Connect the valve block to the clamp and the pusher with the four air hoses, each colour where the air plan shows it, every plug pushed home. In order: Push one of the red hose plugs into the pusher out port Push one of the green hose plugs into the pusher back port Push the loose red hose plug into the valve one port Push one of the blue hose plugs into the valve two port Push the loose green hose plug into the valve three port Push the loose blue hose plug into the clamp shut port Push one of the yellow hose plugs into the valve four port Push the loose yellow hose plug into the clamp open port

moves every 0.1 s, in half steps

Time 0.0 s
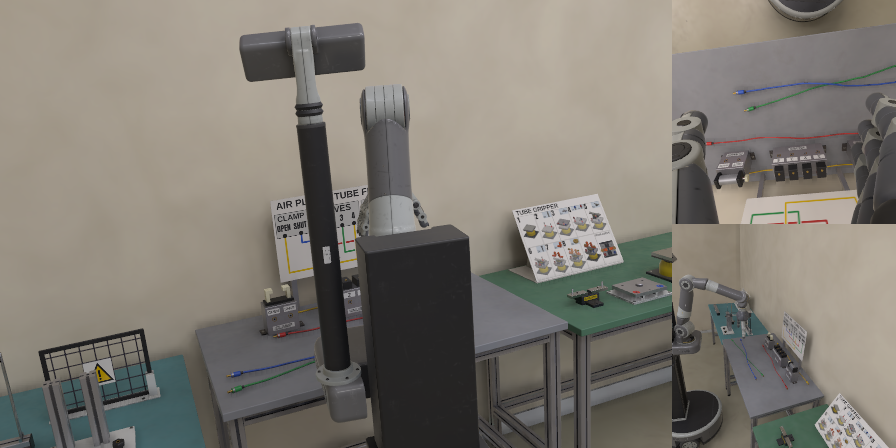C514 R531613676500600500401500484152t500408676i530590678m500590678r470590678e525525579

hold
B500500498
B500500491
B500500481
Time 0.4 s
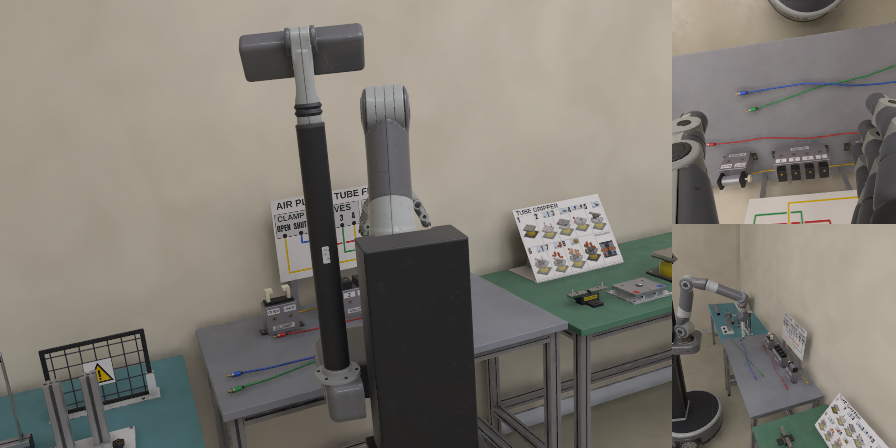C514 R533613676500600500401500486152t500408676i530590678m500590678r470590678e525525579

B500500472
R503500500 B500500464
B500500456
B500500449
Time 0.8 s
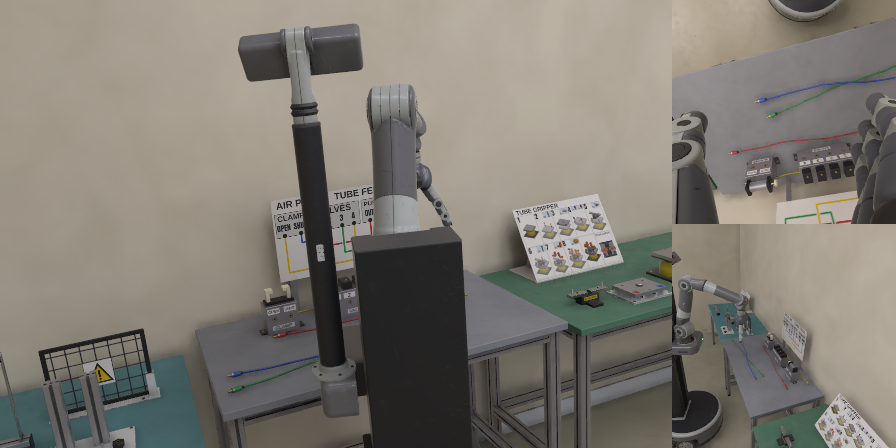C514 R547613674500600500400500496152t500408676i530590678m500590678r470590678e529525579

B500500443
B500500437
R503500500 B500500431
B500500427
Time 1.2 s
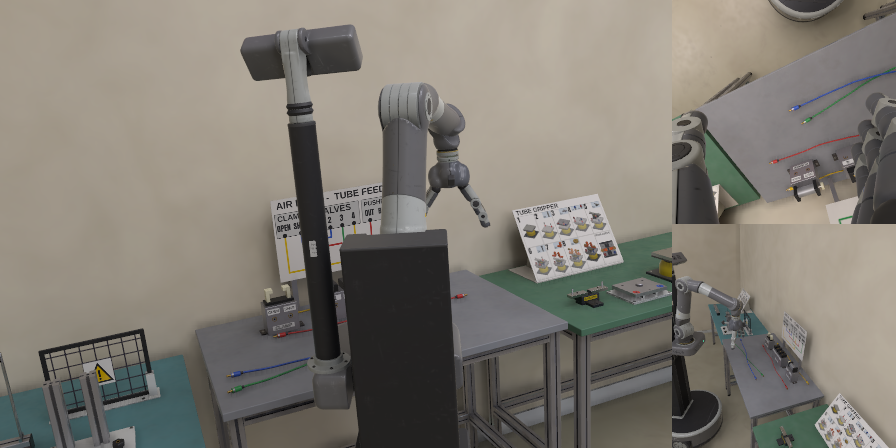C514 R575613666500600500402500518152t500408676i530590678m500590678r470590678e536525577

B500500424
B500500422
B500500421
B500500421
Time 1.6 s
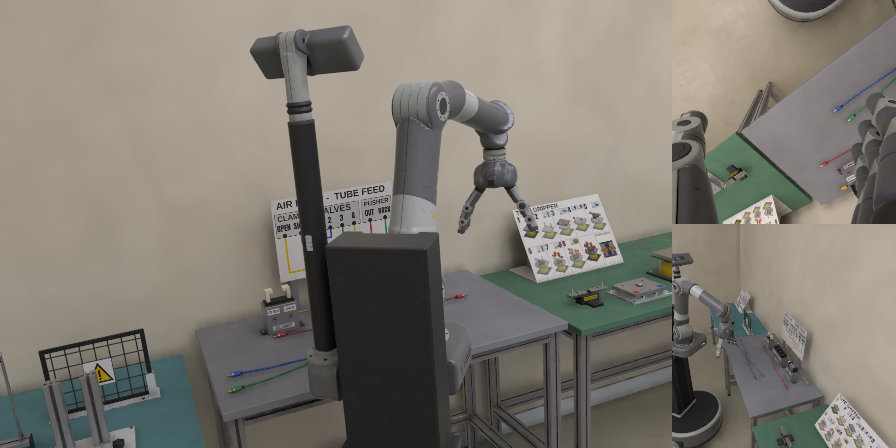C514 R600613652500600500408500539152t500408676i530590678m500590678r470590678e543525573

B500500421
B500500423
B500500427
B500500431
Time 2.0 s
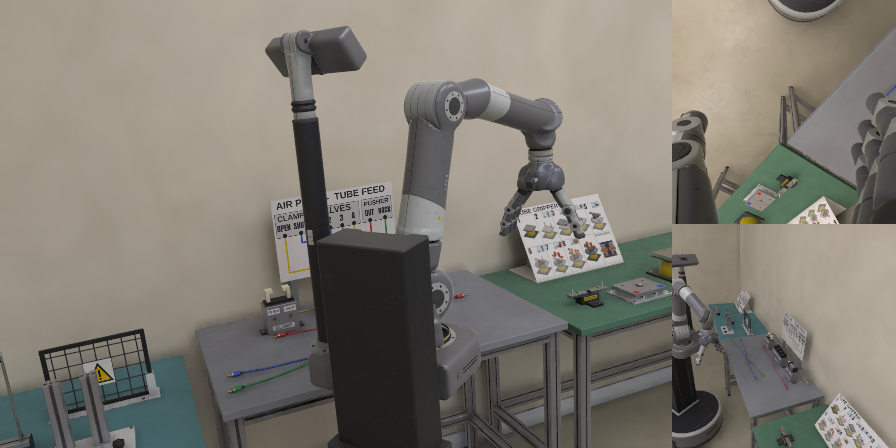C514 R623613631500600500420500559152t500408676i530590678m500590678r470590678e550525568

B500500435
B500500440
B500500448
R499500502 B500500455
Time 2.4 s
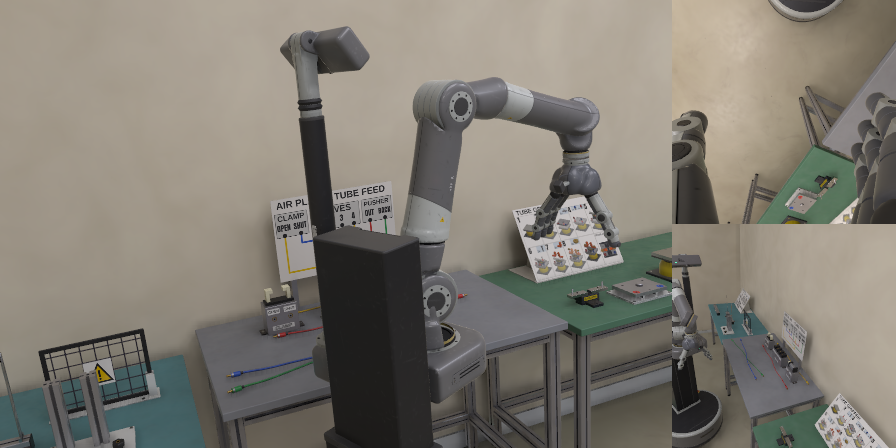C514 R638613611500600500432500573152t500408676i530590678m500590678r470590678e554525563

B500500462
R499500502 B500500471
B500500480
B500500488
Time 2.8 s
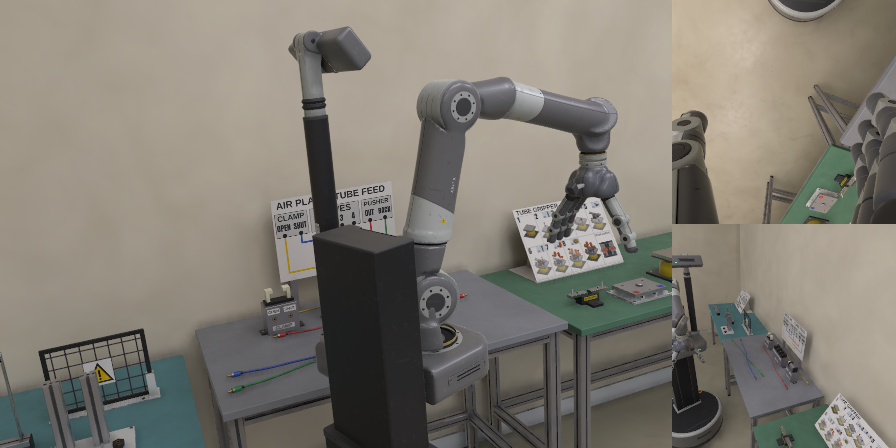C514 R644613600500600500440500580152t500408676i530590678m500590678r470590678e555525560

R499500502 B502500496
R499500502 B508500500
B518500501
B529500501
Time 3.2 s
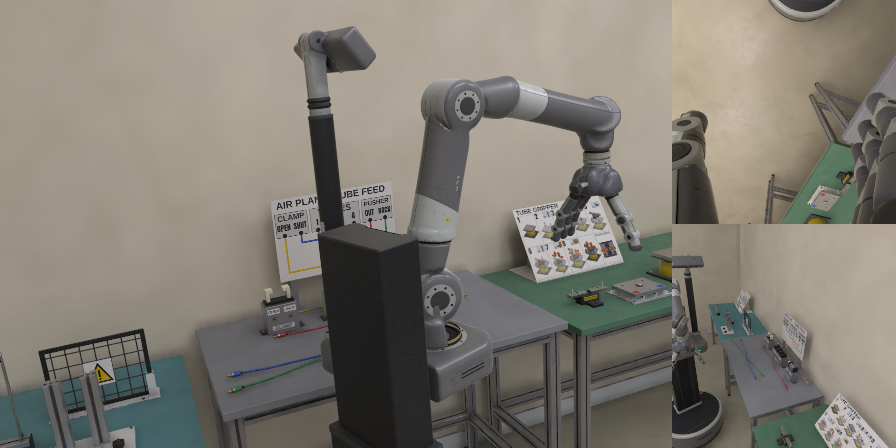C514 R646613602500600500440500580152t500408676i530590678m500590678r470590678e558525562

B540500501
B548500500
B554500500
B560500500
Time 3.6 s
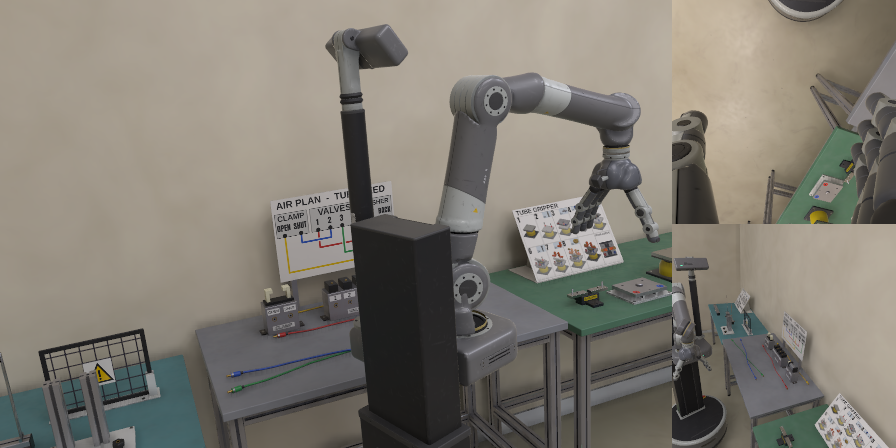C514 R663613614500600500440500580152t500408676i530590678m500590678r470590678e575525574

B563500500
B565500500
B564500501
B562500501
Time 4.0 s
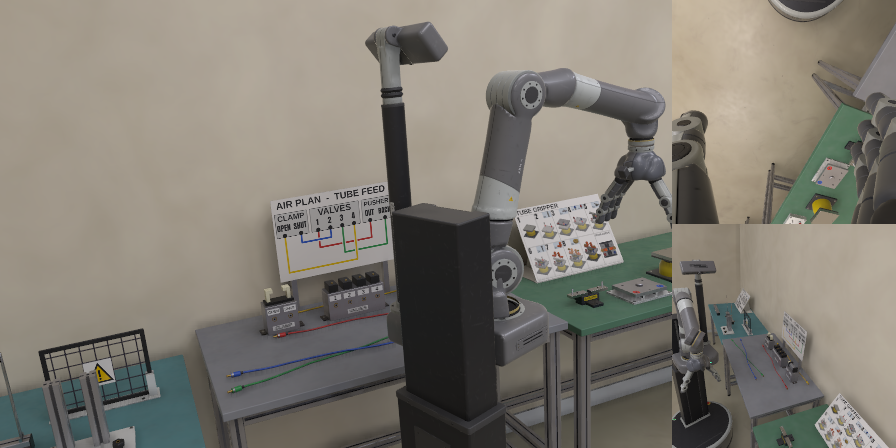C514 R689613634500600500440500580152t500408676i530590678m500590678r470590678e598525592

B558500500
B553500500
B545500500
B536500500
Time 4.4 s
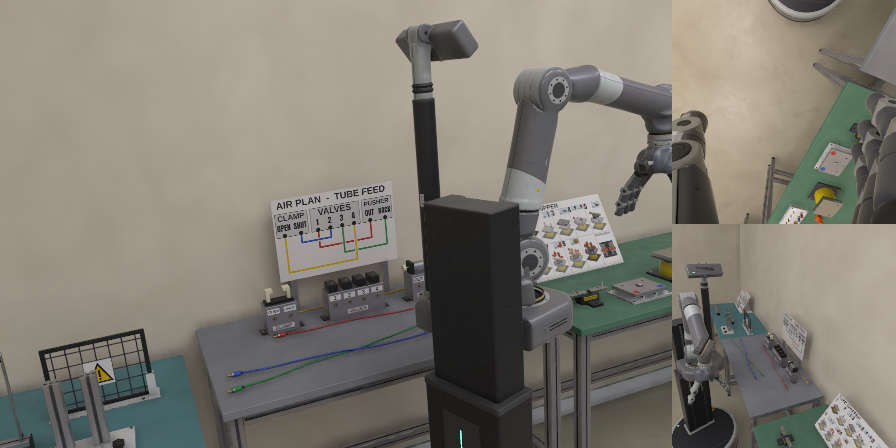C514 R707614647500600500440500580152t500408676i530590678m500590678r470590678e617525606

B526500500
B515500500
B505500501
B500500507
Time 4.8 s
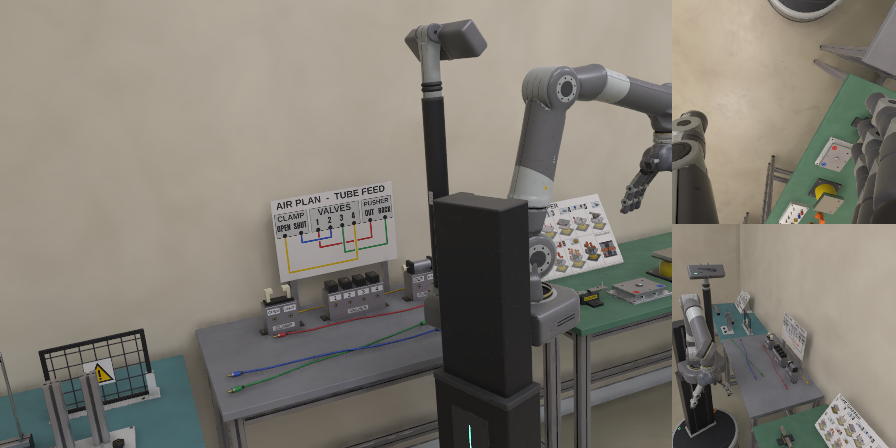C514 R711613651500600500439500580152t500408676i530590678m500590678r470590678e623525611

B499500518
B500500529
R499500504 B500500538
B500500548
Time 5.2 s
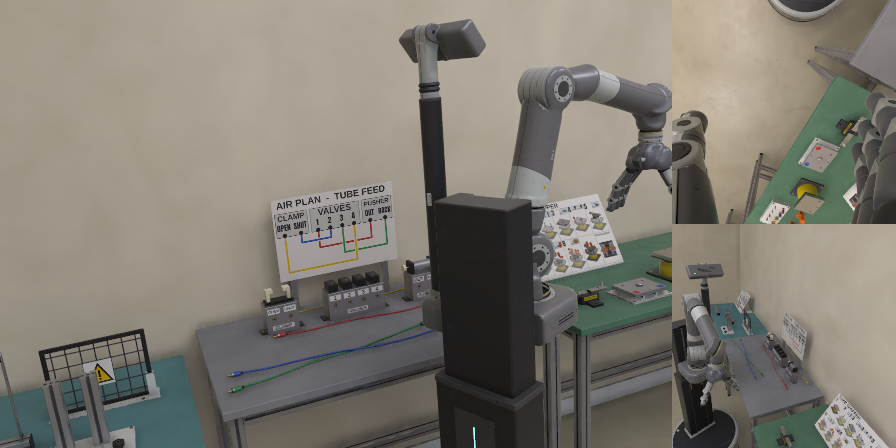C514 R704613663500600500432500573152t500408676i530590678m500590678r470590678e621525613

B500500556
B500500563
B500500569
B500500573
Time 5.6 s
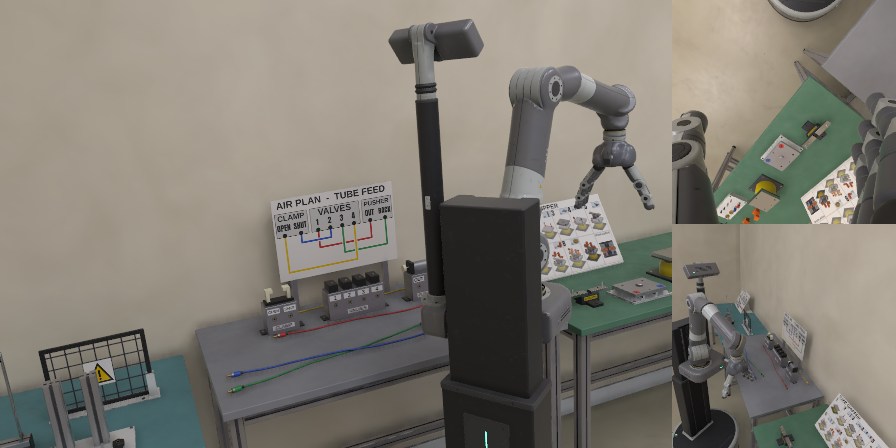C514 R688613684500600500419500558152t500408676i530590678m500590678r470590678e617525619

R497500500 B500500575
B500500577
B500500577
B500500574
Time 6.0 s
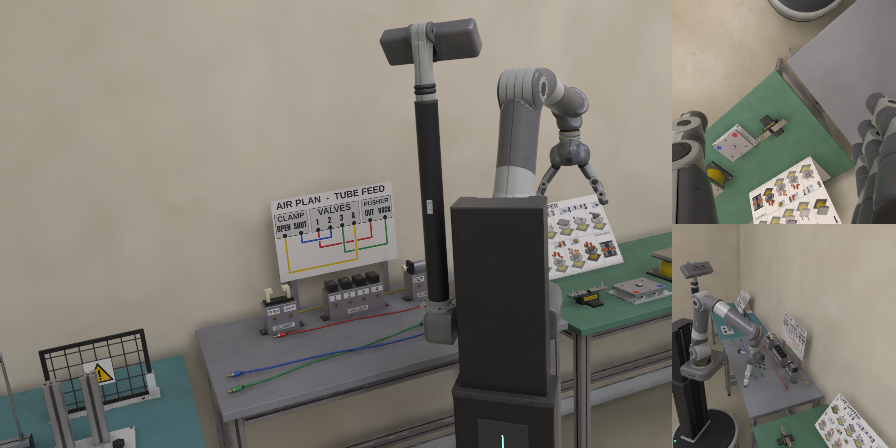C514 R664613705500600500407500537152t500408676i530590678m500590678r470590678e611525624

B500500570
B500500566
B500500560
B500500551
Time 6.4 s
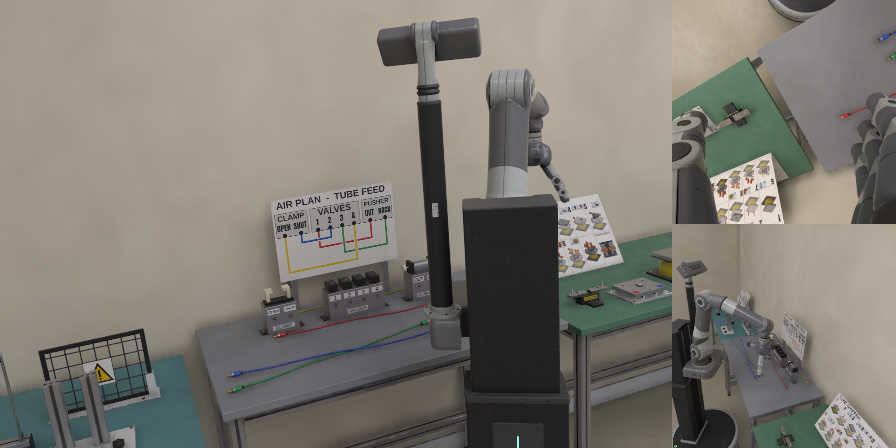C514 R644613716500600500402500520152t500408676i530590678m500590678r470590678e604525627

R503500500 B500500543
B500500533
B500500522
B500500512
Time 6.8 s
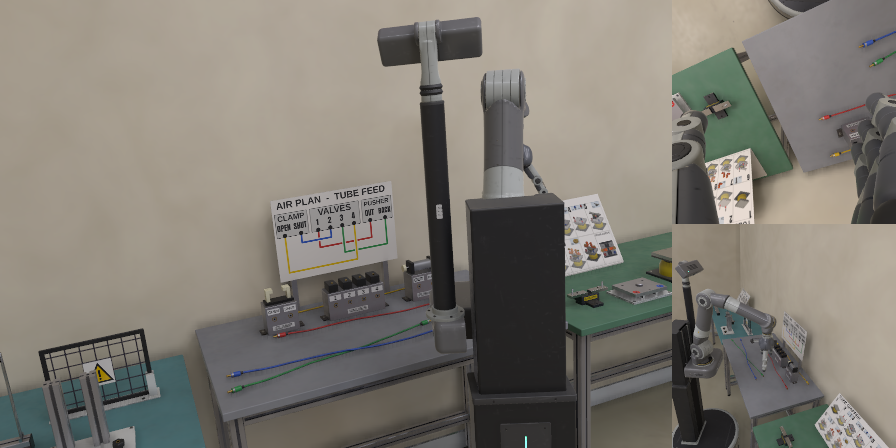C514 R630613721500600500400500509152t500408676i530590678m500590678r470590678e601525629

R504500498
hold
hold
hold
Ri500502499r500502499 B500500500
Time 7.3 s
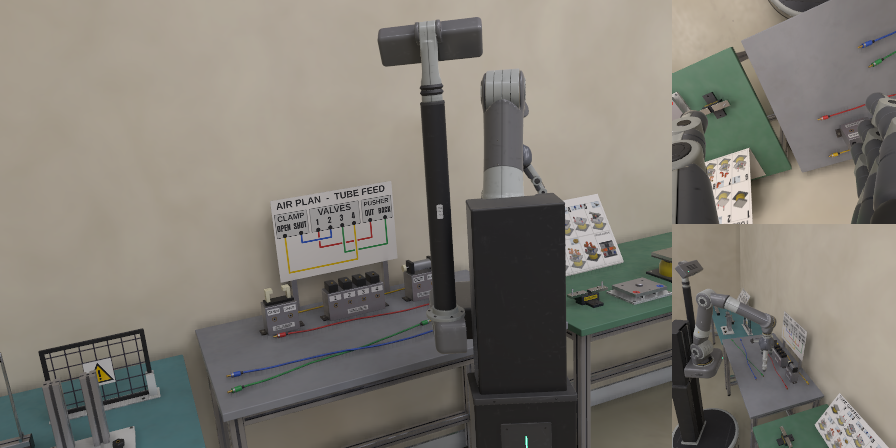C514 R630613721500600500400500509152t500408676i530590678m500590678r470590678e601525628

Ri500511495r500511495
Ri500517491r500517491
Ri500523487r500523487
Ri500521487r500521487
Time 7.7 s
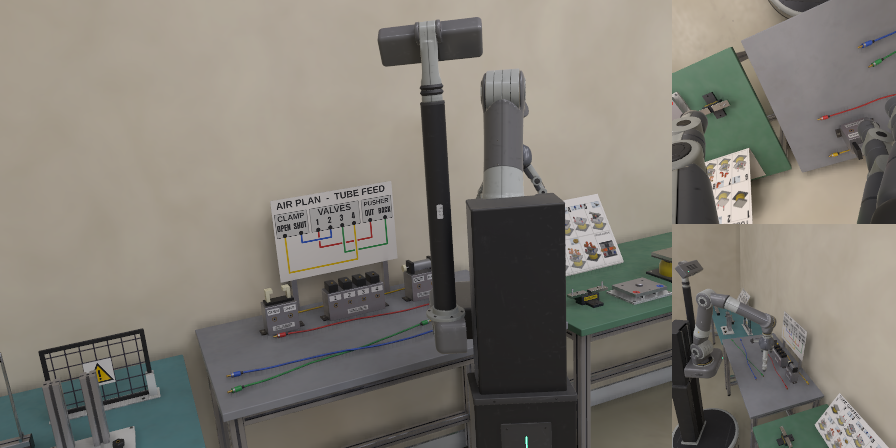C514 R630613721500600500400500509152t500408676i530605671m500590678r470605671e601525628

Ri500519487r500519487
Ri500512491r500512491
hold
hold
R500502500
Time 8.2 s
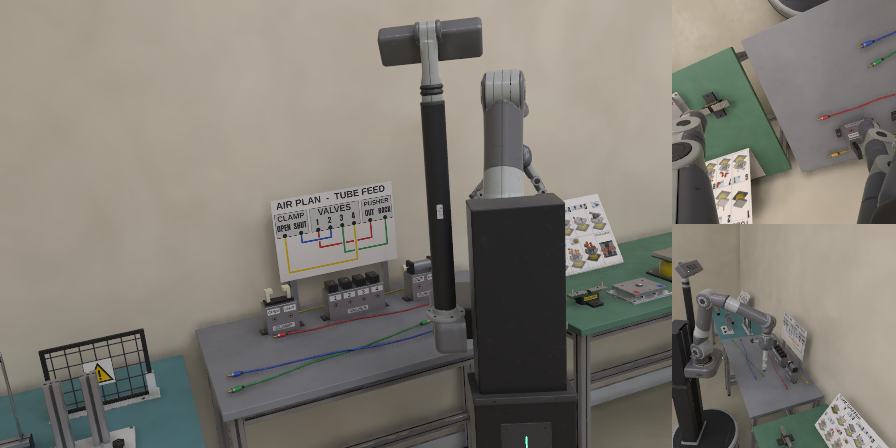C514 R630613721500600500400500509152t500407676i530624658m500590678r470624658e601525628

R496508502500498497500
R491520506
R483534510499496494500
R478546513499492492500
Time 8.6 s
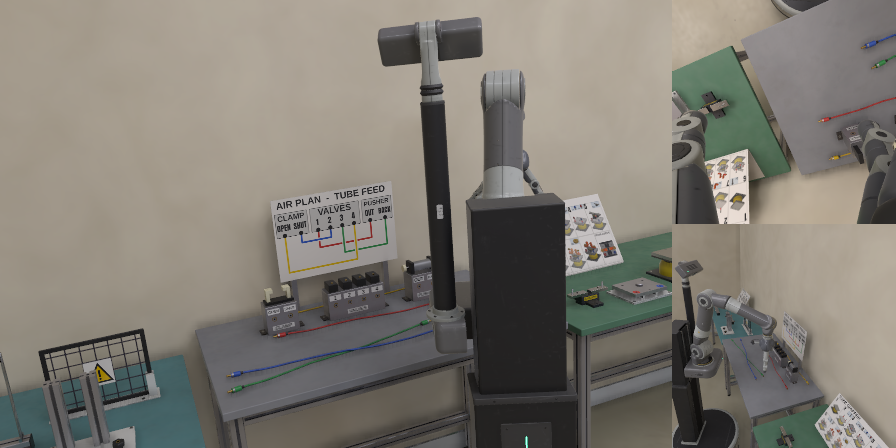C514 R629617721502600500400502508152t500407676i530624658m500590678r470624658e601525630

R468556516499490492500e510504517
R460566517502488491500e512506517
R451572518504486491500e511506518
R437574518506482492500e510506520
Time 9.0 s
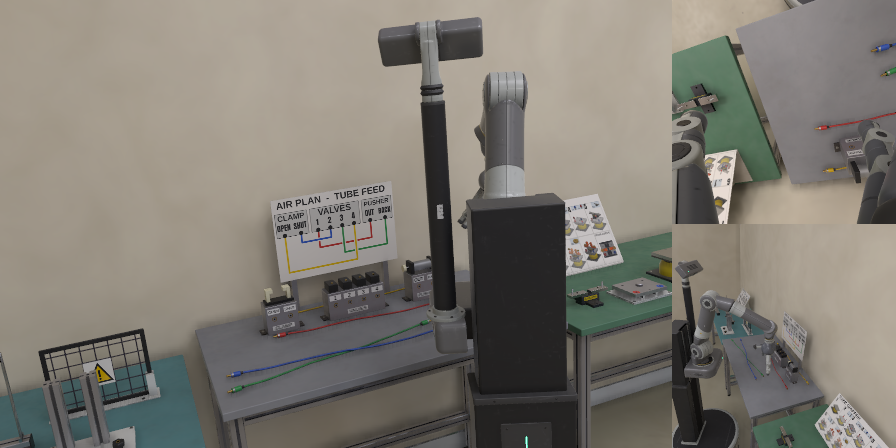C514 R621630725509600500400509499152t500407676i530624658m500590678r470624658e603526635

R426576515508480496500e510506520
R416576512511480498500e510508520
R407570508512478501500e511508518
R399564502514478505500e512508517
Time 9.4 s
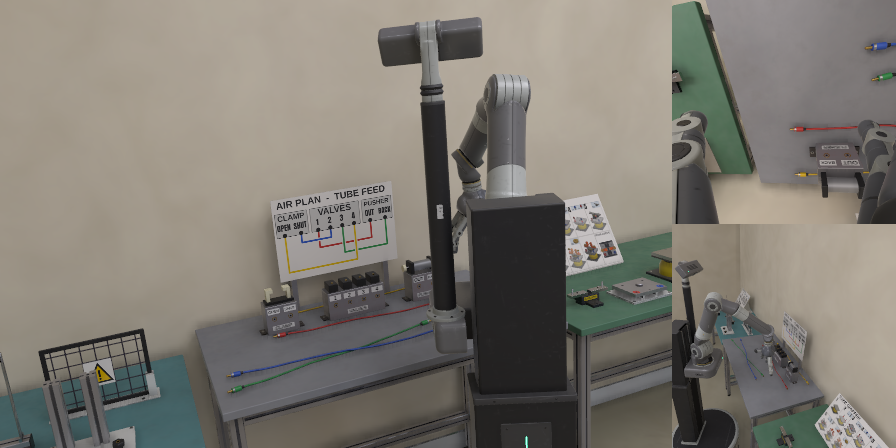C514 R601649729511599508402512483152t500407676i530624658m500590678r470624658e606528640

R394556495516478509500e512506514
R396546489513478512500e513506512
R399536484512480514500e513506512
R406528482511482516500e513506510
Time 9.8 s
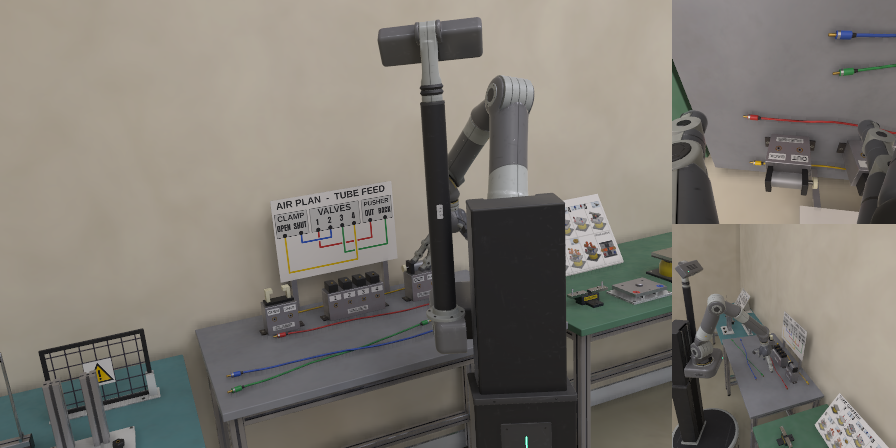C514 R578660727502598519405508469152t500407676i530624658m500590678r470624658e609530644

R422520481509484514500e512506507
R436514482506488512500e512506507
R454508485504492511500e509504504
R472504491502494507500e507502500
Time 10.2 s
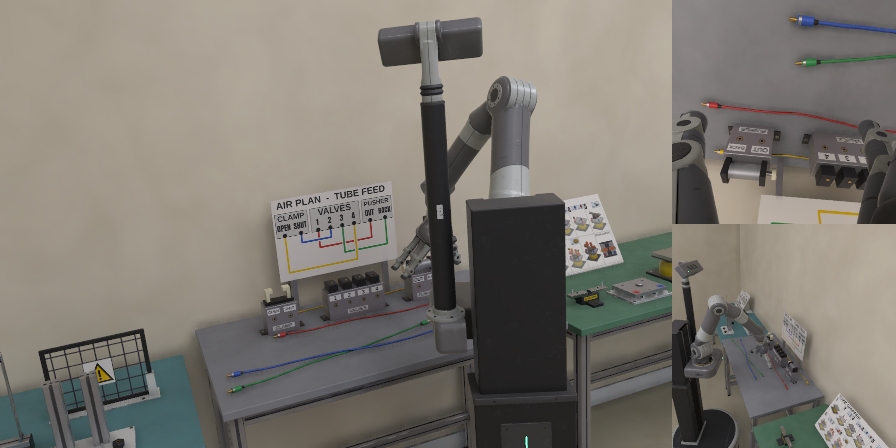C514 R563663723491597523408501460152t500407676i530624658m500590678r470624658e610531645

R489502494e506502502
R498502499500500503500e504500501
hold
hold
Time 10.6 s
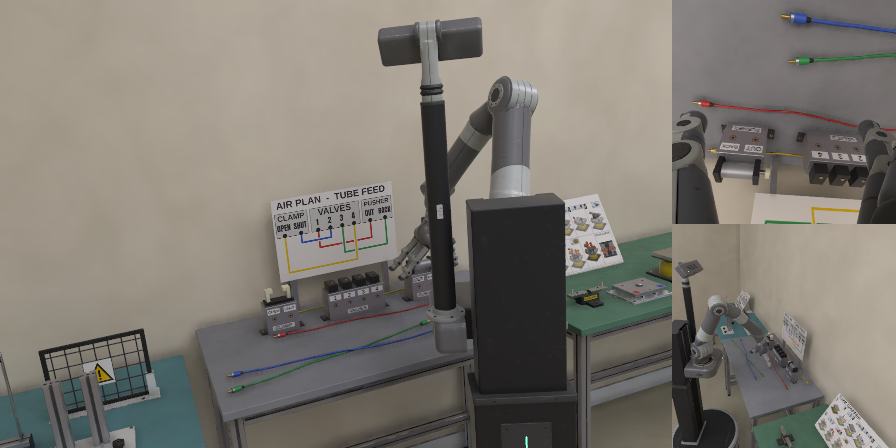C514 R562664723489597524409500459152t500407676i530624658m500590678r470624658e611531646

R505510514t500502500m500498500
R509522532499498502500t500511500m500489500
R516536555498498503500t500512500m500488500
R525546574498498503500t500511499m500489499
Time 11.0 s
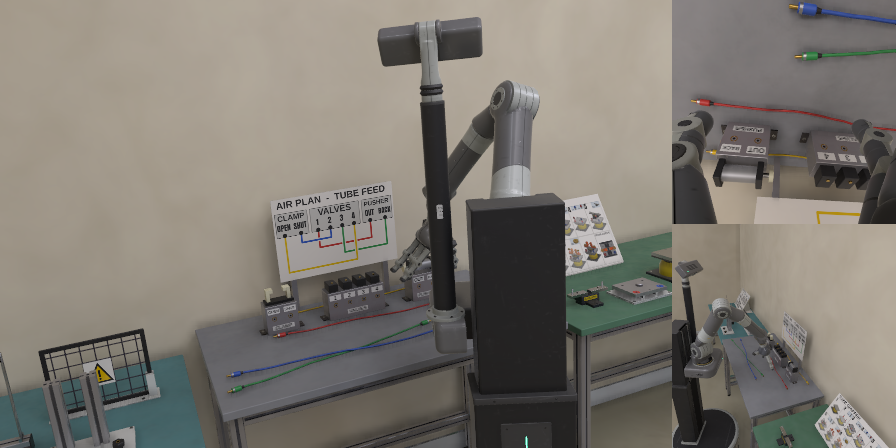C514 R563668729488597523409498458141t500416677i530624658m500581679r470624658e615536654

R526550585499496504500t500508499m500490499
R527550588499496504500t500507500m500489500
R528548589499496504500t500507500m500488500
R528548589t500507500m500487500
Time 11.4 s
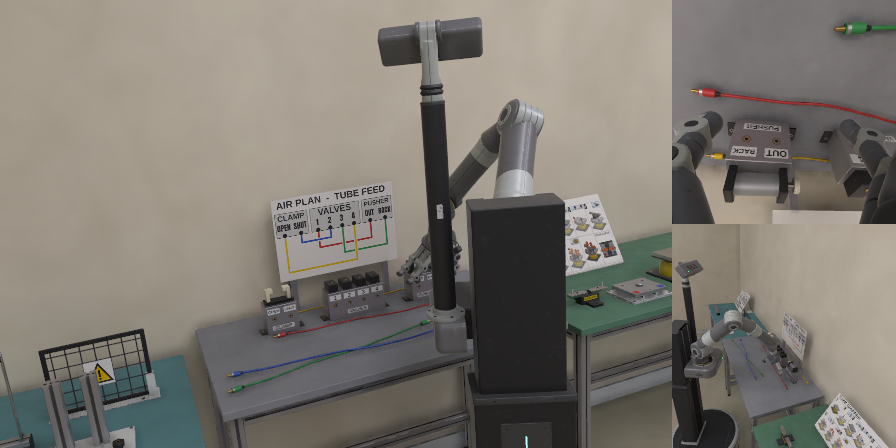C514 R569680749484597520411494456120t500425676i530624658m500568678r470624658e623551671

R528548586500498503500t500507500m500488500
R522548577499496504500t500507500m500488500
R520550560501498506500t500508499m500488500
R515552544502498504500t500509500m500488498
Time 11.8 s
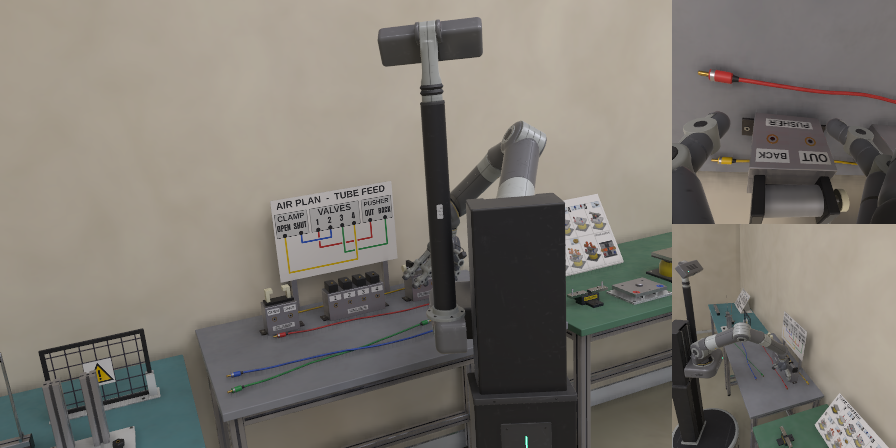C514 R574691765480596518412491454098t500432676i530624658m500554678r470624658e628567683

R510552530500496503500t500509500m500488493
R506550522499496504500t500510500m500488487
R505540516t500510500m500487485
R504526511t500510500m500489489
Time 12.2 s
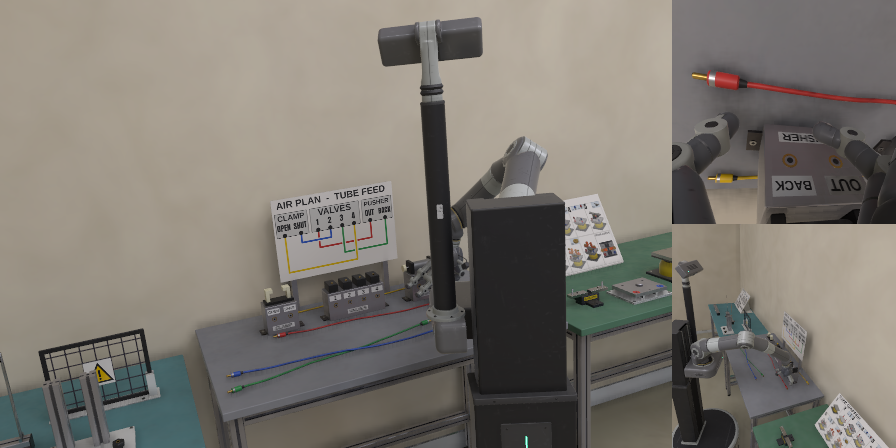C514 R576702771477596516413488452071t500443676i530624658m500537666r470624658e630578689

R501512506502500501500t500509499m500490494
Rt500511492m500491498
Rt500512487m500488499
Rt500512484m500487500
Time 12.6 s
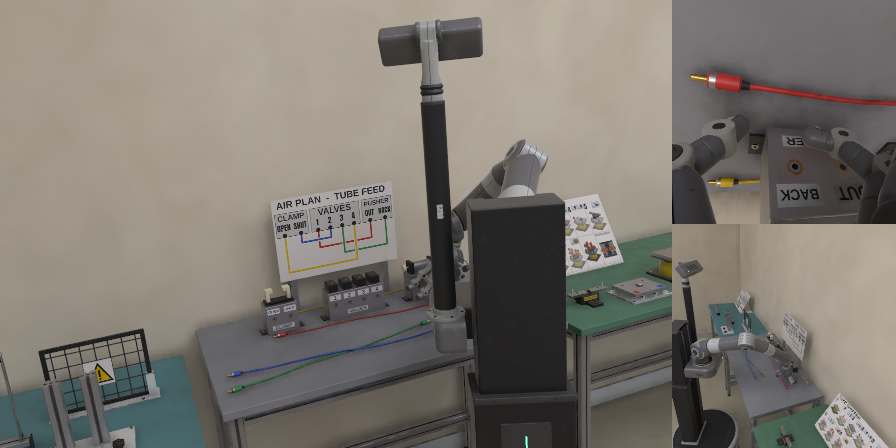C514 R576704772477596517413488452046t500456670i530624658m500525660r470624658e631579690

Rt500512488m500495500
Rt500509493m500495500
R500502500t500507497
R500506500t500506500m500497500
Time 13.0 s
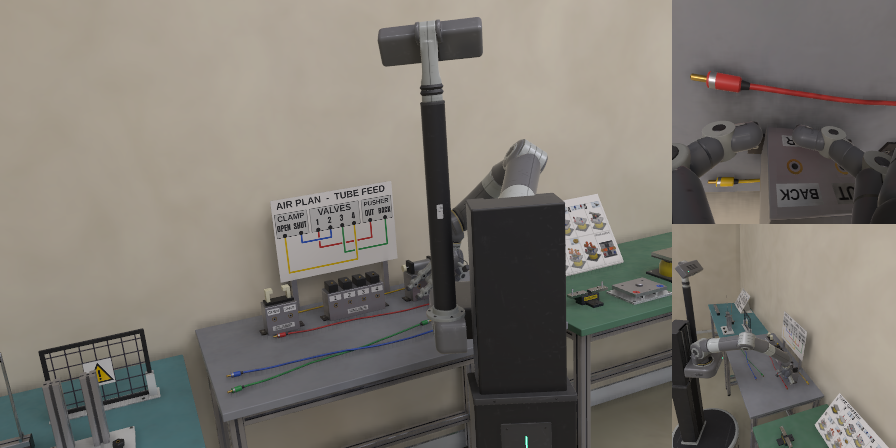C514 R576704772477596517413488452026t500468657i530624658m500517660r470624658e631579690

R500512500t500505501
R500522500t500509501
R501528496t500502499m500498499
R503522490t500505498i500499501m500493496r500499501
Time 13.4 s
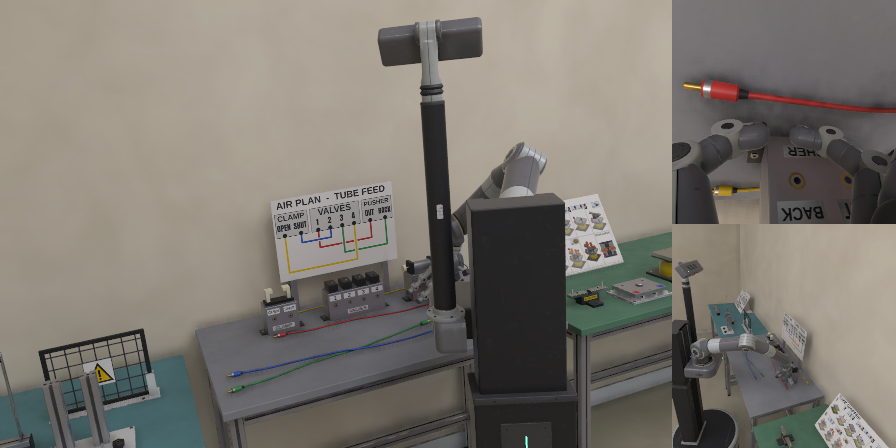C514 R576708771477596517413488452017t500475658i530624658m500516660r470624658e630582691

R505512484500502500500t500504500i500501499m500500499r500501499
R509504474500504500500t500505501m500502501
R512500464t500505501
R514498458t500502499m500498500
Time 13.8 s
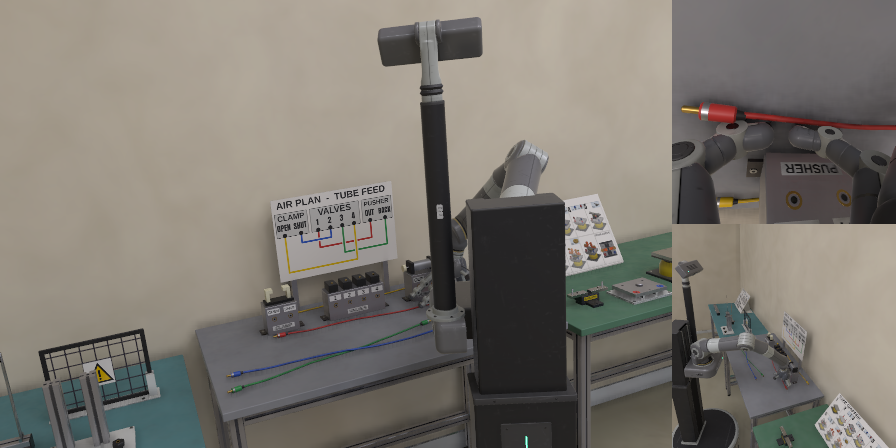C514 R578710767477596517412488453013t500478658i530623659m500515659r470623659e632579689

R515498456t500502498i500501499m500495498r500501499
R514494461500498500500t500500498m500498498
R511484468500496500500t500496500i500502498m500506500r500502498e520482477
R507468480t500494501i500503497m500511502r500503497
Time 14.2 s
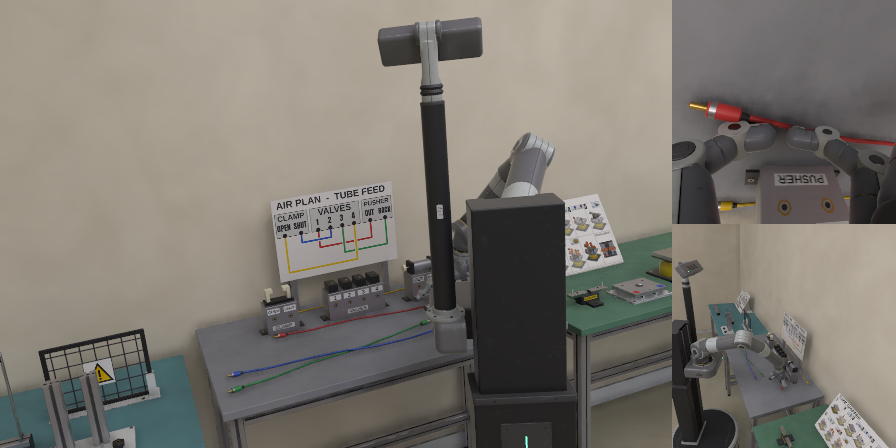C514 R581708757477596518413488452010t500480657i530622660m500513658r470622660e635574684

R503456492m500510502
R500462497
R498476499i500504496r500504496
R500490500
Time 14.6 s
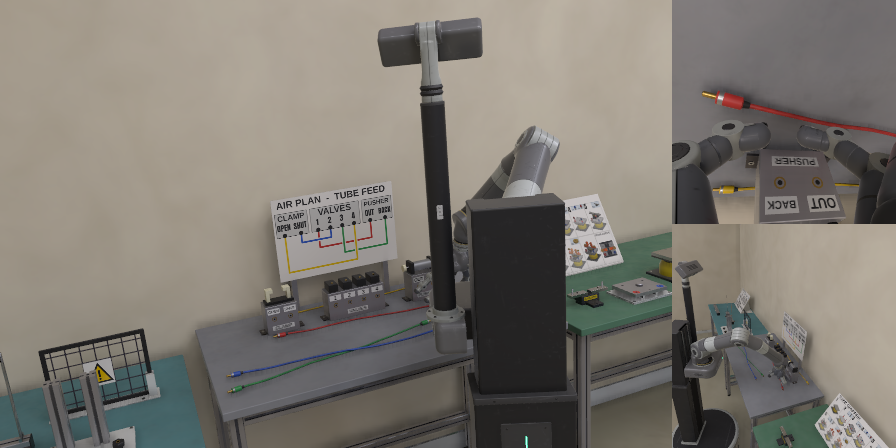C514 R581700756477596518413488452024t500475658i530622660m500523660r470622660e636569680

Rm500501500
hold
hold
R501498498500506500500
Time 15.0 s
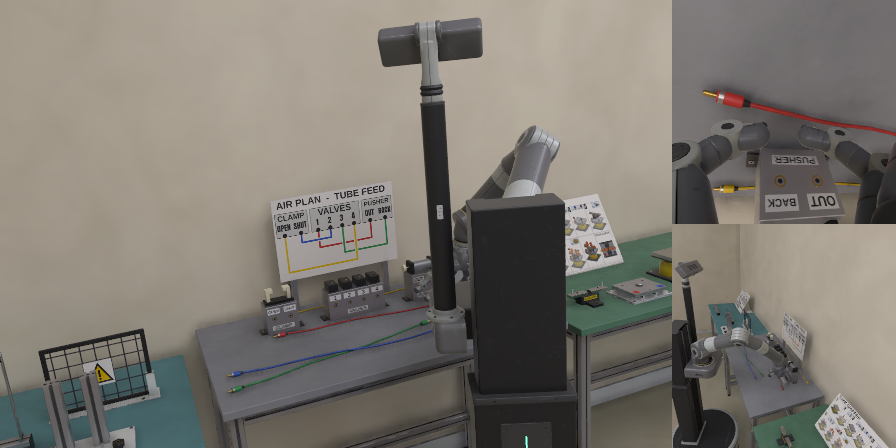C514 R581700756477596517413488452026t500475658i530622659m500523660r470622659e636569680

R501498496500514500500
R503500490500524500500
R504500488500532500500
R504498488500536500500r500503497
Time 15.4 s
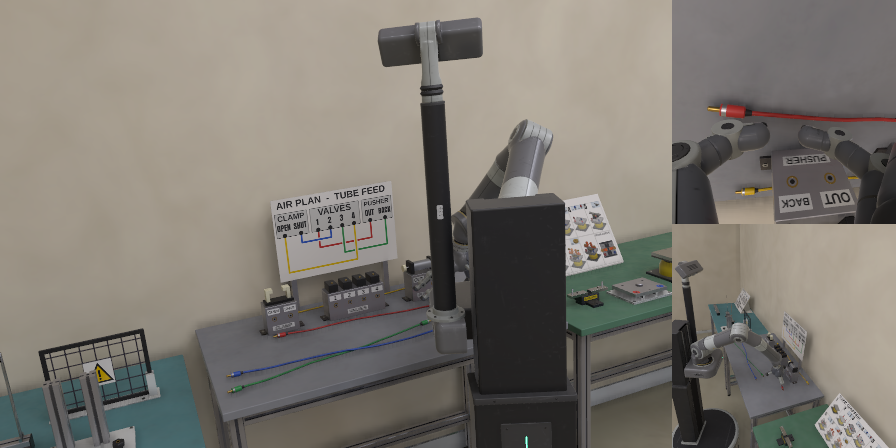C514 R582700755480596521406488468026t500475658i530622659m500523660r470622659e632564679

R502498487500538500500
R504498485500536500500r500504496
R505498486498536499500
R504498488498536499500
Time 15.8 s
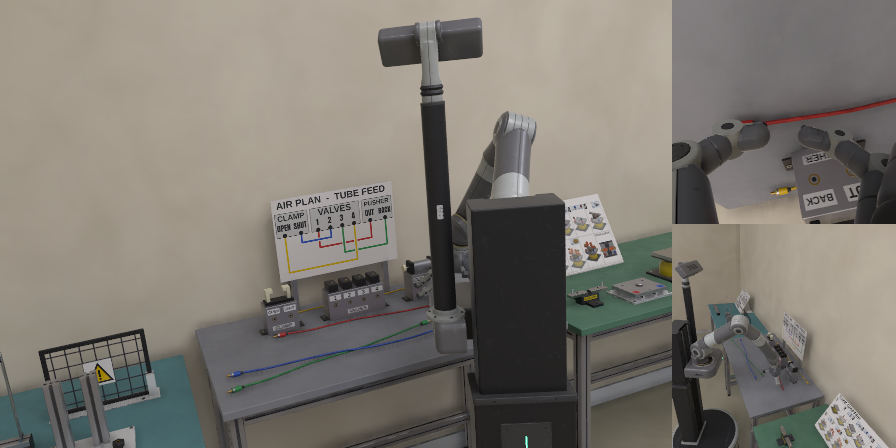C514 R584700751488596526401487500026t500475658i530622659m500523660r470621660e620557678

R502498487501536498500r500503497
R504498488501536498500
R504498488500536500500
R505500486498536499500
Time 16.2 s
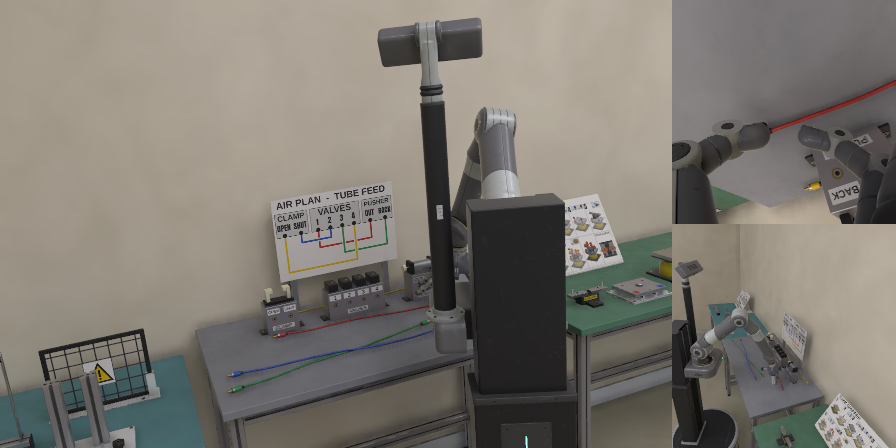C514 R585699749495596528405487528026t500475658i530622659m500523660r470621661e607551677

R505500486498536499500r500503497
R502498487501536498500
R504498488501538498500
R504496491498538499500r500503497
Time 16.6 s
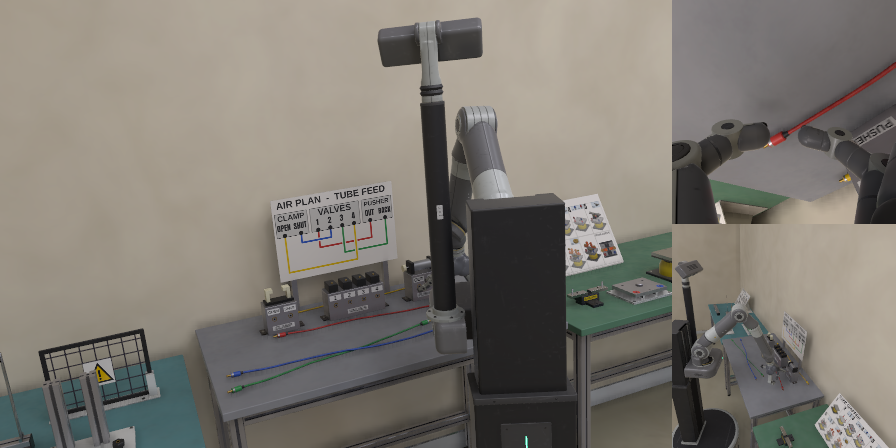C514 R586699746504596529417487554026t500475658i530622659m500523660r470619662e594548676

R508496493498536499500
R509496494500536500500r500503497
R509496492500536500500r500506494
R508494493500536497500
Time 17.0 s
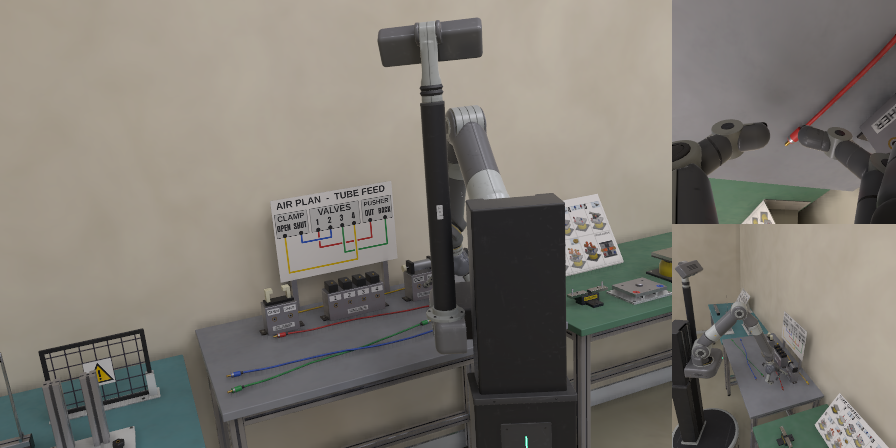C514 R588698744512596526436487576026t500475658i530622659m500523660r470618663e586548675

R508494493500536497500r500507494
R508496493500536500500
R510496493500536500500r500503497
R509494494498536499500r500503497
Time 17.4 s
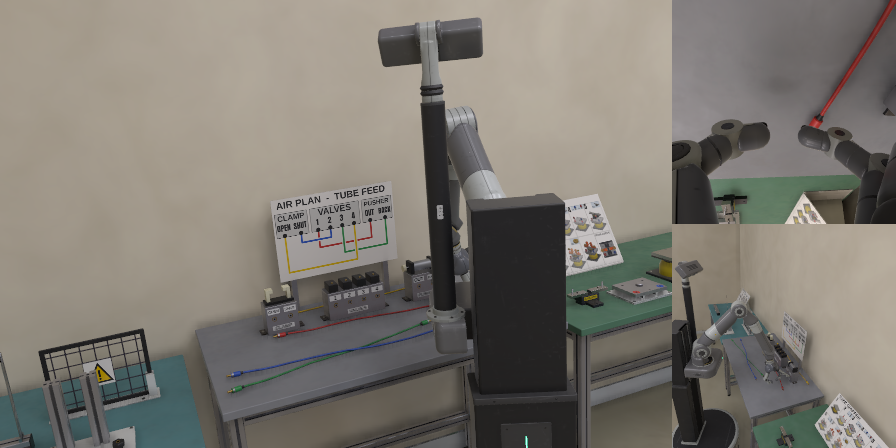C514 R590697743519596521460488591026t500475658i530622659m500523660r470622660e579548674

R509494494498536499500
R509496494500536500500r500505496
R509496494500536500500
R507498498500534500500
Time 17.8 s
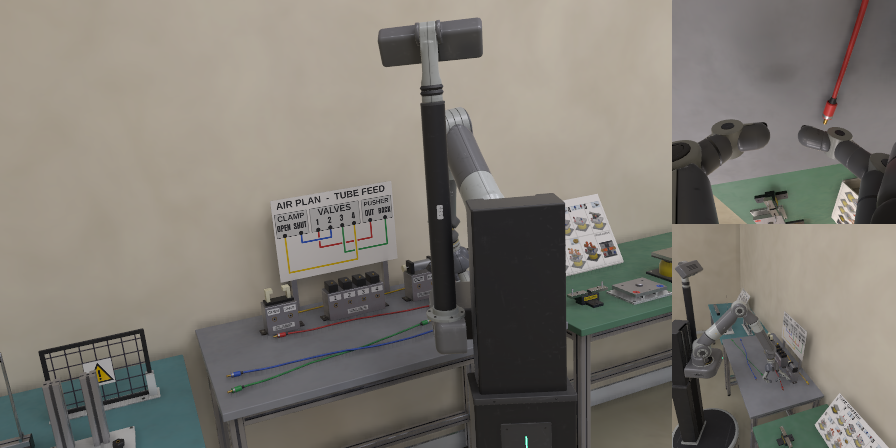C514 R592696742524596515487488598026t500475658i530622659m500523660r470624657e576549674

R502500507500530500500r500501499
R496508525498520499500
R490514540500510497500
R488516536
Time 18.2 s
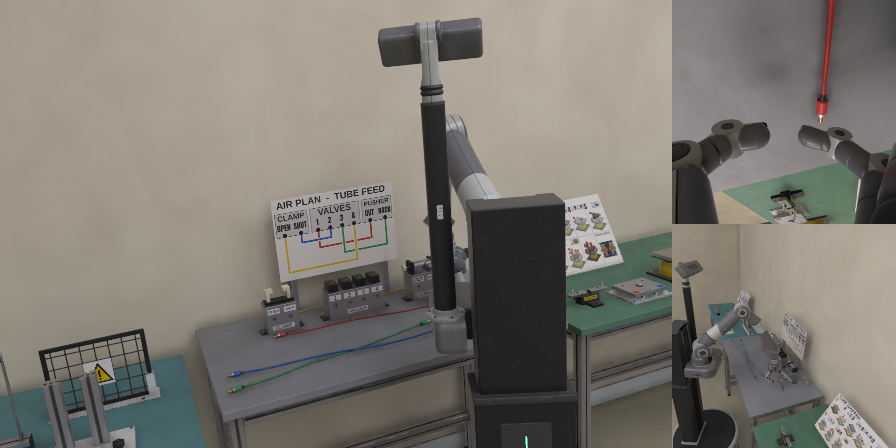C514 R591698748526596511501488599026t500475658i530622659m500523660r470625657e573553678

R490512527
R496504515
hold
hold
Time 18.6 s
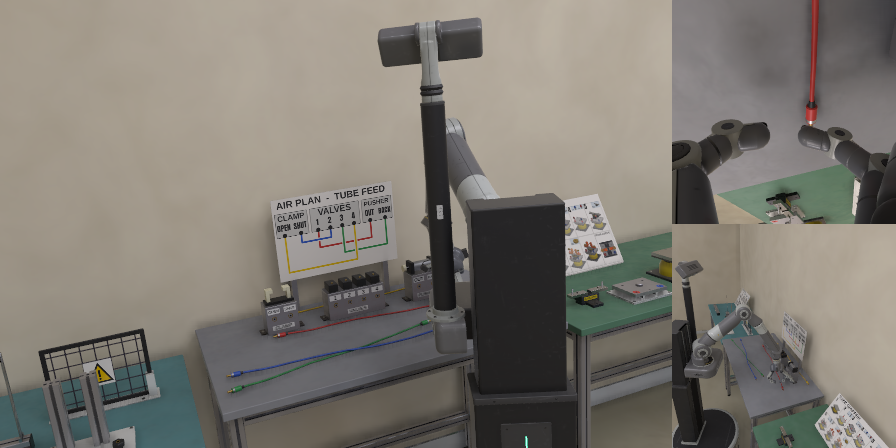C514 R590699750527596512500488599026t500475658i530622659m500523660r470625657e572556680

hold
R497496500502506501500
R496490502500512500500
R491490508500522500500
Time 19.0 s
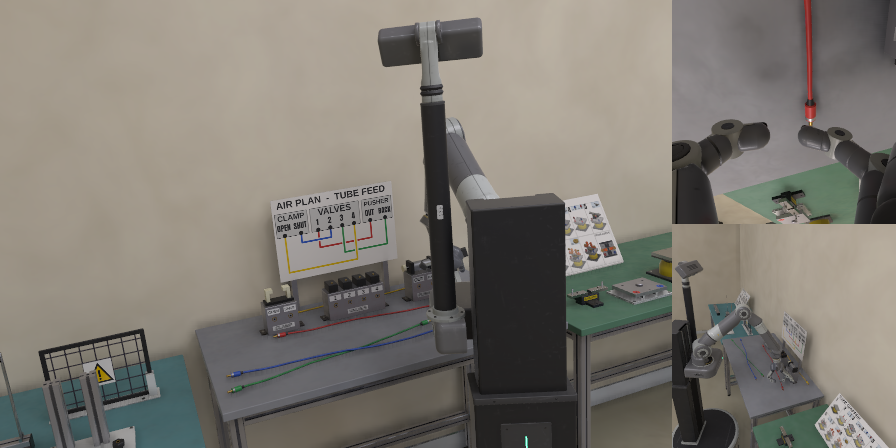C514 R590698750527596511505488599026t500475658i530622659m500523660r470625657e572556680

R490496517500530500500
R487504530500534500500
R487512538500534500500
R490512530500526500500e497534528
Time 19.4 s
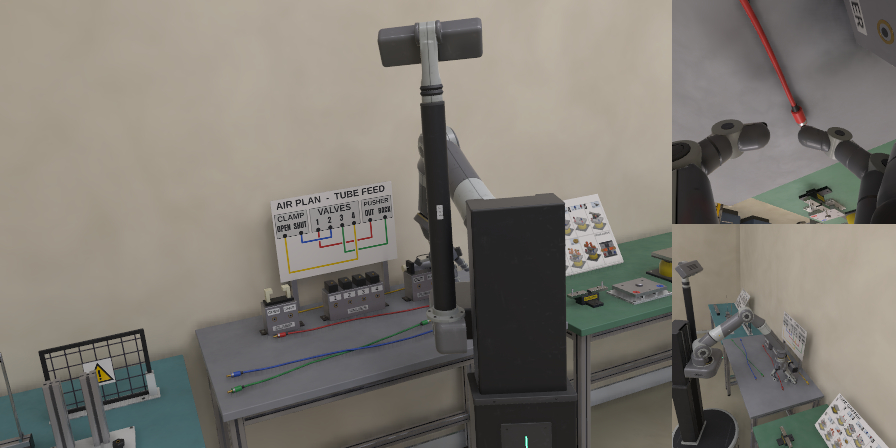C514 R587699756529596504530488595026t500475658i530622659m500523660r470625657e568562684

R493508520500516500500
R497504510500508500500
hold
hold
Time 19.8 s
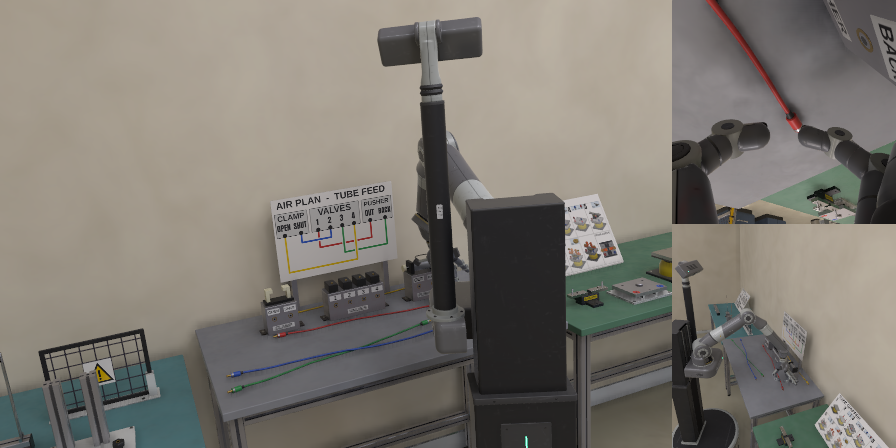C514 R586700759529596501537488592026t500475658i530622659m500523660r470625657e568565687

R501498498
hold
hold
R502504501500494500500t500501500i500502498m500498499
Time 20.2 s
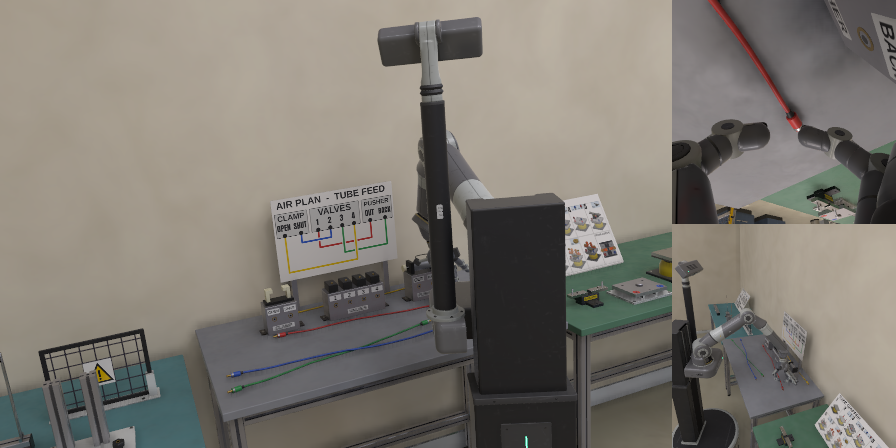C514 R586700759529596501536488592026t500475658i530622659m500523660r470625657e568565687

R503510502502488501500t500504498i500500499m500494497r500496503
R509522504502482501500t500501499i500503498m500497499r500499501
R512530504500480500500t500504499i500501499m500494498r500496504
R513536502499488502500t500500501i500505495m500501502r500502498
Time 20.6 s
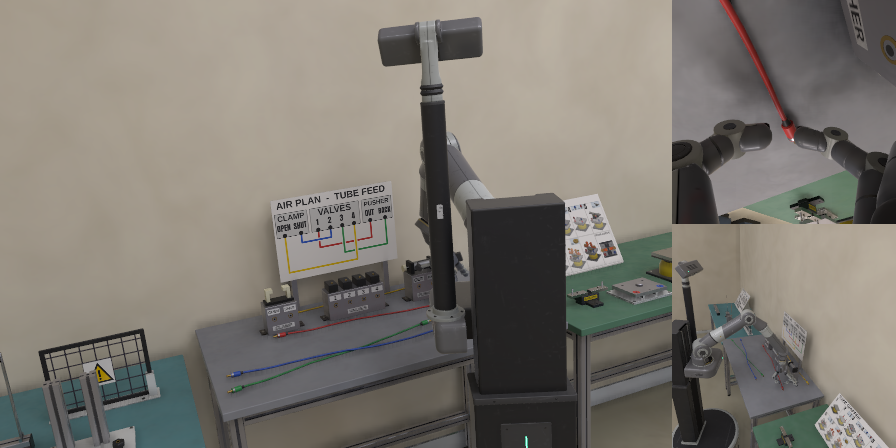C514 R588705760528596505524488596018t500477657i530620661m500518658r470623659e570567688

R512536501500496500500t500501500i500503497m500498500r500499500
R509528502t500499501i500505496m500503502r500503497
R502516501r500502498
R500506500
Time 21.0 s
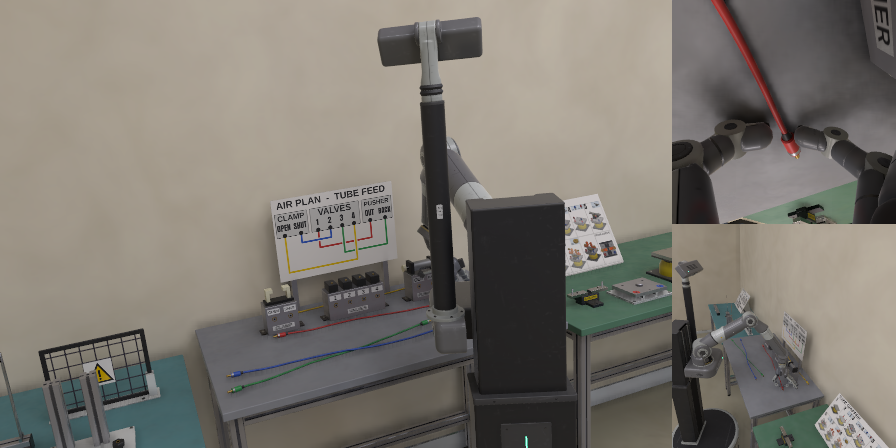C514 R589711760528596505524488596020t500477658i530623658m500520660r470624657e570570691

hold
hold
Rt500505500m500496500
Rm500495500
Rt500505500m500495500
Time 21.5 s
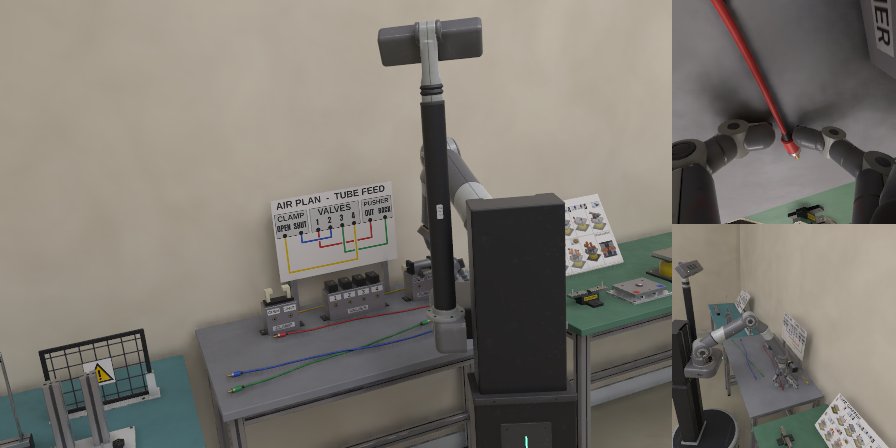C514 R589711760528596505524488596014t500480658i530625657m500517660r470624657e570570691

Rt500504500m500495500
Rt500503500m500495500
Rt500503500m500495500
Rt500504500m500495500
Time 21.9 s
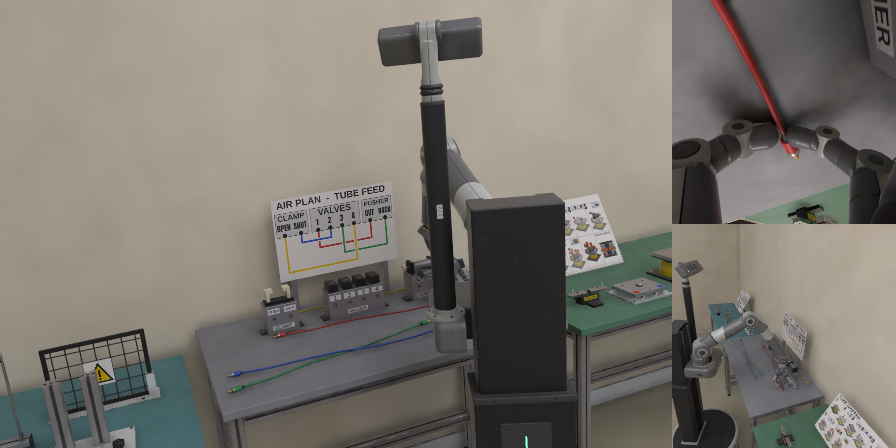C514 R589711760528596505524488596005t500484658i530625657m500512660r470624657e570570691

Rt500504500m500495500
Rt500504500m500495500
Rt500505500m500494500
Rt500505499m500494499
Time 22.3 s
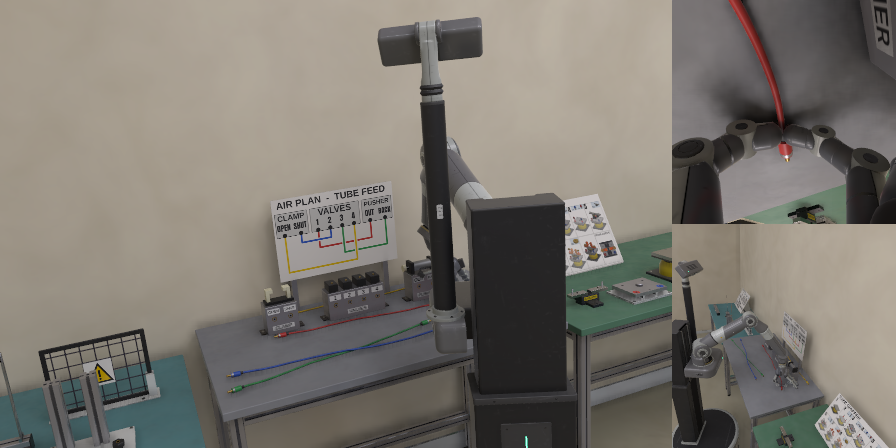C514 R589711760528596505524488596000t500486659i530625657m500509661r470624657e570570691

Rt500503498m500495497
Rt500509494i500496503m500485491r500496504
Rt500514490i500493506m500477484r500493506
Rt500516489i500493506m500475482r500493506
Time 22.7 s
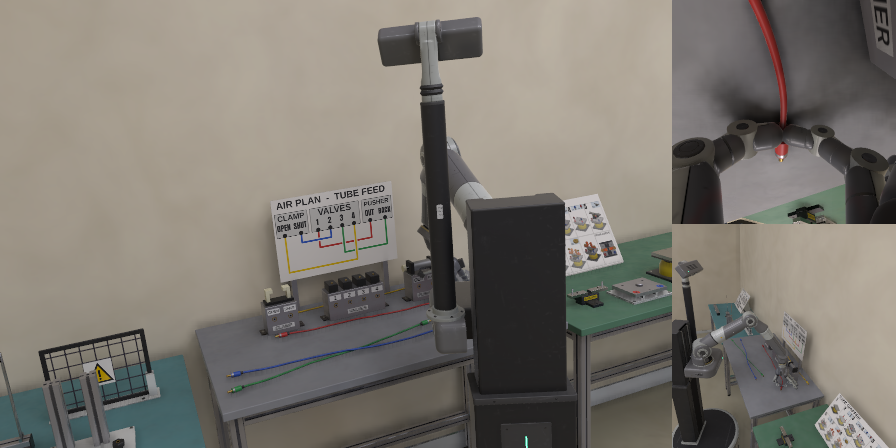C514 R589710760528596505524488596000t500487659i530620661m500508661r470620661e570570691

Ri500492506r500492506
Ri500492506r500492506
Ri500492506r500492506
Ri500492505r500492505
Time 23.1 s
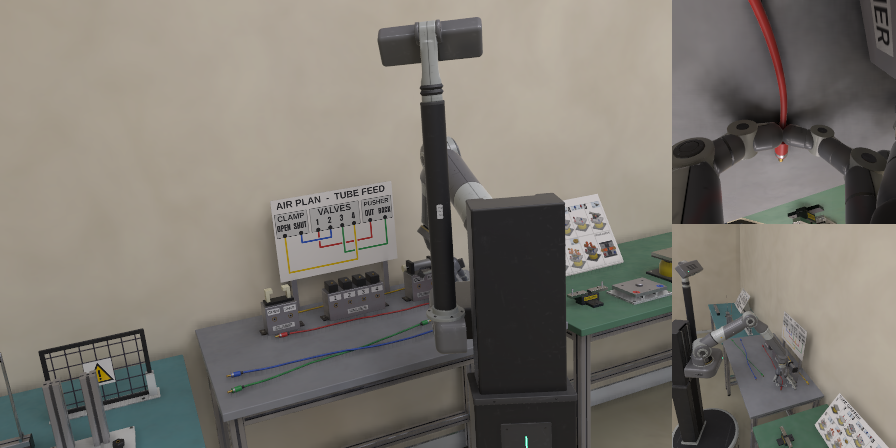C514 R589710760528596505524488596000t500487659i530611668m500508661r470611667e570570691

Ri500492505r500492505
Ri500493504r500492505
R500492500i500492504r500492505
R500482500r500492504
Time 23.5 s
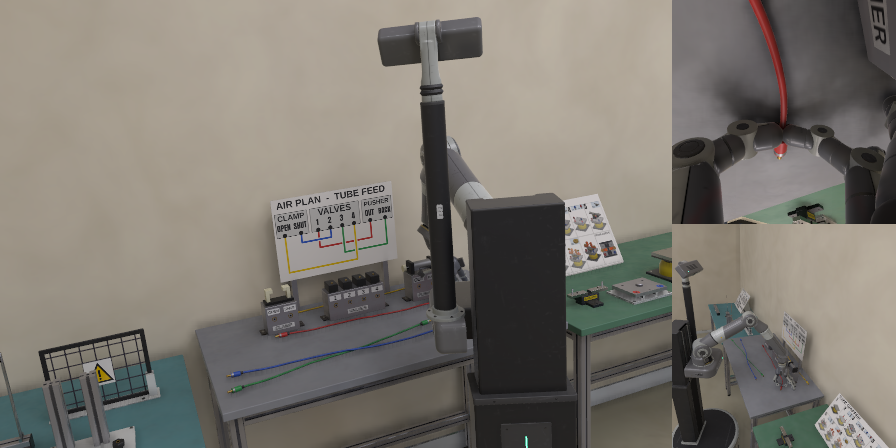C514 R589709760528596505524488596000t500487659i530602673m500508661r470602673e570570690

R500464500t500514491i500493503m500479485
R503452500i500494503m500478485
R501466498r500496501
R500490500m500477484
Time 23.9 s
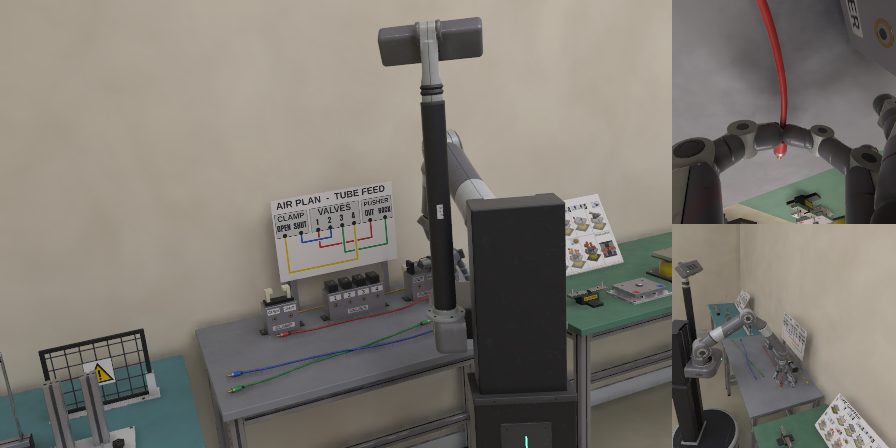C514 R589702760528596506524487596000t500487659i530596676m500508661r470597675e571565687

Rt500515490m500476483
hold
Rt500516489
hold
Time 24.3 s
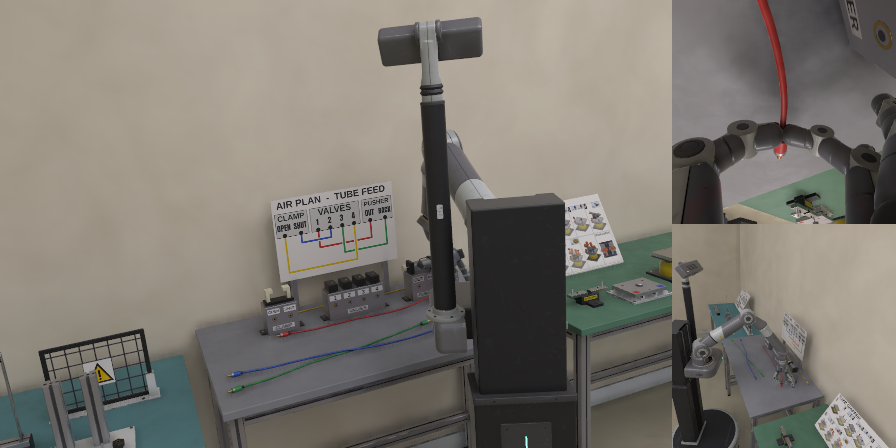C514 R589702760528596505524488596000t500487659i530595676m500508661r470594676e571565687

R501490498
R501476498500498500500
R501468486500490500500
R502468471500482500500
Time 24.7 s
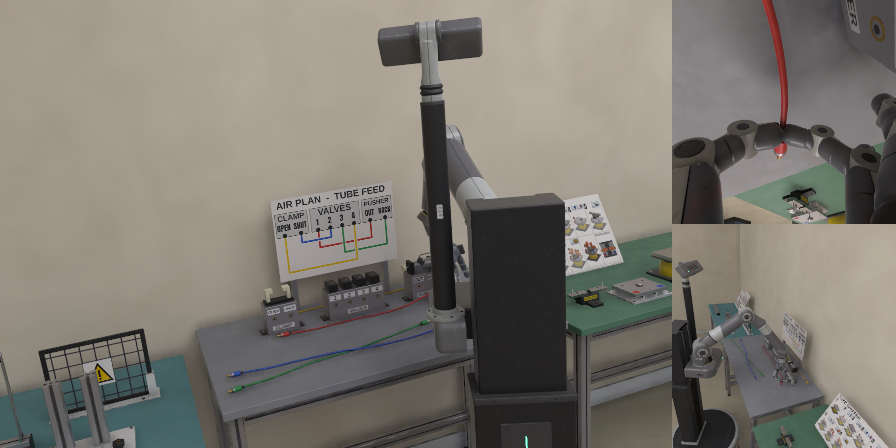C514 R589697758528596507518488598000t500487659i530595676m500508661r470594676e572561685

R503476460500474500500
R503484450500466500500
R505490444500464500500
R505490444500464500500
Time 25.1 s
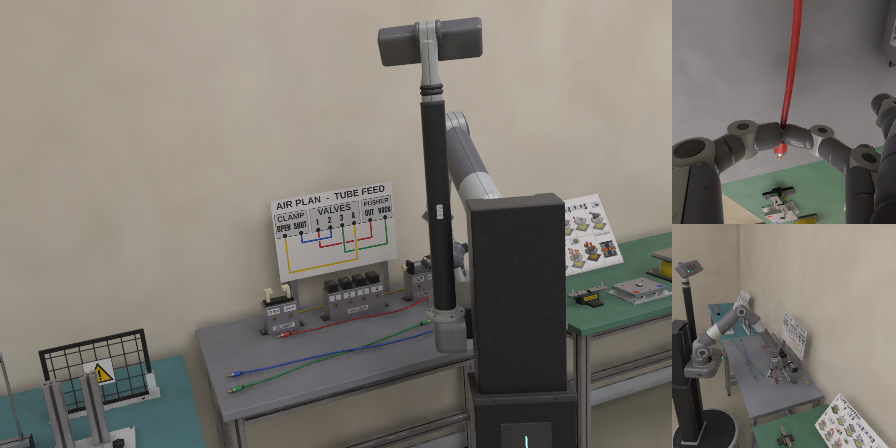C514 R590693747525596515493487599000t500487659i530595676m500508661r470594676e574551676

R505490444500464500500
R504492445498464499500
R494492451498464499500
R484494461500464500500
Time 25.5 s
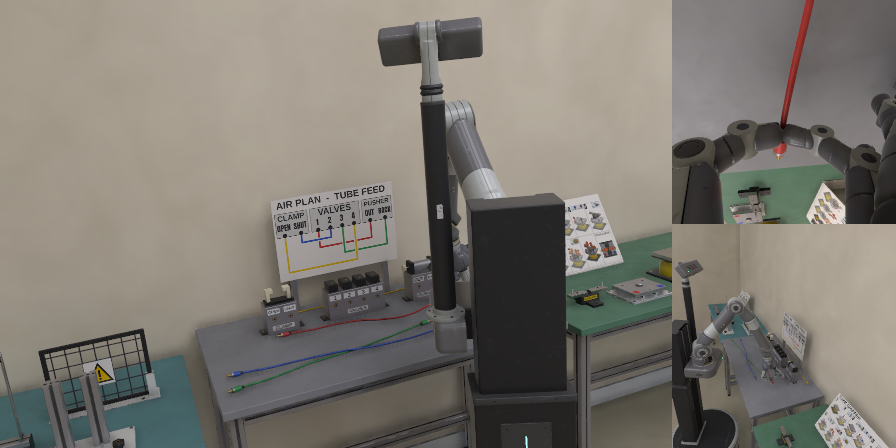C514 R589691736520596521465487593000t500487659i530595676m500508661r470594676e577543668

R469496474500464500500
R455496486500464500500
R448496493500466500500
R448498493500464500500
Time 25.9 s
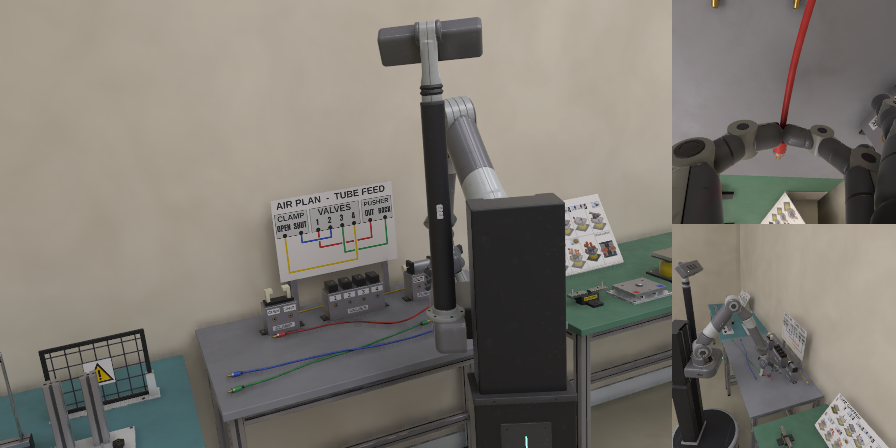C514 R579691732514595527440487579000t500487659i530595676m500508661r470594676e576540664

R451500496501464498500
R454500498501464498500
R464502505500464500500
R478506516500464500500
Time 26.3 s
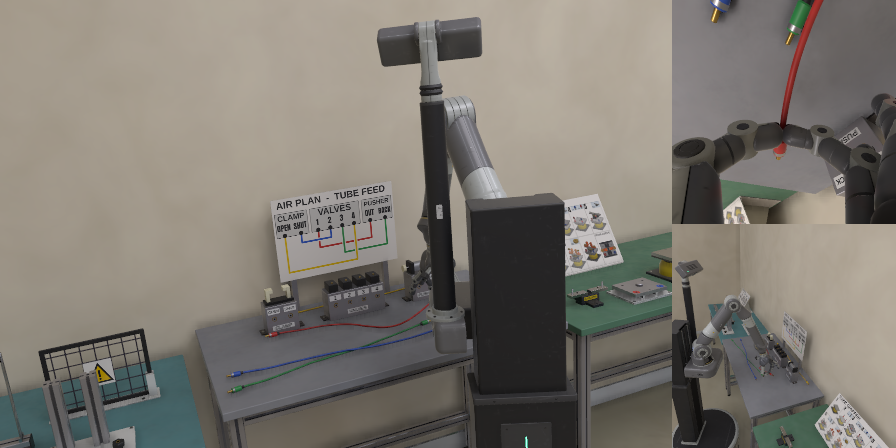C514 R570691733507595530420487559000t500487659i530595676m500508661r470594676e576540663

R489510524502464501500
R492510527502464501500
R492510527500464500500
R494510525500462500500
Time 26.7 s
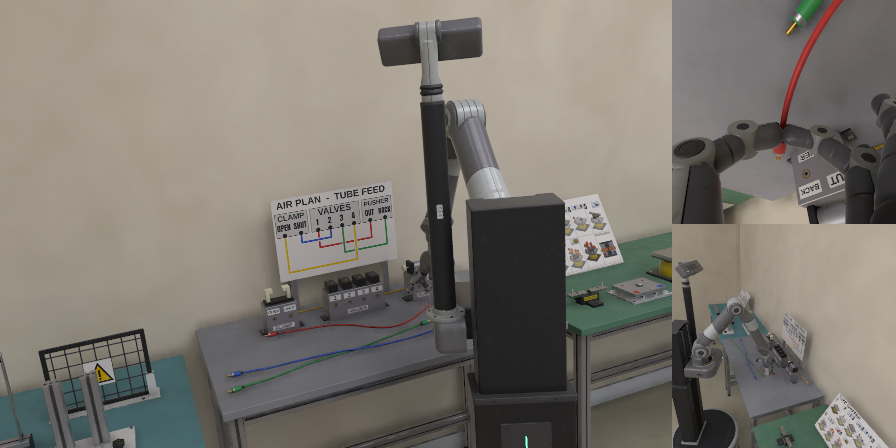C514 R568693739498595531407488534000t500487659i530595676m500508661r470594676e584543668

R492510527502462501500
R492510527502464501500
R492510527502464501500
R494510528502464501500
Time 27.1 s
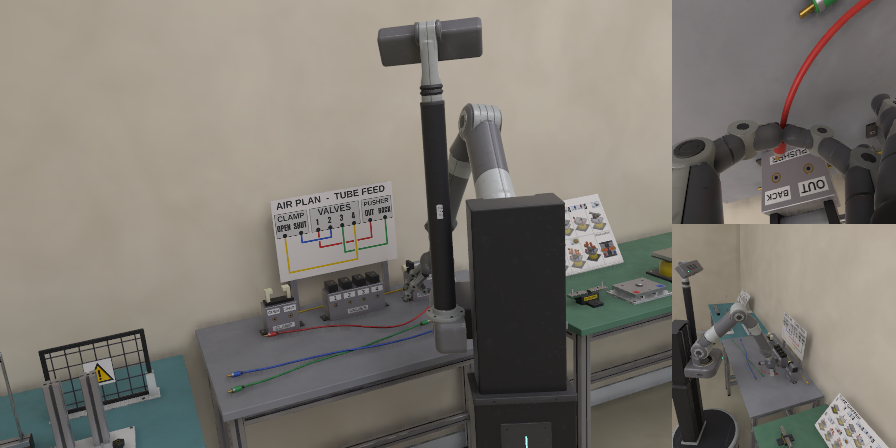C514 R566695744491595530401487509000t500487659i530595676m500508661r470594676e596547675

R494510528500464500500
R492510527500462500500
R492510527502462501500
R492510527500464503500
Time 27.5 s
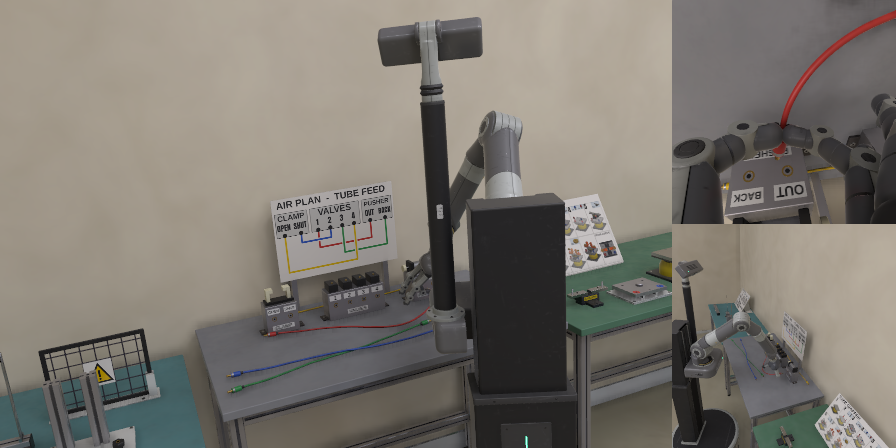C514 R564698750483595527403488480000t500487659i530595676m500508661r470594676e611555681

R494508521500470500500
R496506515500480500500m500476483
R496504509502490501500
R499502504502496501500
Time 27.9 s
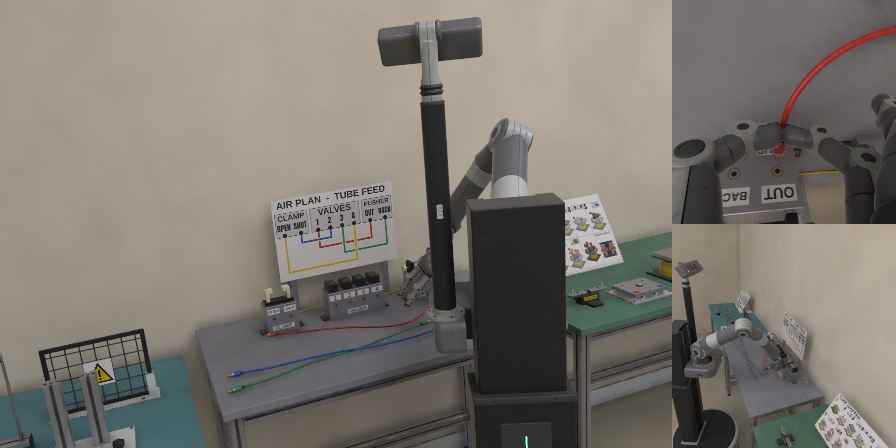C514 R563699754478595524408488464000t500487659i530595676m500508661r470594676e619562684

hold
hold
R496494512498494499500
R494488525496488499500
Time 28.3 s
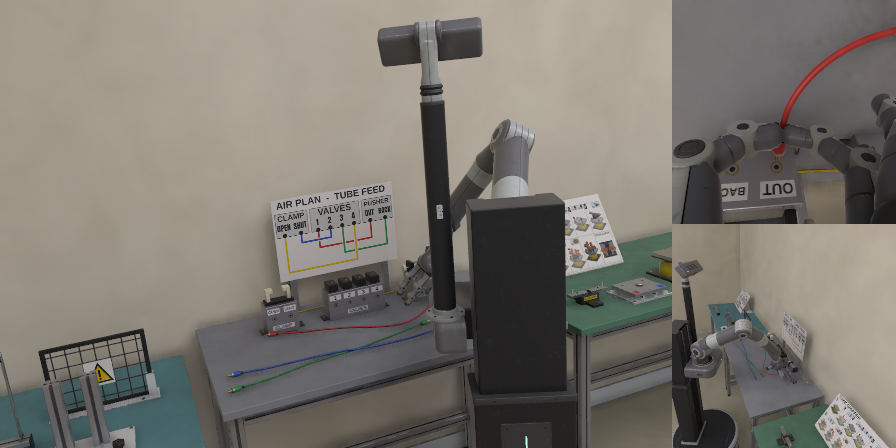C514 R562698756478595522409488461000t500487659i530595676m500508661r470594676e620563684

R496492522496490499500
R498498513
hold
hold
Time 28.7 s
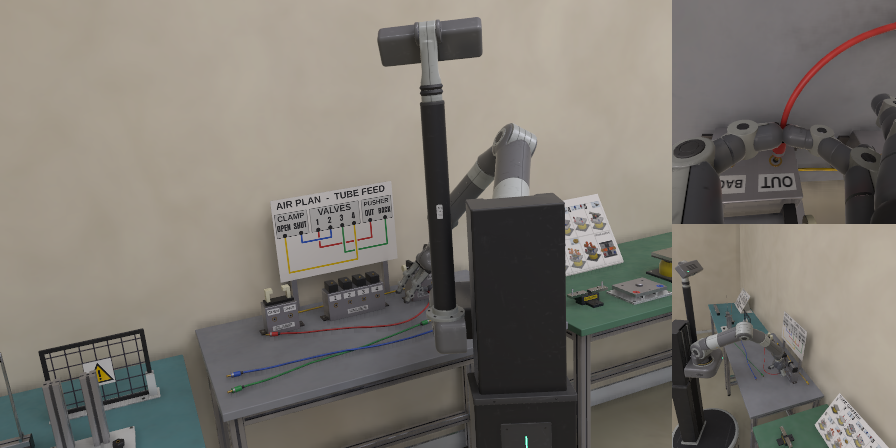C514 R561698759477595520410488458000t500487659i530595676m500508661r470594676e622566686

hold
R500498500
hold
R499500504
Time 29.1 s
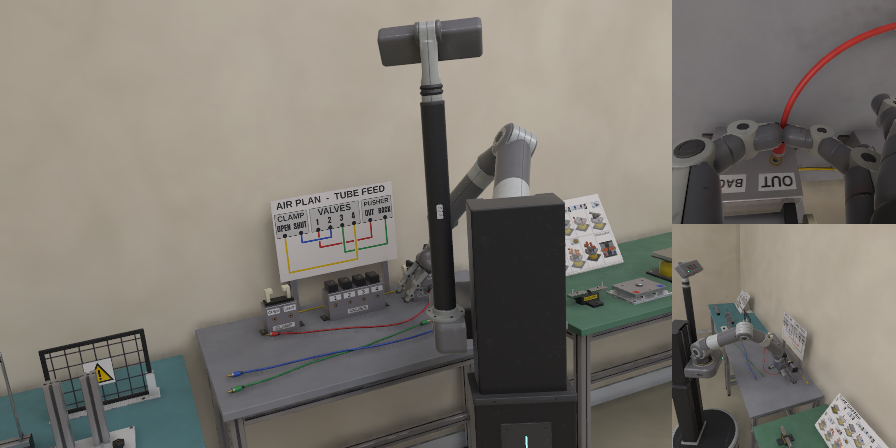C514 R561698759477595520410488458000t500487659i530595676m500508661r470594676e622566686

R498502509
R497502510
R497502508
R496502509
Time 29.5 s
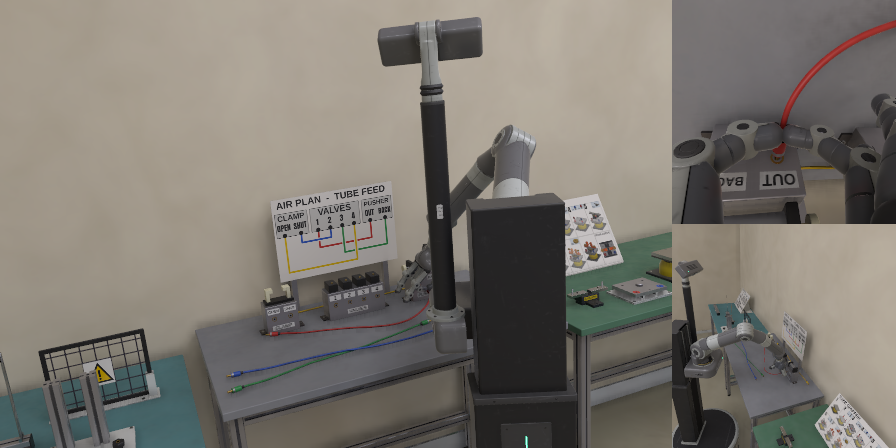C514 R561698761477595520410488458000t500487659i530595676m500508661r470594676e622568687

R495500514
R496498512
hold
hold
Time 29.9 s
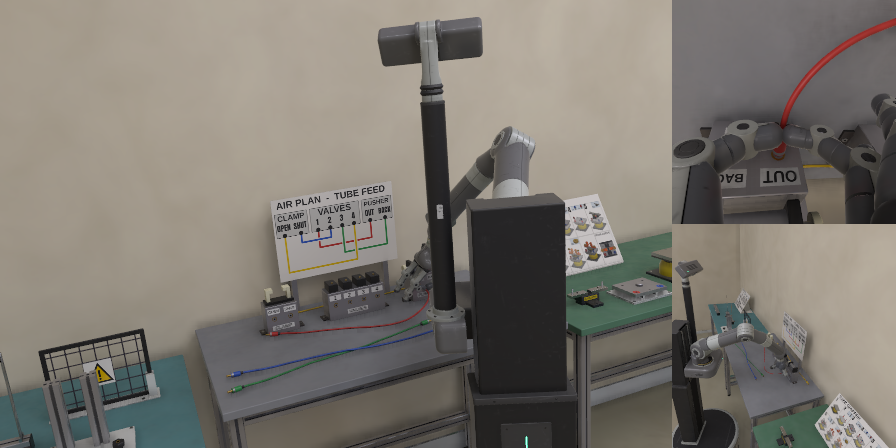C514 R560698762477595520410488458000t500487659i530595676m500508661r470594676e621569688

Ri500499500
hold
R498500506
R496500512
R495498516
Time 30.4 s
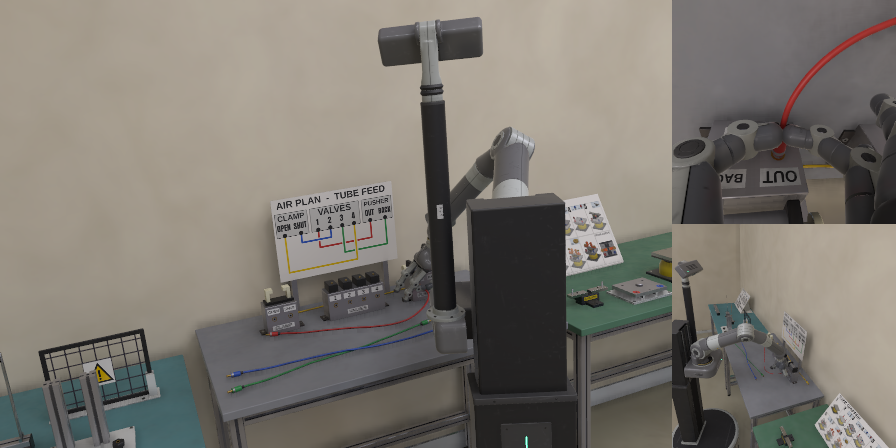C514 R560698763478595520410488458000t500487659i530594676m500508661r470594676e621569688

R493498520
R491498518
hold
hold
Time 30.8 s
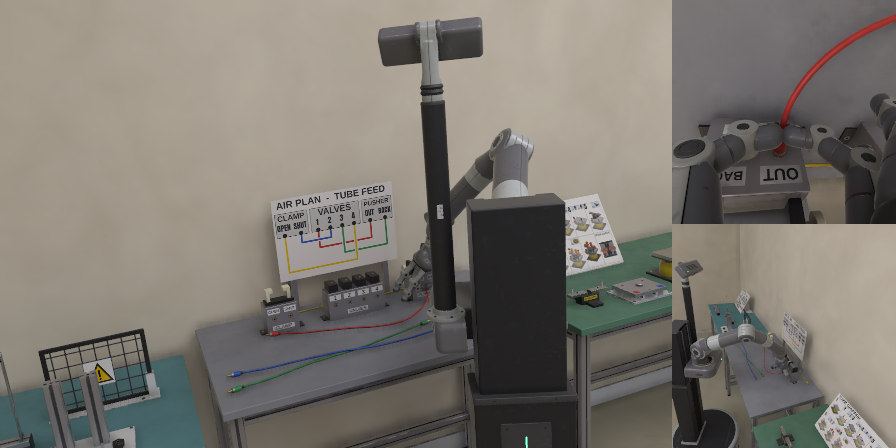C514 R560698764478595520410487458000t500487659i530594676m500508661r470594676e621570689

R497498508i500501500
R499498504r500501500
R502498501t500511492i500508496m500483488r500508497
R500498500t500502497i500517491m500497495r500519490
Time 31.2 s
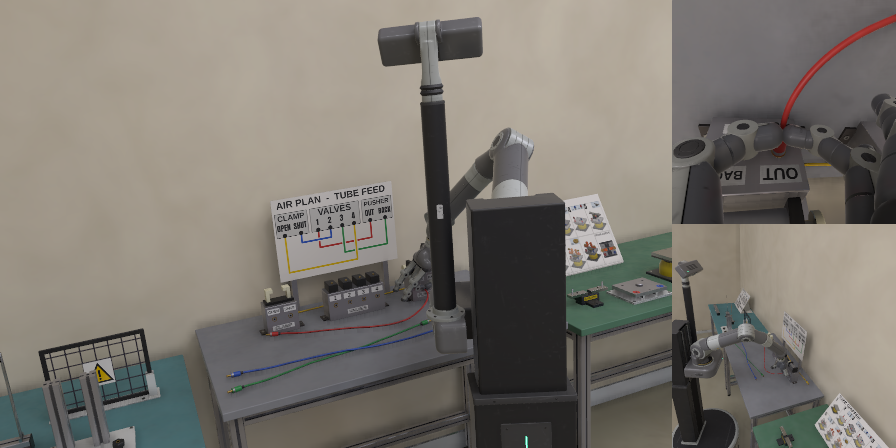C514 R560698764477595520410488458000t500487659i530595676m500508661r470595676e621570688

Rt500495499i500523486m500507499r500523486
Rt500494499i500520487m500508499r500519487
Rt500494500i500515489m500508501r500514489
Rt500495500i500509492r500509493
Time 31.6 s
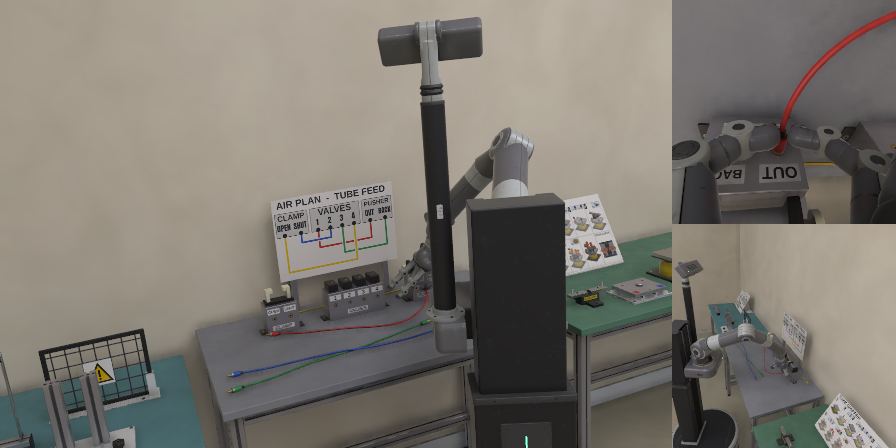C514 R560698764477595520410488458009t500483657i530620661m500515660r470619661e621570688

R501500498m500501500
R502492494t500499500i500502498
R500480490500502500500t500497500i500503497m500504500
R500470480500508500500t500494501i500503497m500507500
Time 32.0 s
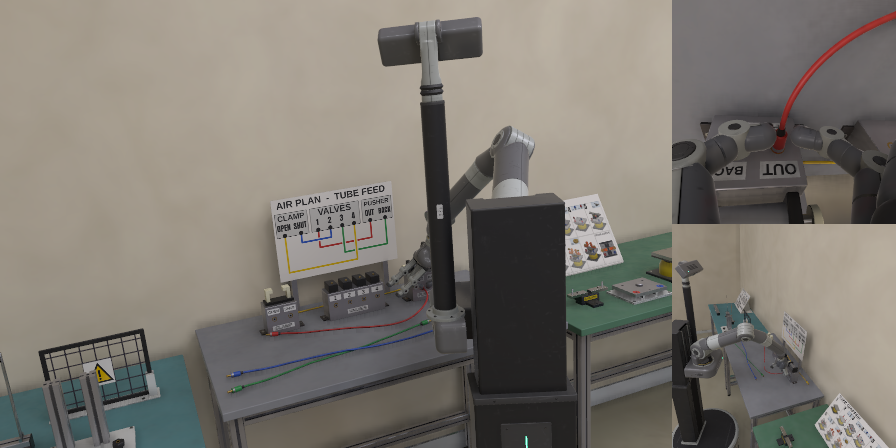C514 R560696763477595520410488459013t500480657i530621660m500517660r470625657e621568687

R501464468500516500500i500505496
R503468460500524500500i500503497
R504474455498530499500
R499478454498534499500i500505496
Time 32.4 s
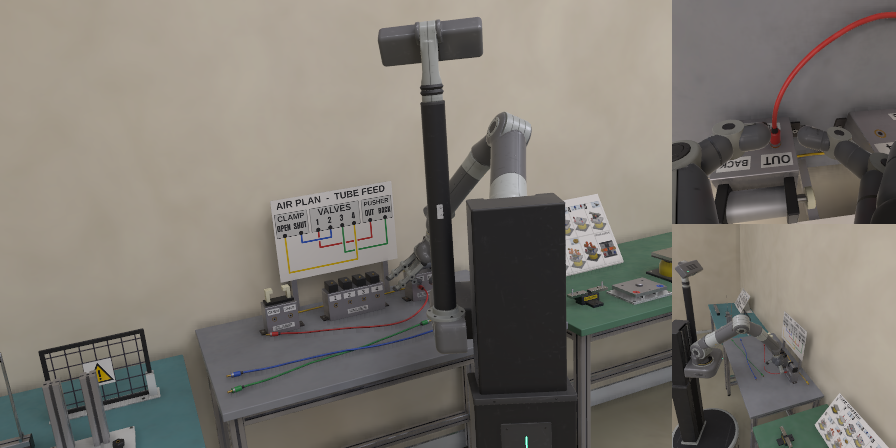C514 R561689755481595524404488475025t500475658i530620661m500523660r470625657e616556680

R495484454498536499500t500499500i500505496
R489492452498534499500
R483500452500534500500
R480504453500534500500e432470474
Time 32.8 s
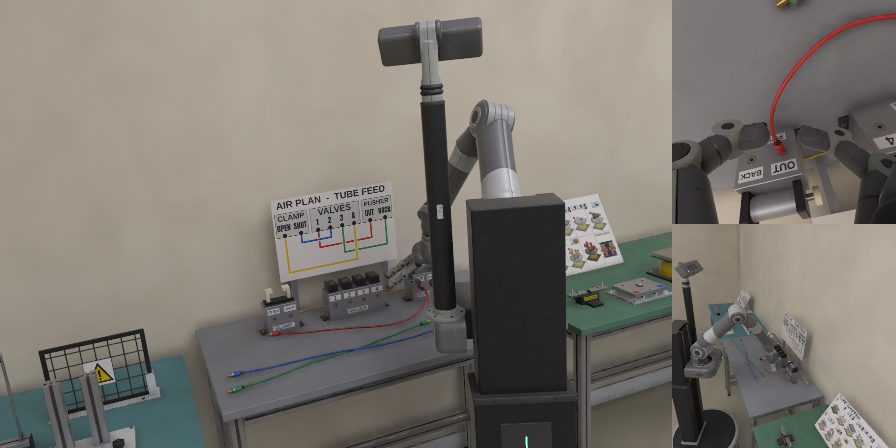C514 R559687744489595528401487502025t500474658i530624657m500523660r470625657e602545672

R479506452498534499500
R479506452498536499500
R476504452500536500500
R476504452500534500500
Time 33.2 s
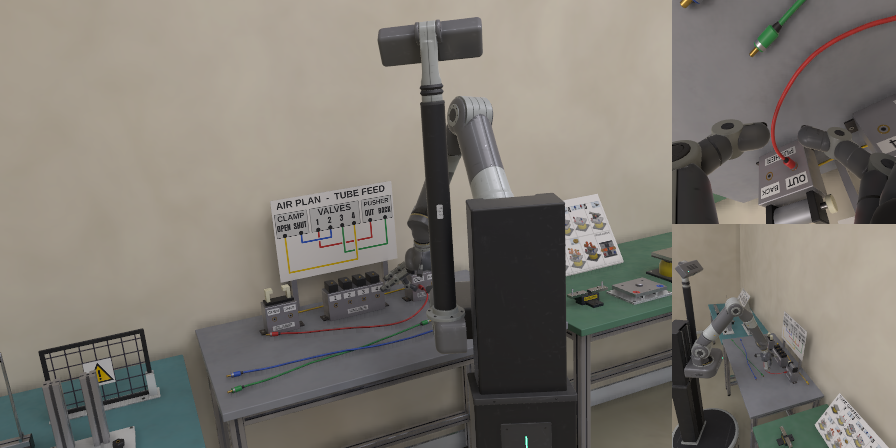C514 R554688734496595530405487529026t500474658i530625657m500523660r470625657e586540666

R479506452498534499500
R479508454498534499500
R480508457498534499500
R483512460500536500500
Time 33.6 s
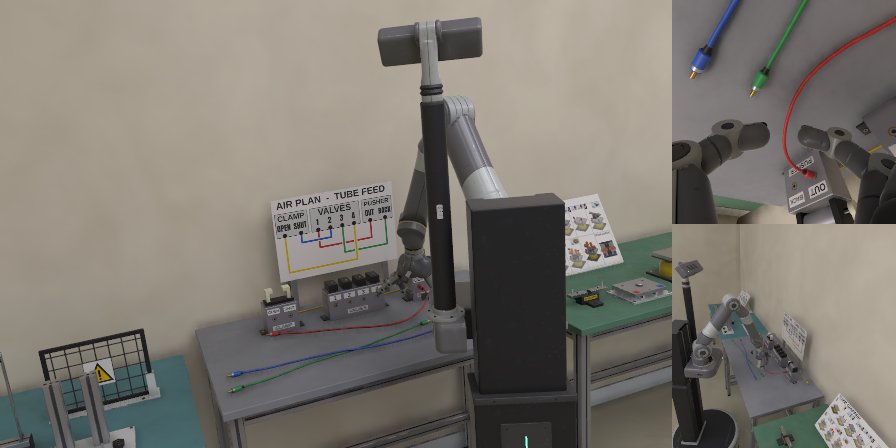C514 R550690724503596529415487551026t500474658i530625657m500523660r470625657e573539660

R487518468500536500500
R489524474498534499500
R493528480498534499500
R495528484500534500500
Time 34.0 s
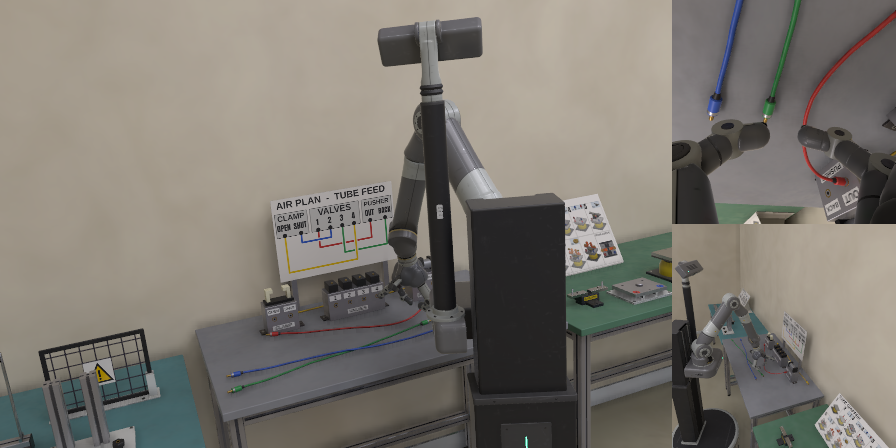C514 R547695717512596526434488574026t500474658i530625657m500523660r470625657e563541659

R495526484500532500500
R496520489500524500500
R498514493500516500500
R499508494
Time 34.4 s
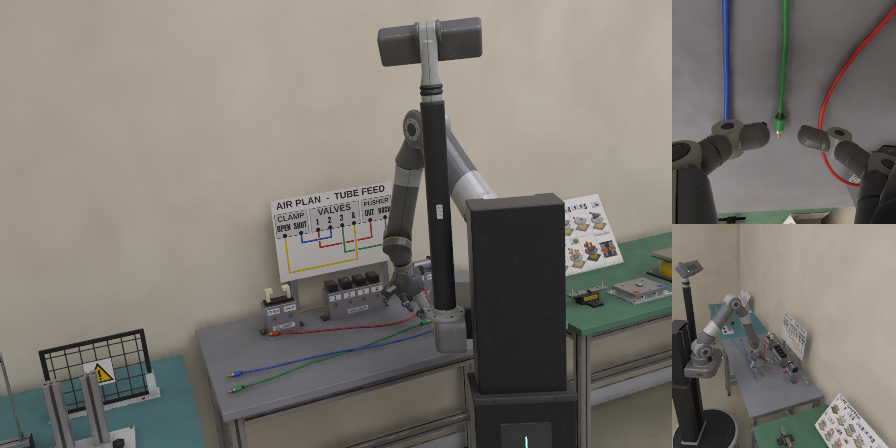C514 R546700714517596524450487586026t500474658i530625657m500523660r470625657e557545661

hold
hold
hold
R503506502t500505500m500495500
R506516505
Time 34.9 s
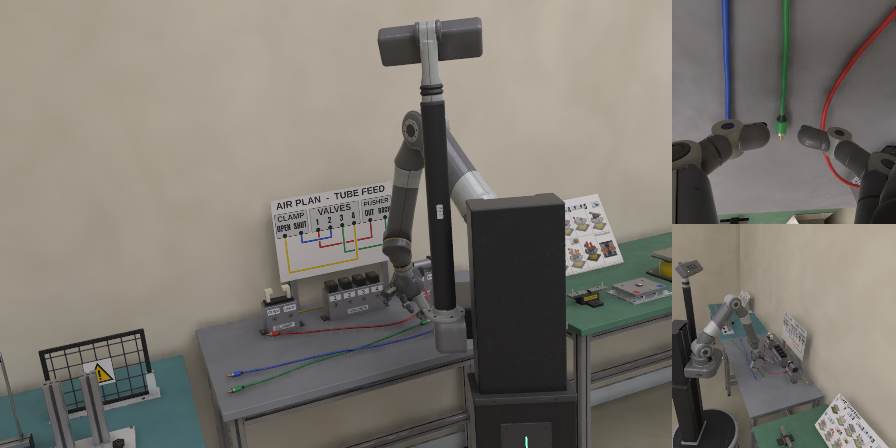C514 R546700714517596523451488586024t500475658i530625657m500523660r470625657e556545661

R508528509t500505500m500495500
R509536512t500504500m500495500
R508534509t500503500m500495500
R505528504t500503500m500495500
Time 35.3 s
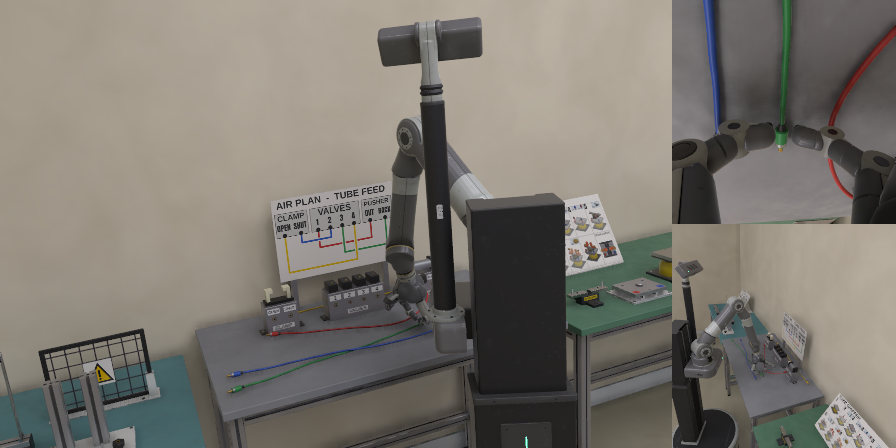C514 R548708716517596523451488586013t500480658i530625657m500516660r470625657e553550665

R502520501t500504500m500495500
R502512501499500502500t500504500m500495500
Rt500504500m500495500
Rt500505500m500495500
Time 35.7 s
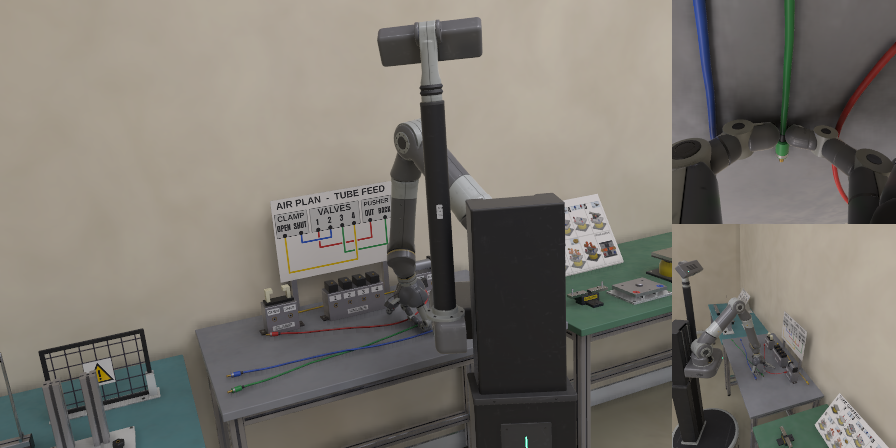C514 R548711717516596523451488586003t500484658i530625657m500511660r470625657e551553667

Rm500495500
Rt500505499m500494499
Rt500506499m500494499
R500498500t500503497i500499501m500495497
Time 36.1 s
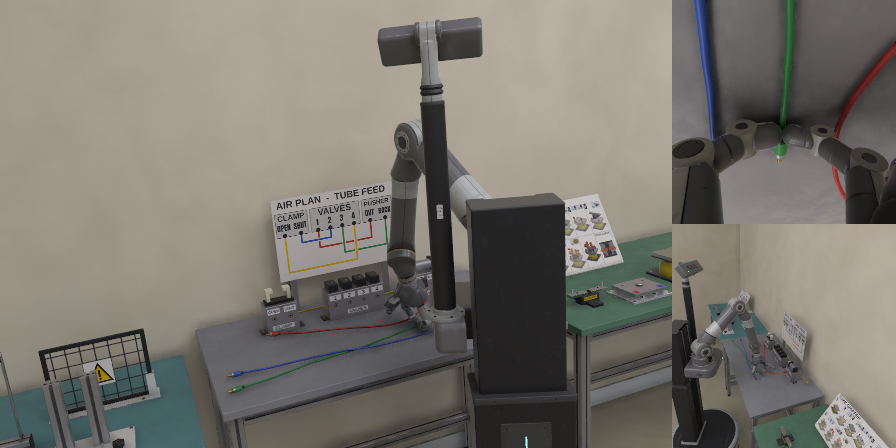C514 R548711717516596523451488586000t500486660i530625657m500508662r470625657e551552667

R500492500t500508494i500496504m500487492r500496503
R500482500t500509494i500493506m500486491r500491508
R501464498i500491507
R501452498i500489508m500486492r500492506
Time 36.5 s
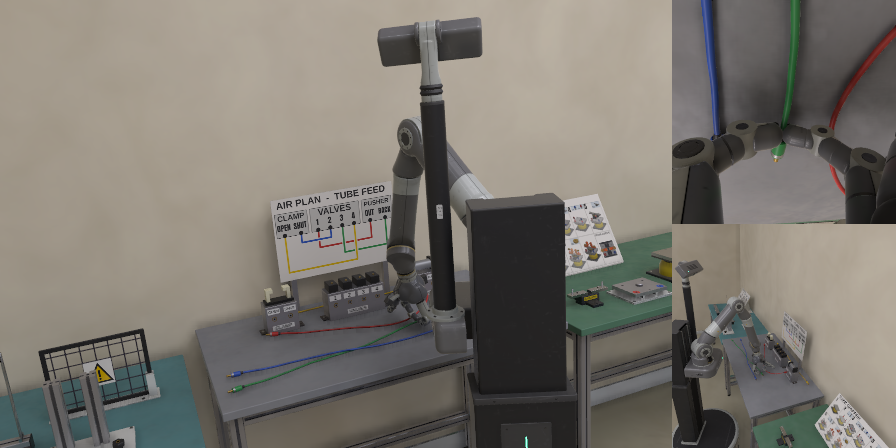C514 R548706717516596523451488586000t500487659i530617664m500509662r470619662e555549665

R501466498i500493505m500485491r500491507
R500490500498500499500t500510494i500497502m500484490r500493505
Rt500511493m500482488r500497502
hold
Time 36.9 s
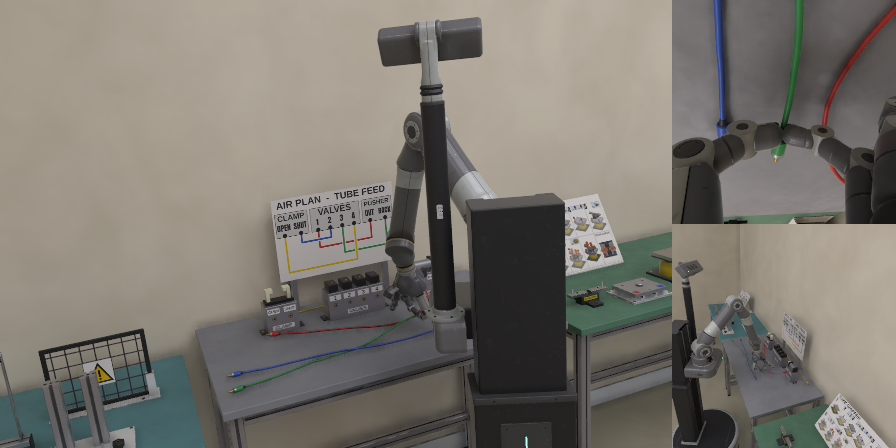C514 R548702716516596522450488586000t500487659i530606672m500509662r470609670e558546663

Rt500512493i500503498m500481488r500498501
R502498501r500497501
R504494505500496500500i500503498m500481487r500497502
R508484509500490500500t500512492m500480487r500496502
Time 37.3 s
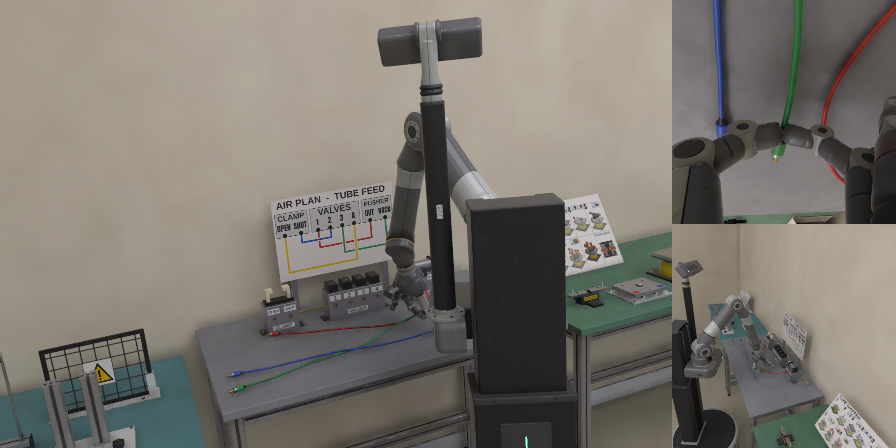C514 R548702717517596522450489586000t500487659i530605672m500508662r470606671e559546663

R515470514500480500500r500494503
R520458520500472500500t500514491m500478485r500497502
R524452525500468500500t500515490m500476483r500497502
R527452528499466502500t500516490m500475482r500497501
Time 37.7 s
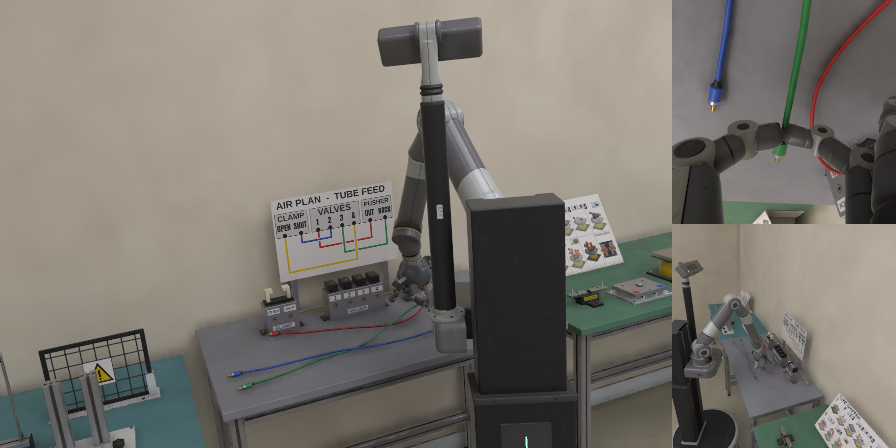C514 R552694721513596525436489576000t500487659i530605672m500508662r470602674e569541661

R532462531499466502500m500474481r500499500
R535476536500466500500
R537492540500466500500r500498501
R541502546499466502500
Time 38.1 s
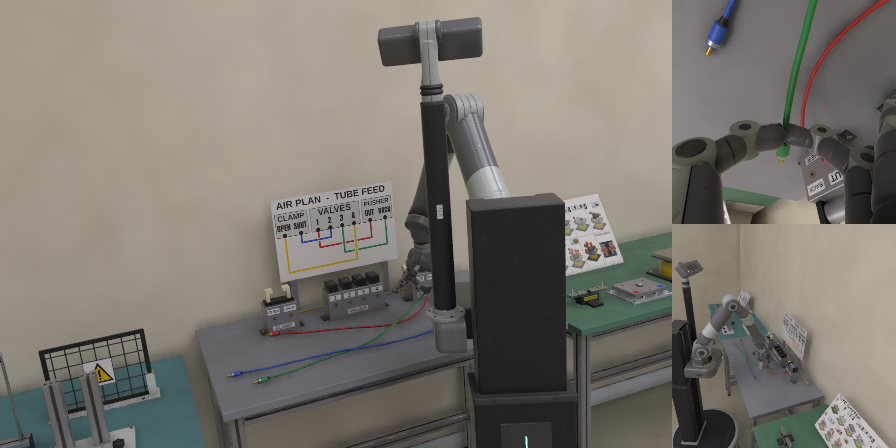C514 R559687728505596527418489556000t500489657i530605672m500508662r470600674e582538662

R544506548499466502500
R544508548499466502500r500498501
R542508547500466500500
R544508548502466501500
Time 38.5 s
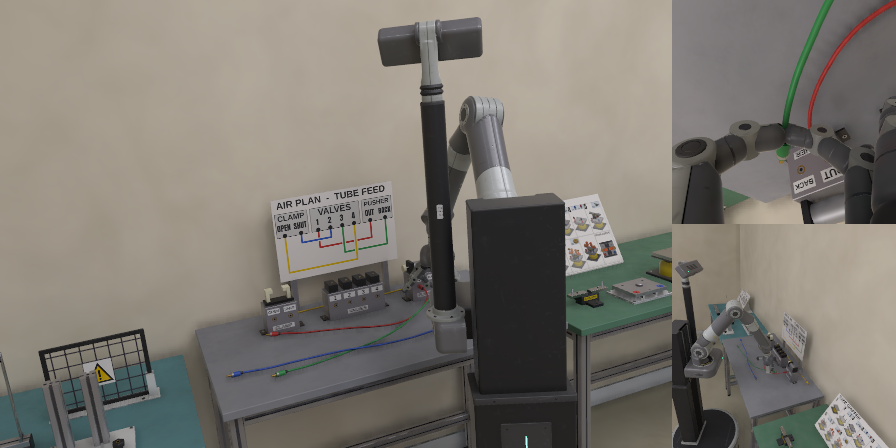C514 R569689740497596526405489529000t500489657i530605672m500508662r470597676e598543669

R542510547500464503500r500499500
R541510546499464502500
R532512541500466500500r500499500
R515516534502466501500r500499500
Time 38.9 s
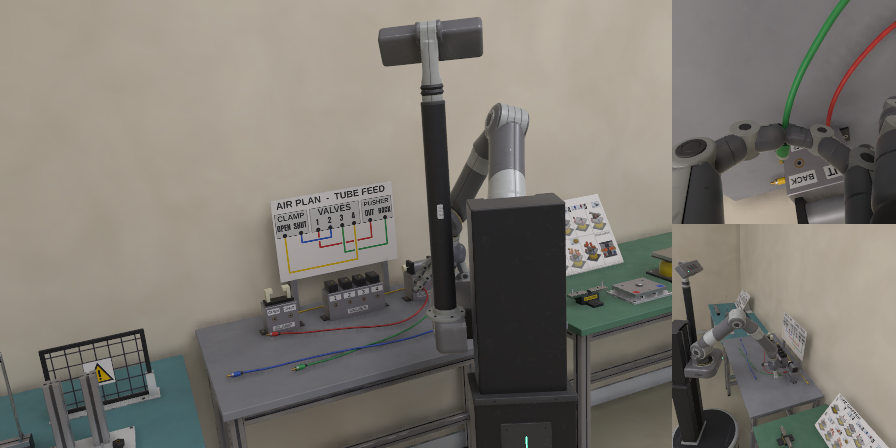C514 R578691750490597524401489503000t500489657i530605672m500508662r470596676e616551675

R501522528502464501500
R498524526500464500500
R494524525500466500500
R493522522502468501500
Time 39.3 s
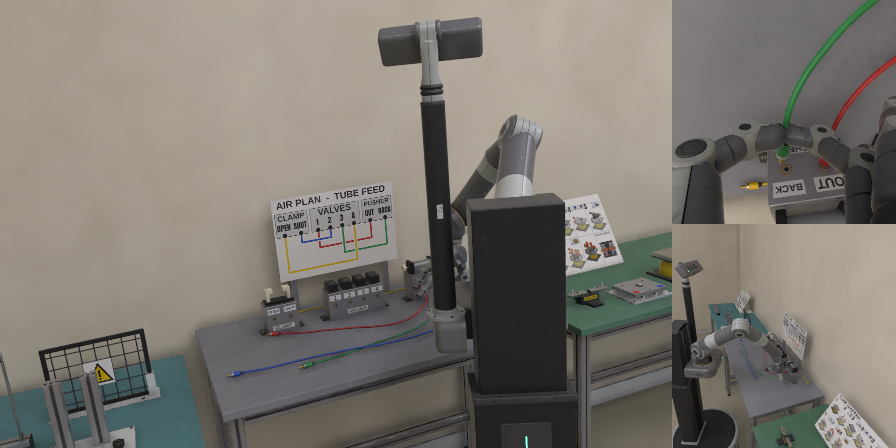C514 R577696756483597520404488475000t500489657i530605672m500508662r470595676e625561680

R494518518500474503500
R496514512499482502500
R498508506500490500500
hold
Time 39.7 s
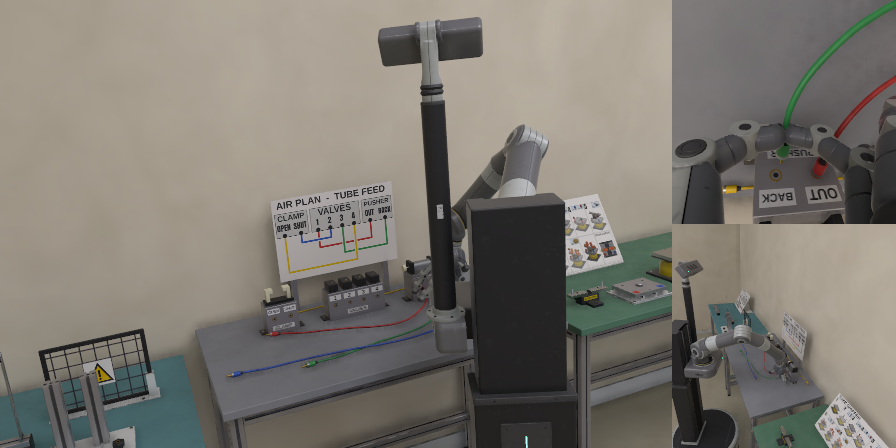C514 R576699759480596517409487462000t500489657i530605672m500508662r470595676e630568684

hold
hold
hold
R497498518503504500500
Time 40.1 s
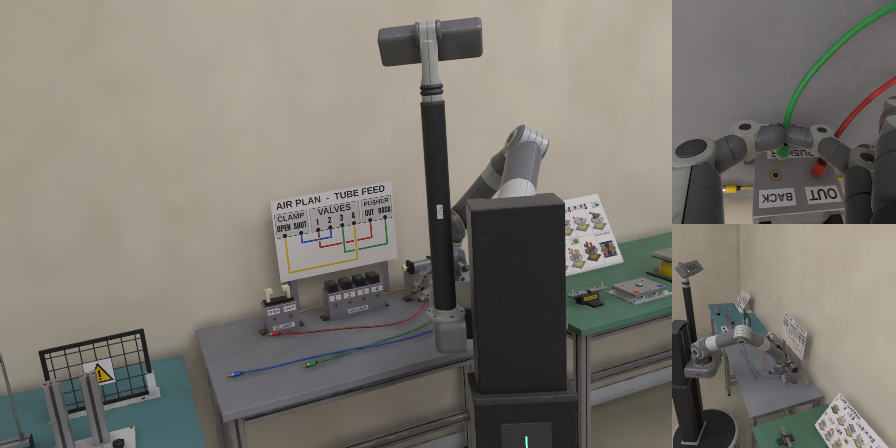C514 R576700759480596517409488461000t500489657i530605672m500508662r470595676e630568683

R494494531504508501500
R494496525
R496498512
R499496504
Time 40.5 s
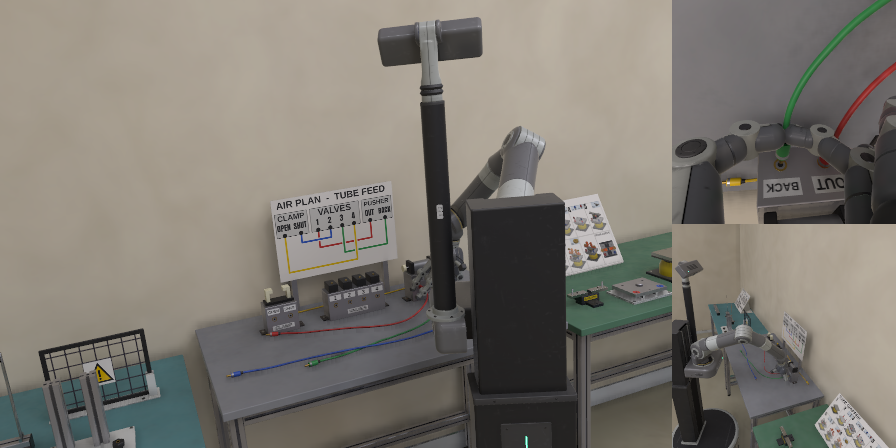C514 R575699764480596520407488464000t500489657i530605672m500508662r470595676e628569685

R500498503
hold
hold
hold
R499500502
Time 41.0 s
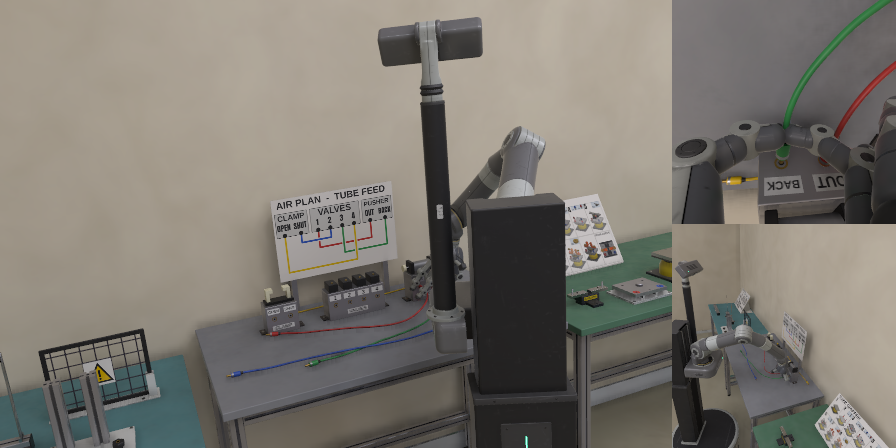C514 R575699764480596520407488464000t500489657i530605672m500508662r470595676e628569685

R498502506
R497502508
R496502509
R494500511
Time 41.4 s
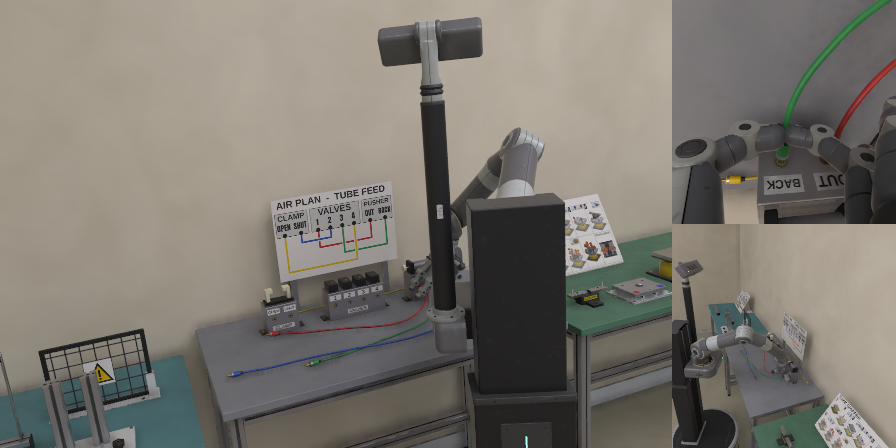C514 R574699766480596520407488464000t500489657i530605672m500508662r470595676e627570686

R496500512
R497498510
R498498506
hold
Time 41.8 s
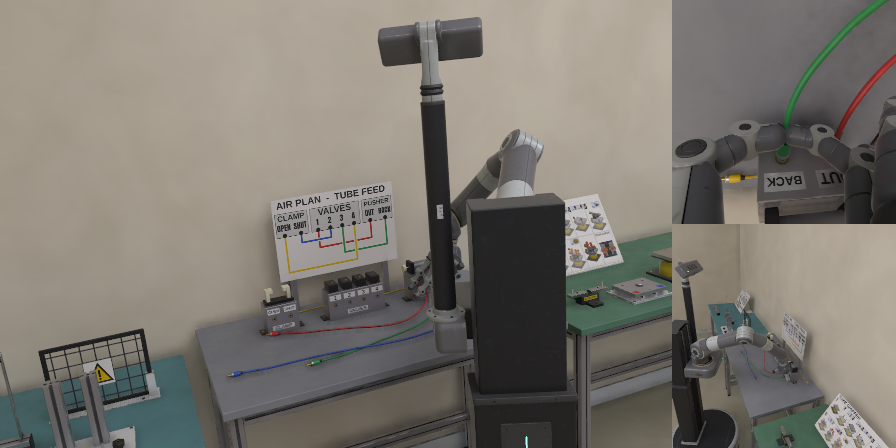C514 R574699767480596520407488464000t500489657i530606672m500508662r470595676e627571687

hold
R497498508
R494498515
R494500518e501514508
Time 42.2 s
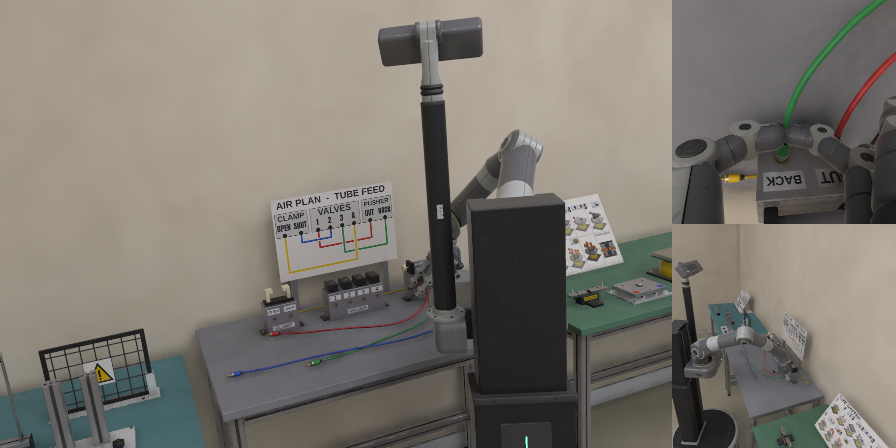C514 R573699768480596519407488464000t500489657i530606672m500508662r470595676e626572688

R496498519
R495498516
R493498512
hold
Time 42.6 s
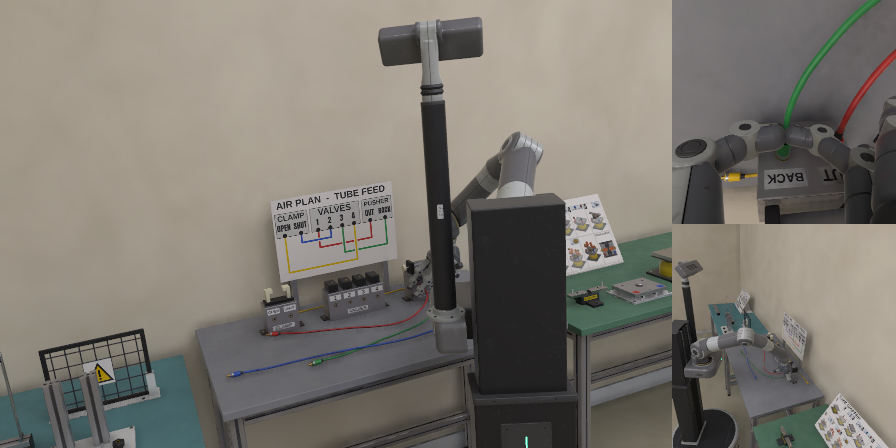C514 R573699769480596519407488465000t500489657i530606672m500508662r470595676e627573688

hold
R497498508
R499498502i500503498
R500498500t500509494i500505496m500482486r500508496
R500498500t500499498i500510493m500496493r500520489
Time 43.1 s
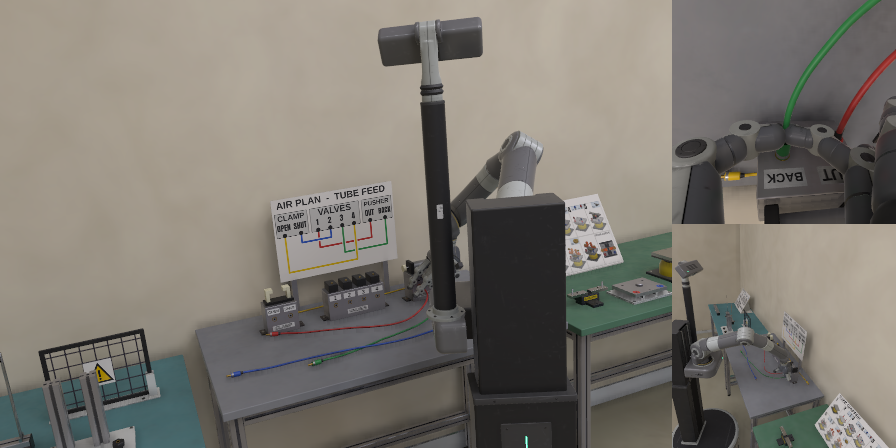C514 R573699769480596520407488464000t500489657i530606672m500508662r470595676e627573688

R498500499t500493500i500517487m500506497r500522487
Rt500492501m500508498r500520487
Rt500493502i500510492m500507499r500514489
Rt500496501i500505496m500504500
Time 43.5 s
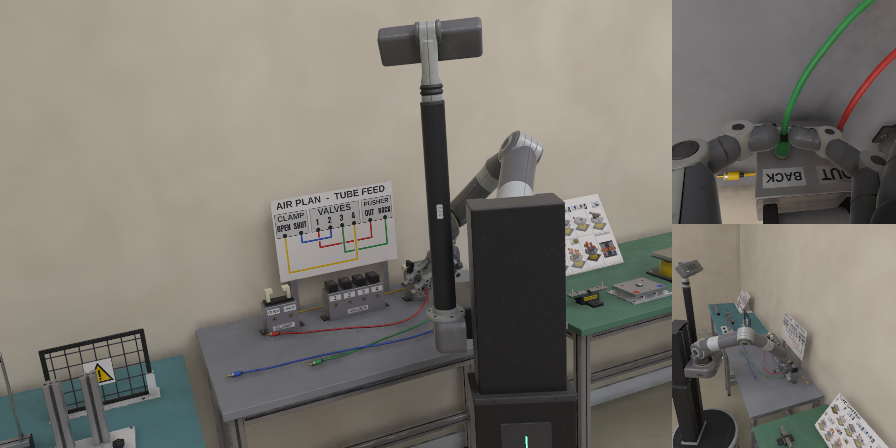C514 R573699769480596520407488464007t500484657i530620661m500514660r470619662e627573688

R501500498t500499500i500504496m500501500
Rr500504496
Ri500503497m500499500
R501500498i500505496
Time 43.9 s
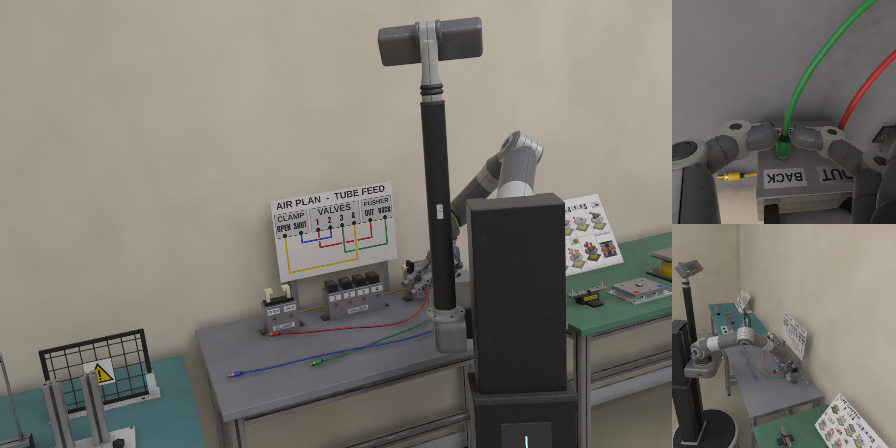C514 R573699769480596520407488464012t500481657i530621660m500516660r470622660e627573688

hold
Ri500504496
Ri500501499
hold
R500494497
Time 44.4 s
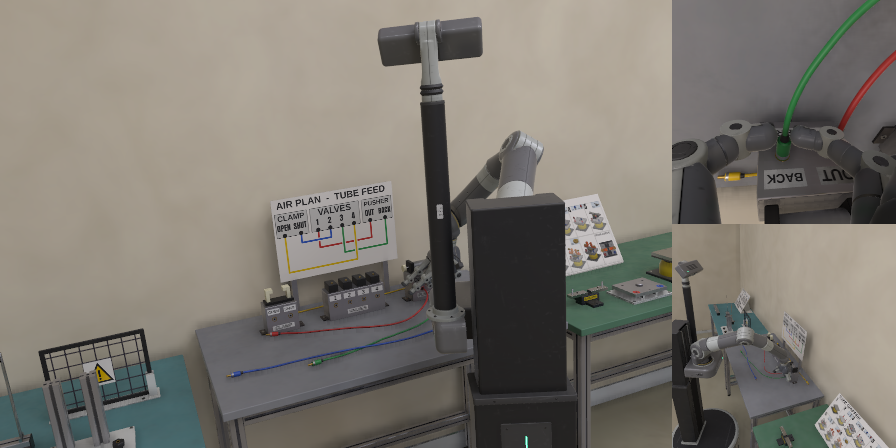C514 R573699769480596520407488464011t500482657i530625656m500516660r470622660e627572688

R498484493
R490470483t500491500m500509500
R477458468500498500500t500489501m500511500
R456456455500496500500
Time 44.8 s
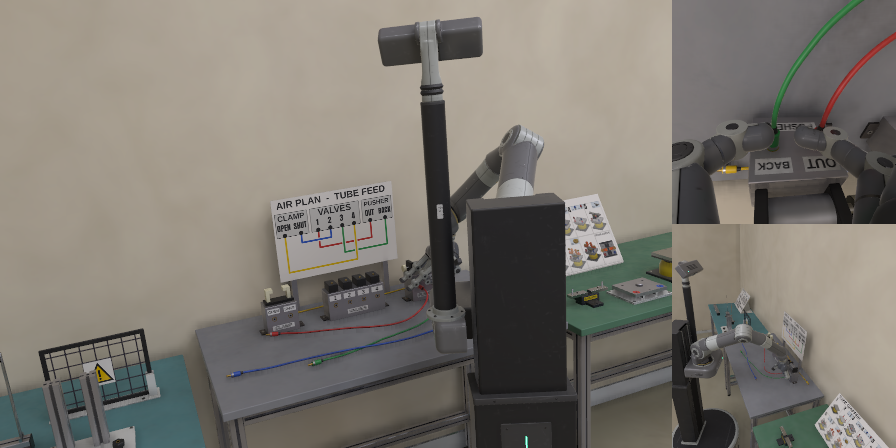C514 R571693764480596520408488464022t500476658i530625657m500522660r470622660e627567684

R440462447498494499500
R424472448498492499500
R412484454500492500500t500499500
R407496460500494500500
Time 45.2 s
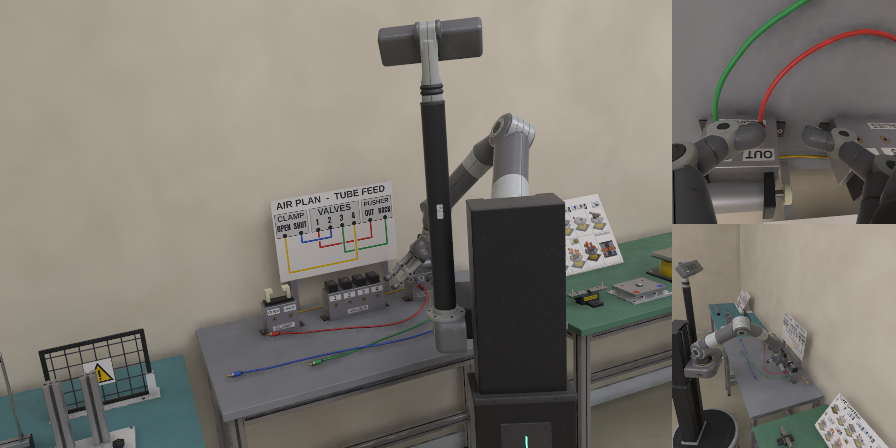C514 R557687754479596519409488460033t500471658i530625657m500527660r470622660e618558681

R405502464499494502500
R402504467499492502500
R404504465500492500500
R402502464500492500500
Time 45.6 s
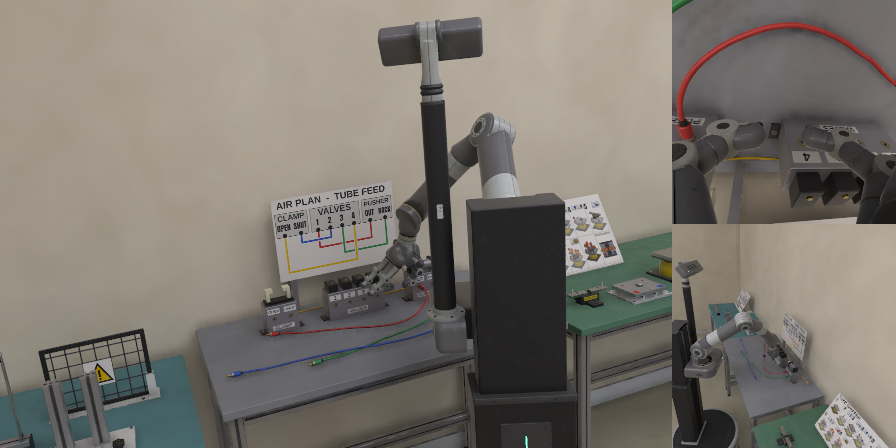C514 R533687745478596518412488454033t500471658i530625657m500527660r470622660e604557683

R401502466500492500500
R402504467500492500500e442510511
R404504465500494500500e443512510
R402504464500494500500e440510507
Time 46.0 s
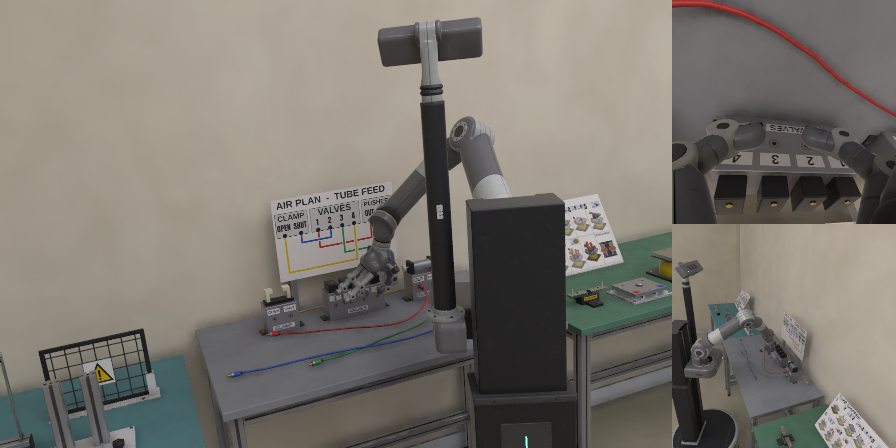C514 R511688737477596516414488450033t500471658i530625657m500527660r470622660e591559685

R401502466502492501500e436512505
R404502465499492502500e436514502
R404502465499492502500e436516502
R402502464502492501500e436520502
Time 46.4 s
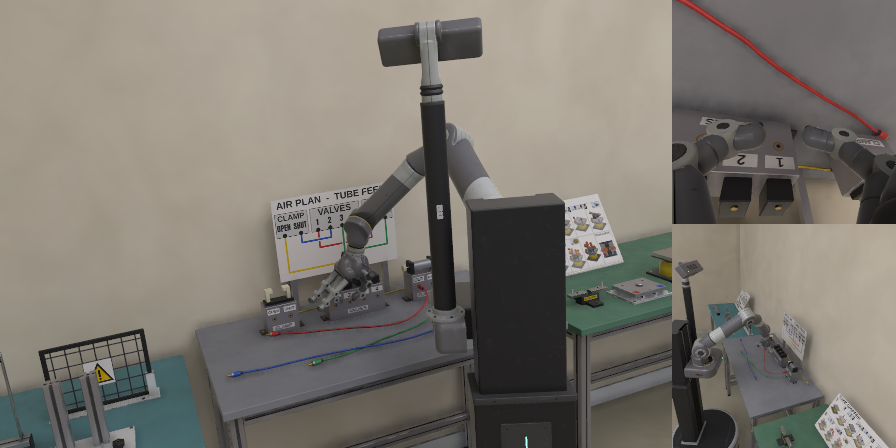C514 R492689731476596514417488445033t500471658i530625657m500527660r470622660e576562686

R402504464502494501500
R406506469502494501500
R412508474500492500500
R425516484500492500500
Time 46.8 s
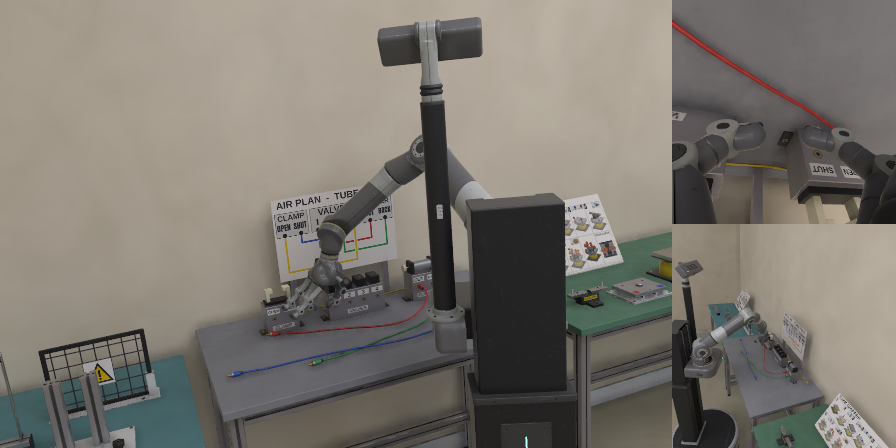C514 R468690722476596513421488440033t500471658i530625657m500527660r470622660e561568686

R440526497502492501500
R450532507500492503500
R453534510500494503500
R454536511502494501500
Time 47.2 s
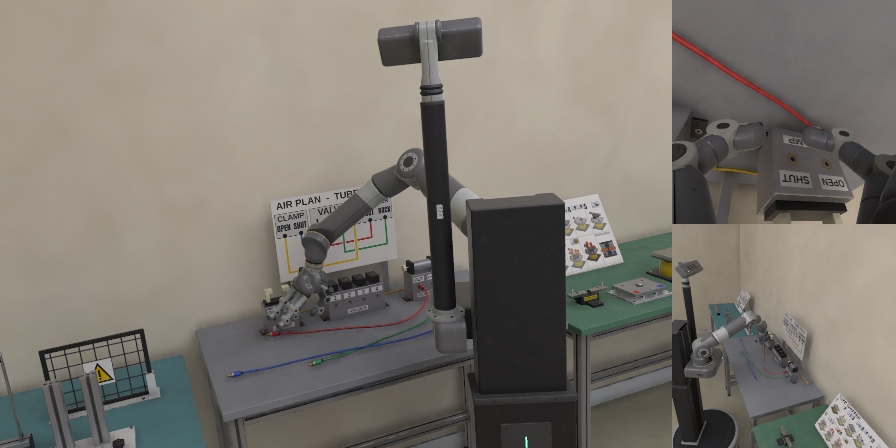C514 R455697723475596512424488436033t500471658i530625657m500527660r470622660e552578688

R454536511502492501500
R461530508
R474520505502496501500
R485510504
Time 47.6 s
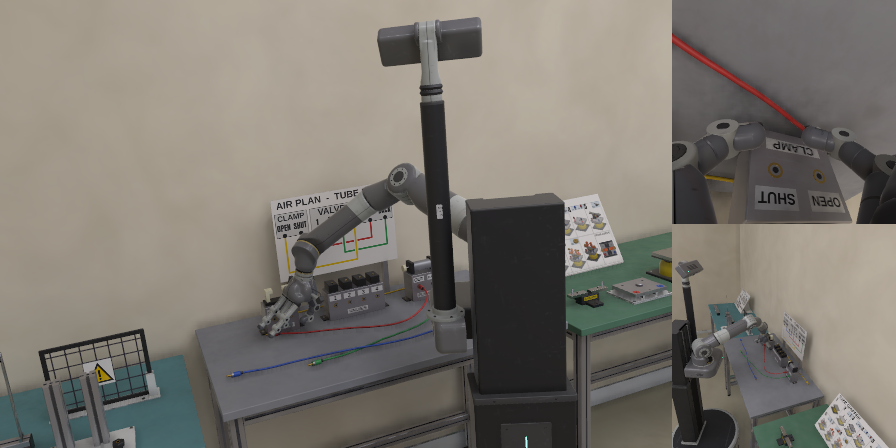C514 R447704725474596511427488433033t500471658i530625657m500527660r470622660e545588689

hold
hold
hold
hold
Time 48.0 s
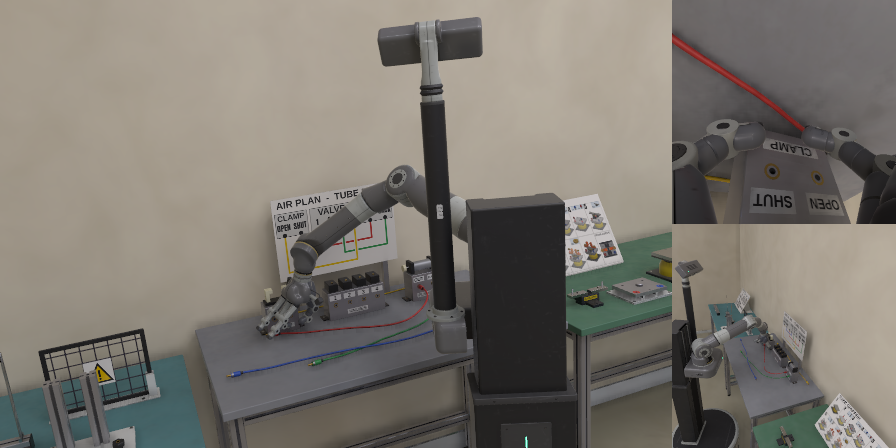C514 R446705725474596511427488432033t500471658i530625657m500527660r470622660e545589689

hold
hold
R499498502
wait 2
R500500500
hold
R500502500
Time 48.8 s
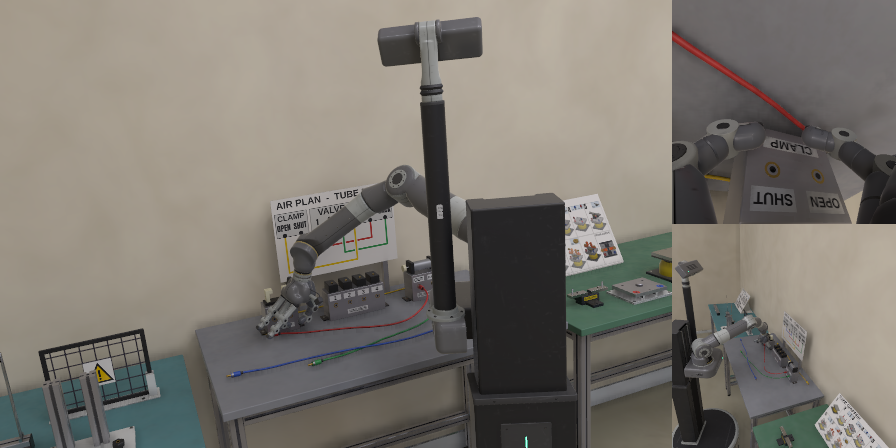C514 R445704725474596511427488432033t500471658i530625657m500527660r470622660e544589689

R500508500
R501516498
R501524498
R502528497
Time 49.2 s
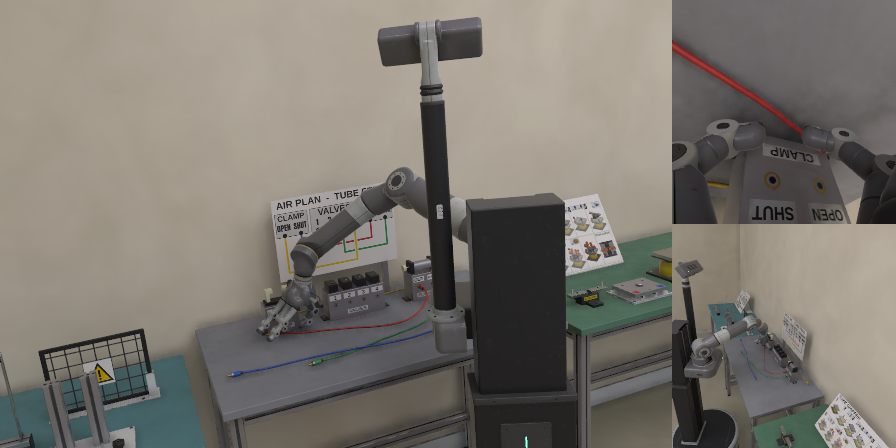C514 R446708725474596511427488432033t500471658i530625657m500527660r470622660e544591689

R505520486500502500500
R509508474
R513500462500504500500
R516502455
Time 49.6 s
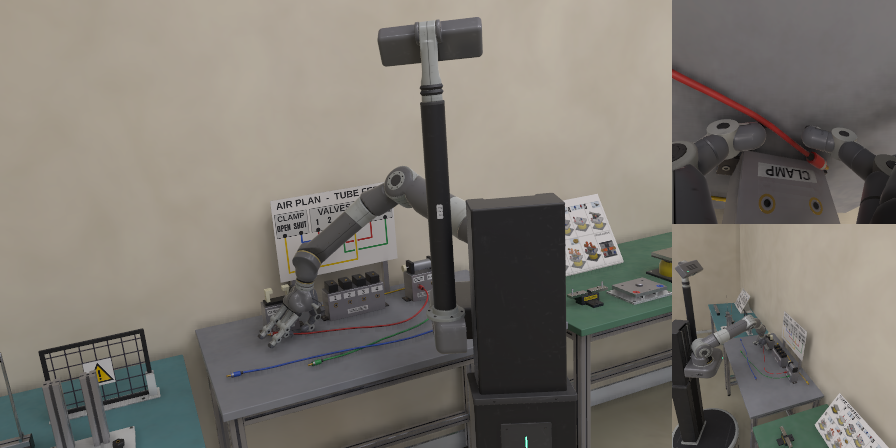C514 R447710720474596512426488434033t500471658i530625657m500527660r470622660e543588688

R516502452500502500500
R517500450
R517498450e506472489
R515490456t500503500m500496500r500503497
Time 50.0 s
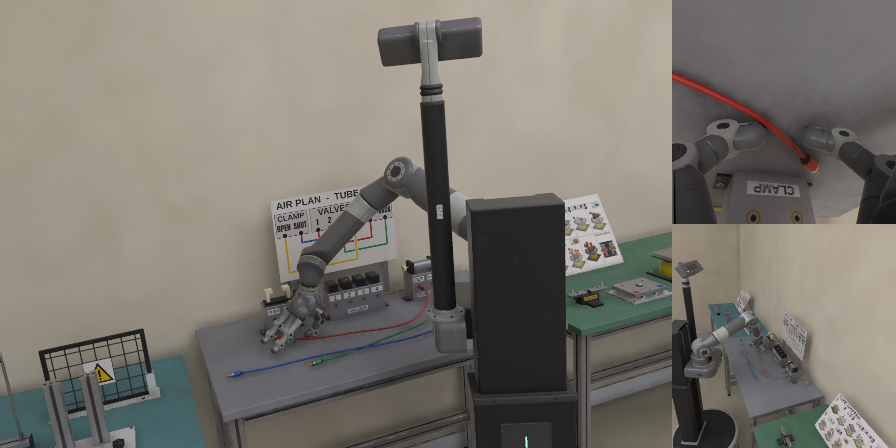C514 R451710709474596512425488435033t500471658i530625657m500527660r470622660e544581685

R510472470t500503499i500498502m500496499r500502498
R505456484t500507497i500494505m500489496r500499501
R504458495t500501499i500499500m500498499r500503497
R501468498t500504499i500498502m500494498r500501499
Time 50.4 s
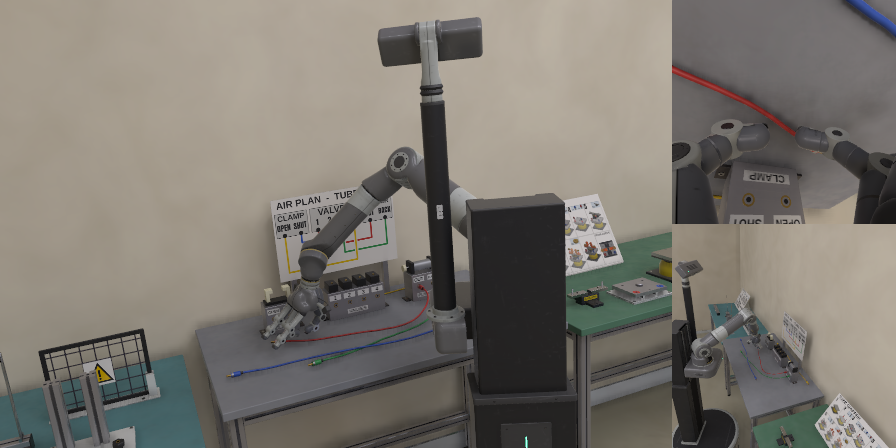C514 R453703705474596512425488435021t500475656i530621660m500520657r470620661e546574682

R498482499t500499502i500504497m500504503r500505496
R500496500
Rm500504502
hold
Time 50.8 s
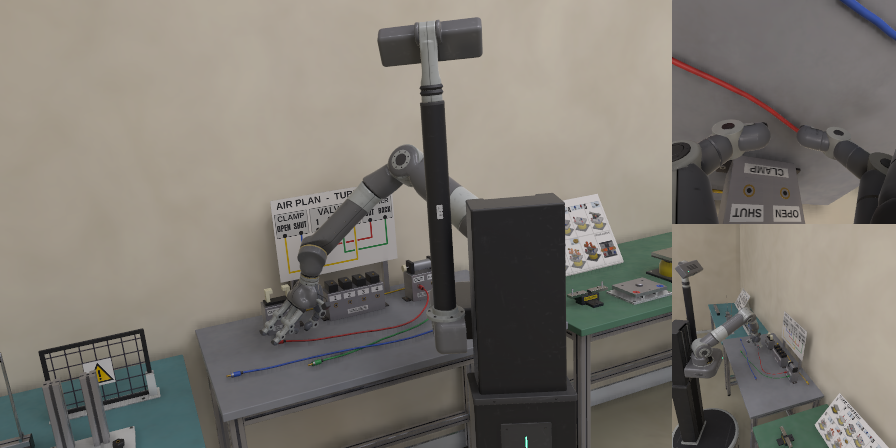C514 R453701705474596512425488435025t500475658i530624658m500523660r470624658e547573682

hold
R496496502500494500500
R492494504500488500500
R488492509499478502500
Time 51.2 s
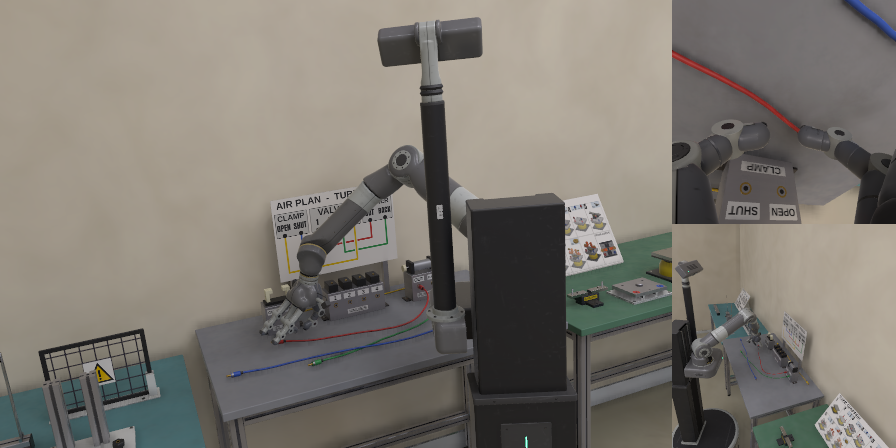C514 R452700705474596511427488432025t500475658i530624658m500523660r470625657e547574683

R482490511499470502500
R478490513500466500500
R478490513500464500500
R478490513500464500500
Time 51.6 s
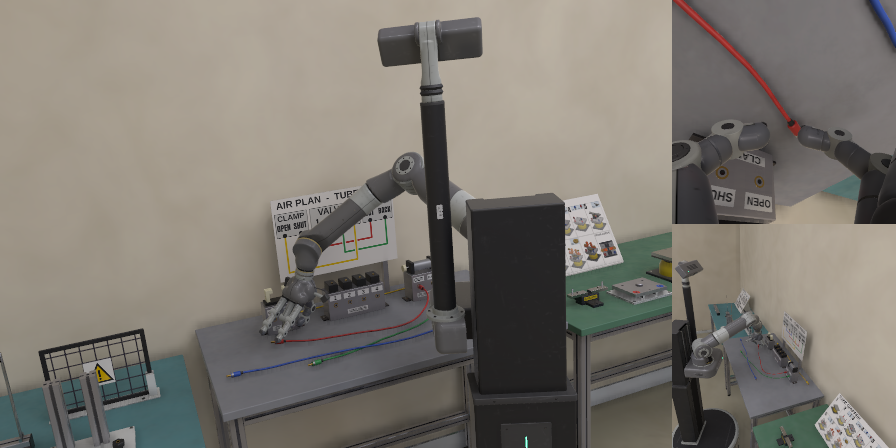C514 R448698707472596505445488417025t500475658i530624658m500523660r470625657e550581688

R479490514500464500500
R482496511500464500500
R485502506499464502500
R492510504499464502500
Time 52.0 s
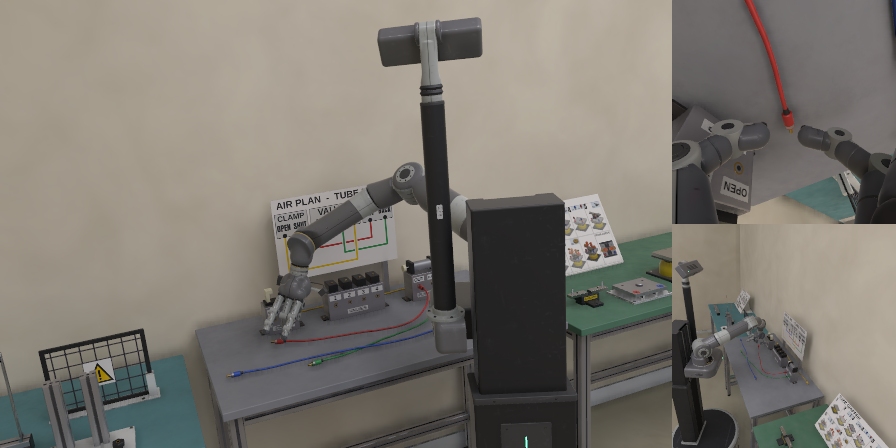C514 R443697710472596495474488404025t500475658i530624658m500523660r470625657e549589691

R498514503502466501500
R500512500502474501500
R500508500500484500500
R502504501500492500500
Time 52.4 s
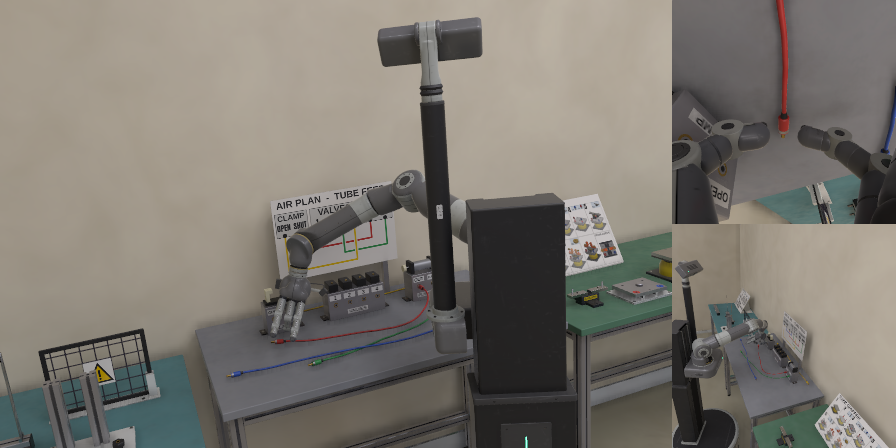C514 R443699710473596490495488401025t500475658i530624658m500523660r470625657e549594693

hold
hold
hold
R497506498t500506500m500495500
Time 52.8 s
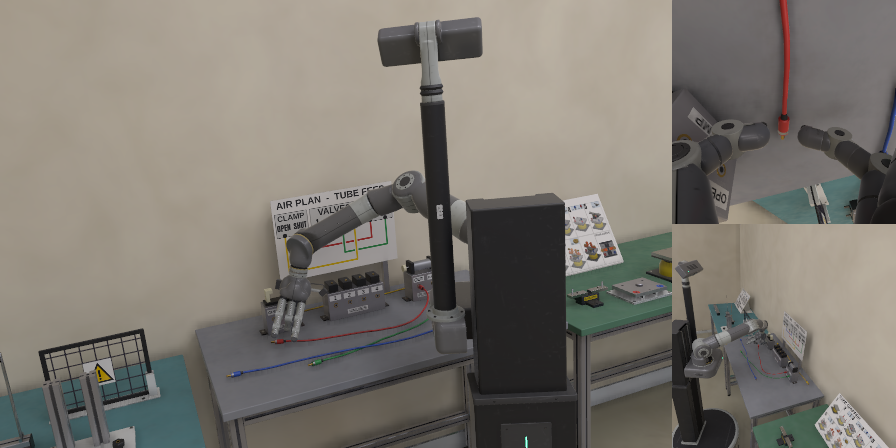C514 R443700710473596490496488401025t500475658i530624658m500523660r470625657e549594693

R494516495
R489528494t500506500m500495500
R486536495t500504500m500495500
R491536496498502499500t500503500m500495500
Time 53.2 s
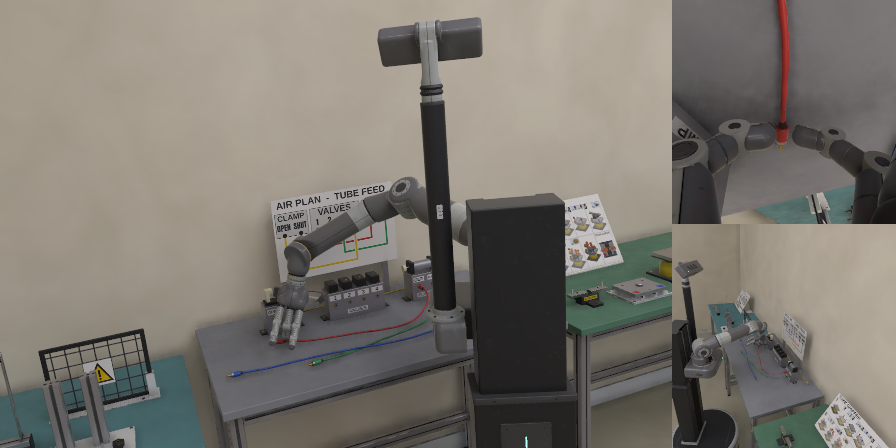C514 R440707709474596489496488401013t500481658i530624658m500517660r470625657e546599692

R495528496t500503500m500495500
R497518498t500504499m500495500
R500510500t500504499m500495500
R502504501t500504500m500495500
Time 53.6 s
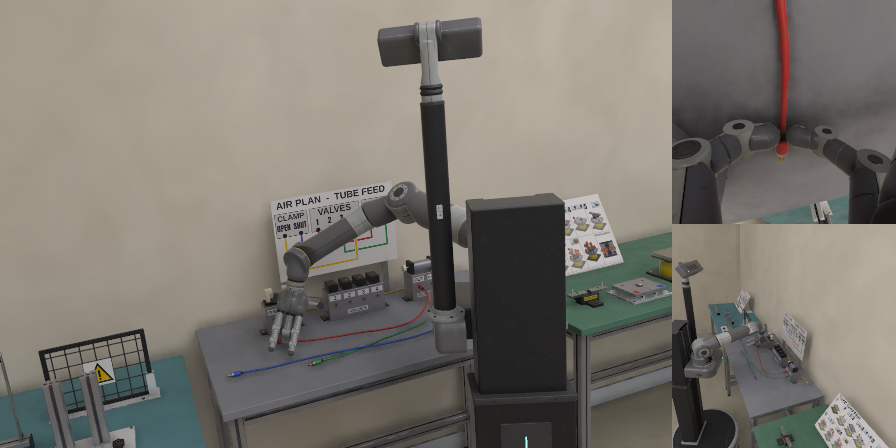C514 R440710708474596489495487401005t500484658i530624658m500512660r470625657e544602692

Rt500504500m500495500
Rt500504500m500496500
Rt500504500m500495500
Rt500505499m500494499
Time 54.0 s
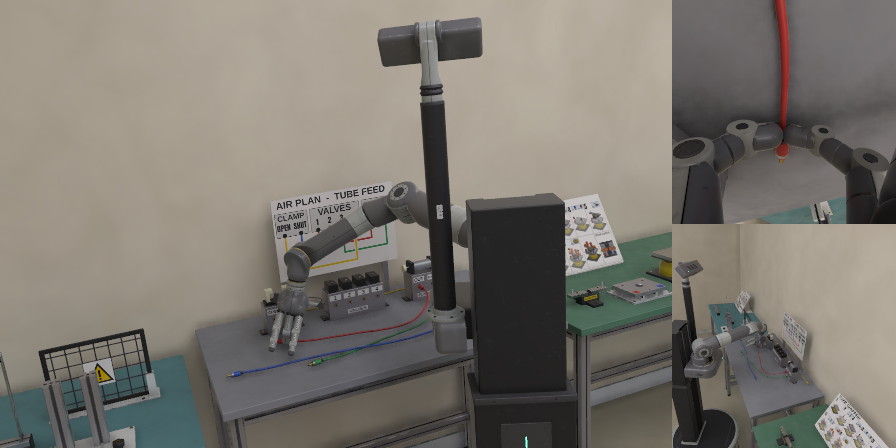C514 R440710709474596489495487401000t500486659i530624658m500509661r470625657e544602692

R500498500t500501499m500498499
R500492500t500507495i500499501m500489493r500496503
R500480500t500513491i500496504m500480486r500493506
R500462500t500517489i500492507m500475482r500493506
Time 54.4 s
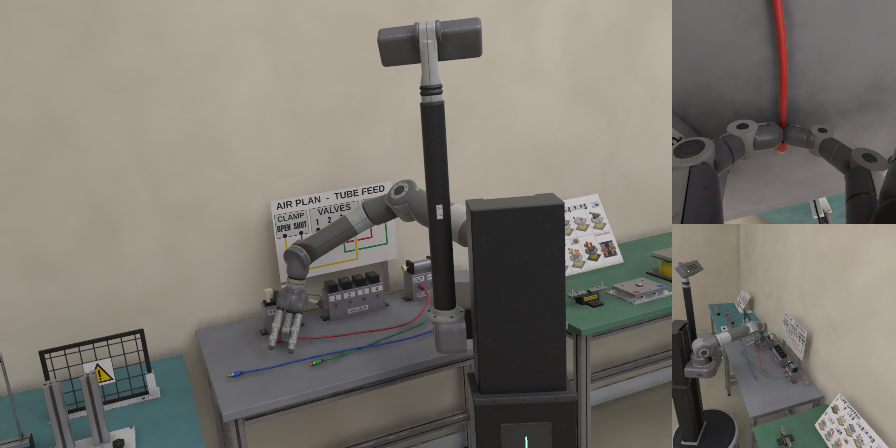C514 R440708709474596489495487401000t500487659i530623659m500508661r470622659e545600692

R500452500i500491507r500492506e510476500
R501468498t500516489i500492506r500492506
R501490498i500492506r500492506
Ri500492505r500492505
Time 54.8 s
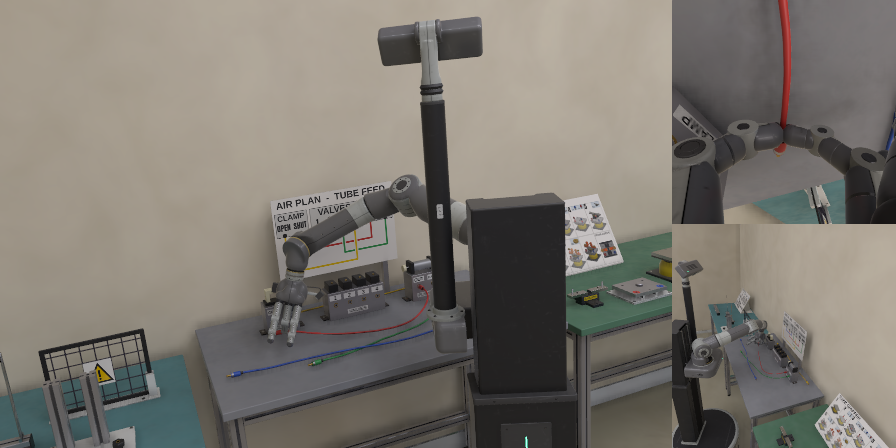C514 R440702709474596489495487401000t500487659i530612668m500508661r470612667e546597692

Ri500492505r500492505
Ri500496502r500492505
Ri500495503r500492505
R504492501500502500500i500495503r500492504
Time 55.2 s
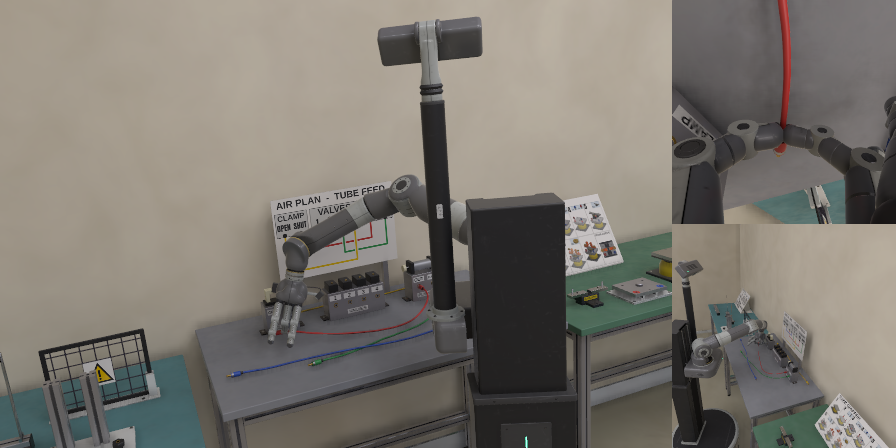C514 R440702709474596489495487401000t500487659i530605671m500508661r470603672e546597692

R513482502502508501500i500494503r500495502
R528464506502518501500r500497501
R543448510502526501500r500496501
R553444510502530501500i500497501
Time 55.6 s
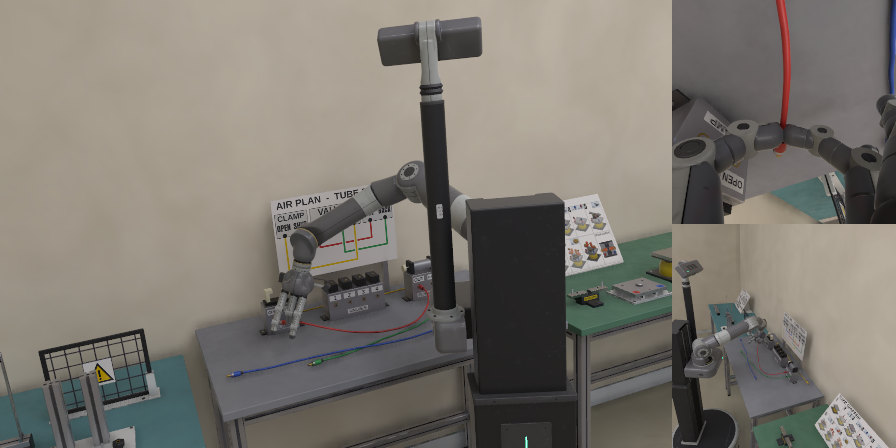C514 R445694710472596494482489402000t500487659i530599674m500508661r470597675e553587692

R559450512500532503500i500496501r500497501
R565466514500534503500
R574488515502534501500i500498501
R579502514502532501500
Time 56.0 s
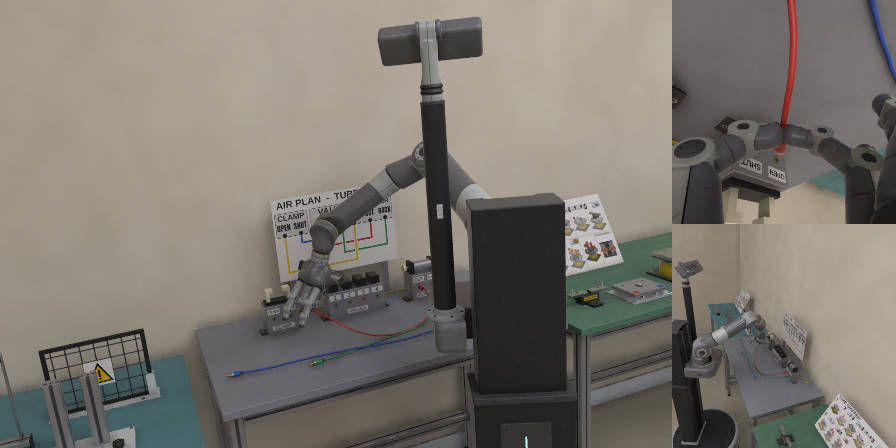C514 R460687713469595503458489410000t500487659i530595676m500508661r470594676e564572690

R582508517502532501500e545458486
R581508518502532501500
R581508518500532500500
R575510516500534500500
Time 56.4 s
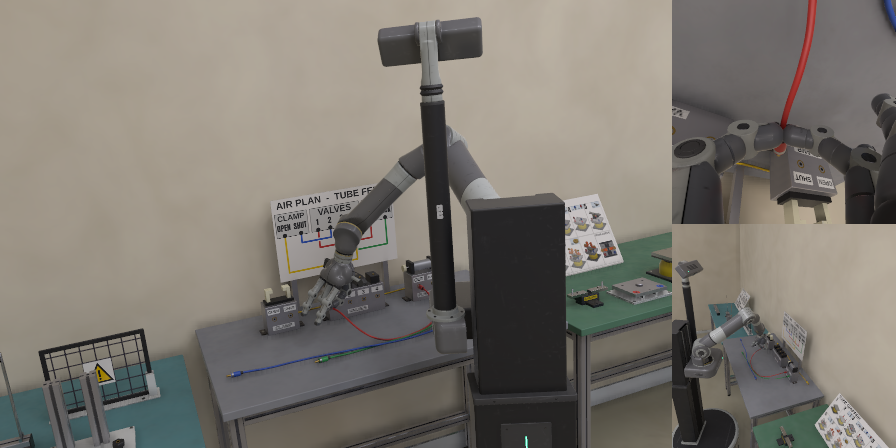C514 R478689717470595512437489423000t500487659i530595676m500508661r470594676e573562686

R570514517502534501500
R547518520502532501500
R519524524502532501500
R502530527502534501500
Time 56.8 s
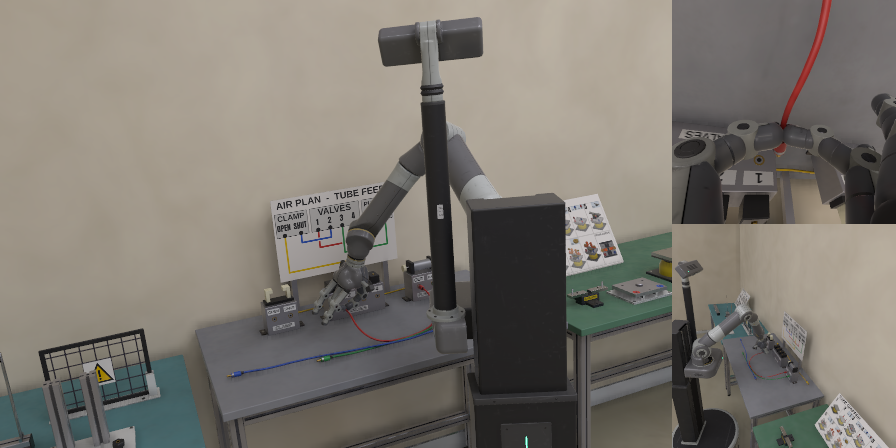C514 R489694723473594521417488445000t500487659i530595676m500508661r470594676e571557681

R492530527503532502500
R492524524504526501500
R492516517503520500500
R496508509
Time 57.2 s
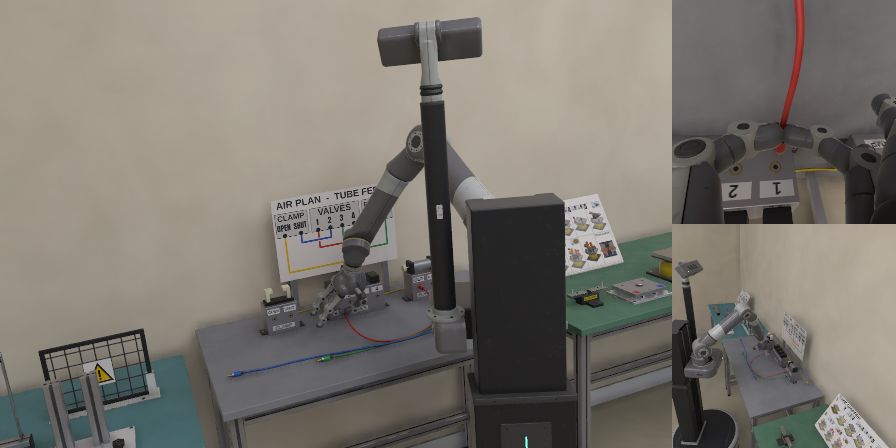C514 R487699728476593527409488461000t500487659i530595676m500508661r470594676e561559679

R499502504500504500500
R502500501502502501500
hold
hold
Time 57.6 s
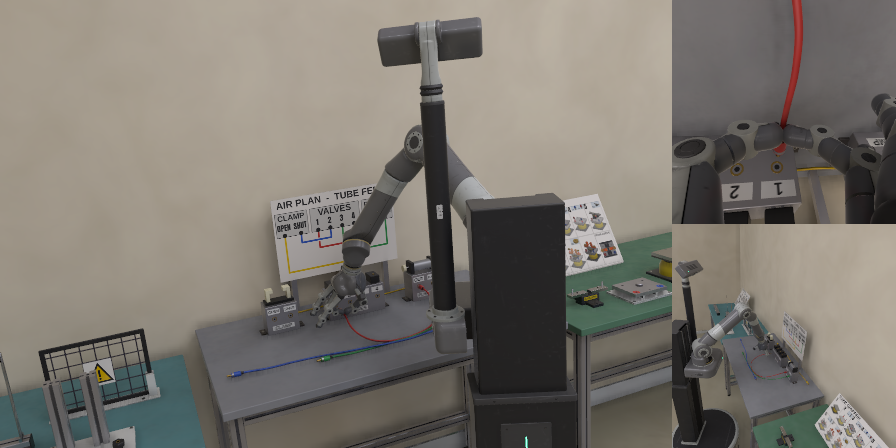C514 R487699728476593528408488462000t500487659i530595676m500508661r470594676e559559678

hold
hold
R496496515500498500500
R492492527502496501500
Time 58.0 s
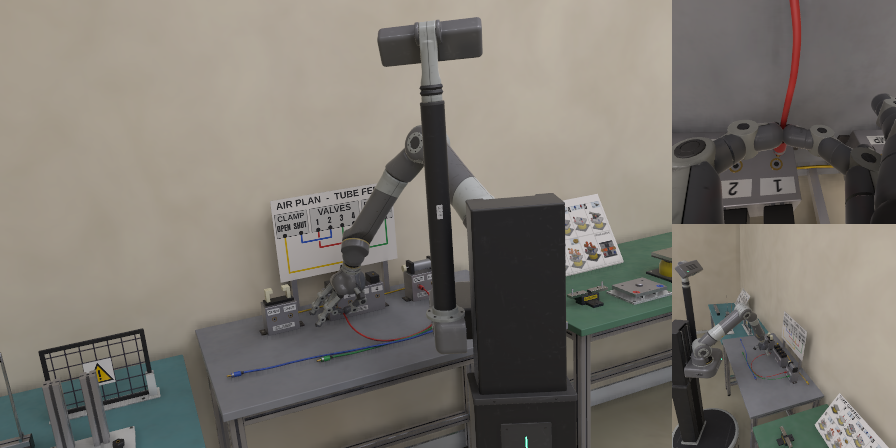C514 R486698730476593528409488461000t500487659i530595676m500508661r470594676e560560679

R495494524
R498496513500498500500
hold
hold
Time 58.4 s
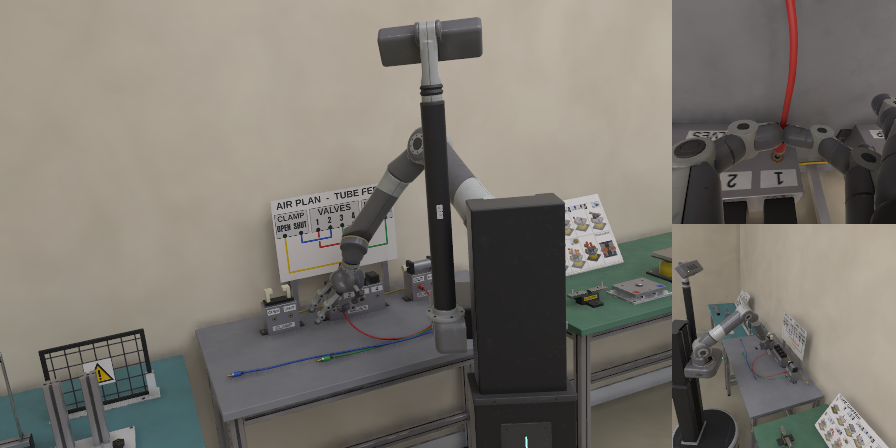C514 R486698733475593528409488460000t500487659i530595676m500508661r470594676e562561681

hold
hold
hold
R499500504
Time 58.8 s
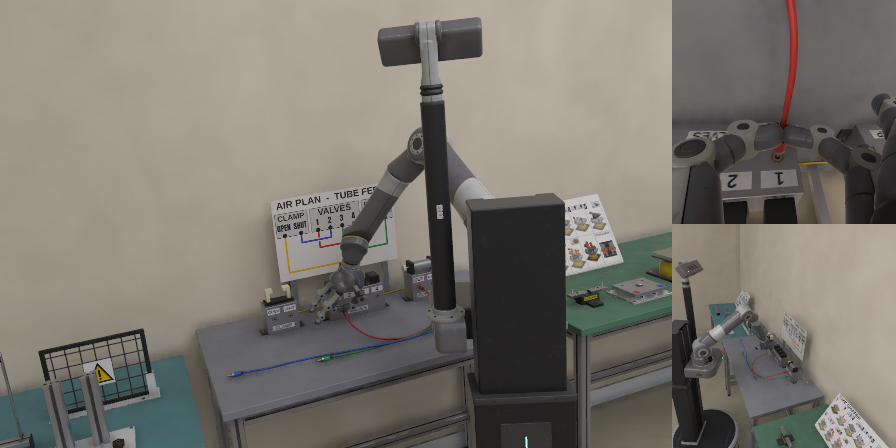C514 R486698733475593528409488460000t500487659i530595676m500508661r470594676e562561681

R497502508
R496502509
R496502509
R497500510
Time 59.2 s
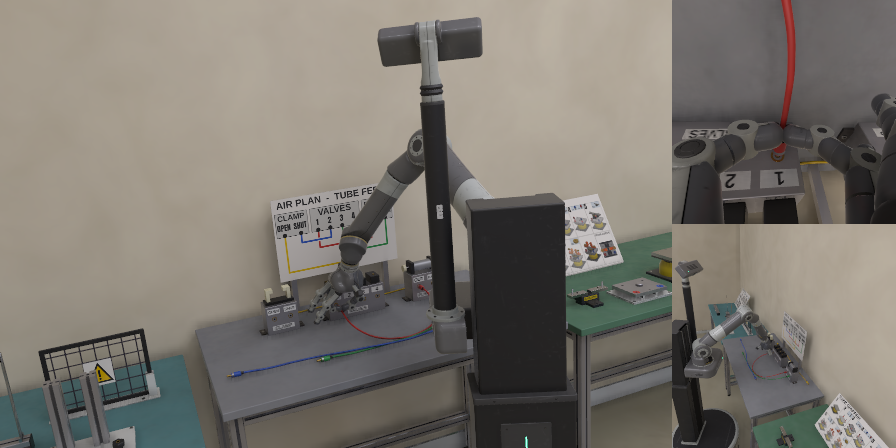C514 R485699735476593528409488460000t500487659i530595676m500508661r470594676e562563682

R496498512
R497498510
hold
hold
hold
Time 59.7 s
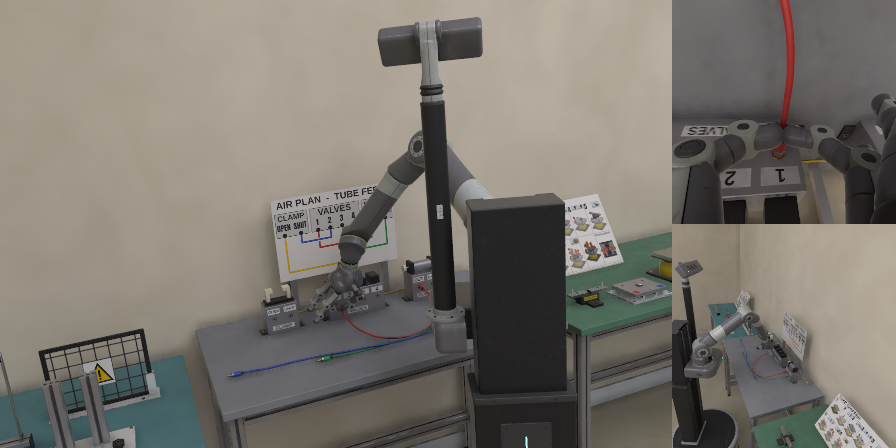C514 R485698736475593528409488460000t500487659i530595676m500508661r470594676e562563683

R496500509
R494500515
R494498518
R494496521
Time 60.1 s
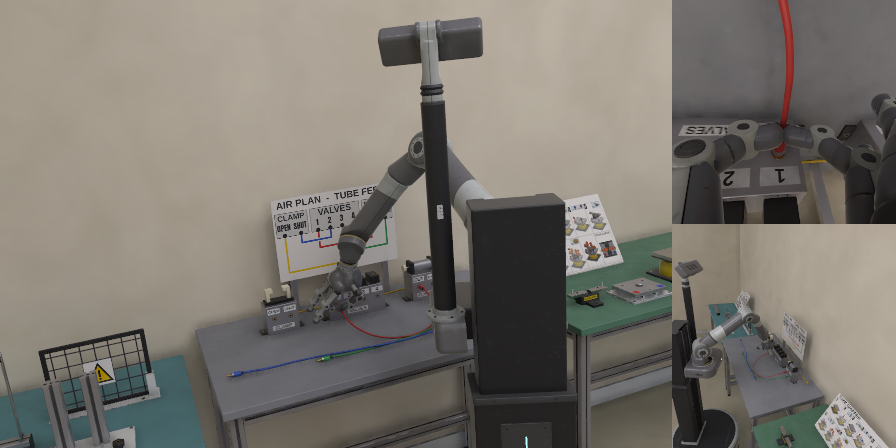C514 R484699737476593527409488460000t500487659i530595676m500508661r470594676e562565684

R494498521
hold
hold
R498498509
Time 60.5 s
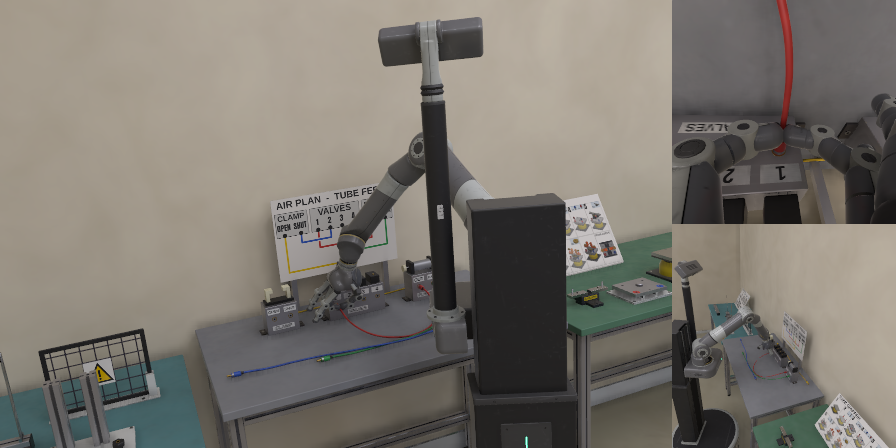C514 R484698738476593528409488460000t500487659i530595676m500508661r470594676e562565684

R499498504m500476483r500501500
R500500500t500511492i500507496m500483488r500508496
Rt500502496i500519489m500497495r500517491
R500500503t500495499i500522486m500507499r500522487
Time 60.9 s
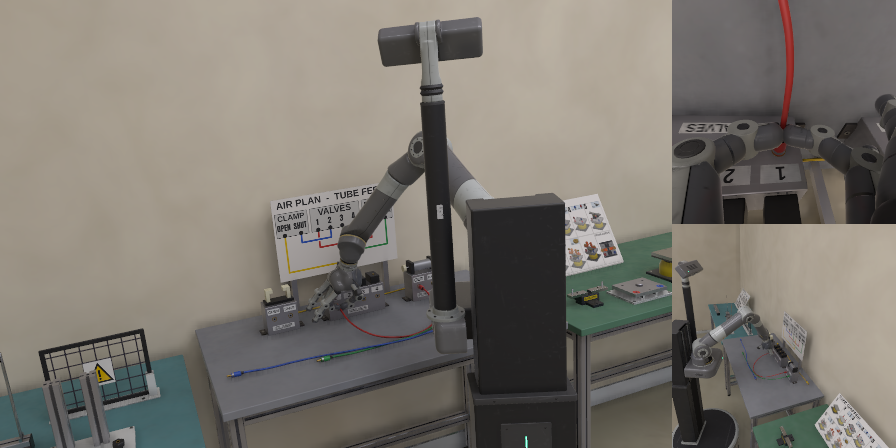C514 R484698737475593528409488460000t500487659i530601673m500509661r470601673e562564684

Rt500494499i500517489m500508499r500517489
Rt500494500i500513491m500508500r500514490
Ri500508494m500504501r500510492
R501498498t500499500i500506495
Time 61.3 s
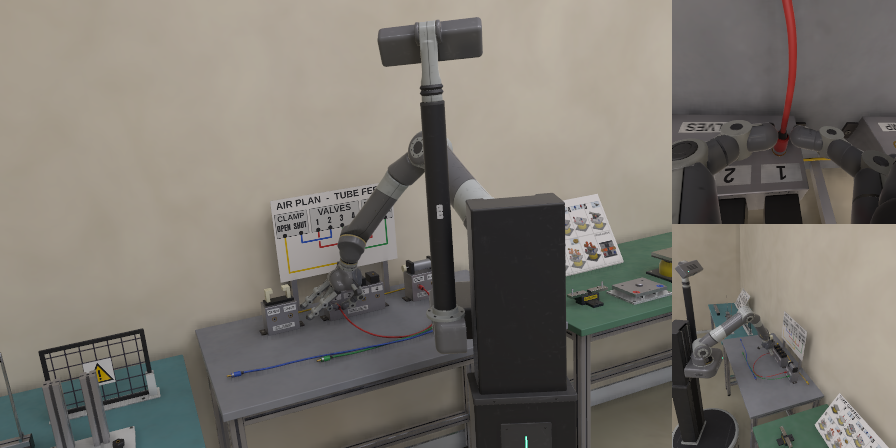C514 R484698738475593528409488460012t500482658i530622659m500517660r470622660e562565684

R501490496
R503478490500502500500t500496500m500504500
R510468480500508500500t500493500i500503497m500507500
R520464470499516502500
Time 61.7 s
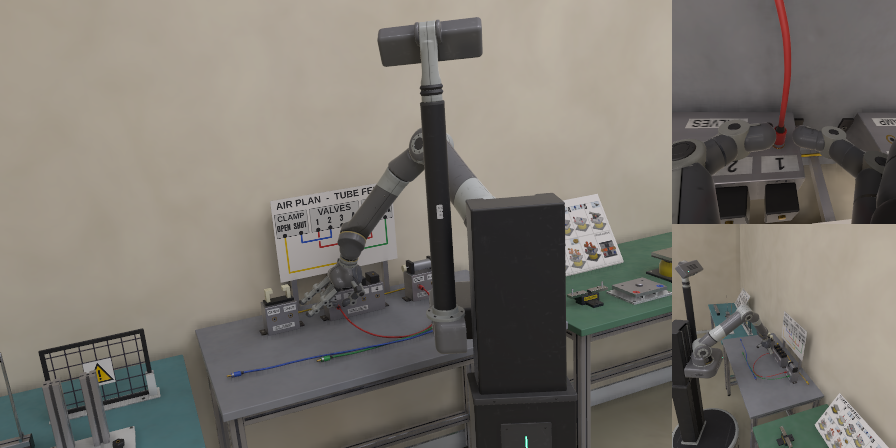C514 R485695736476593528409488461015t500480657i530620661m500518660r470625657e563560681

R532466461499524502500
R541470458497530500500i500503497
R547476460497534500500
R552484464497534500500i500503497
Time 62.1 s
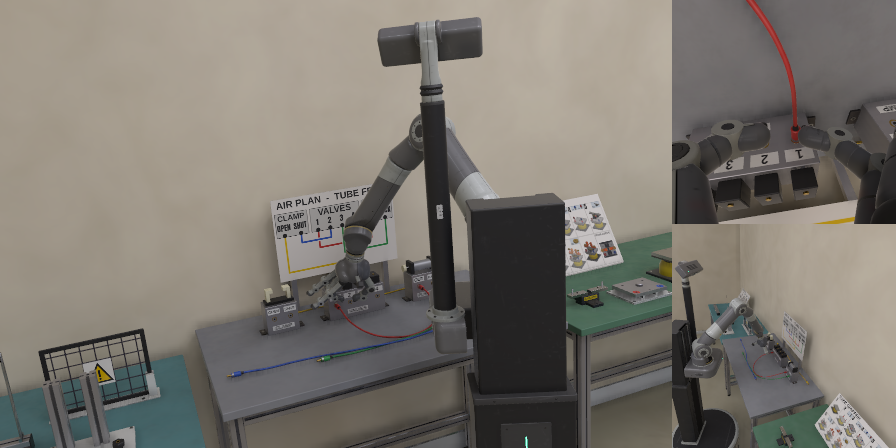C514 R494687727481593532402486484025t500475657i530618663m500523660r470625657e562549669

R558494466497534498500i500506494e502470464
R563500470497534498500i500507494
R565504474497534500500
R564506475497536500500i500503497
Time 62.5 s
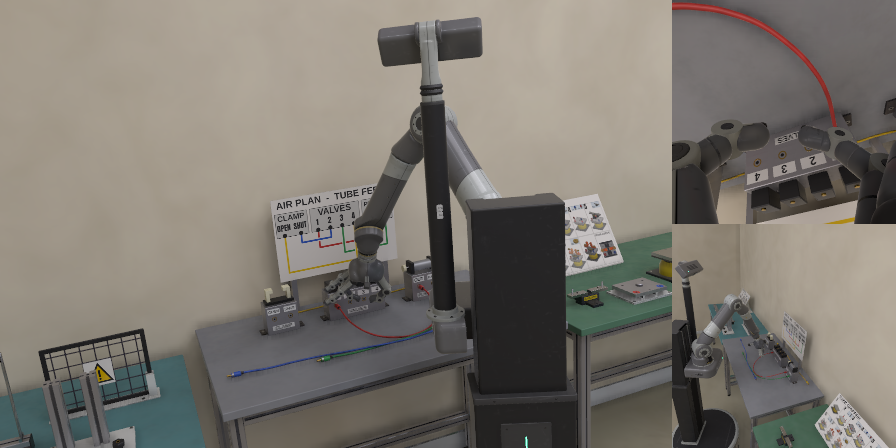C514 R508687720489593534402485510026t500474657i530622660m500524660r470625657e562543661

R564506475497536500500i500503497
R564506475496534499500
R566504475497534498500i500505496
R566504475498536499500
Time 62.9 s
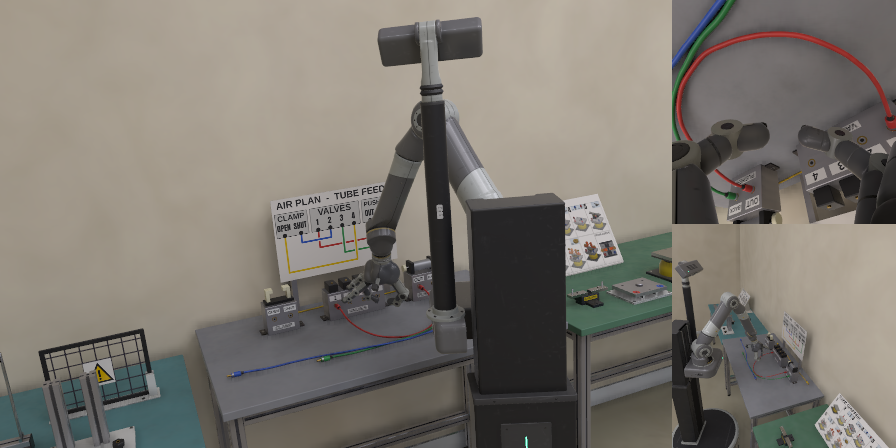C514 R523688715499594534408485537026t500474657i530621660m500524660r470625657e563539656

R564504475497536500500
R565506474497534500500i500501499
R566506475497534500500
R564506475497534500500
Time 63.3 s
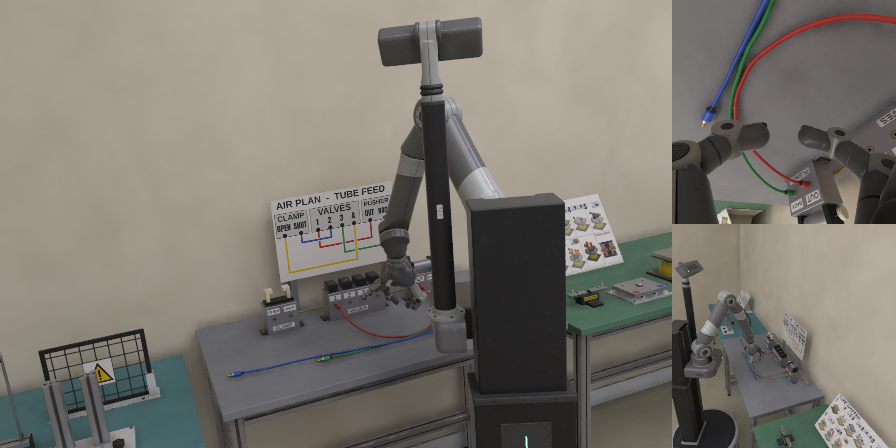C514 R536689710506595532420485558026t500474657i530625657m500524660r470625657e564537652

R560508477497534498500
R553514480497534498500
R543522482497536500500
R534528485497534500500
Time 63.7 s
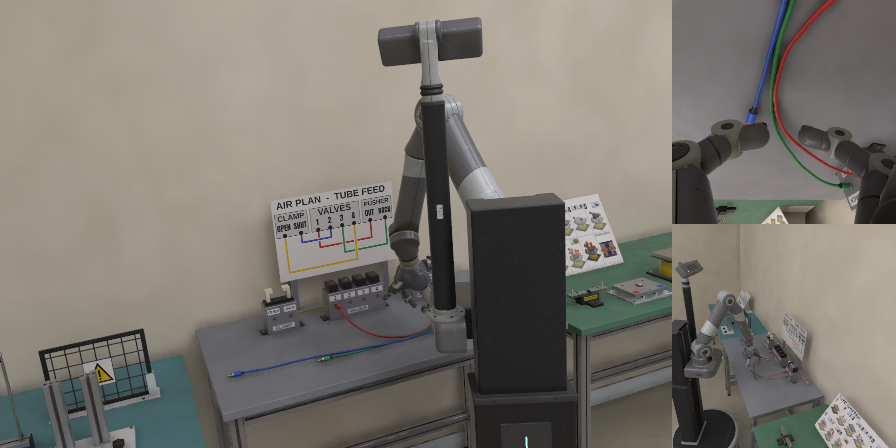C514 R549692704514595527442486580026t500474657i530625657m500524660r470625657e564537652

R531532486497532500500
R526532485497532500500
R520522490498526499500
R512514494500516500500
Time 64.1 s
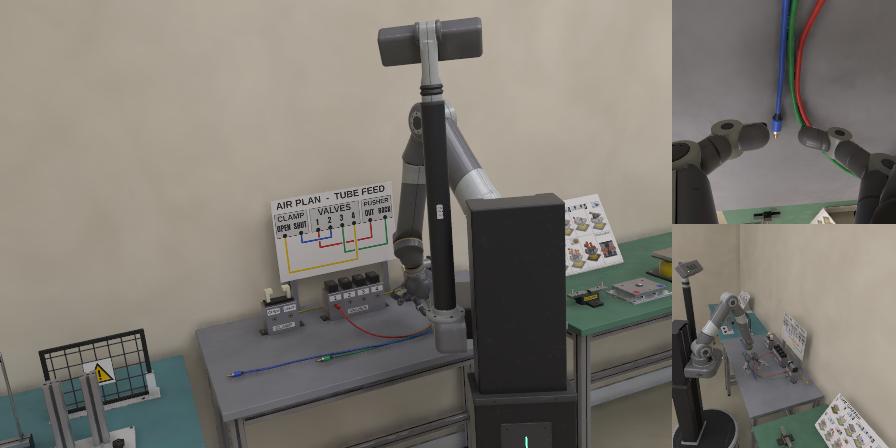C514 R555698701519596521460488591026t500474657i530625657m500524660r470625657e561540656

R507508498
R504502498500502500500
hold
hold
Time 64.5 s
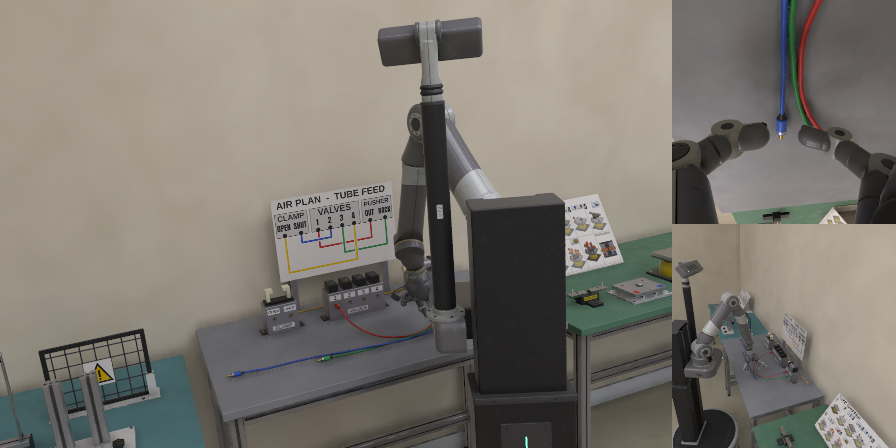C514 R556699701520596520465487593026t500474657i530625657m500524660r470625657e560541656

R502508501t500504500m500496500
R506518505t500505500m500495500
R510528507498498499500m500495500
R511536508t500504501m500495500
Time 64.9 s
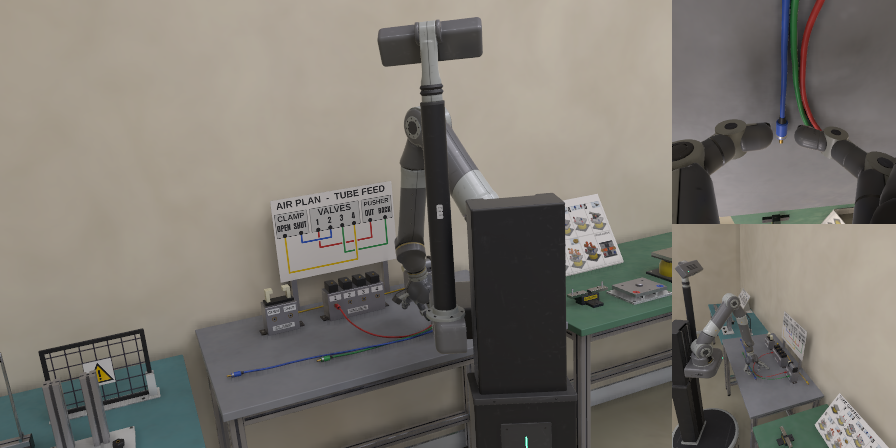C514 R557702701520596520465488593019t500477657i530625657m500520660r470625657e557544659

R510534507m500495500
R505528504t500503500m500495500
R502518501t500504500m500495500
R502510501t500504500m500495500
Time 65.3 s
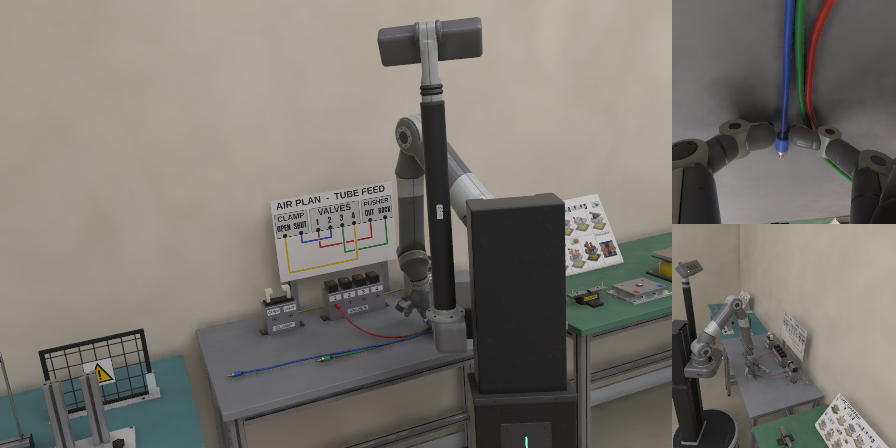C514 R559709703521596520464489593011t500481658i530625657m500515660r470625657e552549662

Rt500504500m500495500
Rt500504500m500495500
R500500500t500505500m500495500
Rt500505499m500495500
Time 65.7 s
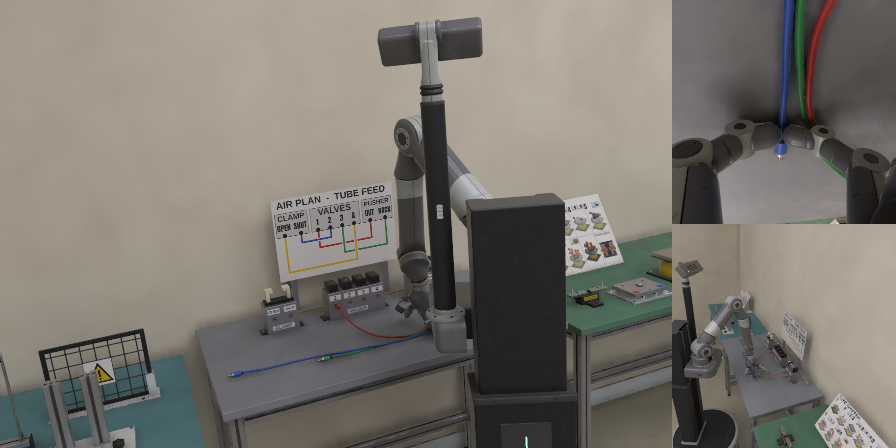C514 R559710703521596520464488593001t500485659i530625657m500509660r470625657e551549662

Rt500505499m500495499
R500498500499500502500t500501499m500498499
R501490498t500507496i500497502m500490494r500497503
R501480498t500512492i500494505m500481488r500493506
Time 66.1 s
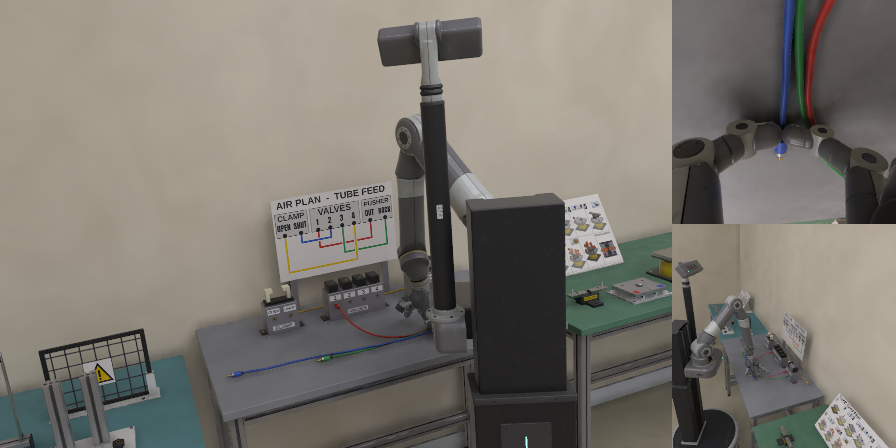C514 R559709703520596520464489593000t500486659i530624658m500508661r470625657e553548662

R500464500t500516489i500493506m500475482
R500454500i500492506r500492506
R502468501t500516489i500492506m500476483r500492506
Ri500492506r500492506
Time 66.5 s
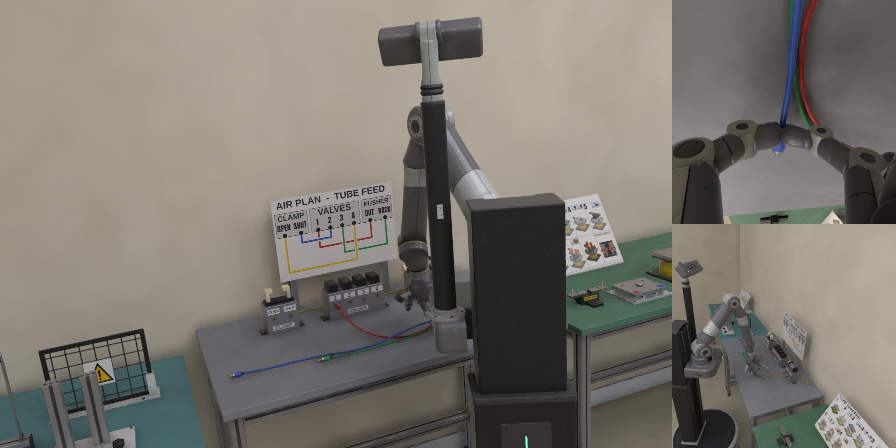C514 R559701703520596520464488593000t500486659i530615665m500507661r470616664e560542659

Ri500492505r500492505
R500500500i500492505r500492505
Ri500492505r500492505
R498498499500498500500i500492505r500492505
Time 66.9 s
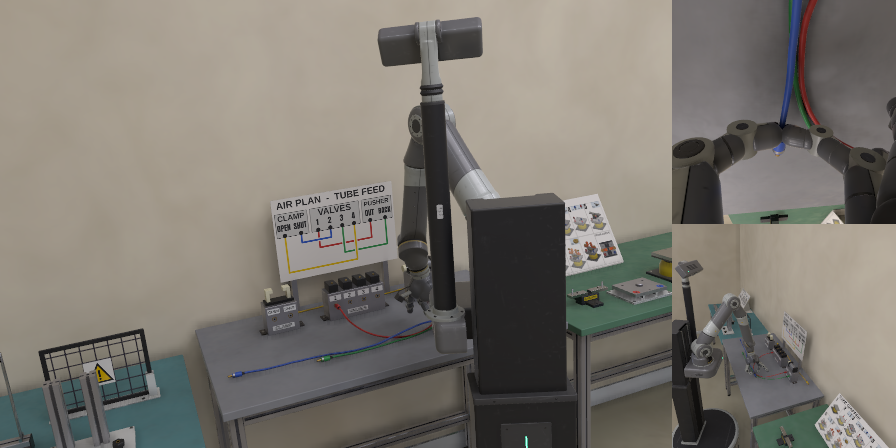C514 R559701703520596519464489593000t500486659i530606671m500507661r470606671e561542659

R493494502500494500500i500492505r500492504
R485484506503488500500i500494503
R473470510503480500500
R463458512501472498500r500496502
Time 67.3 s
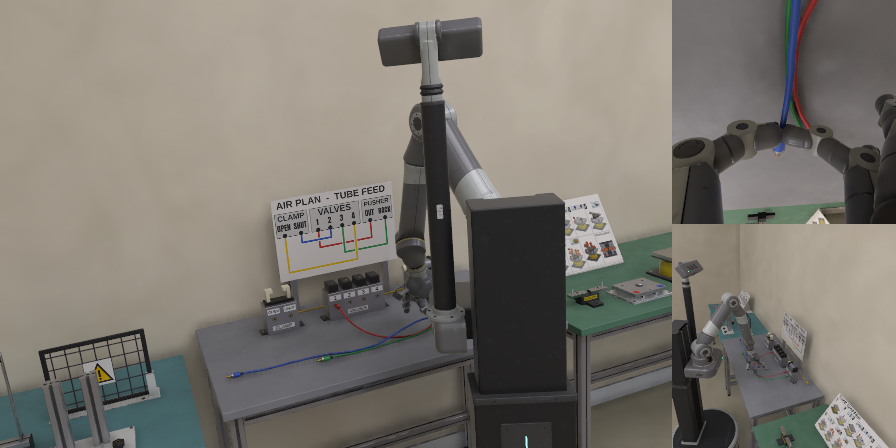C514 R555698704518596522455488589000t500486659i530598675m500507661r470598675e562540656

R459452514501468498500i500498501
R458454516503466500500i500497501
R452464517503466500500
R448474519501466498500
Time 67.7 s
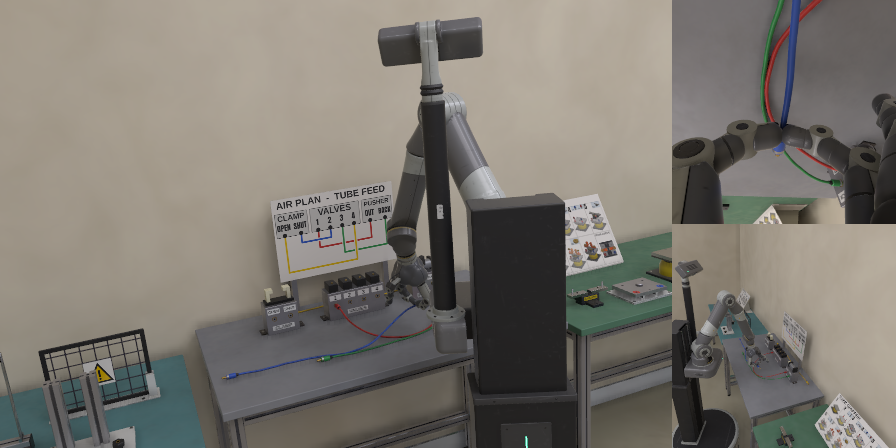C514 R545688708512595528434487574000t500486659i530595676m500507661r470595677e567536651

R443488522501466498500
R438500523502466501500
R435506524502466501500
R436506525503466500500
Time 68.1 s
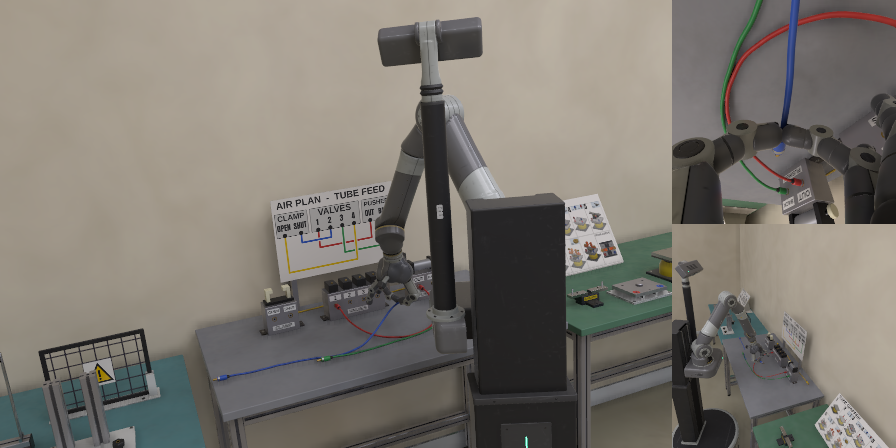C514 R531687713505595531417487554000t500486659i530594676m500507661r470595677e565538654

R438506523503466500500
R438506523503464500500
R436506525503464500500
R436506525503466502500
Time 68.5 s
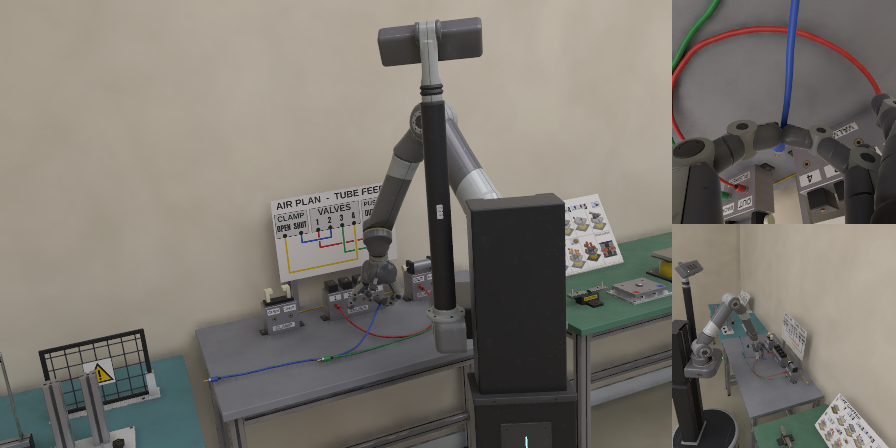C514 R519689717498594533406487532000t500486659i530594676m500507661r470595677e562542659

R438506526503466502500
R440506523503464500500
R452510524503466500500
R465514526502466501500
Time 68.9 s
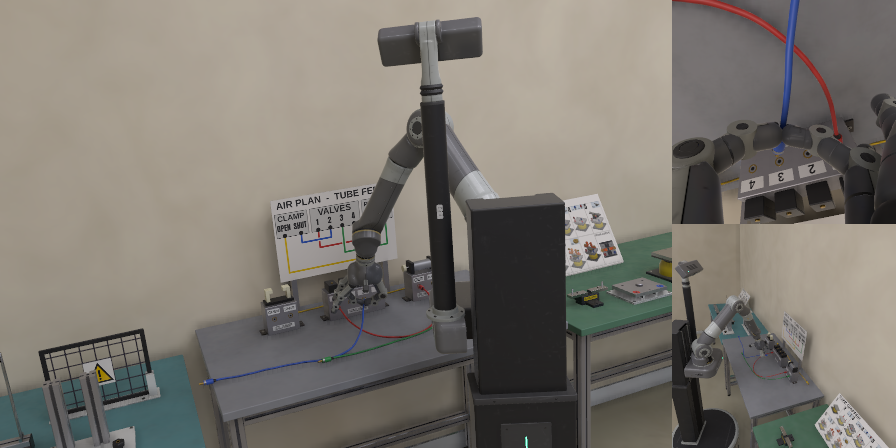C514 R504691724489594533401487502000t500486659i530594676m500507661r470595677e560547666

R481520526502466501500
R491524526503466502500
R492524524504466501500
R495522524503468500500
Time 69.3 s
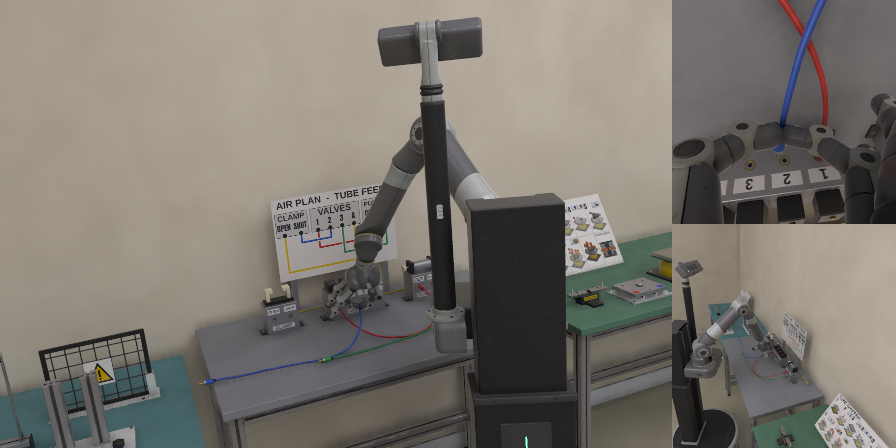C514 R500696729480593531404488475000t500486659i530594676m500507661r470595677e563553674

R496518519502476501500
R498512513502484501500
R499506504500492500500
hold
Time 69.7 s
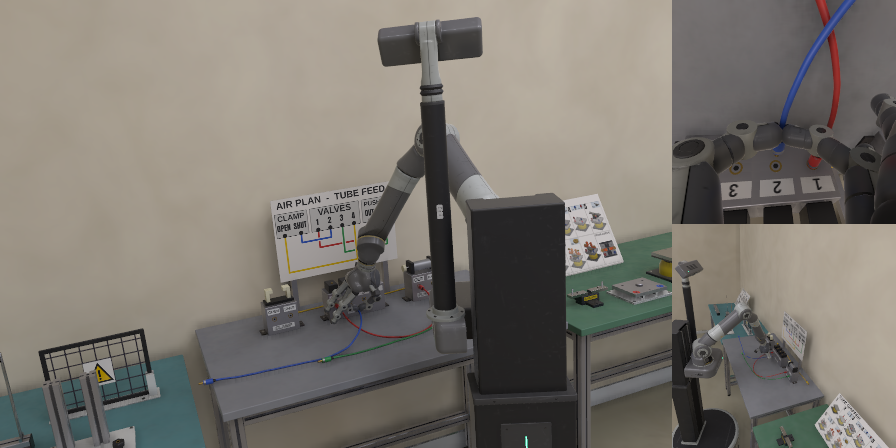C514 R499699732476593528408488462000t500486659i530594676m500507661r470595677e567557679

hold
hold
hold
R498496516502492501500
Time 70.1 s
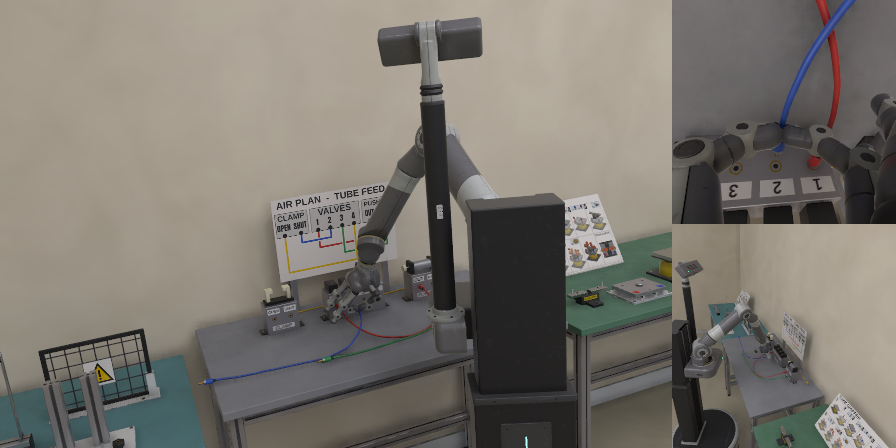C514 R499699732476593528408488462000t500486659i530594676m500507661r470595677e567557680

R496494529502488501500
R496496525500492500500
R496498512
hold
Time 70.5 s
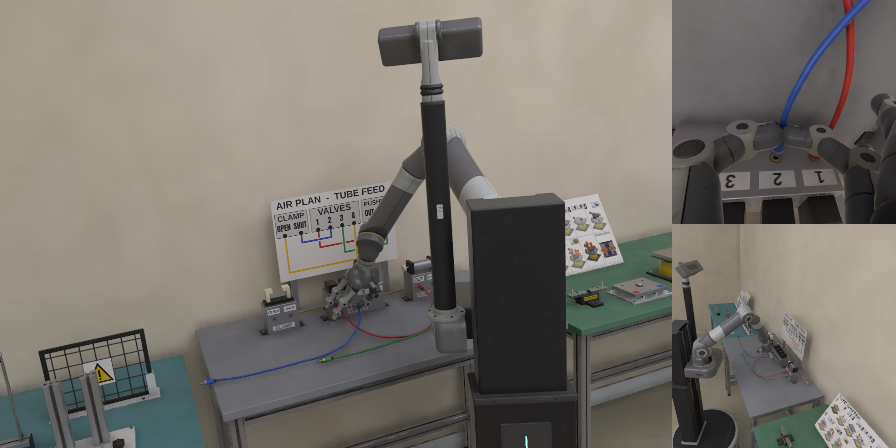C514 R498698737475593527411488457000t500486659i530594676m500507661r470595677e572560684

hold
R502498501
hold
hold
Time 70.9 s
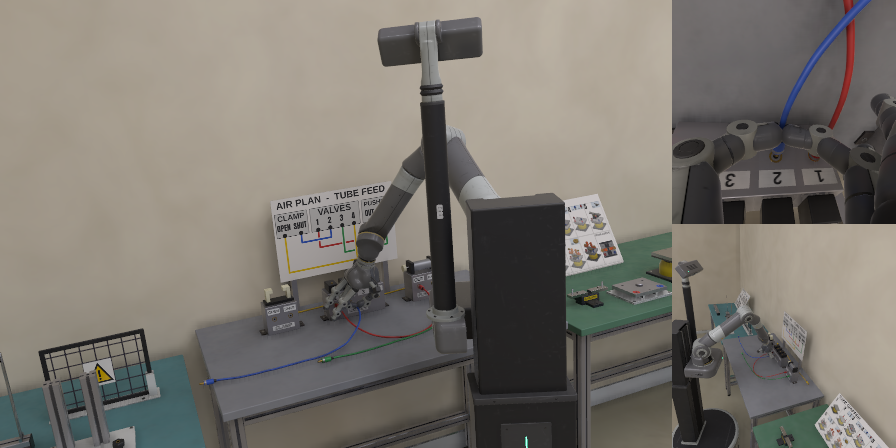C514 R498698737474593527411488457000t500486659i530594676m500507661r470595677e572560683

R499500504
R497502508
R497502508
R497502508
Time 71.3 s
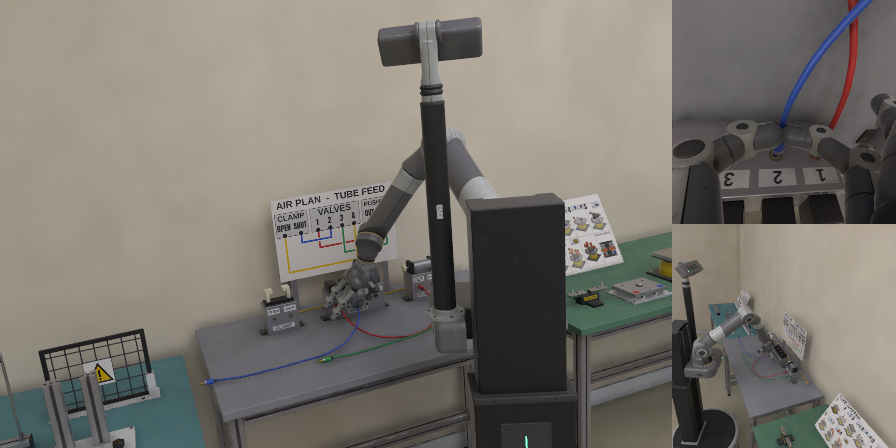C514 R497698738474593527411488457000t500486659i530594676m500507661r470595677e572561684

R497500510
R496500512
R497498510
hold
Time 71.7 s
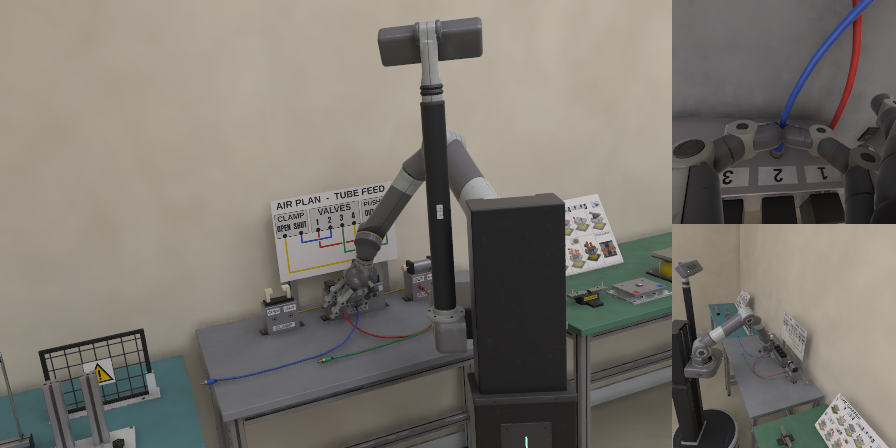C514 R497698740474593527411488457000t500487659i530594676m500507661r470595677e572562685

hold
hold
R497500510
R495500516
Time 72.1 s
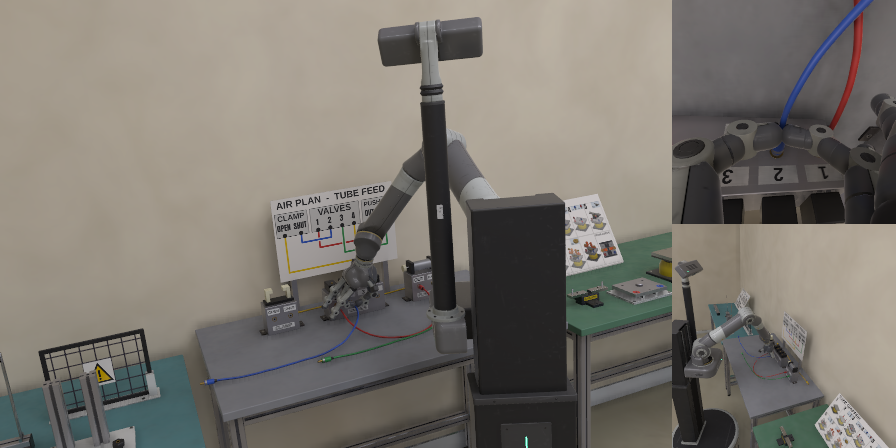C514 R497698741475593527411488457000t500487659i530594676m500507661r470595677e572563686

R496498519
R493498520
R492500517
R495500514t500516489
hold
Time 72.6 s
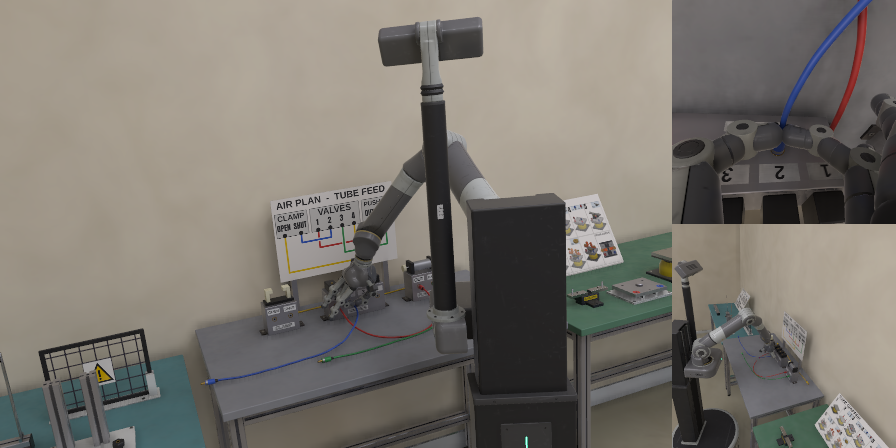C514 R496698742475593527410488457000t500487659i530594676m500507661r470595677e572564687

hold
R497498508
R499498504
R500500500t500511492i500508496m500483488r500508496
Rt500502496i500517491m500497495r500520488
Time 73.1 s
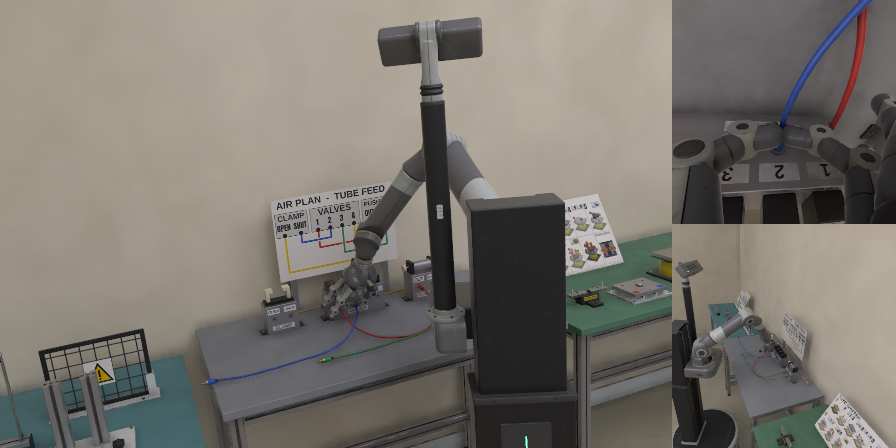C514 R496698742474593527411488457000t500487659i530595676m500507661r470596676e572563686

R502500501t500496499i500527482m500507499r500522487
Rt500495499i500522485m500509499
Rt500495500i500515489m500510501r500514489
Rt500497500m500505501
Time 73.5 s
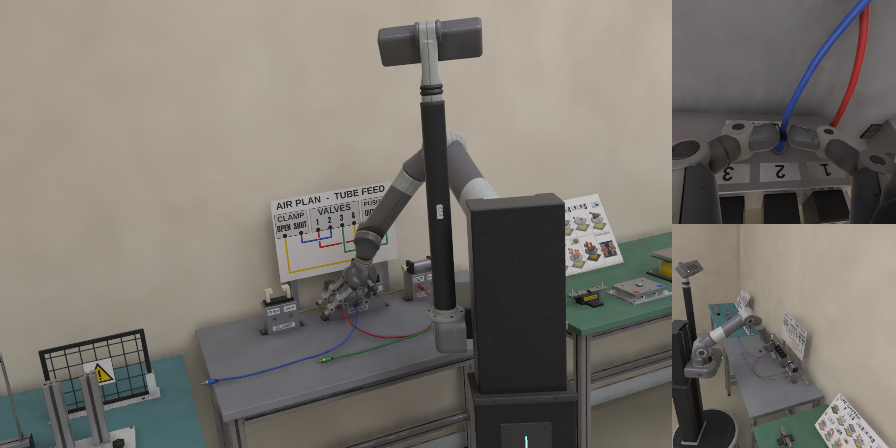C514 R497698742474593527411488457009t500483658i530622659m500515660r470618663e572563686

hold
Ri500500499m500499500
hold
R500500497i500501499
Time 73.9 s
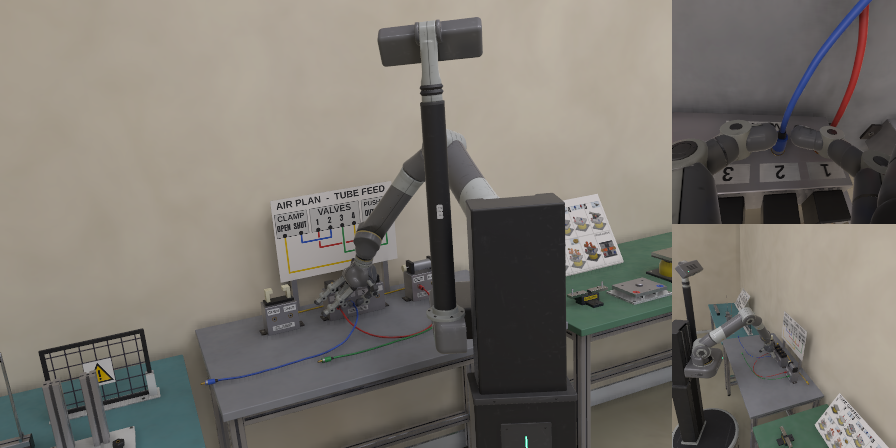C514 R496698742474593527411488457012t500482658i530622660m500516660r470624657e572563686

Ri500505496
R500500500i500505496
hold
hold
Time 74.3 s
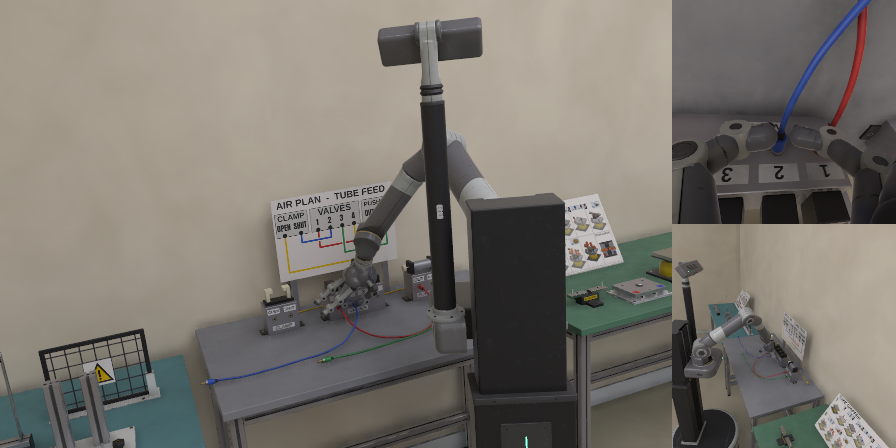C514 R496698742474593527411488457011t500481658i530625656m500516660r470624657e572563686

R501490496
R500480490500498500500t500496500m500504500
R501468476500492500500t500493500m500507500
R502462464500484500500m500507500
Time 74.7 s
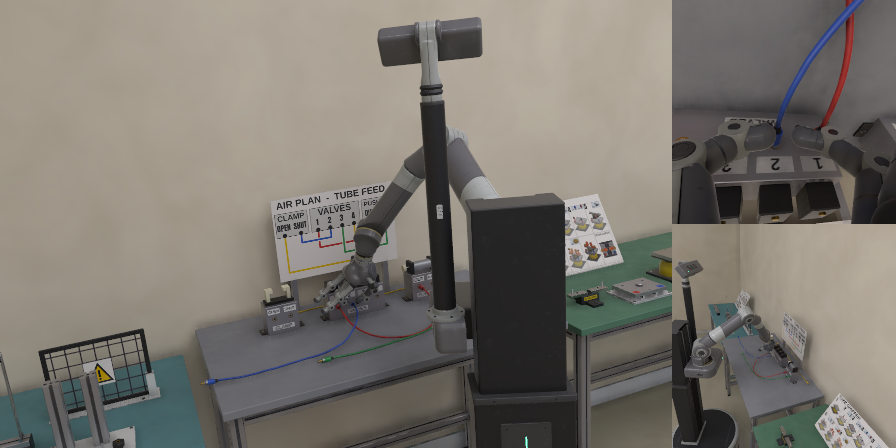C514 R496695740474593527411488456014t500480658i530624658m500518660r470624657e574560684

R505464454500476497500
R504472445500468497500
R500478440498466499500e546492499
R496486439497466498500
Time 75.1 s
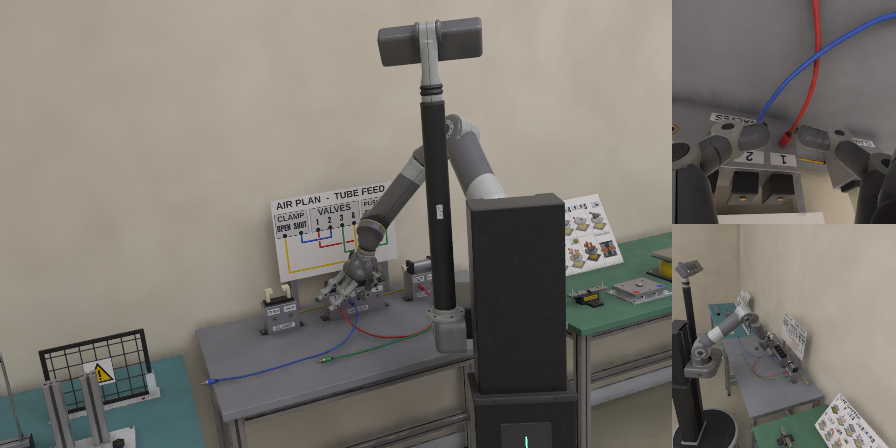C514 R497688729470593522422489438025t500475657i530624658m500523660r470624657e583555682

R488494439497466498500
R480502437497466498500
R478506439497466498500
R478506439497464498500
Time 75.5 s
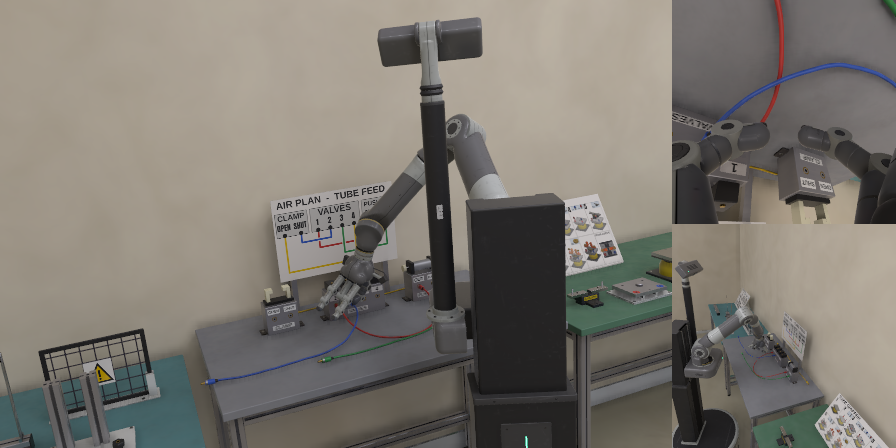C514 R493687713468594511443490418026t500475658i530624658m500523660r470624657e586556683

R480506437500464497500
R480506437500466497500
R477504438497466498500
R478504439497466498500
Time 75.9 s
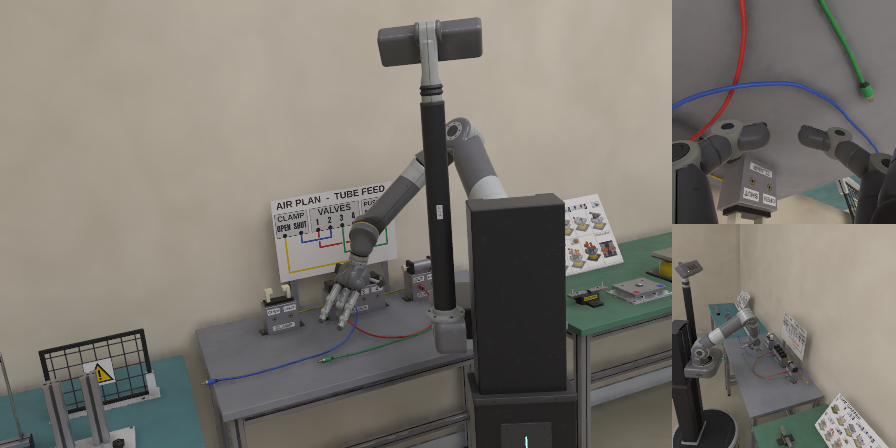C514 R488688699468595501468490406026t500474658i530624658m500523660r470624657e585559686

R480506440497466498500
R478506439498466499500
R479510442498466499500
R481514448500466497500
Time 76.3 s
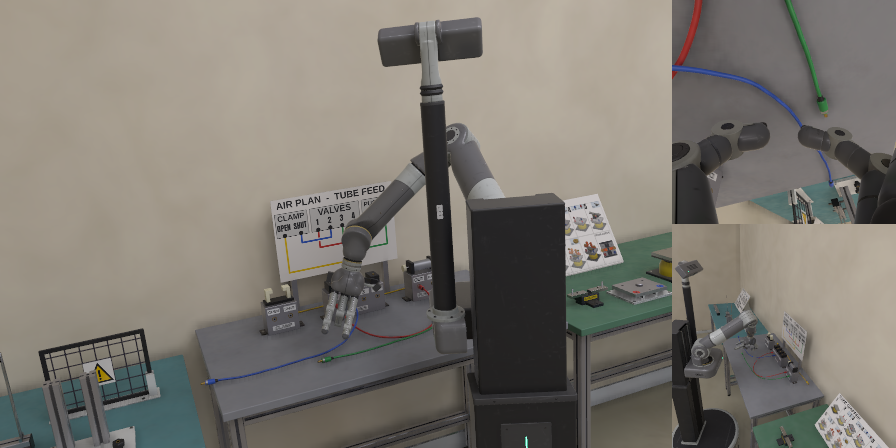C514 R484690685471595492494490401026t500474658i530624658m500523660r470624657e582563688

R486520459498466496500
R491528466497466498500
R493532470498466499500
R492530474498468499500
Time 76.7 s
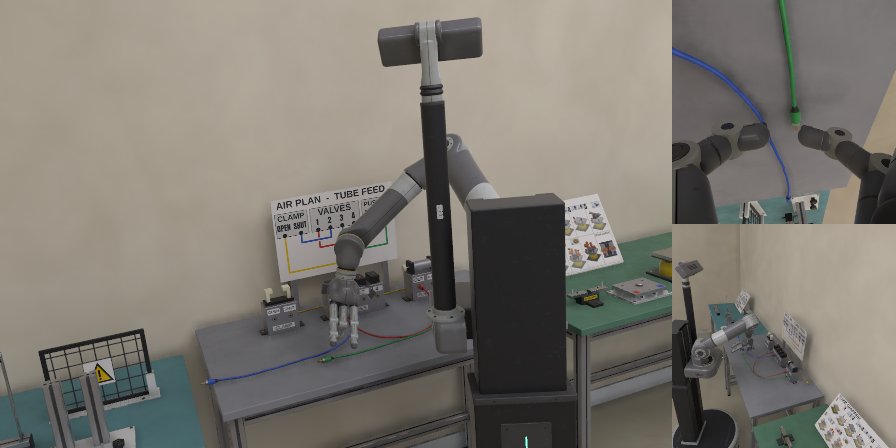C514 R482695677475596485517489402026t500474658i530624658m500523660r470624657e578571693

R494524481498476499500
R497516488500484497500
R499506494501492498500
R500502497500498500500
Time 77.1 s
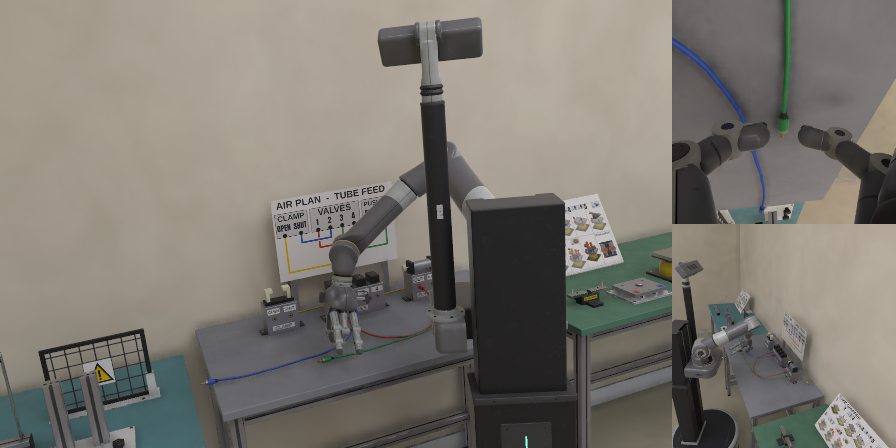C514 R481700673480596480533488406026t500474658i530624658m500523660r470624657e575576695

hold
hold
hold
hold
R500506497502500501500t500506500i500501499m500495500
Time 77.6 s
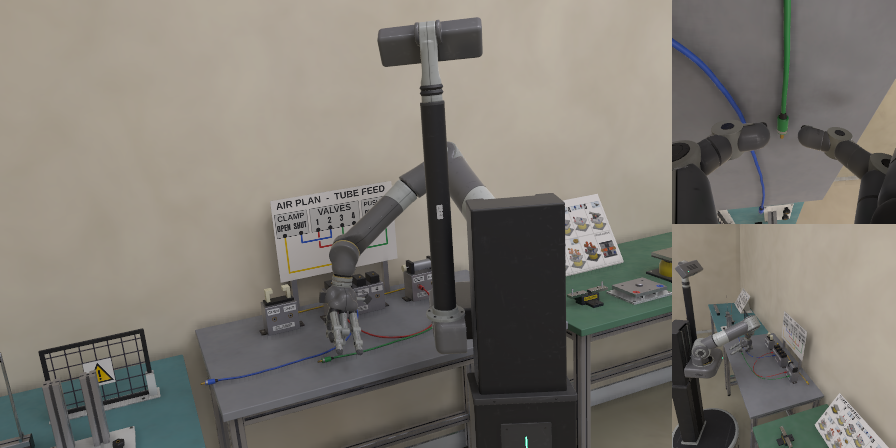C514 R481700673479596480533488406026t500474658i530624658m500523660r470624657e575576695

R496516495504500501500
R493528492504500501500m500495500
R492536491506500502500t500504500m500495500e474512501
R493536492506500502500m500495500
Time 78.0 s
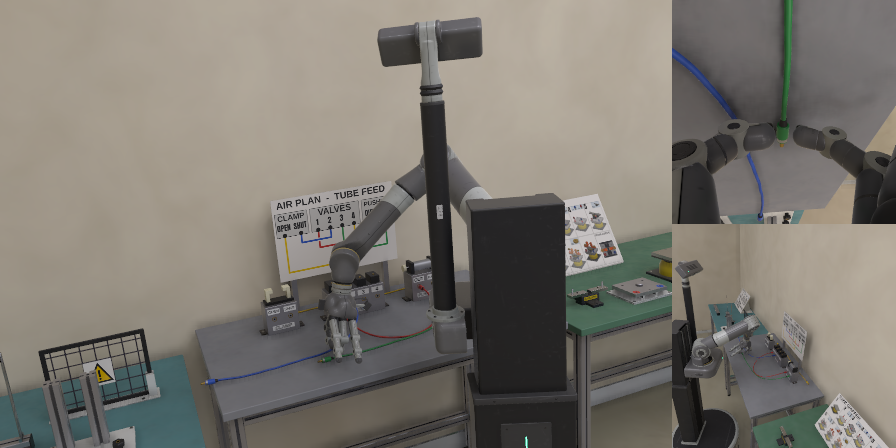C514 R479706672479596483533491406015t500480658i530623659m500518660r470624657e571577695

R496530495t500503500m500495500
R498518499502500501500t500503500m500495500
R500510500t500504500m500495500
Rt500504500m500495500
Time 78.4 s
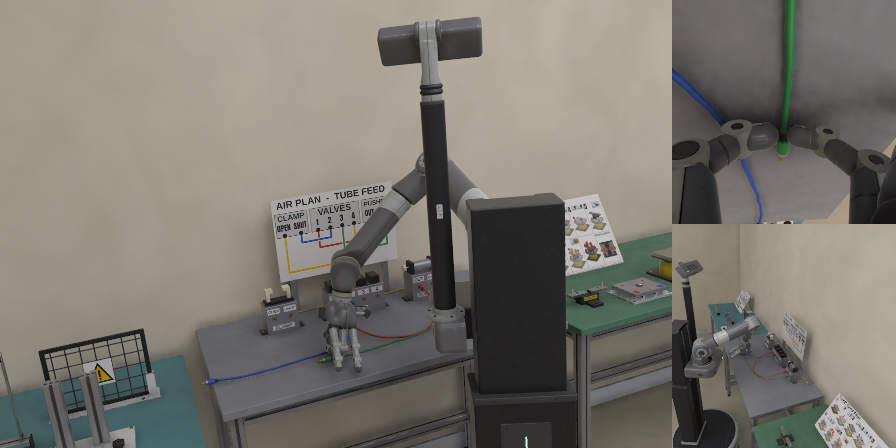C514 R479710671478596485534493406007t500483658i530623659m500513660r470624657e568579695

Rt500504500m500495500
Rt500504500m500495500
Rt500504500m500495500
Rt500505499m500494499
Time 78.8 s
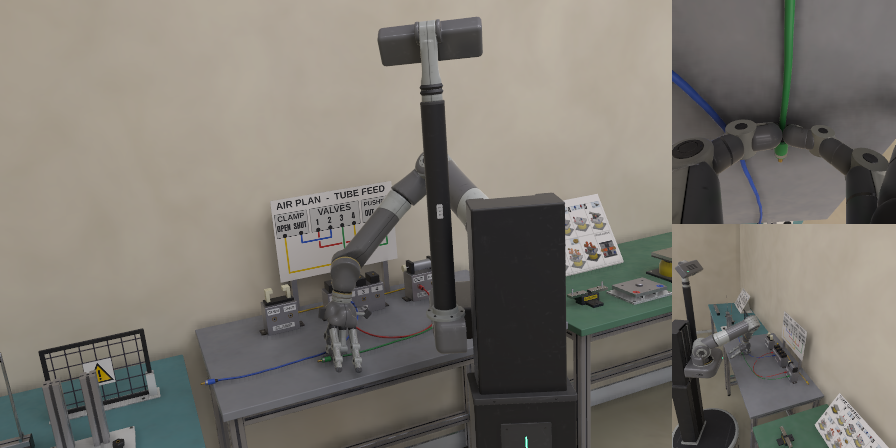C514 R479710671478596485534493406000t500486659i530623659m500509661r470624657e568579695

Rt500501498m500497498
R500492500t500507495i500499500m500488493r500497503
R500480500t500513491i500496503m500480486r500493506
R500462500t500517489i500493506m500475482r500493506
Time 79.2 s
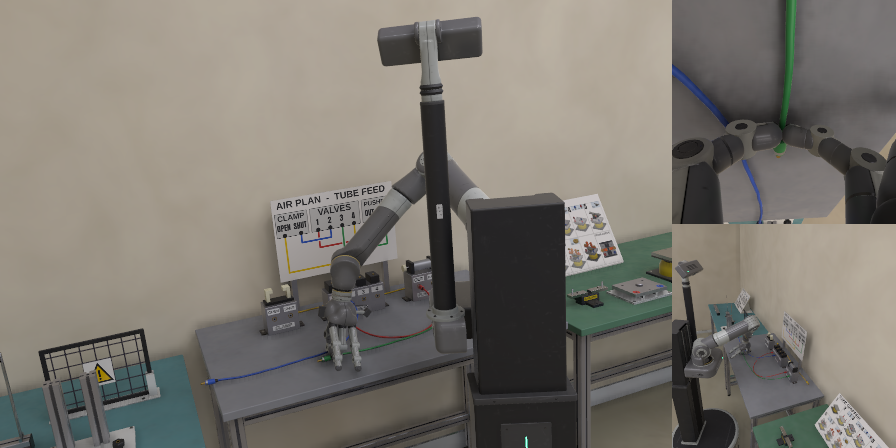C514 R479709671478596485534493406000t500486659i530621661m500508661r470623658e568578694

R500452500i500493505r500492506
R501468498i500495504r500492506
Ri500495503r500492506
Ri500494504r500492505
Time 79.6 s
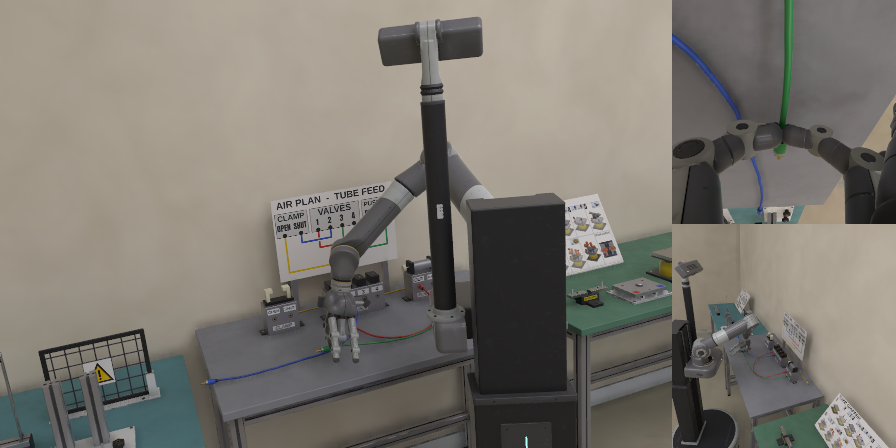C514 R479702671478596485534493406000t500487659i530612668m500508661r470614666e571574693

R500500500r500492505
Ri500494503r500492505
Rr500492505
Ri500496502r500492504
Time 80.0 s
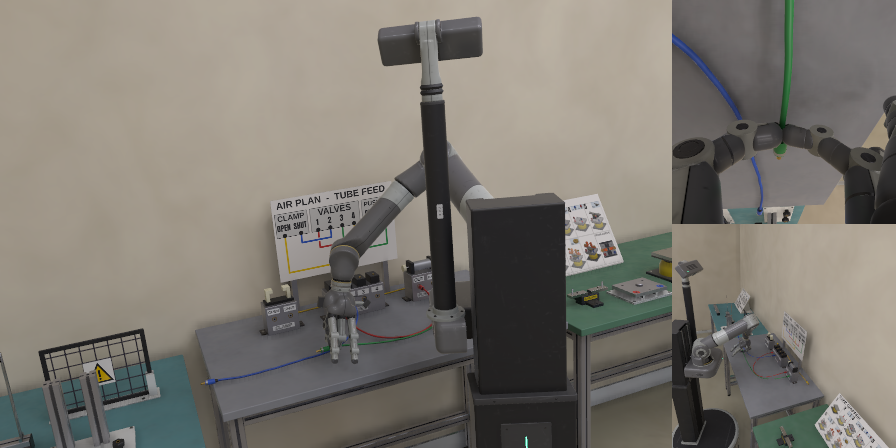C514 R479702671478596485534493406000t500487659i530605672m500508661r470605672e571574693

R505492506500506500500i500495503
R511482516499512502500i500494503
R520466530499522502500i500496502r500496502
R528454543496530502500i500498501
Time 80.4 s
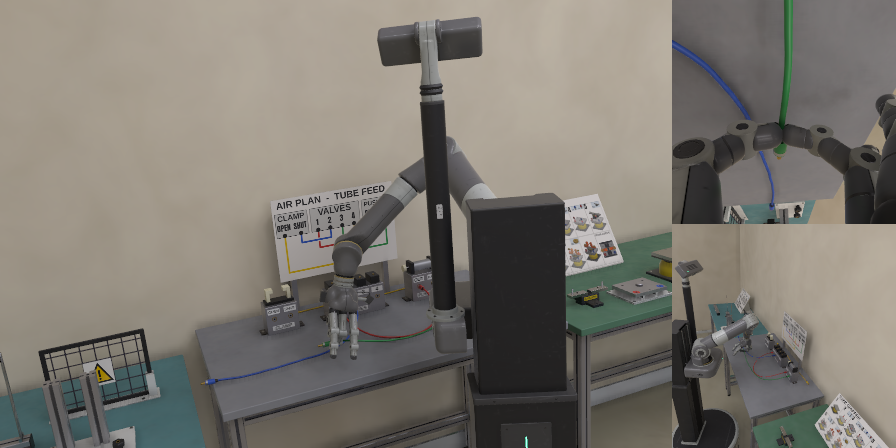C514 R481698675476596487524493403000t500487659i530598675m500508661r470597675e575570692

R531450546496534502500i500498501r500497501
R534452548496536502500
R533464552496536502500
R538482559496534502500
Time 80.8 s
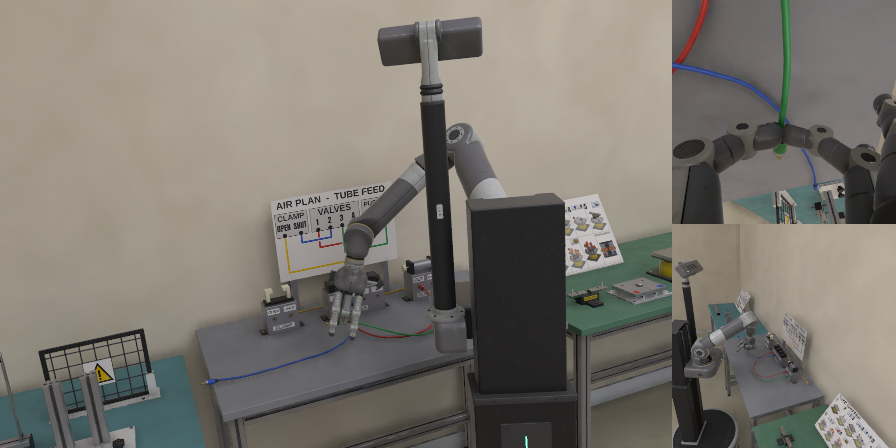C514 R488687686471595491497490401000t500487659i530596676m500508661r470594676e587562688

R540496563498534503500i500499500
R542504564498536503500
R544506565496536502500i500499500
R542506567496536502500i500499500e532500497
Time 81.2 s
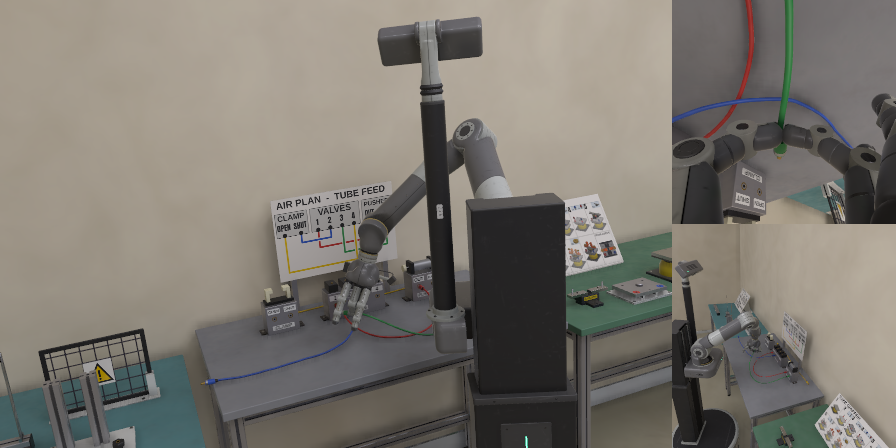C514 R497688701467594497470487406000t500487659i530595676m500508661r470594676e596561687

R544506568499536502500e528500496
R544506565499536502500e524496495
R542506564498536503500
R542508567496536502500
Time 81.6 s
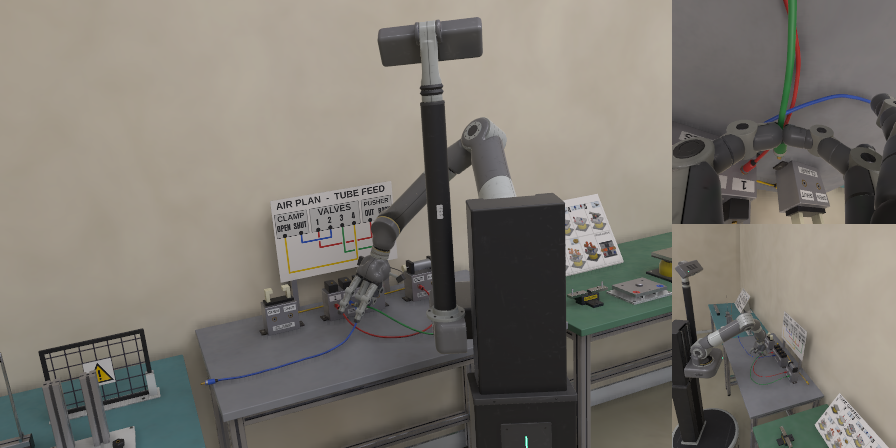C514 R506689714466594504448484416000t500487659i530594676m500508661r470594676e602561687

R539508564496536502500
R532512557499536502500
R518518549499536502500
R502522537498538503500
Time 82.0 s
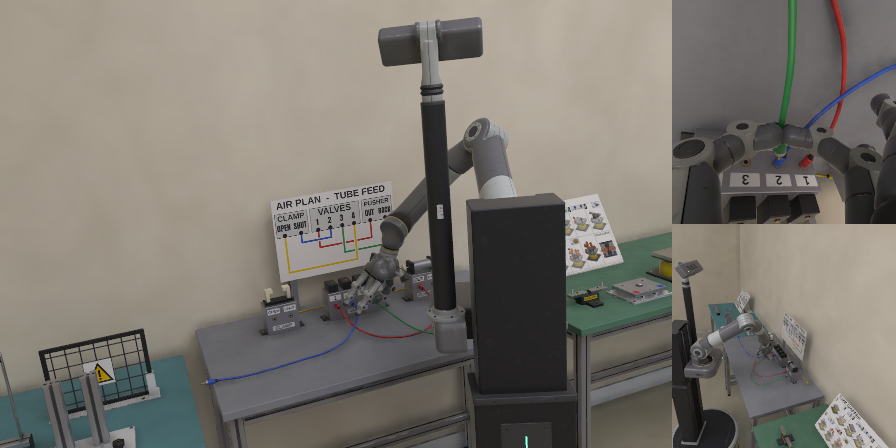C514 R514692729466593512425481437000t500487659i530594676m500507661r470594676e601561687

R492526531498538503500
R490528527499534502500
R493522520499528502500
R496514515500520500500
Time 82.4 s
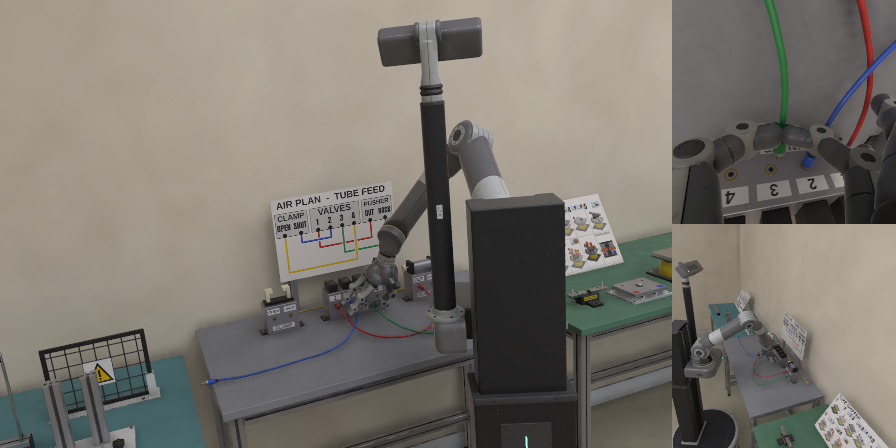C514 R512698735468593518411478460000t500487659i530594676m500507661r470594676e591561687

R497506508500510500500
R499502502
hold
hold
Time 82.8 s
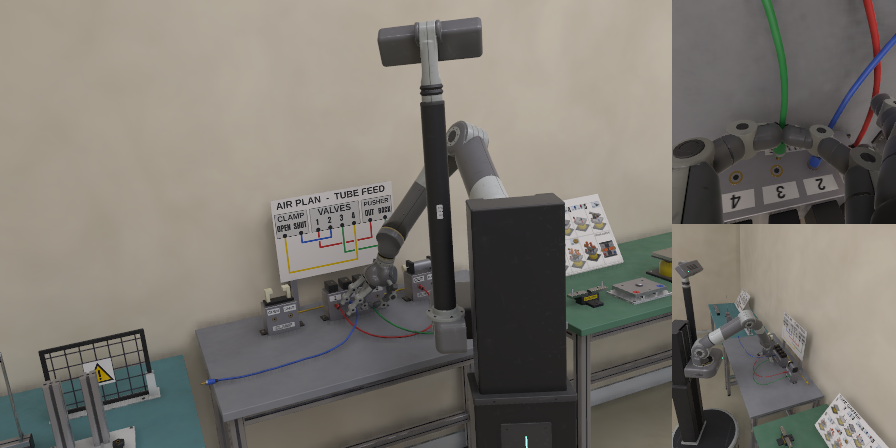C514 R512699736469593519410477464000t500487659i530594676m500507661r470594676e588561687

hold
R496498515
R493494530
R494494525
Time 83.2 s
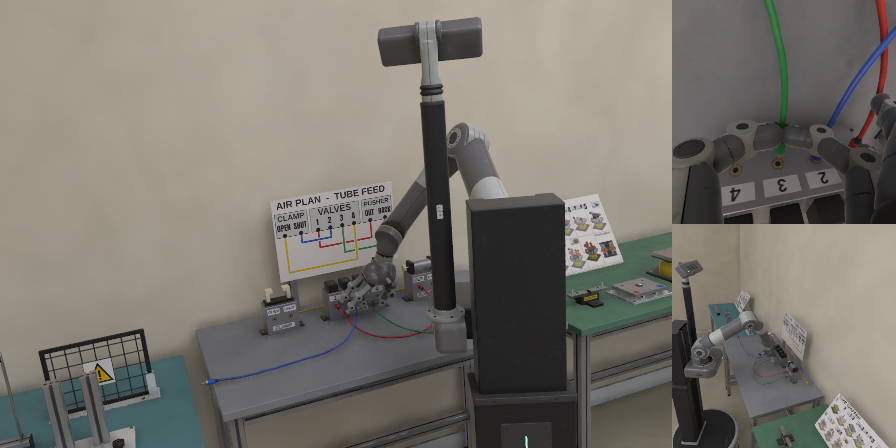C514 R511698740469593519410478464000t500487659i530594676m500507661r470594676e589563689

R496496512
hold
hold
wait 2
R499500504
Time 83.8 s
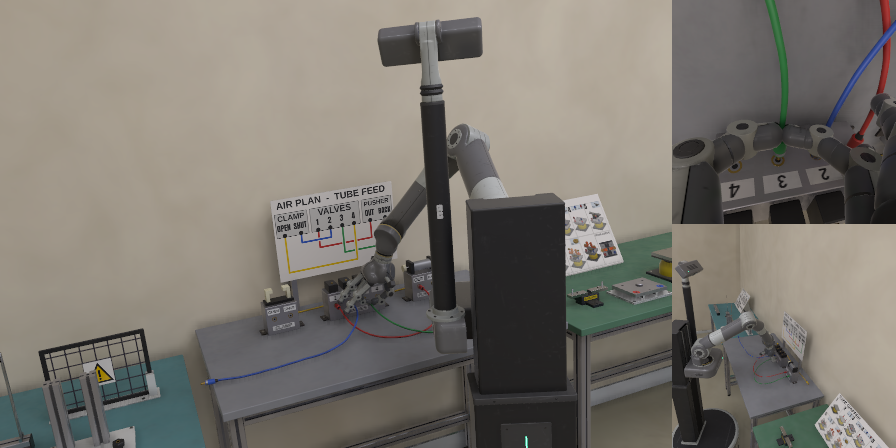C514 R510698741469593519410478464000t500487659i530594676m500507661r470594676e590563689

R497502510
R496502509
R496502509
R497500510500498500500
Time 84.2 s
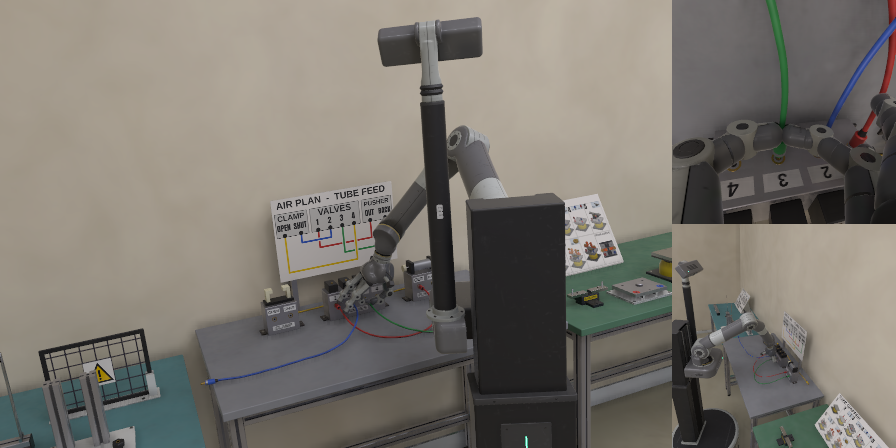C514 R510698743469593519410478464000t500487659i530594676m500507661r470594676e590565690

R496498512500496500500
R497498510
hold
hold
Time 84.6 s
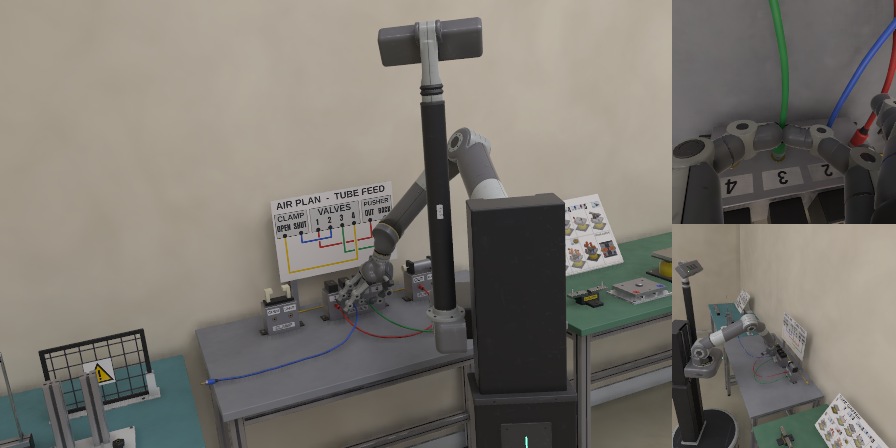C514 R509698744469593518410478462000t500487659i530594676m500507661r470594676e591567691

hold
R497500510500496500500
R495500516500494500500
R496498519
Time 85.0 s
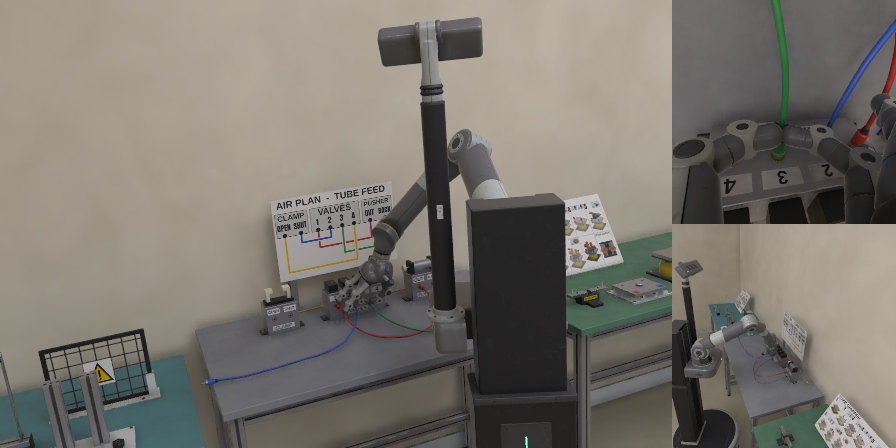C514 R509699745469593518411478461000t500487659i530594676m500507661r470594676e592568692

R493496520502498501500
R492498517
R495500514
hold
hold
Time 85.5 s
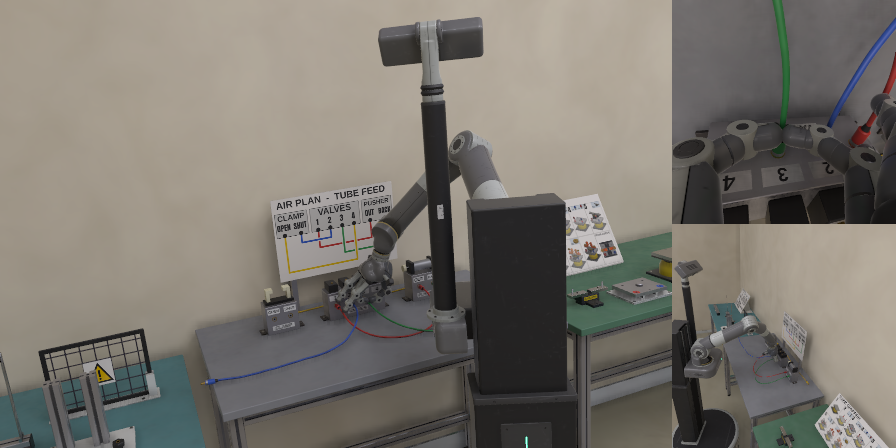C514 R508698746469593517411478460000t500487659i530594676m500508661r470594676e592569693

R496498509
R499498504i500501500m500476483r500501500
R499500502t500511492i500508496m500483488r500508496
R500500500t500502496i500517491m500497495r500520489
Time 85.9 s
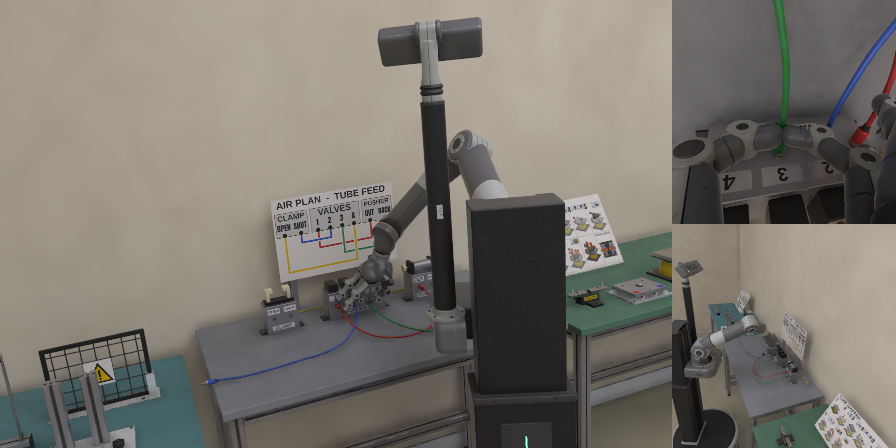C514 R508698746468593518411477459000t500487659i530596676m500508661r470596676e592568693

Rt500496499i500522487m500507499r500522486
Rt500495499i500521486m500509499r500521486
Rt500495500i500515488m500509500r500513490
Ri500509492m500505501r500508494
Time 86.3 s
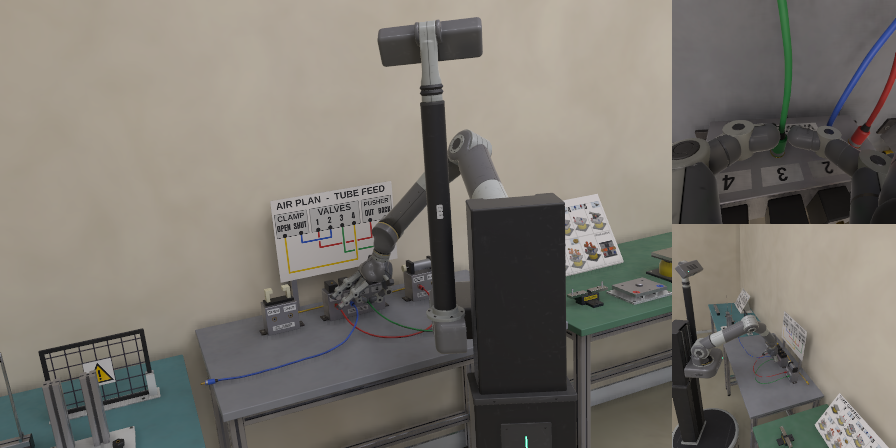C514 R508698746468593518411477459007t500484657i530618663m500514659r470619662e592568693

R501498498t500497500i500505496r500504497
R499490494t500499500m500499500
R497478488t500496500m500503500
R488466469t500493501m500507500
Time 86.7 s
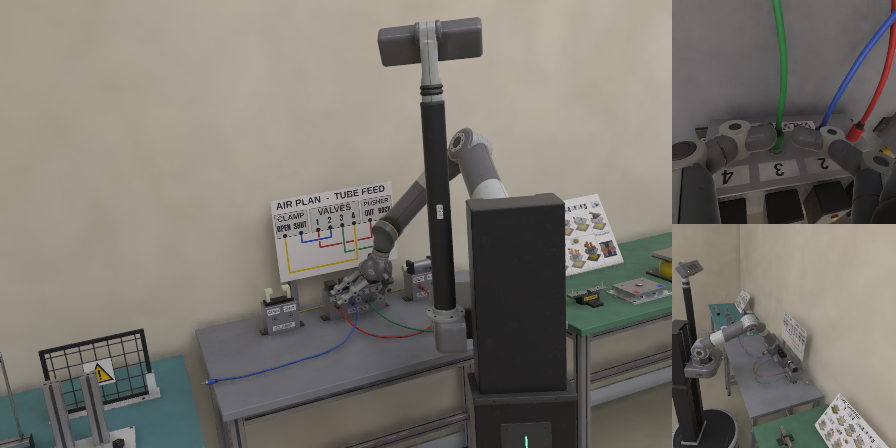C514 R508696745468593518412477459013t500481657i530625656m500517660r470625657e592566691

R476460449
R460462433
R449470424501496498500t500498500
R438480426501486498500
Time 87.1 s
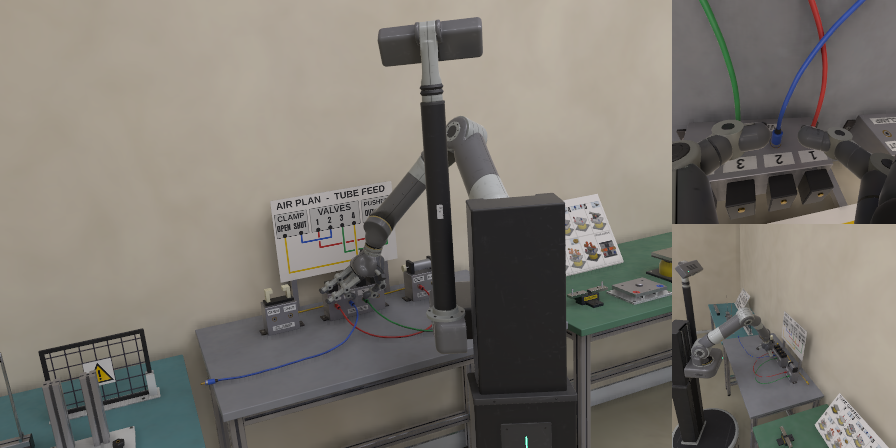C514 R500688731468593518412478458026t500475658i530625657m500524660r470625657e585556683

R432488431500478497500
R426498439500472497500
R420502443501466498500
R419504444501464498500
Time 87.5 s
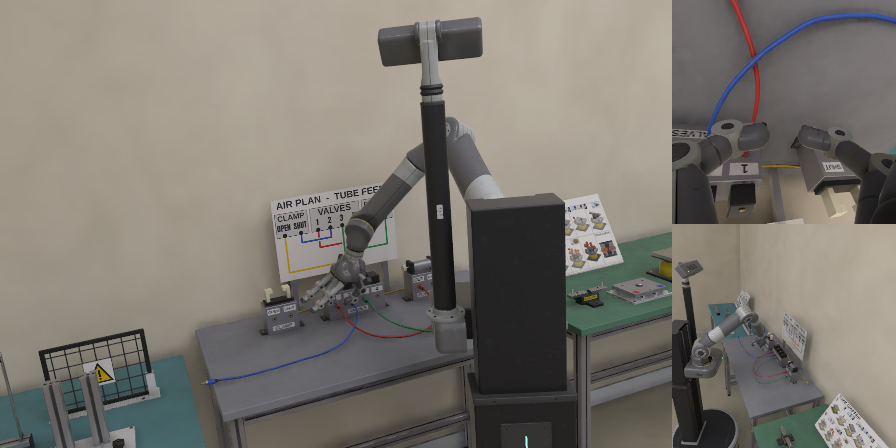C514 R483687717467594512422480440026t500474658i530625657m500524660r470625657e577558683

R419502444501464498500
R420502447503464500500
R418504446503462500500
R419504444501464498500e455542516
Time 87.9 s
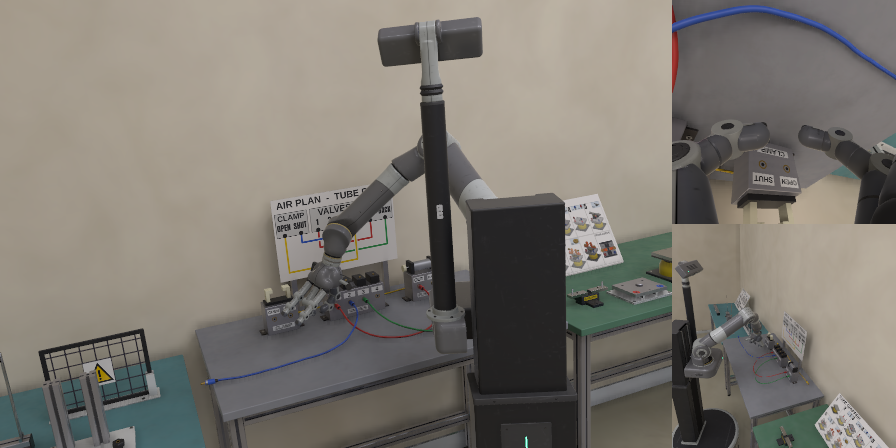C514 R467687706466594505439482422026t500474658i530625657m500524660r470625657e567565686

R419502444501464498500e452542511
R418502443503464500500e445542504
R419504444503464500500
R419502444501464498500
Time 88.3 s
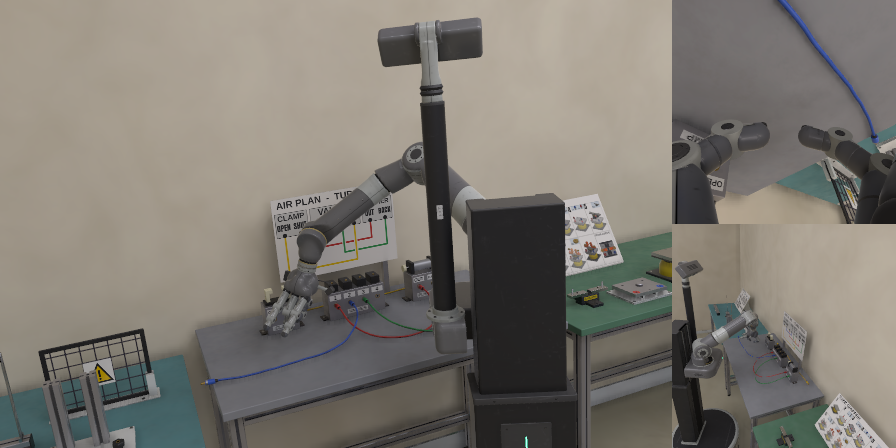C514 R447688691468594496467484407026t500474658i530625657m500524660r470625657e555575687

R418502446501464498500
R418502443503464500500
R418504443504466498500
R419504444504466498500
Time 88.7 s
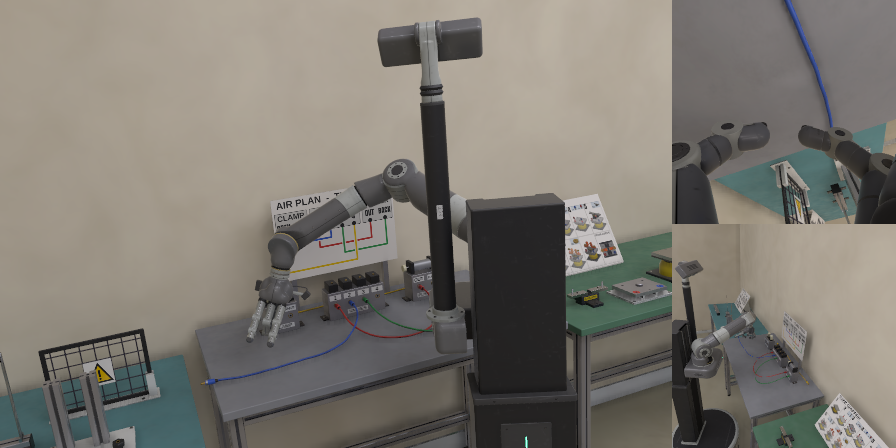C514 R429689678472595488494486401026t500474658i530625657m500524660r470625657e539585683

R419504444503464500500
R422506447503468500500
R427510448503474500500
R436520452502484501500
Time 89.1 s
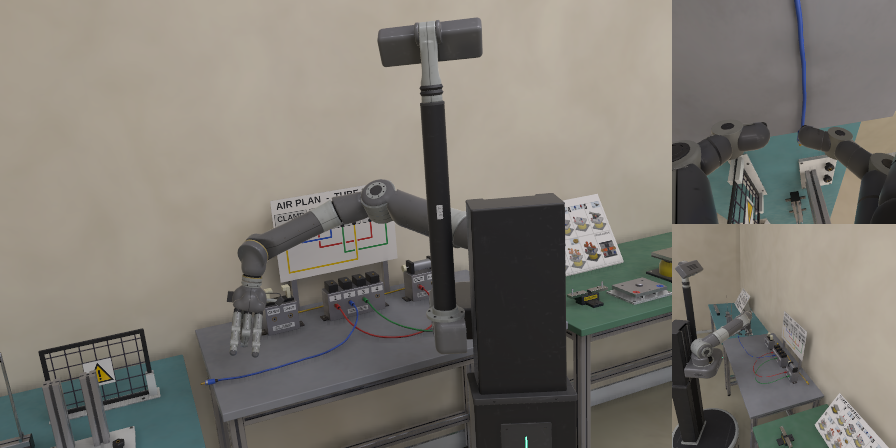C514 R411691666477596483519488403026t500474658i530625657m500524660r470625657e522597673

R446528459500494500500
R453530462
R456530465
R466524472
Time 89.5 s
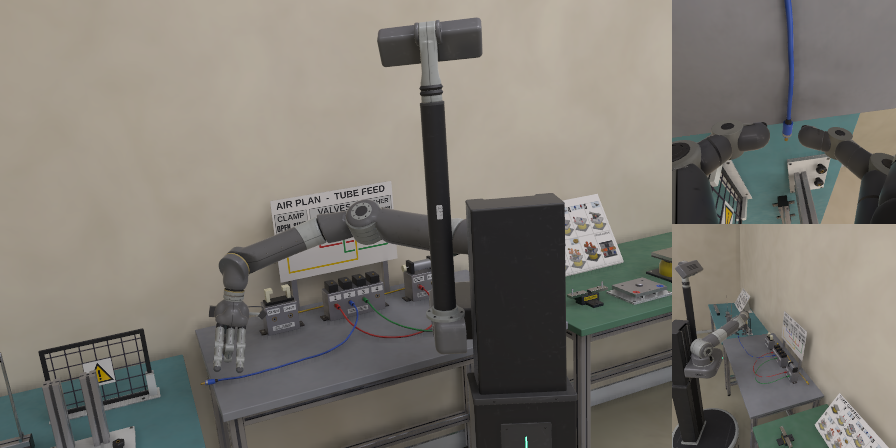C514 R400697657478596482521487403026t500474658i530625657m500524660r470625657e511607661

R479516482
R489508492
hold
hold
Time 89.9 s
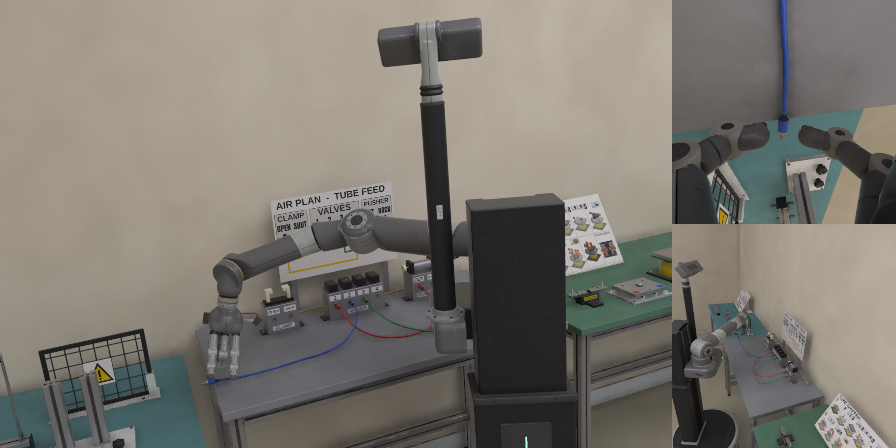C514 R397700655478596483521487403026t500474658i530625657m500524660r470625657e508611657

hold
hold
R498506499t500505500m500496500
R495516496t500506500m500495500
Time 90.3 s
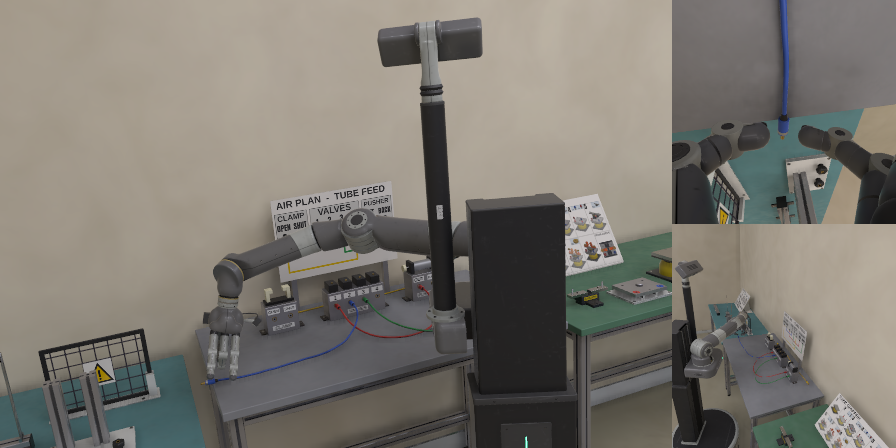C514 R397700655477596483521488403025t500475658i530625657m500523660r470625657e508611657

R492528491m500495500
R490536490502502501500t500504500m500495500
R492536491m500495500
R495530496t500503500m500495500
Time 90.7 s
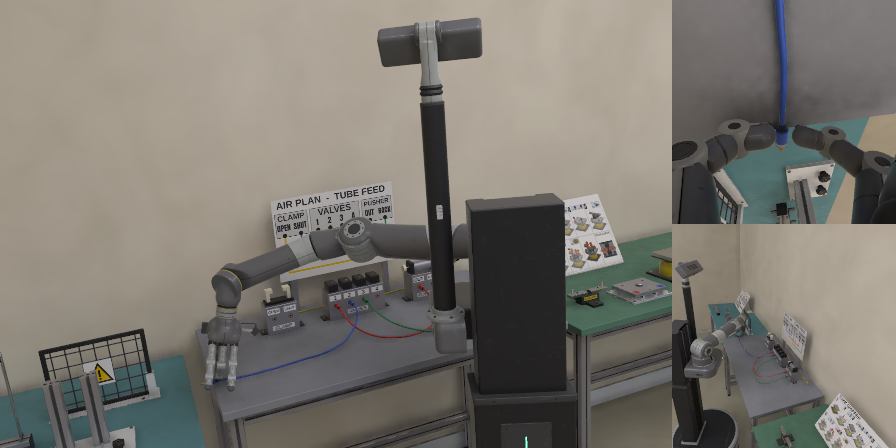C514 R395707653477596483521488403014t500480658i530625657m500518660r470625657e506617654

R498520499t500503500m500495500
R500510500t500504500m500495500
Rt500504500m500495500
R500500500t500504500m500495500
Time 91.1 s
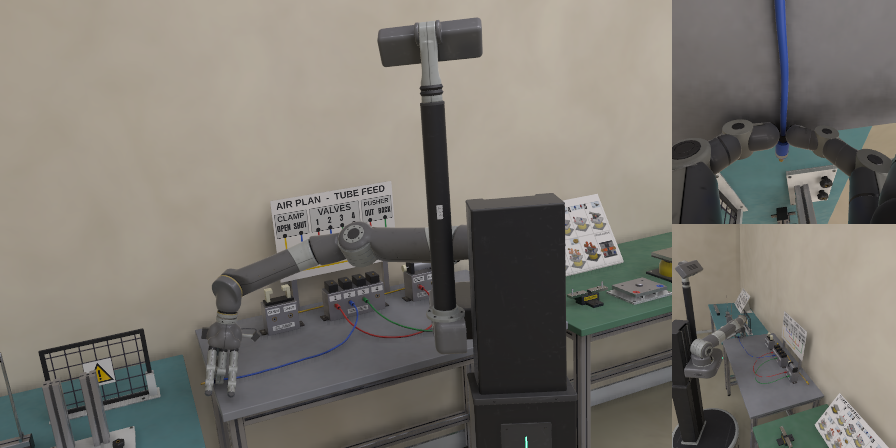C514 R395711652477596484520488403006t500483658i530625657m500512660r470625657e506619653

Rt500504500m500495500
Rt500505500m500495500
Rt500505499m500494499
Rt500501498m500497498
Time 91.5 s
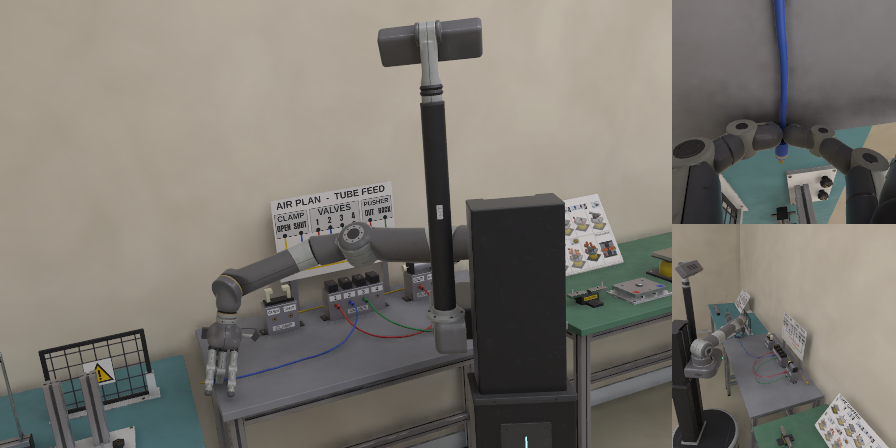C514 R394710653477596484520488403000t500486660i530625657m500509662r470625657e506619653

R500492500t500507495i500498502m500488493r500498502
R500480500t500513492i500494505m500480487r500495505
R500462500t500517489i500491508m500475482r500491508
R503452500i500491507r500491507
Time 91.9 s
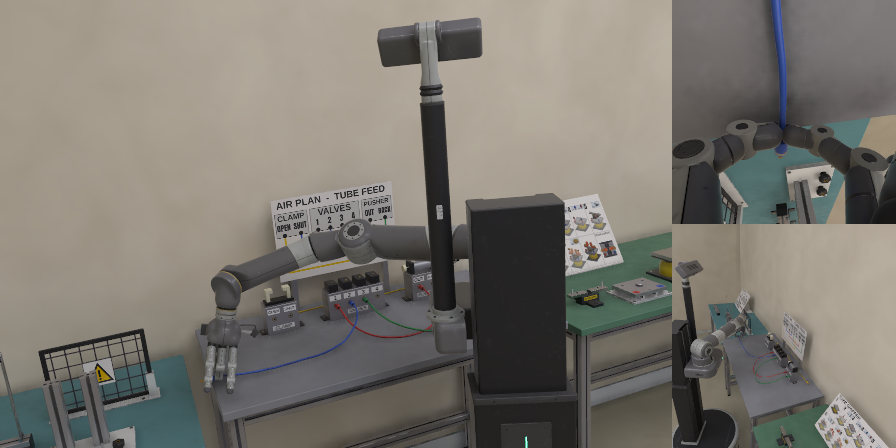C514 R394708652477596484521488403000t500486659i530621660m500508661r470621660e506616654

R502464501i500492506r500492506
Ri500492506m500476483r500492506
Ri500492505r500492505
Ri500492505r500492505
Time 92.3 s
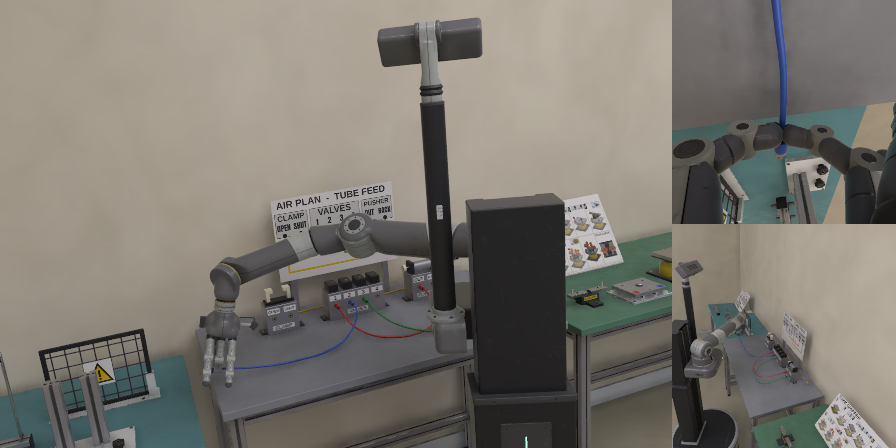C514 R394702653477596484520488403000t500487659i530610668m500508661r470610669e506613654

Rr500495503
Ri500493504r500494503
R508492506500504500500r500494503
R518480516500512500500i500495503e525472536
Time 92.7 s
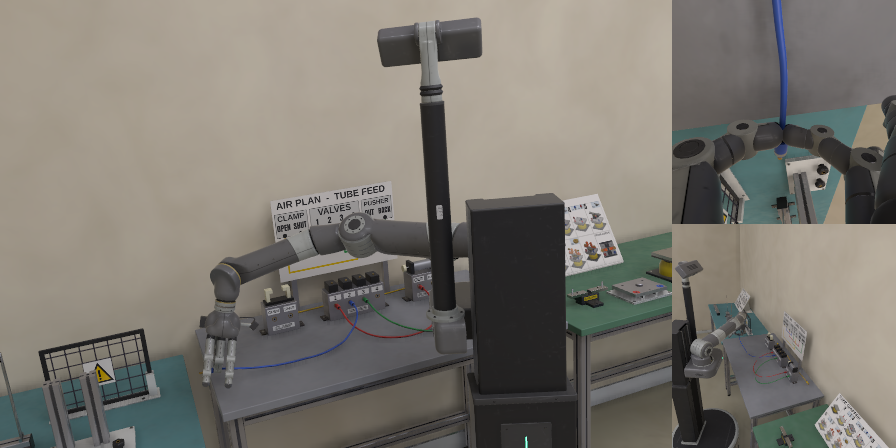C514 R395702653477596484520488403000t500487659i530603673m500508661r470604672e507612655

R534462531499522502500i500496502r500495503e541444556
R548448543499530502500r500495502e554422561
R557444550500534500500e559418554
R560450553500536500500i500498500e561422546
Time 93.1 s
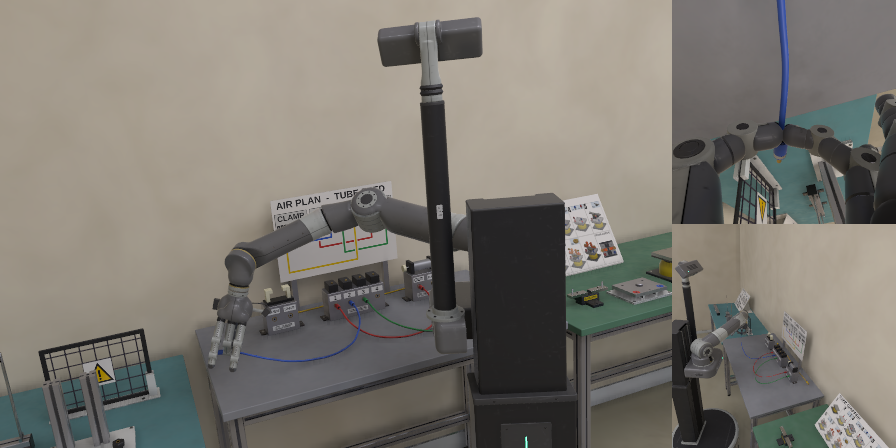C514 R404691662472596490498489401000t500487659i530598675m500508661r470596676e518596668

R562466557500536500500i500498500r500498501e558434539
R567488560500536500500i500498501
R570500563500536500500i500498501
R572504564500536500500
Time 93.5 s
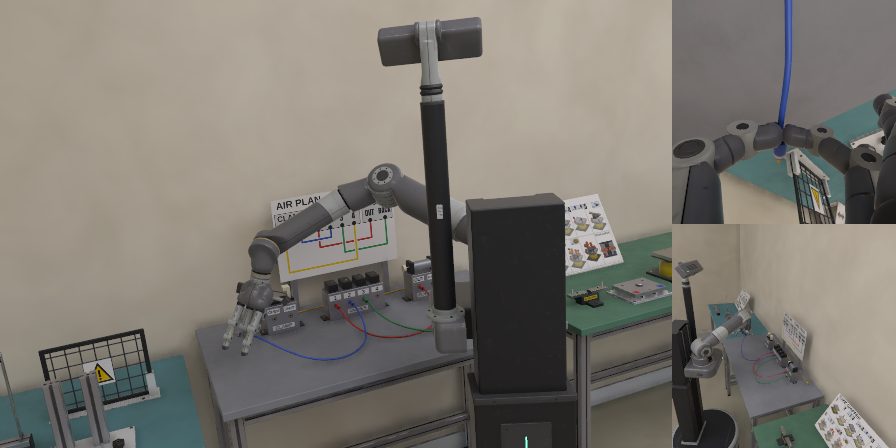C514 R419687676470595498470489405000t500487659i530596676m500508661r470594677e531583676

R571506566498536499500
R569508564498536499500
R571508566501536498500m500476483
R572506564503536500500
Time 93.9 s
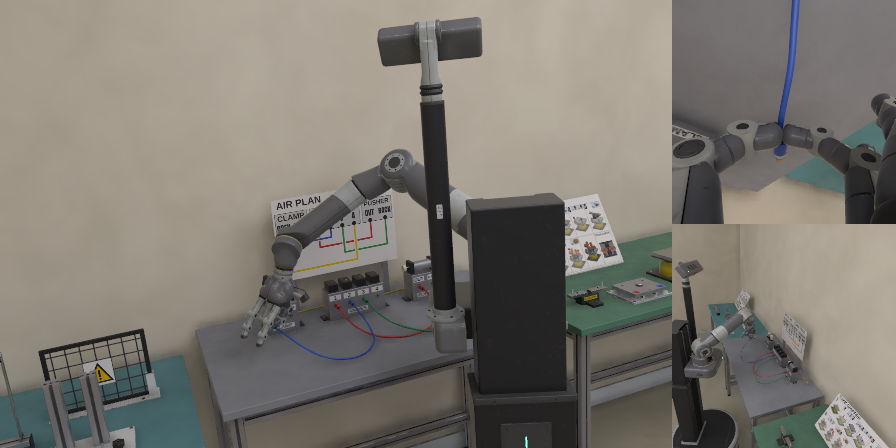C514 R435689691470595507444489418000t500487659i530595676m500508661r470594677e541574679

R569506564500536500500
R566508565500536500500
R550516557500536500500e516488502
R530522547500536500500e497502498
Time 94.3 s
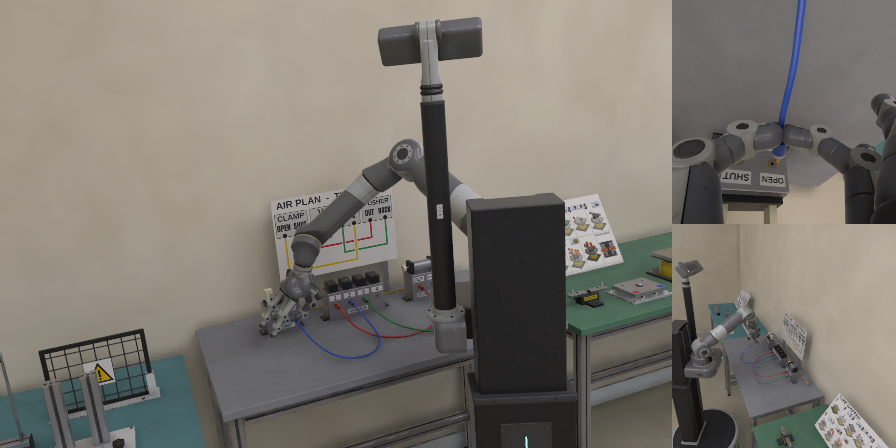C514 R449691705473595515424488437000t500487659i530595676m500508661r470594677e548569680

R509528542503536500500e478512493
R494532535503536500500
R490530527502530501500m500476483
R491522518502520501500
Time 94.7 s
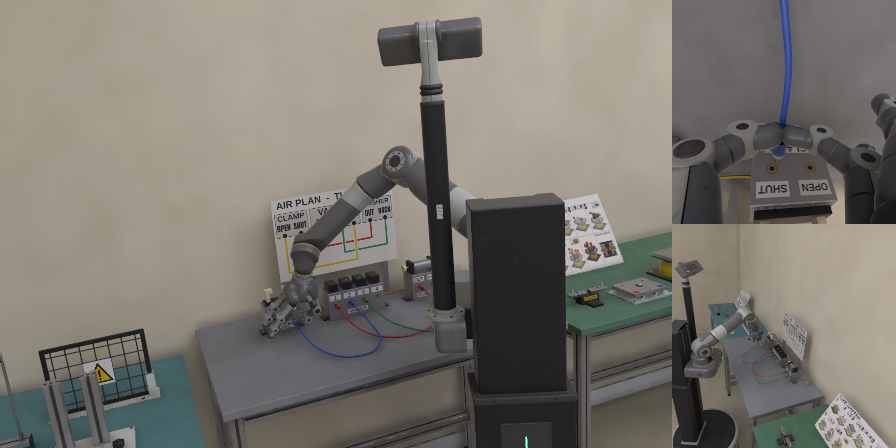C514 R449698713477595522410488459000t500487659i530595676m500507661r470594677e542573679

R496510509501510498500
R500502503501504498500
hold
R500498500502500501500
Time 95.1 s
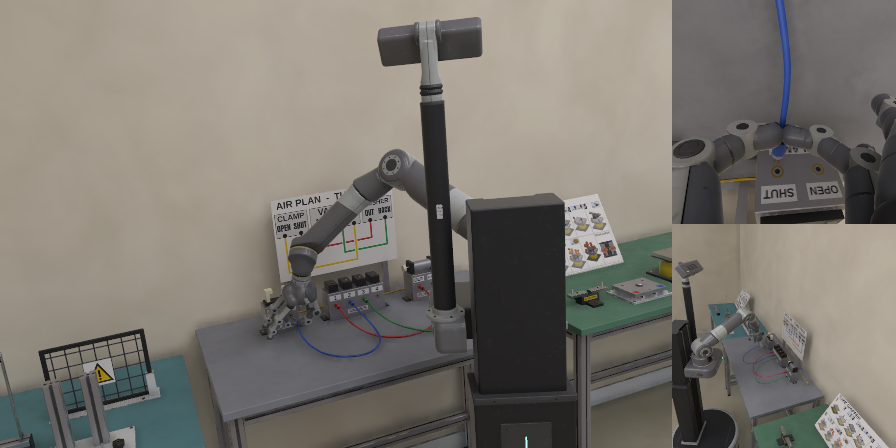C514 R448700714479595524408489464000t500487659i530595676m500507661r470594677e540575678

hold
hold
R496496515486494495500e519534534
R494490528474490491500
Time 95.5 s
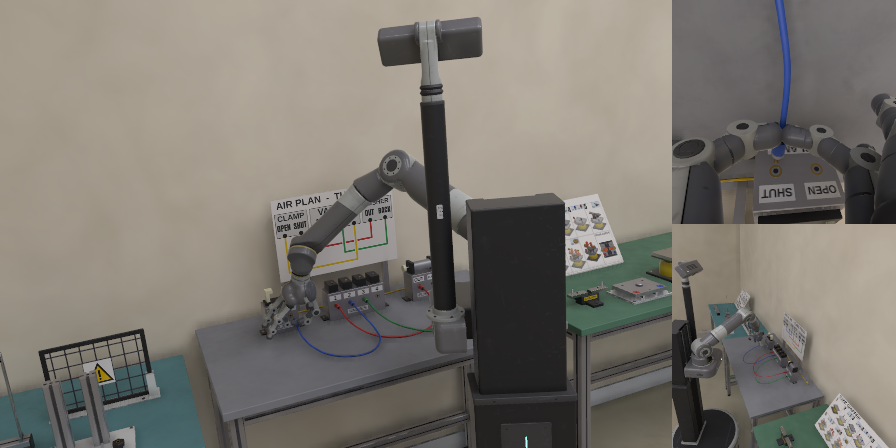C514 R448699715480596520408489462000t500487659i530595676m500507661r470594677e541577681

R496492529479494494500
R496496512
R499498502
hold
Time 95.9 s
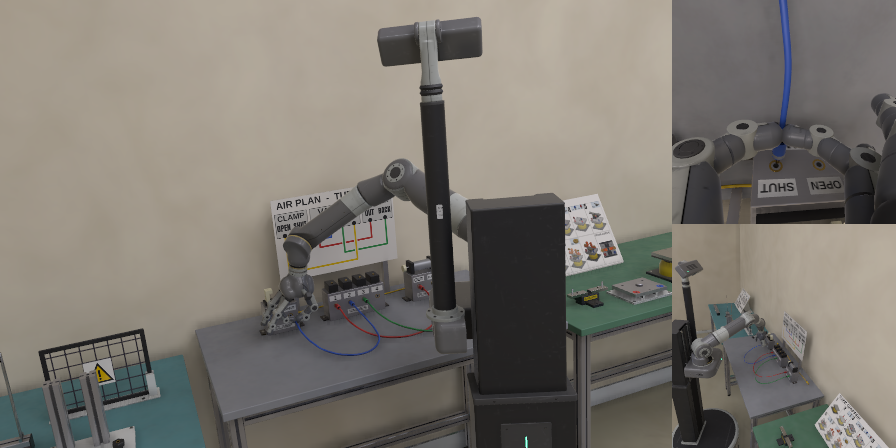C514 R447698719482598511409488461000t500487659i530595676m500507661r470594677e542583685

R500500503
hold
hold
R499500504
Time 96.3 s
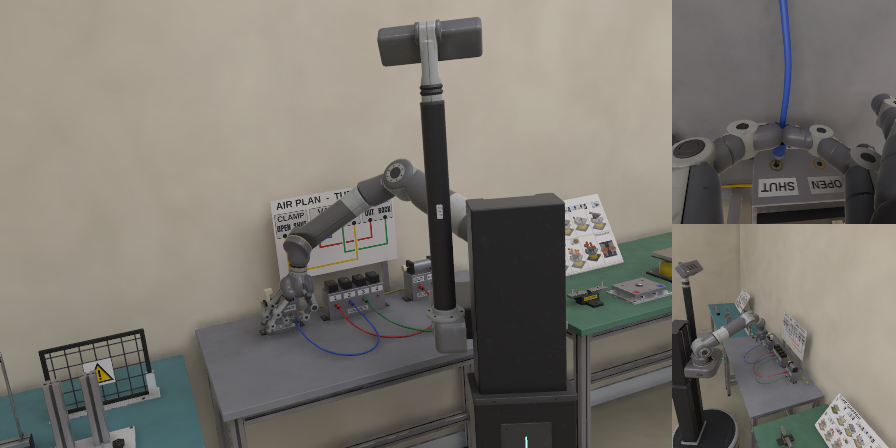C514 R447698719482598511409488461000t500487659i530595676m500507661r470594677e542583685

R497502508
R497502508
R496500509
R496500512
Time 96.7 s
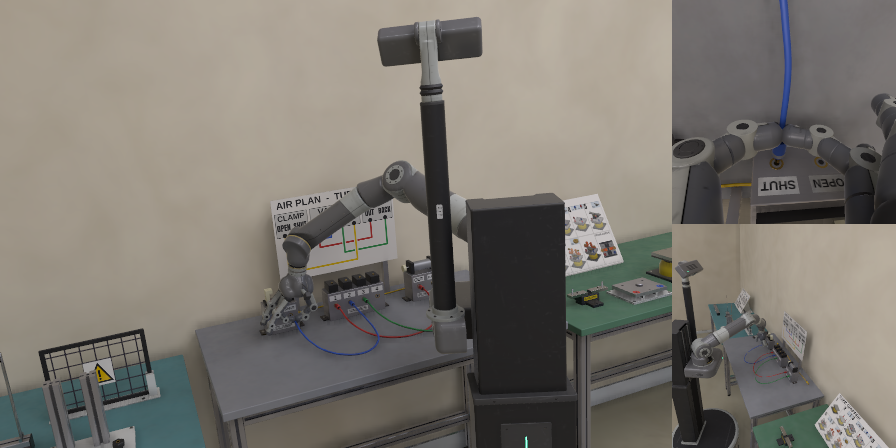C514 R446698720482598511409488461000t500487659i530595676m500507661r470594677e542585685

R496498515
R496498515
hold
hold
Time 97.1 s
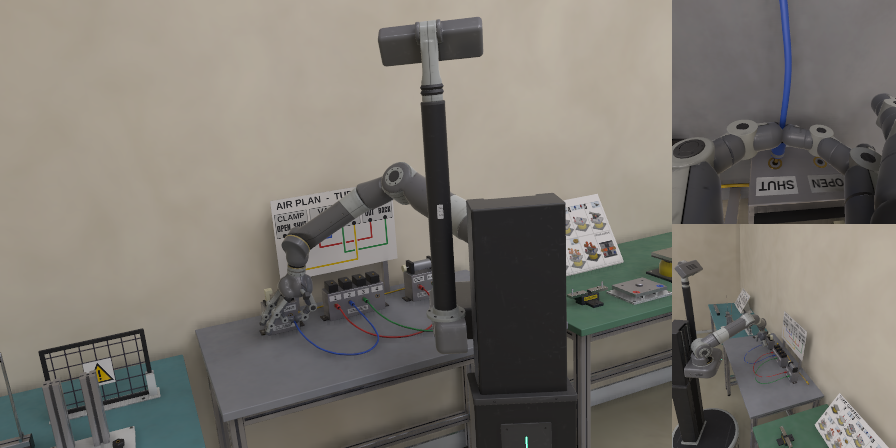C514 R446699721482598510409488461000t500487659i530595676m500507661r470594677e541586685

hold
R501498506
R504498498
R506496492
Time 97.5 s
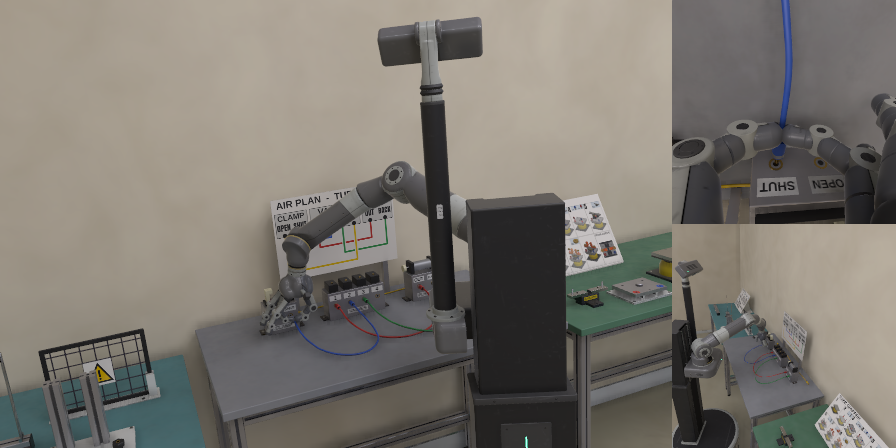C514 R446699720482598511409488461000t500487659i530595676m500507661r470594677e542585685

R508494483
R510498477t500515490i500499500m500478485
R509502474t500512492i500497501m500483489r500498501
R507504480t500509495m500488493r500497501
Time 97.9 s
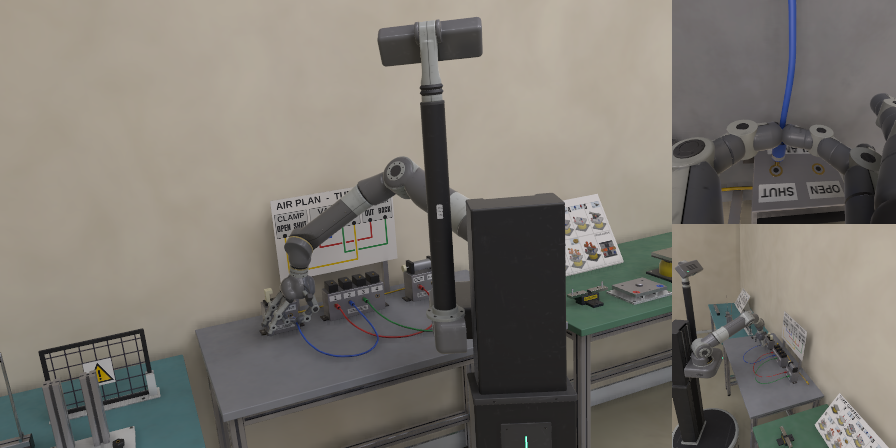C514 R448698716482598511409487461000t500487659i530593677m500507661r470594677e543581684

R505506486t500509494i500499500r500499500
Ri500501500
R501502498m500487492r500502499
hold
hold
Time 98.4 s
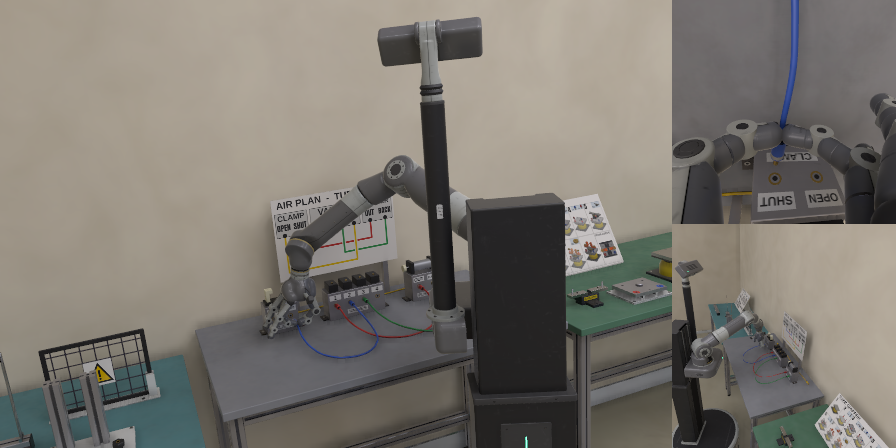C514 R449699714482598511409488461000t500486660i530594677m500508661r470593677e543581684

R496494515498494499500
R491490528498490499500
R494494525i500501499m500486491r500501500
R496496512t500511493m500484490
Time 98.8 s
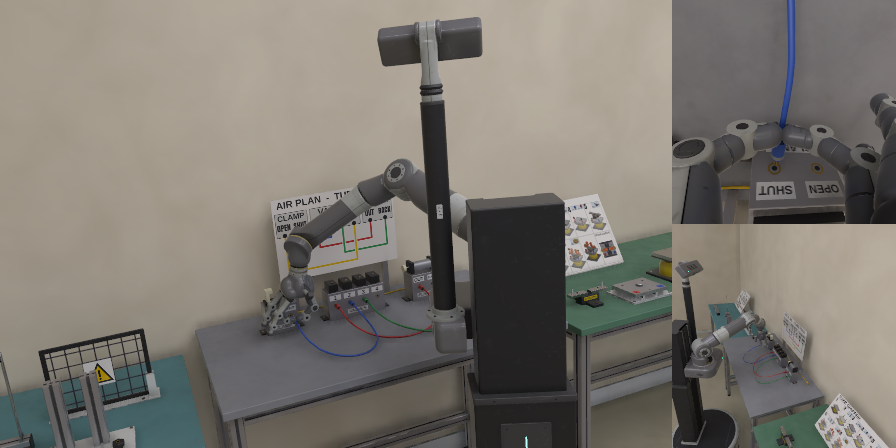C514 R447698719482598510411488457000t500486660i530594677m500508661r470594677e543584685

Rt500509494i500500499m500487492
hold
hold
R498502506
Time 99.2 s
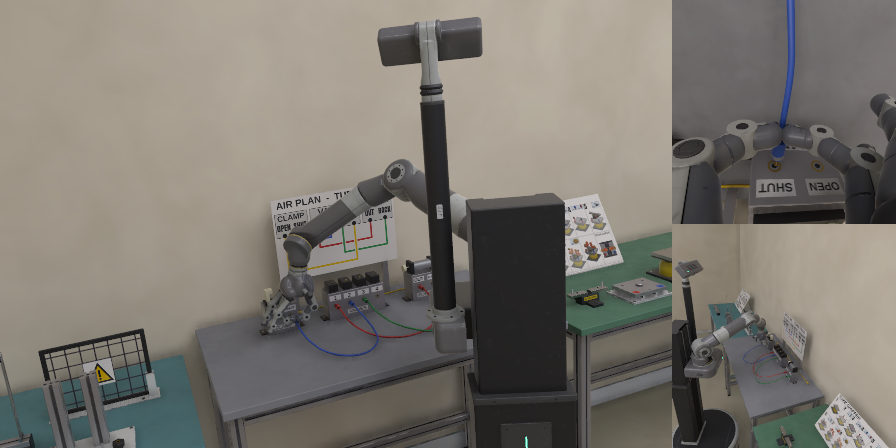C514 R447698719482598510411488457000t500486660i530594676m500508661r470595677e543584685

R497502510
R497502510
R498502509
R497500510
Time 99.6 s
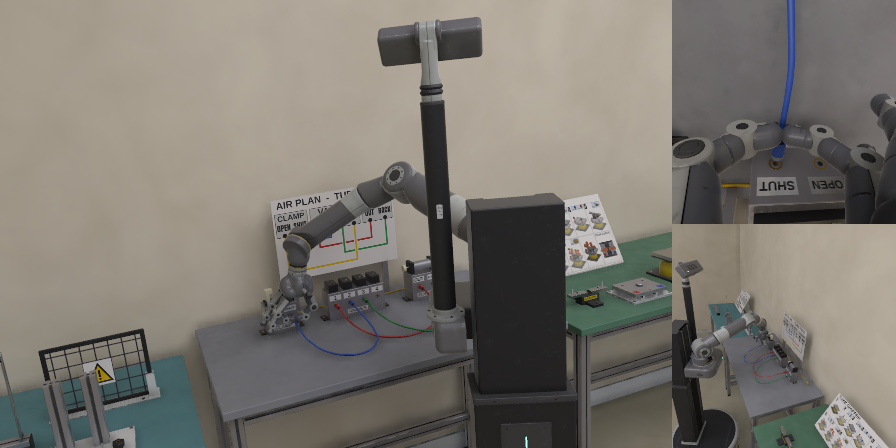C514 R446699721482598510411488457000t500486660i530594676m500508661r470595677e542586686

R496498515
R496498512t500510493i500501500m500486491
Rt500511493m500484490
Rt500513491m500482488
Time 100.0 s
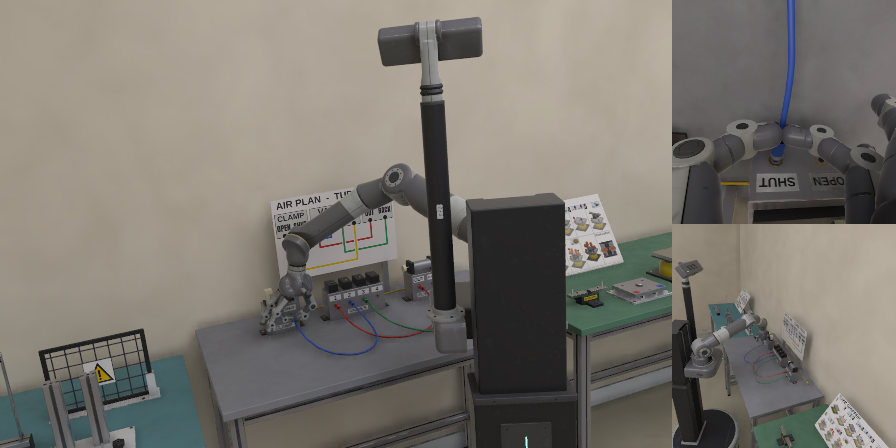C514 R446699722482598509411488457000t500486660i530594676m500508661r470595677e541587686

Rt500514490m500480486
Rt500516489m500477484
R499498512t500517489m500476483
R497498518
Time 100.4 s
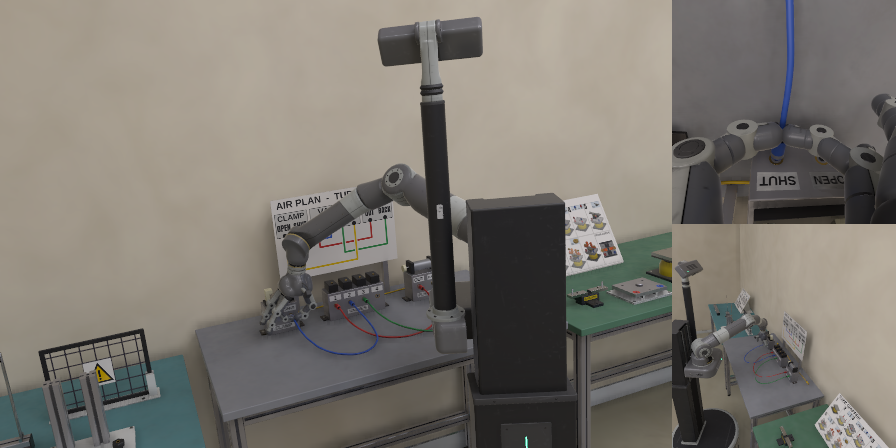C514 R446698723482598509411488457000t500487660i530595676m500507661r470595677e541587686

R496500519
R494500521
R494498521
R496498519
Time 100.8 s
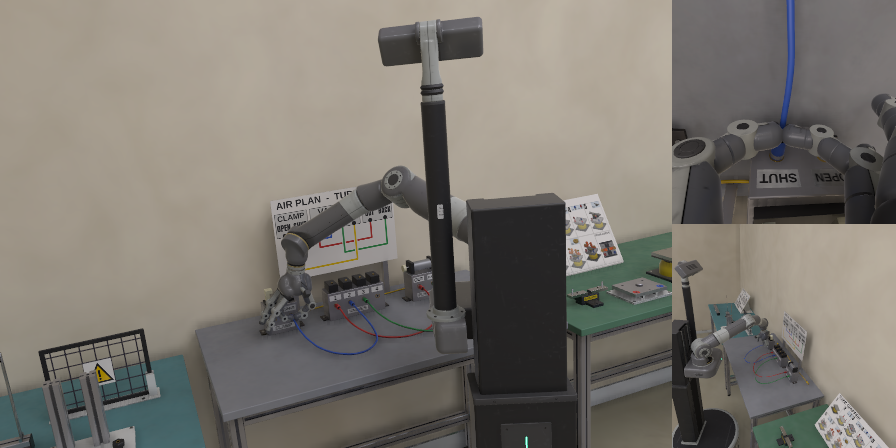C514 R445699724482598509410488457000t500487660i530595676m500508661r470595677e541589686

hold
hold
R497498510
R501498506
R500498503t500512491i500508497m500483488r500508496
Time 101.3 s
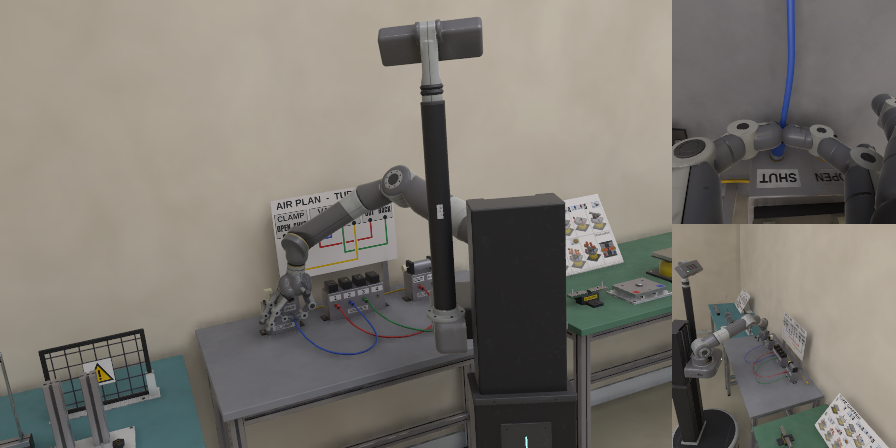C514 R445699724482598509411488457000t500487660i530595676m500508661r470595677e541588686

R500500503t500502496i500516491m500497495r500520488
R500500503t500496498i500522487m500507499r500521487
Rt500495498i500520486m500509499r500516490
Rt500494499i500514490m500509500r500513490
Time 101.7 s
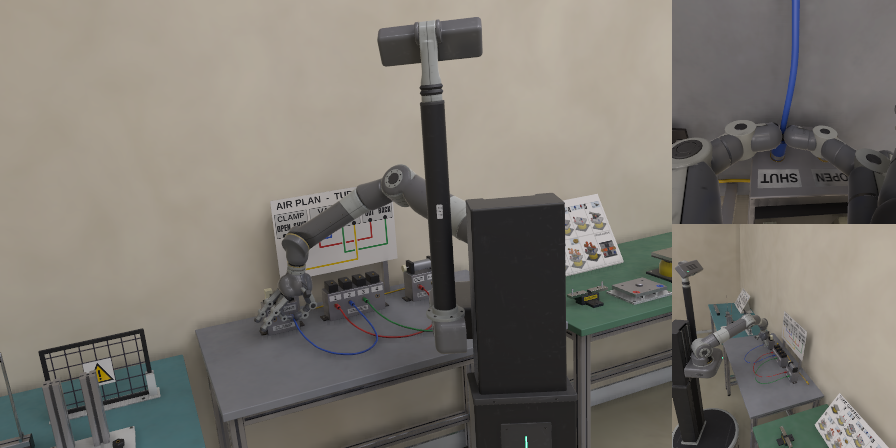C514 R445699724482598510411488457001t500486658i530612666m500510659r470612666e541588686

Rt500496500i500509493m500505501r500510492
R500498500i500505496m500501501
R501490496
R503478490t500496501m500504500
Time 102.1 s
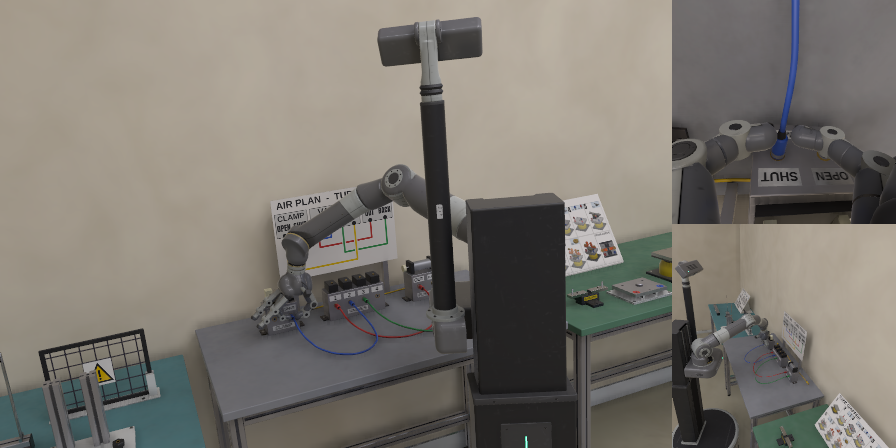C514 R445698724482598510411488457012t500481657i530624657m500517660r470624657e541587686

R513466480t500488501m500512500
R528458469t500481502m500518501
R546452459t500484502e546436495
R559452452
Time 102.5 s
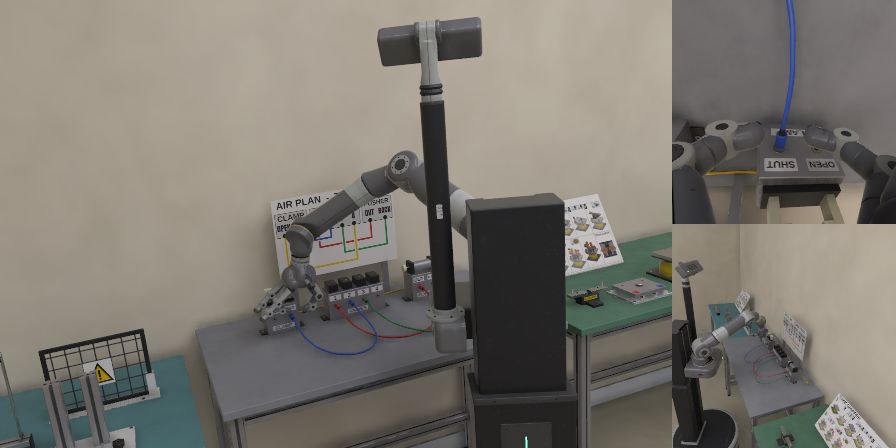C514 R451689717482598510411488457041t500467659i530624657m500532661r470624657e548576684

R563454452
R562458454t500498500
R548468463m500501500
R532480477
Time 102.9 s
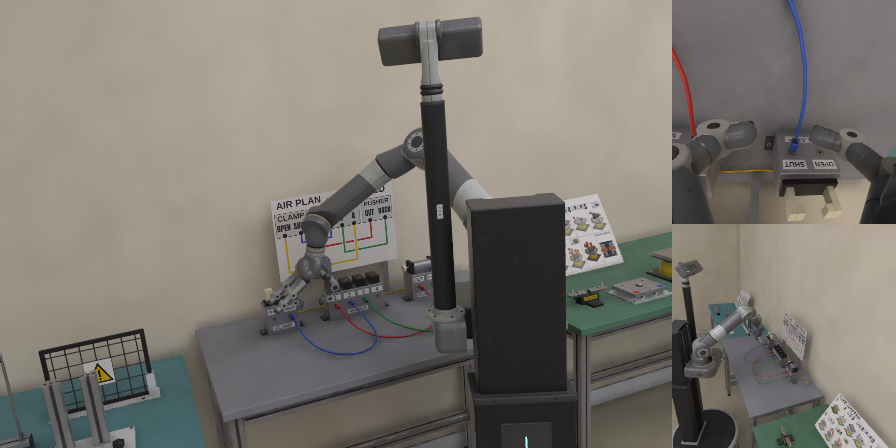C514 R464680708481598511411487457049t500462659i530624657m500535661r470624657e559561680

R516492489
hold
hold
hold
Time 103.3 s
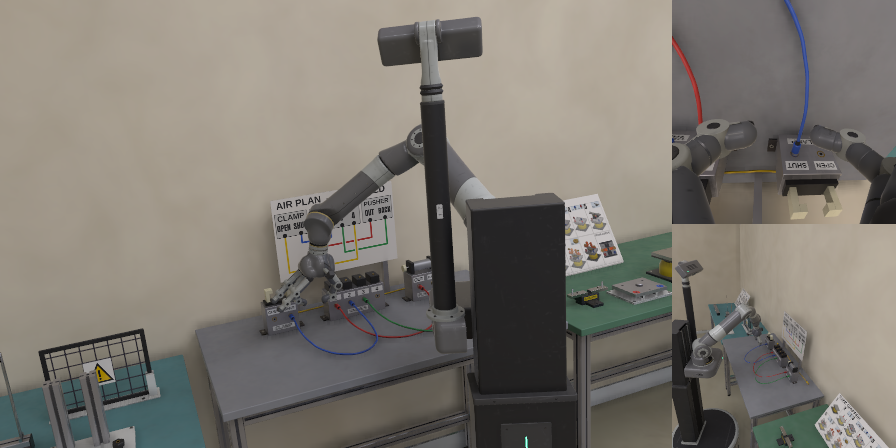C514 R466679706482598510411488457050t500462659i530624657m500535661r470624657e560560679

Rm500501501
Rt500494507i500496504m500506506r500496504
Rt500478516i500485511m500524515r500485511
Rt500457518i500473518m500537517r500475517
Rt500455511i500472516m500542511r500476515
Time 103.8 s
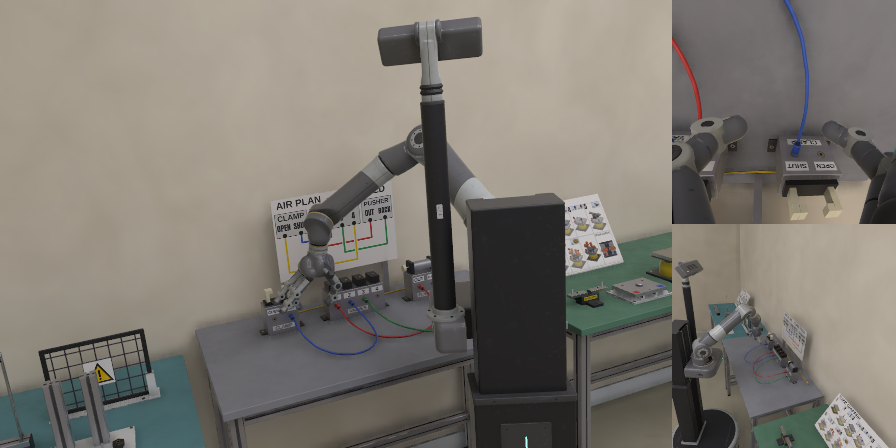C514 R466679706482598510411488457090t500444674i530611667m500557676r470612667e560560679

Rt500468503i500479511r500479511
hold
Rt500491498m500509499
Rt500495499m500506499
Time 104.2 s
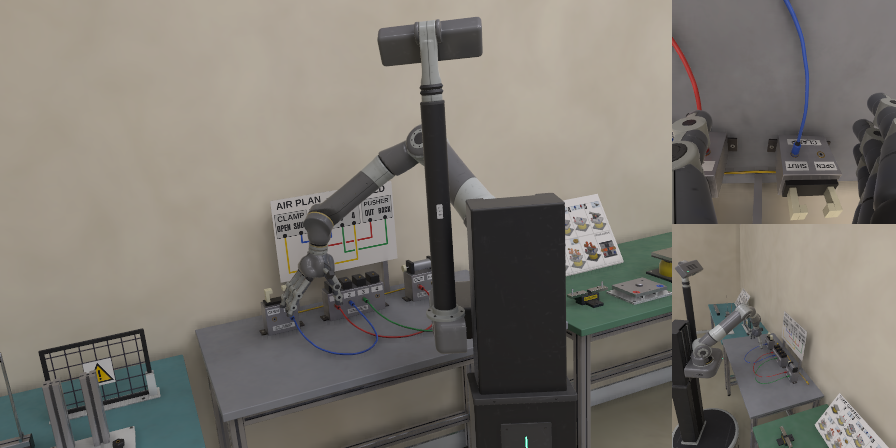C514 R466679706482598510411488457152t500411677i530591678m500586679r470592677e560560679

R504498501t500502499i500495500m500497499r500495500
R519498504500506500500t500511499i500488500m500489499r500487500
R540500510500514500500i500488500m500489500r500488500
R567500520500522500500t500509499i500489500m500489500r500488500
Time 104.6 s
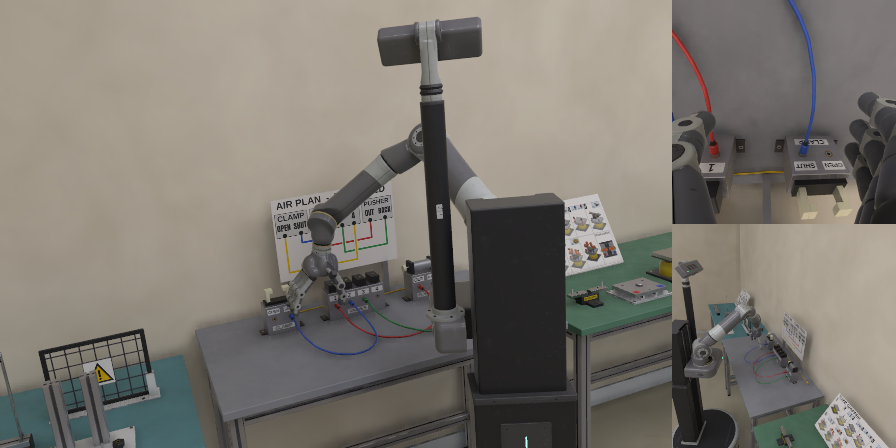C514 R470679707483598511408488462138t500418676i530580678m500579678r470580678e563558679

R591498526499530502500t500507500i500489500m500488500r500488500
R600498527499534502500t500507500i500489500m500488500r500488500
R602500527500536500500t500507500i500489500m500489500r500488500
R602500527498536499500t500507500i500489500m500488500r500488500
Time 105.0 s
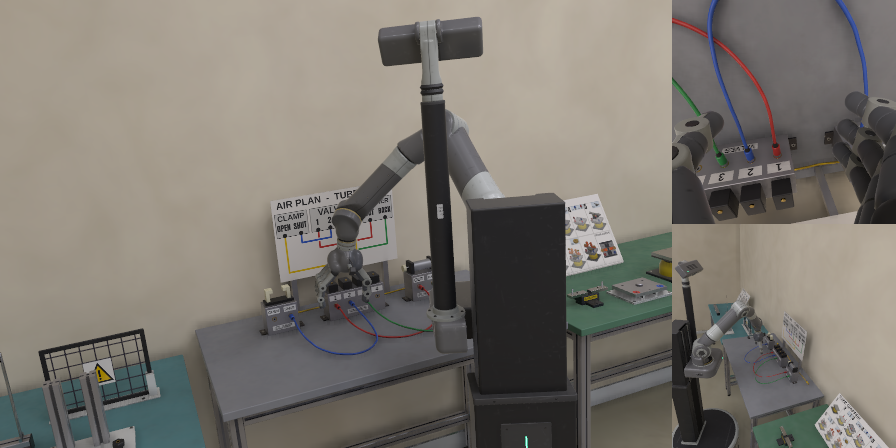C514 R491679714485598515402487486118t500426676i530568678m500566678r470567678e573549674

R601500528498534499500t500507500i500489500m500488500r500488500e549474482
R603500530500534500500t500508500i500489500m500488500r500488500e546478482
R602500527500536500500t500509500i500489500m500488500r500488500
R600500527498536499500t500510500i500488500m500488500r500488500
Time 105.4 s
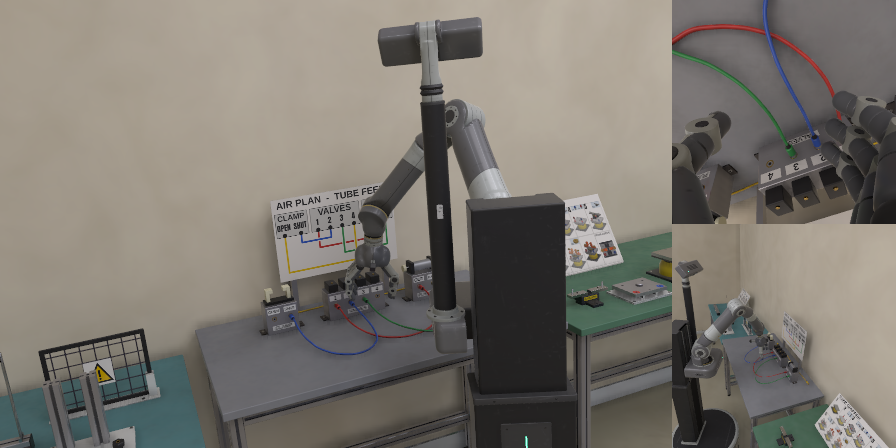C514 R514679720489598518402486514096t500433676i530555678m500552678r470553678e584543669

R600500527498534499500t500510500i500488500m500488500r500488500
R603500530500534500500t500511499i500488500m500488500r500488500
R602500527500534500500t500511499i500488500m500488500r500488500
R601500528498536499500t500510500i500488500m500488500r500488500
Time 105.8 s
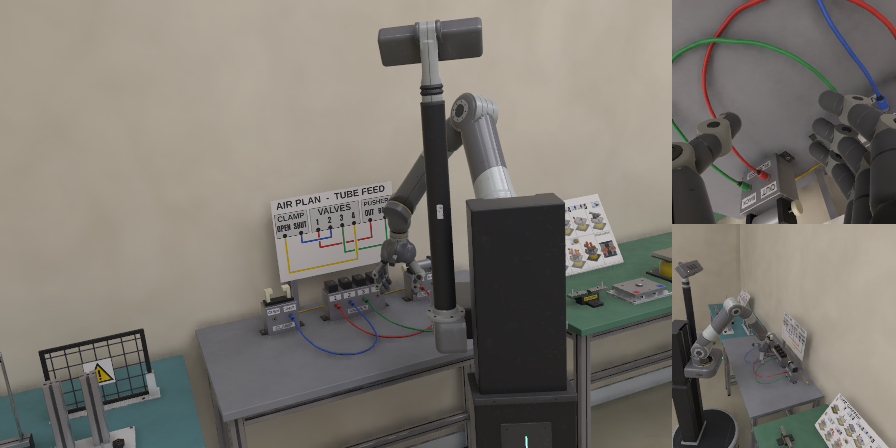C514 R537679726493598520409486539070t500445676i530541678m500538678r470539678e591540665

R601500528498536499500t500512500i500488500m500488500r500488500
R601500528500534500500t500512500i500487500m500494500r500489500
R601498528500534500500t500512500i500494500m500494500r500495500
R600500527499534502500t500512500i500494500m500496500r500496500
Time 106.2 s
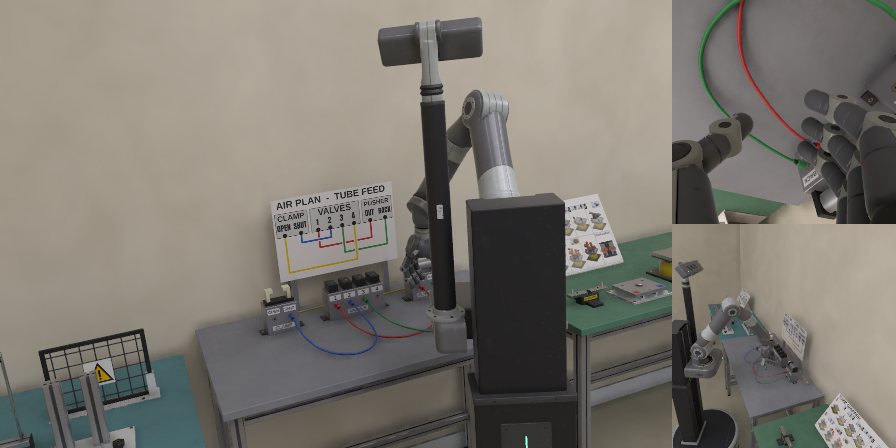C514 R560678733498598520423486563048t500457676i530527678m500528678r470526678e598538663

R600500530500534500500t500512500
R596500535500534500500t500512500
R589500542499532502500t500503499i500497499m500497499r500498499e536512512
R578502559499526504500t500508497i500495498m500494498r500495498e542524524
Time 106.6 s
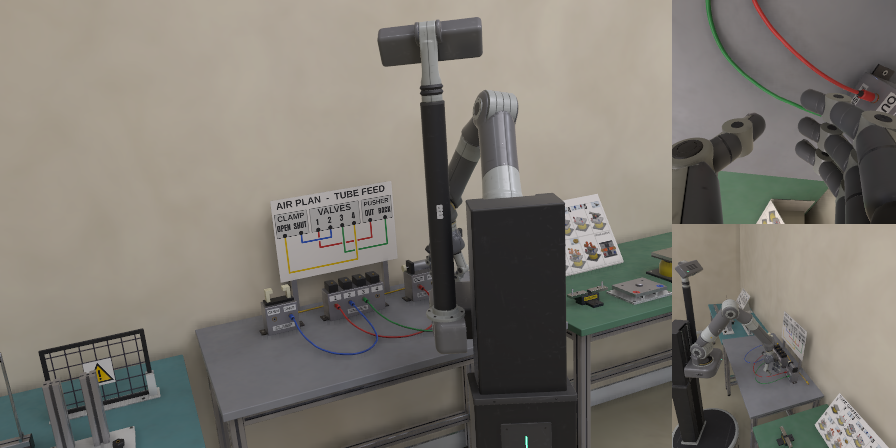C514 R579678739502598520440485579033t500468676i530525678m500525678r470525678e605540664

R565504576502522507500t500501500i500500499m500499500r500499500e542532534
R555504586501518508500t500507499i500498500m500498500r500498500e540540540
R550504590503516510500t500511497i500496499m500496499r500496499e539544542
R546504592503516510500t500501501i500502501m500502501r500502501
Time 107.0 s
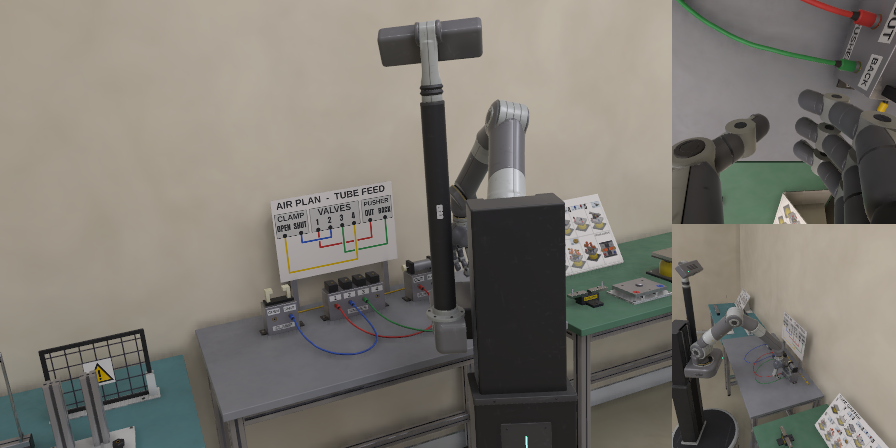C514 R595679759499598520456482588024t500474674i530521677m500521677r470522677e615548672

R537506590503514510500t500499502m500503501r500503501
R514512591504510505500t500496502
R489516592503506502500t500498501
R469520592502502501500m500501500
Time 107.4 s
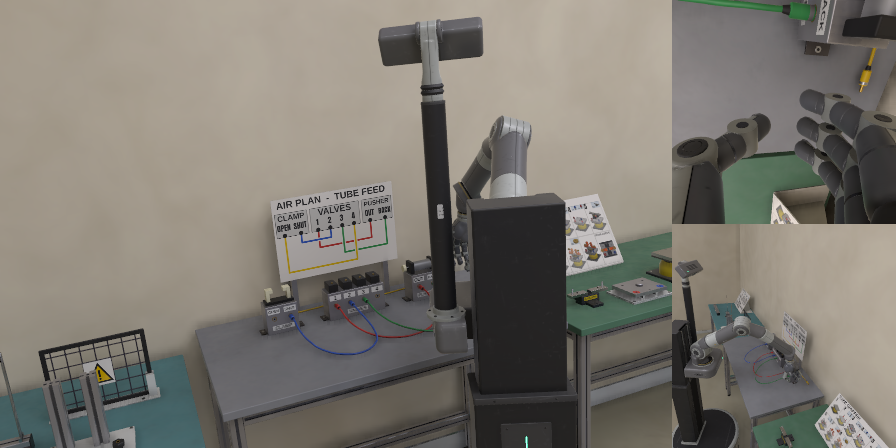C514 R598682780495598521465479591027t500474676i530524678m500524678r470524678e618561684

R462522591
R459524592502500501500
R458524589
R460526577
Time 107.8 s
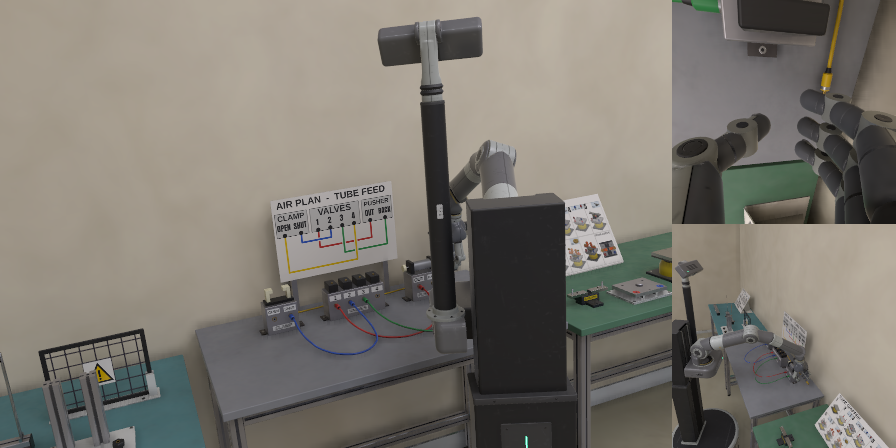C514 R590687800494598520465479592027t500474676i530524678m500524678r470524678e610580697

R459526564
R460528550
R462530537
R471526526
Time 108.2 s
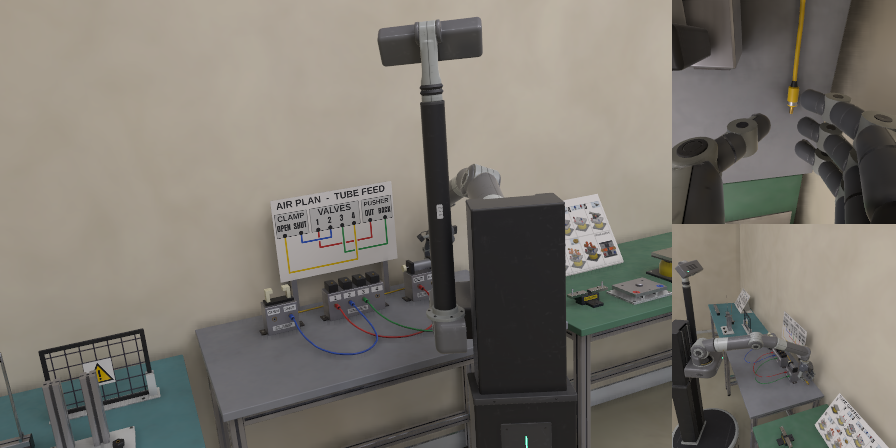C514 R581694812494598520465479591027t500474676i530524678m500524678r470524678e600597704

R481516518
R491506508
hold
R500500500
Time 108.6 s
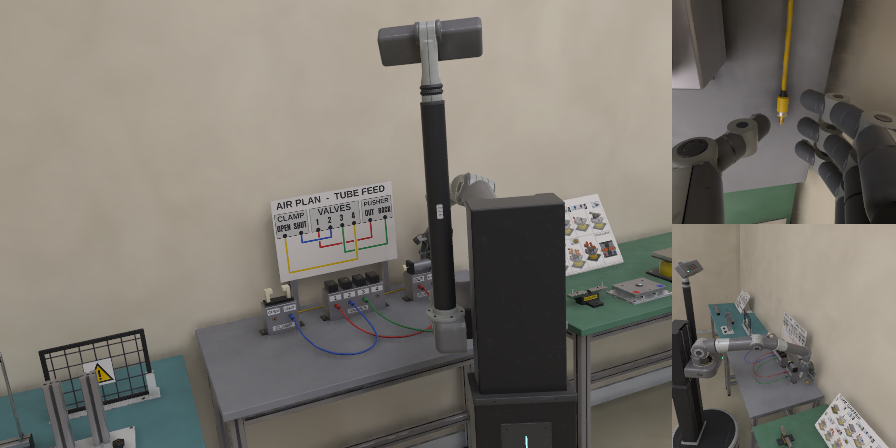C514 R579696814494598521465479591027t500474676i530524678m500524678r470524678e597602705

hold
hold
hold
R499506502t500502500i500499500m500498500r500499500
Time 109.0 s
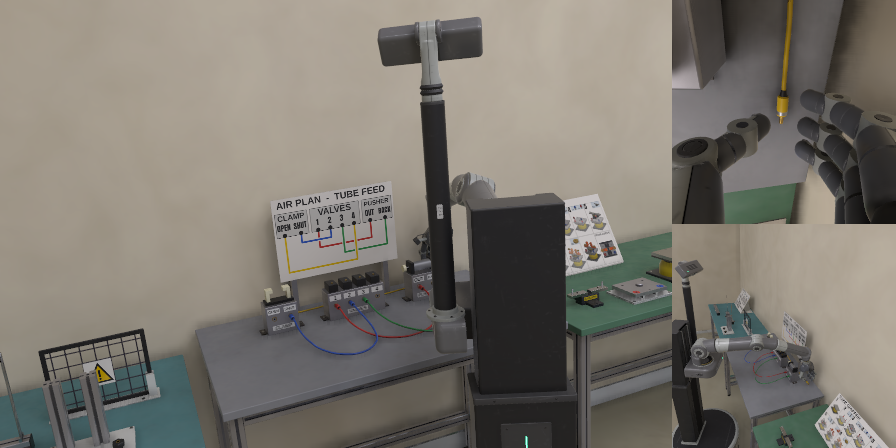C514 R579696814494598521465478591027t500474676i530524678m500524678r470524678e597602705

R496514502499502502500t500505499i500498499m500497499r500497499
R495526504497502500500t500501500i500499500m500499500r500499500
R495532506498502499500t500504499i500497499m500498499r500497499
R494532505498502499500t500501500i500500501m500499500r500500501
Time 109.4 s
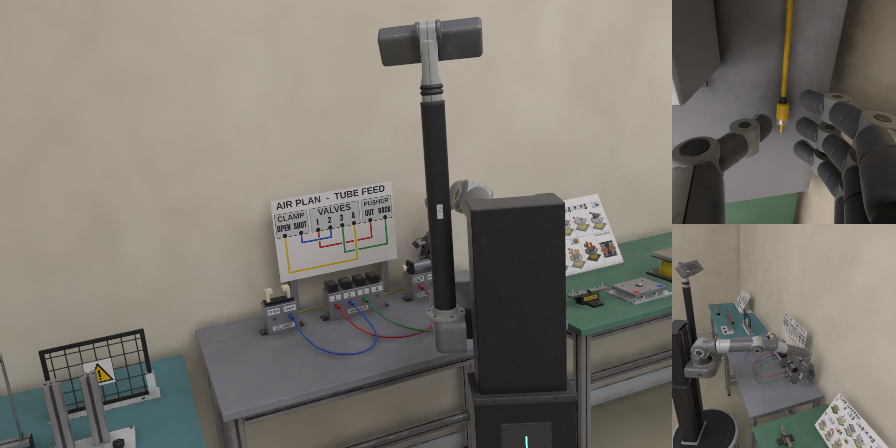C514 R578700815494598520466479592023t500476675i530523678m500522678r470523678e595609707

R495526504t500503499i500499500m500498500r500499500
R499520502500502500500t500499501m500500501
R502512501t500502501i500496500m500497500r500496500
Rt500503501i500495500m500495500r500495500
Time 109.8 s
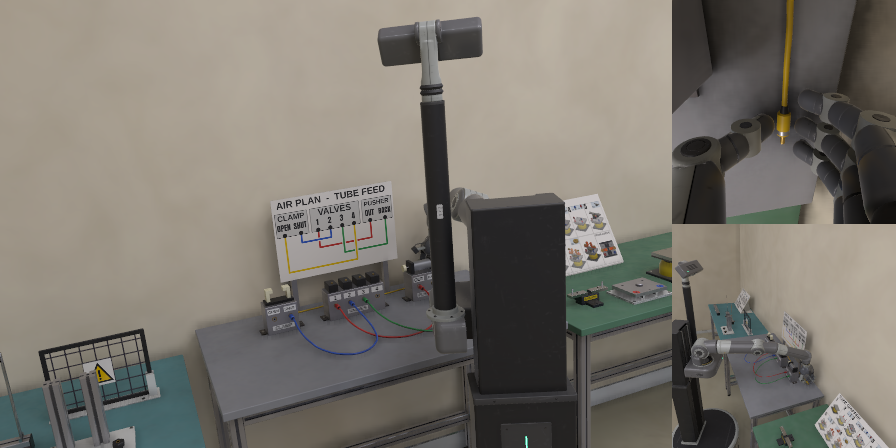C514 R577705815495598519467480592020t500478675i530522678m500521678r470521678e593614707

R500504500t500504500
Rt500505500i500495500m500495500r500495500
R500506500t500504500i500495500m500495500r500495500
Rt500504500i500495500m500495500r500495500
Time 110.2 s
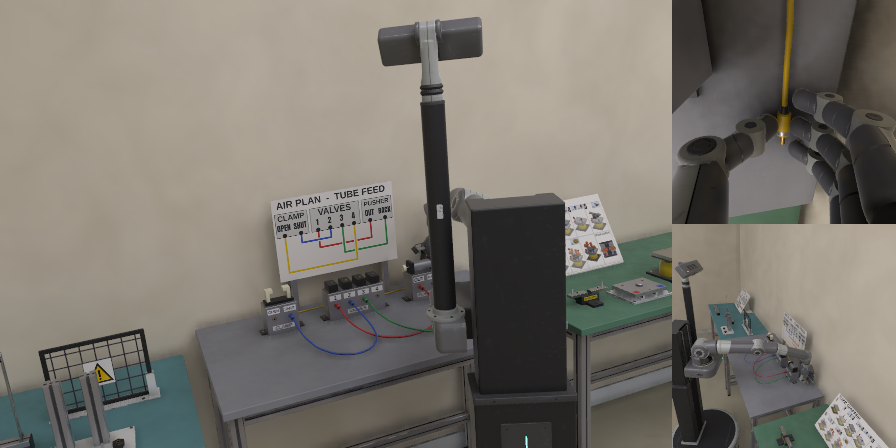C514 R577706815495598519467480592009t500483675i530516678m500515678r470516678e593614707

Rt500504501i500495500m500495500r500495500
Rt500499501i500495500m500500499r500495500
R502504501i500495500m500500499r500495500
R506502502t500498500i500495500r500495500
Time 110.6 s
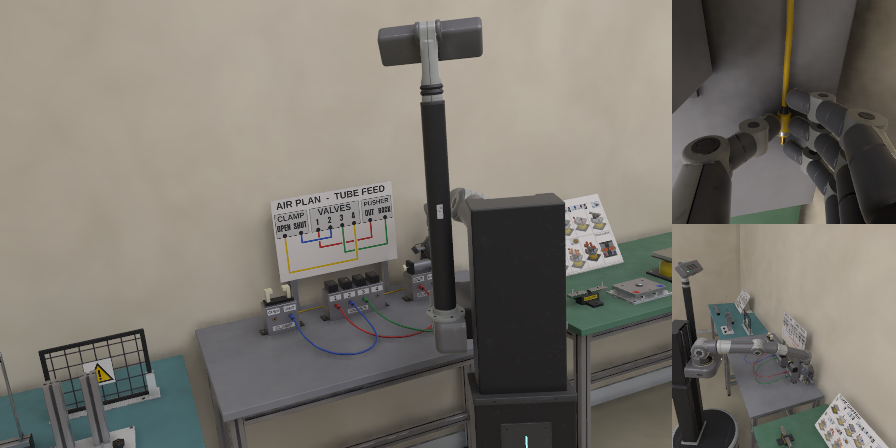C514 R577706815495598519467480592007t500485676i530511678m500514678r470511678e593614707

R512498504t500505498i500499499m500496499r500498499
R522496507t500506498
R530494510i500500499
R532494511
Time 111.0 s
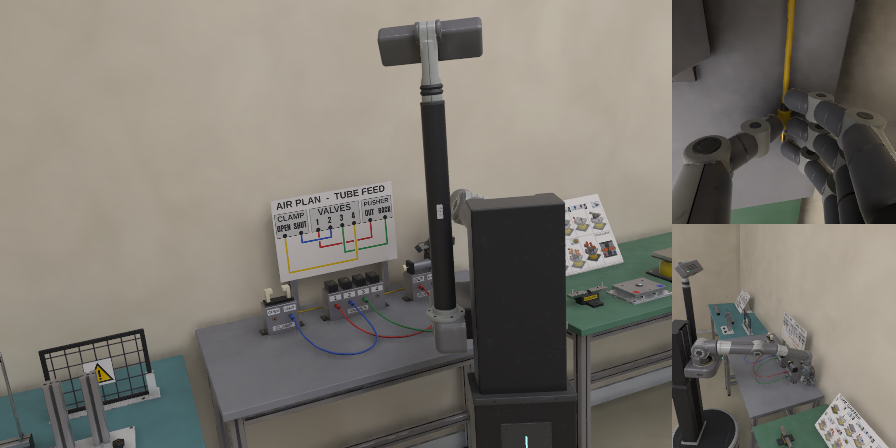C514 R581705817495598519468480592001t500488675i530509677m500512677r470508677e594617707

R529494512m500498500
R518496506t500502500m500498500
Rt500502500i500499500r500499500
Rt500503499i500498499m500497499
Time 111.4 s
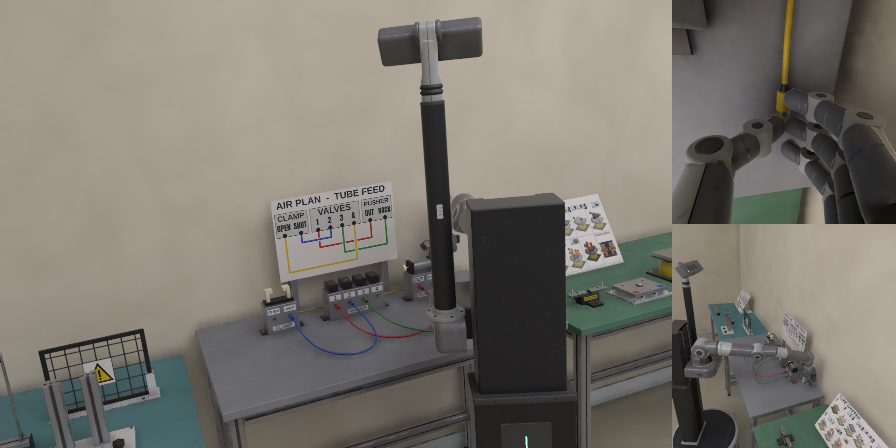C514 R586704818495598519467480592000t500490674i530508677m500511678r470508677e593623707

Rt500504498r500498499
Rt500505498i500497499m500496499r500497499
Rt500505498
Rt500505498
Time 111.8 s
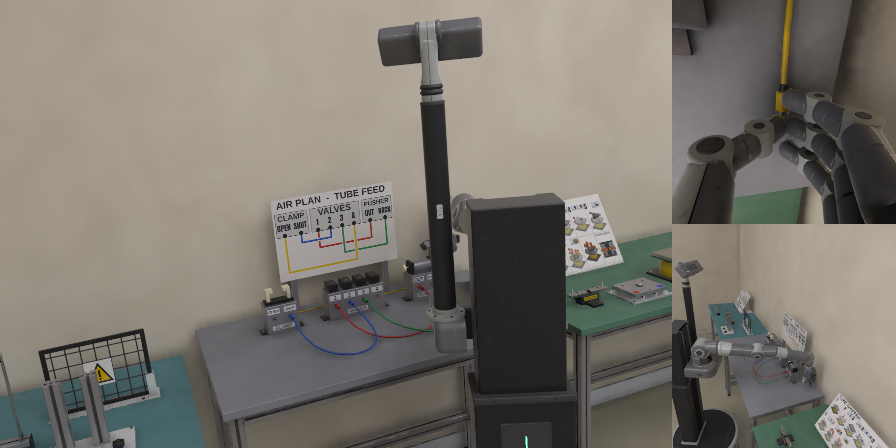C514 R586704818495598519467480592000t500491674i530506676m500511678r470505676e593622707

Rt500501500i500501501m500497499r500501501
Rt500500501m500498499r500502501
hold
hold
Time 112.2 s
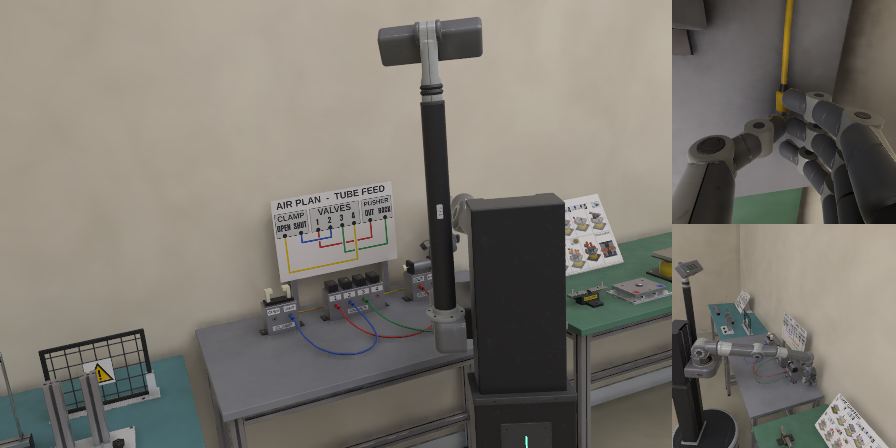C514 R586704818495598519468480592000t500490675i530507677m500511678r470506677e593622707

Rt500501499
hold
R500498500t500497500i500504501m500501500r500504501
R497494500t500491501i500510501m500506500r500510501
R488494499501500496500t500487501i500513501m500510500r500514501
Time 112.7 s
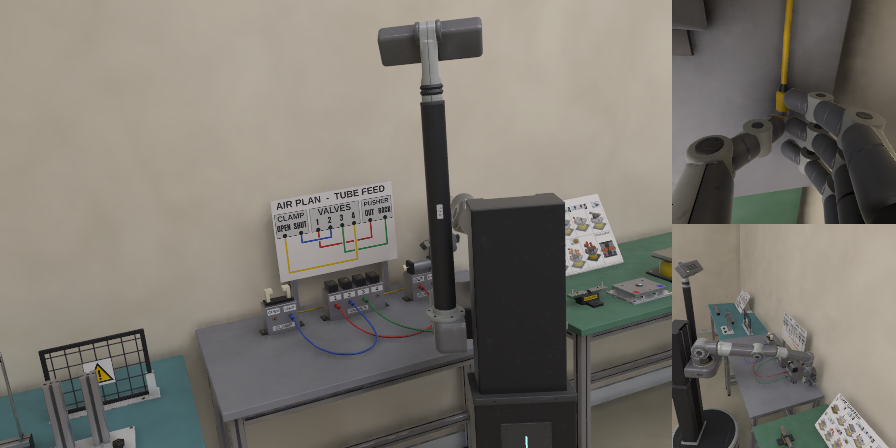C514 R586704818495598519468480592000t500489675i530509678m500512678r470508678e593622707

R480494493503500492500t500488501i500511500r500512500
R476500489
R480506490
R488514496
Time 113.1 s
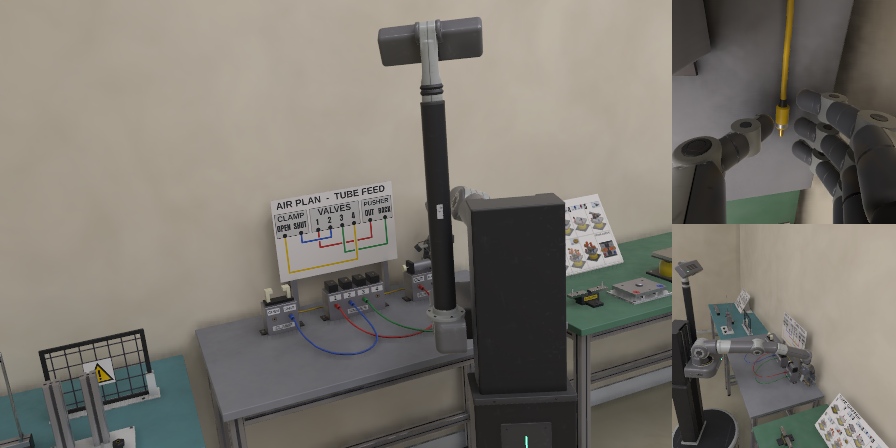C514 R581704816498598521467480592021t500477676i530521678m500521678r470521678e593613707

R496512499
R500508500
R500506500
hold
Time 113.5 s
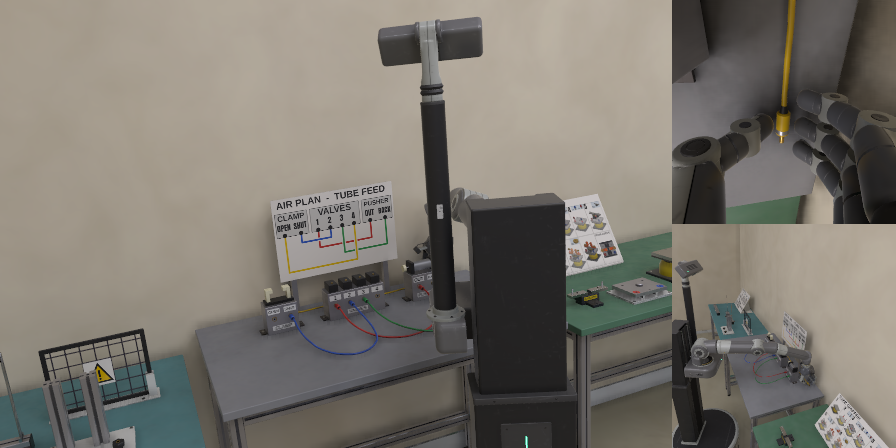C514 R580705816498598520467480592021t500477675i530521678m500521678r470521678e593614707

hold
Rt500503500i500496500m500496500r500496500
Rt500504500
Ri500496500m500495500r500495500
Rt500503501i500495500m500495500r500495500
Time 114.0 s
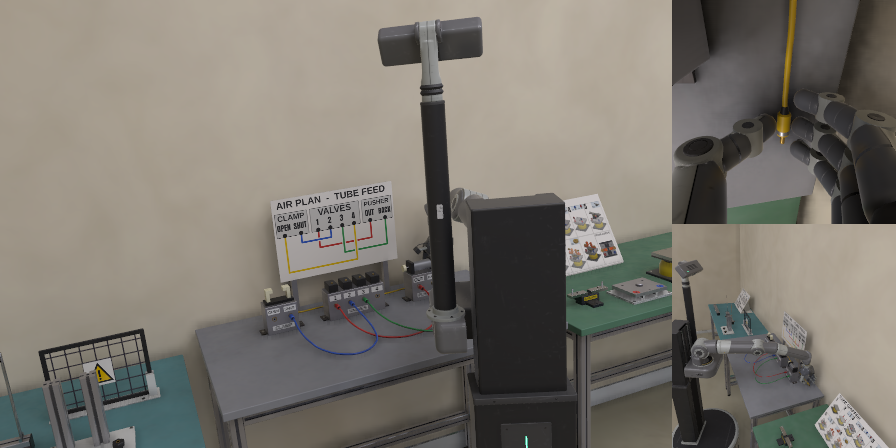C514 R580706816498598520467480592014t500480675i530518678m500518678r470518678e593614707

Rt500503501m500495500r500495500
Rt500503501i500495500m500495500r500495500
Rt500504500i500495500m500495500r500495500
Rt500504500i500495500m500501500r500495500
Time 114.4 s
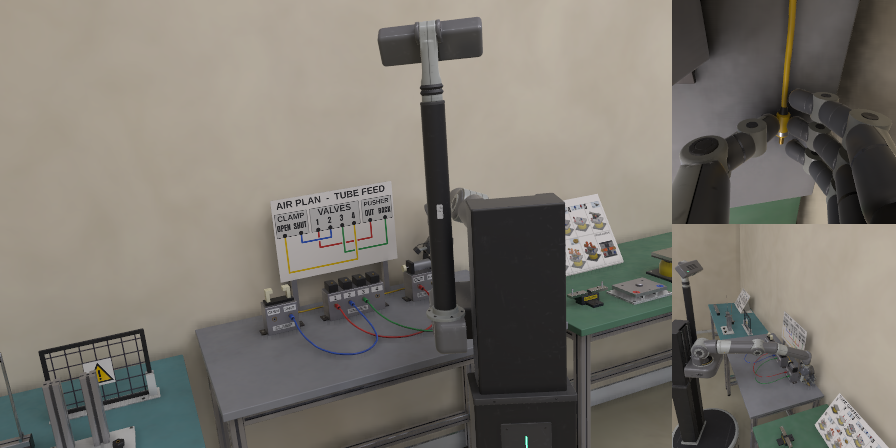C514 R580706816498598520467480592006t500484676i530513678m500513678r470512678e593614707

Rt500499500i500495500m500501500r500495500
Rt500501500i500499500m500498499r500499500
Rt500503499i500499499m500495499r500499499
Rt500505498i500499499m500494499
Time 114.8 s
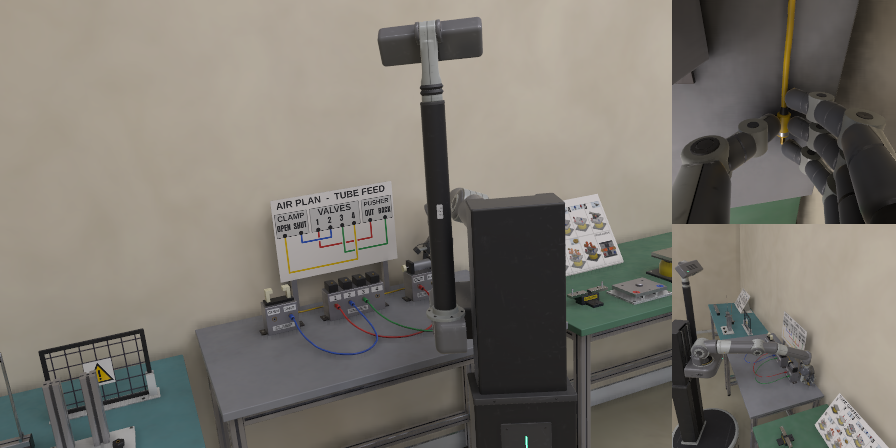C514 R580706816498598520467480592006t500484676i530510678m500514678r470509678e593614707

Rr500499499
hold
hold
R503504500
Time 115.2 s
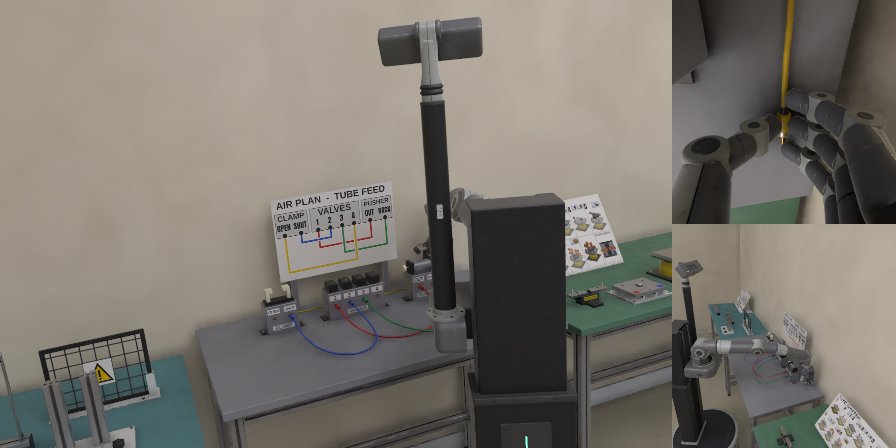C514 R580706816498598521467480592005t500486675i530510678m500514679r470508677e593614707

R506504502
R516506502498502499500
R528506503498506499500
R536506502500508500500
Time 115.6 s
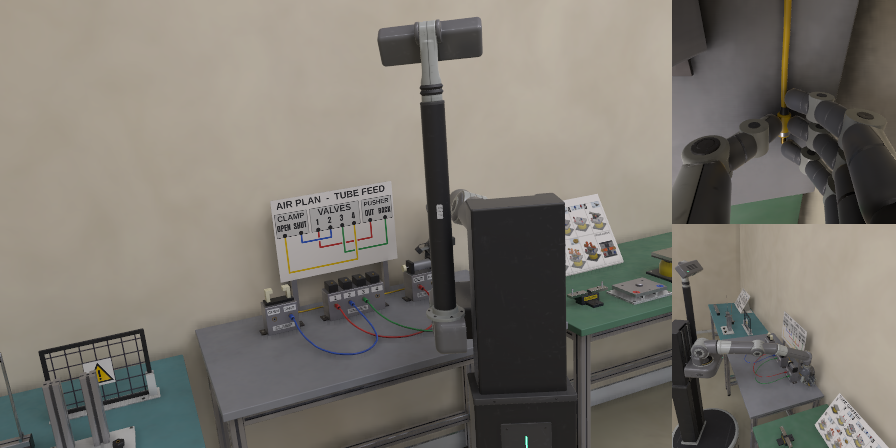C514 R583706817499598520469480593005t500486675i530509677m500514679r470508677e593616707

R543506502500508500500
R548506503500510500500
R546506502500510500500
R546506492498510499500
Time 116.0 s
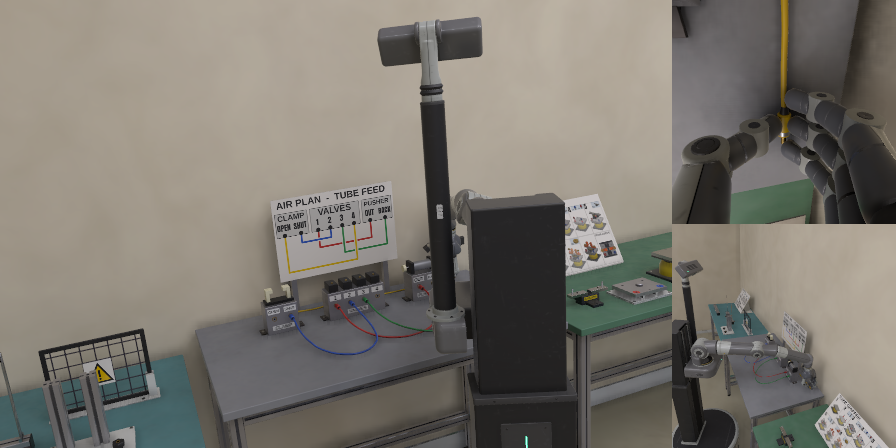C514 R592706818500598521475480595005t500486675i530509677m500514679r470508677e597617707

R547506480498510499500
R546506472498508499500e547448490
R548506466498508499500
R546506465497508500500
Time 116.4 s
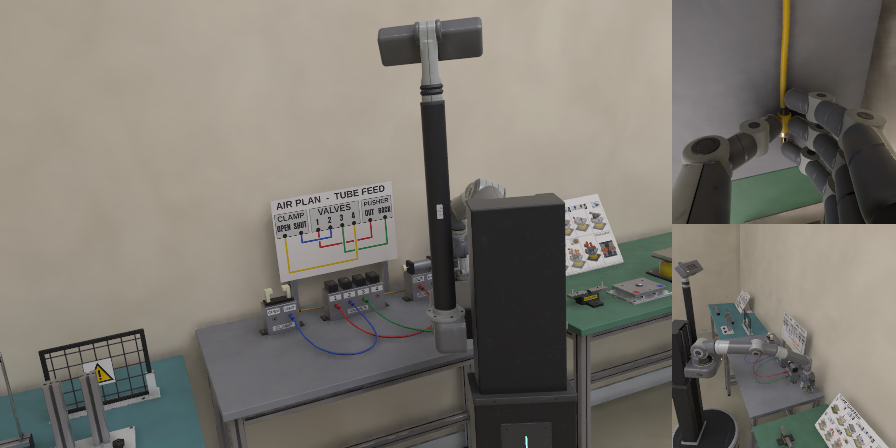C514 R602706813502598521481480596005t500486675i530509677m500514679r470508677e606606705

R546506462497508500500
R546506462497508500500
R546506462497508500500
R545506464497508500500
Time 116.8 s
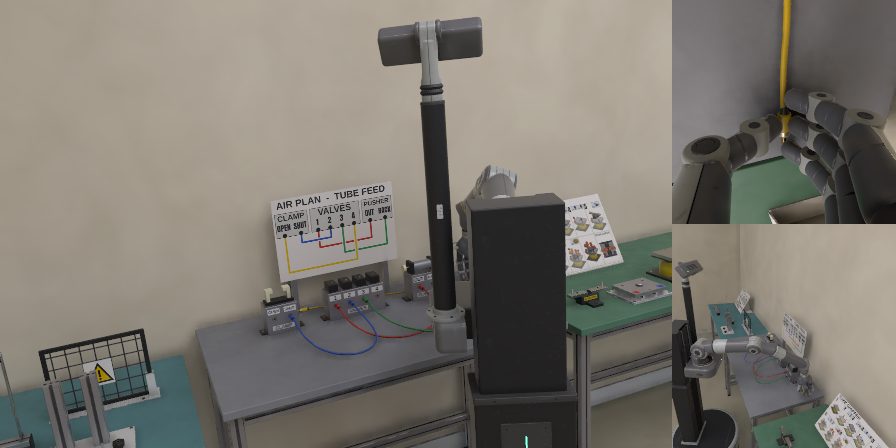C514 R612706805503598520487481597005t500486675i530509677m500514679r470508677e614596702

R542506464496508499500
R533506472496506499500
R523506482497504500500
R513506490
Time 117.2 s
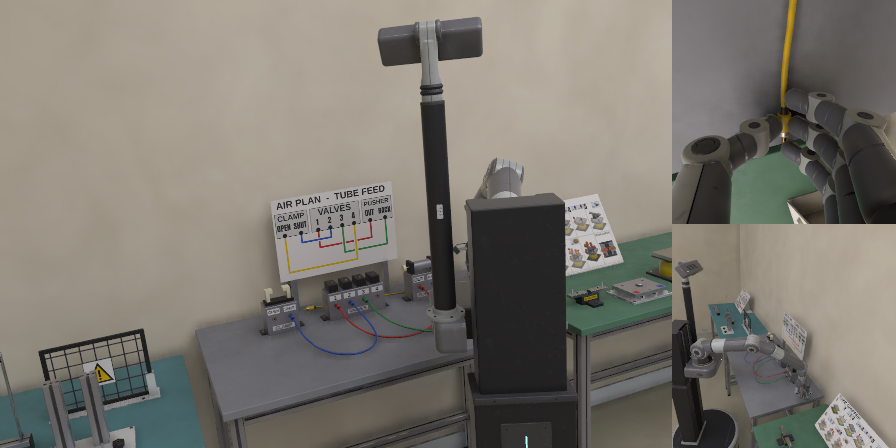C514 R619706799504598518492482598004t500486675i530509677m500514679r470508677e618592700

R506506495498502499500
hold
hold
R502504497t500503499m500495498
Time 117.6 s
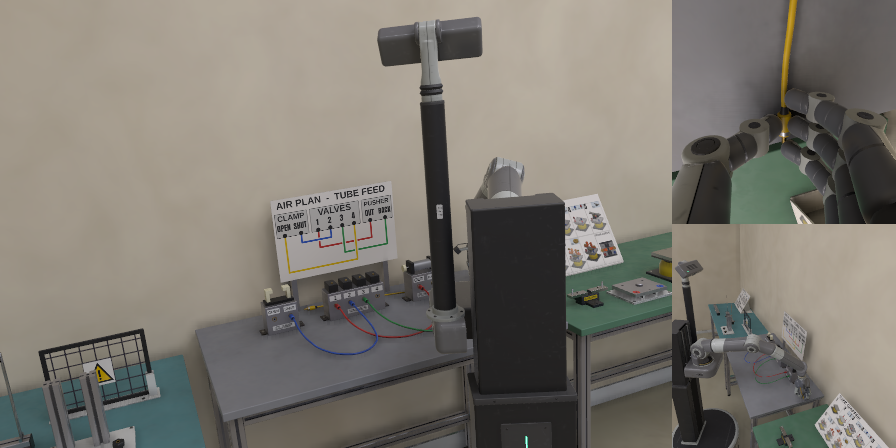C514 R619706799504598518492482598004t500486675i530509677m500514679r470508677e618591699

R501500498t500499500i500503500m500499499r500504501
R501496498t500492501i500511501m500506499r500512501
R498492499t500495501i500507501m500502499r500508501
R498486499t500488501i500513501m500511500r500513501
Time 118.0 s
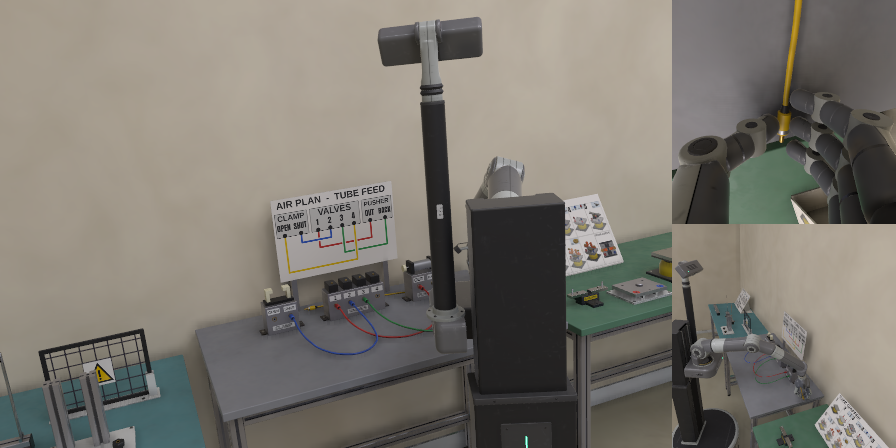C514 R620705799504598518493483598012t500482676i530516678m500517678r470516678e618591699

R497484500t500482500i500517500m500517500r500517500
R490482500498500493500t500477500i500523500m500518500r500519500
R480480497498502486500m500517500r500518500
R466486495496504479500
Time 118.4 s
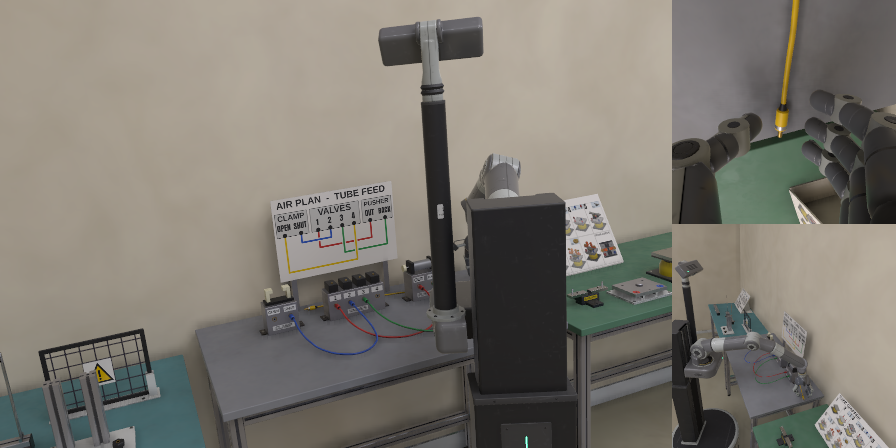C514 R618702799508598517492484598044t500465676i530534678m500532678r470532678e614587699

R464492495495504476500
R471496498496502479500
R481496498496502485500
R491498498499502492500
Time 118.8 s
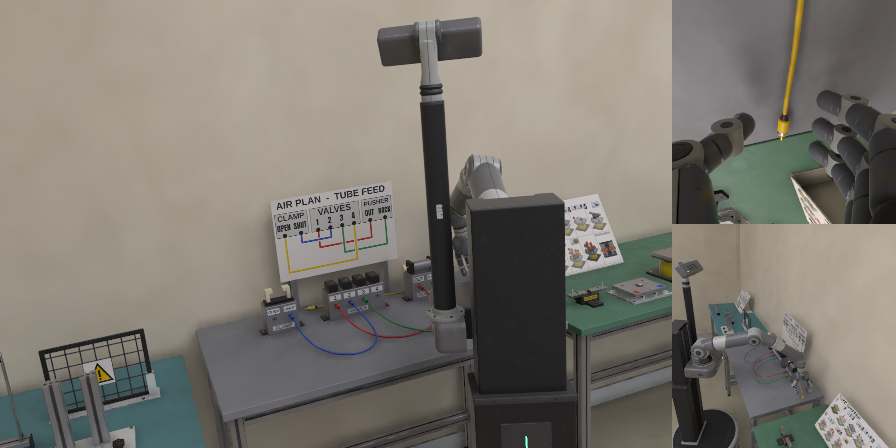C514 R612700798524596513493488599059t500458676i530541678m500540678r470540678e602587701

hold
hold
Rm500501500r500501500
Rt500492503i500512502m500508502r500512502
Rt500476505i500536501m500524504r500536501
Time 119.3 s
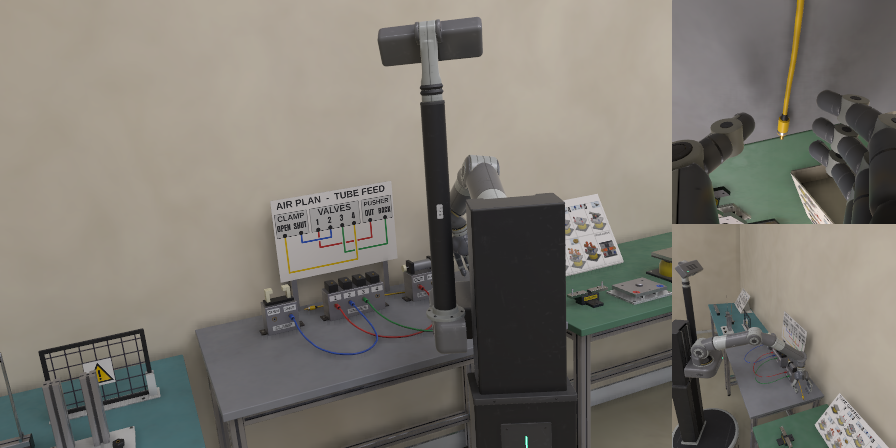C514 R611700798525596513492488599060t500457676i530541678m500540678r470541678e601587701

Rt500460503i500565491m500540502r500565491
Rt500458498i500564483m500540498r500564483
Rt500472496m500529495
Rt500486496i500521487r500521487
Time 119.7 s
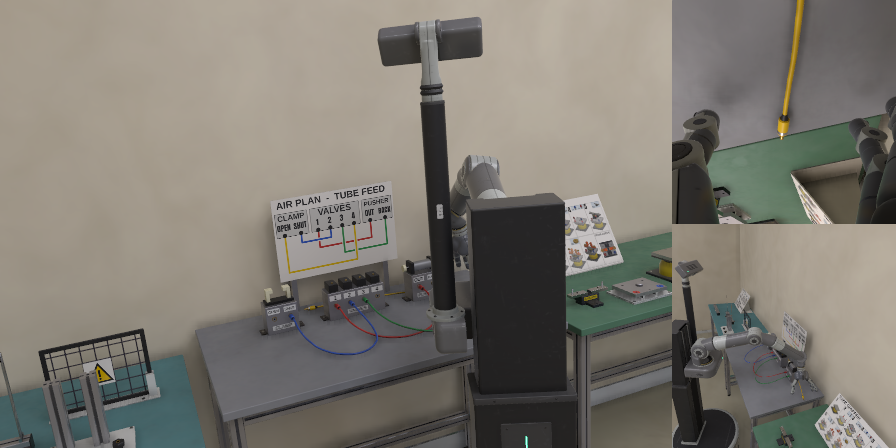C514 R611700798525596513492488599146t500415679i530611668m500585680r470611667e601587701

Rt500490497i500513490r500512491
Rt500494498i500510492m500502500r500509493
Rt500501499m500495500r500507495
Rt500512499m500487500
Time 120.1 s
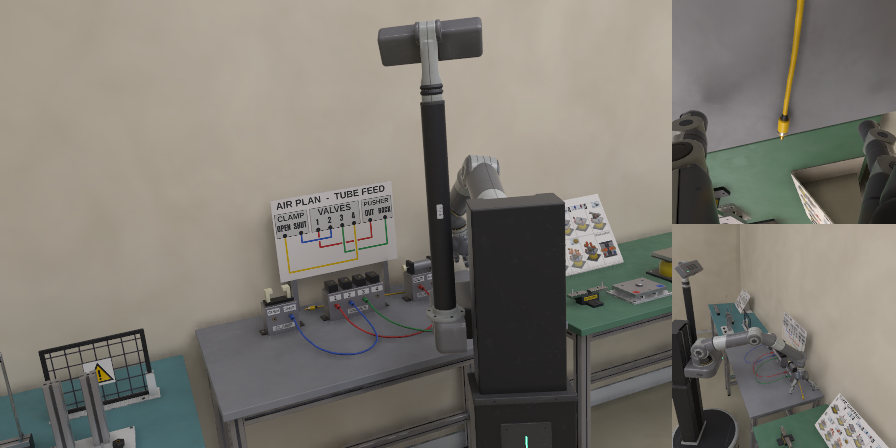C514 R611700798525596513492488599152t500408676i530624657m500590678r470623658e601587701

Rm500488500
Rt500510499m500489499
Rt500508500m500489500
Rt500508500m500488500
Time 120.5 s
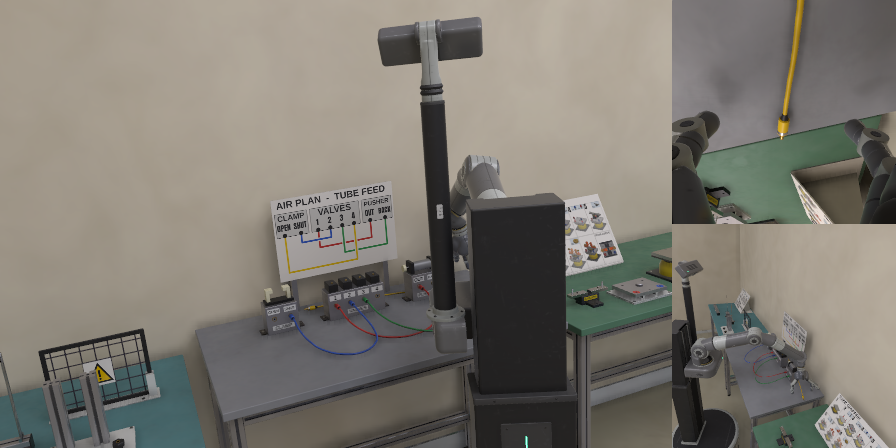C514 R611700798525596513492488599129t500421676i530625657m500573678r470625657e601587701

Rt500507500m500488500
Rt500507500m500488500
Rt500507500m500488500
Rt500508500m500488500
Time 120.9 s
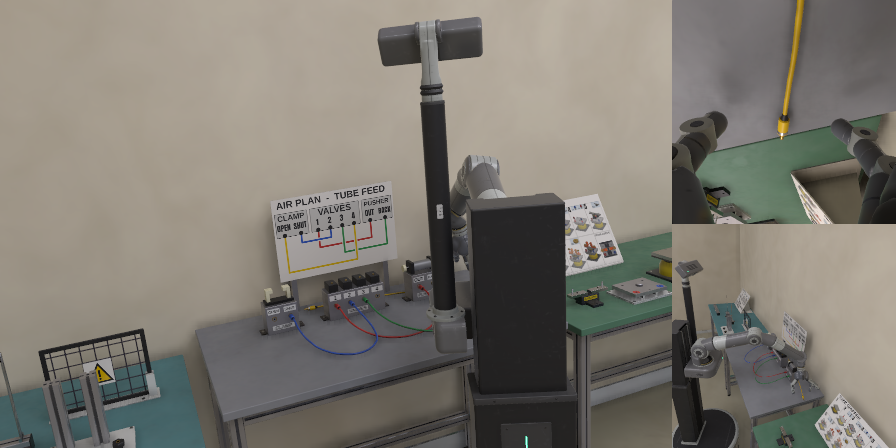C514 R611700798525596513492488599109t500428676i530625657m500561678r470625657e601587701

Rt500509499m500488500
Rt500509499m500488495
Rt500509500m500488490
Rt500510500m500487484
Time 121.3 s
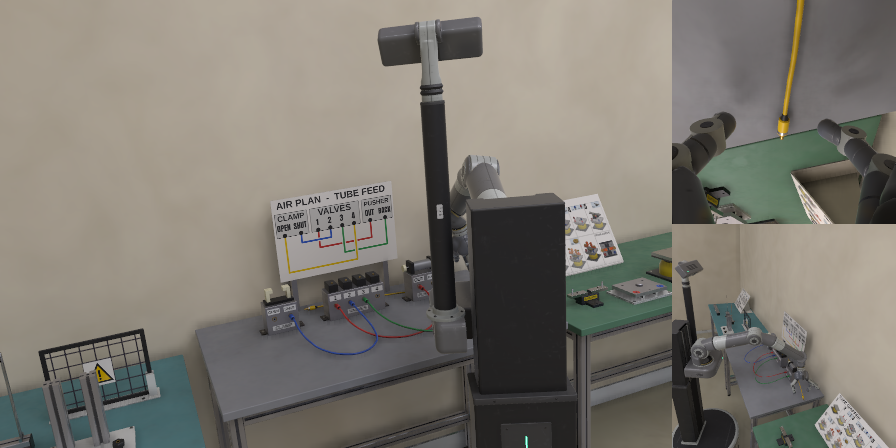C514 R611700798525596513492488599081t500439676i530625657m500543674r470625657e601587701

Rt500510500m500488486
Rt500510500m500489492
Rt500511494m500490497
Rt500512489m500494499
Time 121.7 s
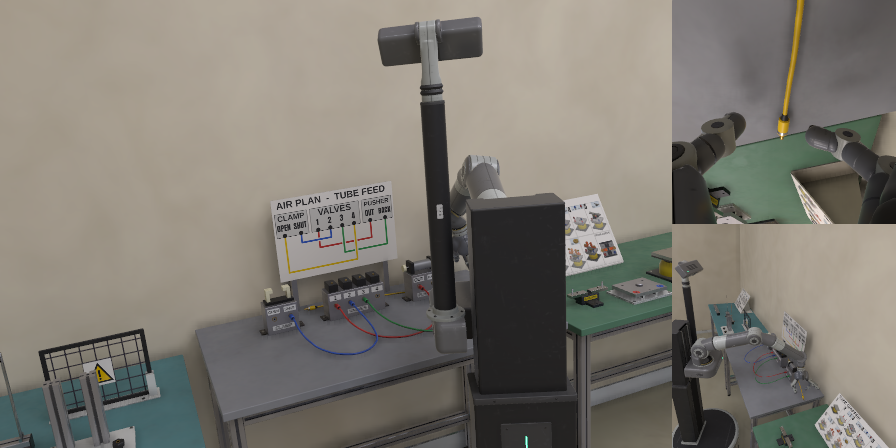C514 R611700798525596513492488599056t500450675i530625657m500529661r470625657e601587701

Rt500512485m500494499
Rt500513486
Rt500510491
Rt500508496m500499500
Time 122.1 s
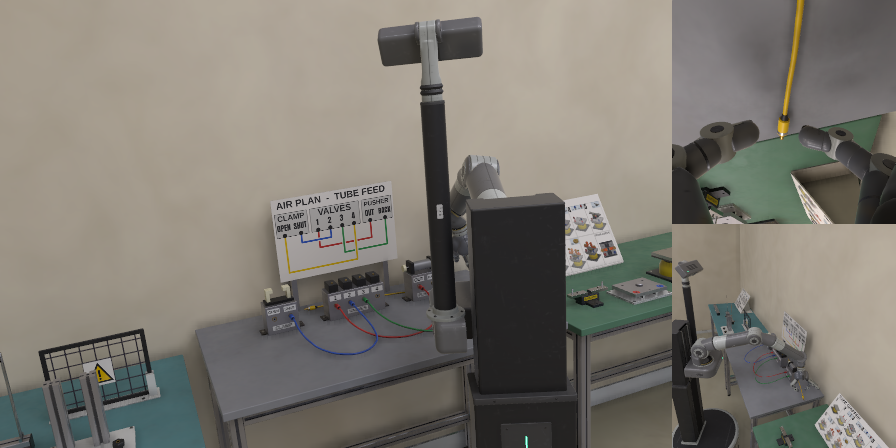C514 R611700798525596513492488599037t500464660i530625657m500524660r470625657e601587701

Rt500506499
Rt500505500
hold
Rt500504500i500497502m500497499r500498502
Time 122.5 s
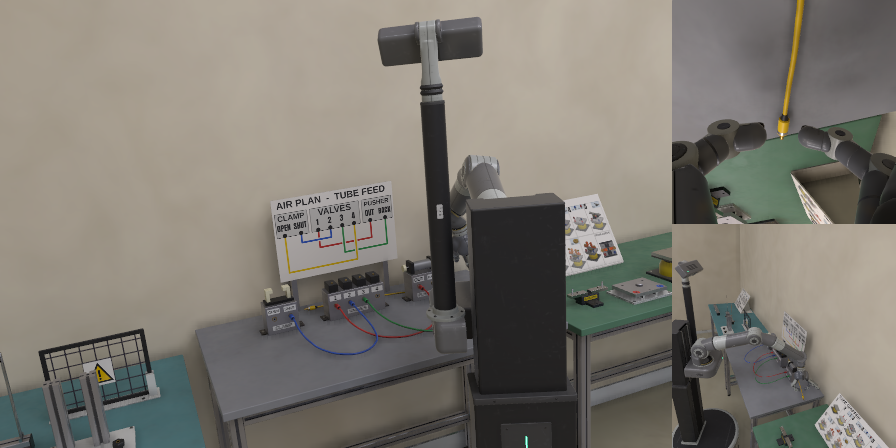C514 R611700798525596513492488599029t500471657i530625657m500524660r470625657e601587701

Ri500499500m500500501r500499500
Rt500501500i500499501m500497499
Ri500502498m500501501r500501499
Rt500503500m500496500r500503497
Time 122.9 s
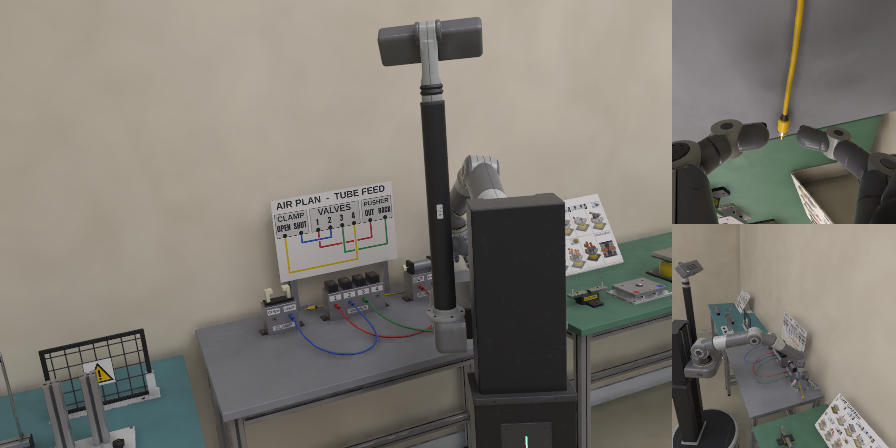C514 R611700798525596513492488599025t500474657i530624657m500522660r470620661e601587701

R504508501t500504500m500496500
R508516503500502500500t500505500m500495500
R511528506500506500500t500504500
R513538510500506500500t500504500m500495500
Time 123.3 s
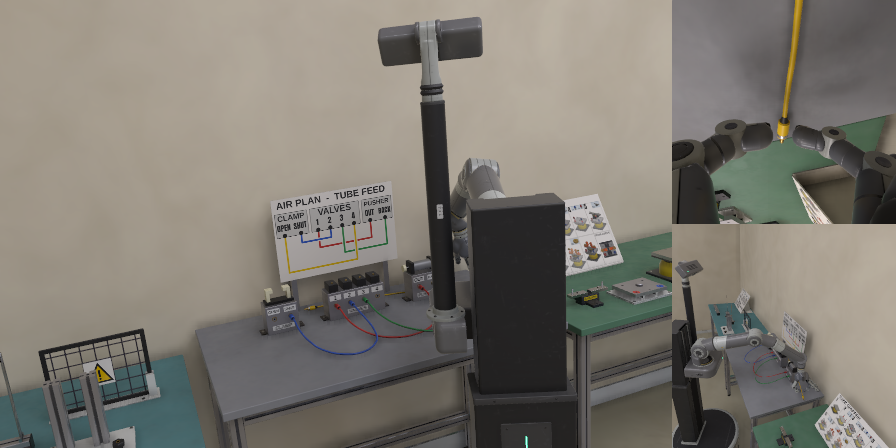C514 R613703798526596513495488599017t500478658i530624657m500518660r470620661e601591702

R511536508502504501500m500495500
R508530503t500504500m500495500
R504518501t500504500m500495500
R502510501500500500500t500504500m500495500
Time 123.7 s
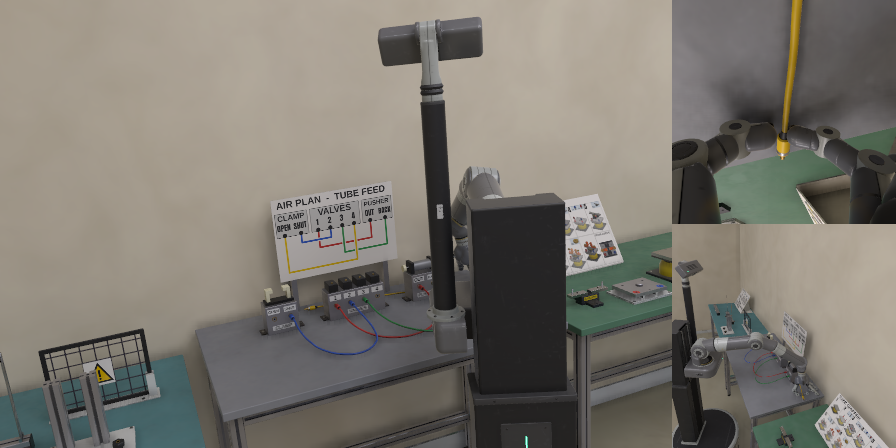C514 R614710799525596513497488599008t500482658i530624657m500512660r470620661e601596704

Rt500504500m500495500
Rt500504500m500496500
Rt500505500m500495500
Rt500505499m500495500
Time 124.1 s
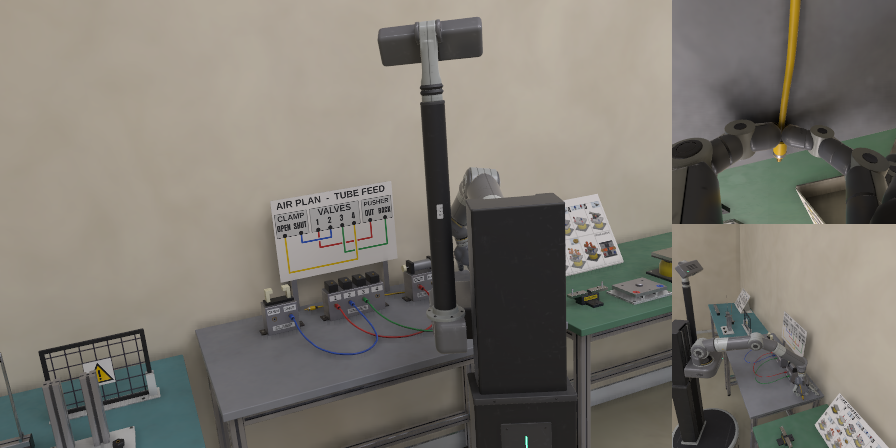C514 R614710799525596513497488599000t500485659i530624657m500508660r470620661e601597704

Rt500505499m500495500
Rt500504497i500499501m500495497
R500492500t500510494i500497503m500486491r500501499
R500482500t500515490i500494505m500478484r500497502
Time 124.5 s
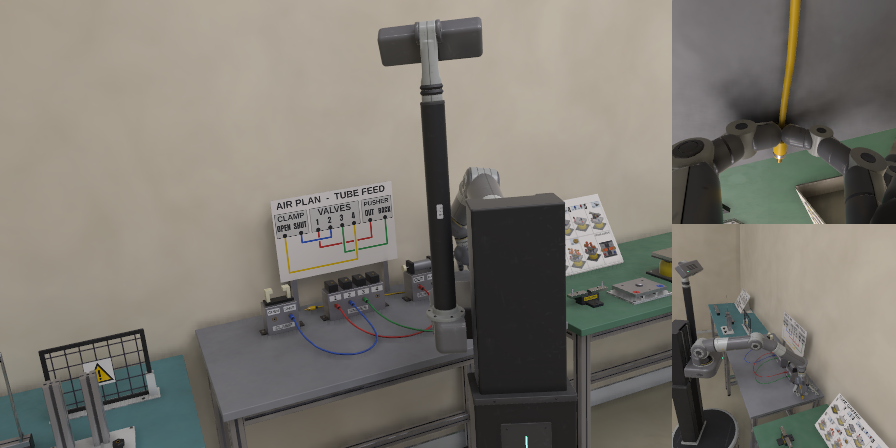C514 R614710800525596513497488599000t500486659i530624657m500507661r470620661e601596704

R500462500t500517489i500492506m500476482r500494505
R500452500i500492506r500493505
R500466500i500492506r500496503
Ri500492505r500496503
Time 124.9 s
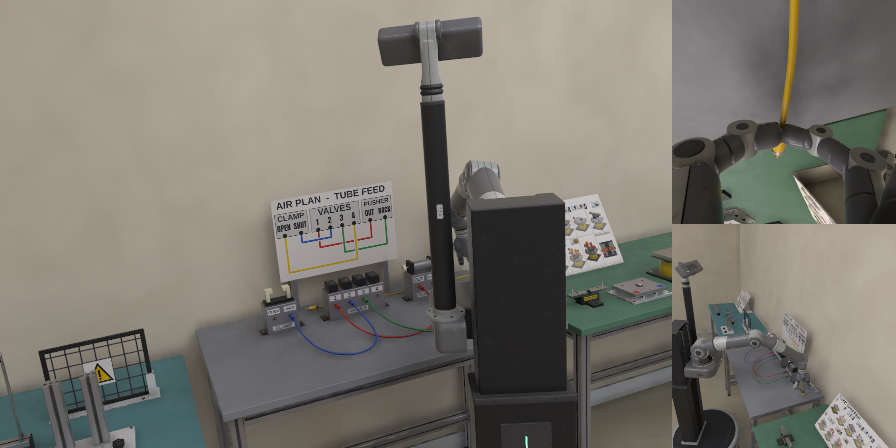C514 R614702800525596513497487599000t500487659i530616663m500507661r470612668e601591703

Ri500492505r500495503
Ri500492505r500497502
Ri500494504m500476483
R500494497501500498500i500494504r500497501
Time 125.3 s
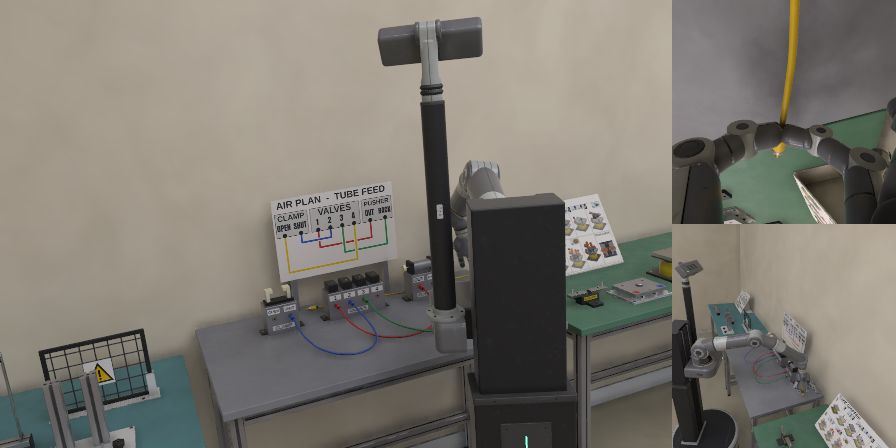C514 R614702800525596513497488599000t500487659i530606670m500507661r470608670e601591703

R500486497501498496500i500493504r500498501
R497472498502494491500i500493504r500497501
R495458496501490488500i500493504m500475482r500495503e491464486
R493442492502484484500i500494503
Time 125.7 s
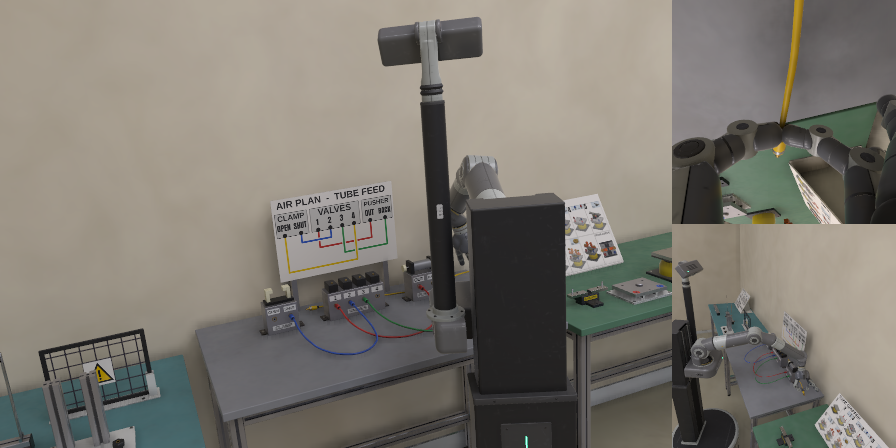C514 R614697799529595515493487599000t500487660i530599674m500507661r470604672e599586701

R494424491506482479500r500495503
R488410489506480475500
R487404488505478474500r500499500
R484404488506476472500
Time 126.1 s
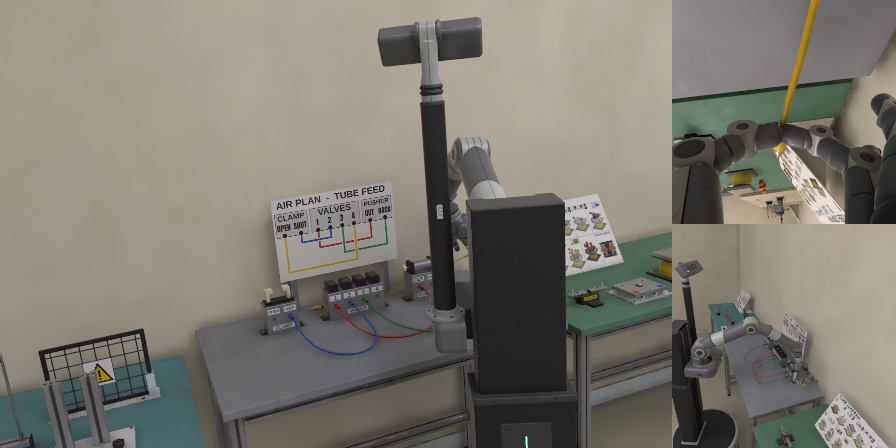C514 R612677797543587525473485595000t500487660i530595676m500507661r470599675e592569693

R479406484508476473500r500499500
R467408480509476474500r500498501
R458412479512476474500r500497501
R450416477514476475500r500497501
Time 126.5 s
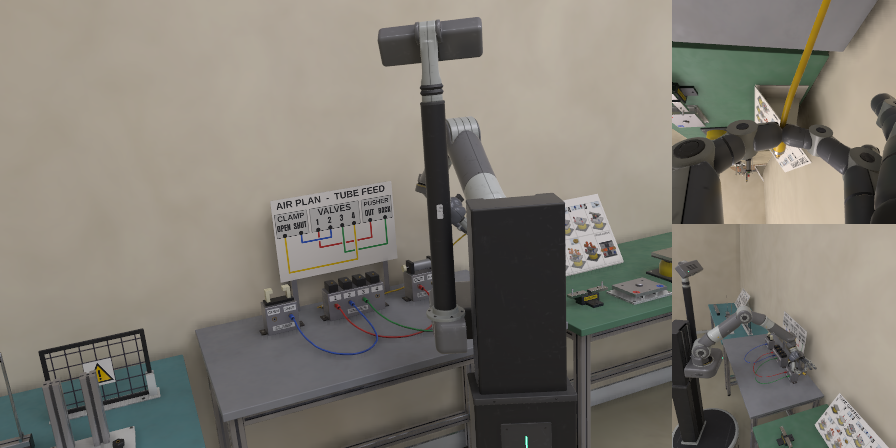C514 R606656793553574541452485587000t500487660i530594676m500507661r470597675e582554681

R442418474514476478500e465446436
R438418473516474479500r500498501
R436420472516474479500
R433422472516476479500r500499500
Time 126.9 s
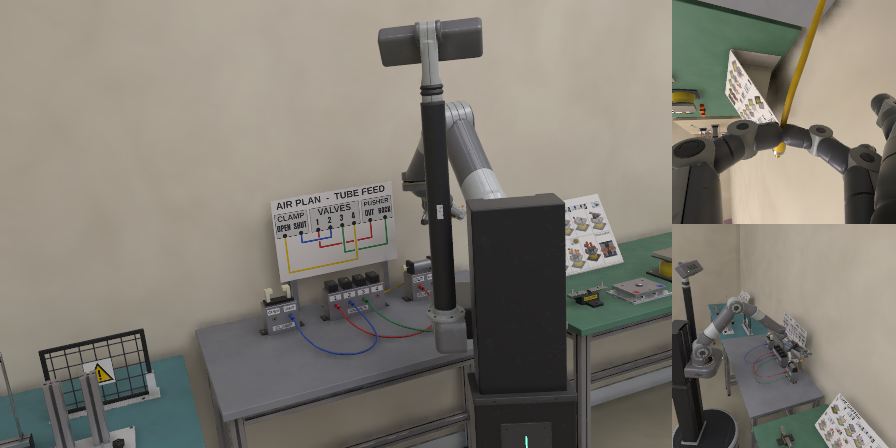C514 R594640788553561558436484575000t500487660i530594676m500507661r470595676e575542665

R435422474516476479500
R436422475516474479500
R438422473517474480500
R435422474517474480500
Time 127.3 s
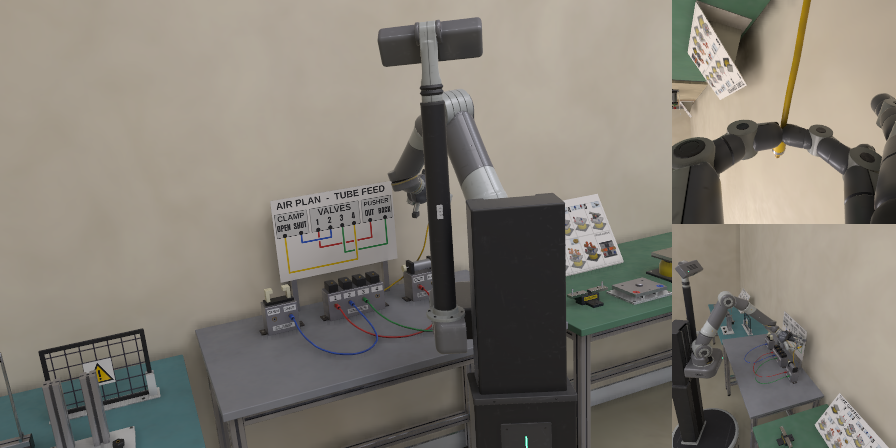C514 R577619782546543577418488556000t500487659i530594676m500507661r470594676e572534651

R435422474516474479500
R436422475517476480500
R437422478516476482500
R433426482515476484500
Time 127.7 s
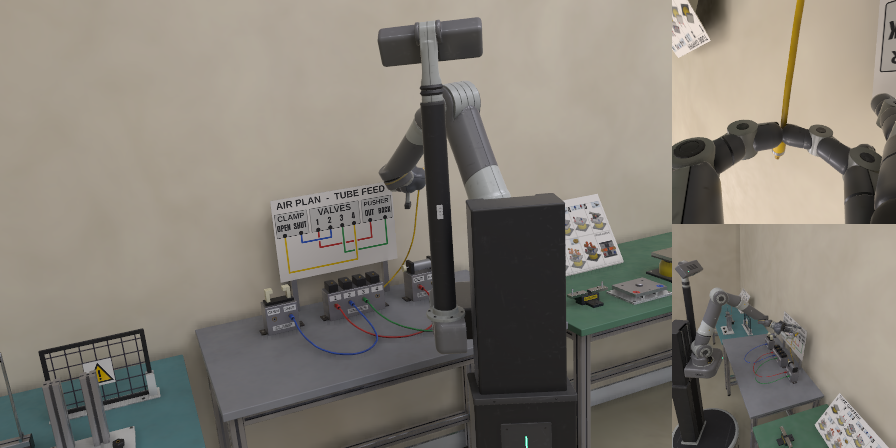C514 R564604777537528589409494540000t500487659i530594676m500507662r470594676e574529640

R429428484515476486500
R424430488513478490500
R420432493510478493500
R417436498510478497500
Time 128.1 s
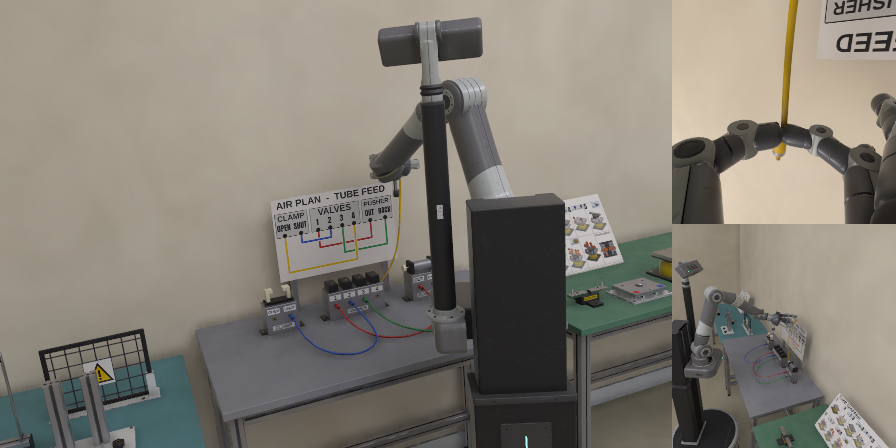C514 R545585774520515597402500520000t500487659i530594676m500507662r470594676e576527633

R417440500507480500500
R413438502507480500500
R412438501507480500500
R414440501507480500500
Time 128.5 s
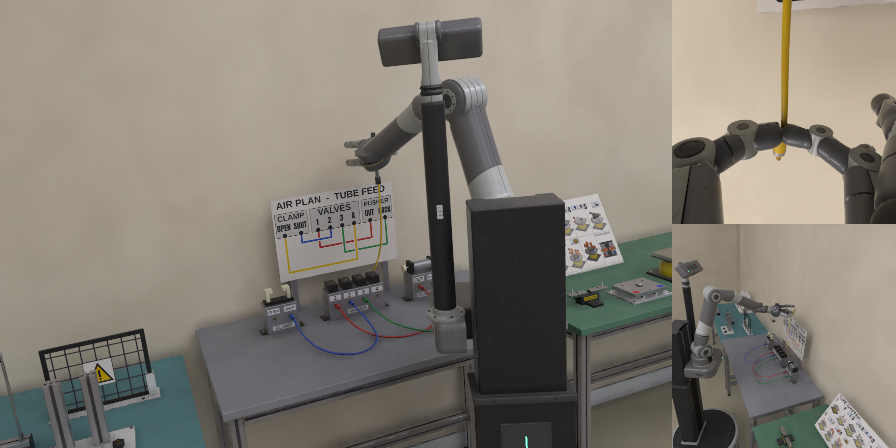C514 R528573774507511599400499507000t500487659i530594676m500507662r470594676e576527632

R414440501507480500500
R416440502507480500500
R414440501508480499500
R416440499507480498500
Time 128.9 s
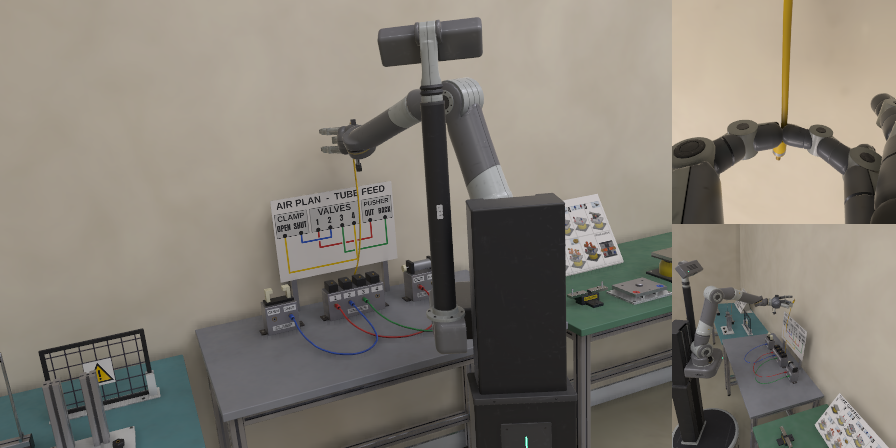C514 R506558774491505599400500491000t500487659i530594676m500507662r470594676e573527633

R417438498506480499500
R419434494506480502500
R421432488506482502500
R426430482504484501500
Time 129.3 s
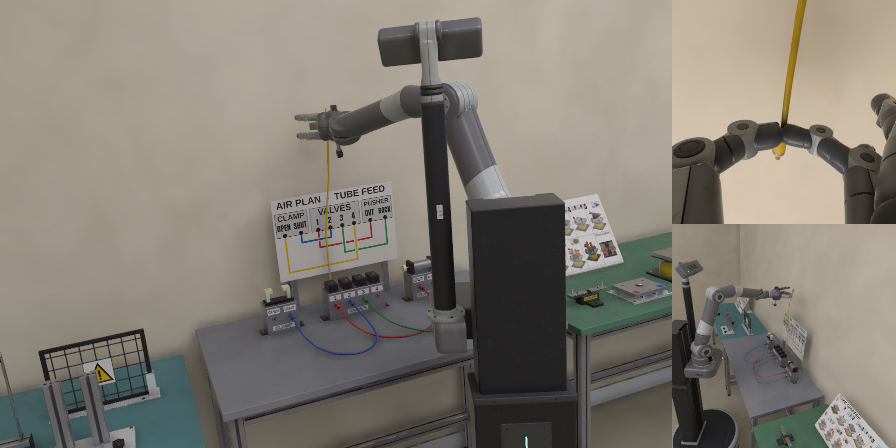C514 R487543773477501597403500477000t500487659i530594676m500507662r470594676e570529635

R428426476504484501500
R432424471504486501500
R434422471503488500500
R436426469503488500500
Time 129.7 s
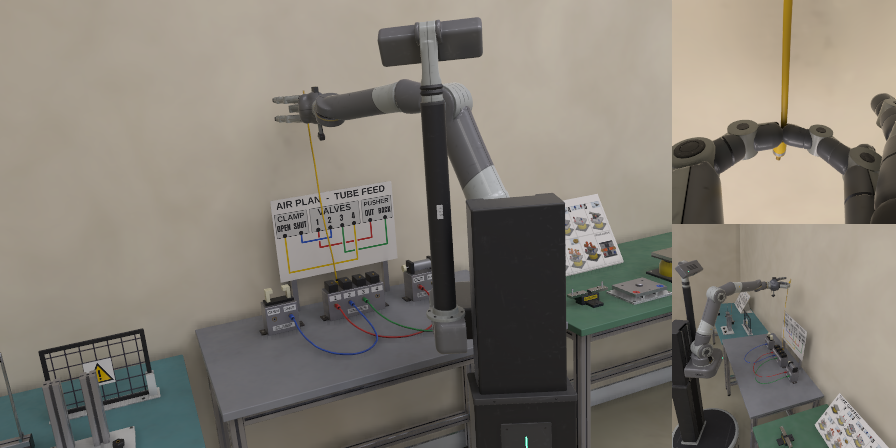C514 R471526767467499594405501467000t500487659i530594676m500507662r470594676e567530636

R440430470503488502500
R451440476502490501500
R460452483502492501500
R472464487
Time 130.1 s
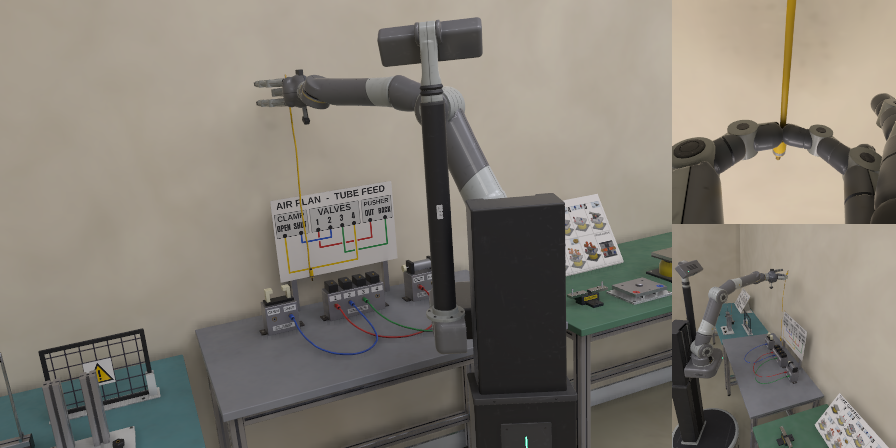C514 R459513762461497592408500461000t500487659i530594676m500507662r470594676e563532638

R481476488502496501500
R490486493
hold
hold
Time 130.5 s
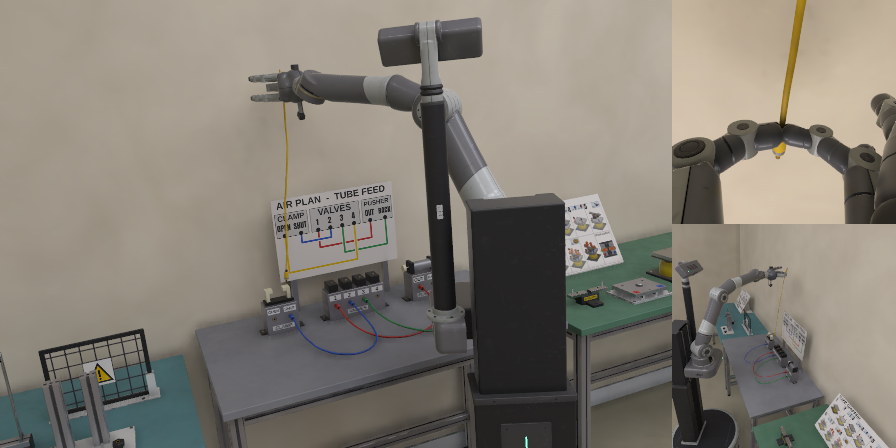C514 R456510760459497591409500459000t500487659i530594676m500507662r470594676e562532639

hold
hold
hold
hold
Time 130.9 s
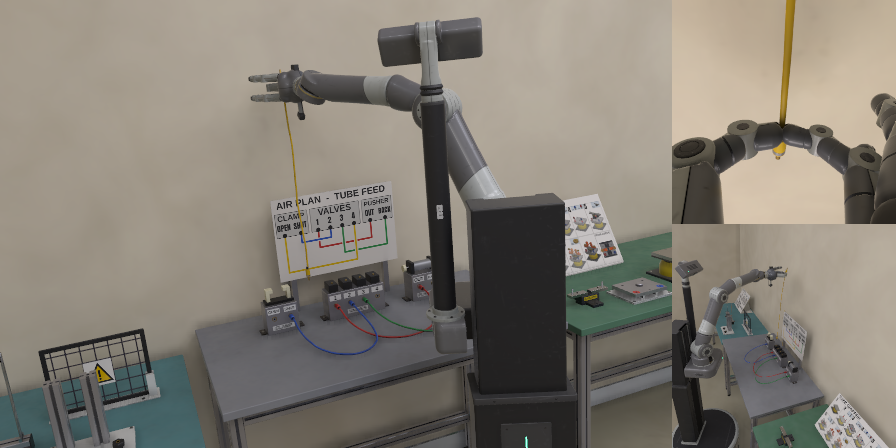C514 R456510760459496591409500459000t500487659i530594676m500507662r470594676e562532639

R502498501
hold
hold
hold
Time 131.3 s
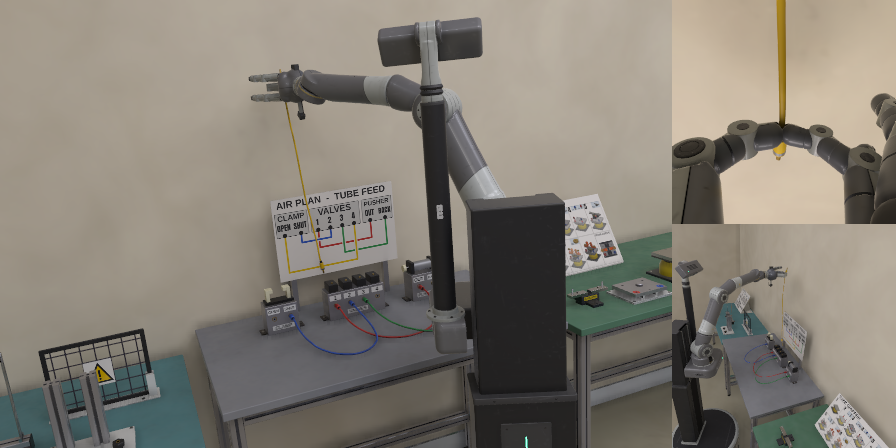C514 R456510760459496591409500459000t500487659i530594676m500507662r470594676e562532639

hold
hold
hold
hold
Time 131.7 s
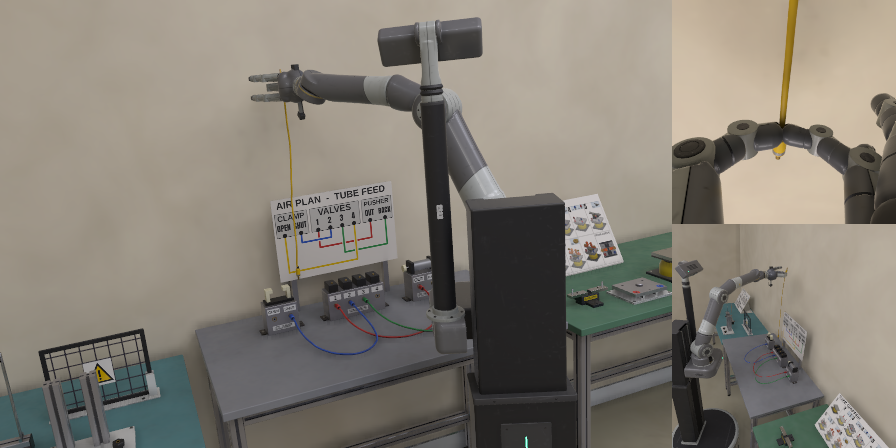C514 R456510760459496591409500459000t500487659i530594676m500507662r470594676e562532639

hold
hold
hold
hold
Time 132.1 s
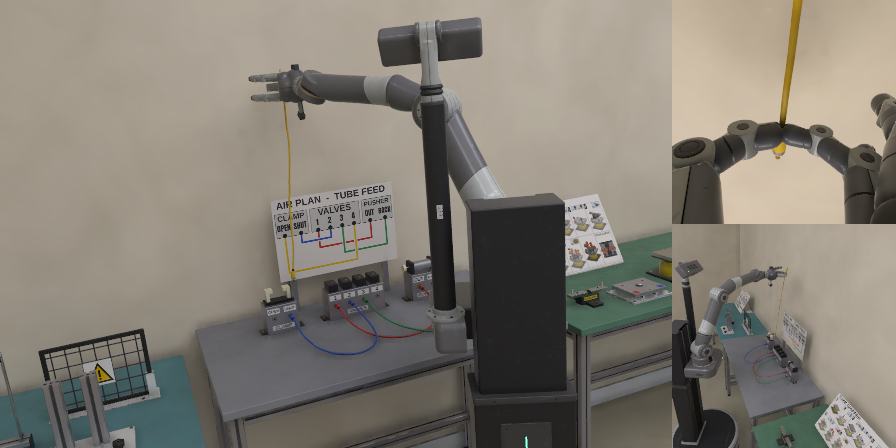C514 R456510760459496591409500459000t500487659i530594676m500507662r470594676e562532639

hold
hold
hold
hold
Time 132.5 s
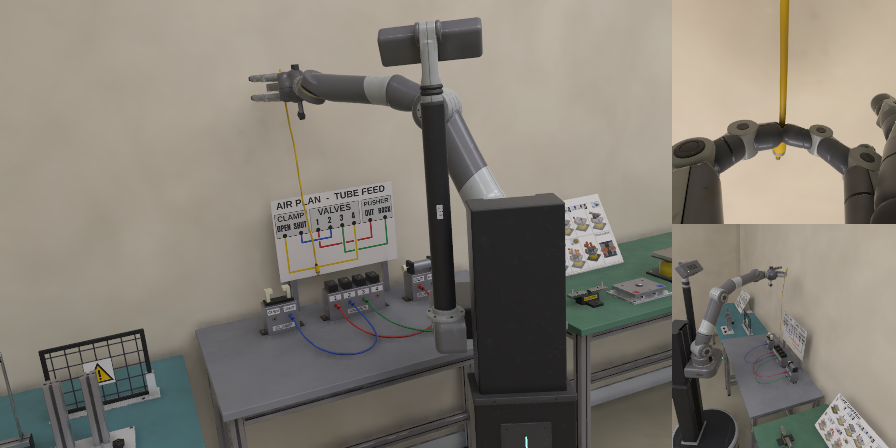C514 R456510760459496591409500459000t500487659i530594676m500507662r470594676e562532639

hold
hold
hold
hold
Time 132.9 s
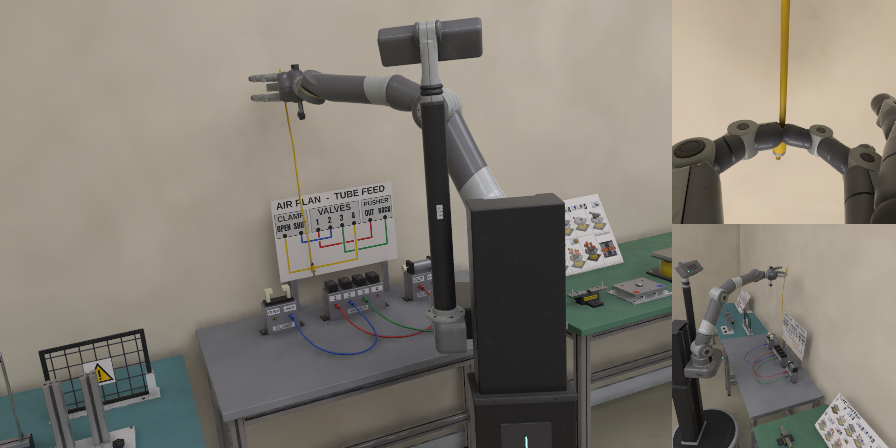C514 R456510760459496591409500459000t500487659i530594676m500507662r470594676e562532639

hold
hold
hold
hold
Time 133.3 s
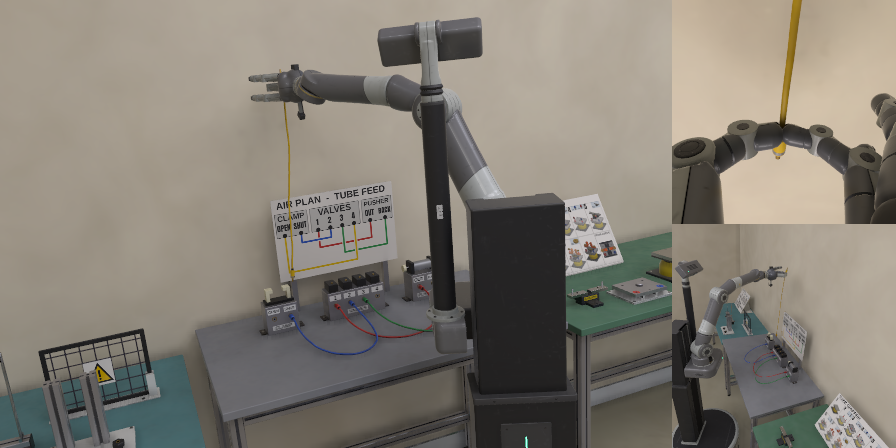C514 R456510760459496591409500459000t500487659i530594676m500507662r470594676e562532639

hold
hold
hold
hold
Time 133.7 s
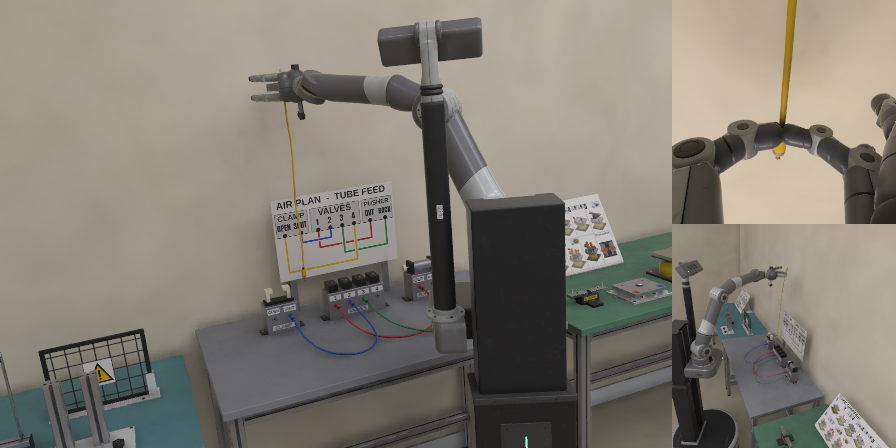C514 R456510760459496591409500459000t500487659i530594676m500507662r470594676e562532639

hold
hold
hold
hold
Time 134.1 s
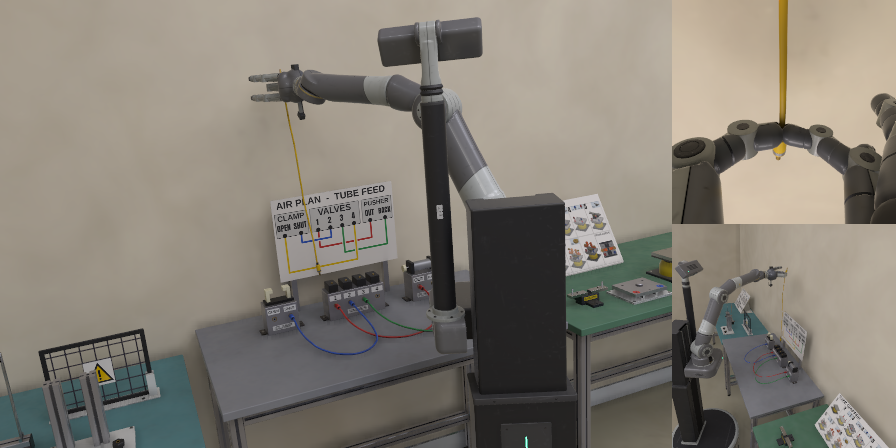C514 R456510760459496591409500459000t500487659i530594676m500507662r470594676e562532639

hold
hold
hold
hold
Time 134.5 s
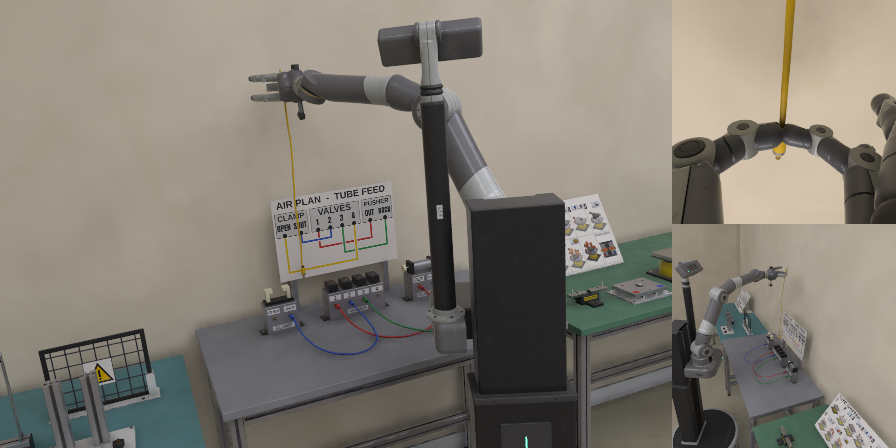C514 R456510760459496591409500459000t500487659i530594676m500507662r470594676e562532639

hold
hold
hold
hold
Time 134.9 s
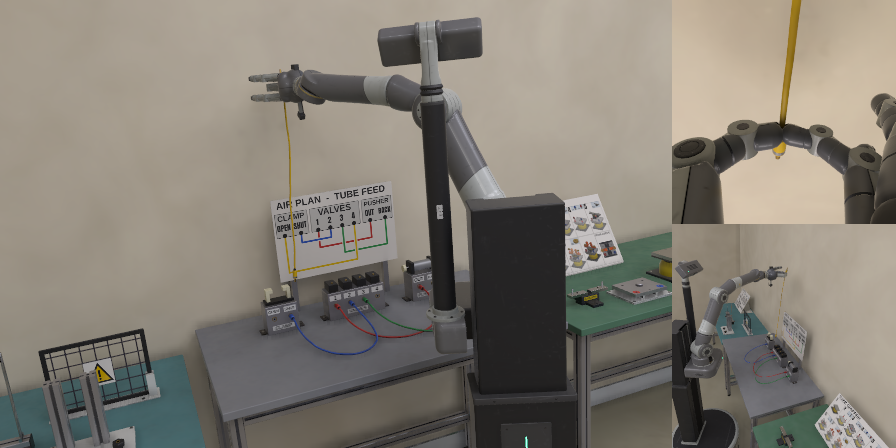C514 R456510760459496591409500459000t500487659i530594676m500507662r470594676e562532639

hold
hold
hold
hold
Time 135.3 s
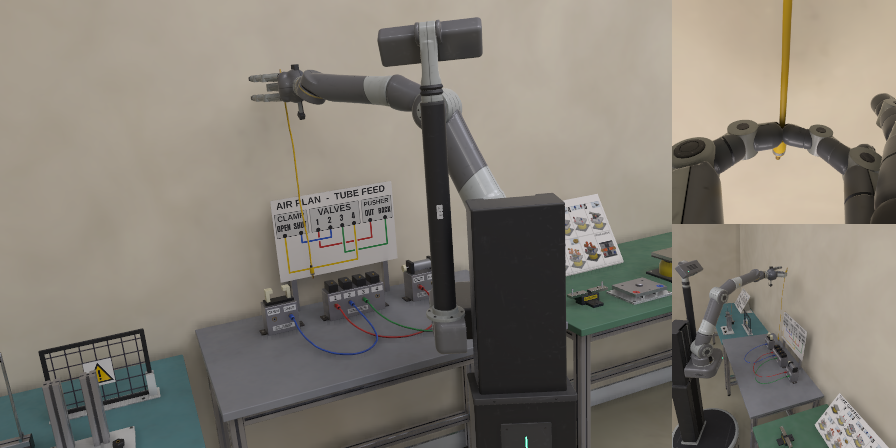C514 R456510760459496591409500459000t500487659i530594676m500507662r470594676e562532639

hold
hold
hold
hold
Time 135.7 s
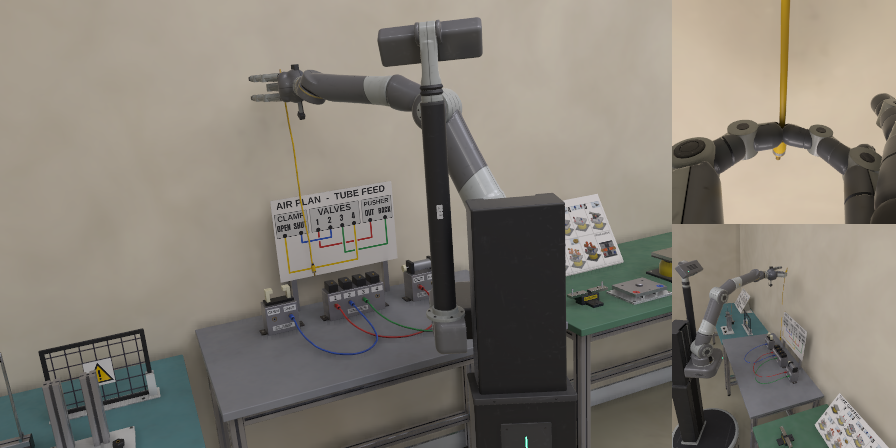C514 R456510760459496591409500459000t500487659i530594676m500507662r470594676e562532639

hold
hold
hold
hold
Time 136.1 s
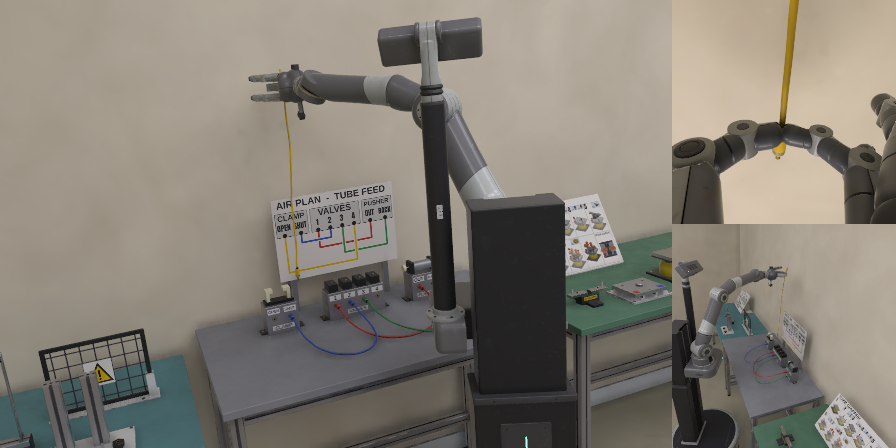C514 R456510760459496591409500459000t500487659i530594676m500507662r470594676e562532639

hold
hold
hold
hold
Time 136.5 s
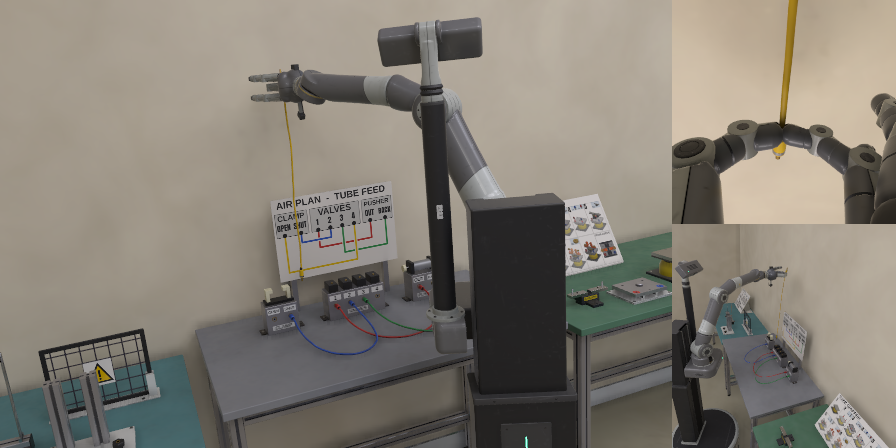C514 R456510760459496591409500459000t500487659i530594676m500507662r470594676e562532639

hold
hold
hold
hold
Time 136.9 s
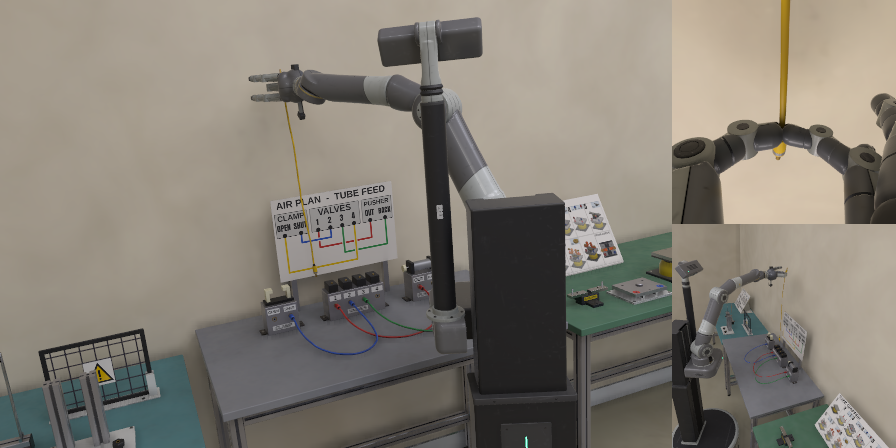C514 R456510760459496591409500459000t500487659i530594676m500507662r470594676e562532639

hold
hold
hold
hold
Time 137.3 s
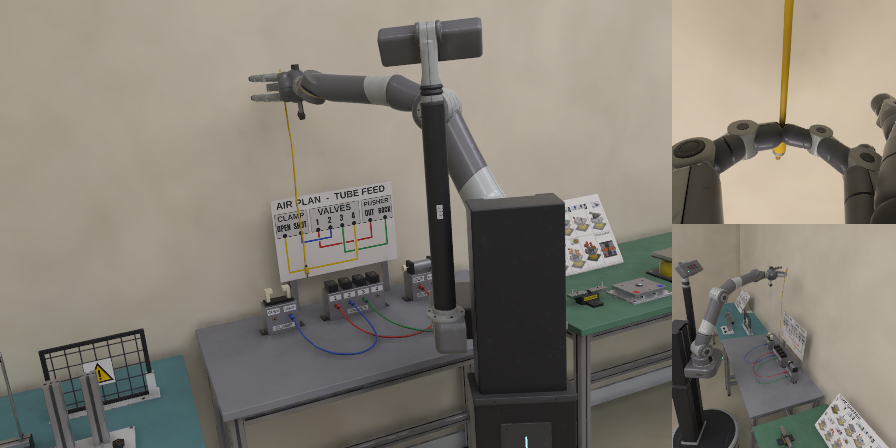C514 R456510760459496591409500459000t500487659i530594676m500507662r470594676e562532639

hold
hold
hold
hold
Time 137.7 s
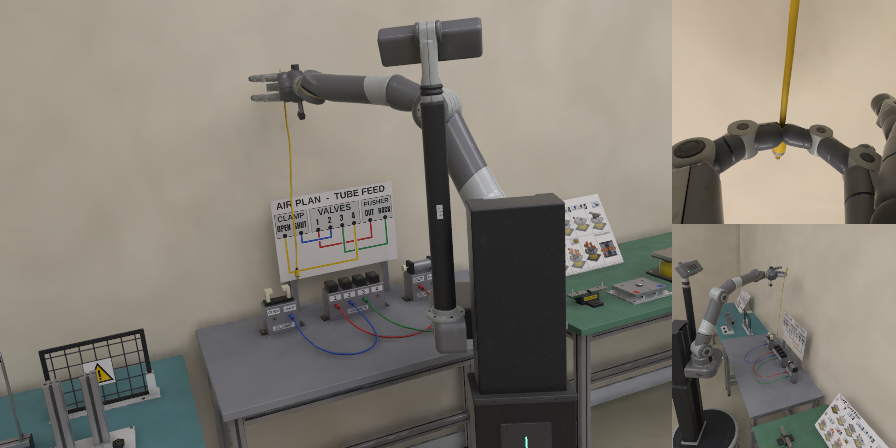C514 R456510760459496591409500459000t500487659i530594676m500507662r470594676e562532639

hold
hold
hold
hold
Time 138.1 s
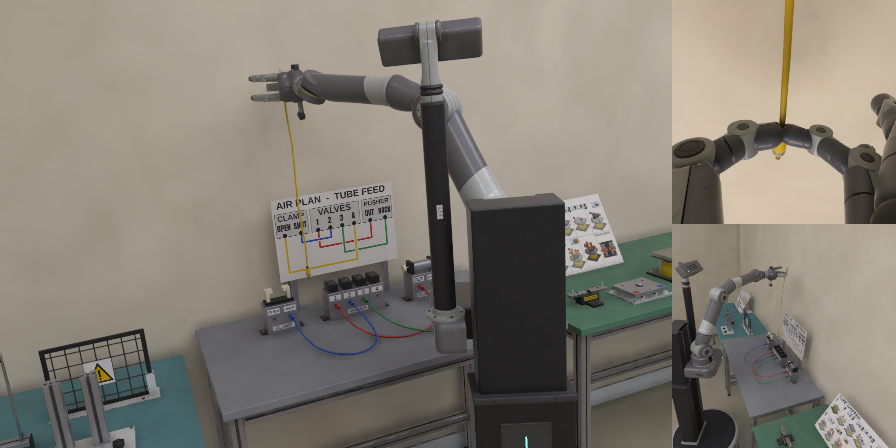C514 R456510760459496591409500459000t500487659i530594676m500507662r470594676e562532639

hold
hold
hold
hold
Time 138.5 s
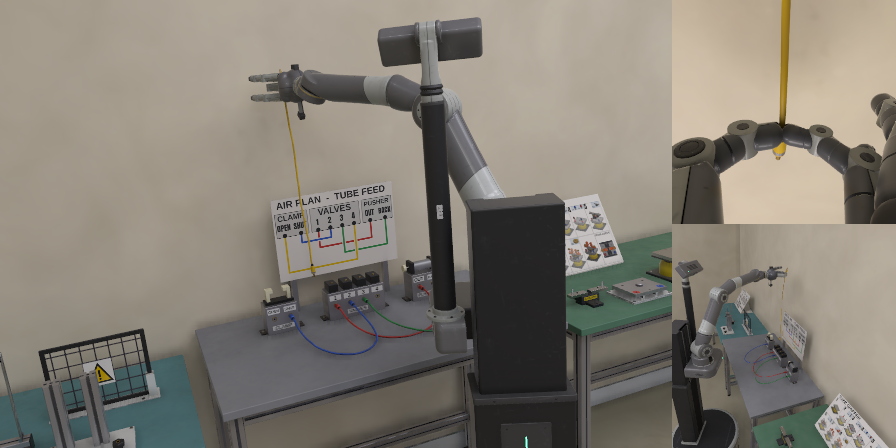C514 R456510760459496591409500459000t500487659i530594676m500507662r470594676e562532639

hold
hold
hold
hold
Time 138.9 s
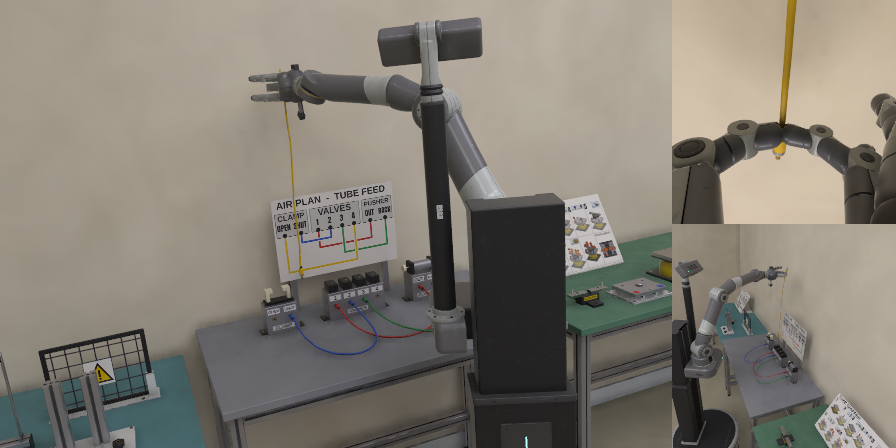C514 R456510760459496591409500459000t500487659i530594676m500507662r470594676e562532639

hold
hold
hold
hold
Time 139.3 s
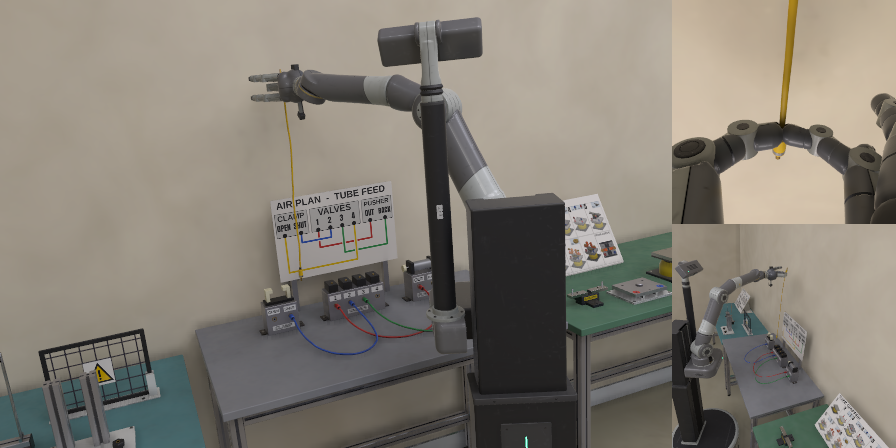C514 R456510760459496591409500459000t500487659i530594676m500507662r470594676e562532639

hold
R502500487
R504502471500498500500
R507502448498494499500
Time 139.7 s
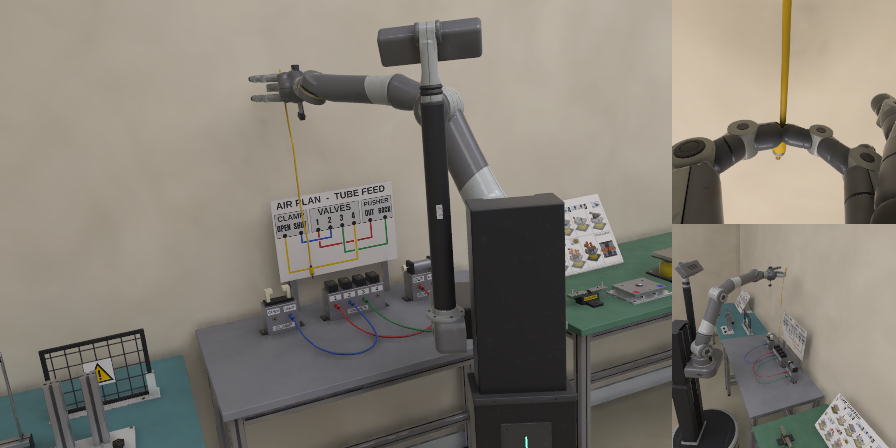C514 R457510757458496591409500458000t500487659i530594676m500507662r470594676e564531636

R510502427498494499500
R513504410497492498500
R510506400497490498500
R507508398497492498500
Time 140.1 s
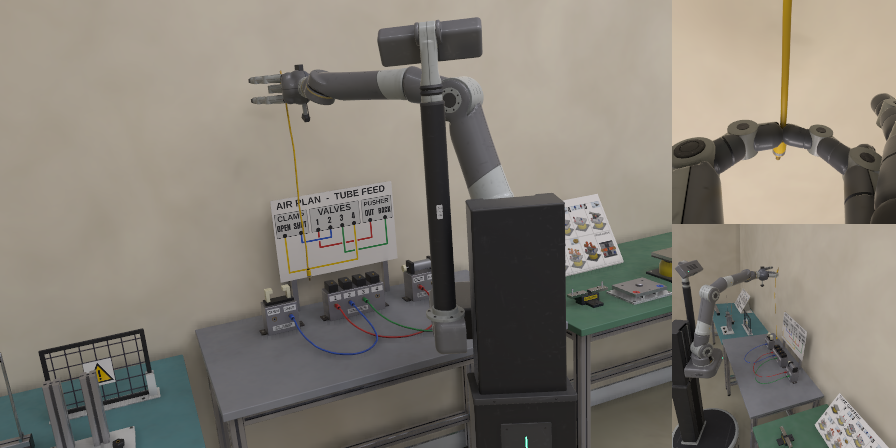C514 R459511738452498588412501452000t500487659i530594676m500507662r470594676e574525624

R500512400497492498500
R484520408496492499500
R466528415496494499500
R450536423497496498500t500516489
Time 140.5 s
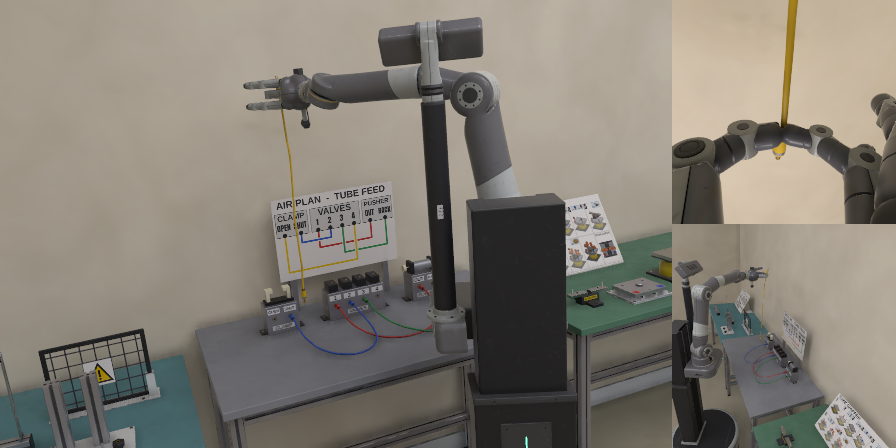C514 R457514719448500585415500448000t500487659i530594676m500507662r470594676e581524616

R438542423497496498500
R436542425497496498500
R438542426497496498500
R438540426497494498500
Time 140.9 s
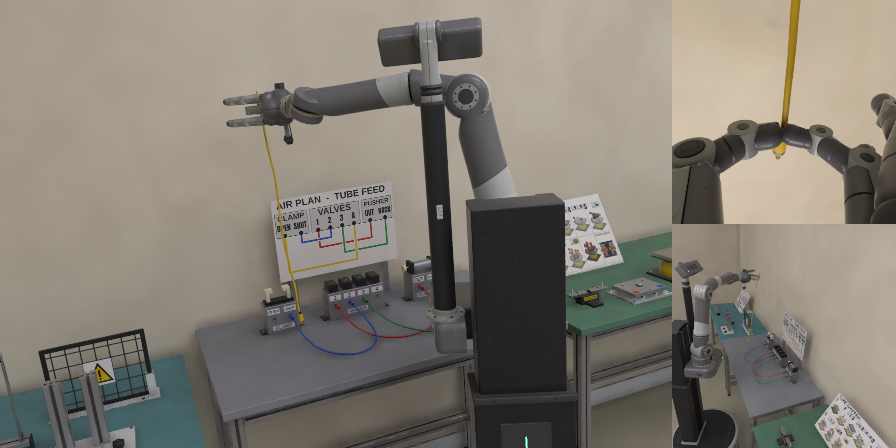C514 R442525700445503583417501445000t500487659i530594676m500507662r470594676e576524617

R436542425497494498500
R436542425497494498500
R440540427
R451544438497498498500
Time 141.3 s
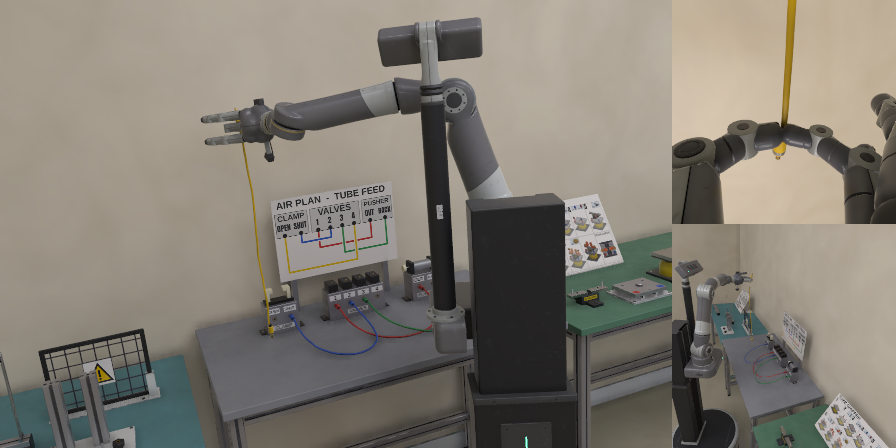C514 R430533685442505581419501442000t500487659i530594676m500507662r470594676e567527619

R470548450494502498500
R504550475492508497500
R532556494492514494500
R556560515490518493500
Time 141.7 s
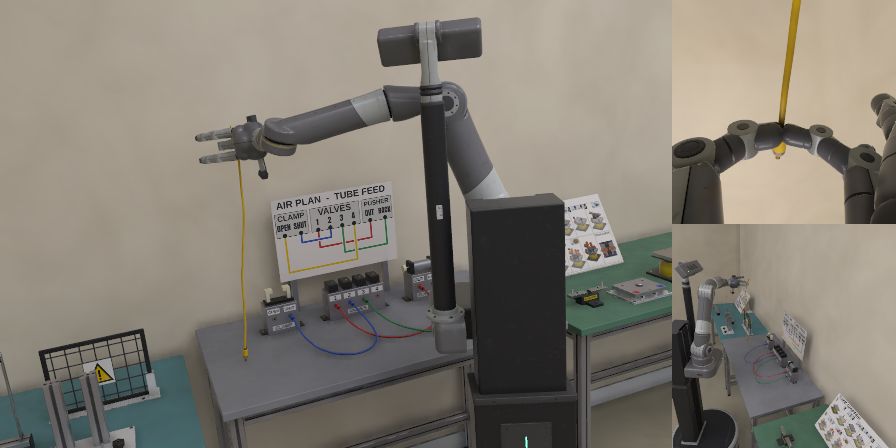C514 R426544677445510583416500445000t500487659i530594676m500507662r470594676e563528619

R571564526488522493500
R579564532488526493500
R579564532488526493500
R576566532488524493500
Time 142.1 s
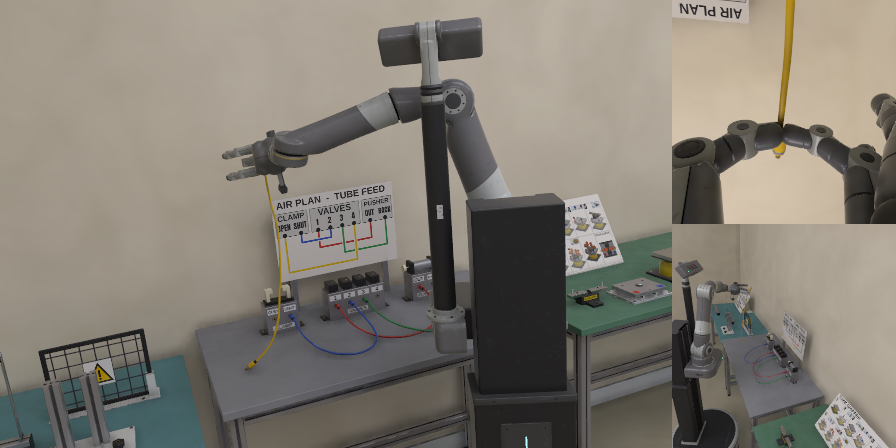C514 R442559682461520590408501460000t500487659i530594676m500507662r470594676e567526618

R577566530488526493500
R579564532486526492500
R576564532486526492500
R576564532488526493500
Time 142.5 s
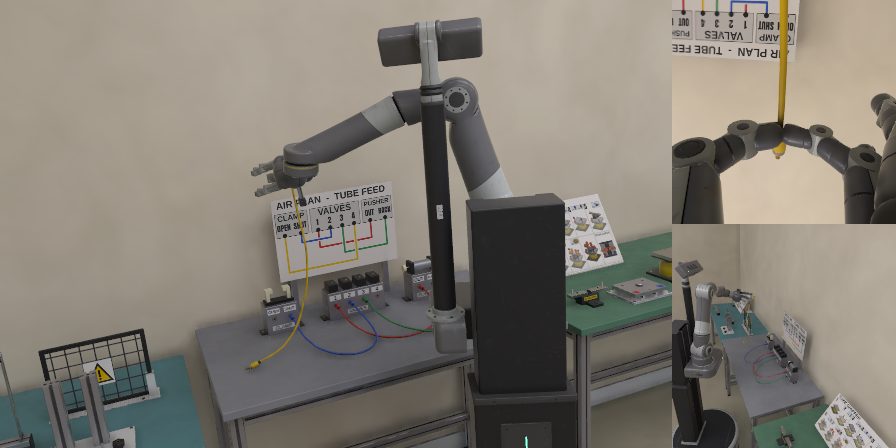C514 R460574689479530593403503477000t500487659i530594676m500507662r470594676e569526618

R576566532488526493500
R574568531485524494500
R570570533484522495500
R566574535482520497500
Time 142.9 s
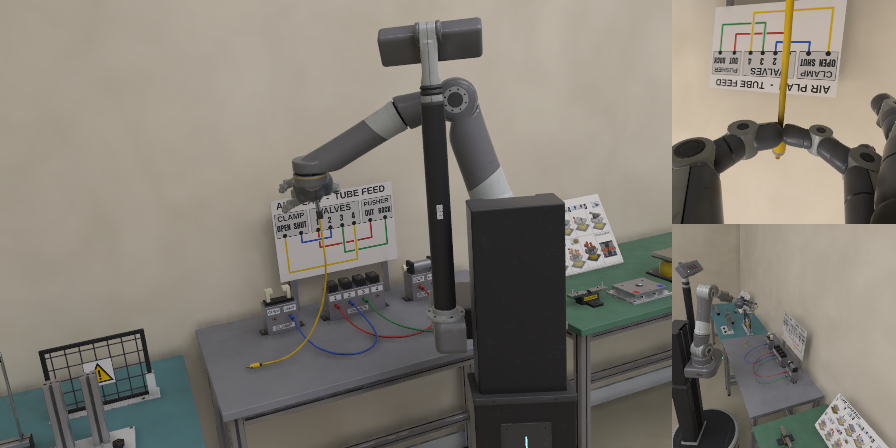C514 R479591697499541591400506496000t500487659i530594676m500507662r470594676e570526619

R562578534480518497500
R559580534478518499500
R558580533477518500500
R558582533476516502500
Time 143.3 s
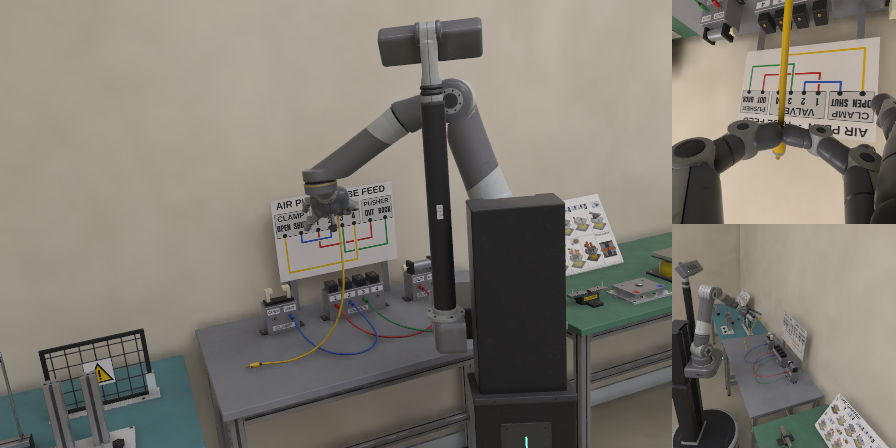C514 R492610705512555583401508509000t500487659i530594676m500507662r470594676e569527623

R556580535476516502500
R558580536477516500500
R558582536479514502500
R556582535478512503500e491508526
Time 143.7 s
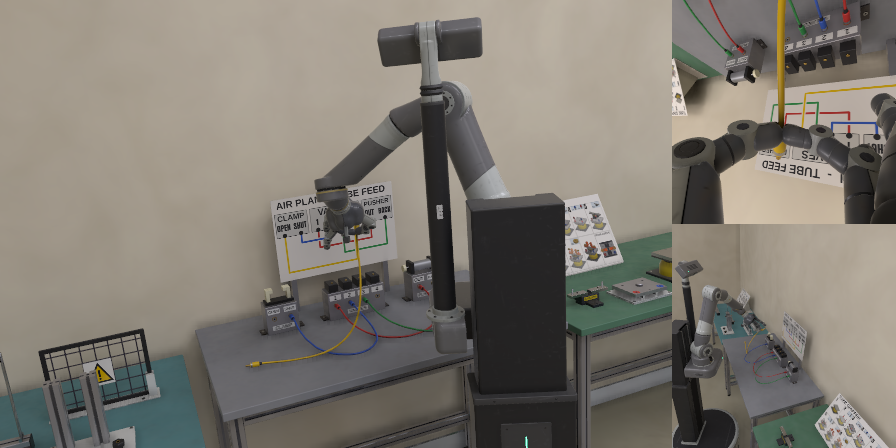C514 R505629713520568571402509520000t500487660i530594676m500507662r470594676e567528629

R553582532476508505500
R546582529478500506500t500517488
R543584530476492509500
R537586528476484512500
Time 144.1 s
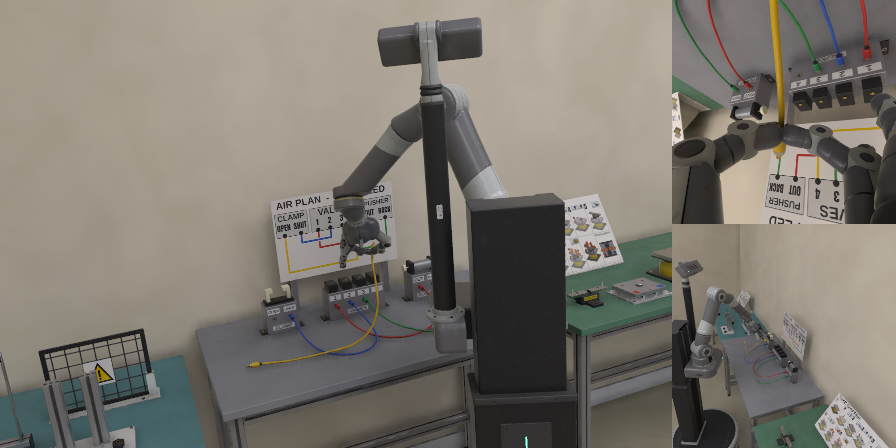C514 R515646718520578559403509520000t500487660i530594676m500507662r470594676e566530636

R532586527478478516500
R531586526477474518500
R529584524477474518500
R529586524477474518500
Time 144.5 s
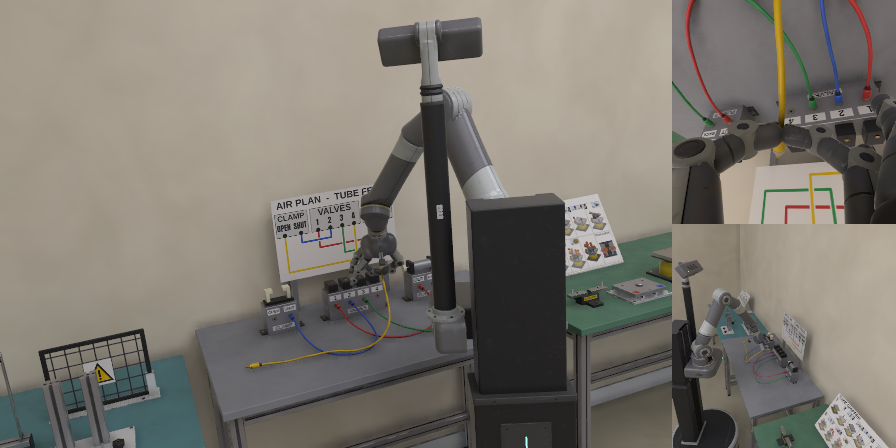C514 R522665724502589546400501503000t500487660i530594676m500507662r470594676e570533647

R528586526478474516500e535534586
R522580531481474516500e543542592
R513574532482472514500e557552598
R504564535486472512500
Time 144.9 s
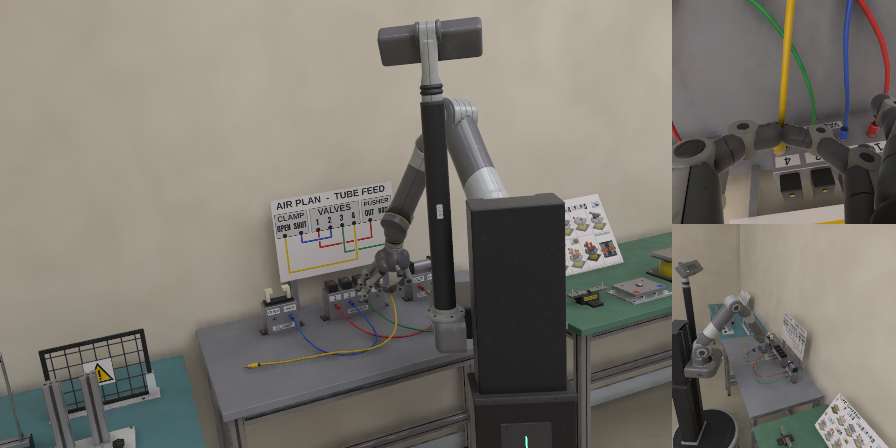C514 R527686731483595527402488482000t500487660i530594676m500507662r470594676e578542667

R496554539490474513500
R491544538493478510500
R492536534494480508500
R492524524497484508500
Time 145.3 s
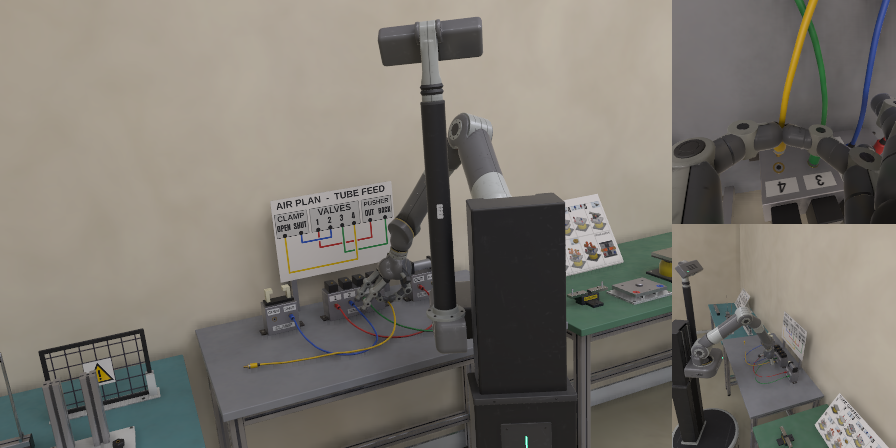C514 R525696738474595518407481468000t500487660i530594676m500507662r470594676e592556684

R496514515499492504500
R499506504499496502500
R497500500
R500500500
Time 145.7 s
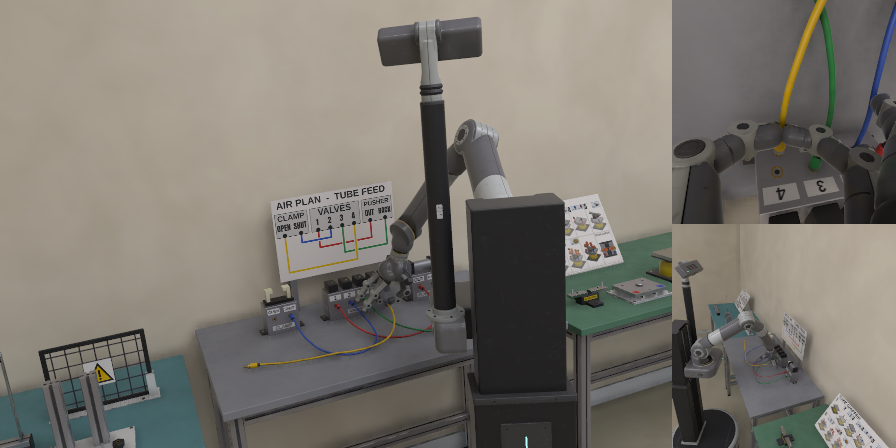C514 R524699741471594515410478463000t500487660i530594676m500507662r470594676e596561687

hold
hold
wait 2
R498500499
hold
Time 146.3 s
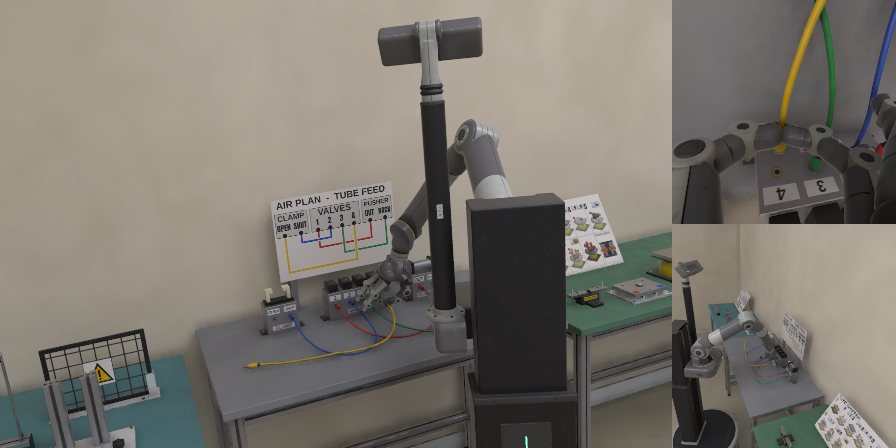C514 R524699741470594515410478463000t500487660i530594676m500507662r470594676e596561687

hold
hold
R496496515511504506500
R492492527520506507500
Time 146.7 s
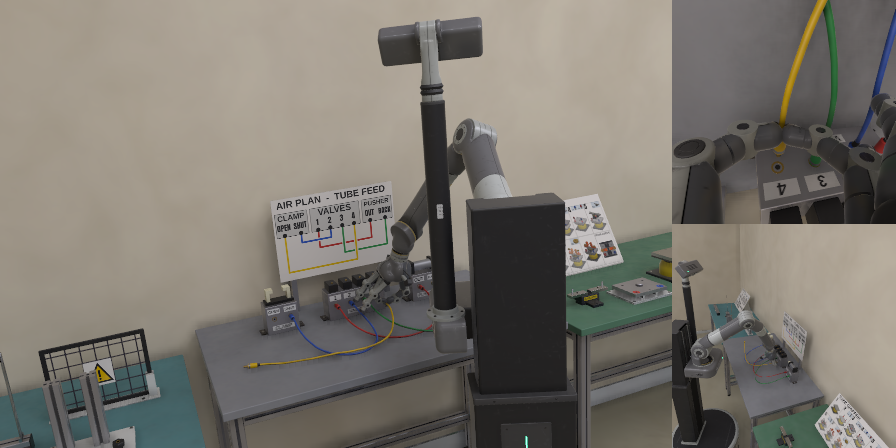C514 R524698743469593521410477463000t500487660i530594676m500507662r470594676e594560687

R494492521514502505500
R496496512
hold
hold
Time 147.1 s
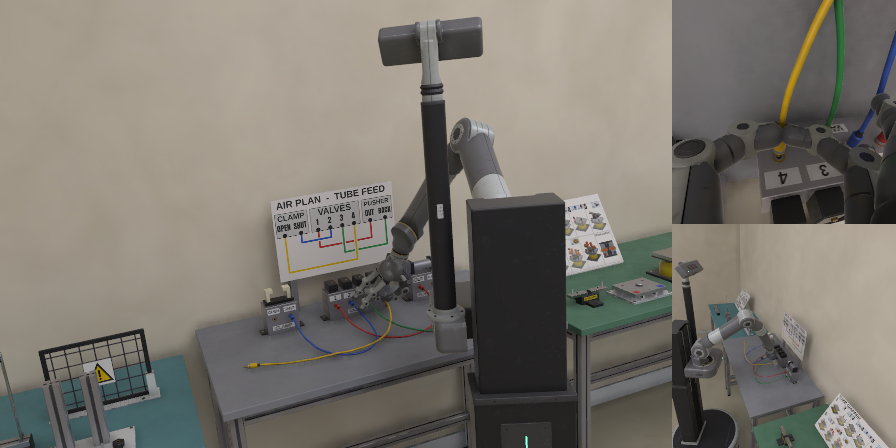C514 R523698745467591524410477463000t500487660i530594676m500507662r470594676e592559686

hold
hold
R502500501
R499500504
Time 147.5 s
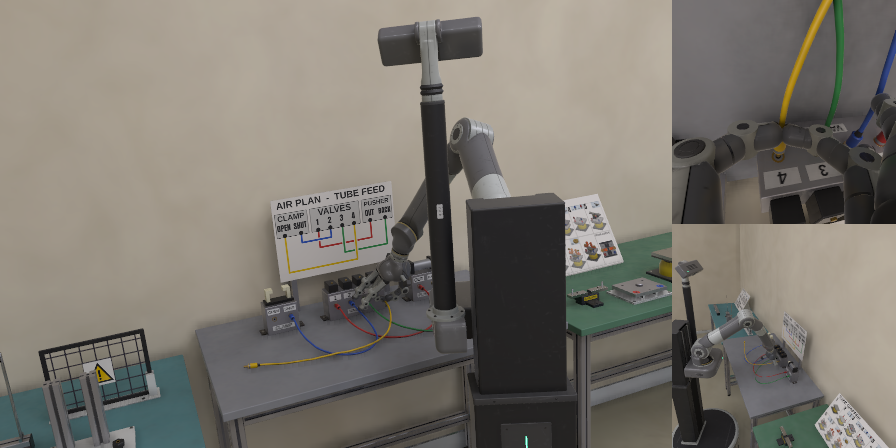C514 R523698745467591524410478463000t500487660i530594676m500507662r470594676e592559686

R497500508
R497502510
R497502510
R497500510
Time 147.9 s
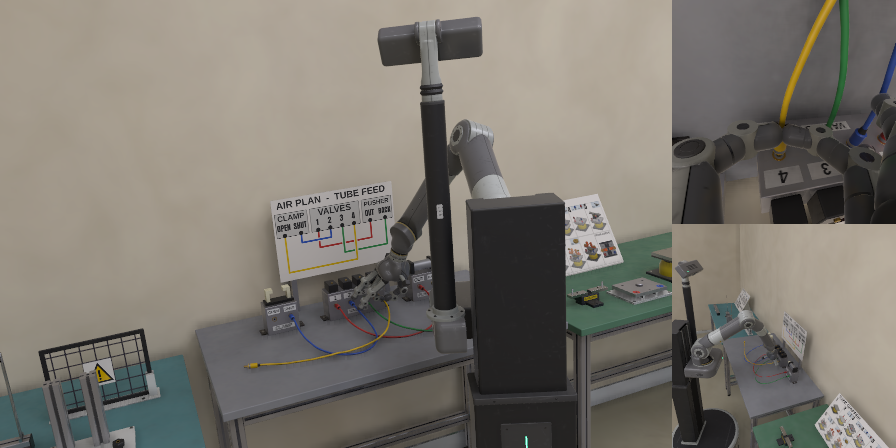C514 R522698748467591524410478463000t500487660i530594676m500507662r470594676e592560687

R496498512500498500500
R497498510
R500498507502498501500
hold
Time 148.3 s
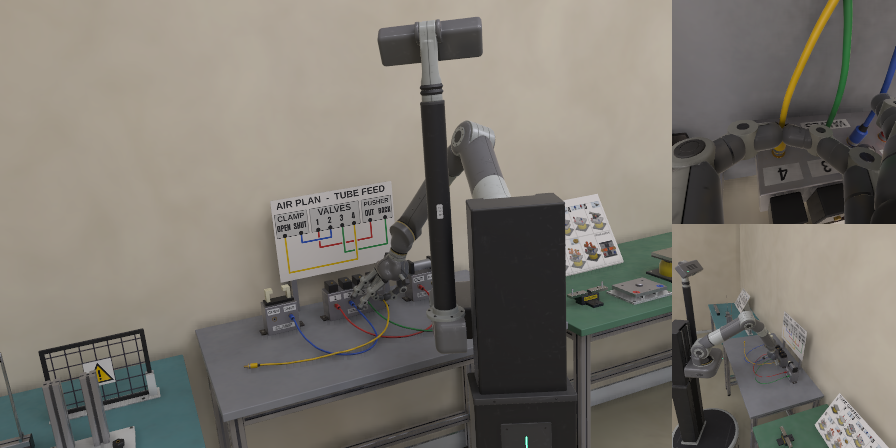C514 R522698749467591524411477461000t500487660i530594676m500507662r470594676e593561688

hold
R497500510500498500500
R495500516
R495500516500498500500
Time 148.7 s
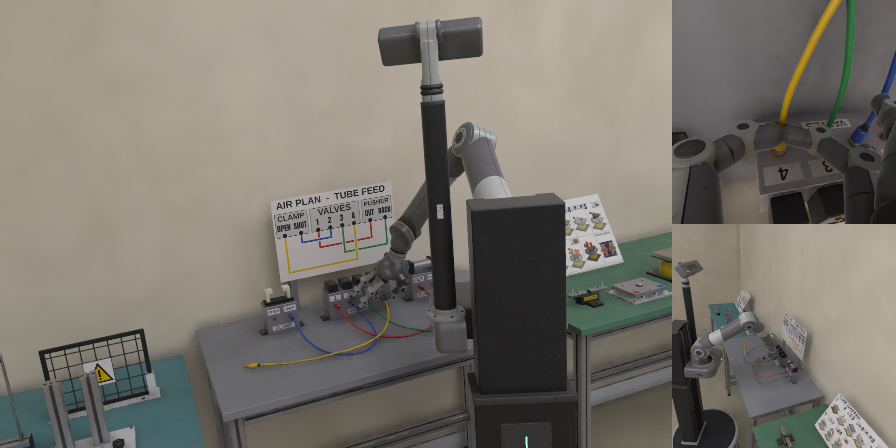C514 R521698749467591523411477461000t500487660i530594676m500507662r470594676e594562689

R493498520
hold
R495500514
hold
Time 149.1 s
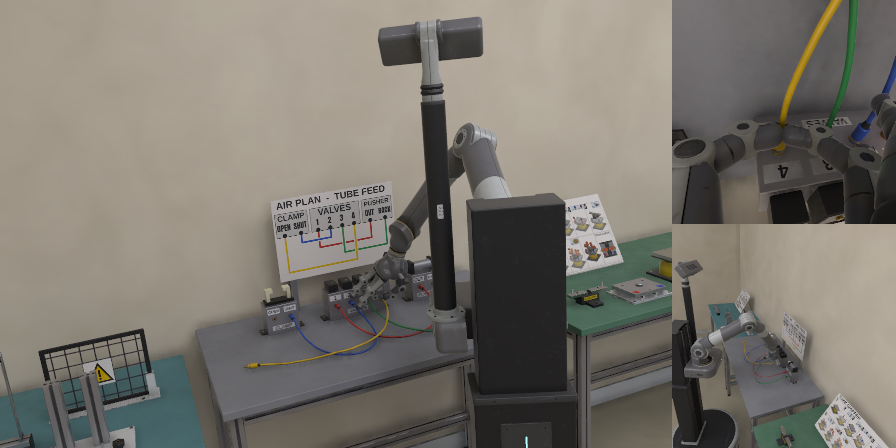C514 R521698751467591523411477460000t500487659i530594676m500507661r470594676e595563689

hold
R498500509
R499500504t500516489i500501500m500475482r500501500
R500500500t500512491i500508496m500482487r500508496
Rt500502496i500520489m500497495r500520489
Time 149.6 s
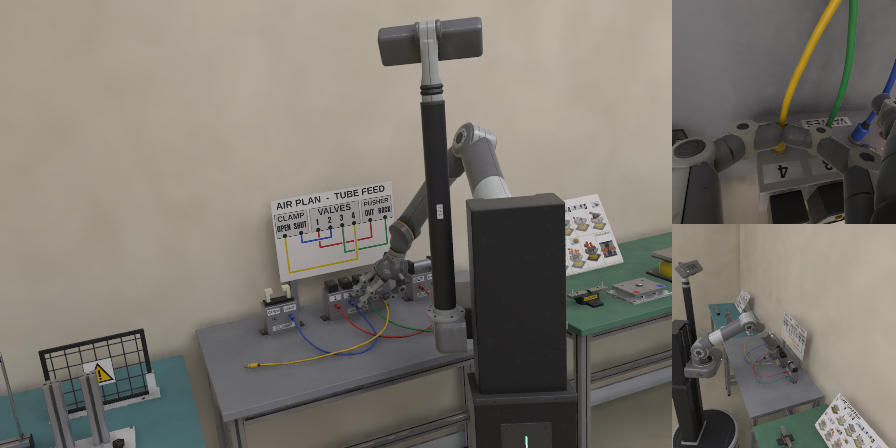C514 R521698750466591523411477460000t500487659i530596676m500507662r470596675e594563689

Rt500496498i500522487m500508498r500523486
Rt500495499i500520487m500509499r500520487
Rt500494500i500514489m500509500r500513490
R501500498m500505501r500508493
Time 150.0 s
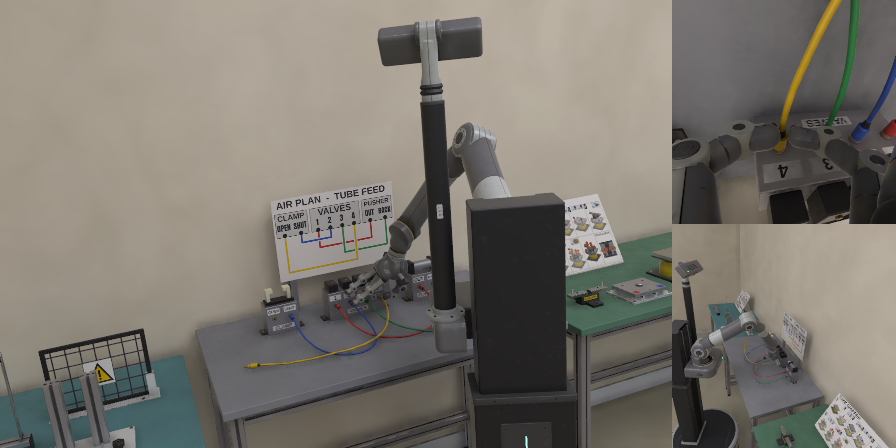C514 R521698751466591523411477460008t500483658i530621661m500515660r470620661e594563689

R501498498m500501500
R501490496t500499500i500504497
R498478486500498500500t500496500m500504500
R488466469501494498500t500493500i500502498m500507500
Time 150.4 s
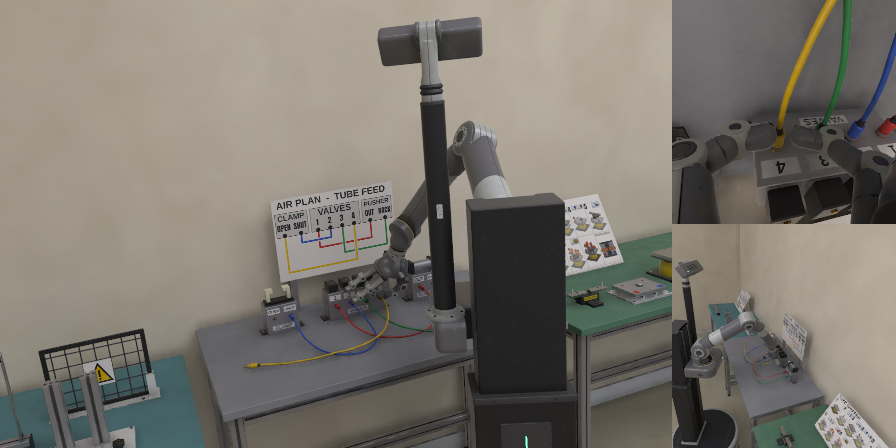C514 R521696749466591523411477460013t500481658i530624658m500517660r470624657e595561687

R479460452501488498500i500501499
R464464435501482498500
R454472428500476497500
R438482429500474497500
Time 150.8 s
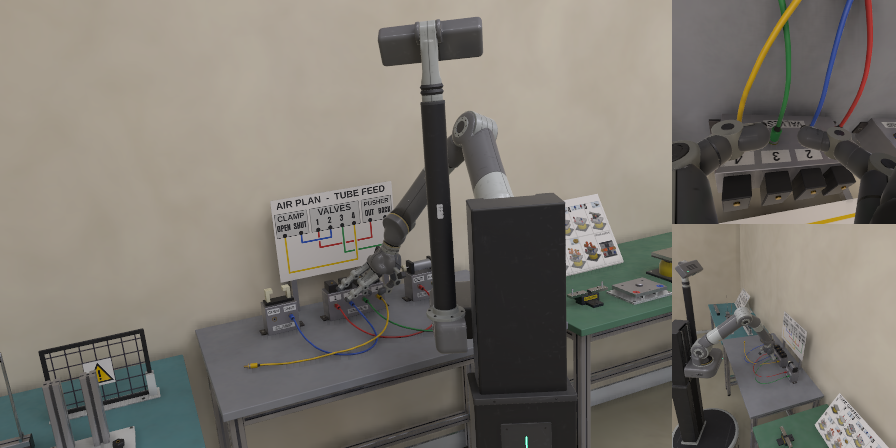C514 R513688736465592520417479448025t500475657i530625657m500523660r470625657e593554681

R428492433500474497500
R421500438501474496500
R416504442501474496500
R413504442500474497500
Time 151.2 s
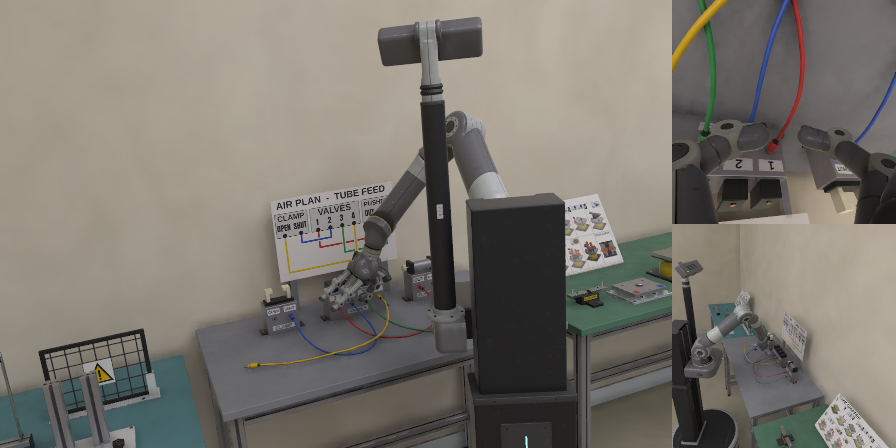C514 R496687721464592513429482432026t500474658i530625657m500523660r470625657e584554681

R415504444500474497500
R416502445500474497500
R416504442501474498500
R415504444501476498500
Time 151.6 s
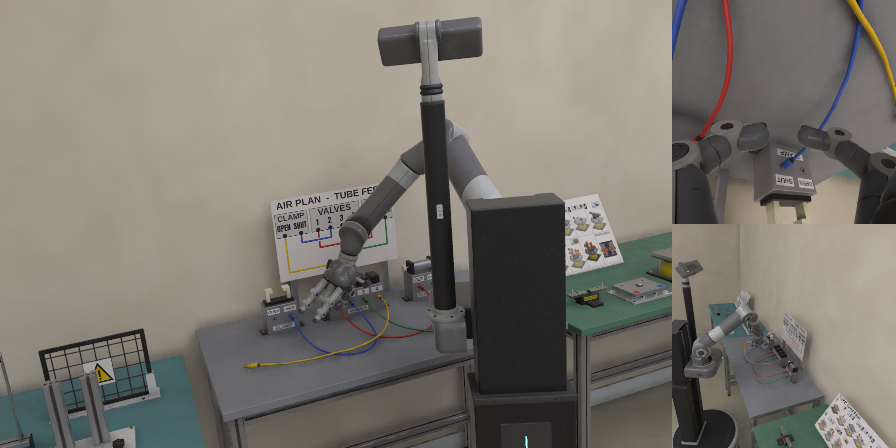C514 R477688708464593506444484419026t500474658i530625657m500523660r470625657e572558682

R416504442500476497500
R415502444502474497500
R416504442501474498500
R416504442500474497500
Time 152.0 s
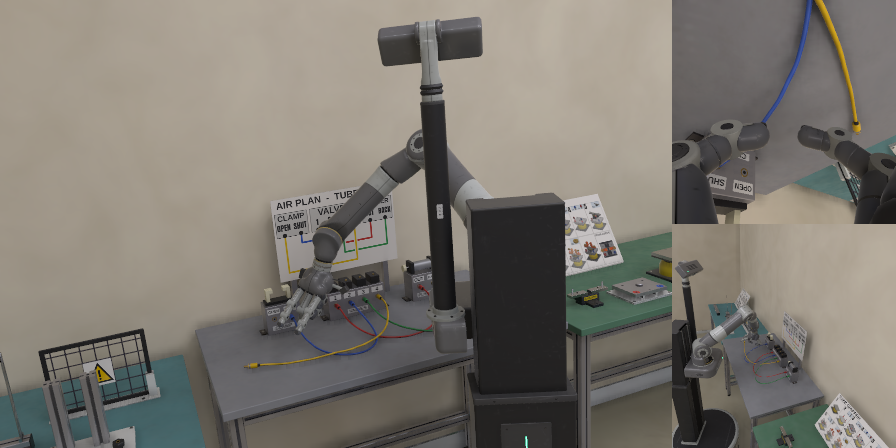C514 R460689697466594501458486410026t500474658i530625657m500523660r470625657e559564683

R416504445501474498500
R418504446501474498500
R424508445501476498500
R435518454501476498500
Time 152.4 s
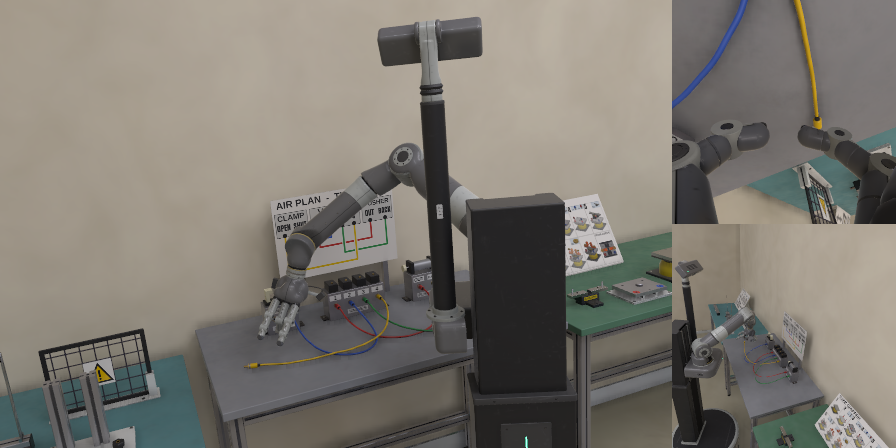C514 R440690683469595494479487403026t500474658i530625657m500523660r470625657e545573681

R446528459502476497500
R454532465501476498500
R460534467501476498500
R471526476501482498500
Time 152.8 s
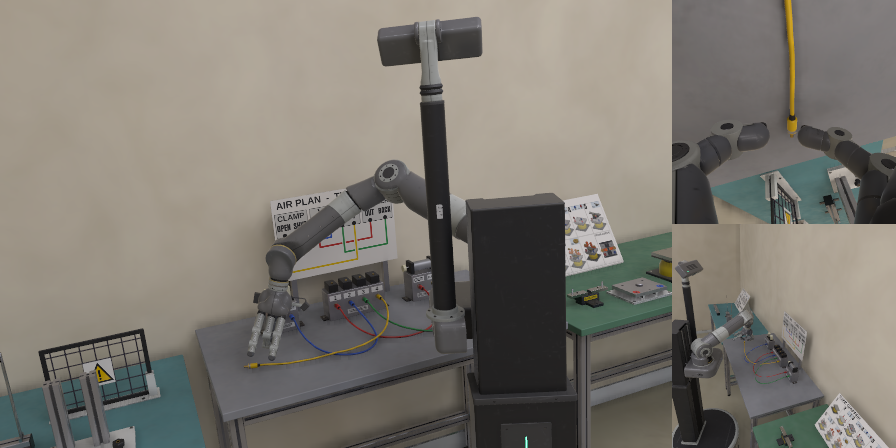C514 R430697675473596489496488401026t500474658i530625657m500523660r470625657e534584679

R480516483500490500500
R492508491500494500500
R498502499
hold
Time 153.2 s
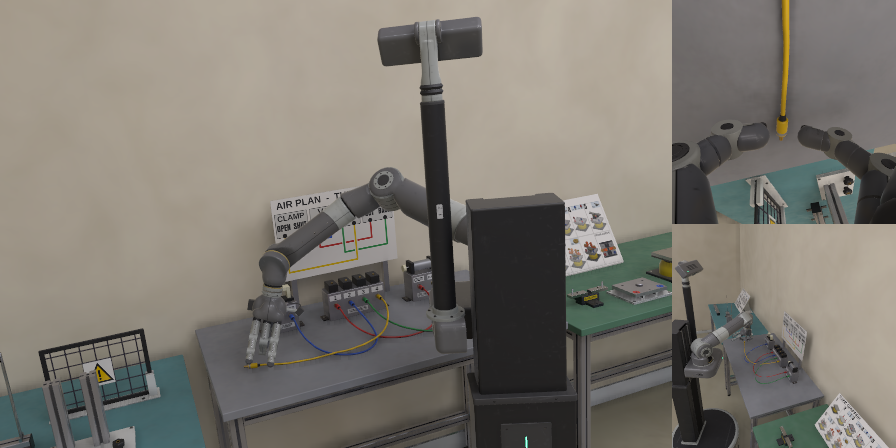C514 R426700672475596487504488401026t500474658i530625657m500523660r470625657e531588678

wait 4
R502498501
hold
R500498500
hold
hold
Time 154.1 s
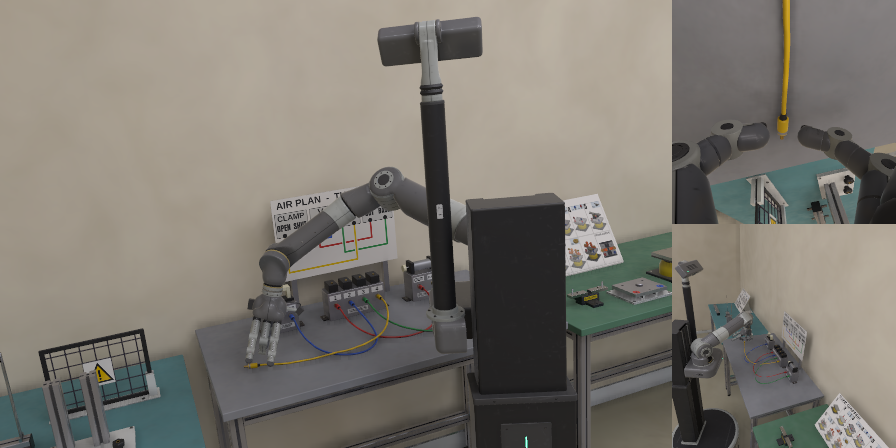C514 R426700672475596488503488401026t500474658i530625657m500523660r470625657e531587678

R498508499t500506500m500495500
R494516498
R489528494500502500500m500495500
R488538493t500504500m500495500
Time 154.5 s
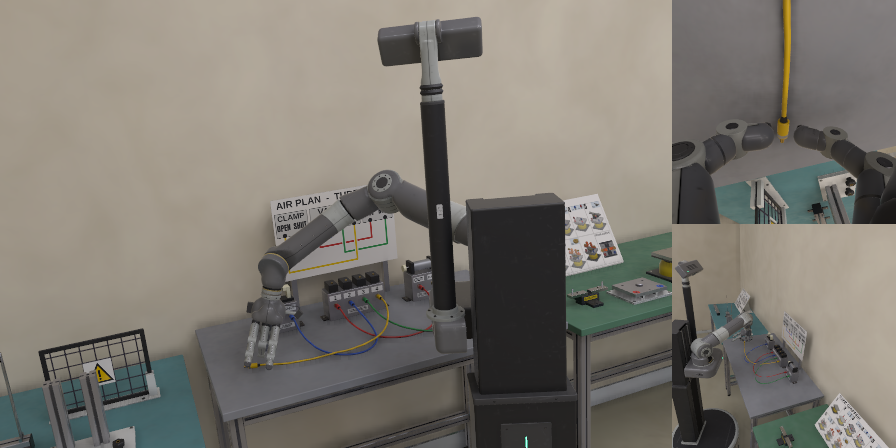C514 R425702672475596488503488401018t500478658i530625657m500519660r470625657e530590678

R489536494m500495500
R494528498t500503500m500495500
R498518499t500503500m500495500
R500510500t500504500m500495500
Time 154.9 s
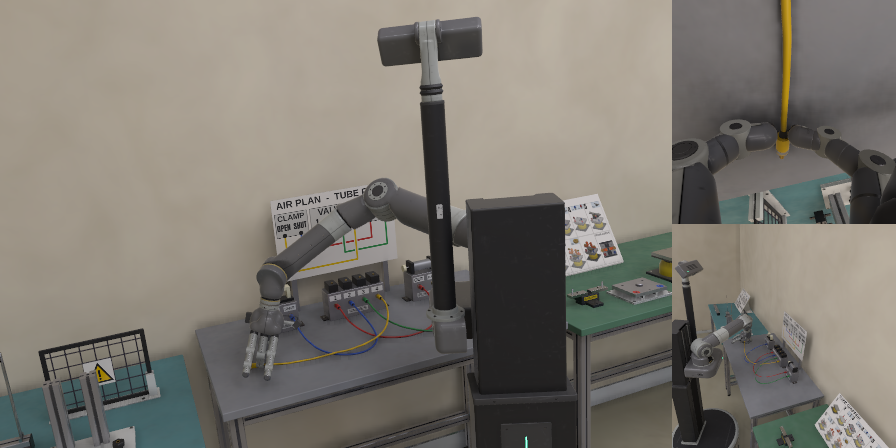C514 R423709671475596488503488401010t500481658i530625657m500514660r470625657e527595677

Rt500504500m500495500
Rt500504500m500495500
Rt500504500m500495500
Rt500505500m500495500
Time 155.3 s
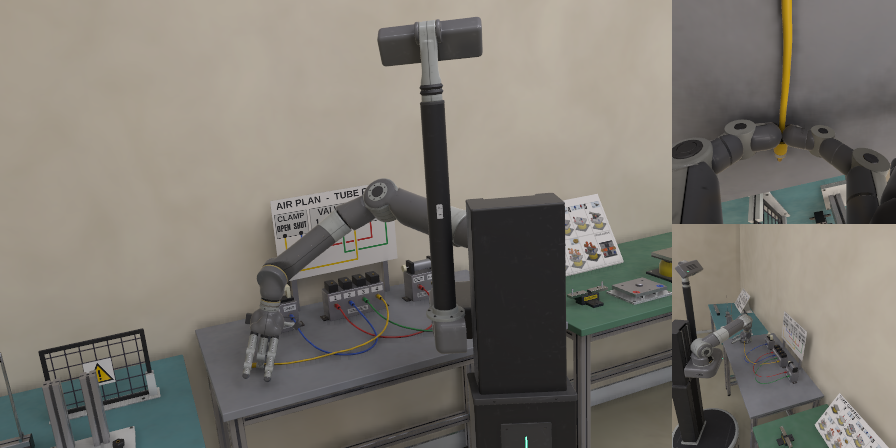C514 R423710671474596488503488401000t500485658i530625657m500509660r470625657e527595677

Rt500505499m500494499
Rt500501499m500498499
R500492500t500507495i500497503m500489493r500498502
R500480500t500513492i500493506m500480487r500495504
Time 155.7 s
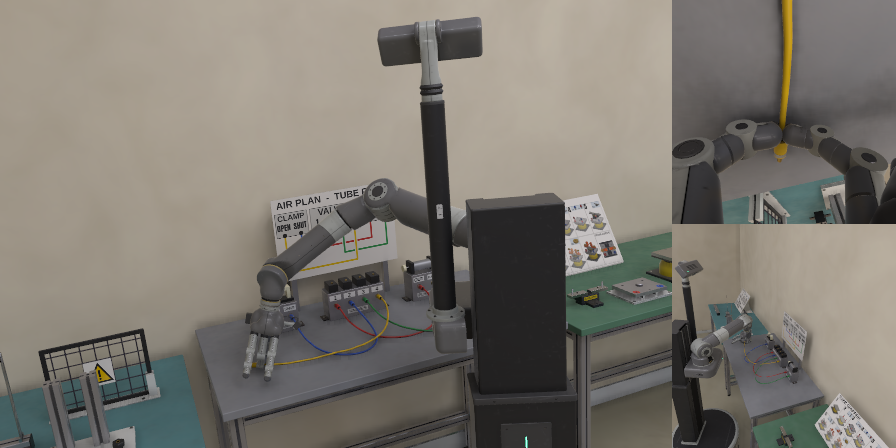C514 R423710671474596488503488401000t500486659i530625657m500508661r470624657e527595677

R501462498t500517489m500475482r500493506
R501452498i500492506r500492506
R500466500i500492506r500492506
Ri500492506r500492506
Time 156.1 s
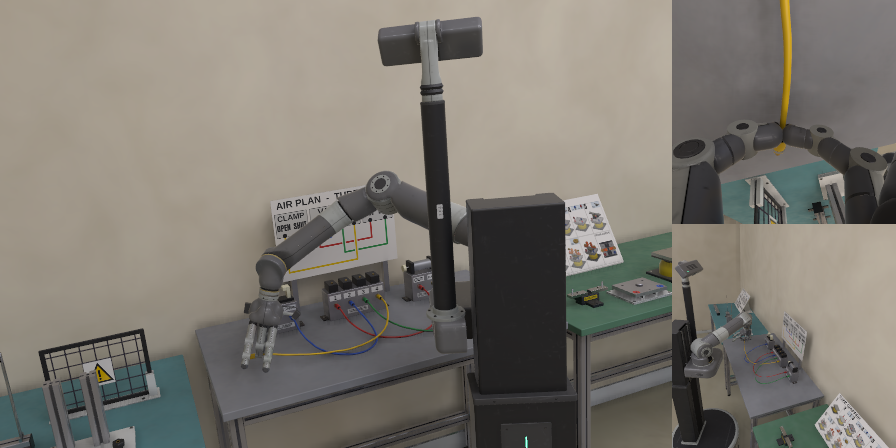C514 R423702671474596488503488401000t500487659i530616664m500508661r470616663e529590677

Ri500492505r500492505
Ri500492505r500492505
R501498498i500492505r500492505
Ri500492505r500493504
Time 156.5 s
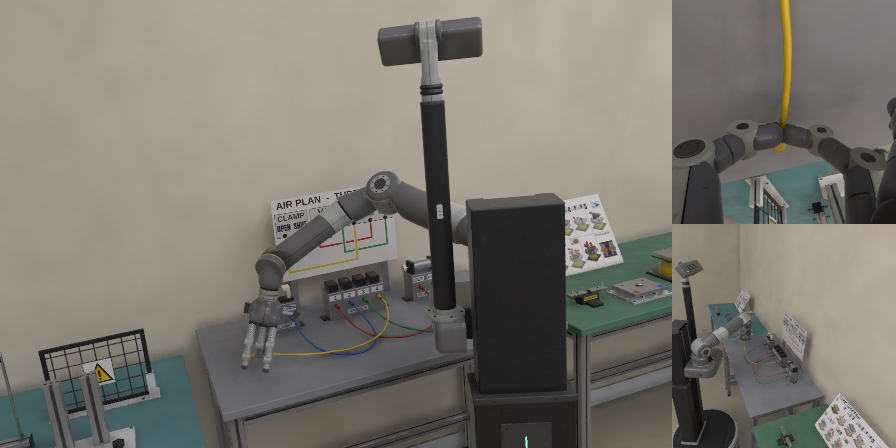C514 R423702671474596488503488401000t500487659i530606671m500508661r470607669e529590677

R502490504500506500500i500492504r500493504
R506480509502512501500r500493504
R510462517502520501500i500496502r500494503
R514448525503530502500i500496502r500494503
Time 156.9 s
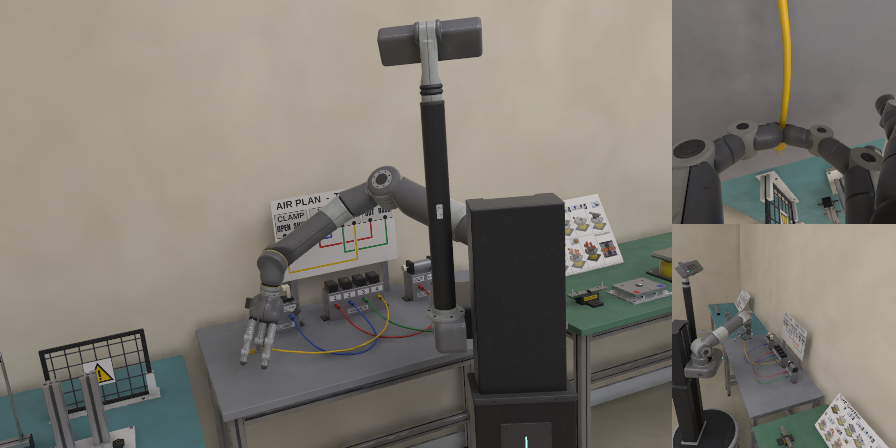C514 R424697673473596491493489401000t500487659i530598675m500508661r470599674e530585676

R517446530503534502500
R520452533504534501500
R522470541504534501500
R524490548504534501500e515476494
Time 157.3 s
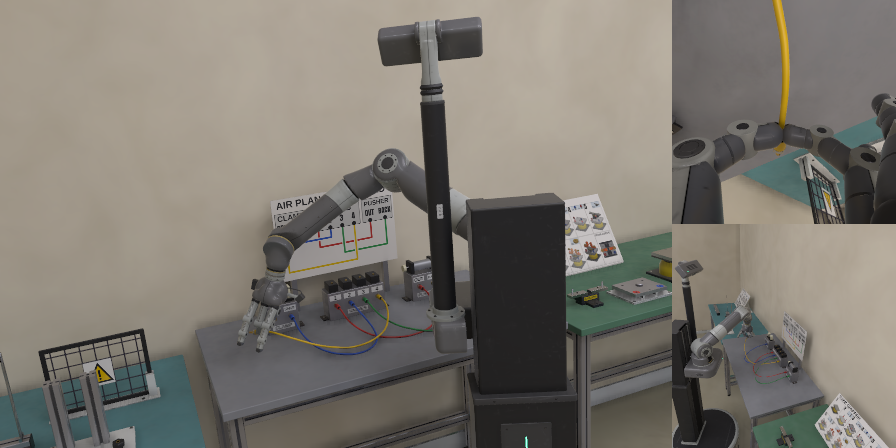C514 R428687681470595502467491406000t500487659i530595676m500508661r470595676e535573673

R528502556504534501500
R530508557504534501500
R527510558504534501500
R528512556504534501500
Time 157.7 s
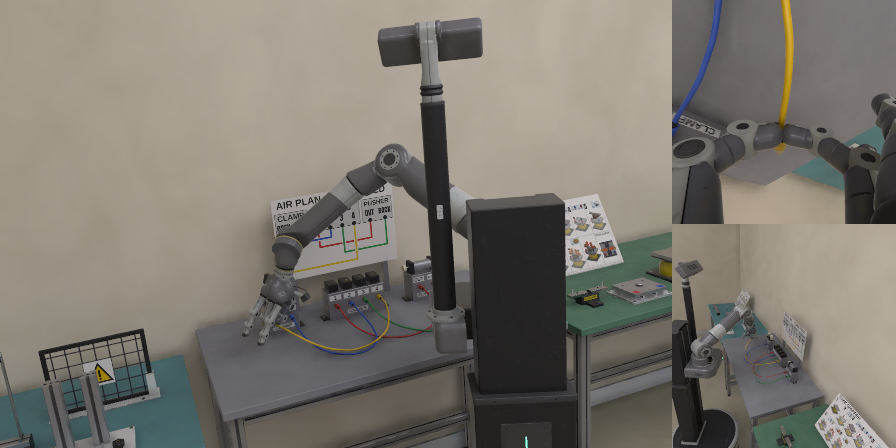C514 R434688692471595511446493416000t500487659i530595676m500508661r470595676e537570672

R522514551506536502500
R513516542506536502500
R502520531506534502500
R495524526504534501500
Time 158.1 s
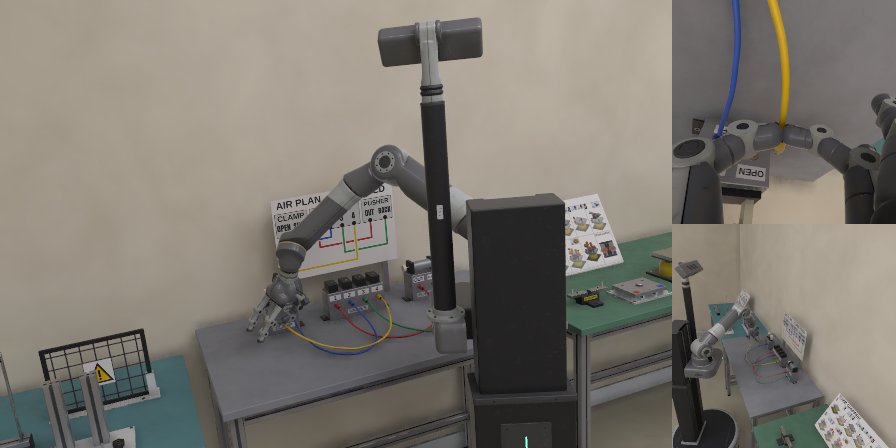C514 R437693704474594523423495436000t500487659i530595676m500508661r470595676e533570668

R490524523503534502500
R492524521505534504500
R492520517504526501500
R494514511504518501500
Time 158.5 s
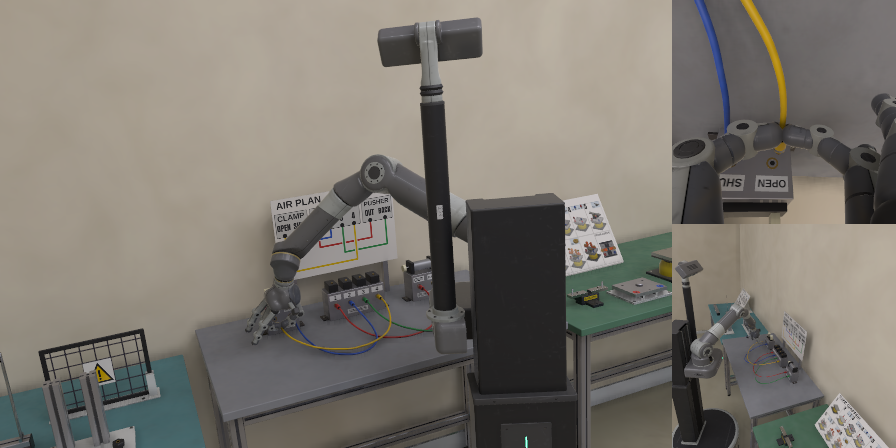C514 R436698709480593531410495457000t500487659i530595676m500508661r470595676e525575664

R498508506503510500500
hold
hold
hold
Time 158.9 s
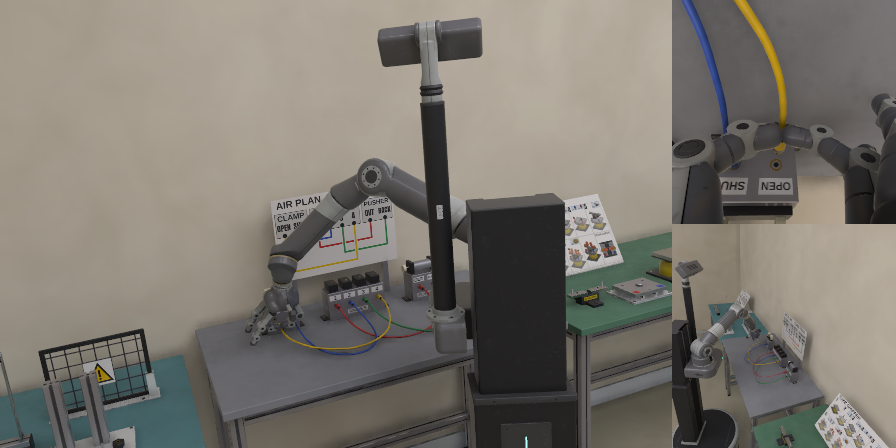C514 R435699710481593533408495461000t500487659i530595676m500508661r470595676e524576663

hold
hold
R498496513502500504500
R495492526504498505500
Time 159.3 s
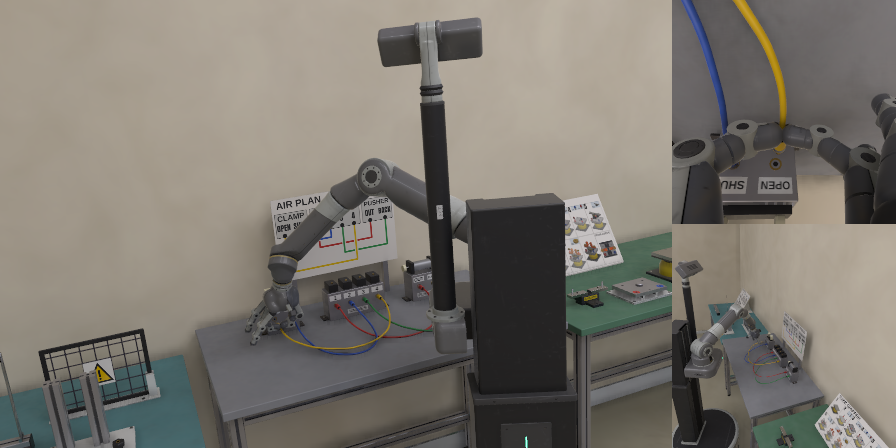C514 R435699711480592534408495461000t500487659i530595676m500508661r470595676e524576663

R495492524
R496496512
R498498506
hold
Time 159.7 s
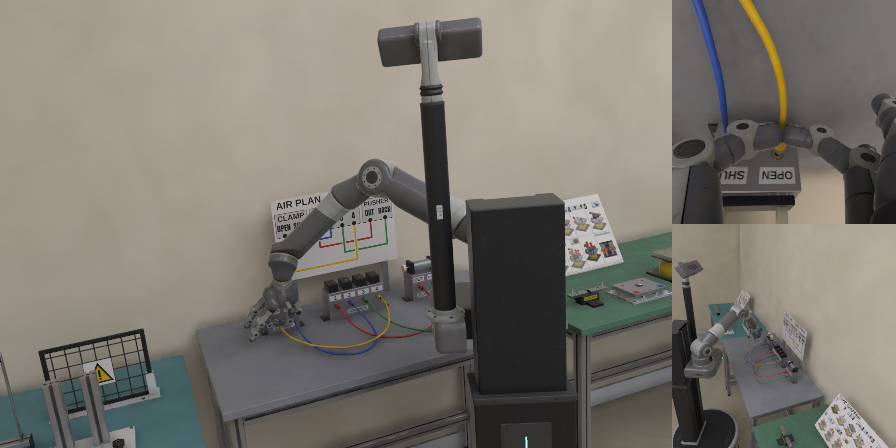C514 R434698714479592534409494460000t500487659i530595676m500508661r470595676e524577664

hold
hold
hold
hold
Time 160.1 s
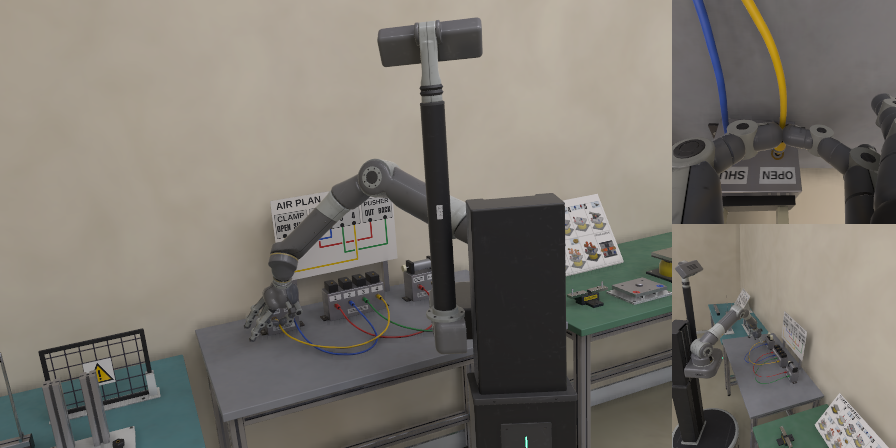C514 R434698715479592534409494460000t500487659i530595676m500508661r470595676e524577664

R500502503
R498504506
R496504509
R497502510
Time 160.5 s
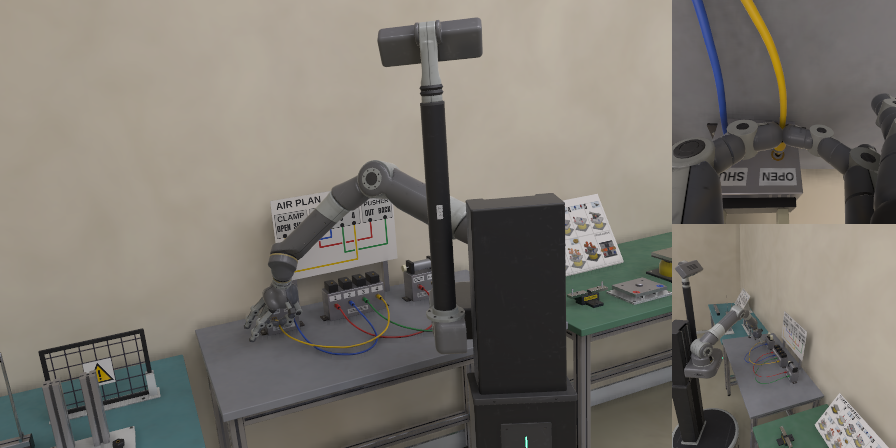C514 R434698715479592534409494460000t500487659i530595676m500508661r470595676e524578665

R497498510
R496498512
hold
R498498506
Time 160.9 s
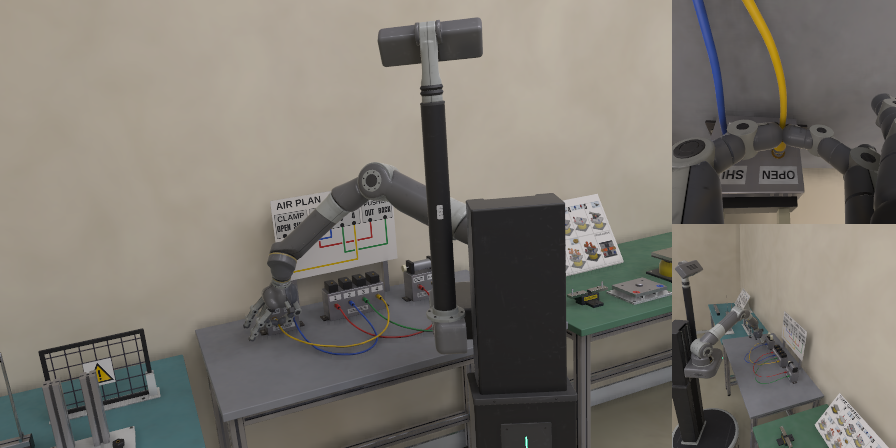C514 R433699717479592534409494460000t500487659i530595676m500508661r470595676e524580666

R499498504
hold
hold
R498500509
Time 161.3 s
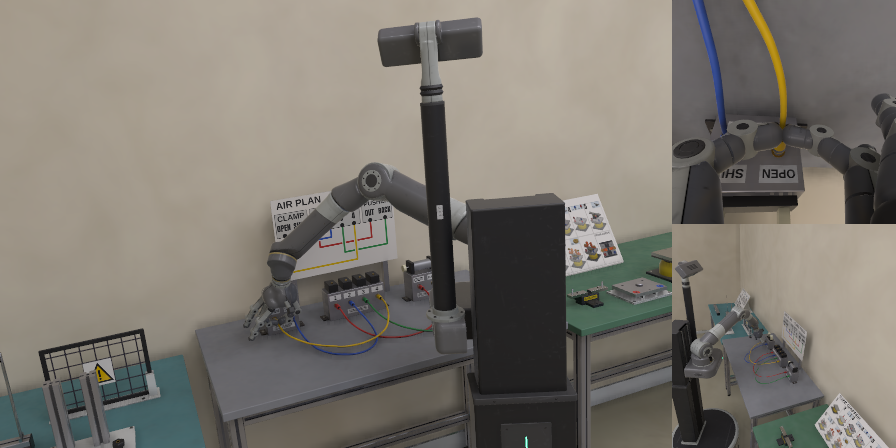C514 R433698718479592534409494460000t500487659i530595676m500508661r470595676e524580666

R496500515
R494498518
R494498521
hold
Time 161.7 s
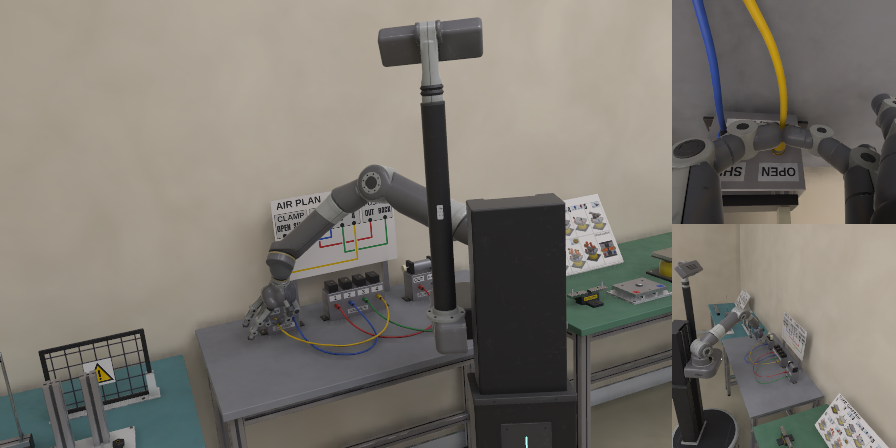C514 R432698719479592534409494460000t500487659i530595676m500508661r470595676e524581667

R496498515
hold
hold
R498498509
R500498503
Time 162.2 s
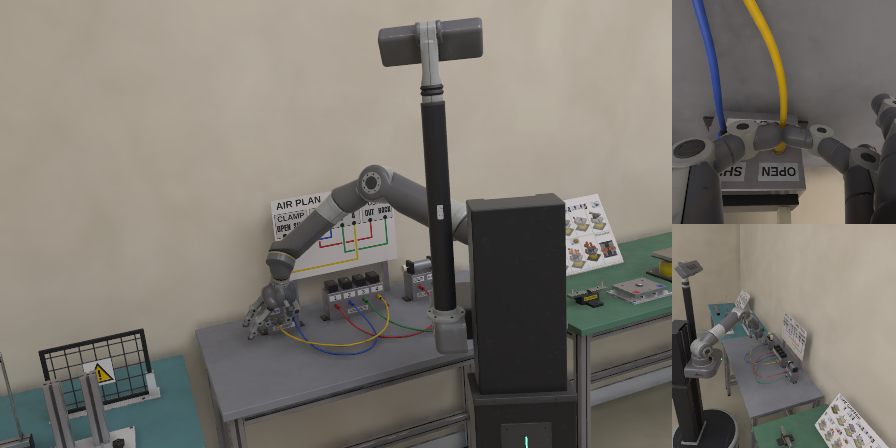C514 R432698719479592534409494460000t500487659i530595676m500508661r470595676e524581667

R502500501t500511492i500507496m500483488r500507497
R503500500t500502496i500517491m500497495r500517491
Rt500496499i500528482m500507499r500523487
Rt500495499m500508499r500516490
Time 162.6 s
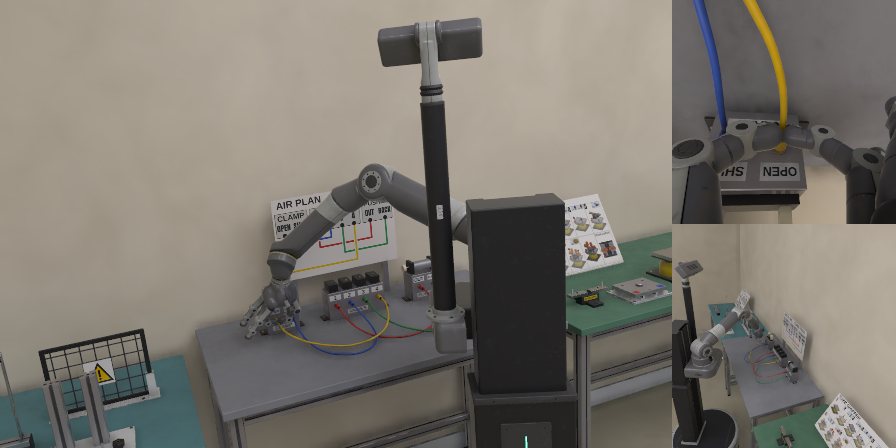C514 R432698719479592534409494460000t500486658i530611668m500509660r470609669e524580666

Rt500494500i500514489m500509500r500515489
Rt500497500m500505500r500509492
Rm500501500
hold
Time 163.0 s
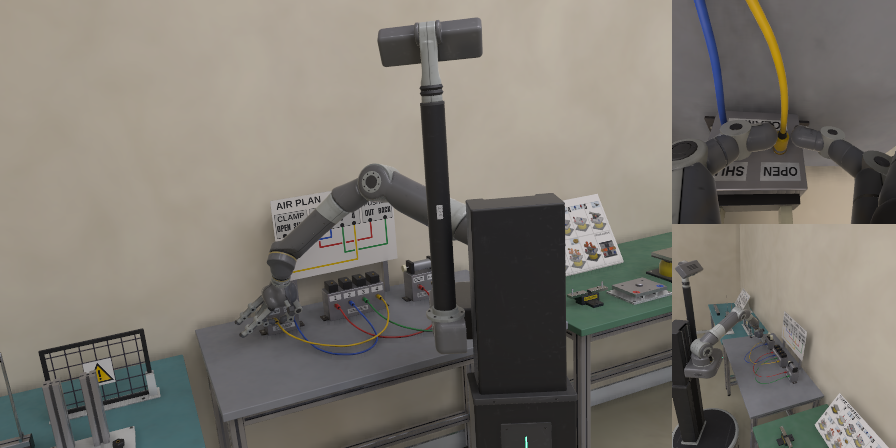C514 R432698720479592534409494460012t500482658i530624658m500517660r470623659e524581666

R500500497
hold
hold
hold
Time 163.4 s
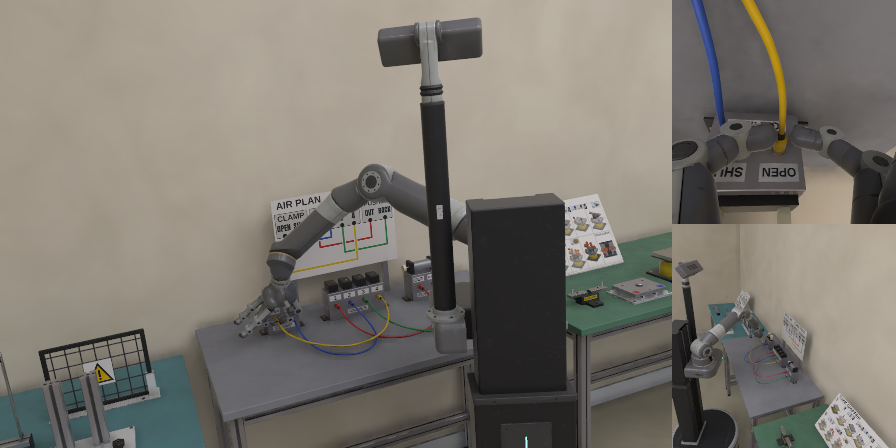C514 R432698719479592534409494460011t500482658i530624657m500516660r470624657e524581666

R501490496
R503480490t500496500m500504500
R508464479t500488500m500513500
R515450466t500481503m500521505
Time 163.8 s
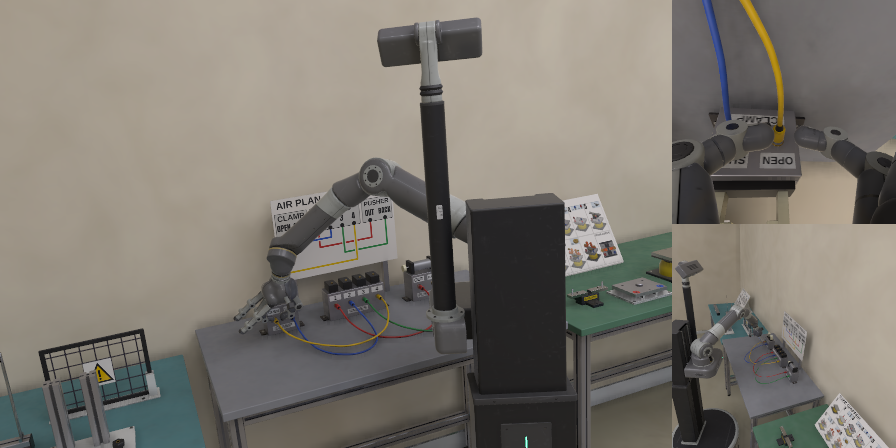C514 R433693716479591534409494460024t500476658i530624657m500523660r470624657e525576665

R528442453t500480510m500526517
R536440445t500479516
R540438443
R542438441
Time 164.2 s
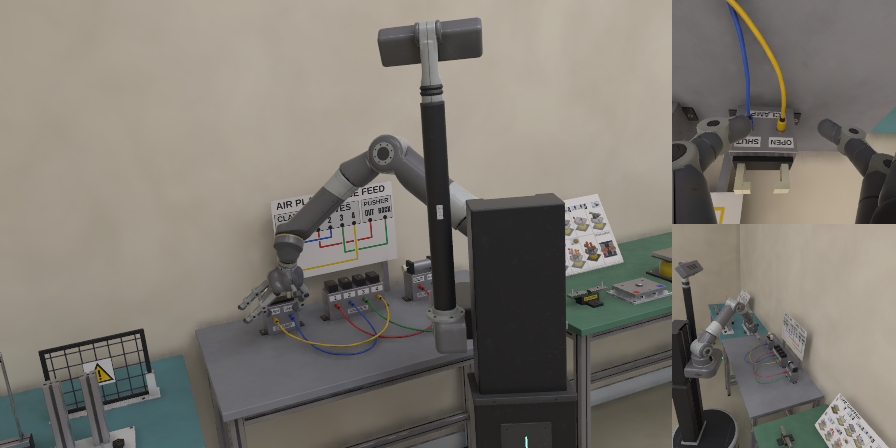C514 R440681705478591535409494459067t500455671i530624657m500546676r470624657e532560657

R540440443
R540444447t500499501
R530458460t500501499
R519474474
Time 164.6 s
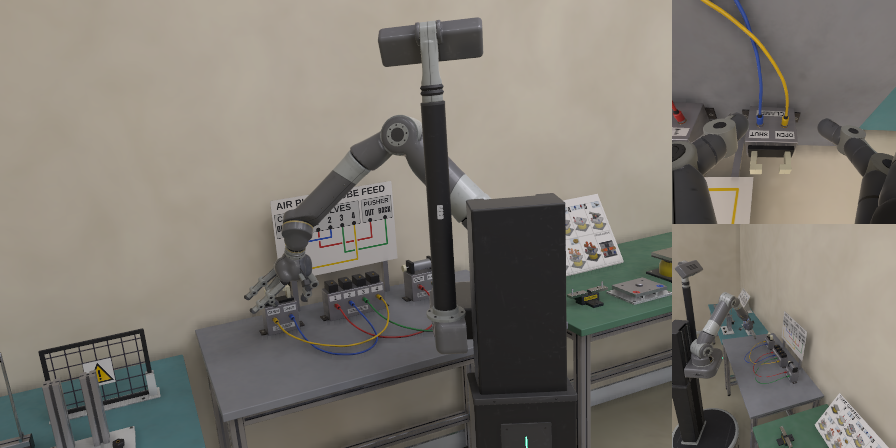C514 R449668693478591535409494459071t500451675i530624657m500546677r470624657e541548649

R508488489
hold
R500500500
hold
hold
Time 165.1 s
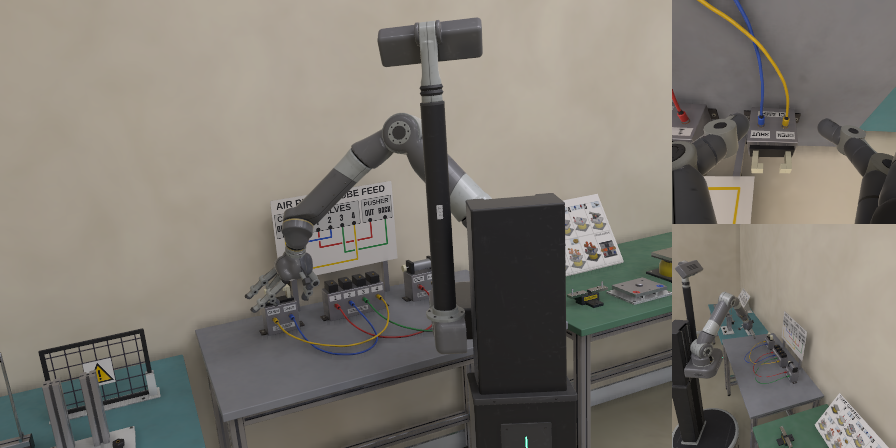C514 R449667692479592534409494460071t500452675i530624657m500546677r470624657e542547648

hold
R502500501
hold
R502498501
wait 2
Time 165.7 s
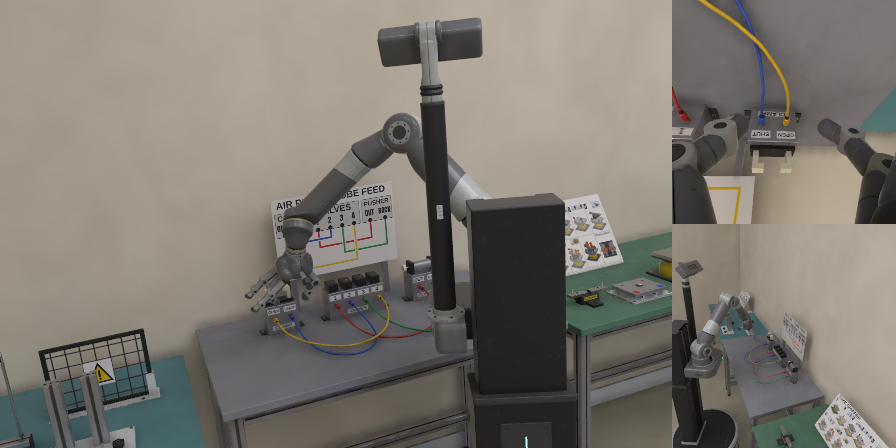C514 R450667692479592534409494460071t500452675i530624657m500546677r470624657e542547649

hold
hold
hold
hold
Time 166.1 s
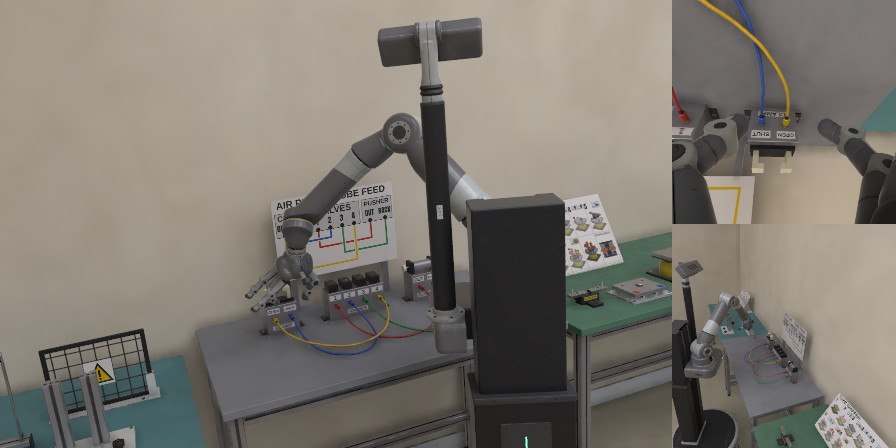C514 R450667692479592534409494460071t500452675i530624657m500546677r470624657e542547649

hold
hold
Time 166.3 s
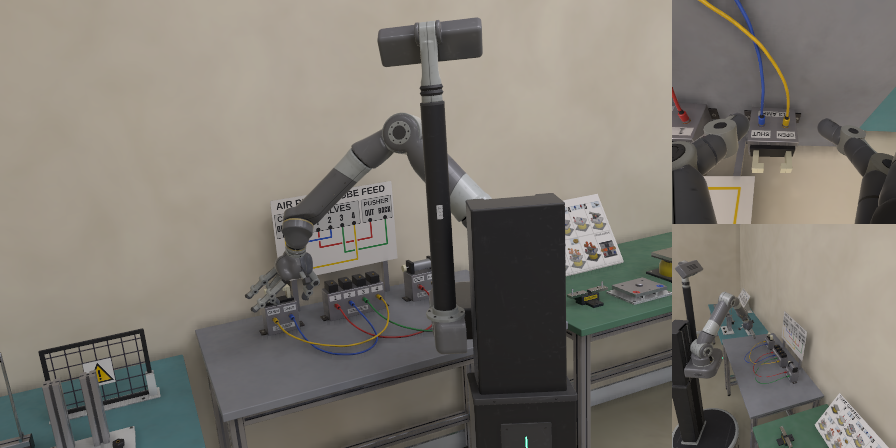C514 R450667692479592534409494460071t500452675i530624657m500546677r470624657e542547649

hold
hold
hold
hold
R500500500
done
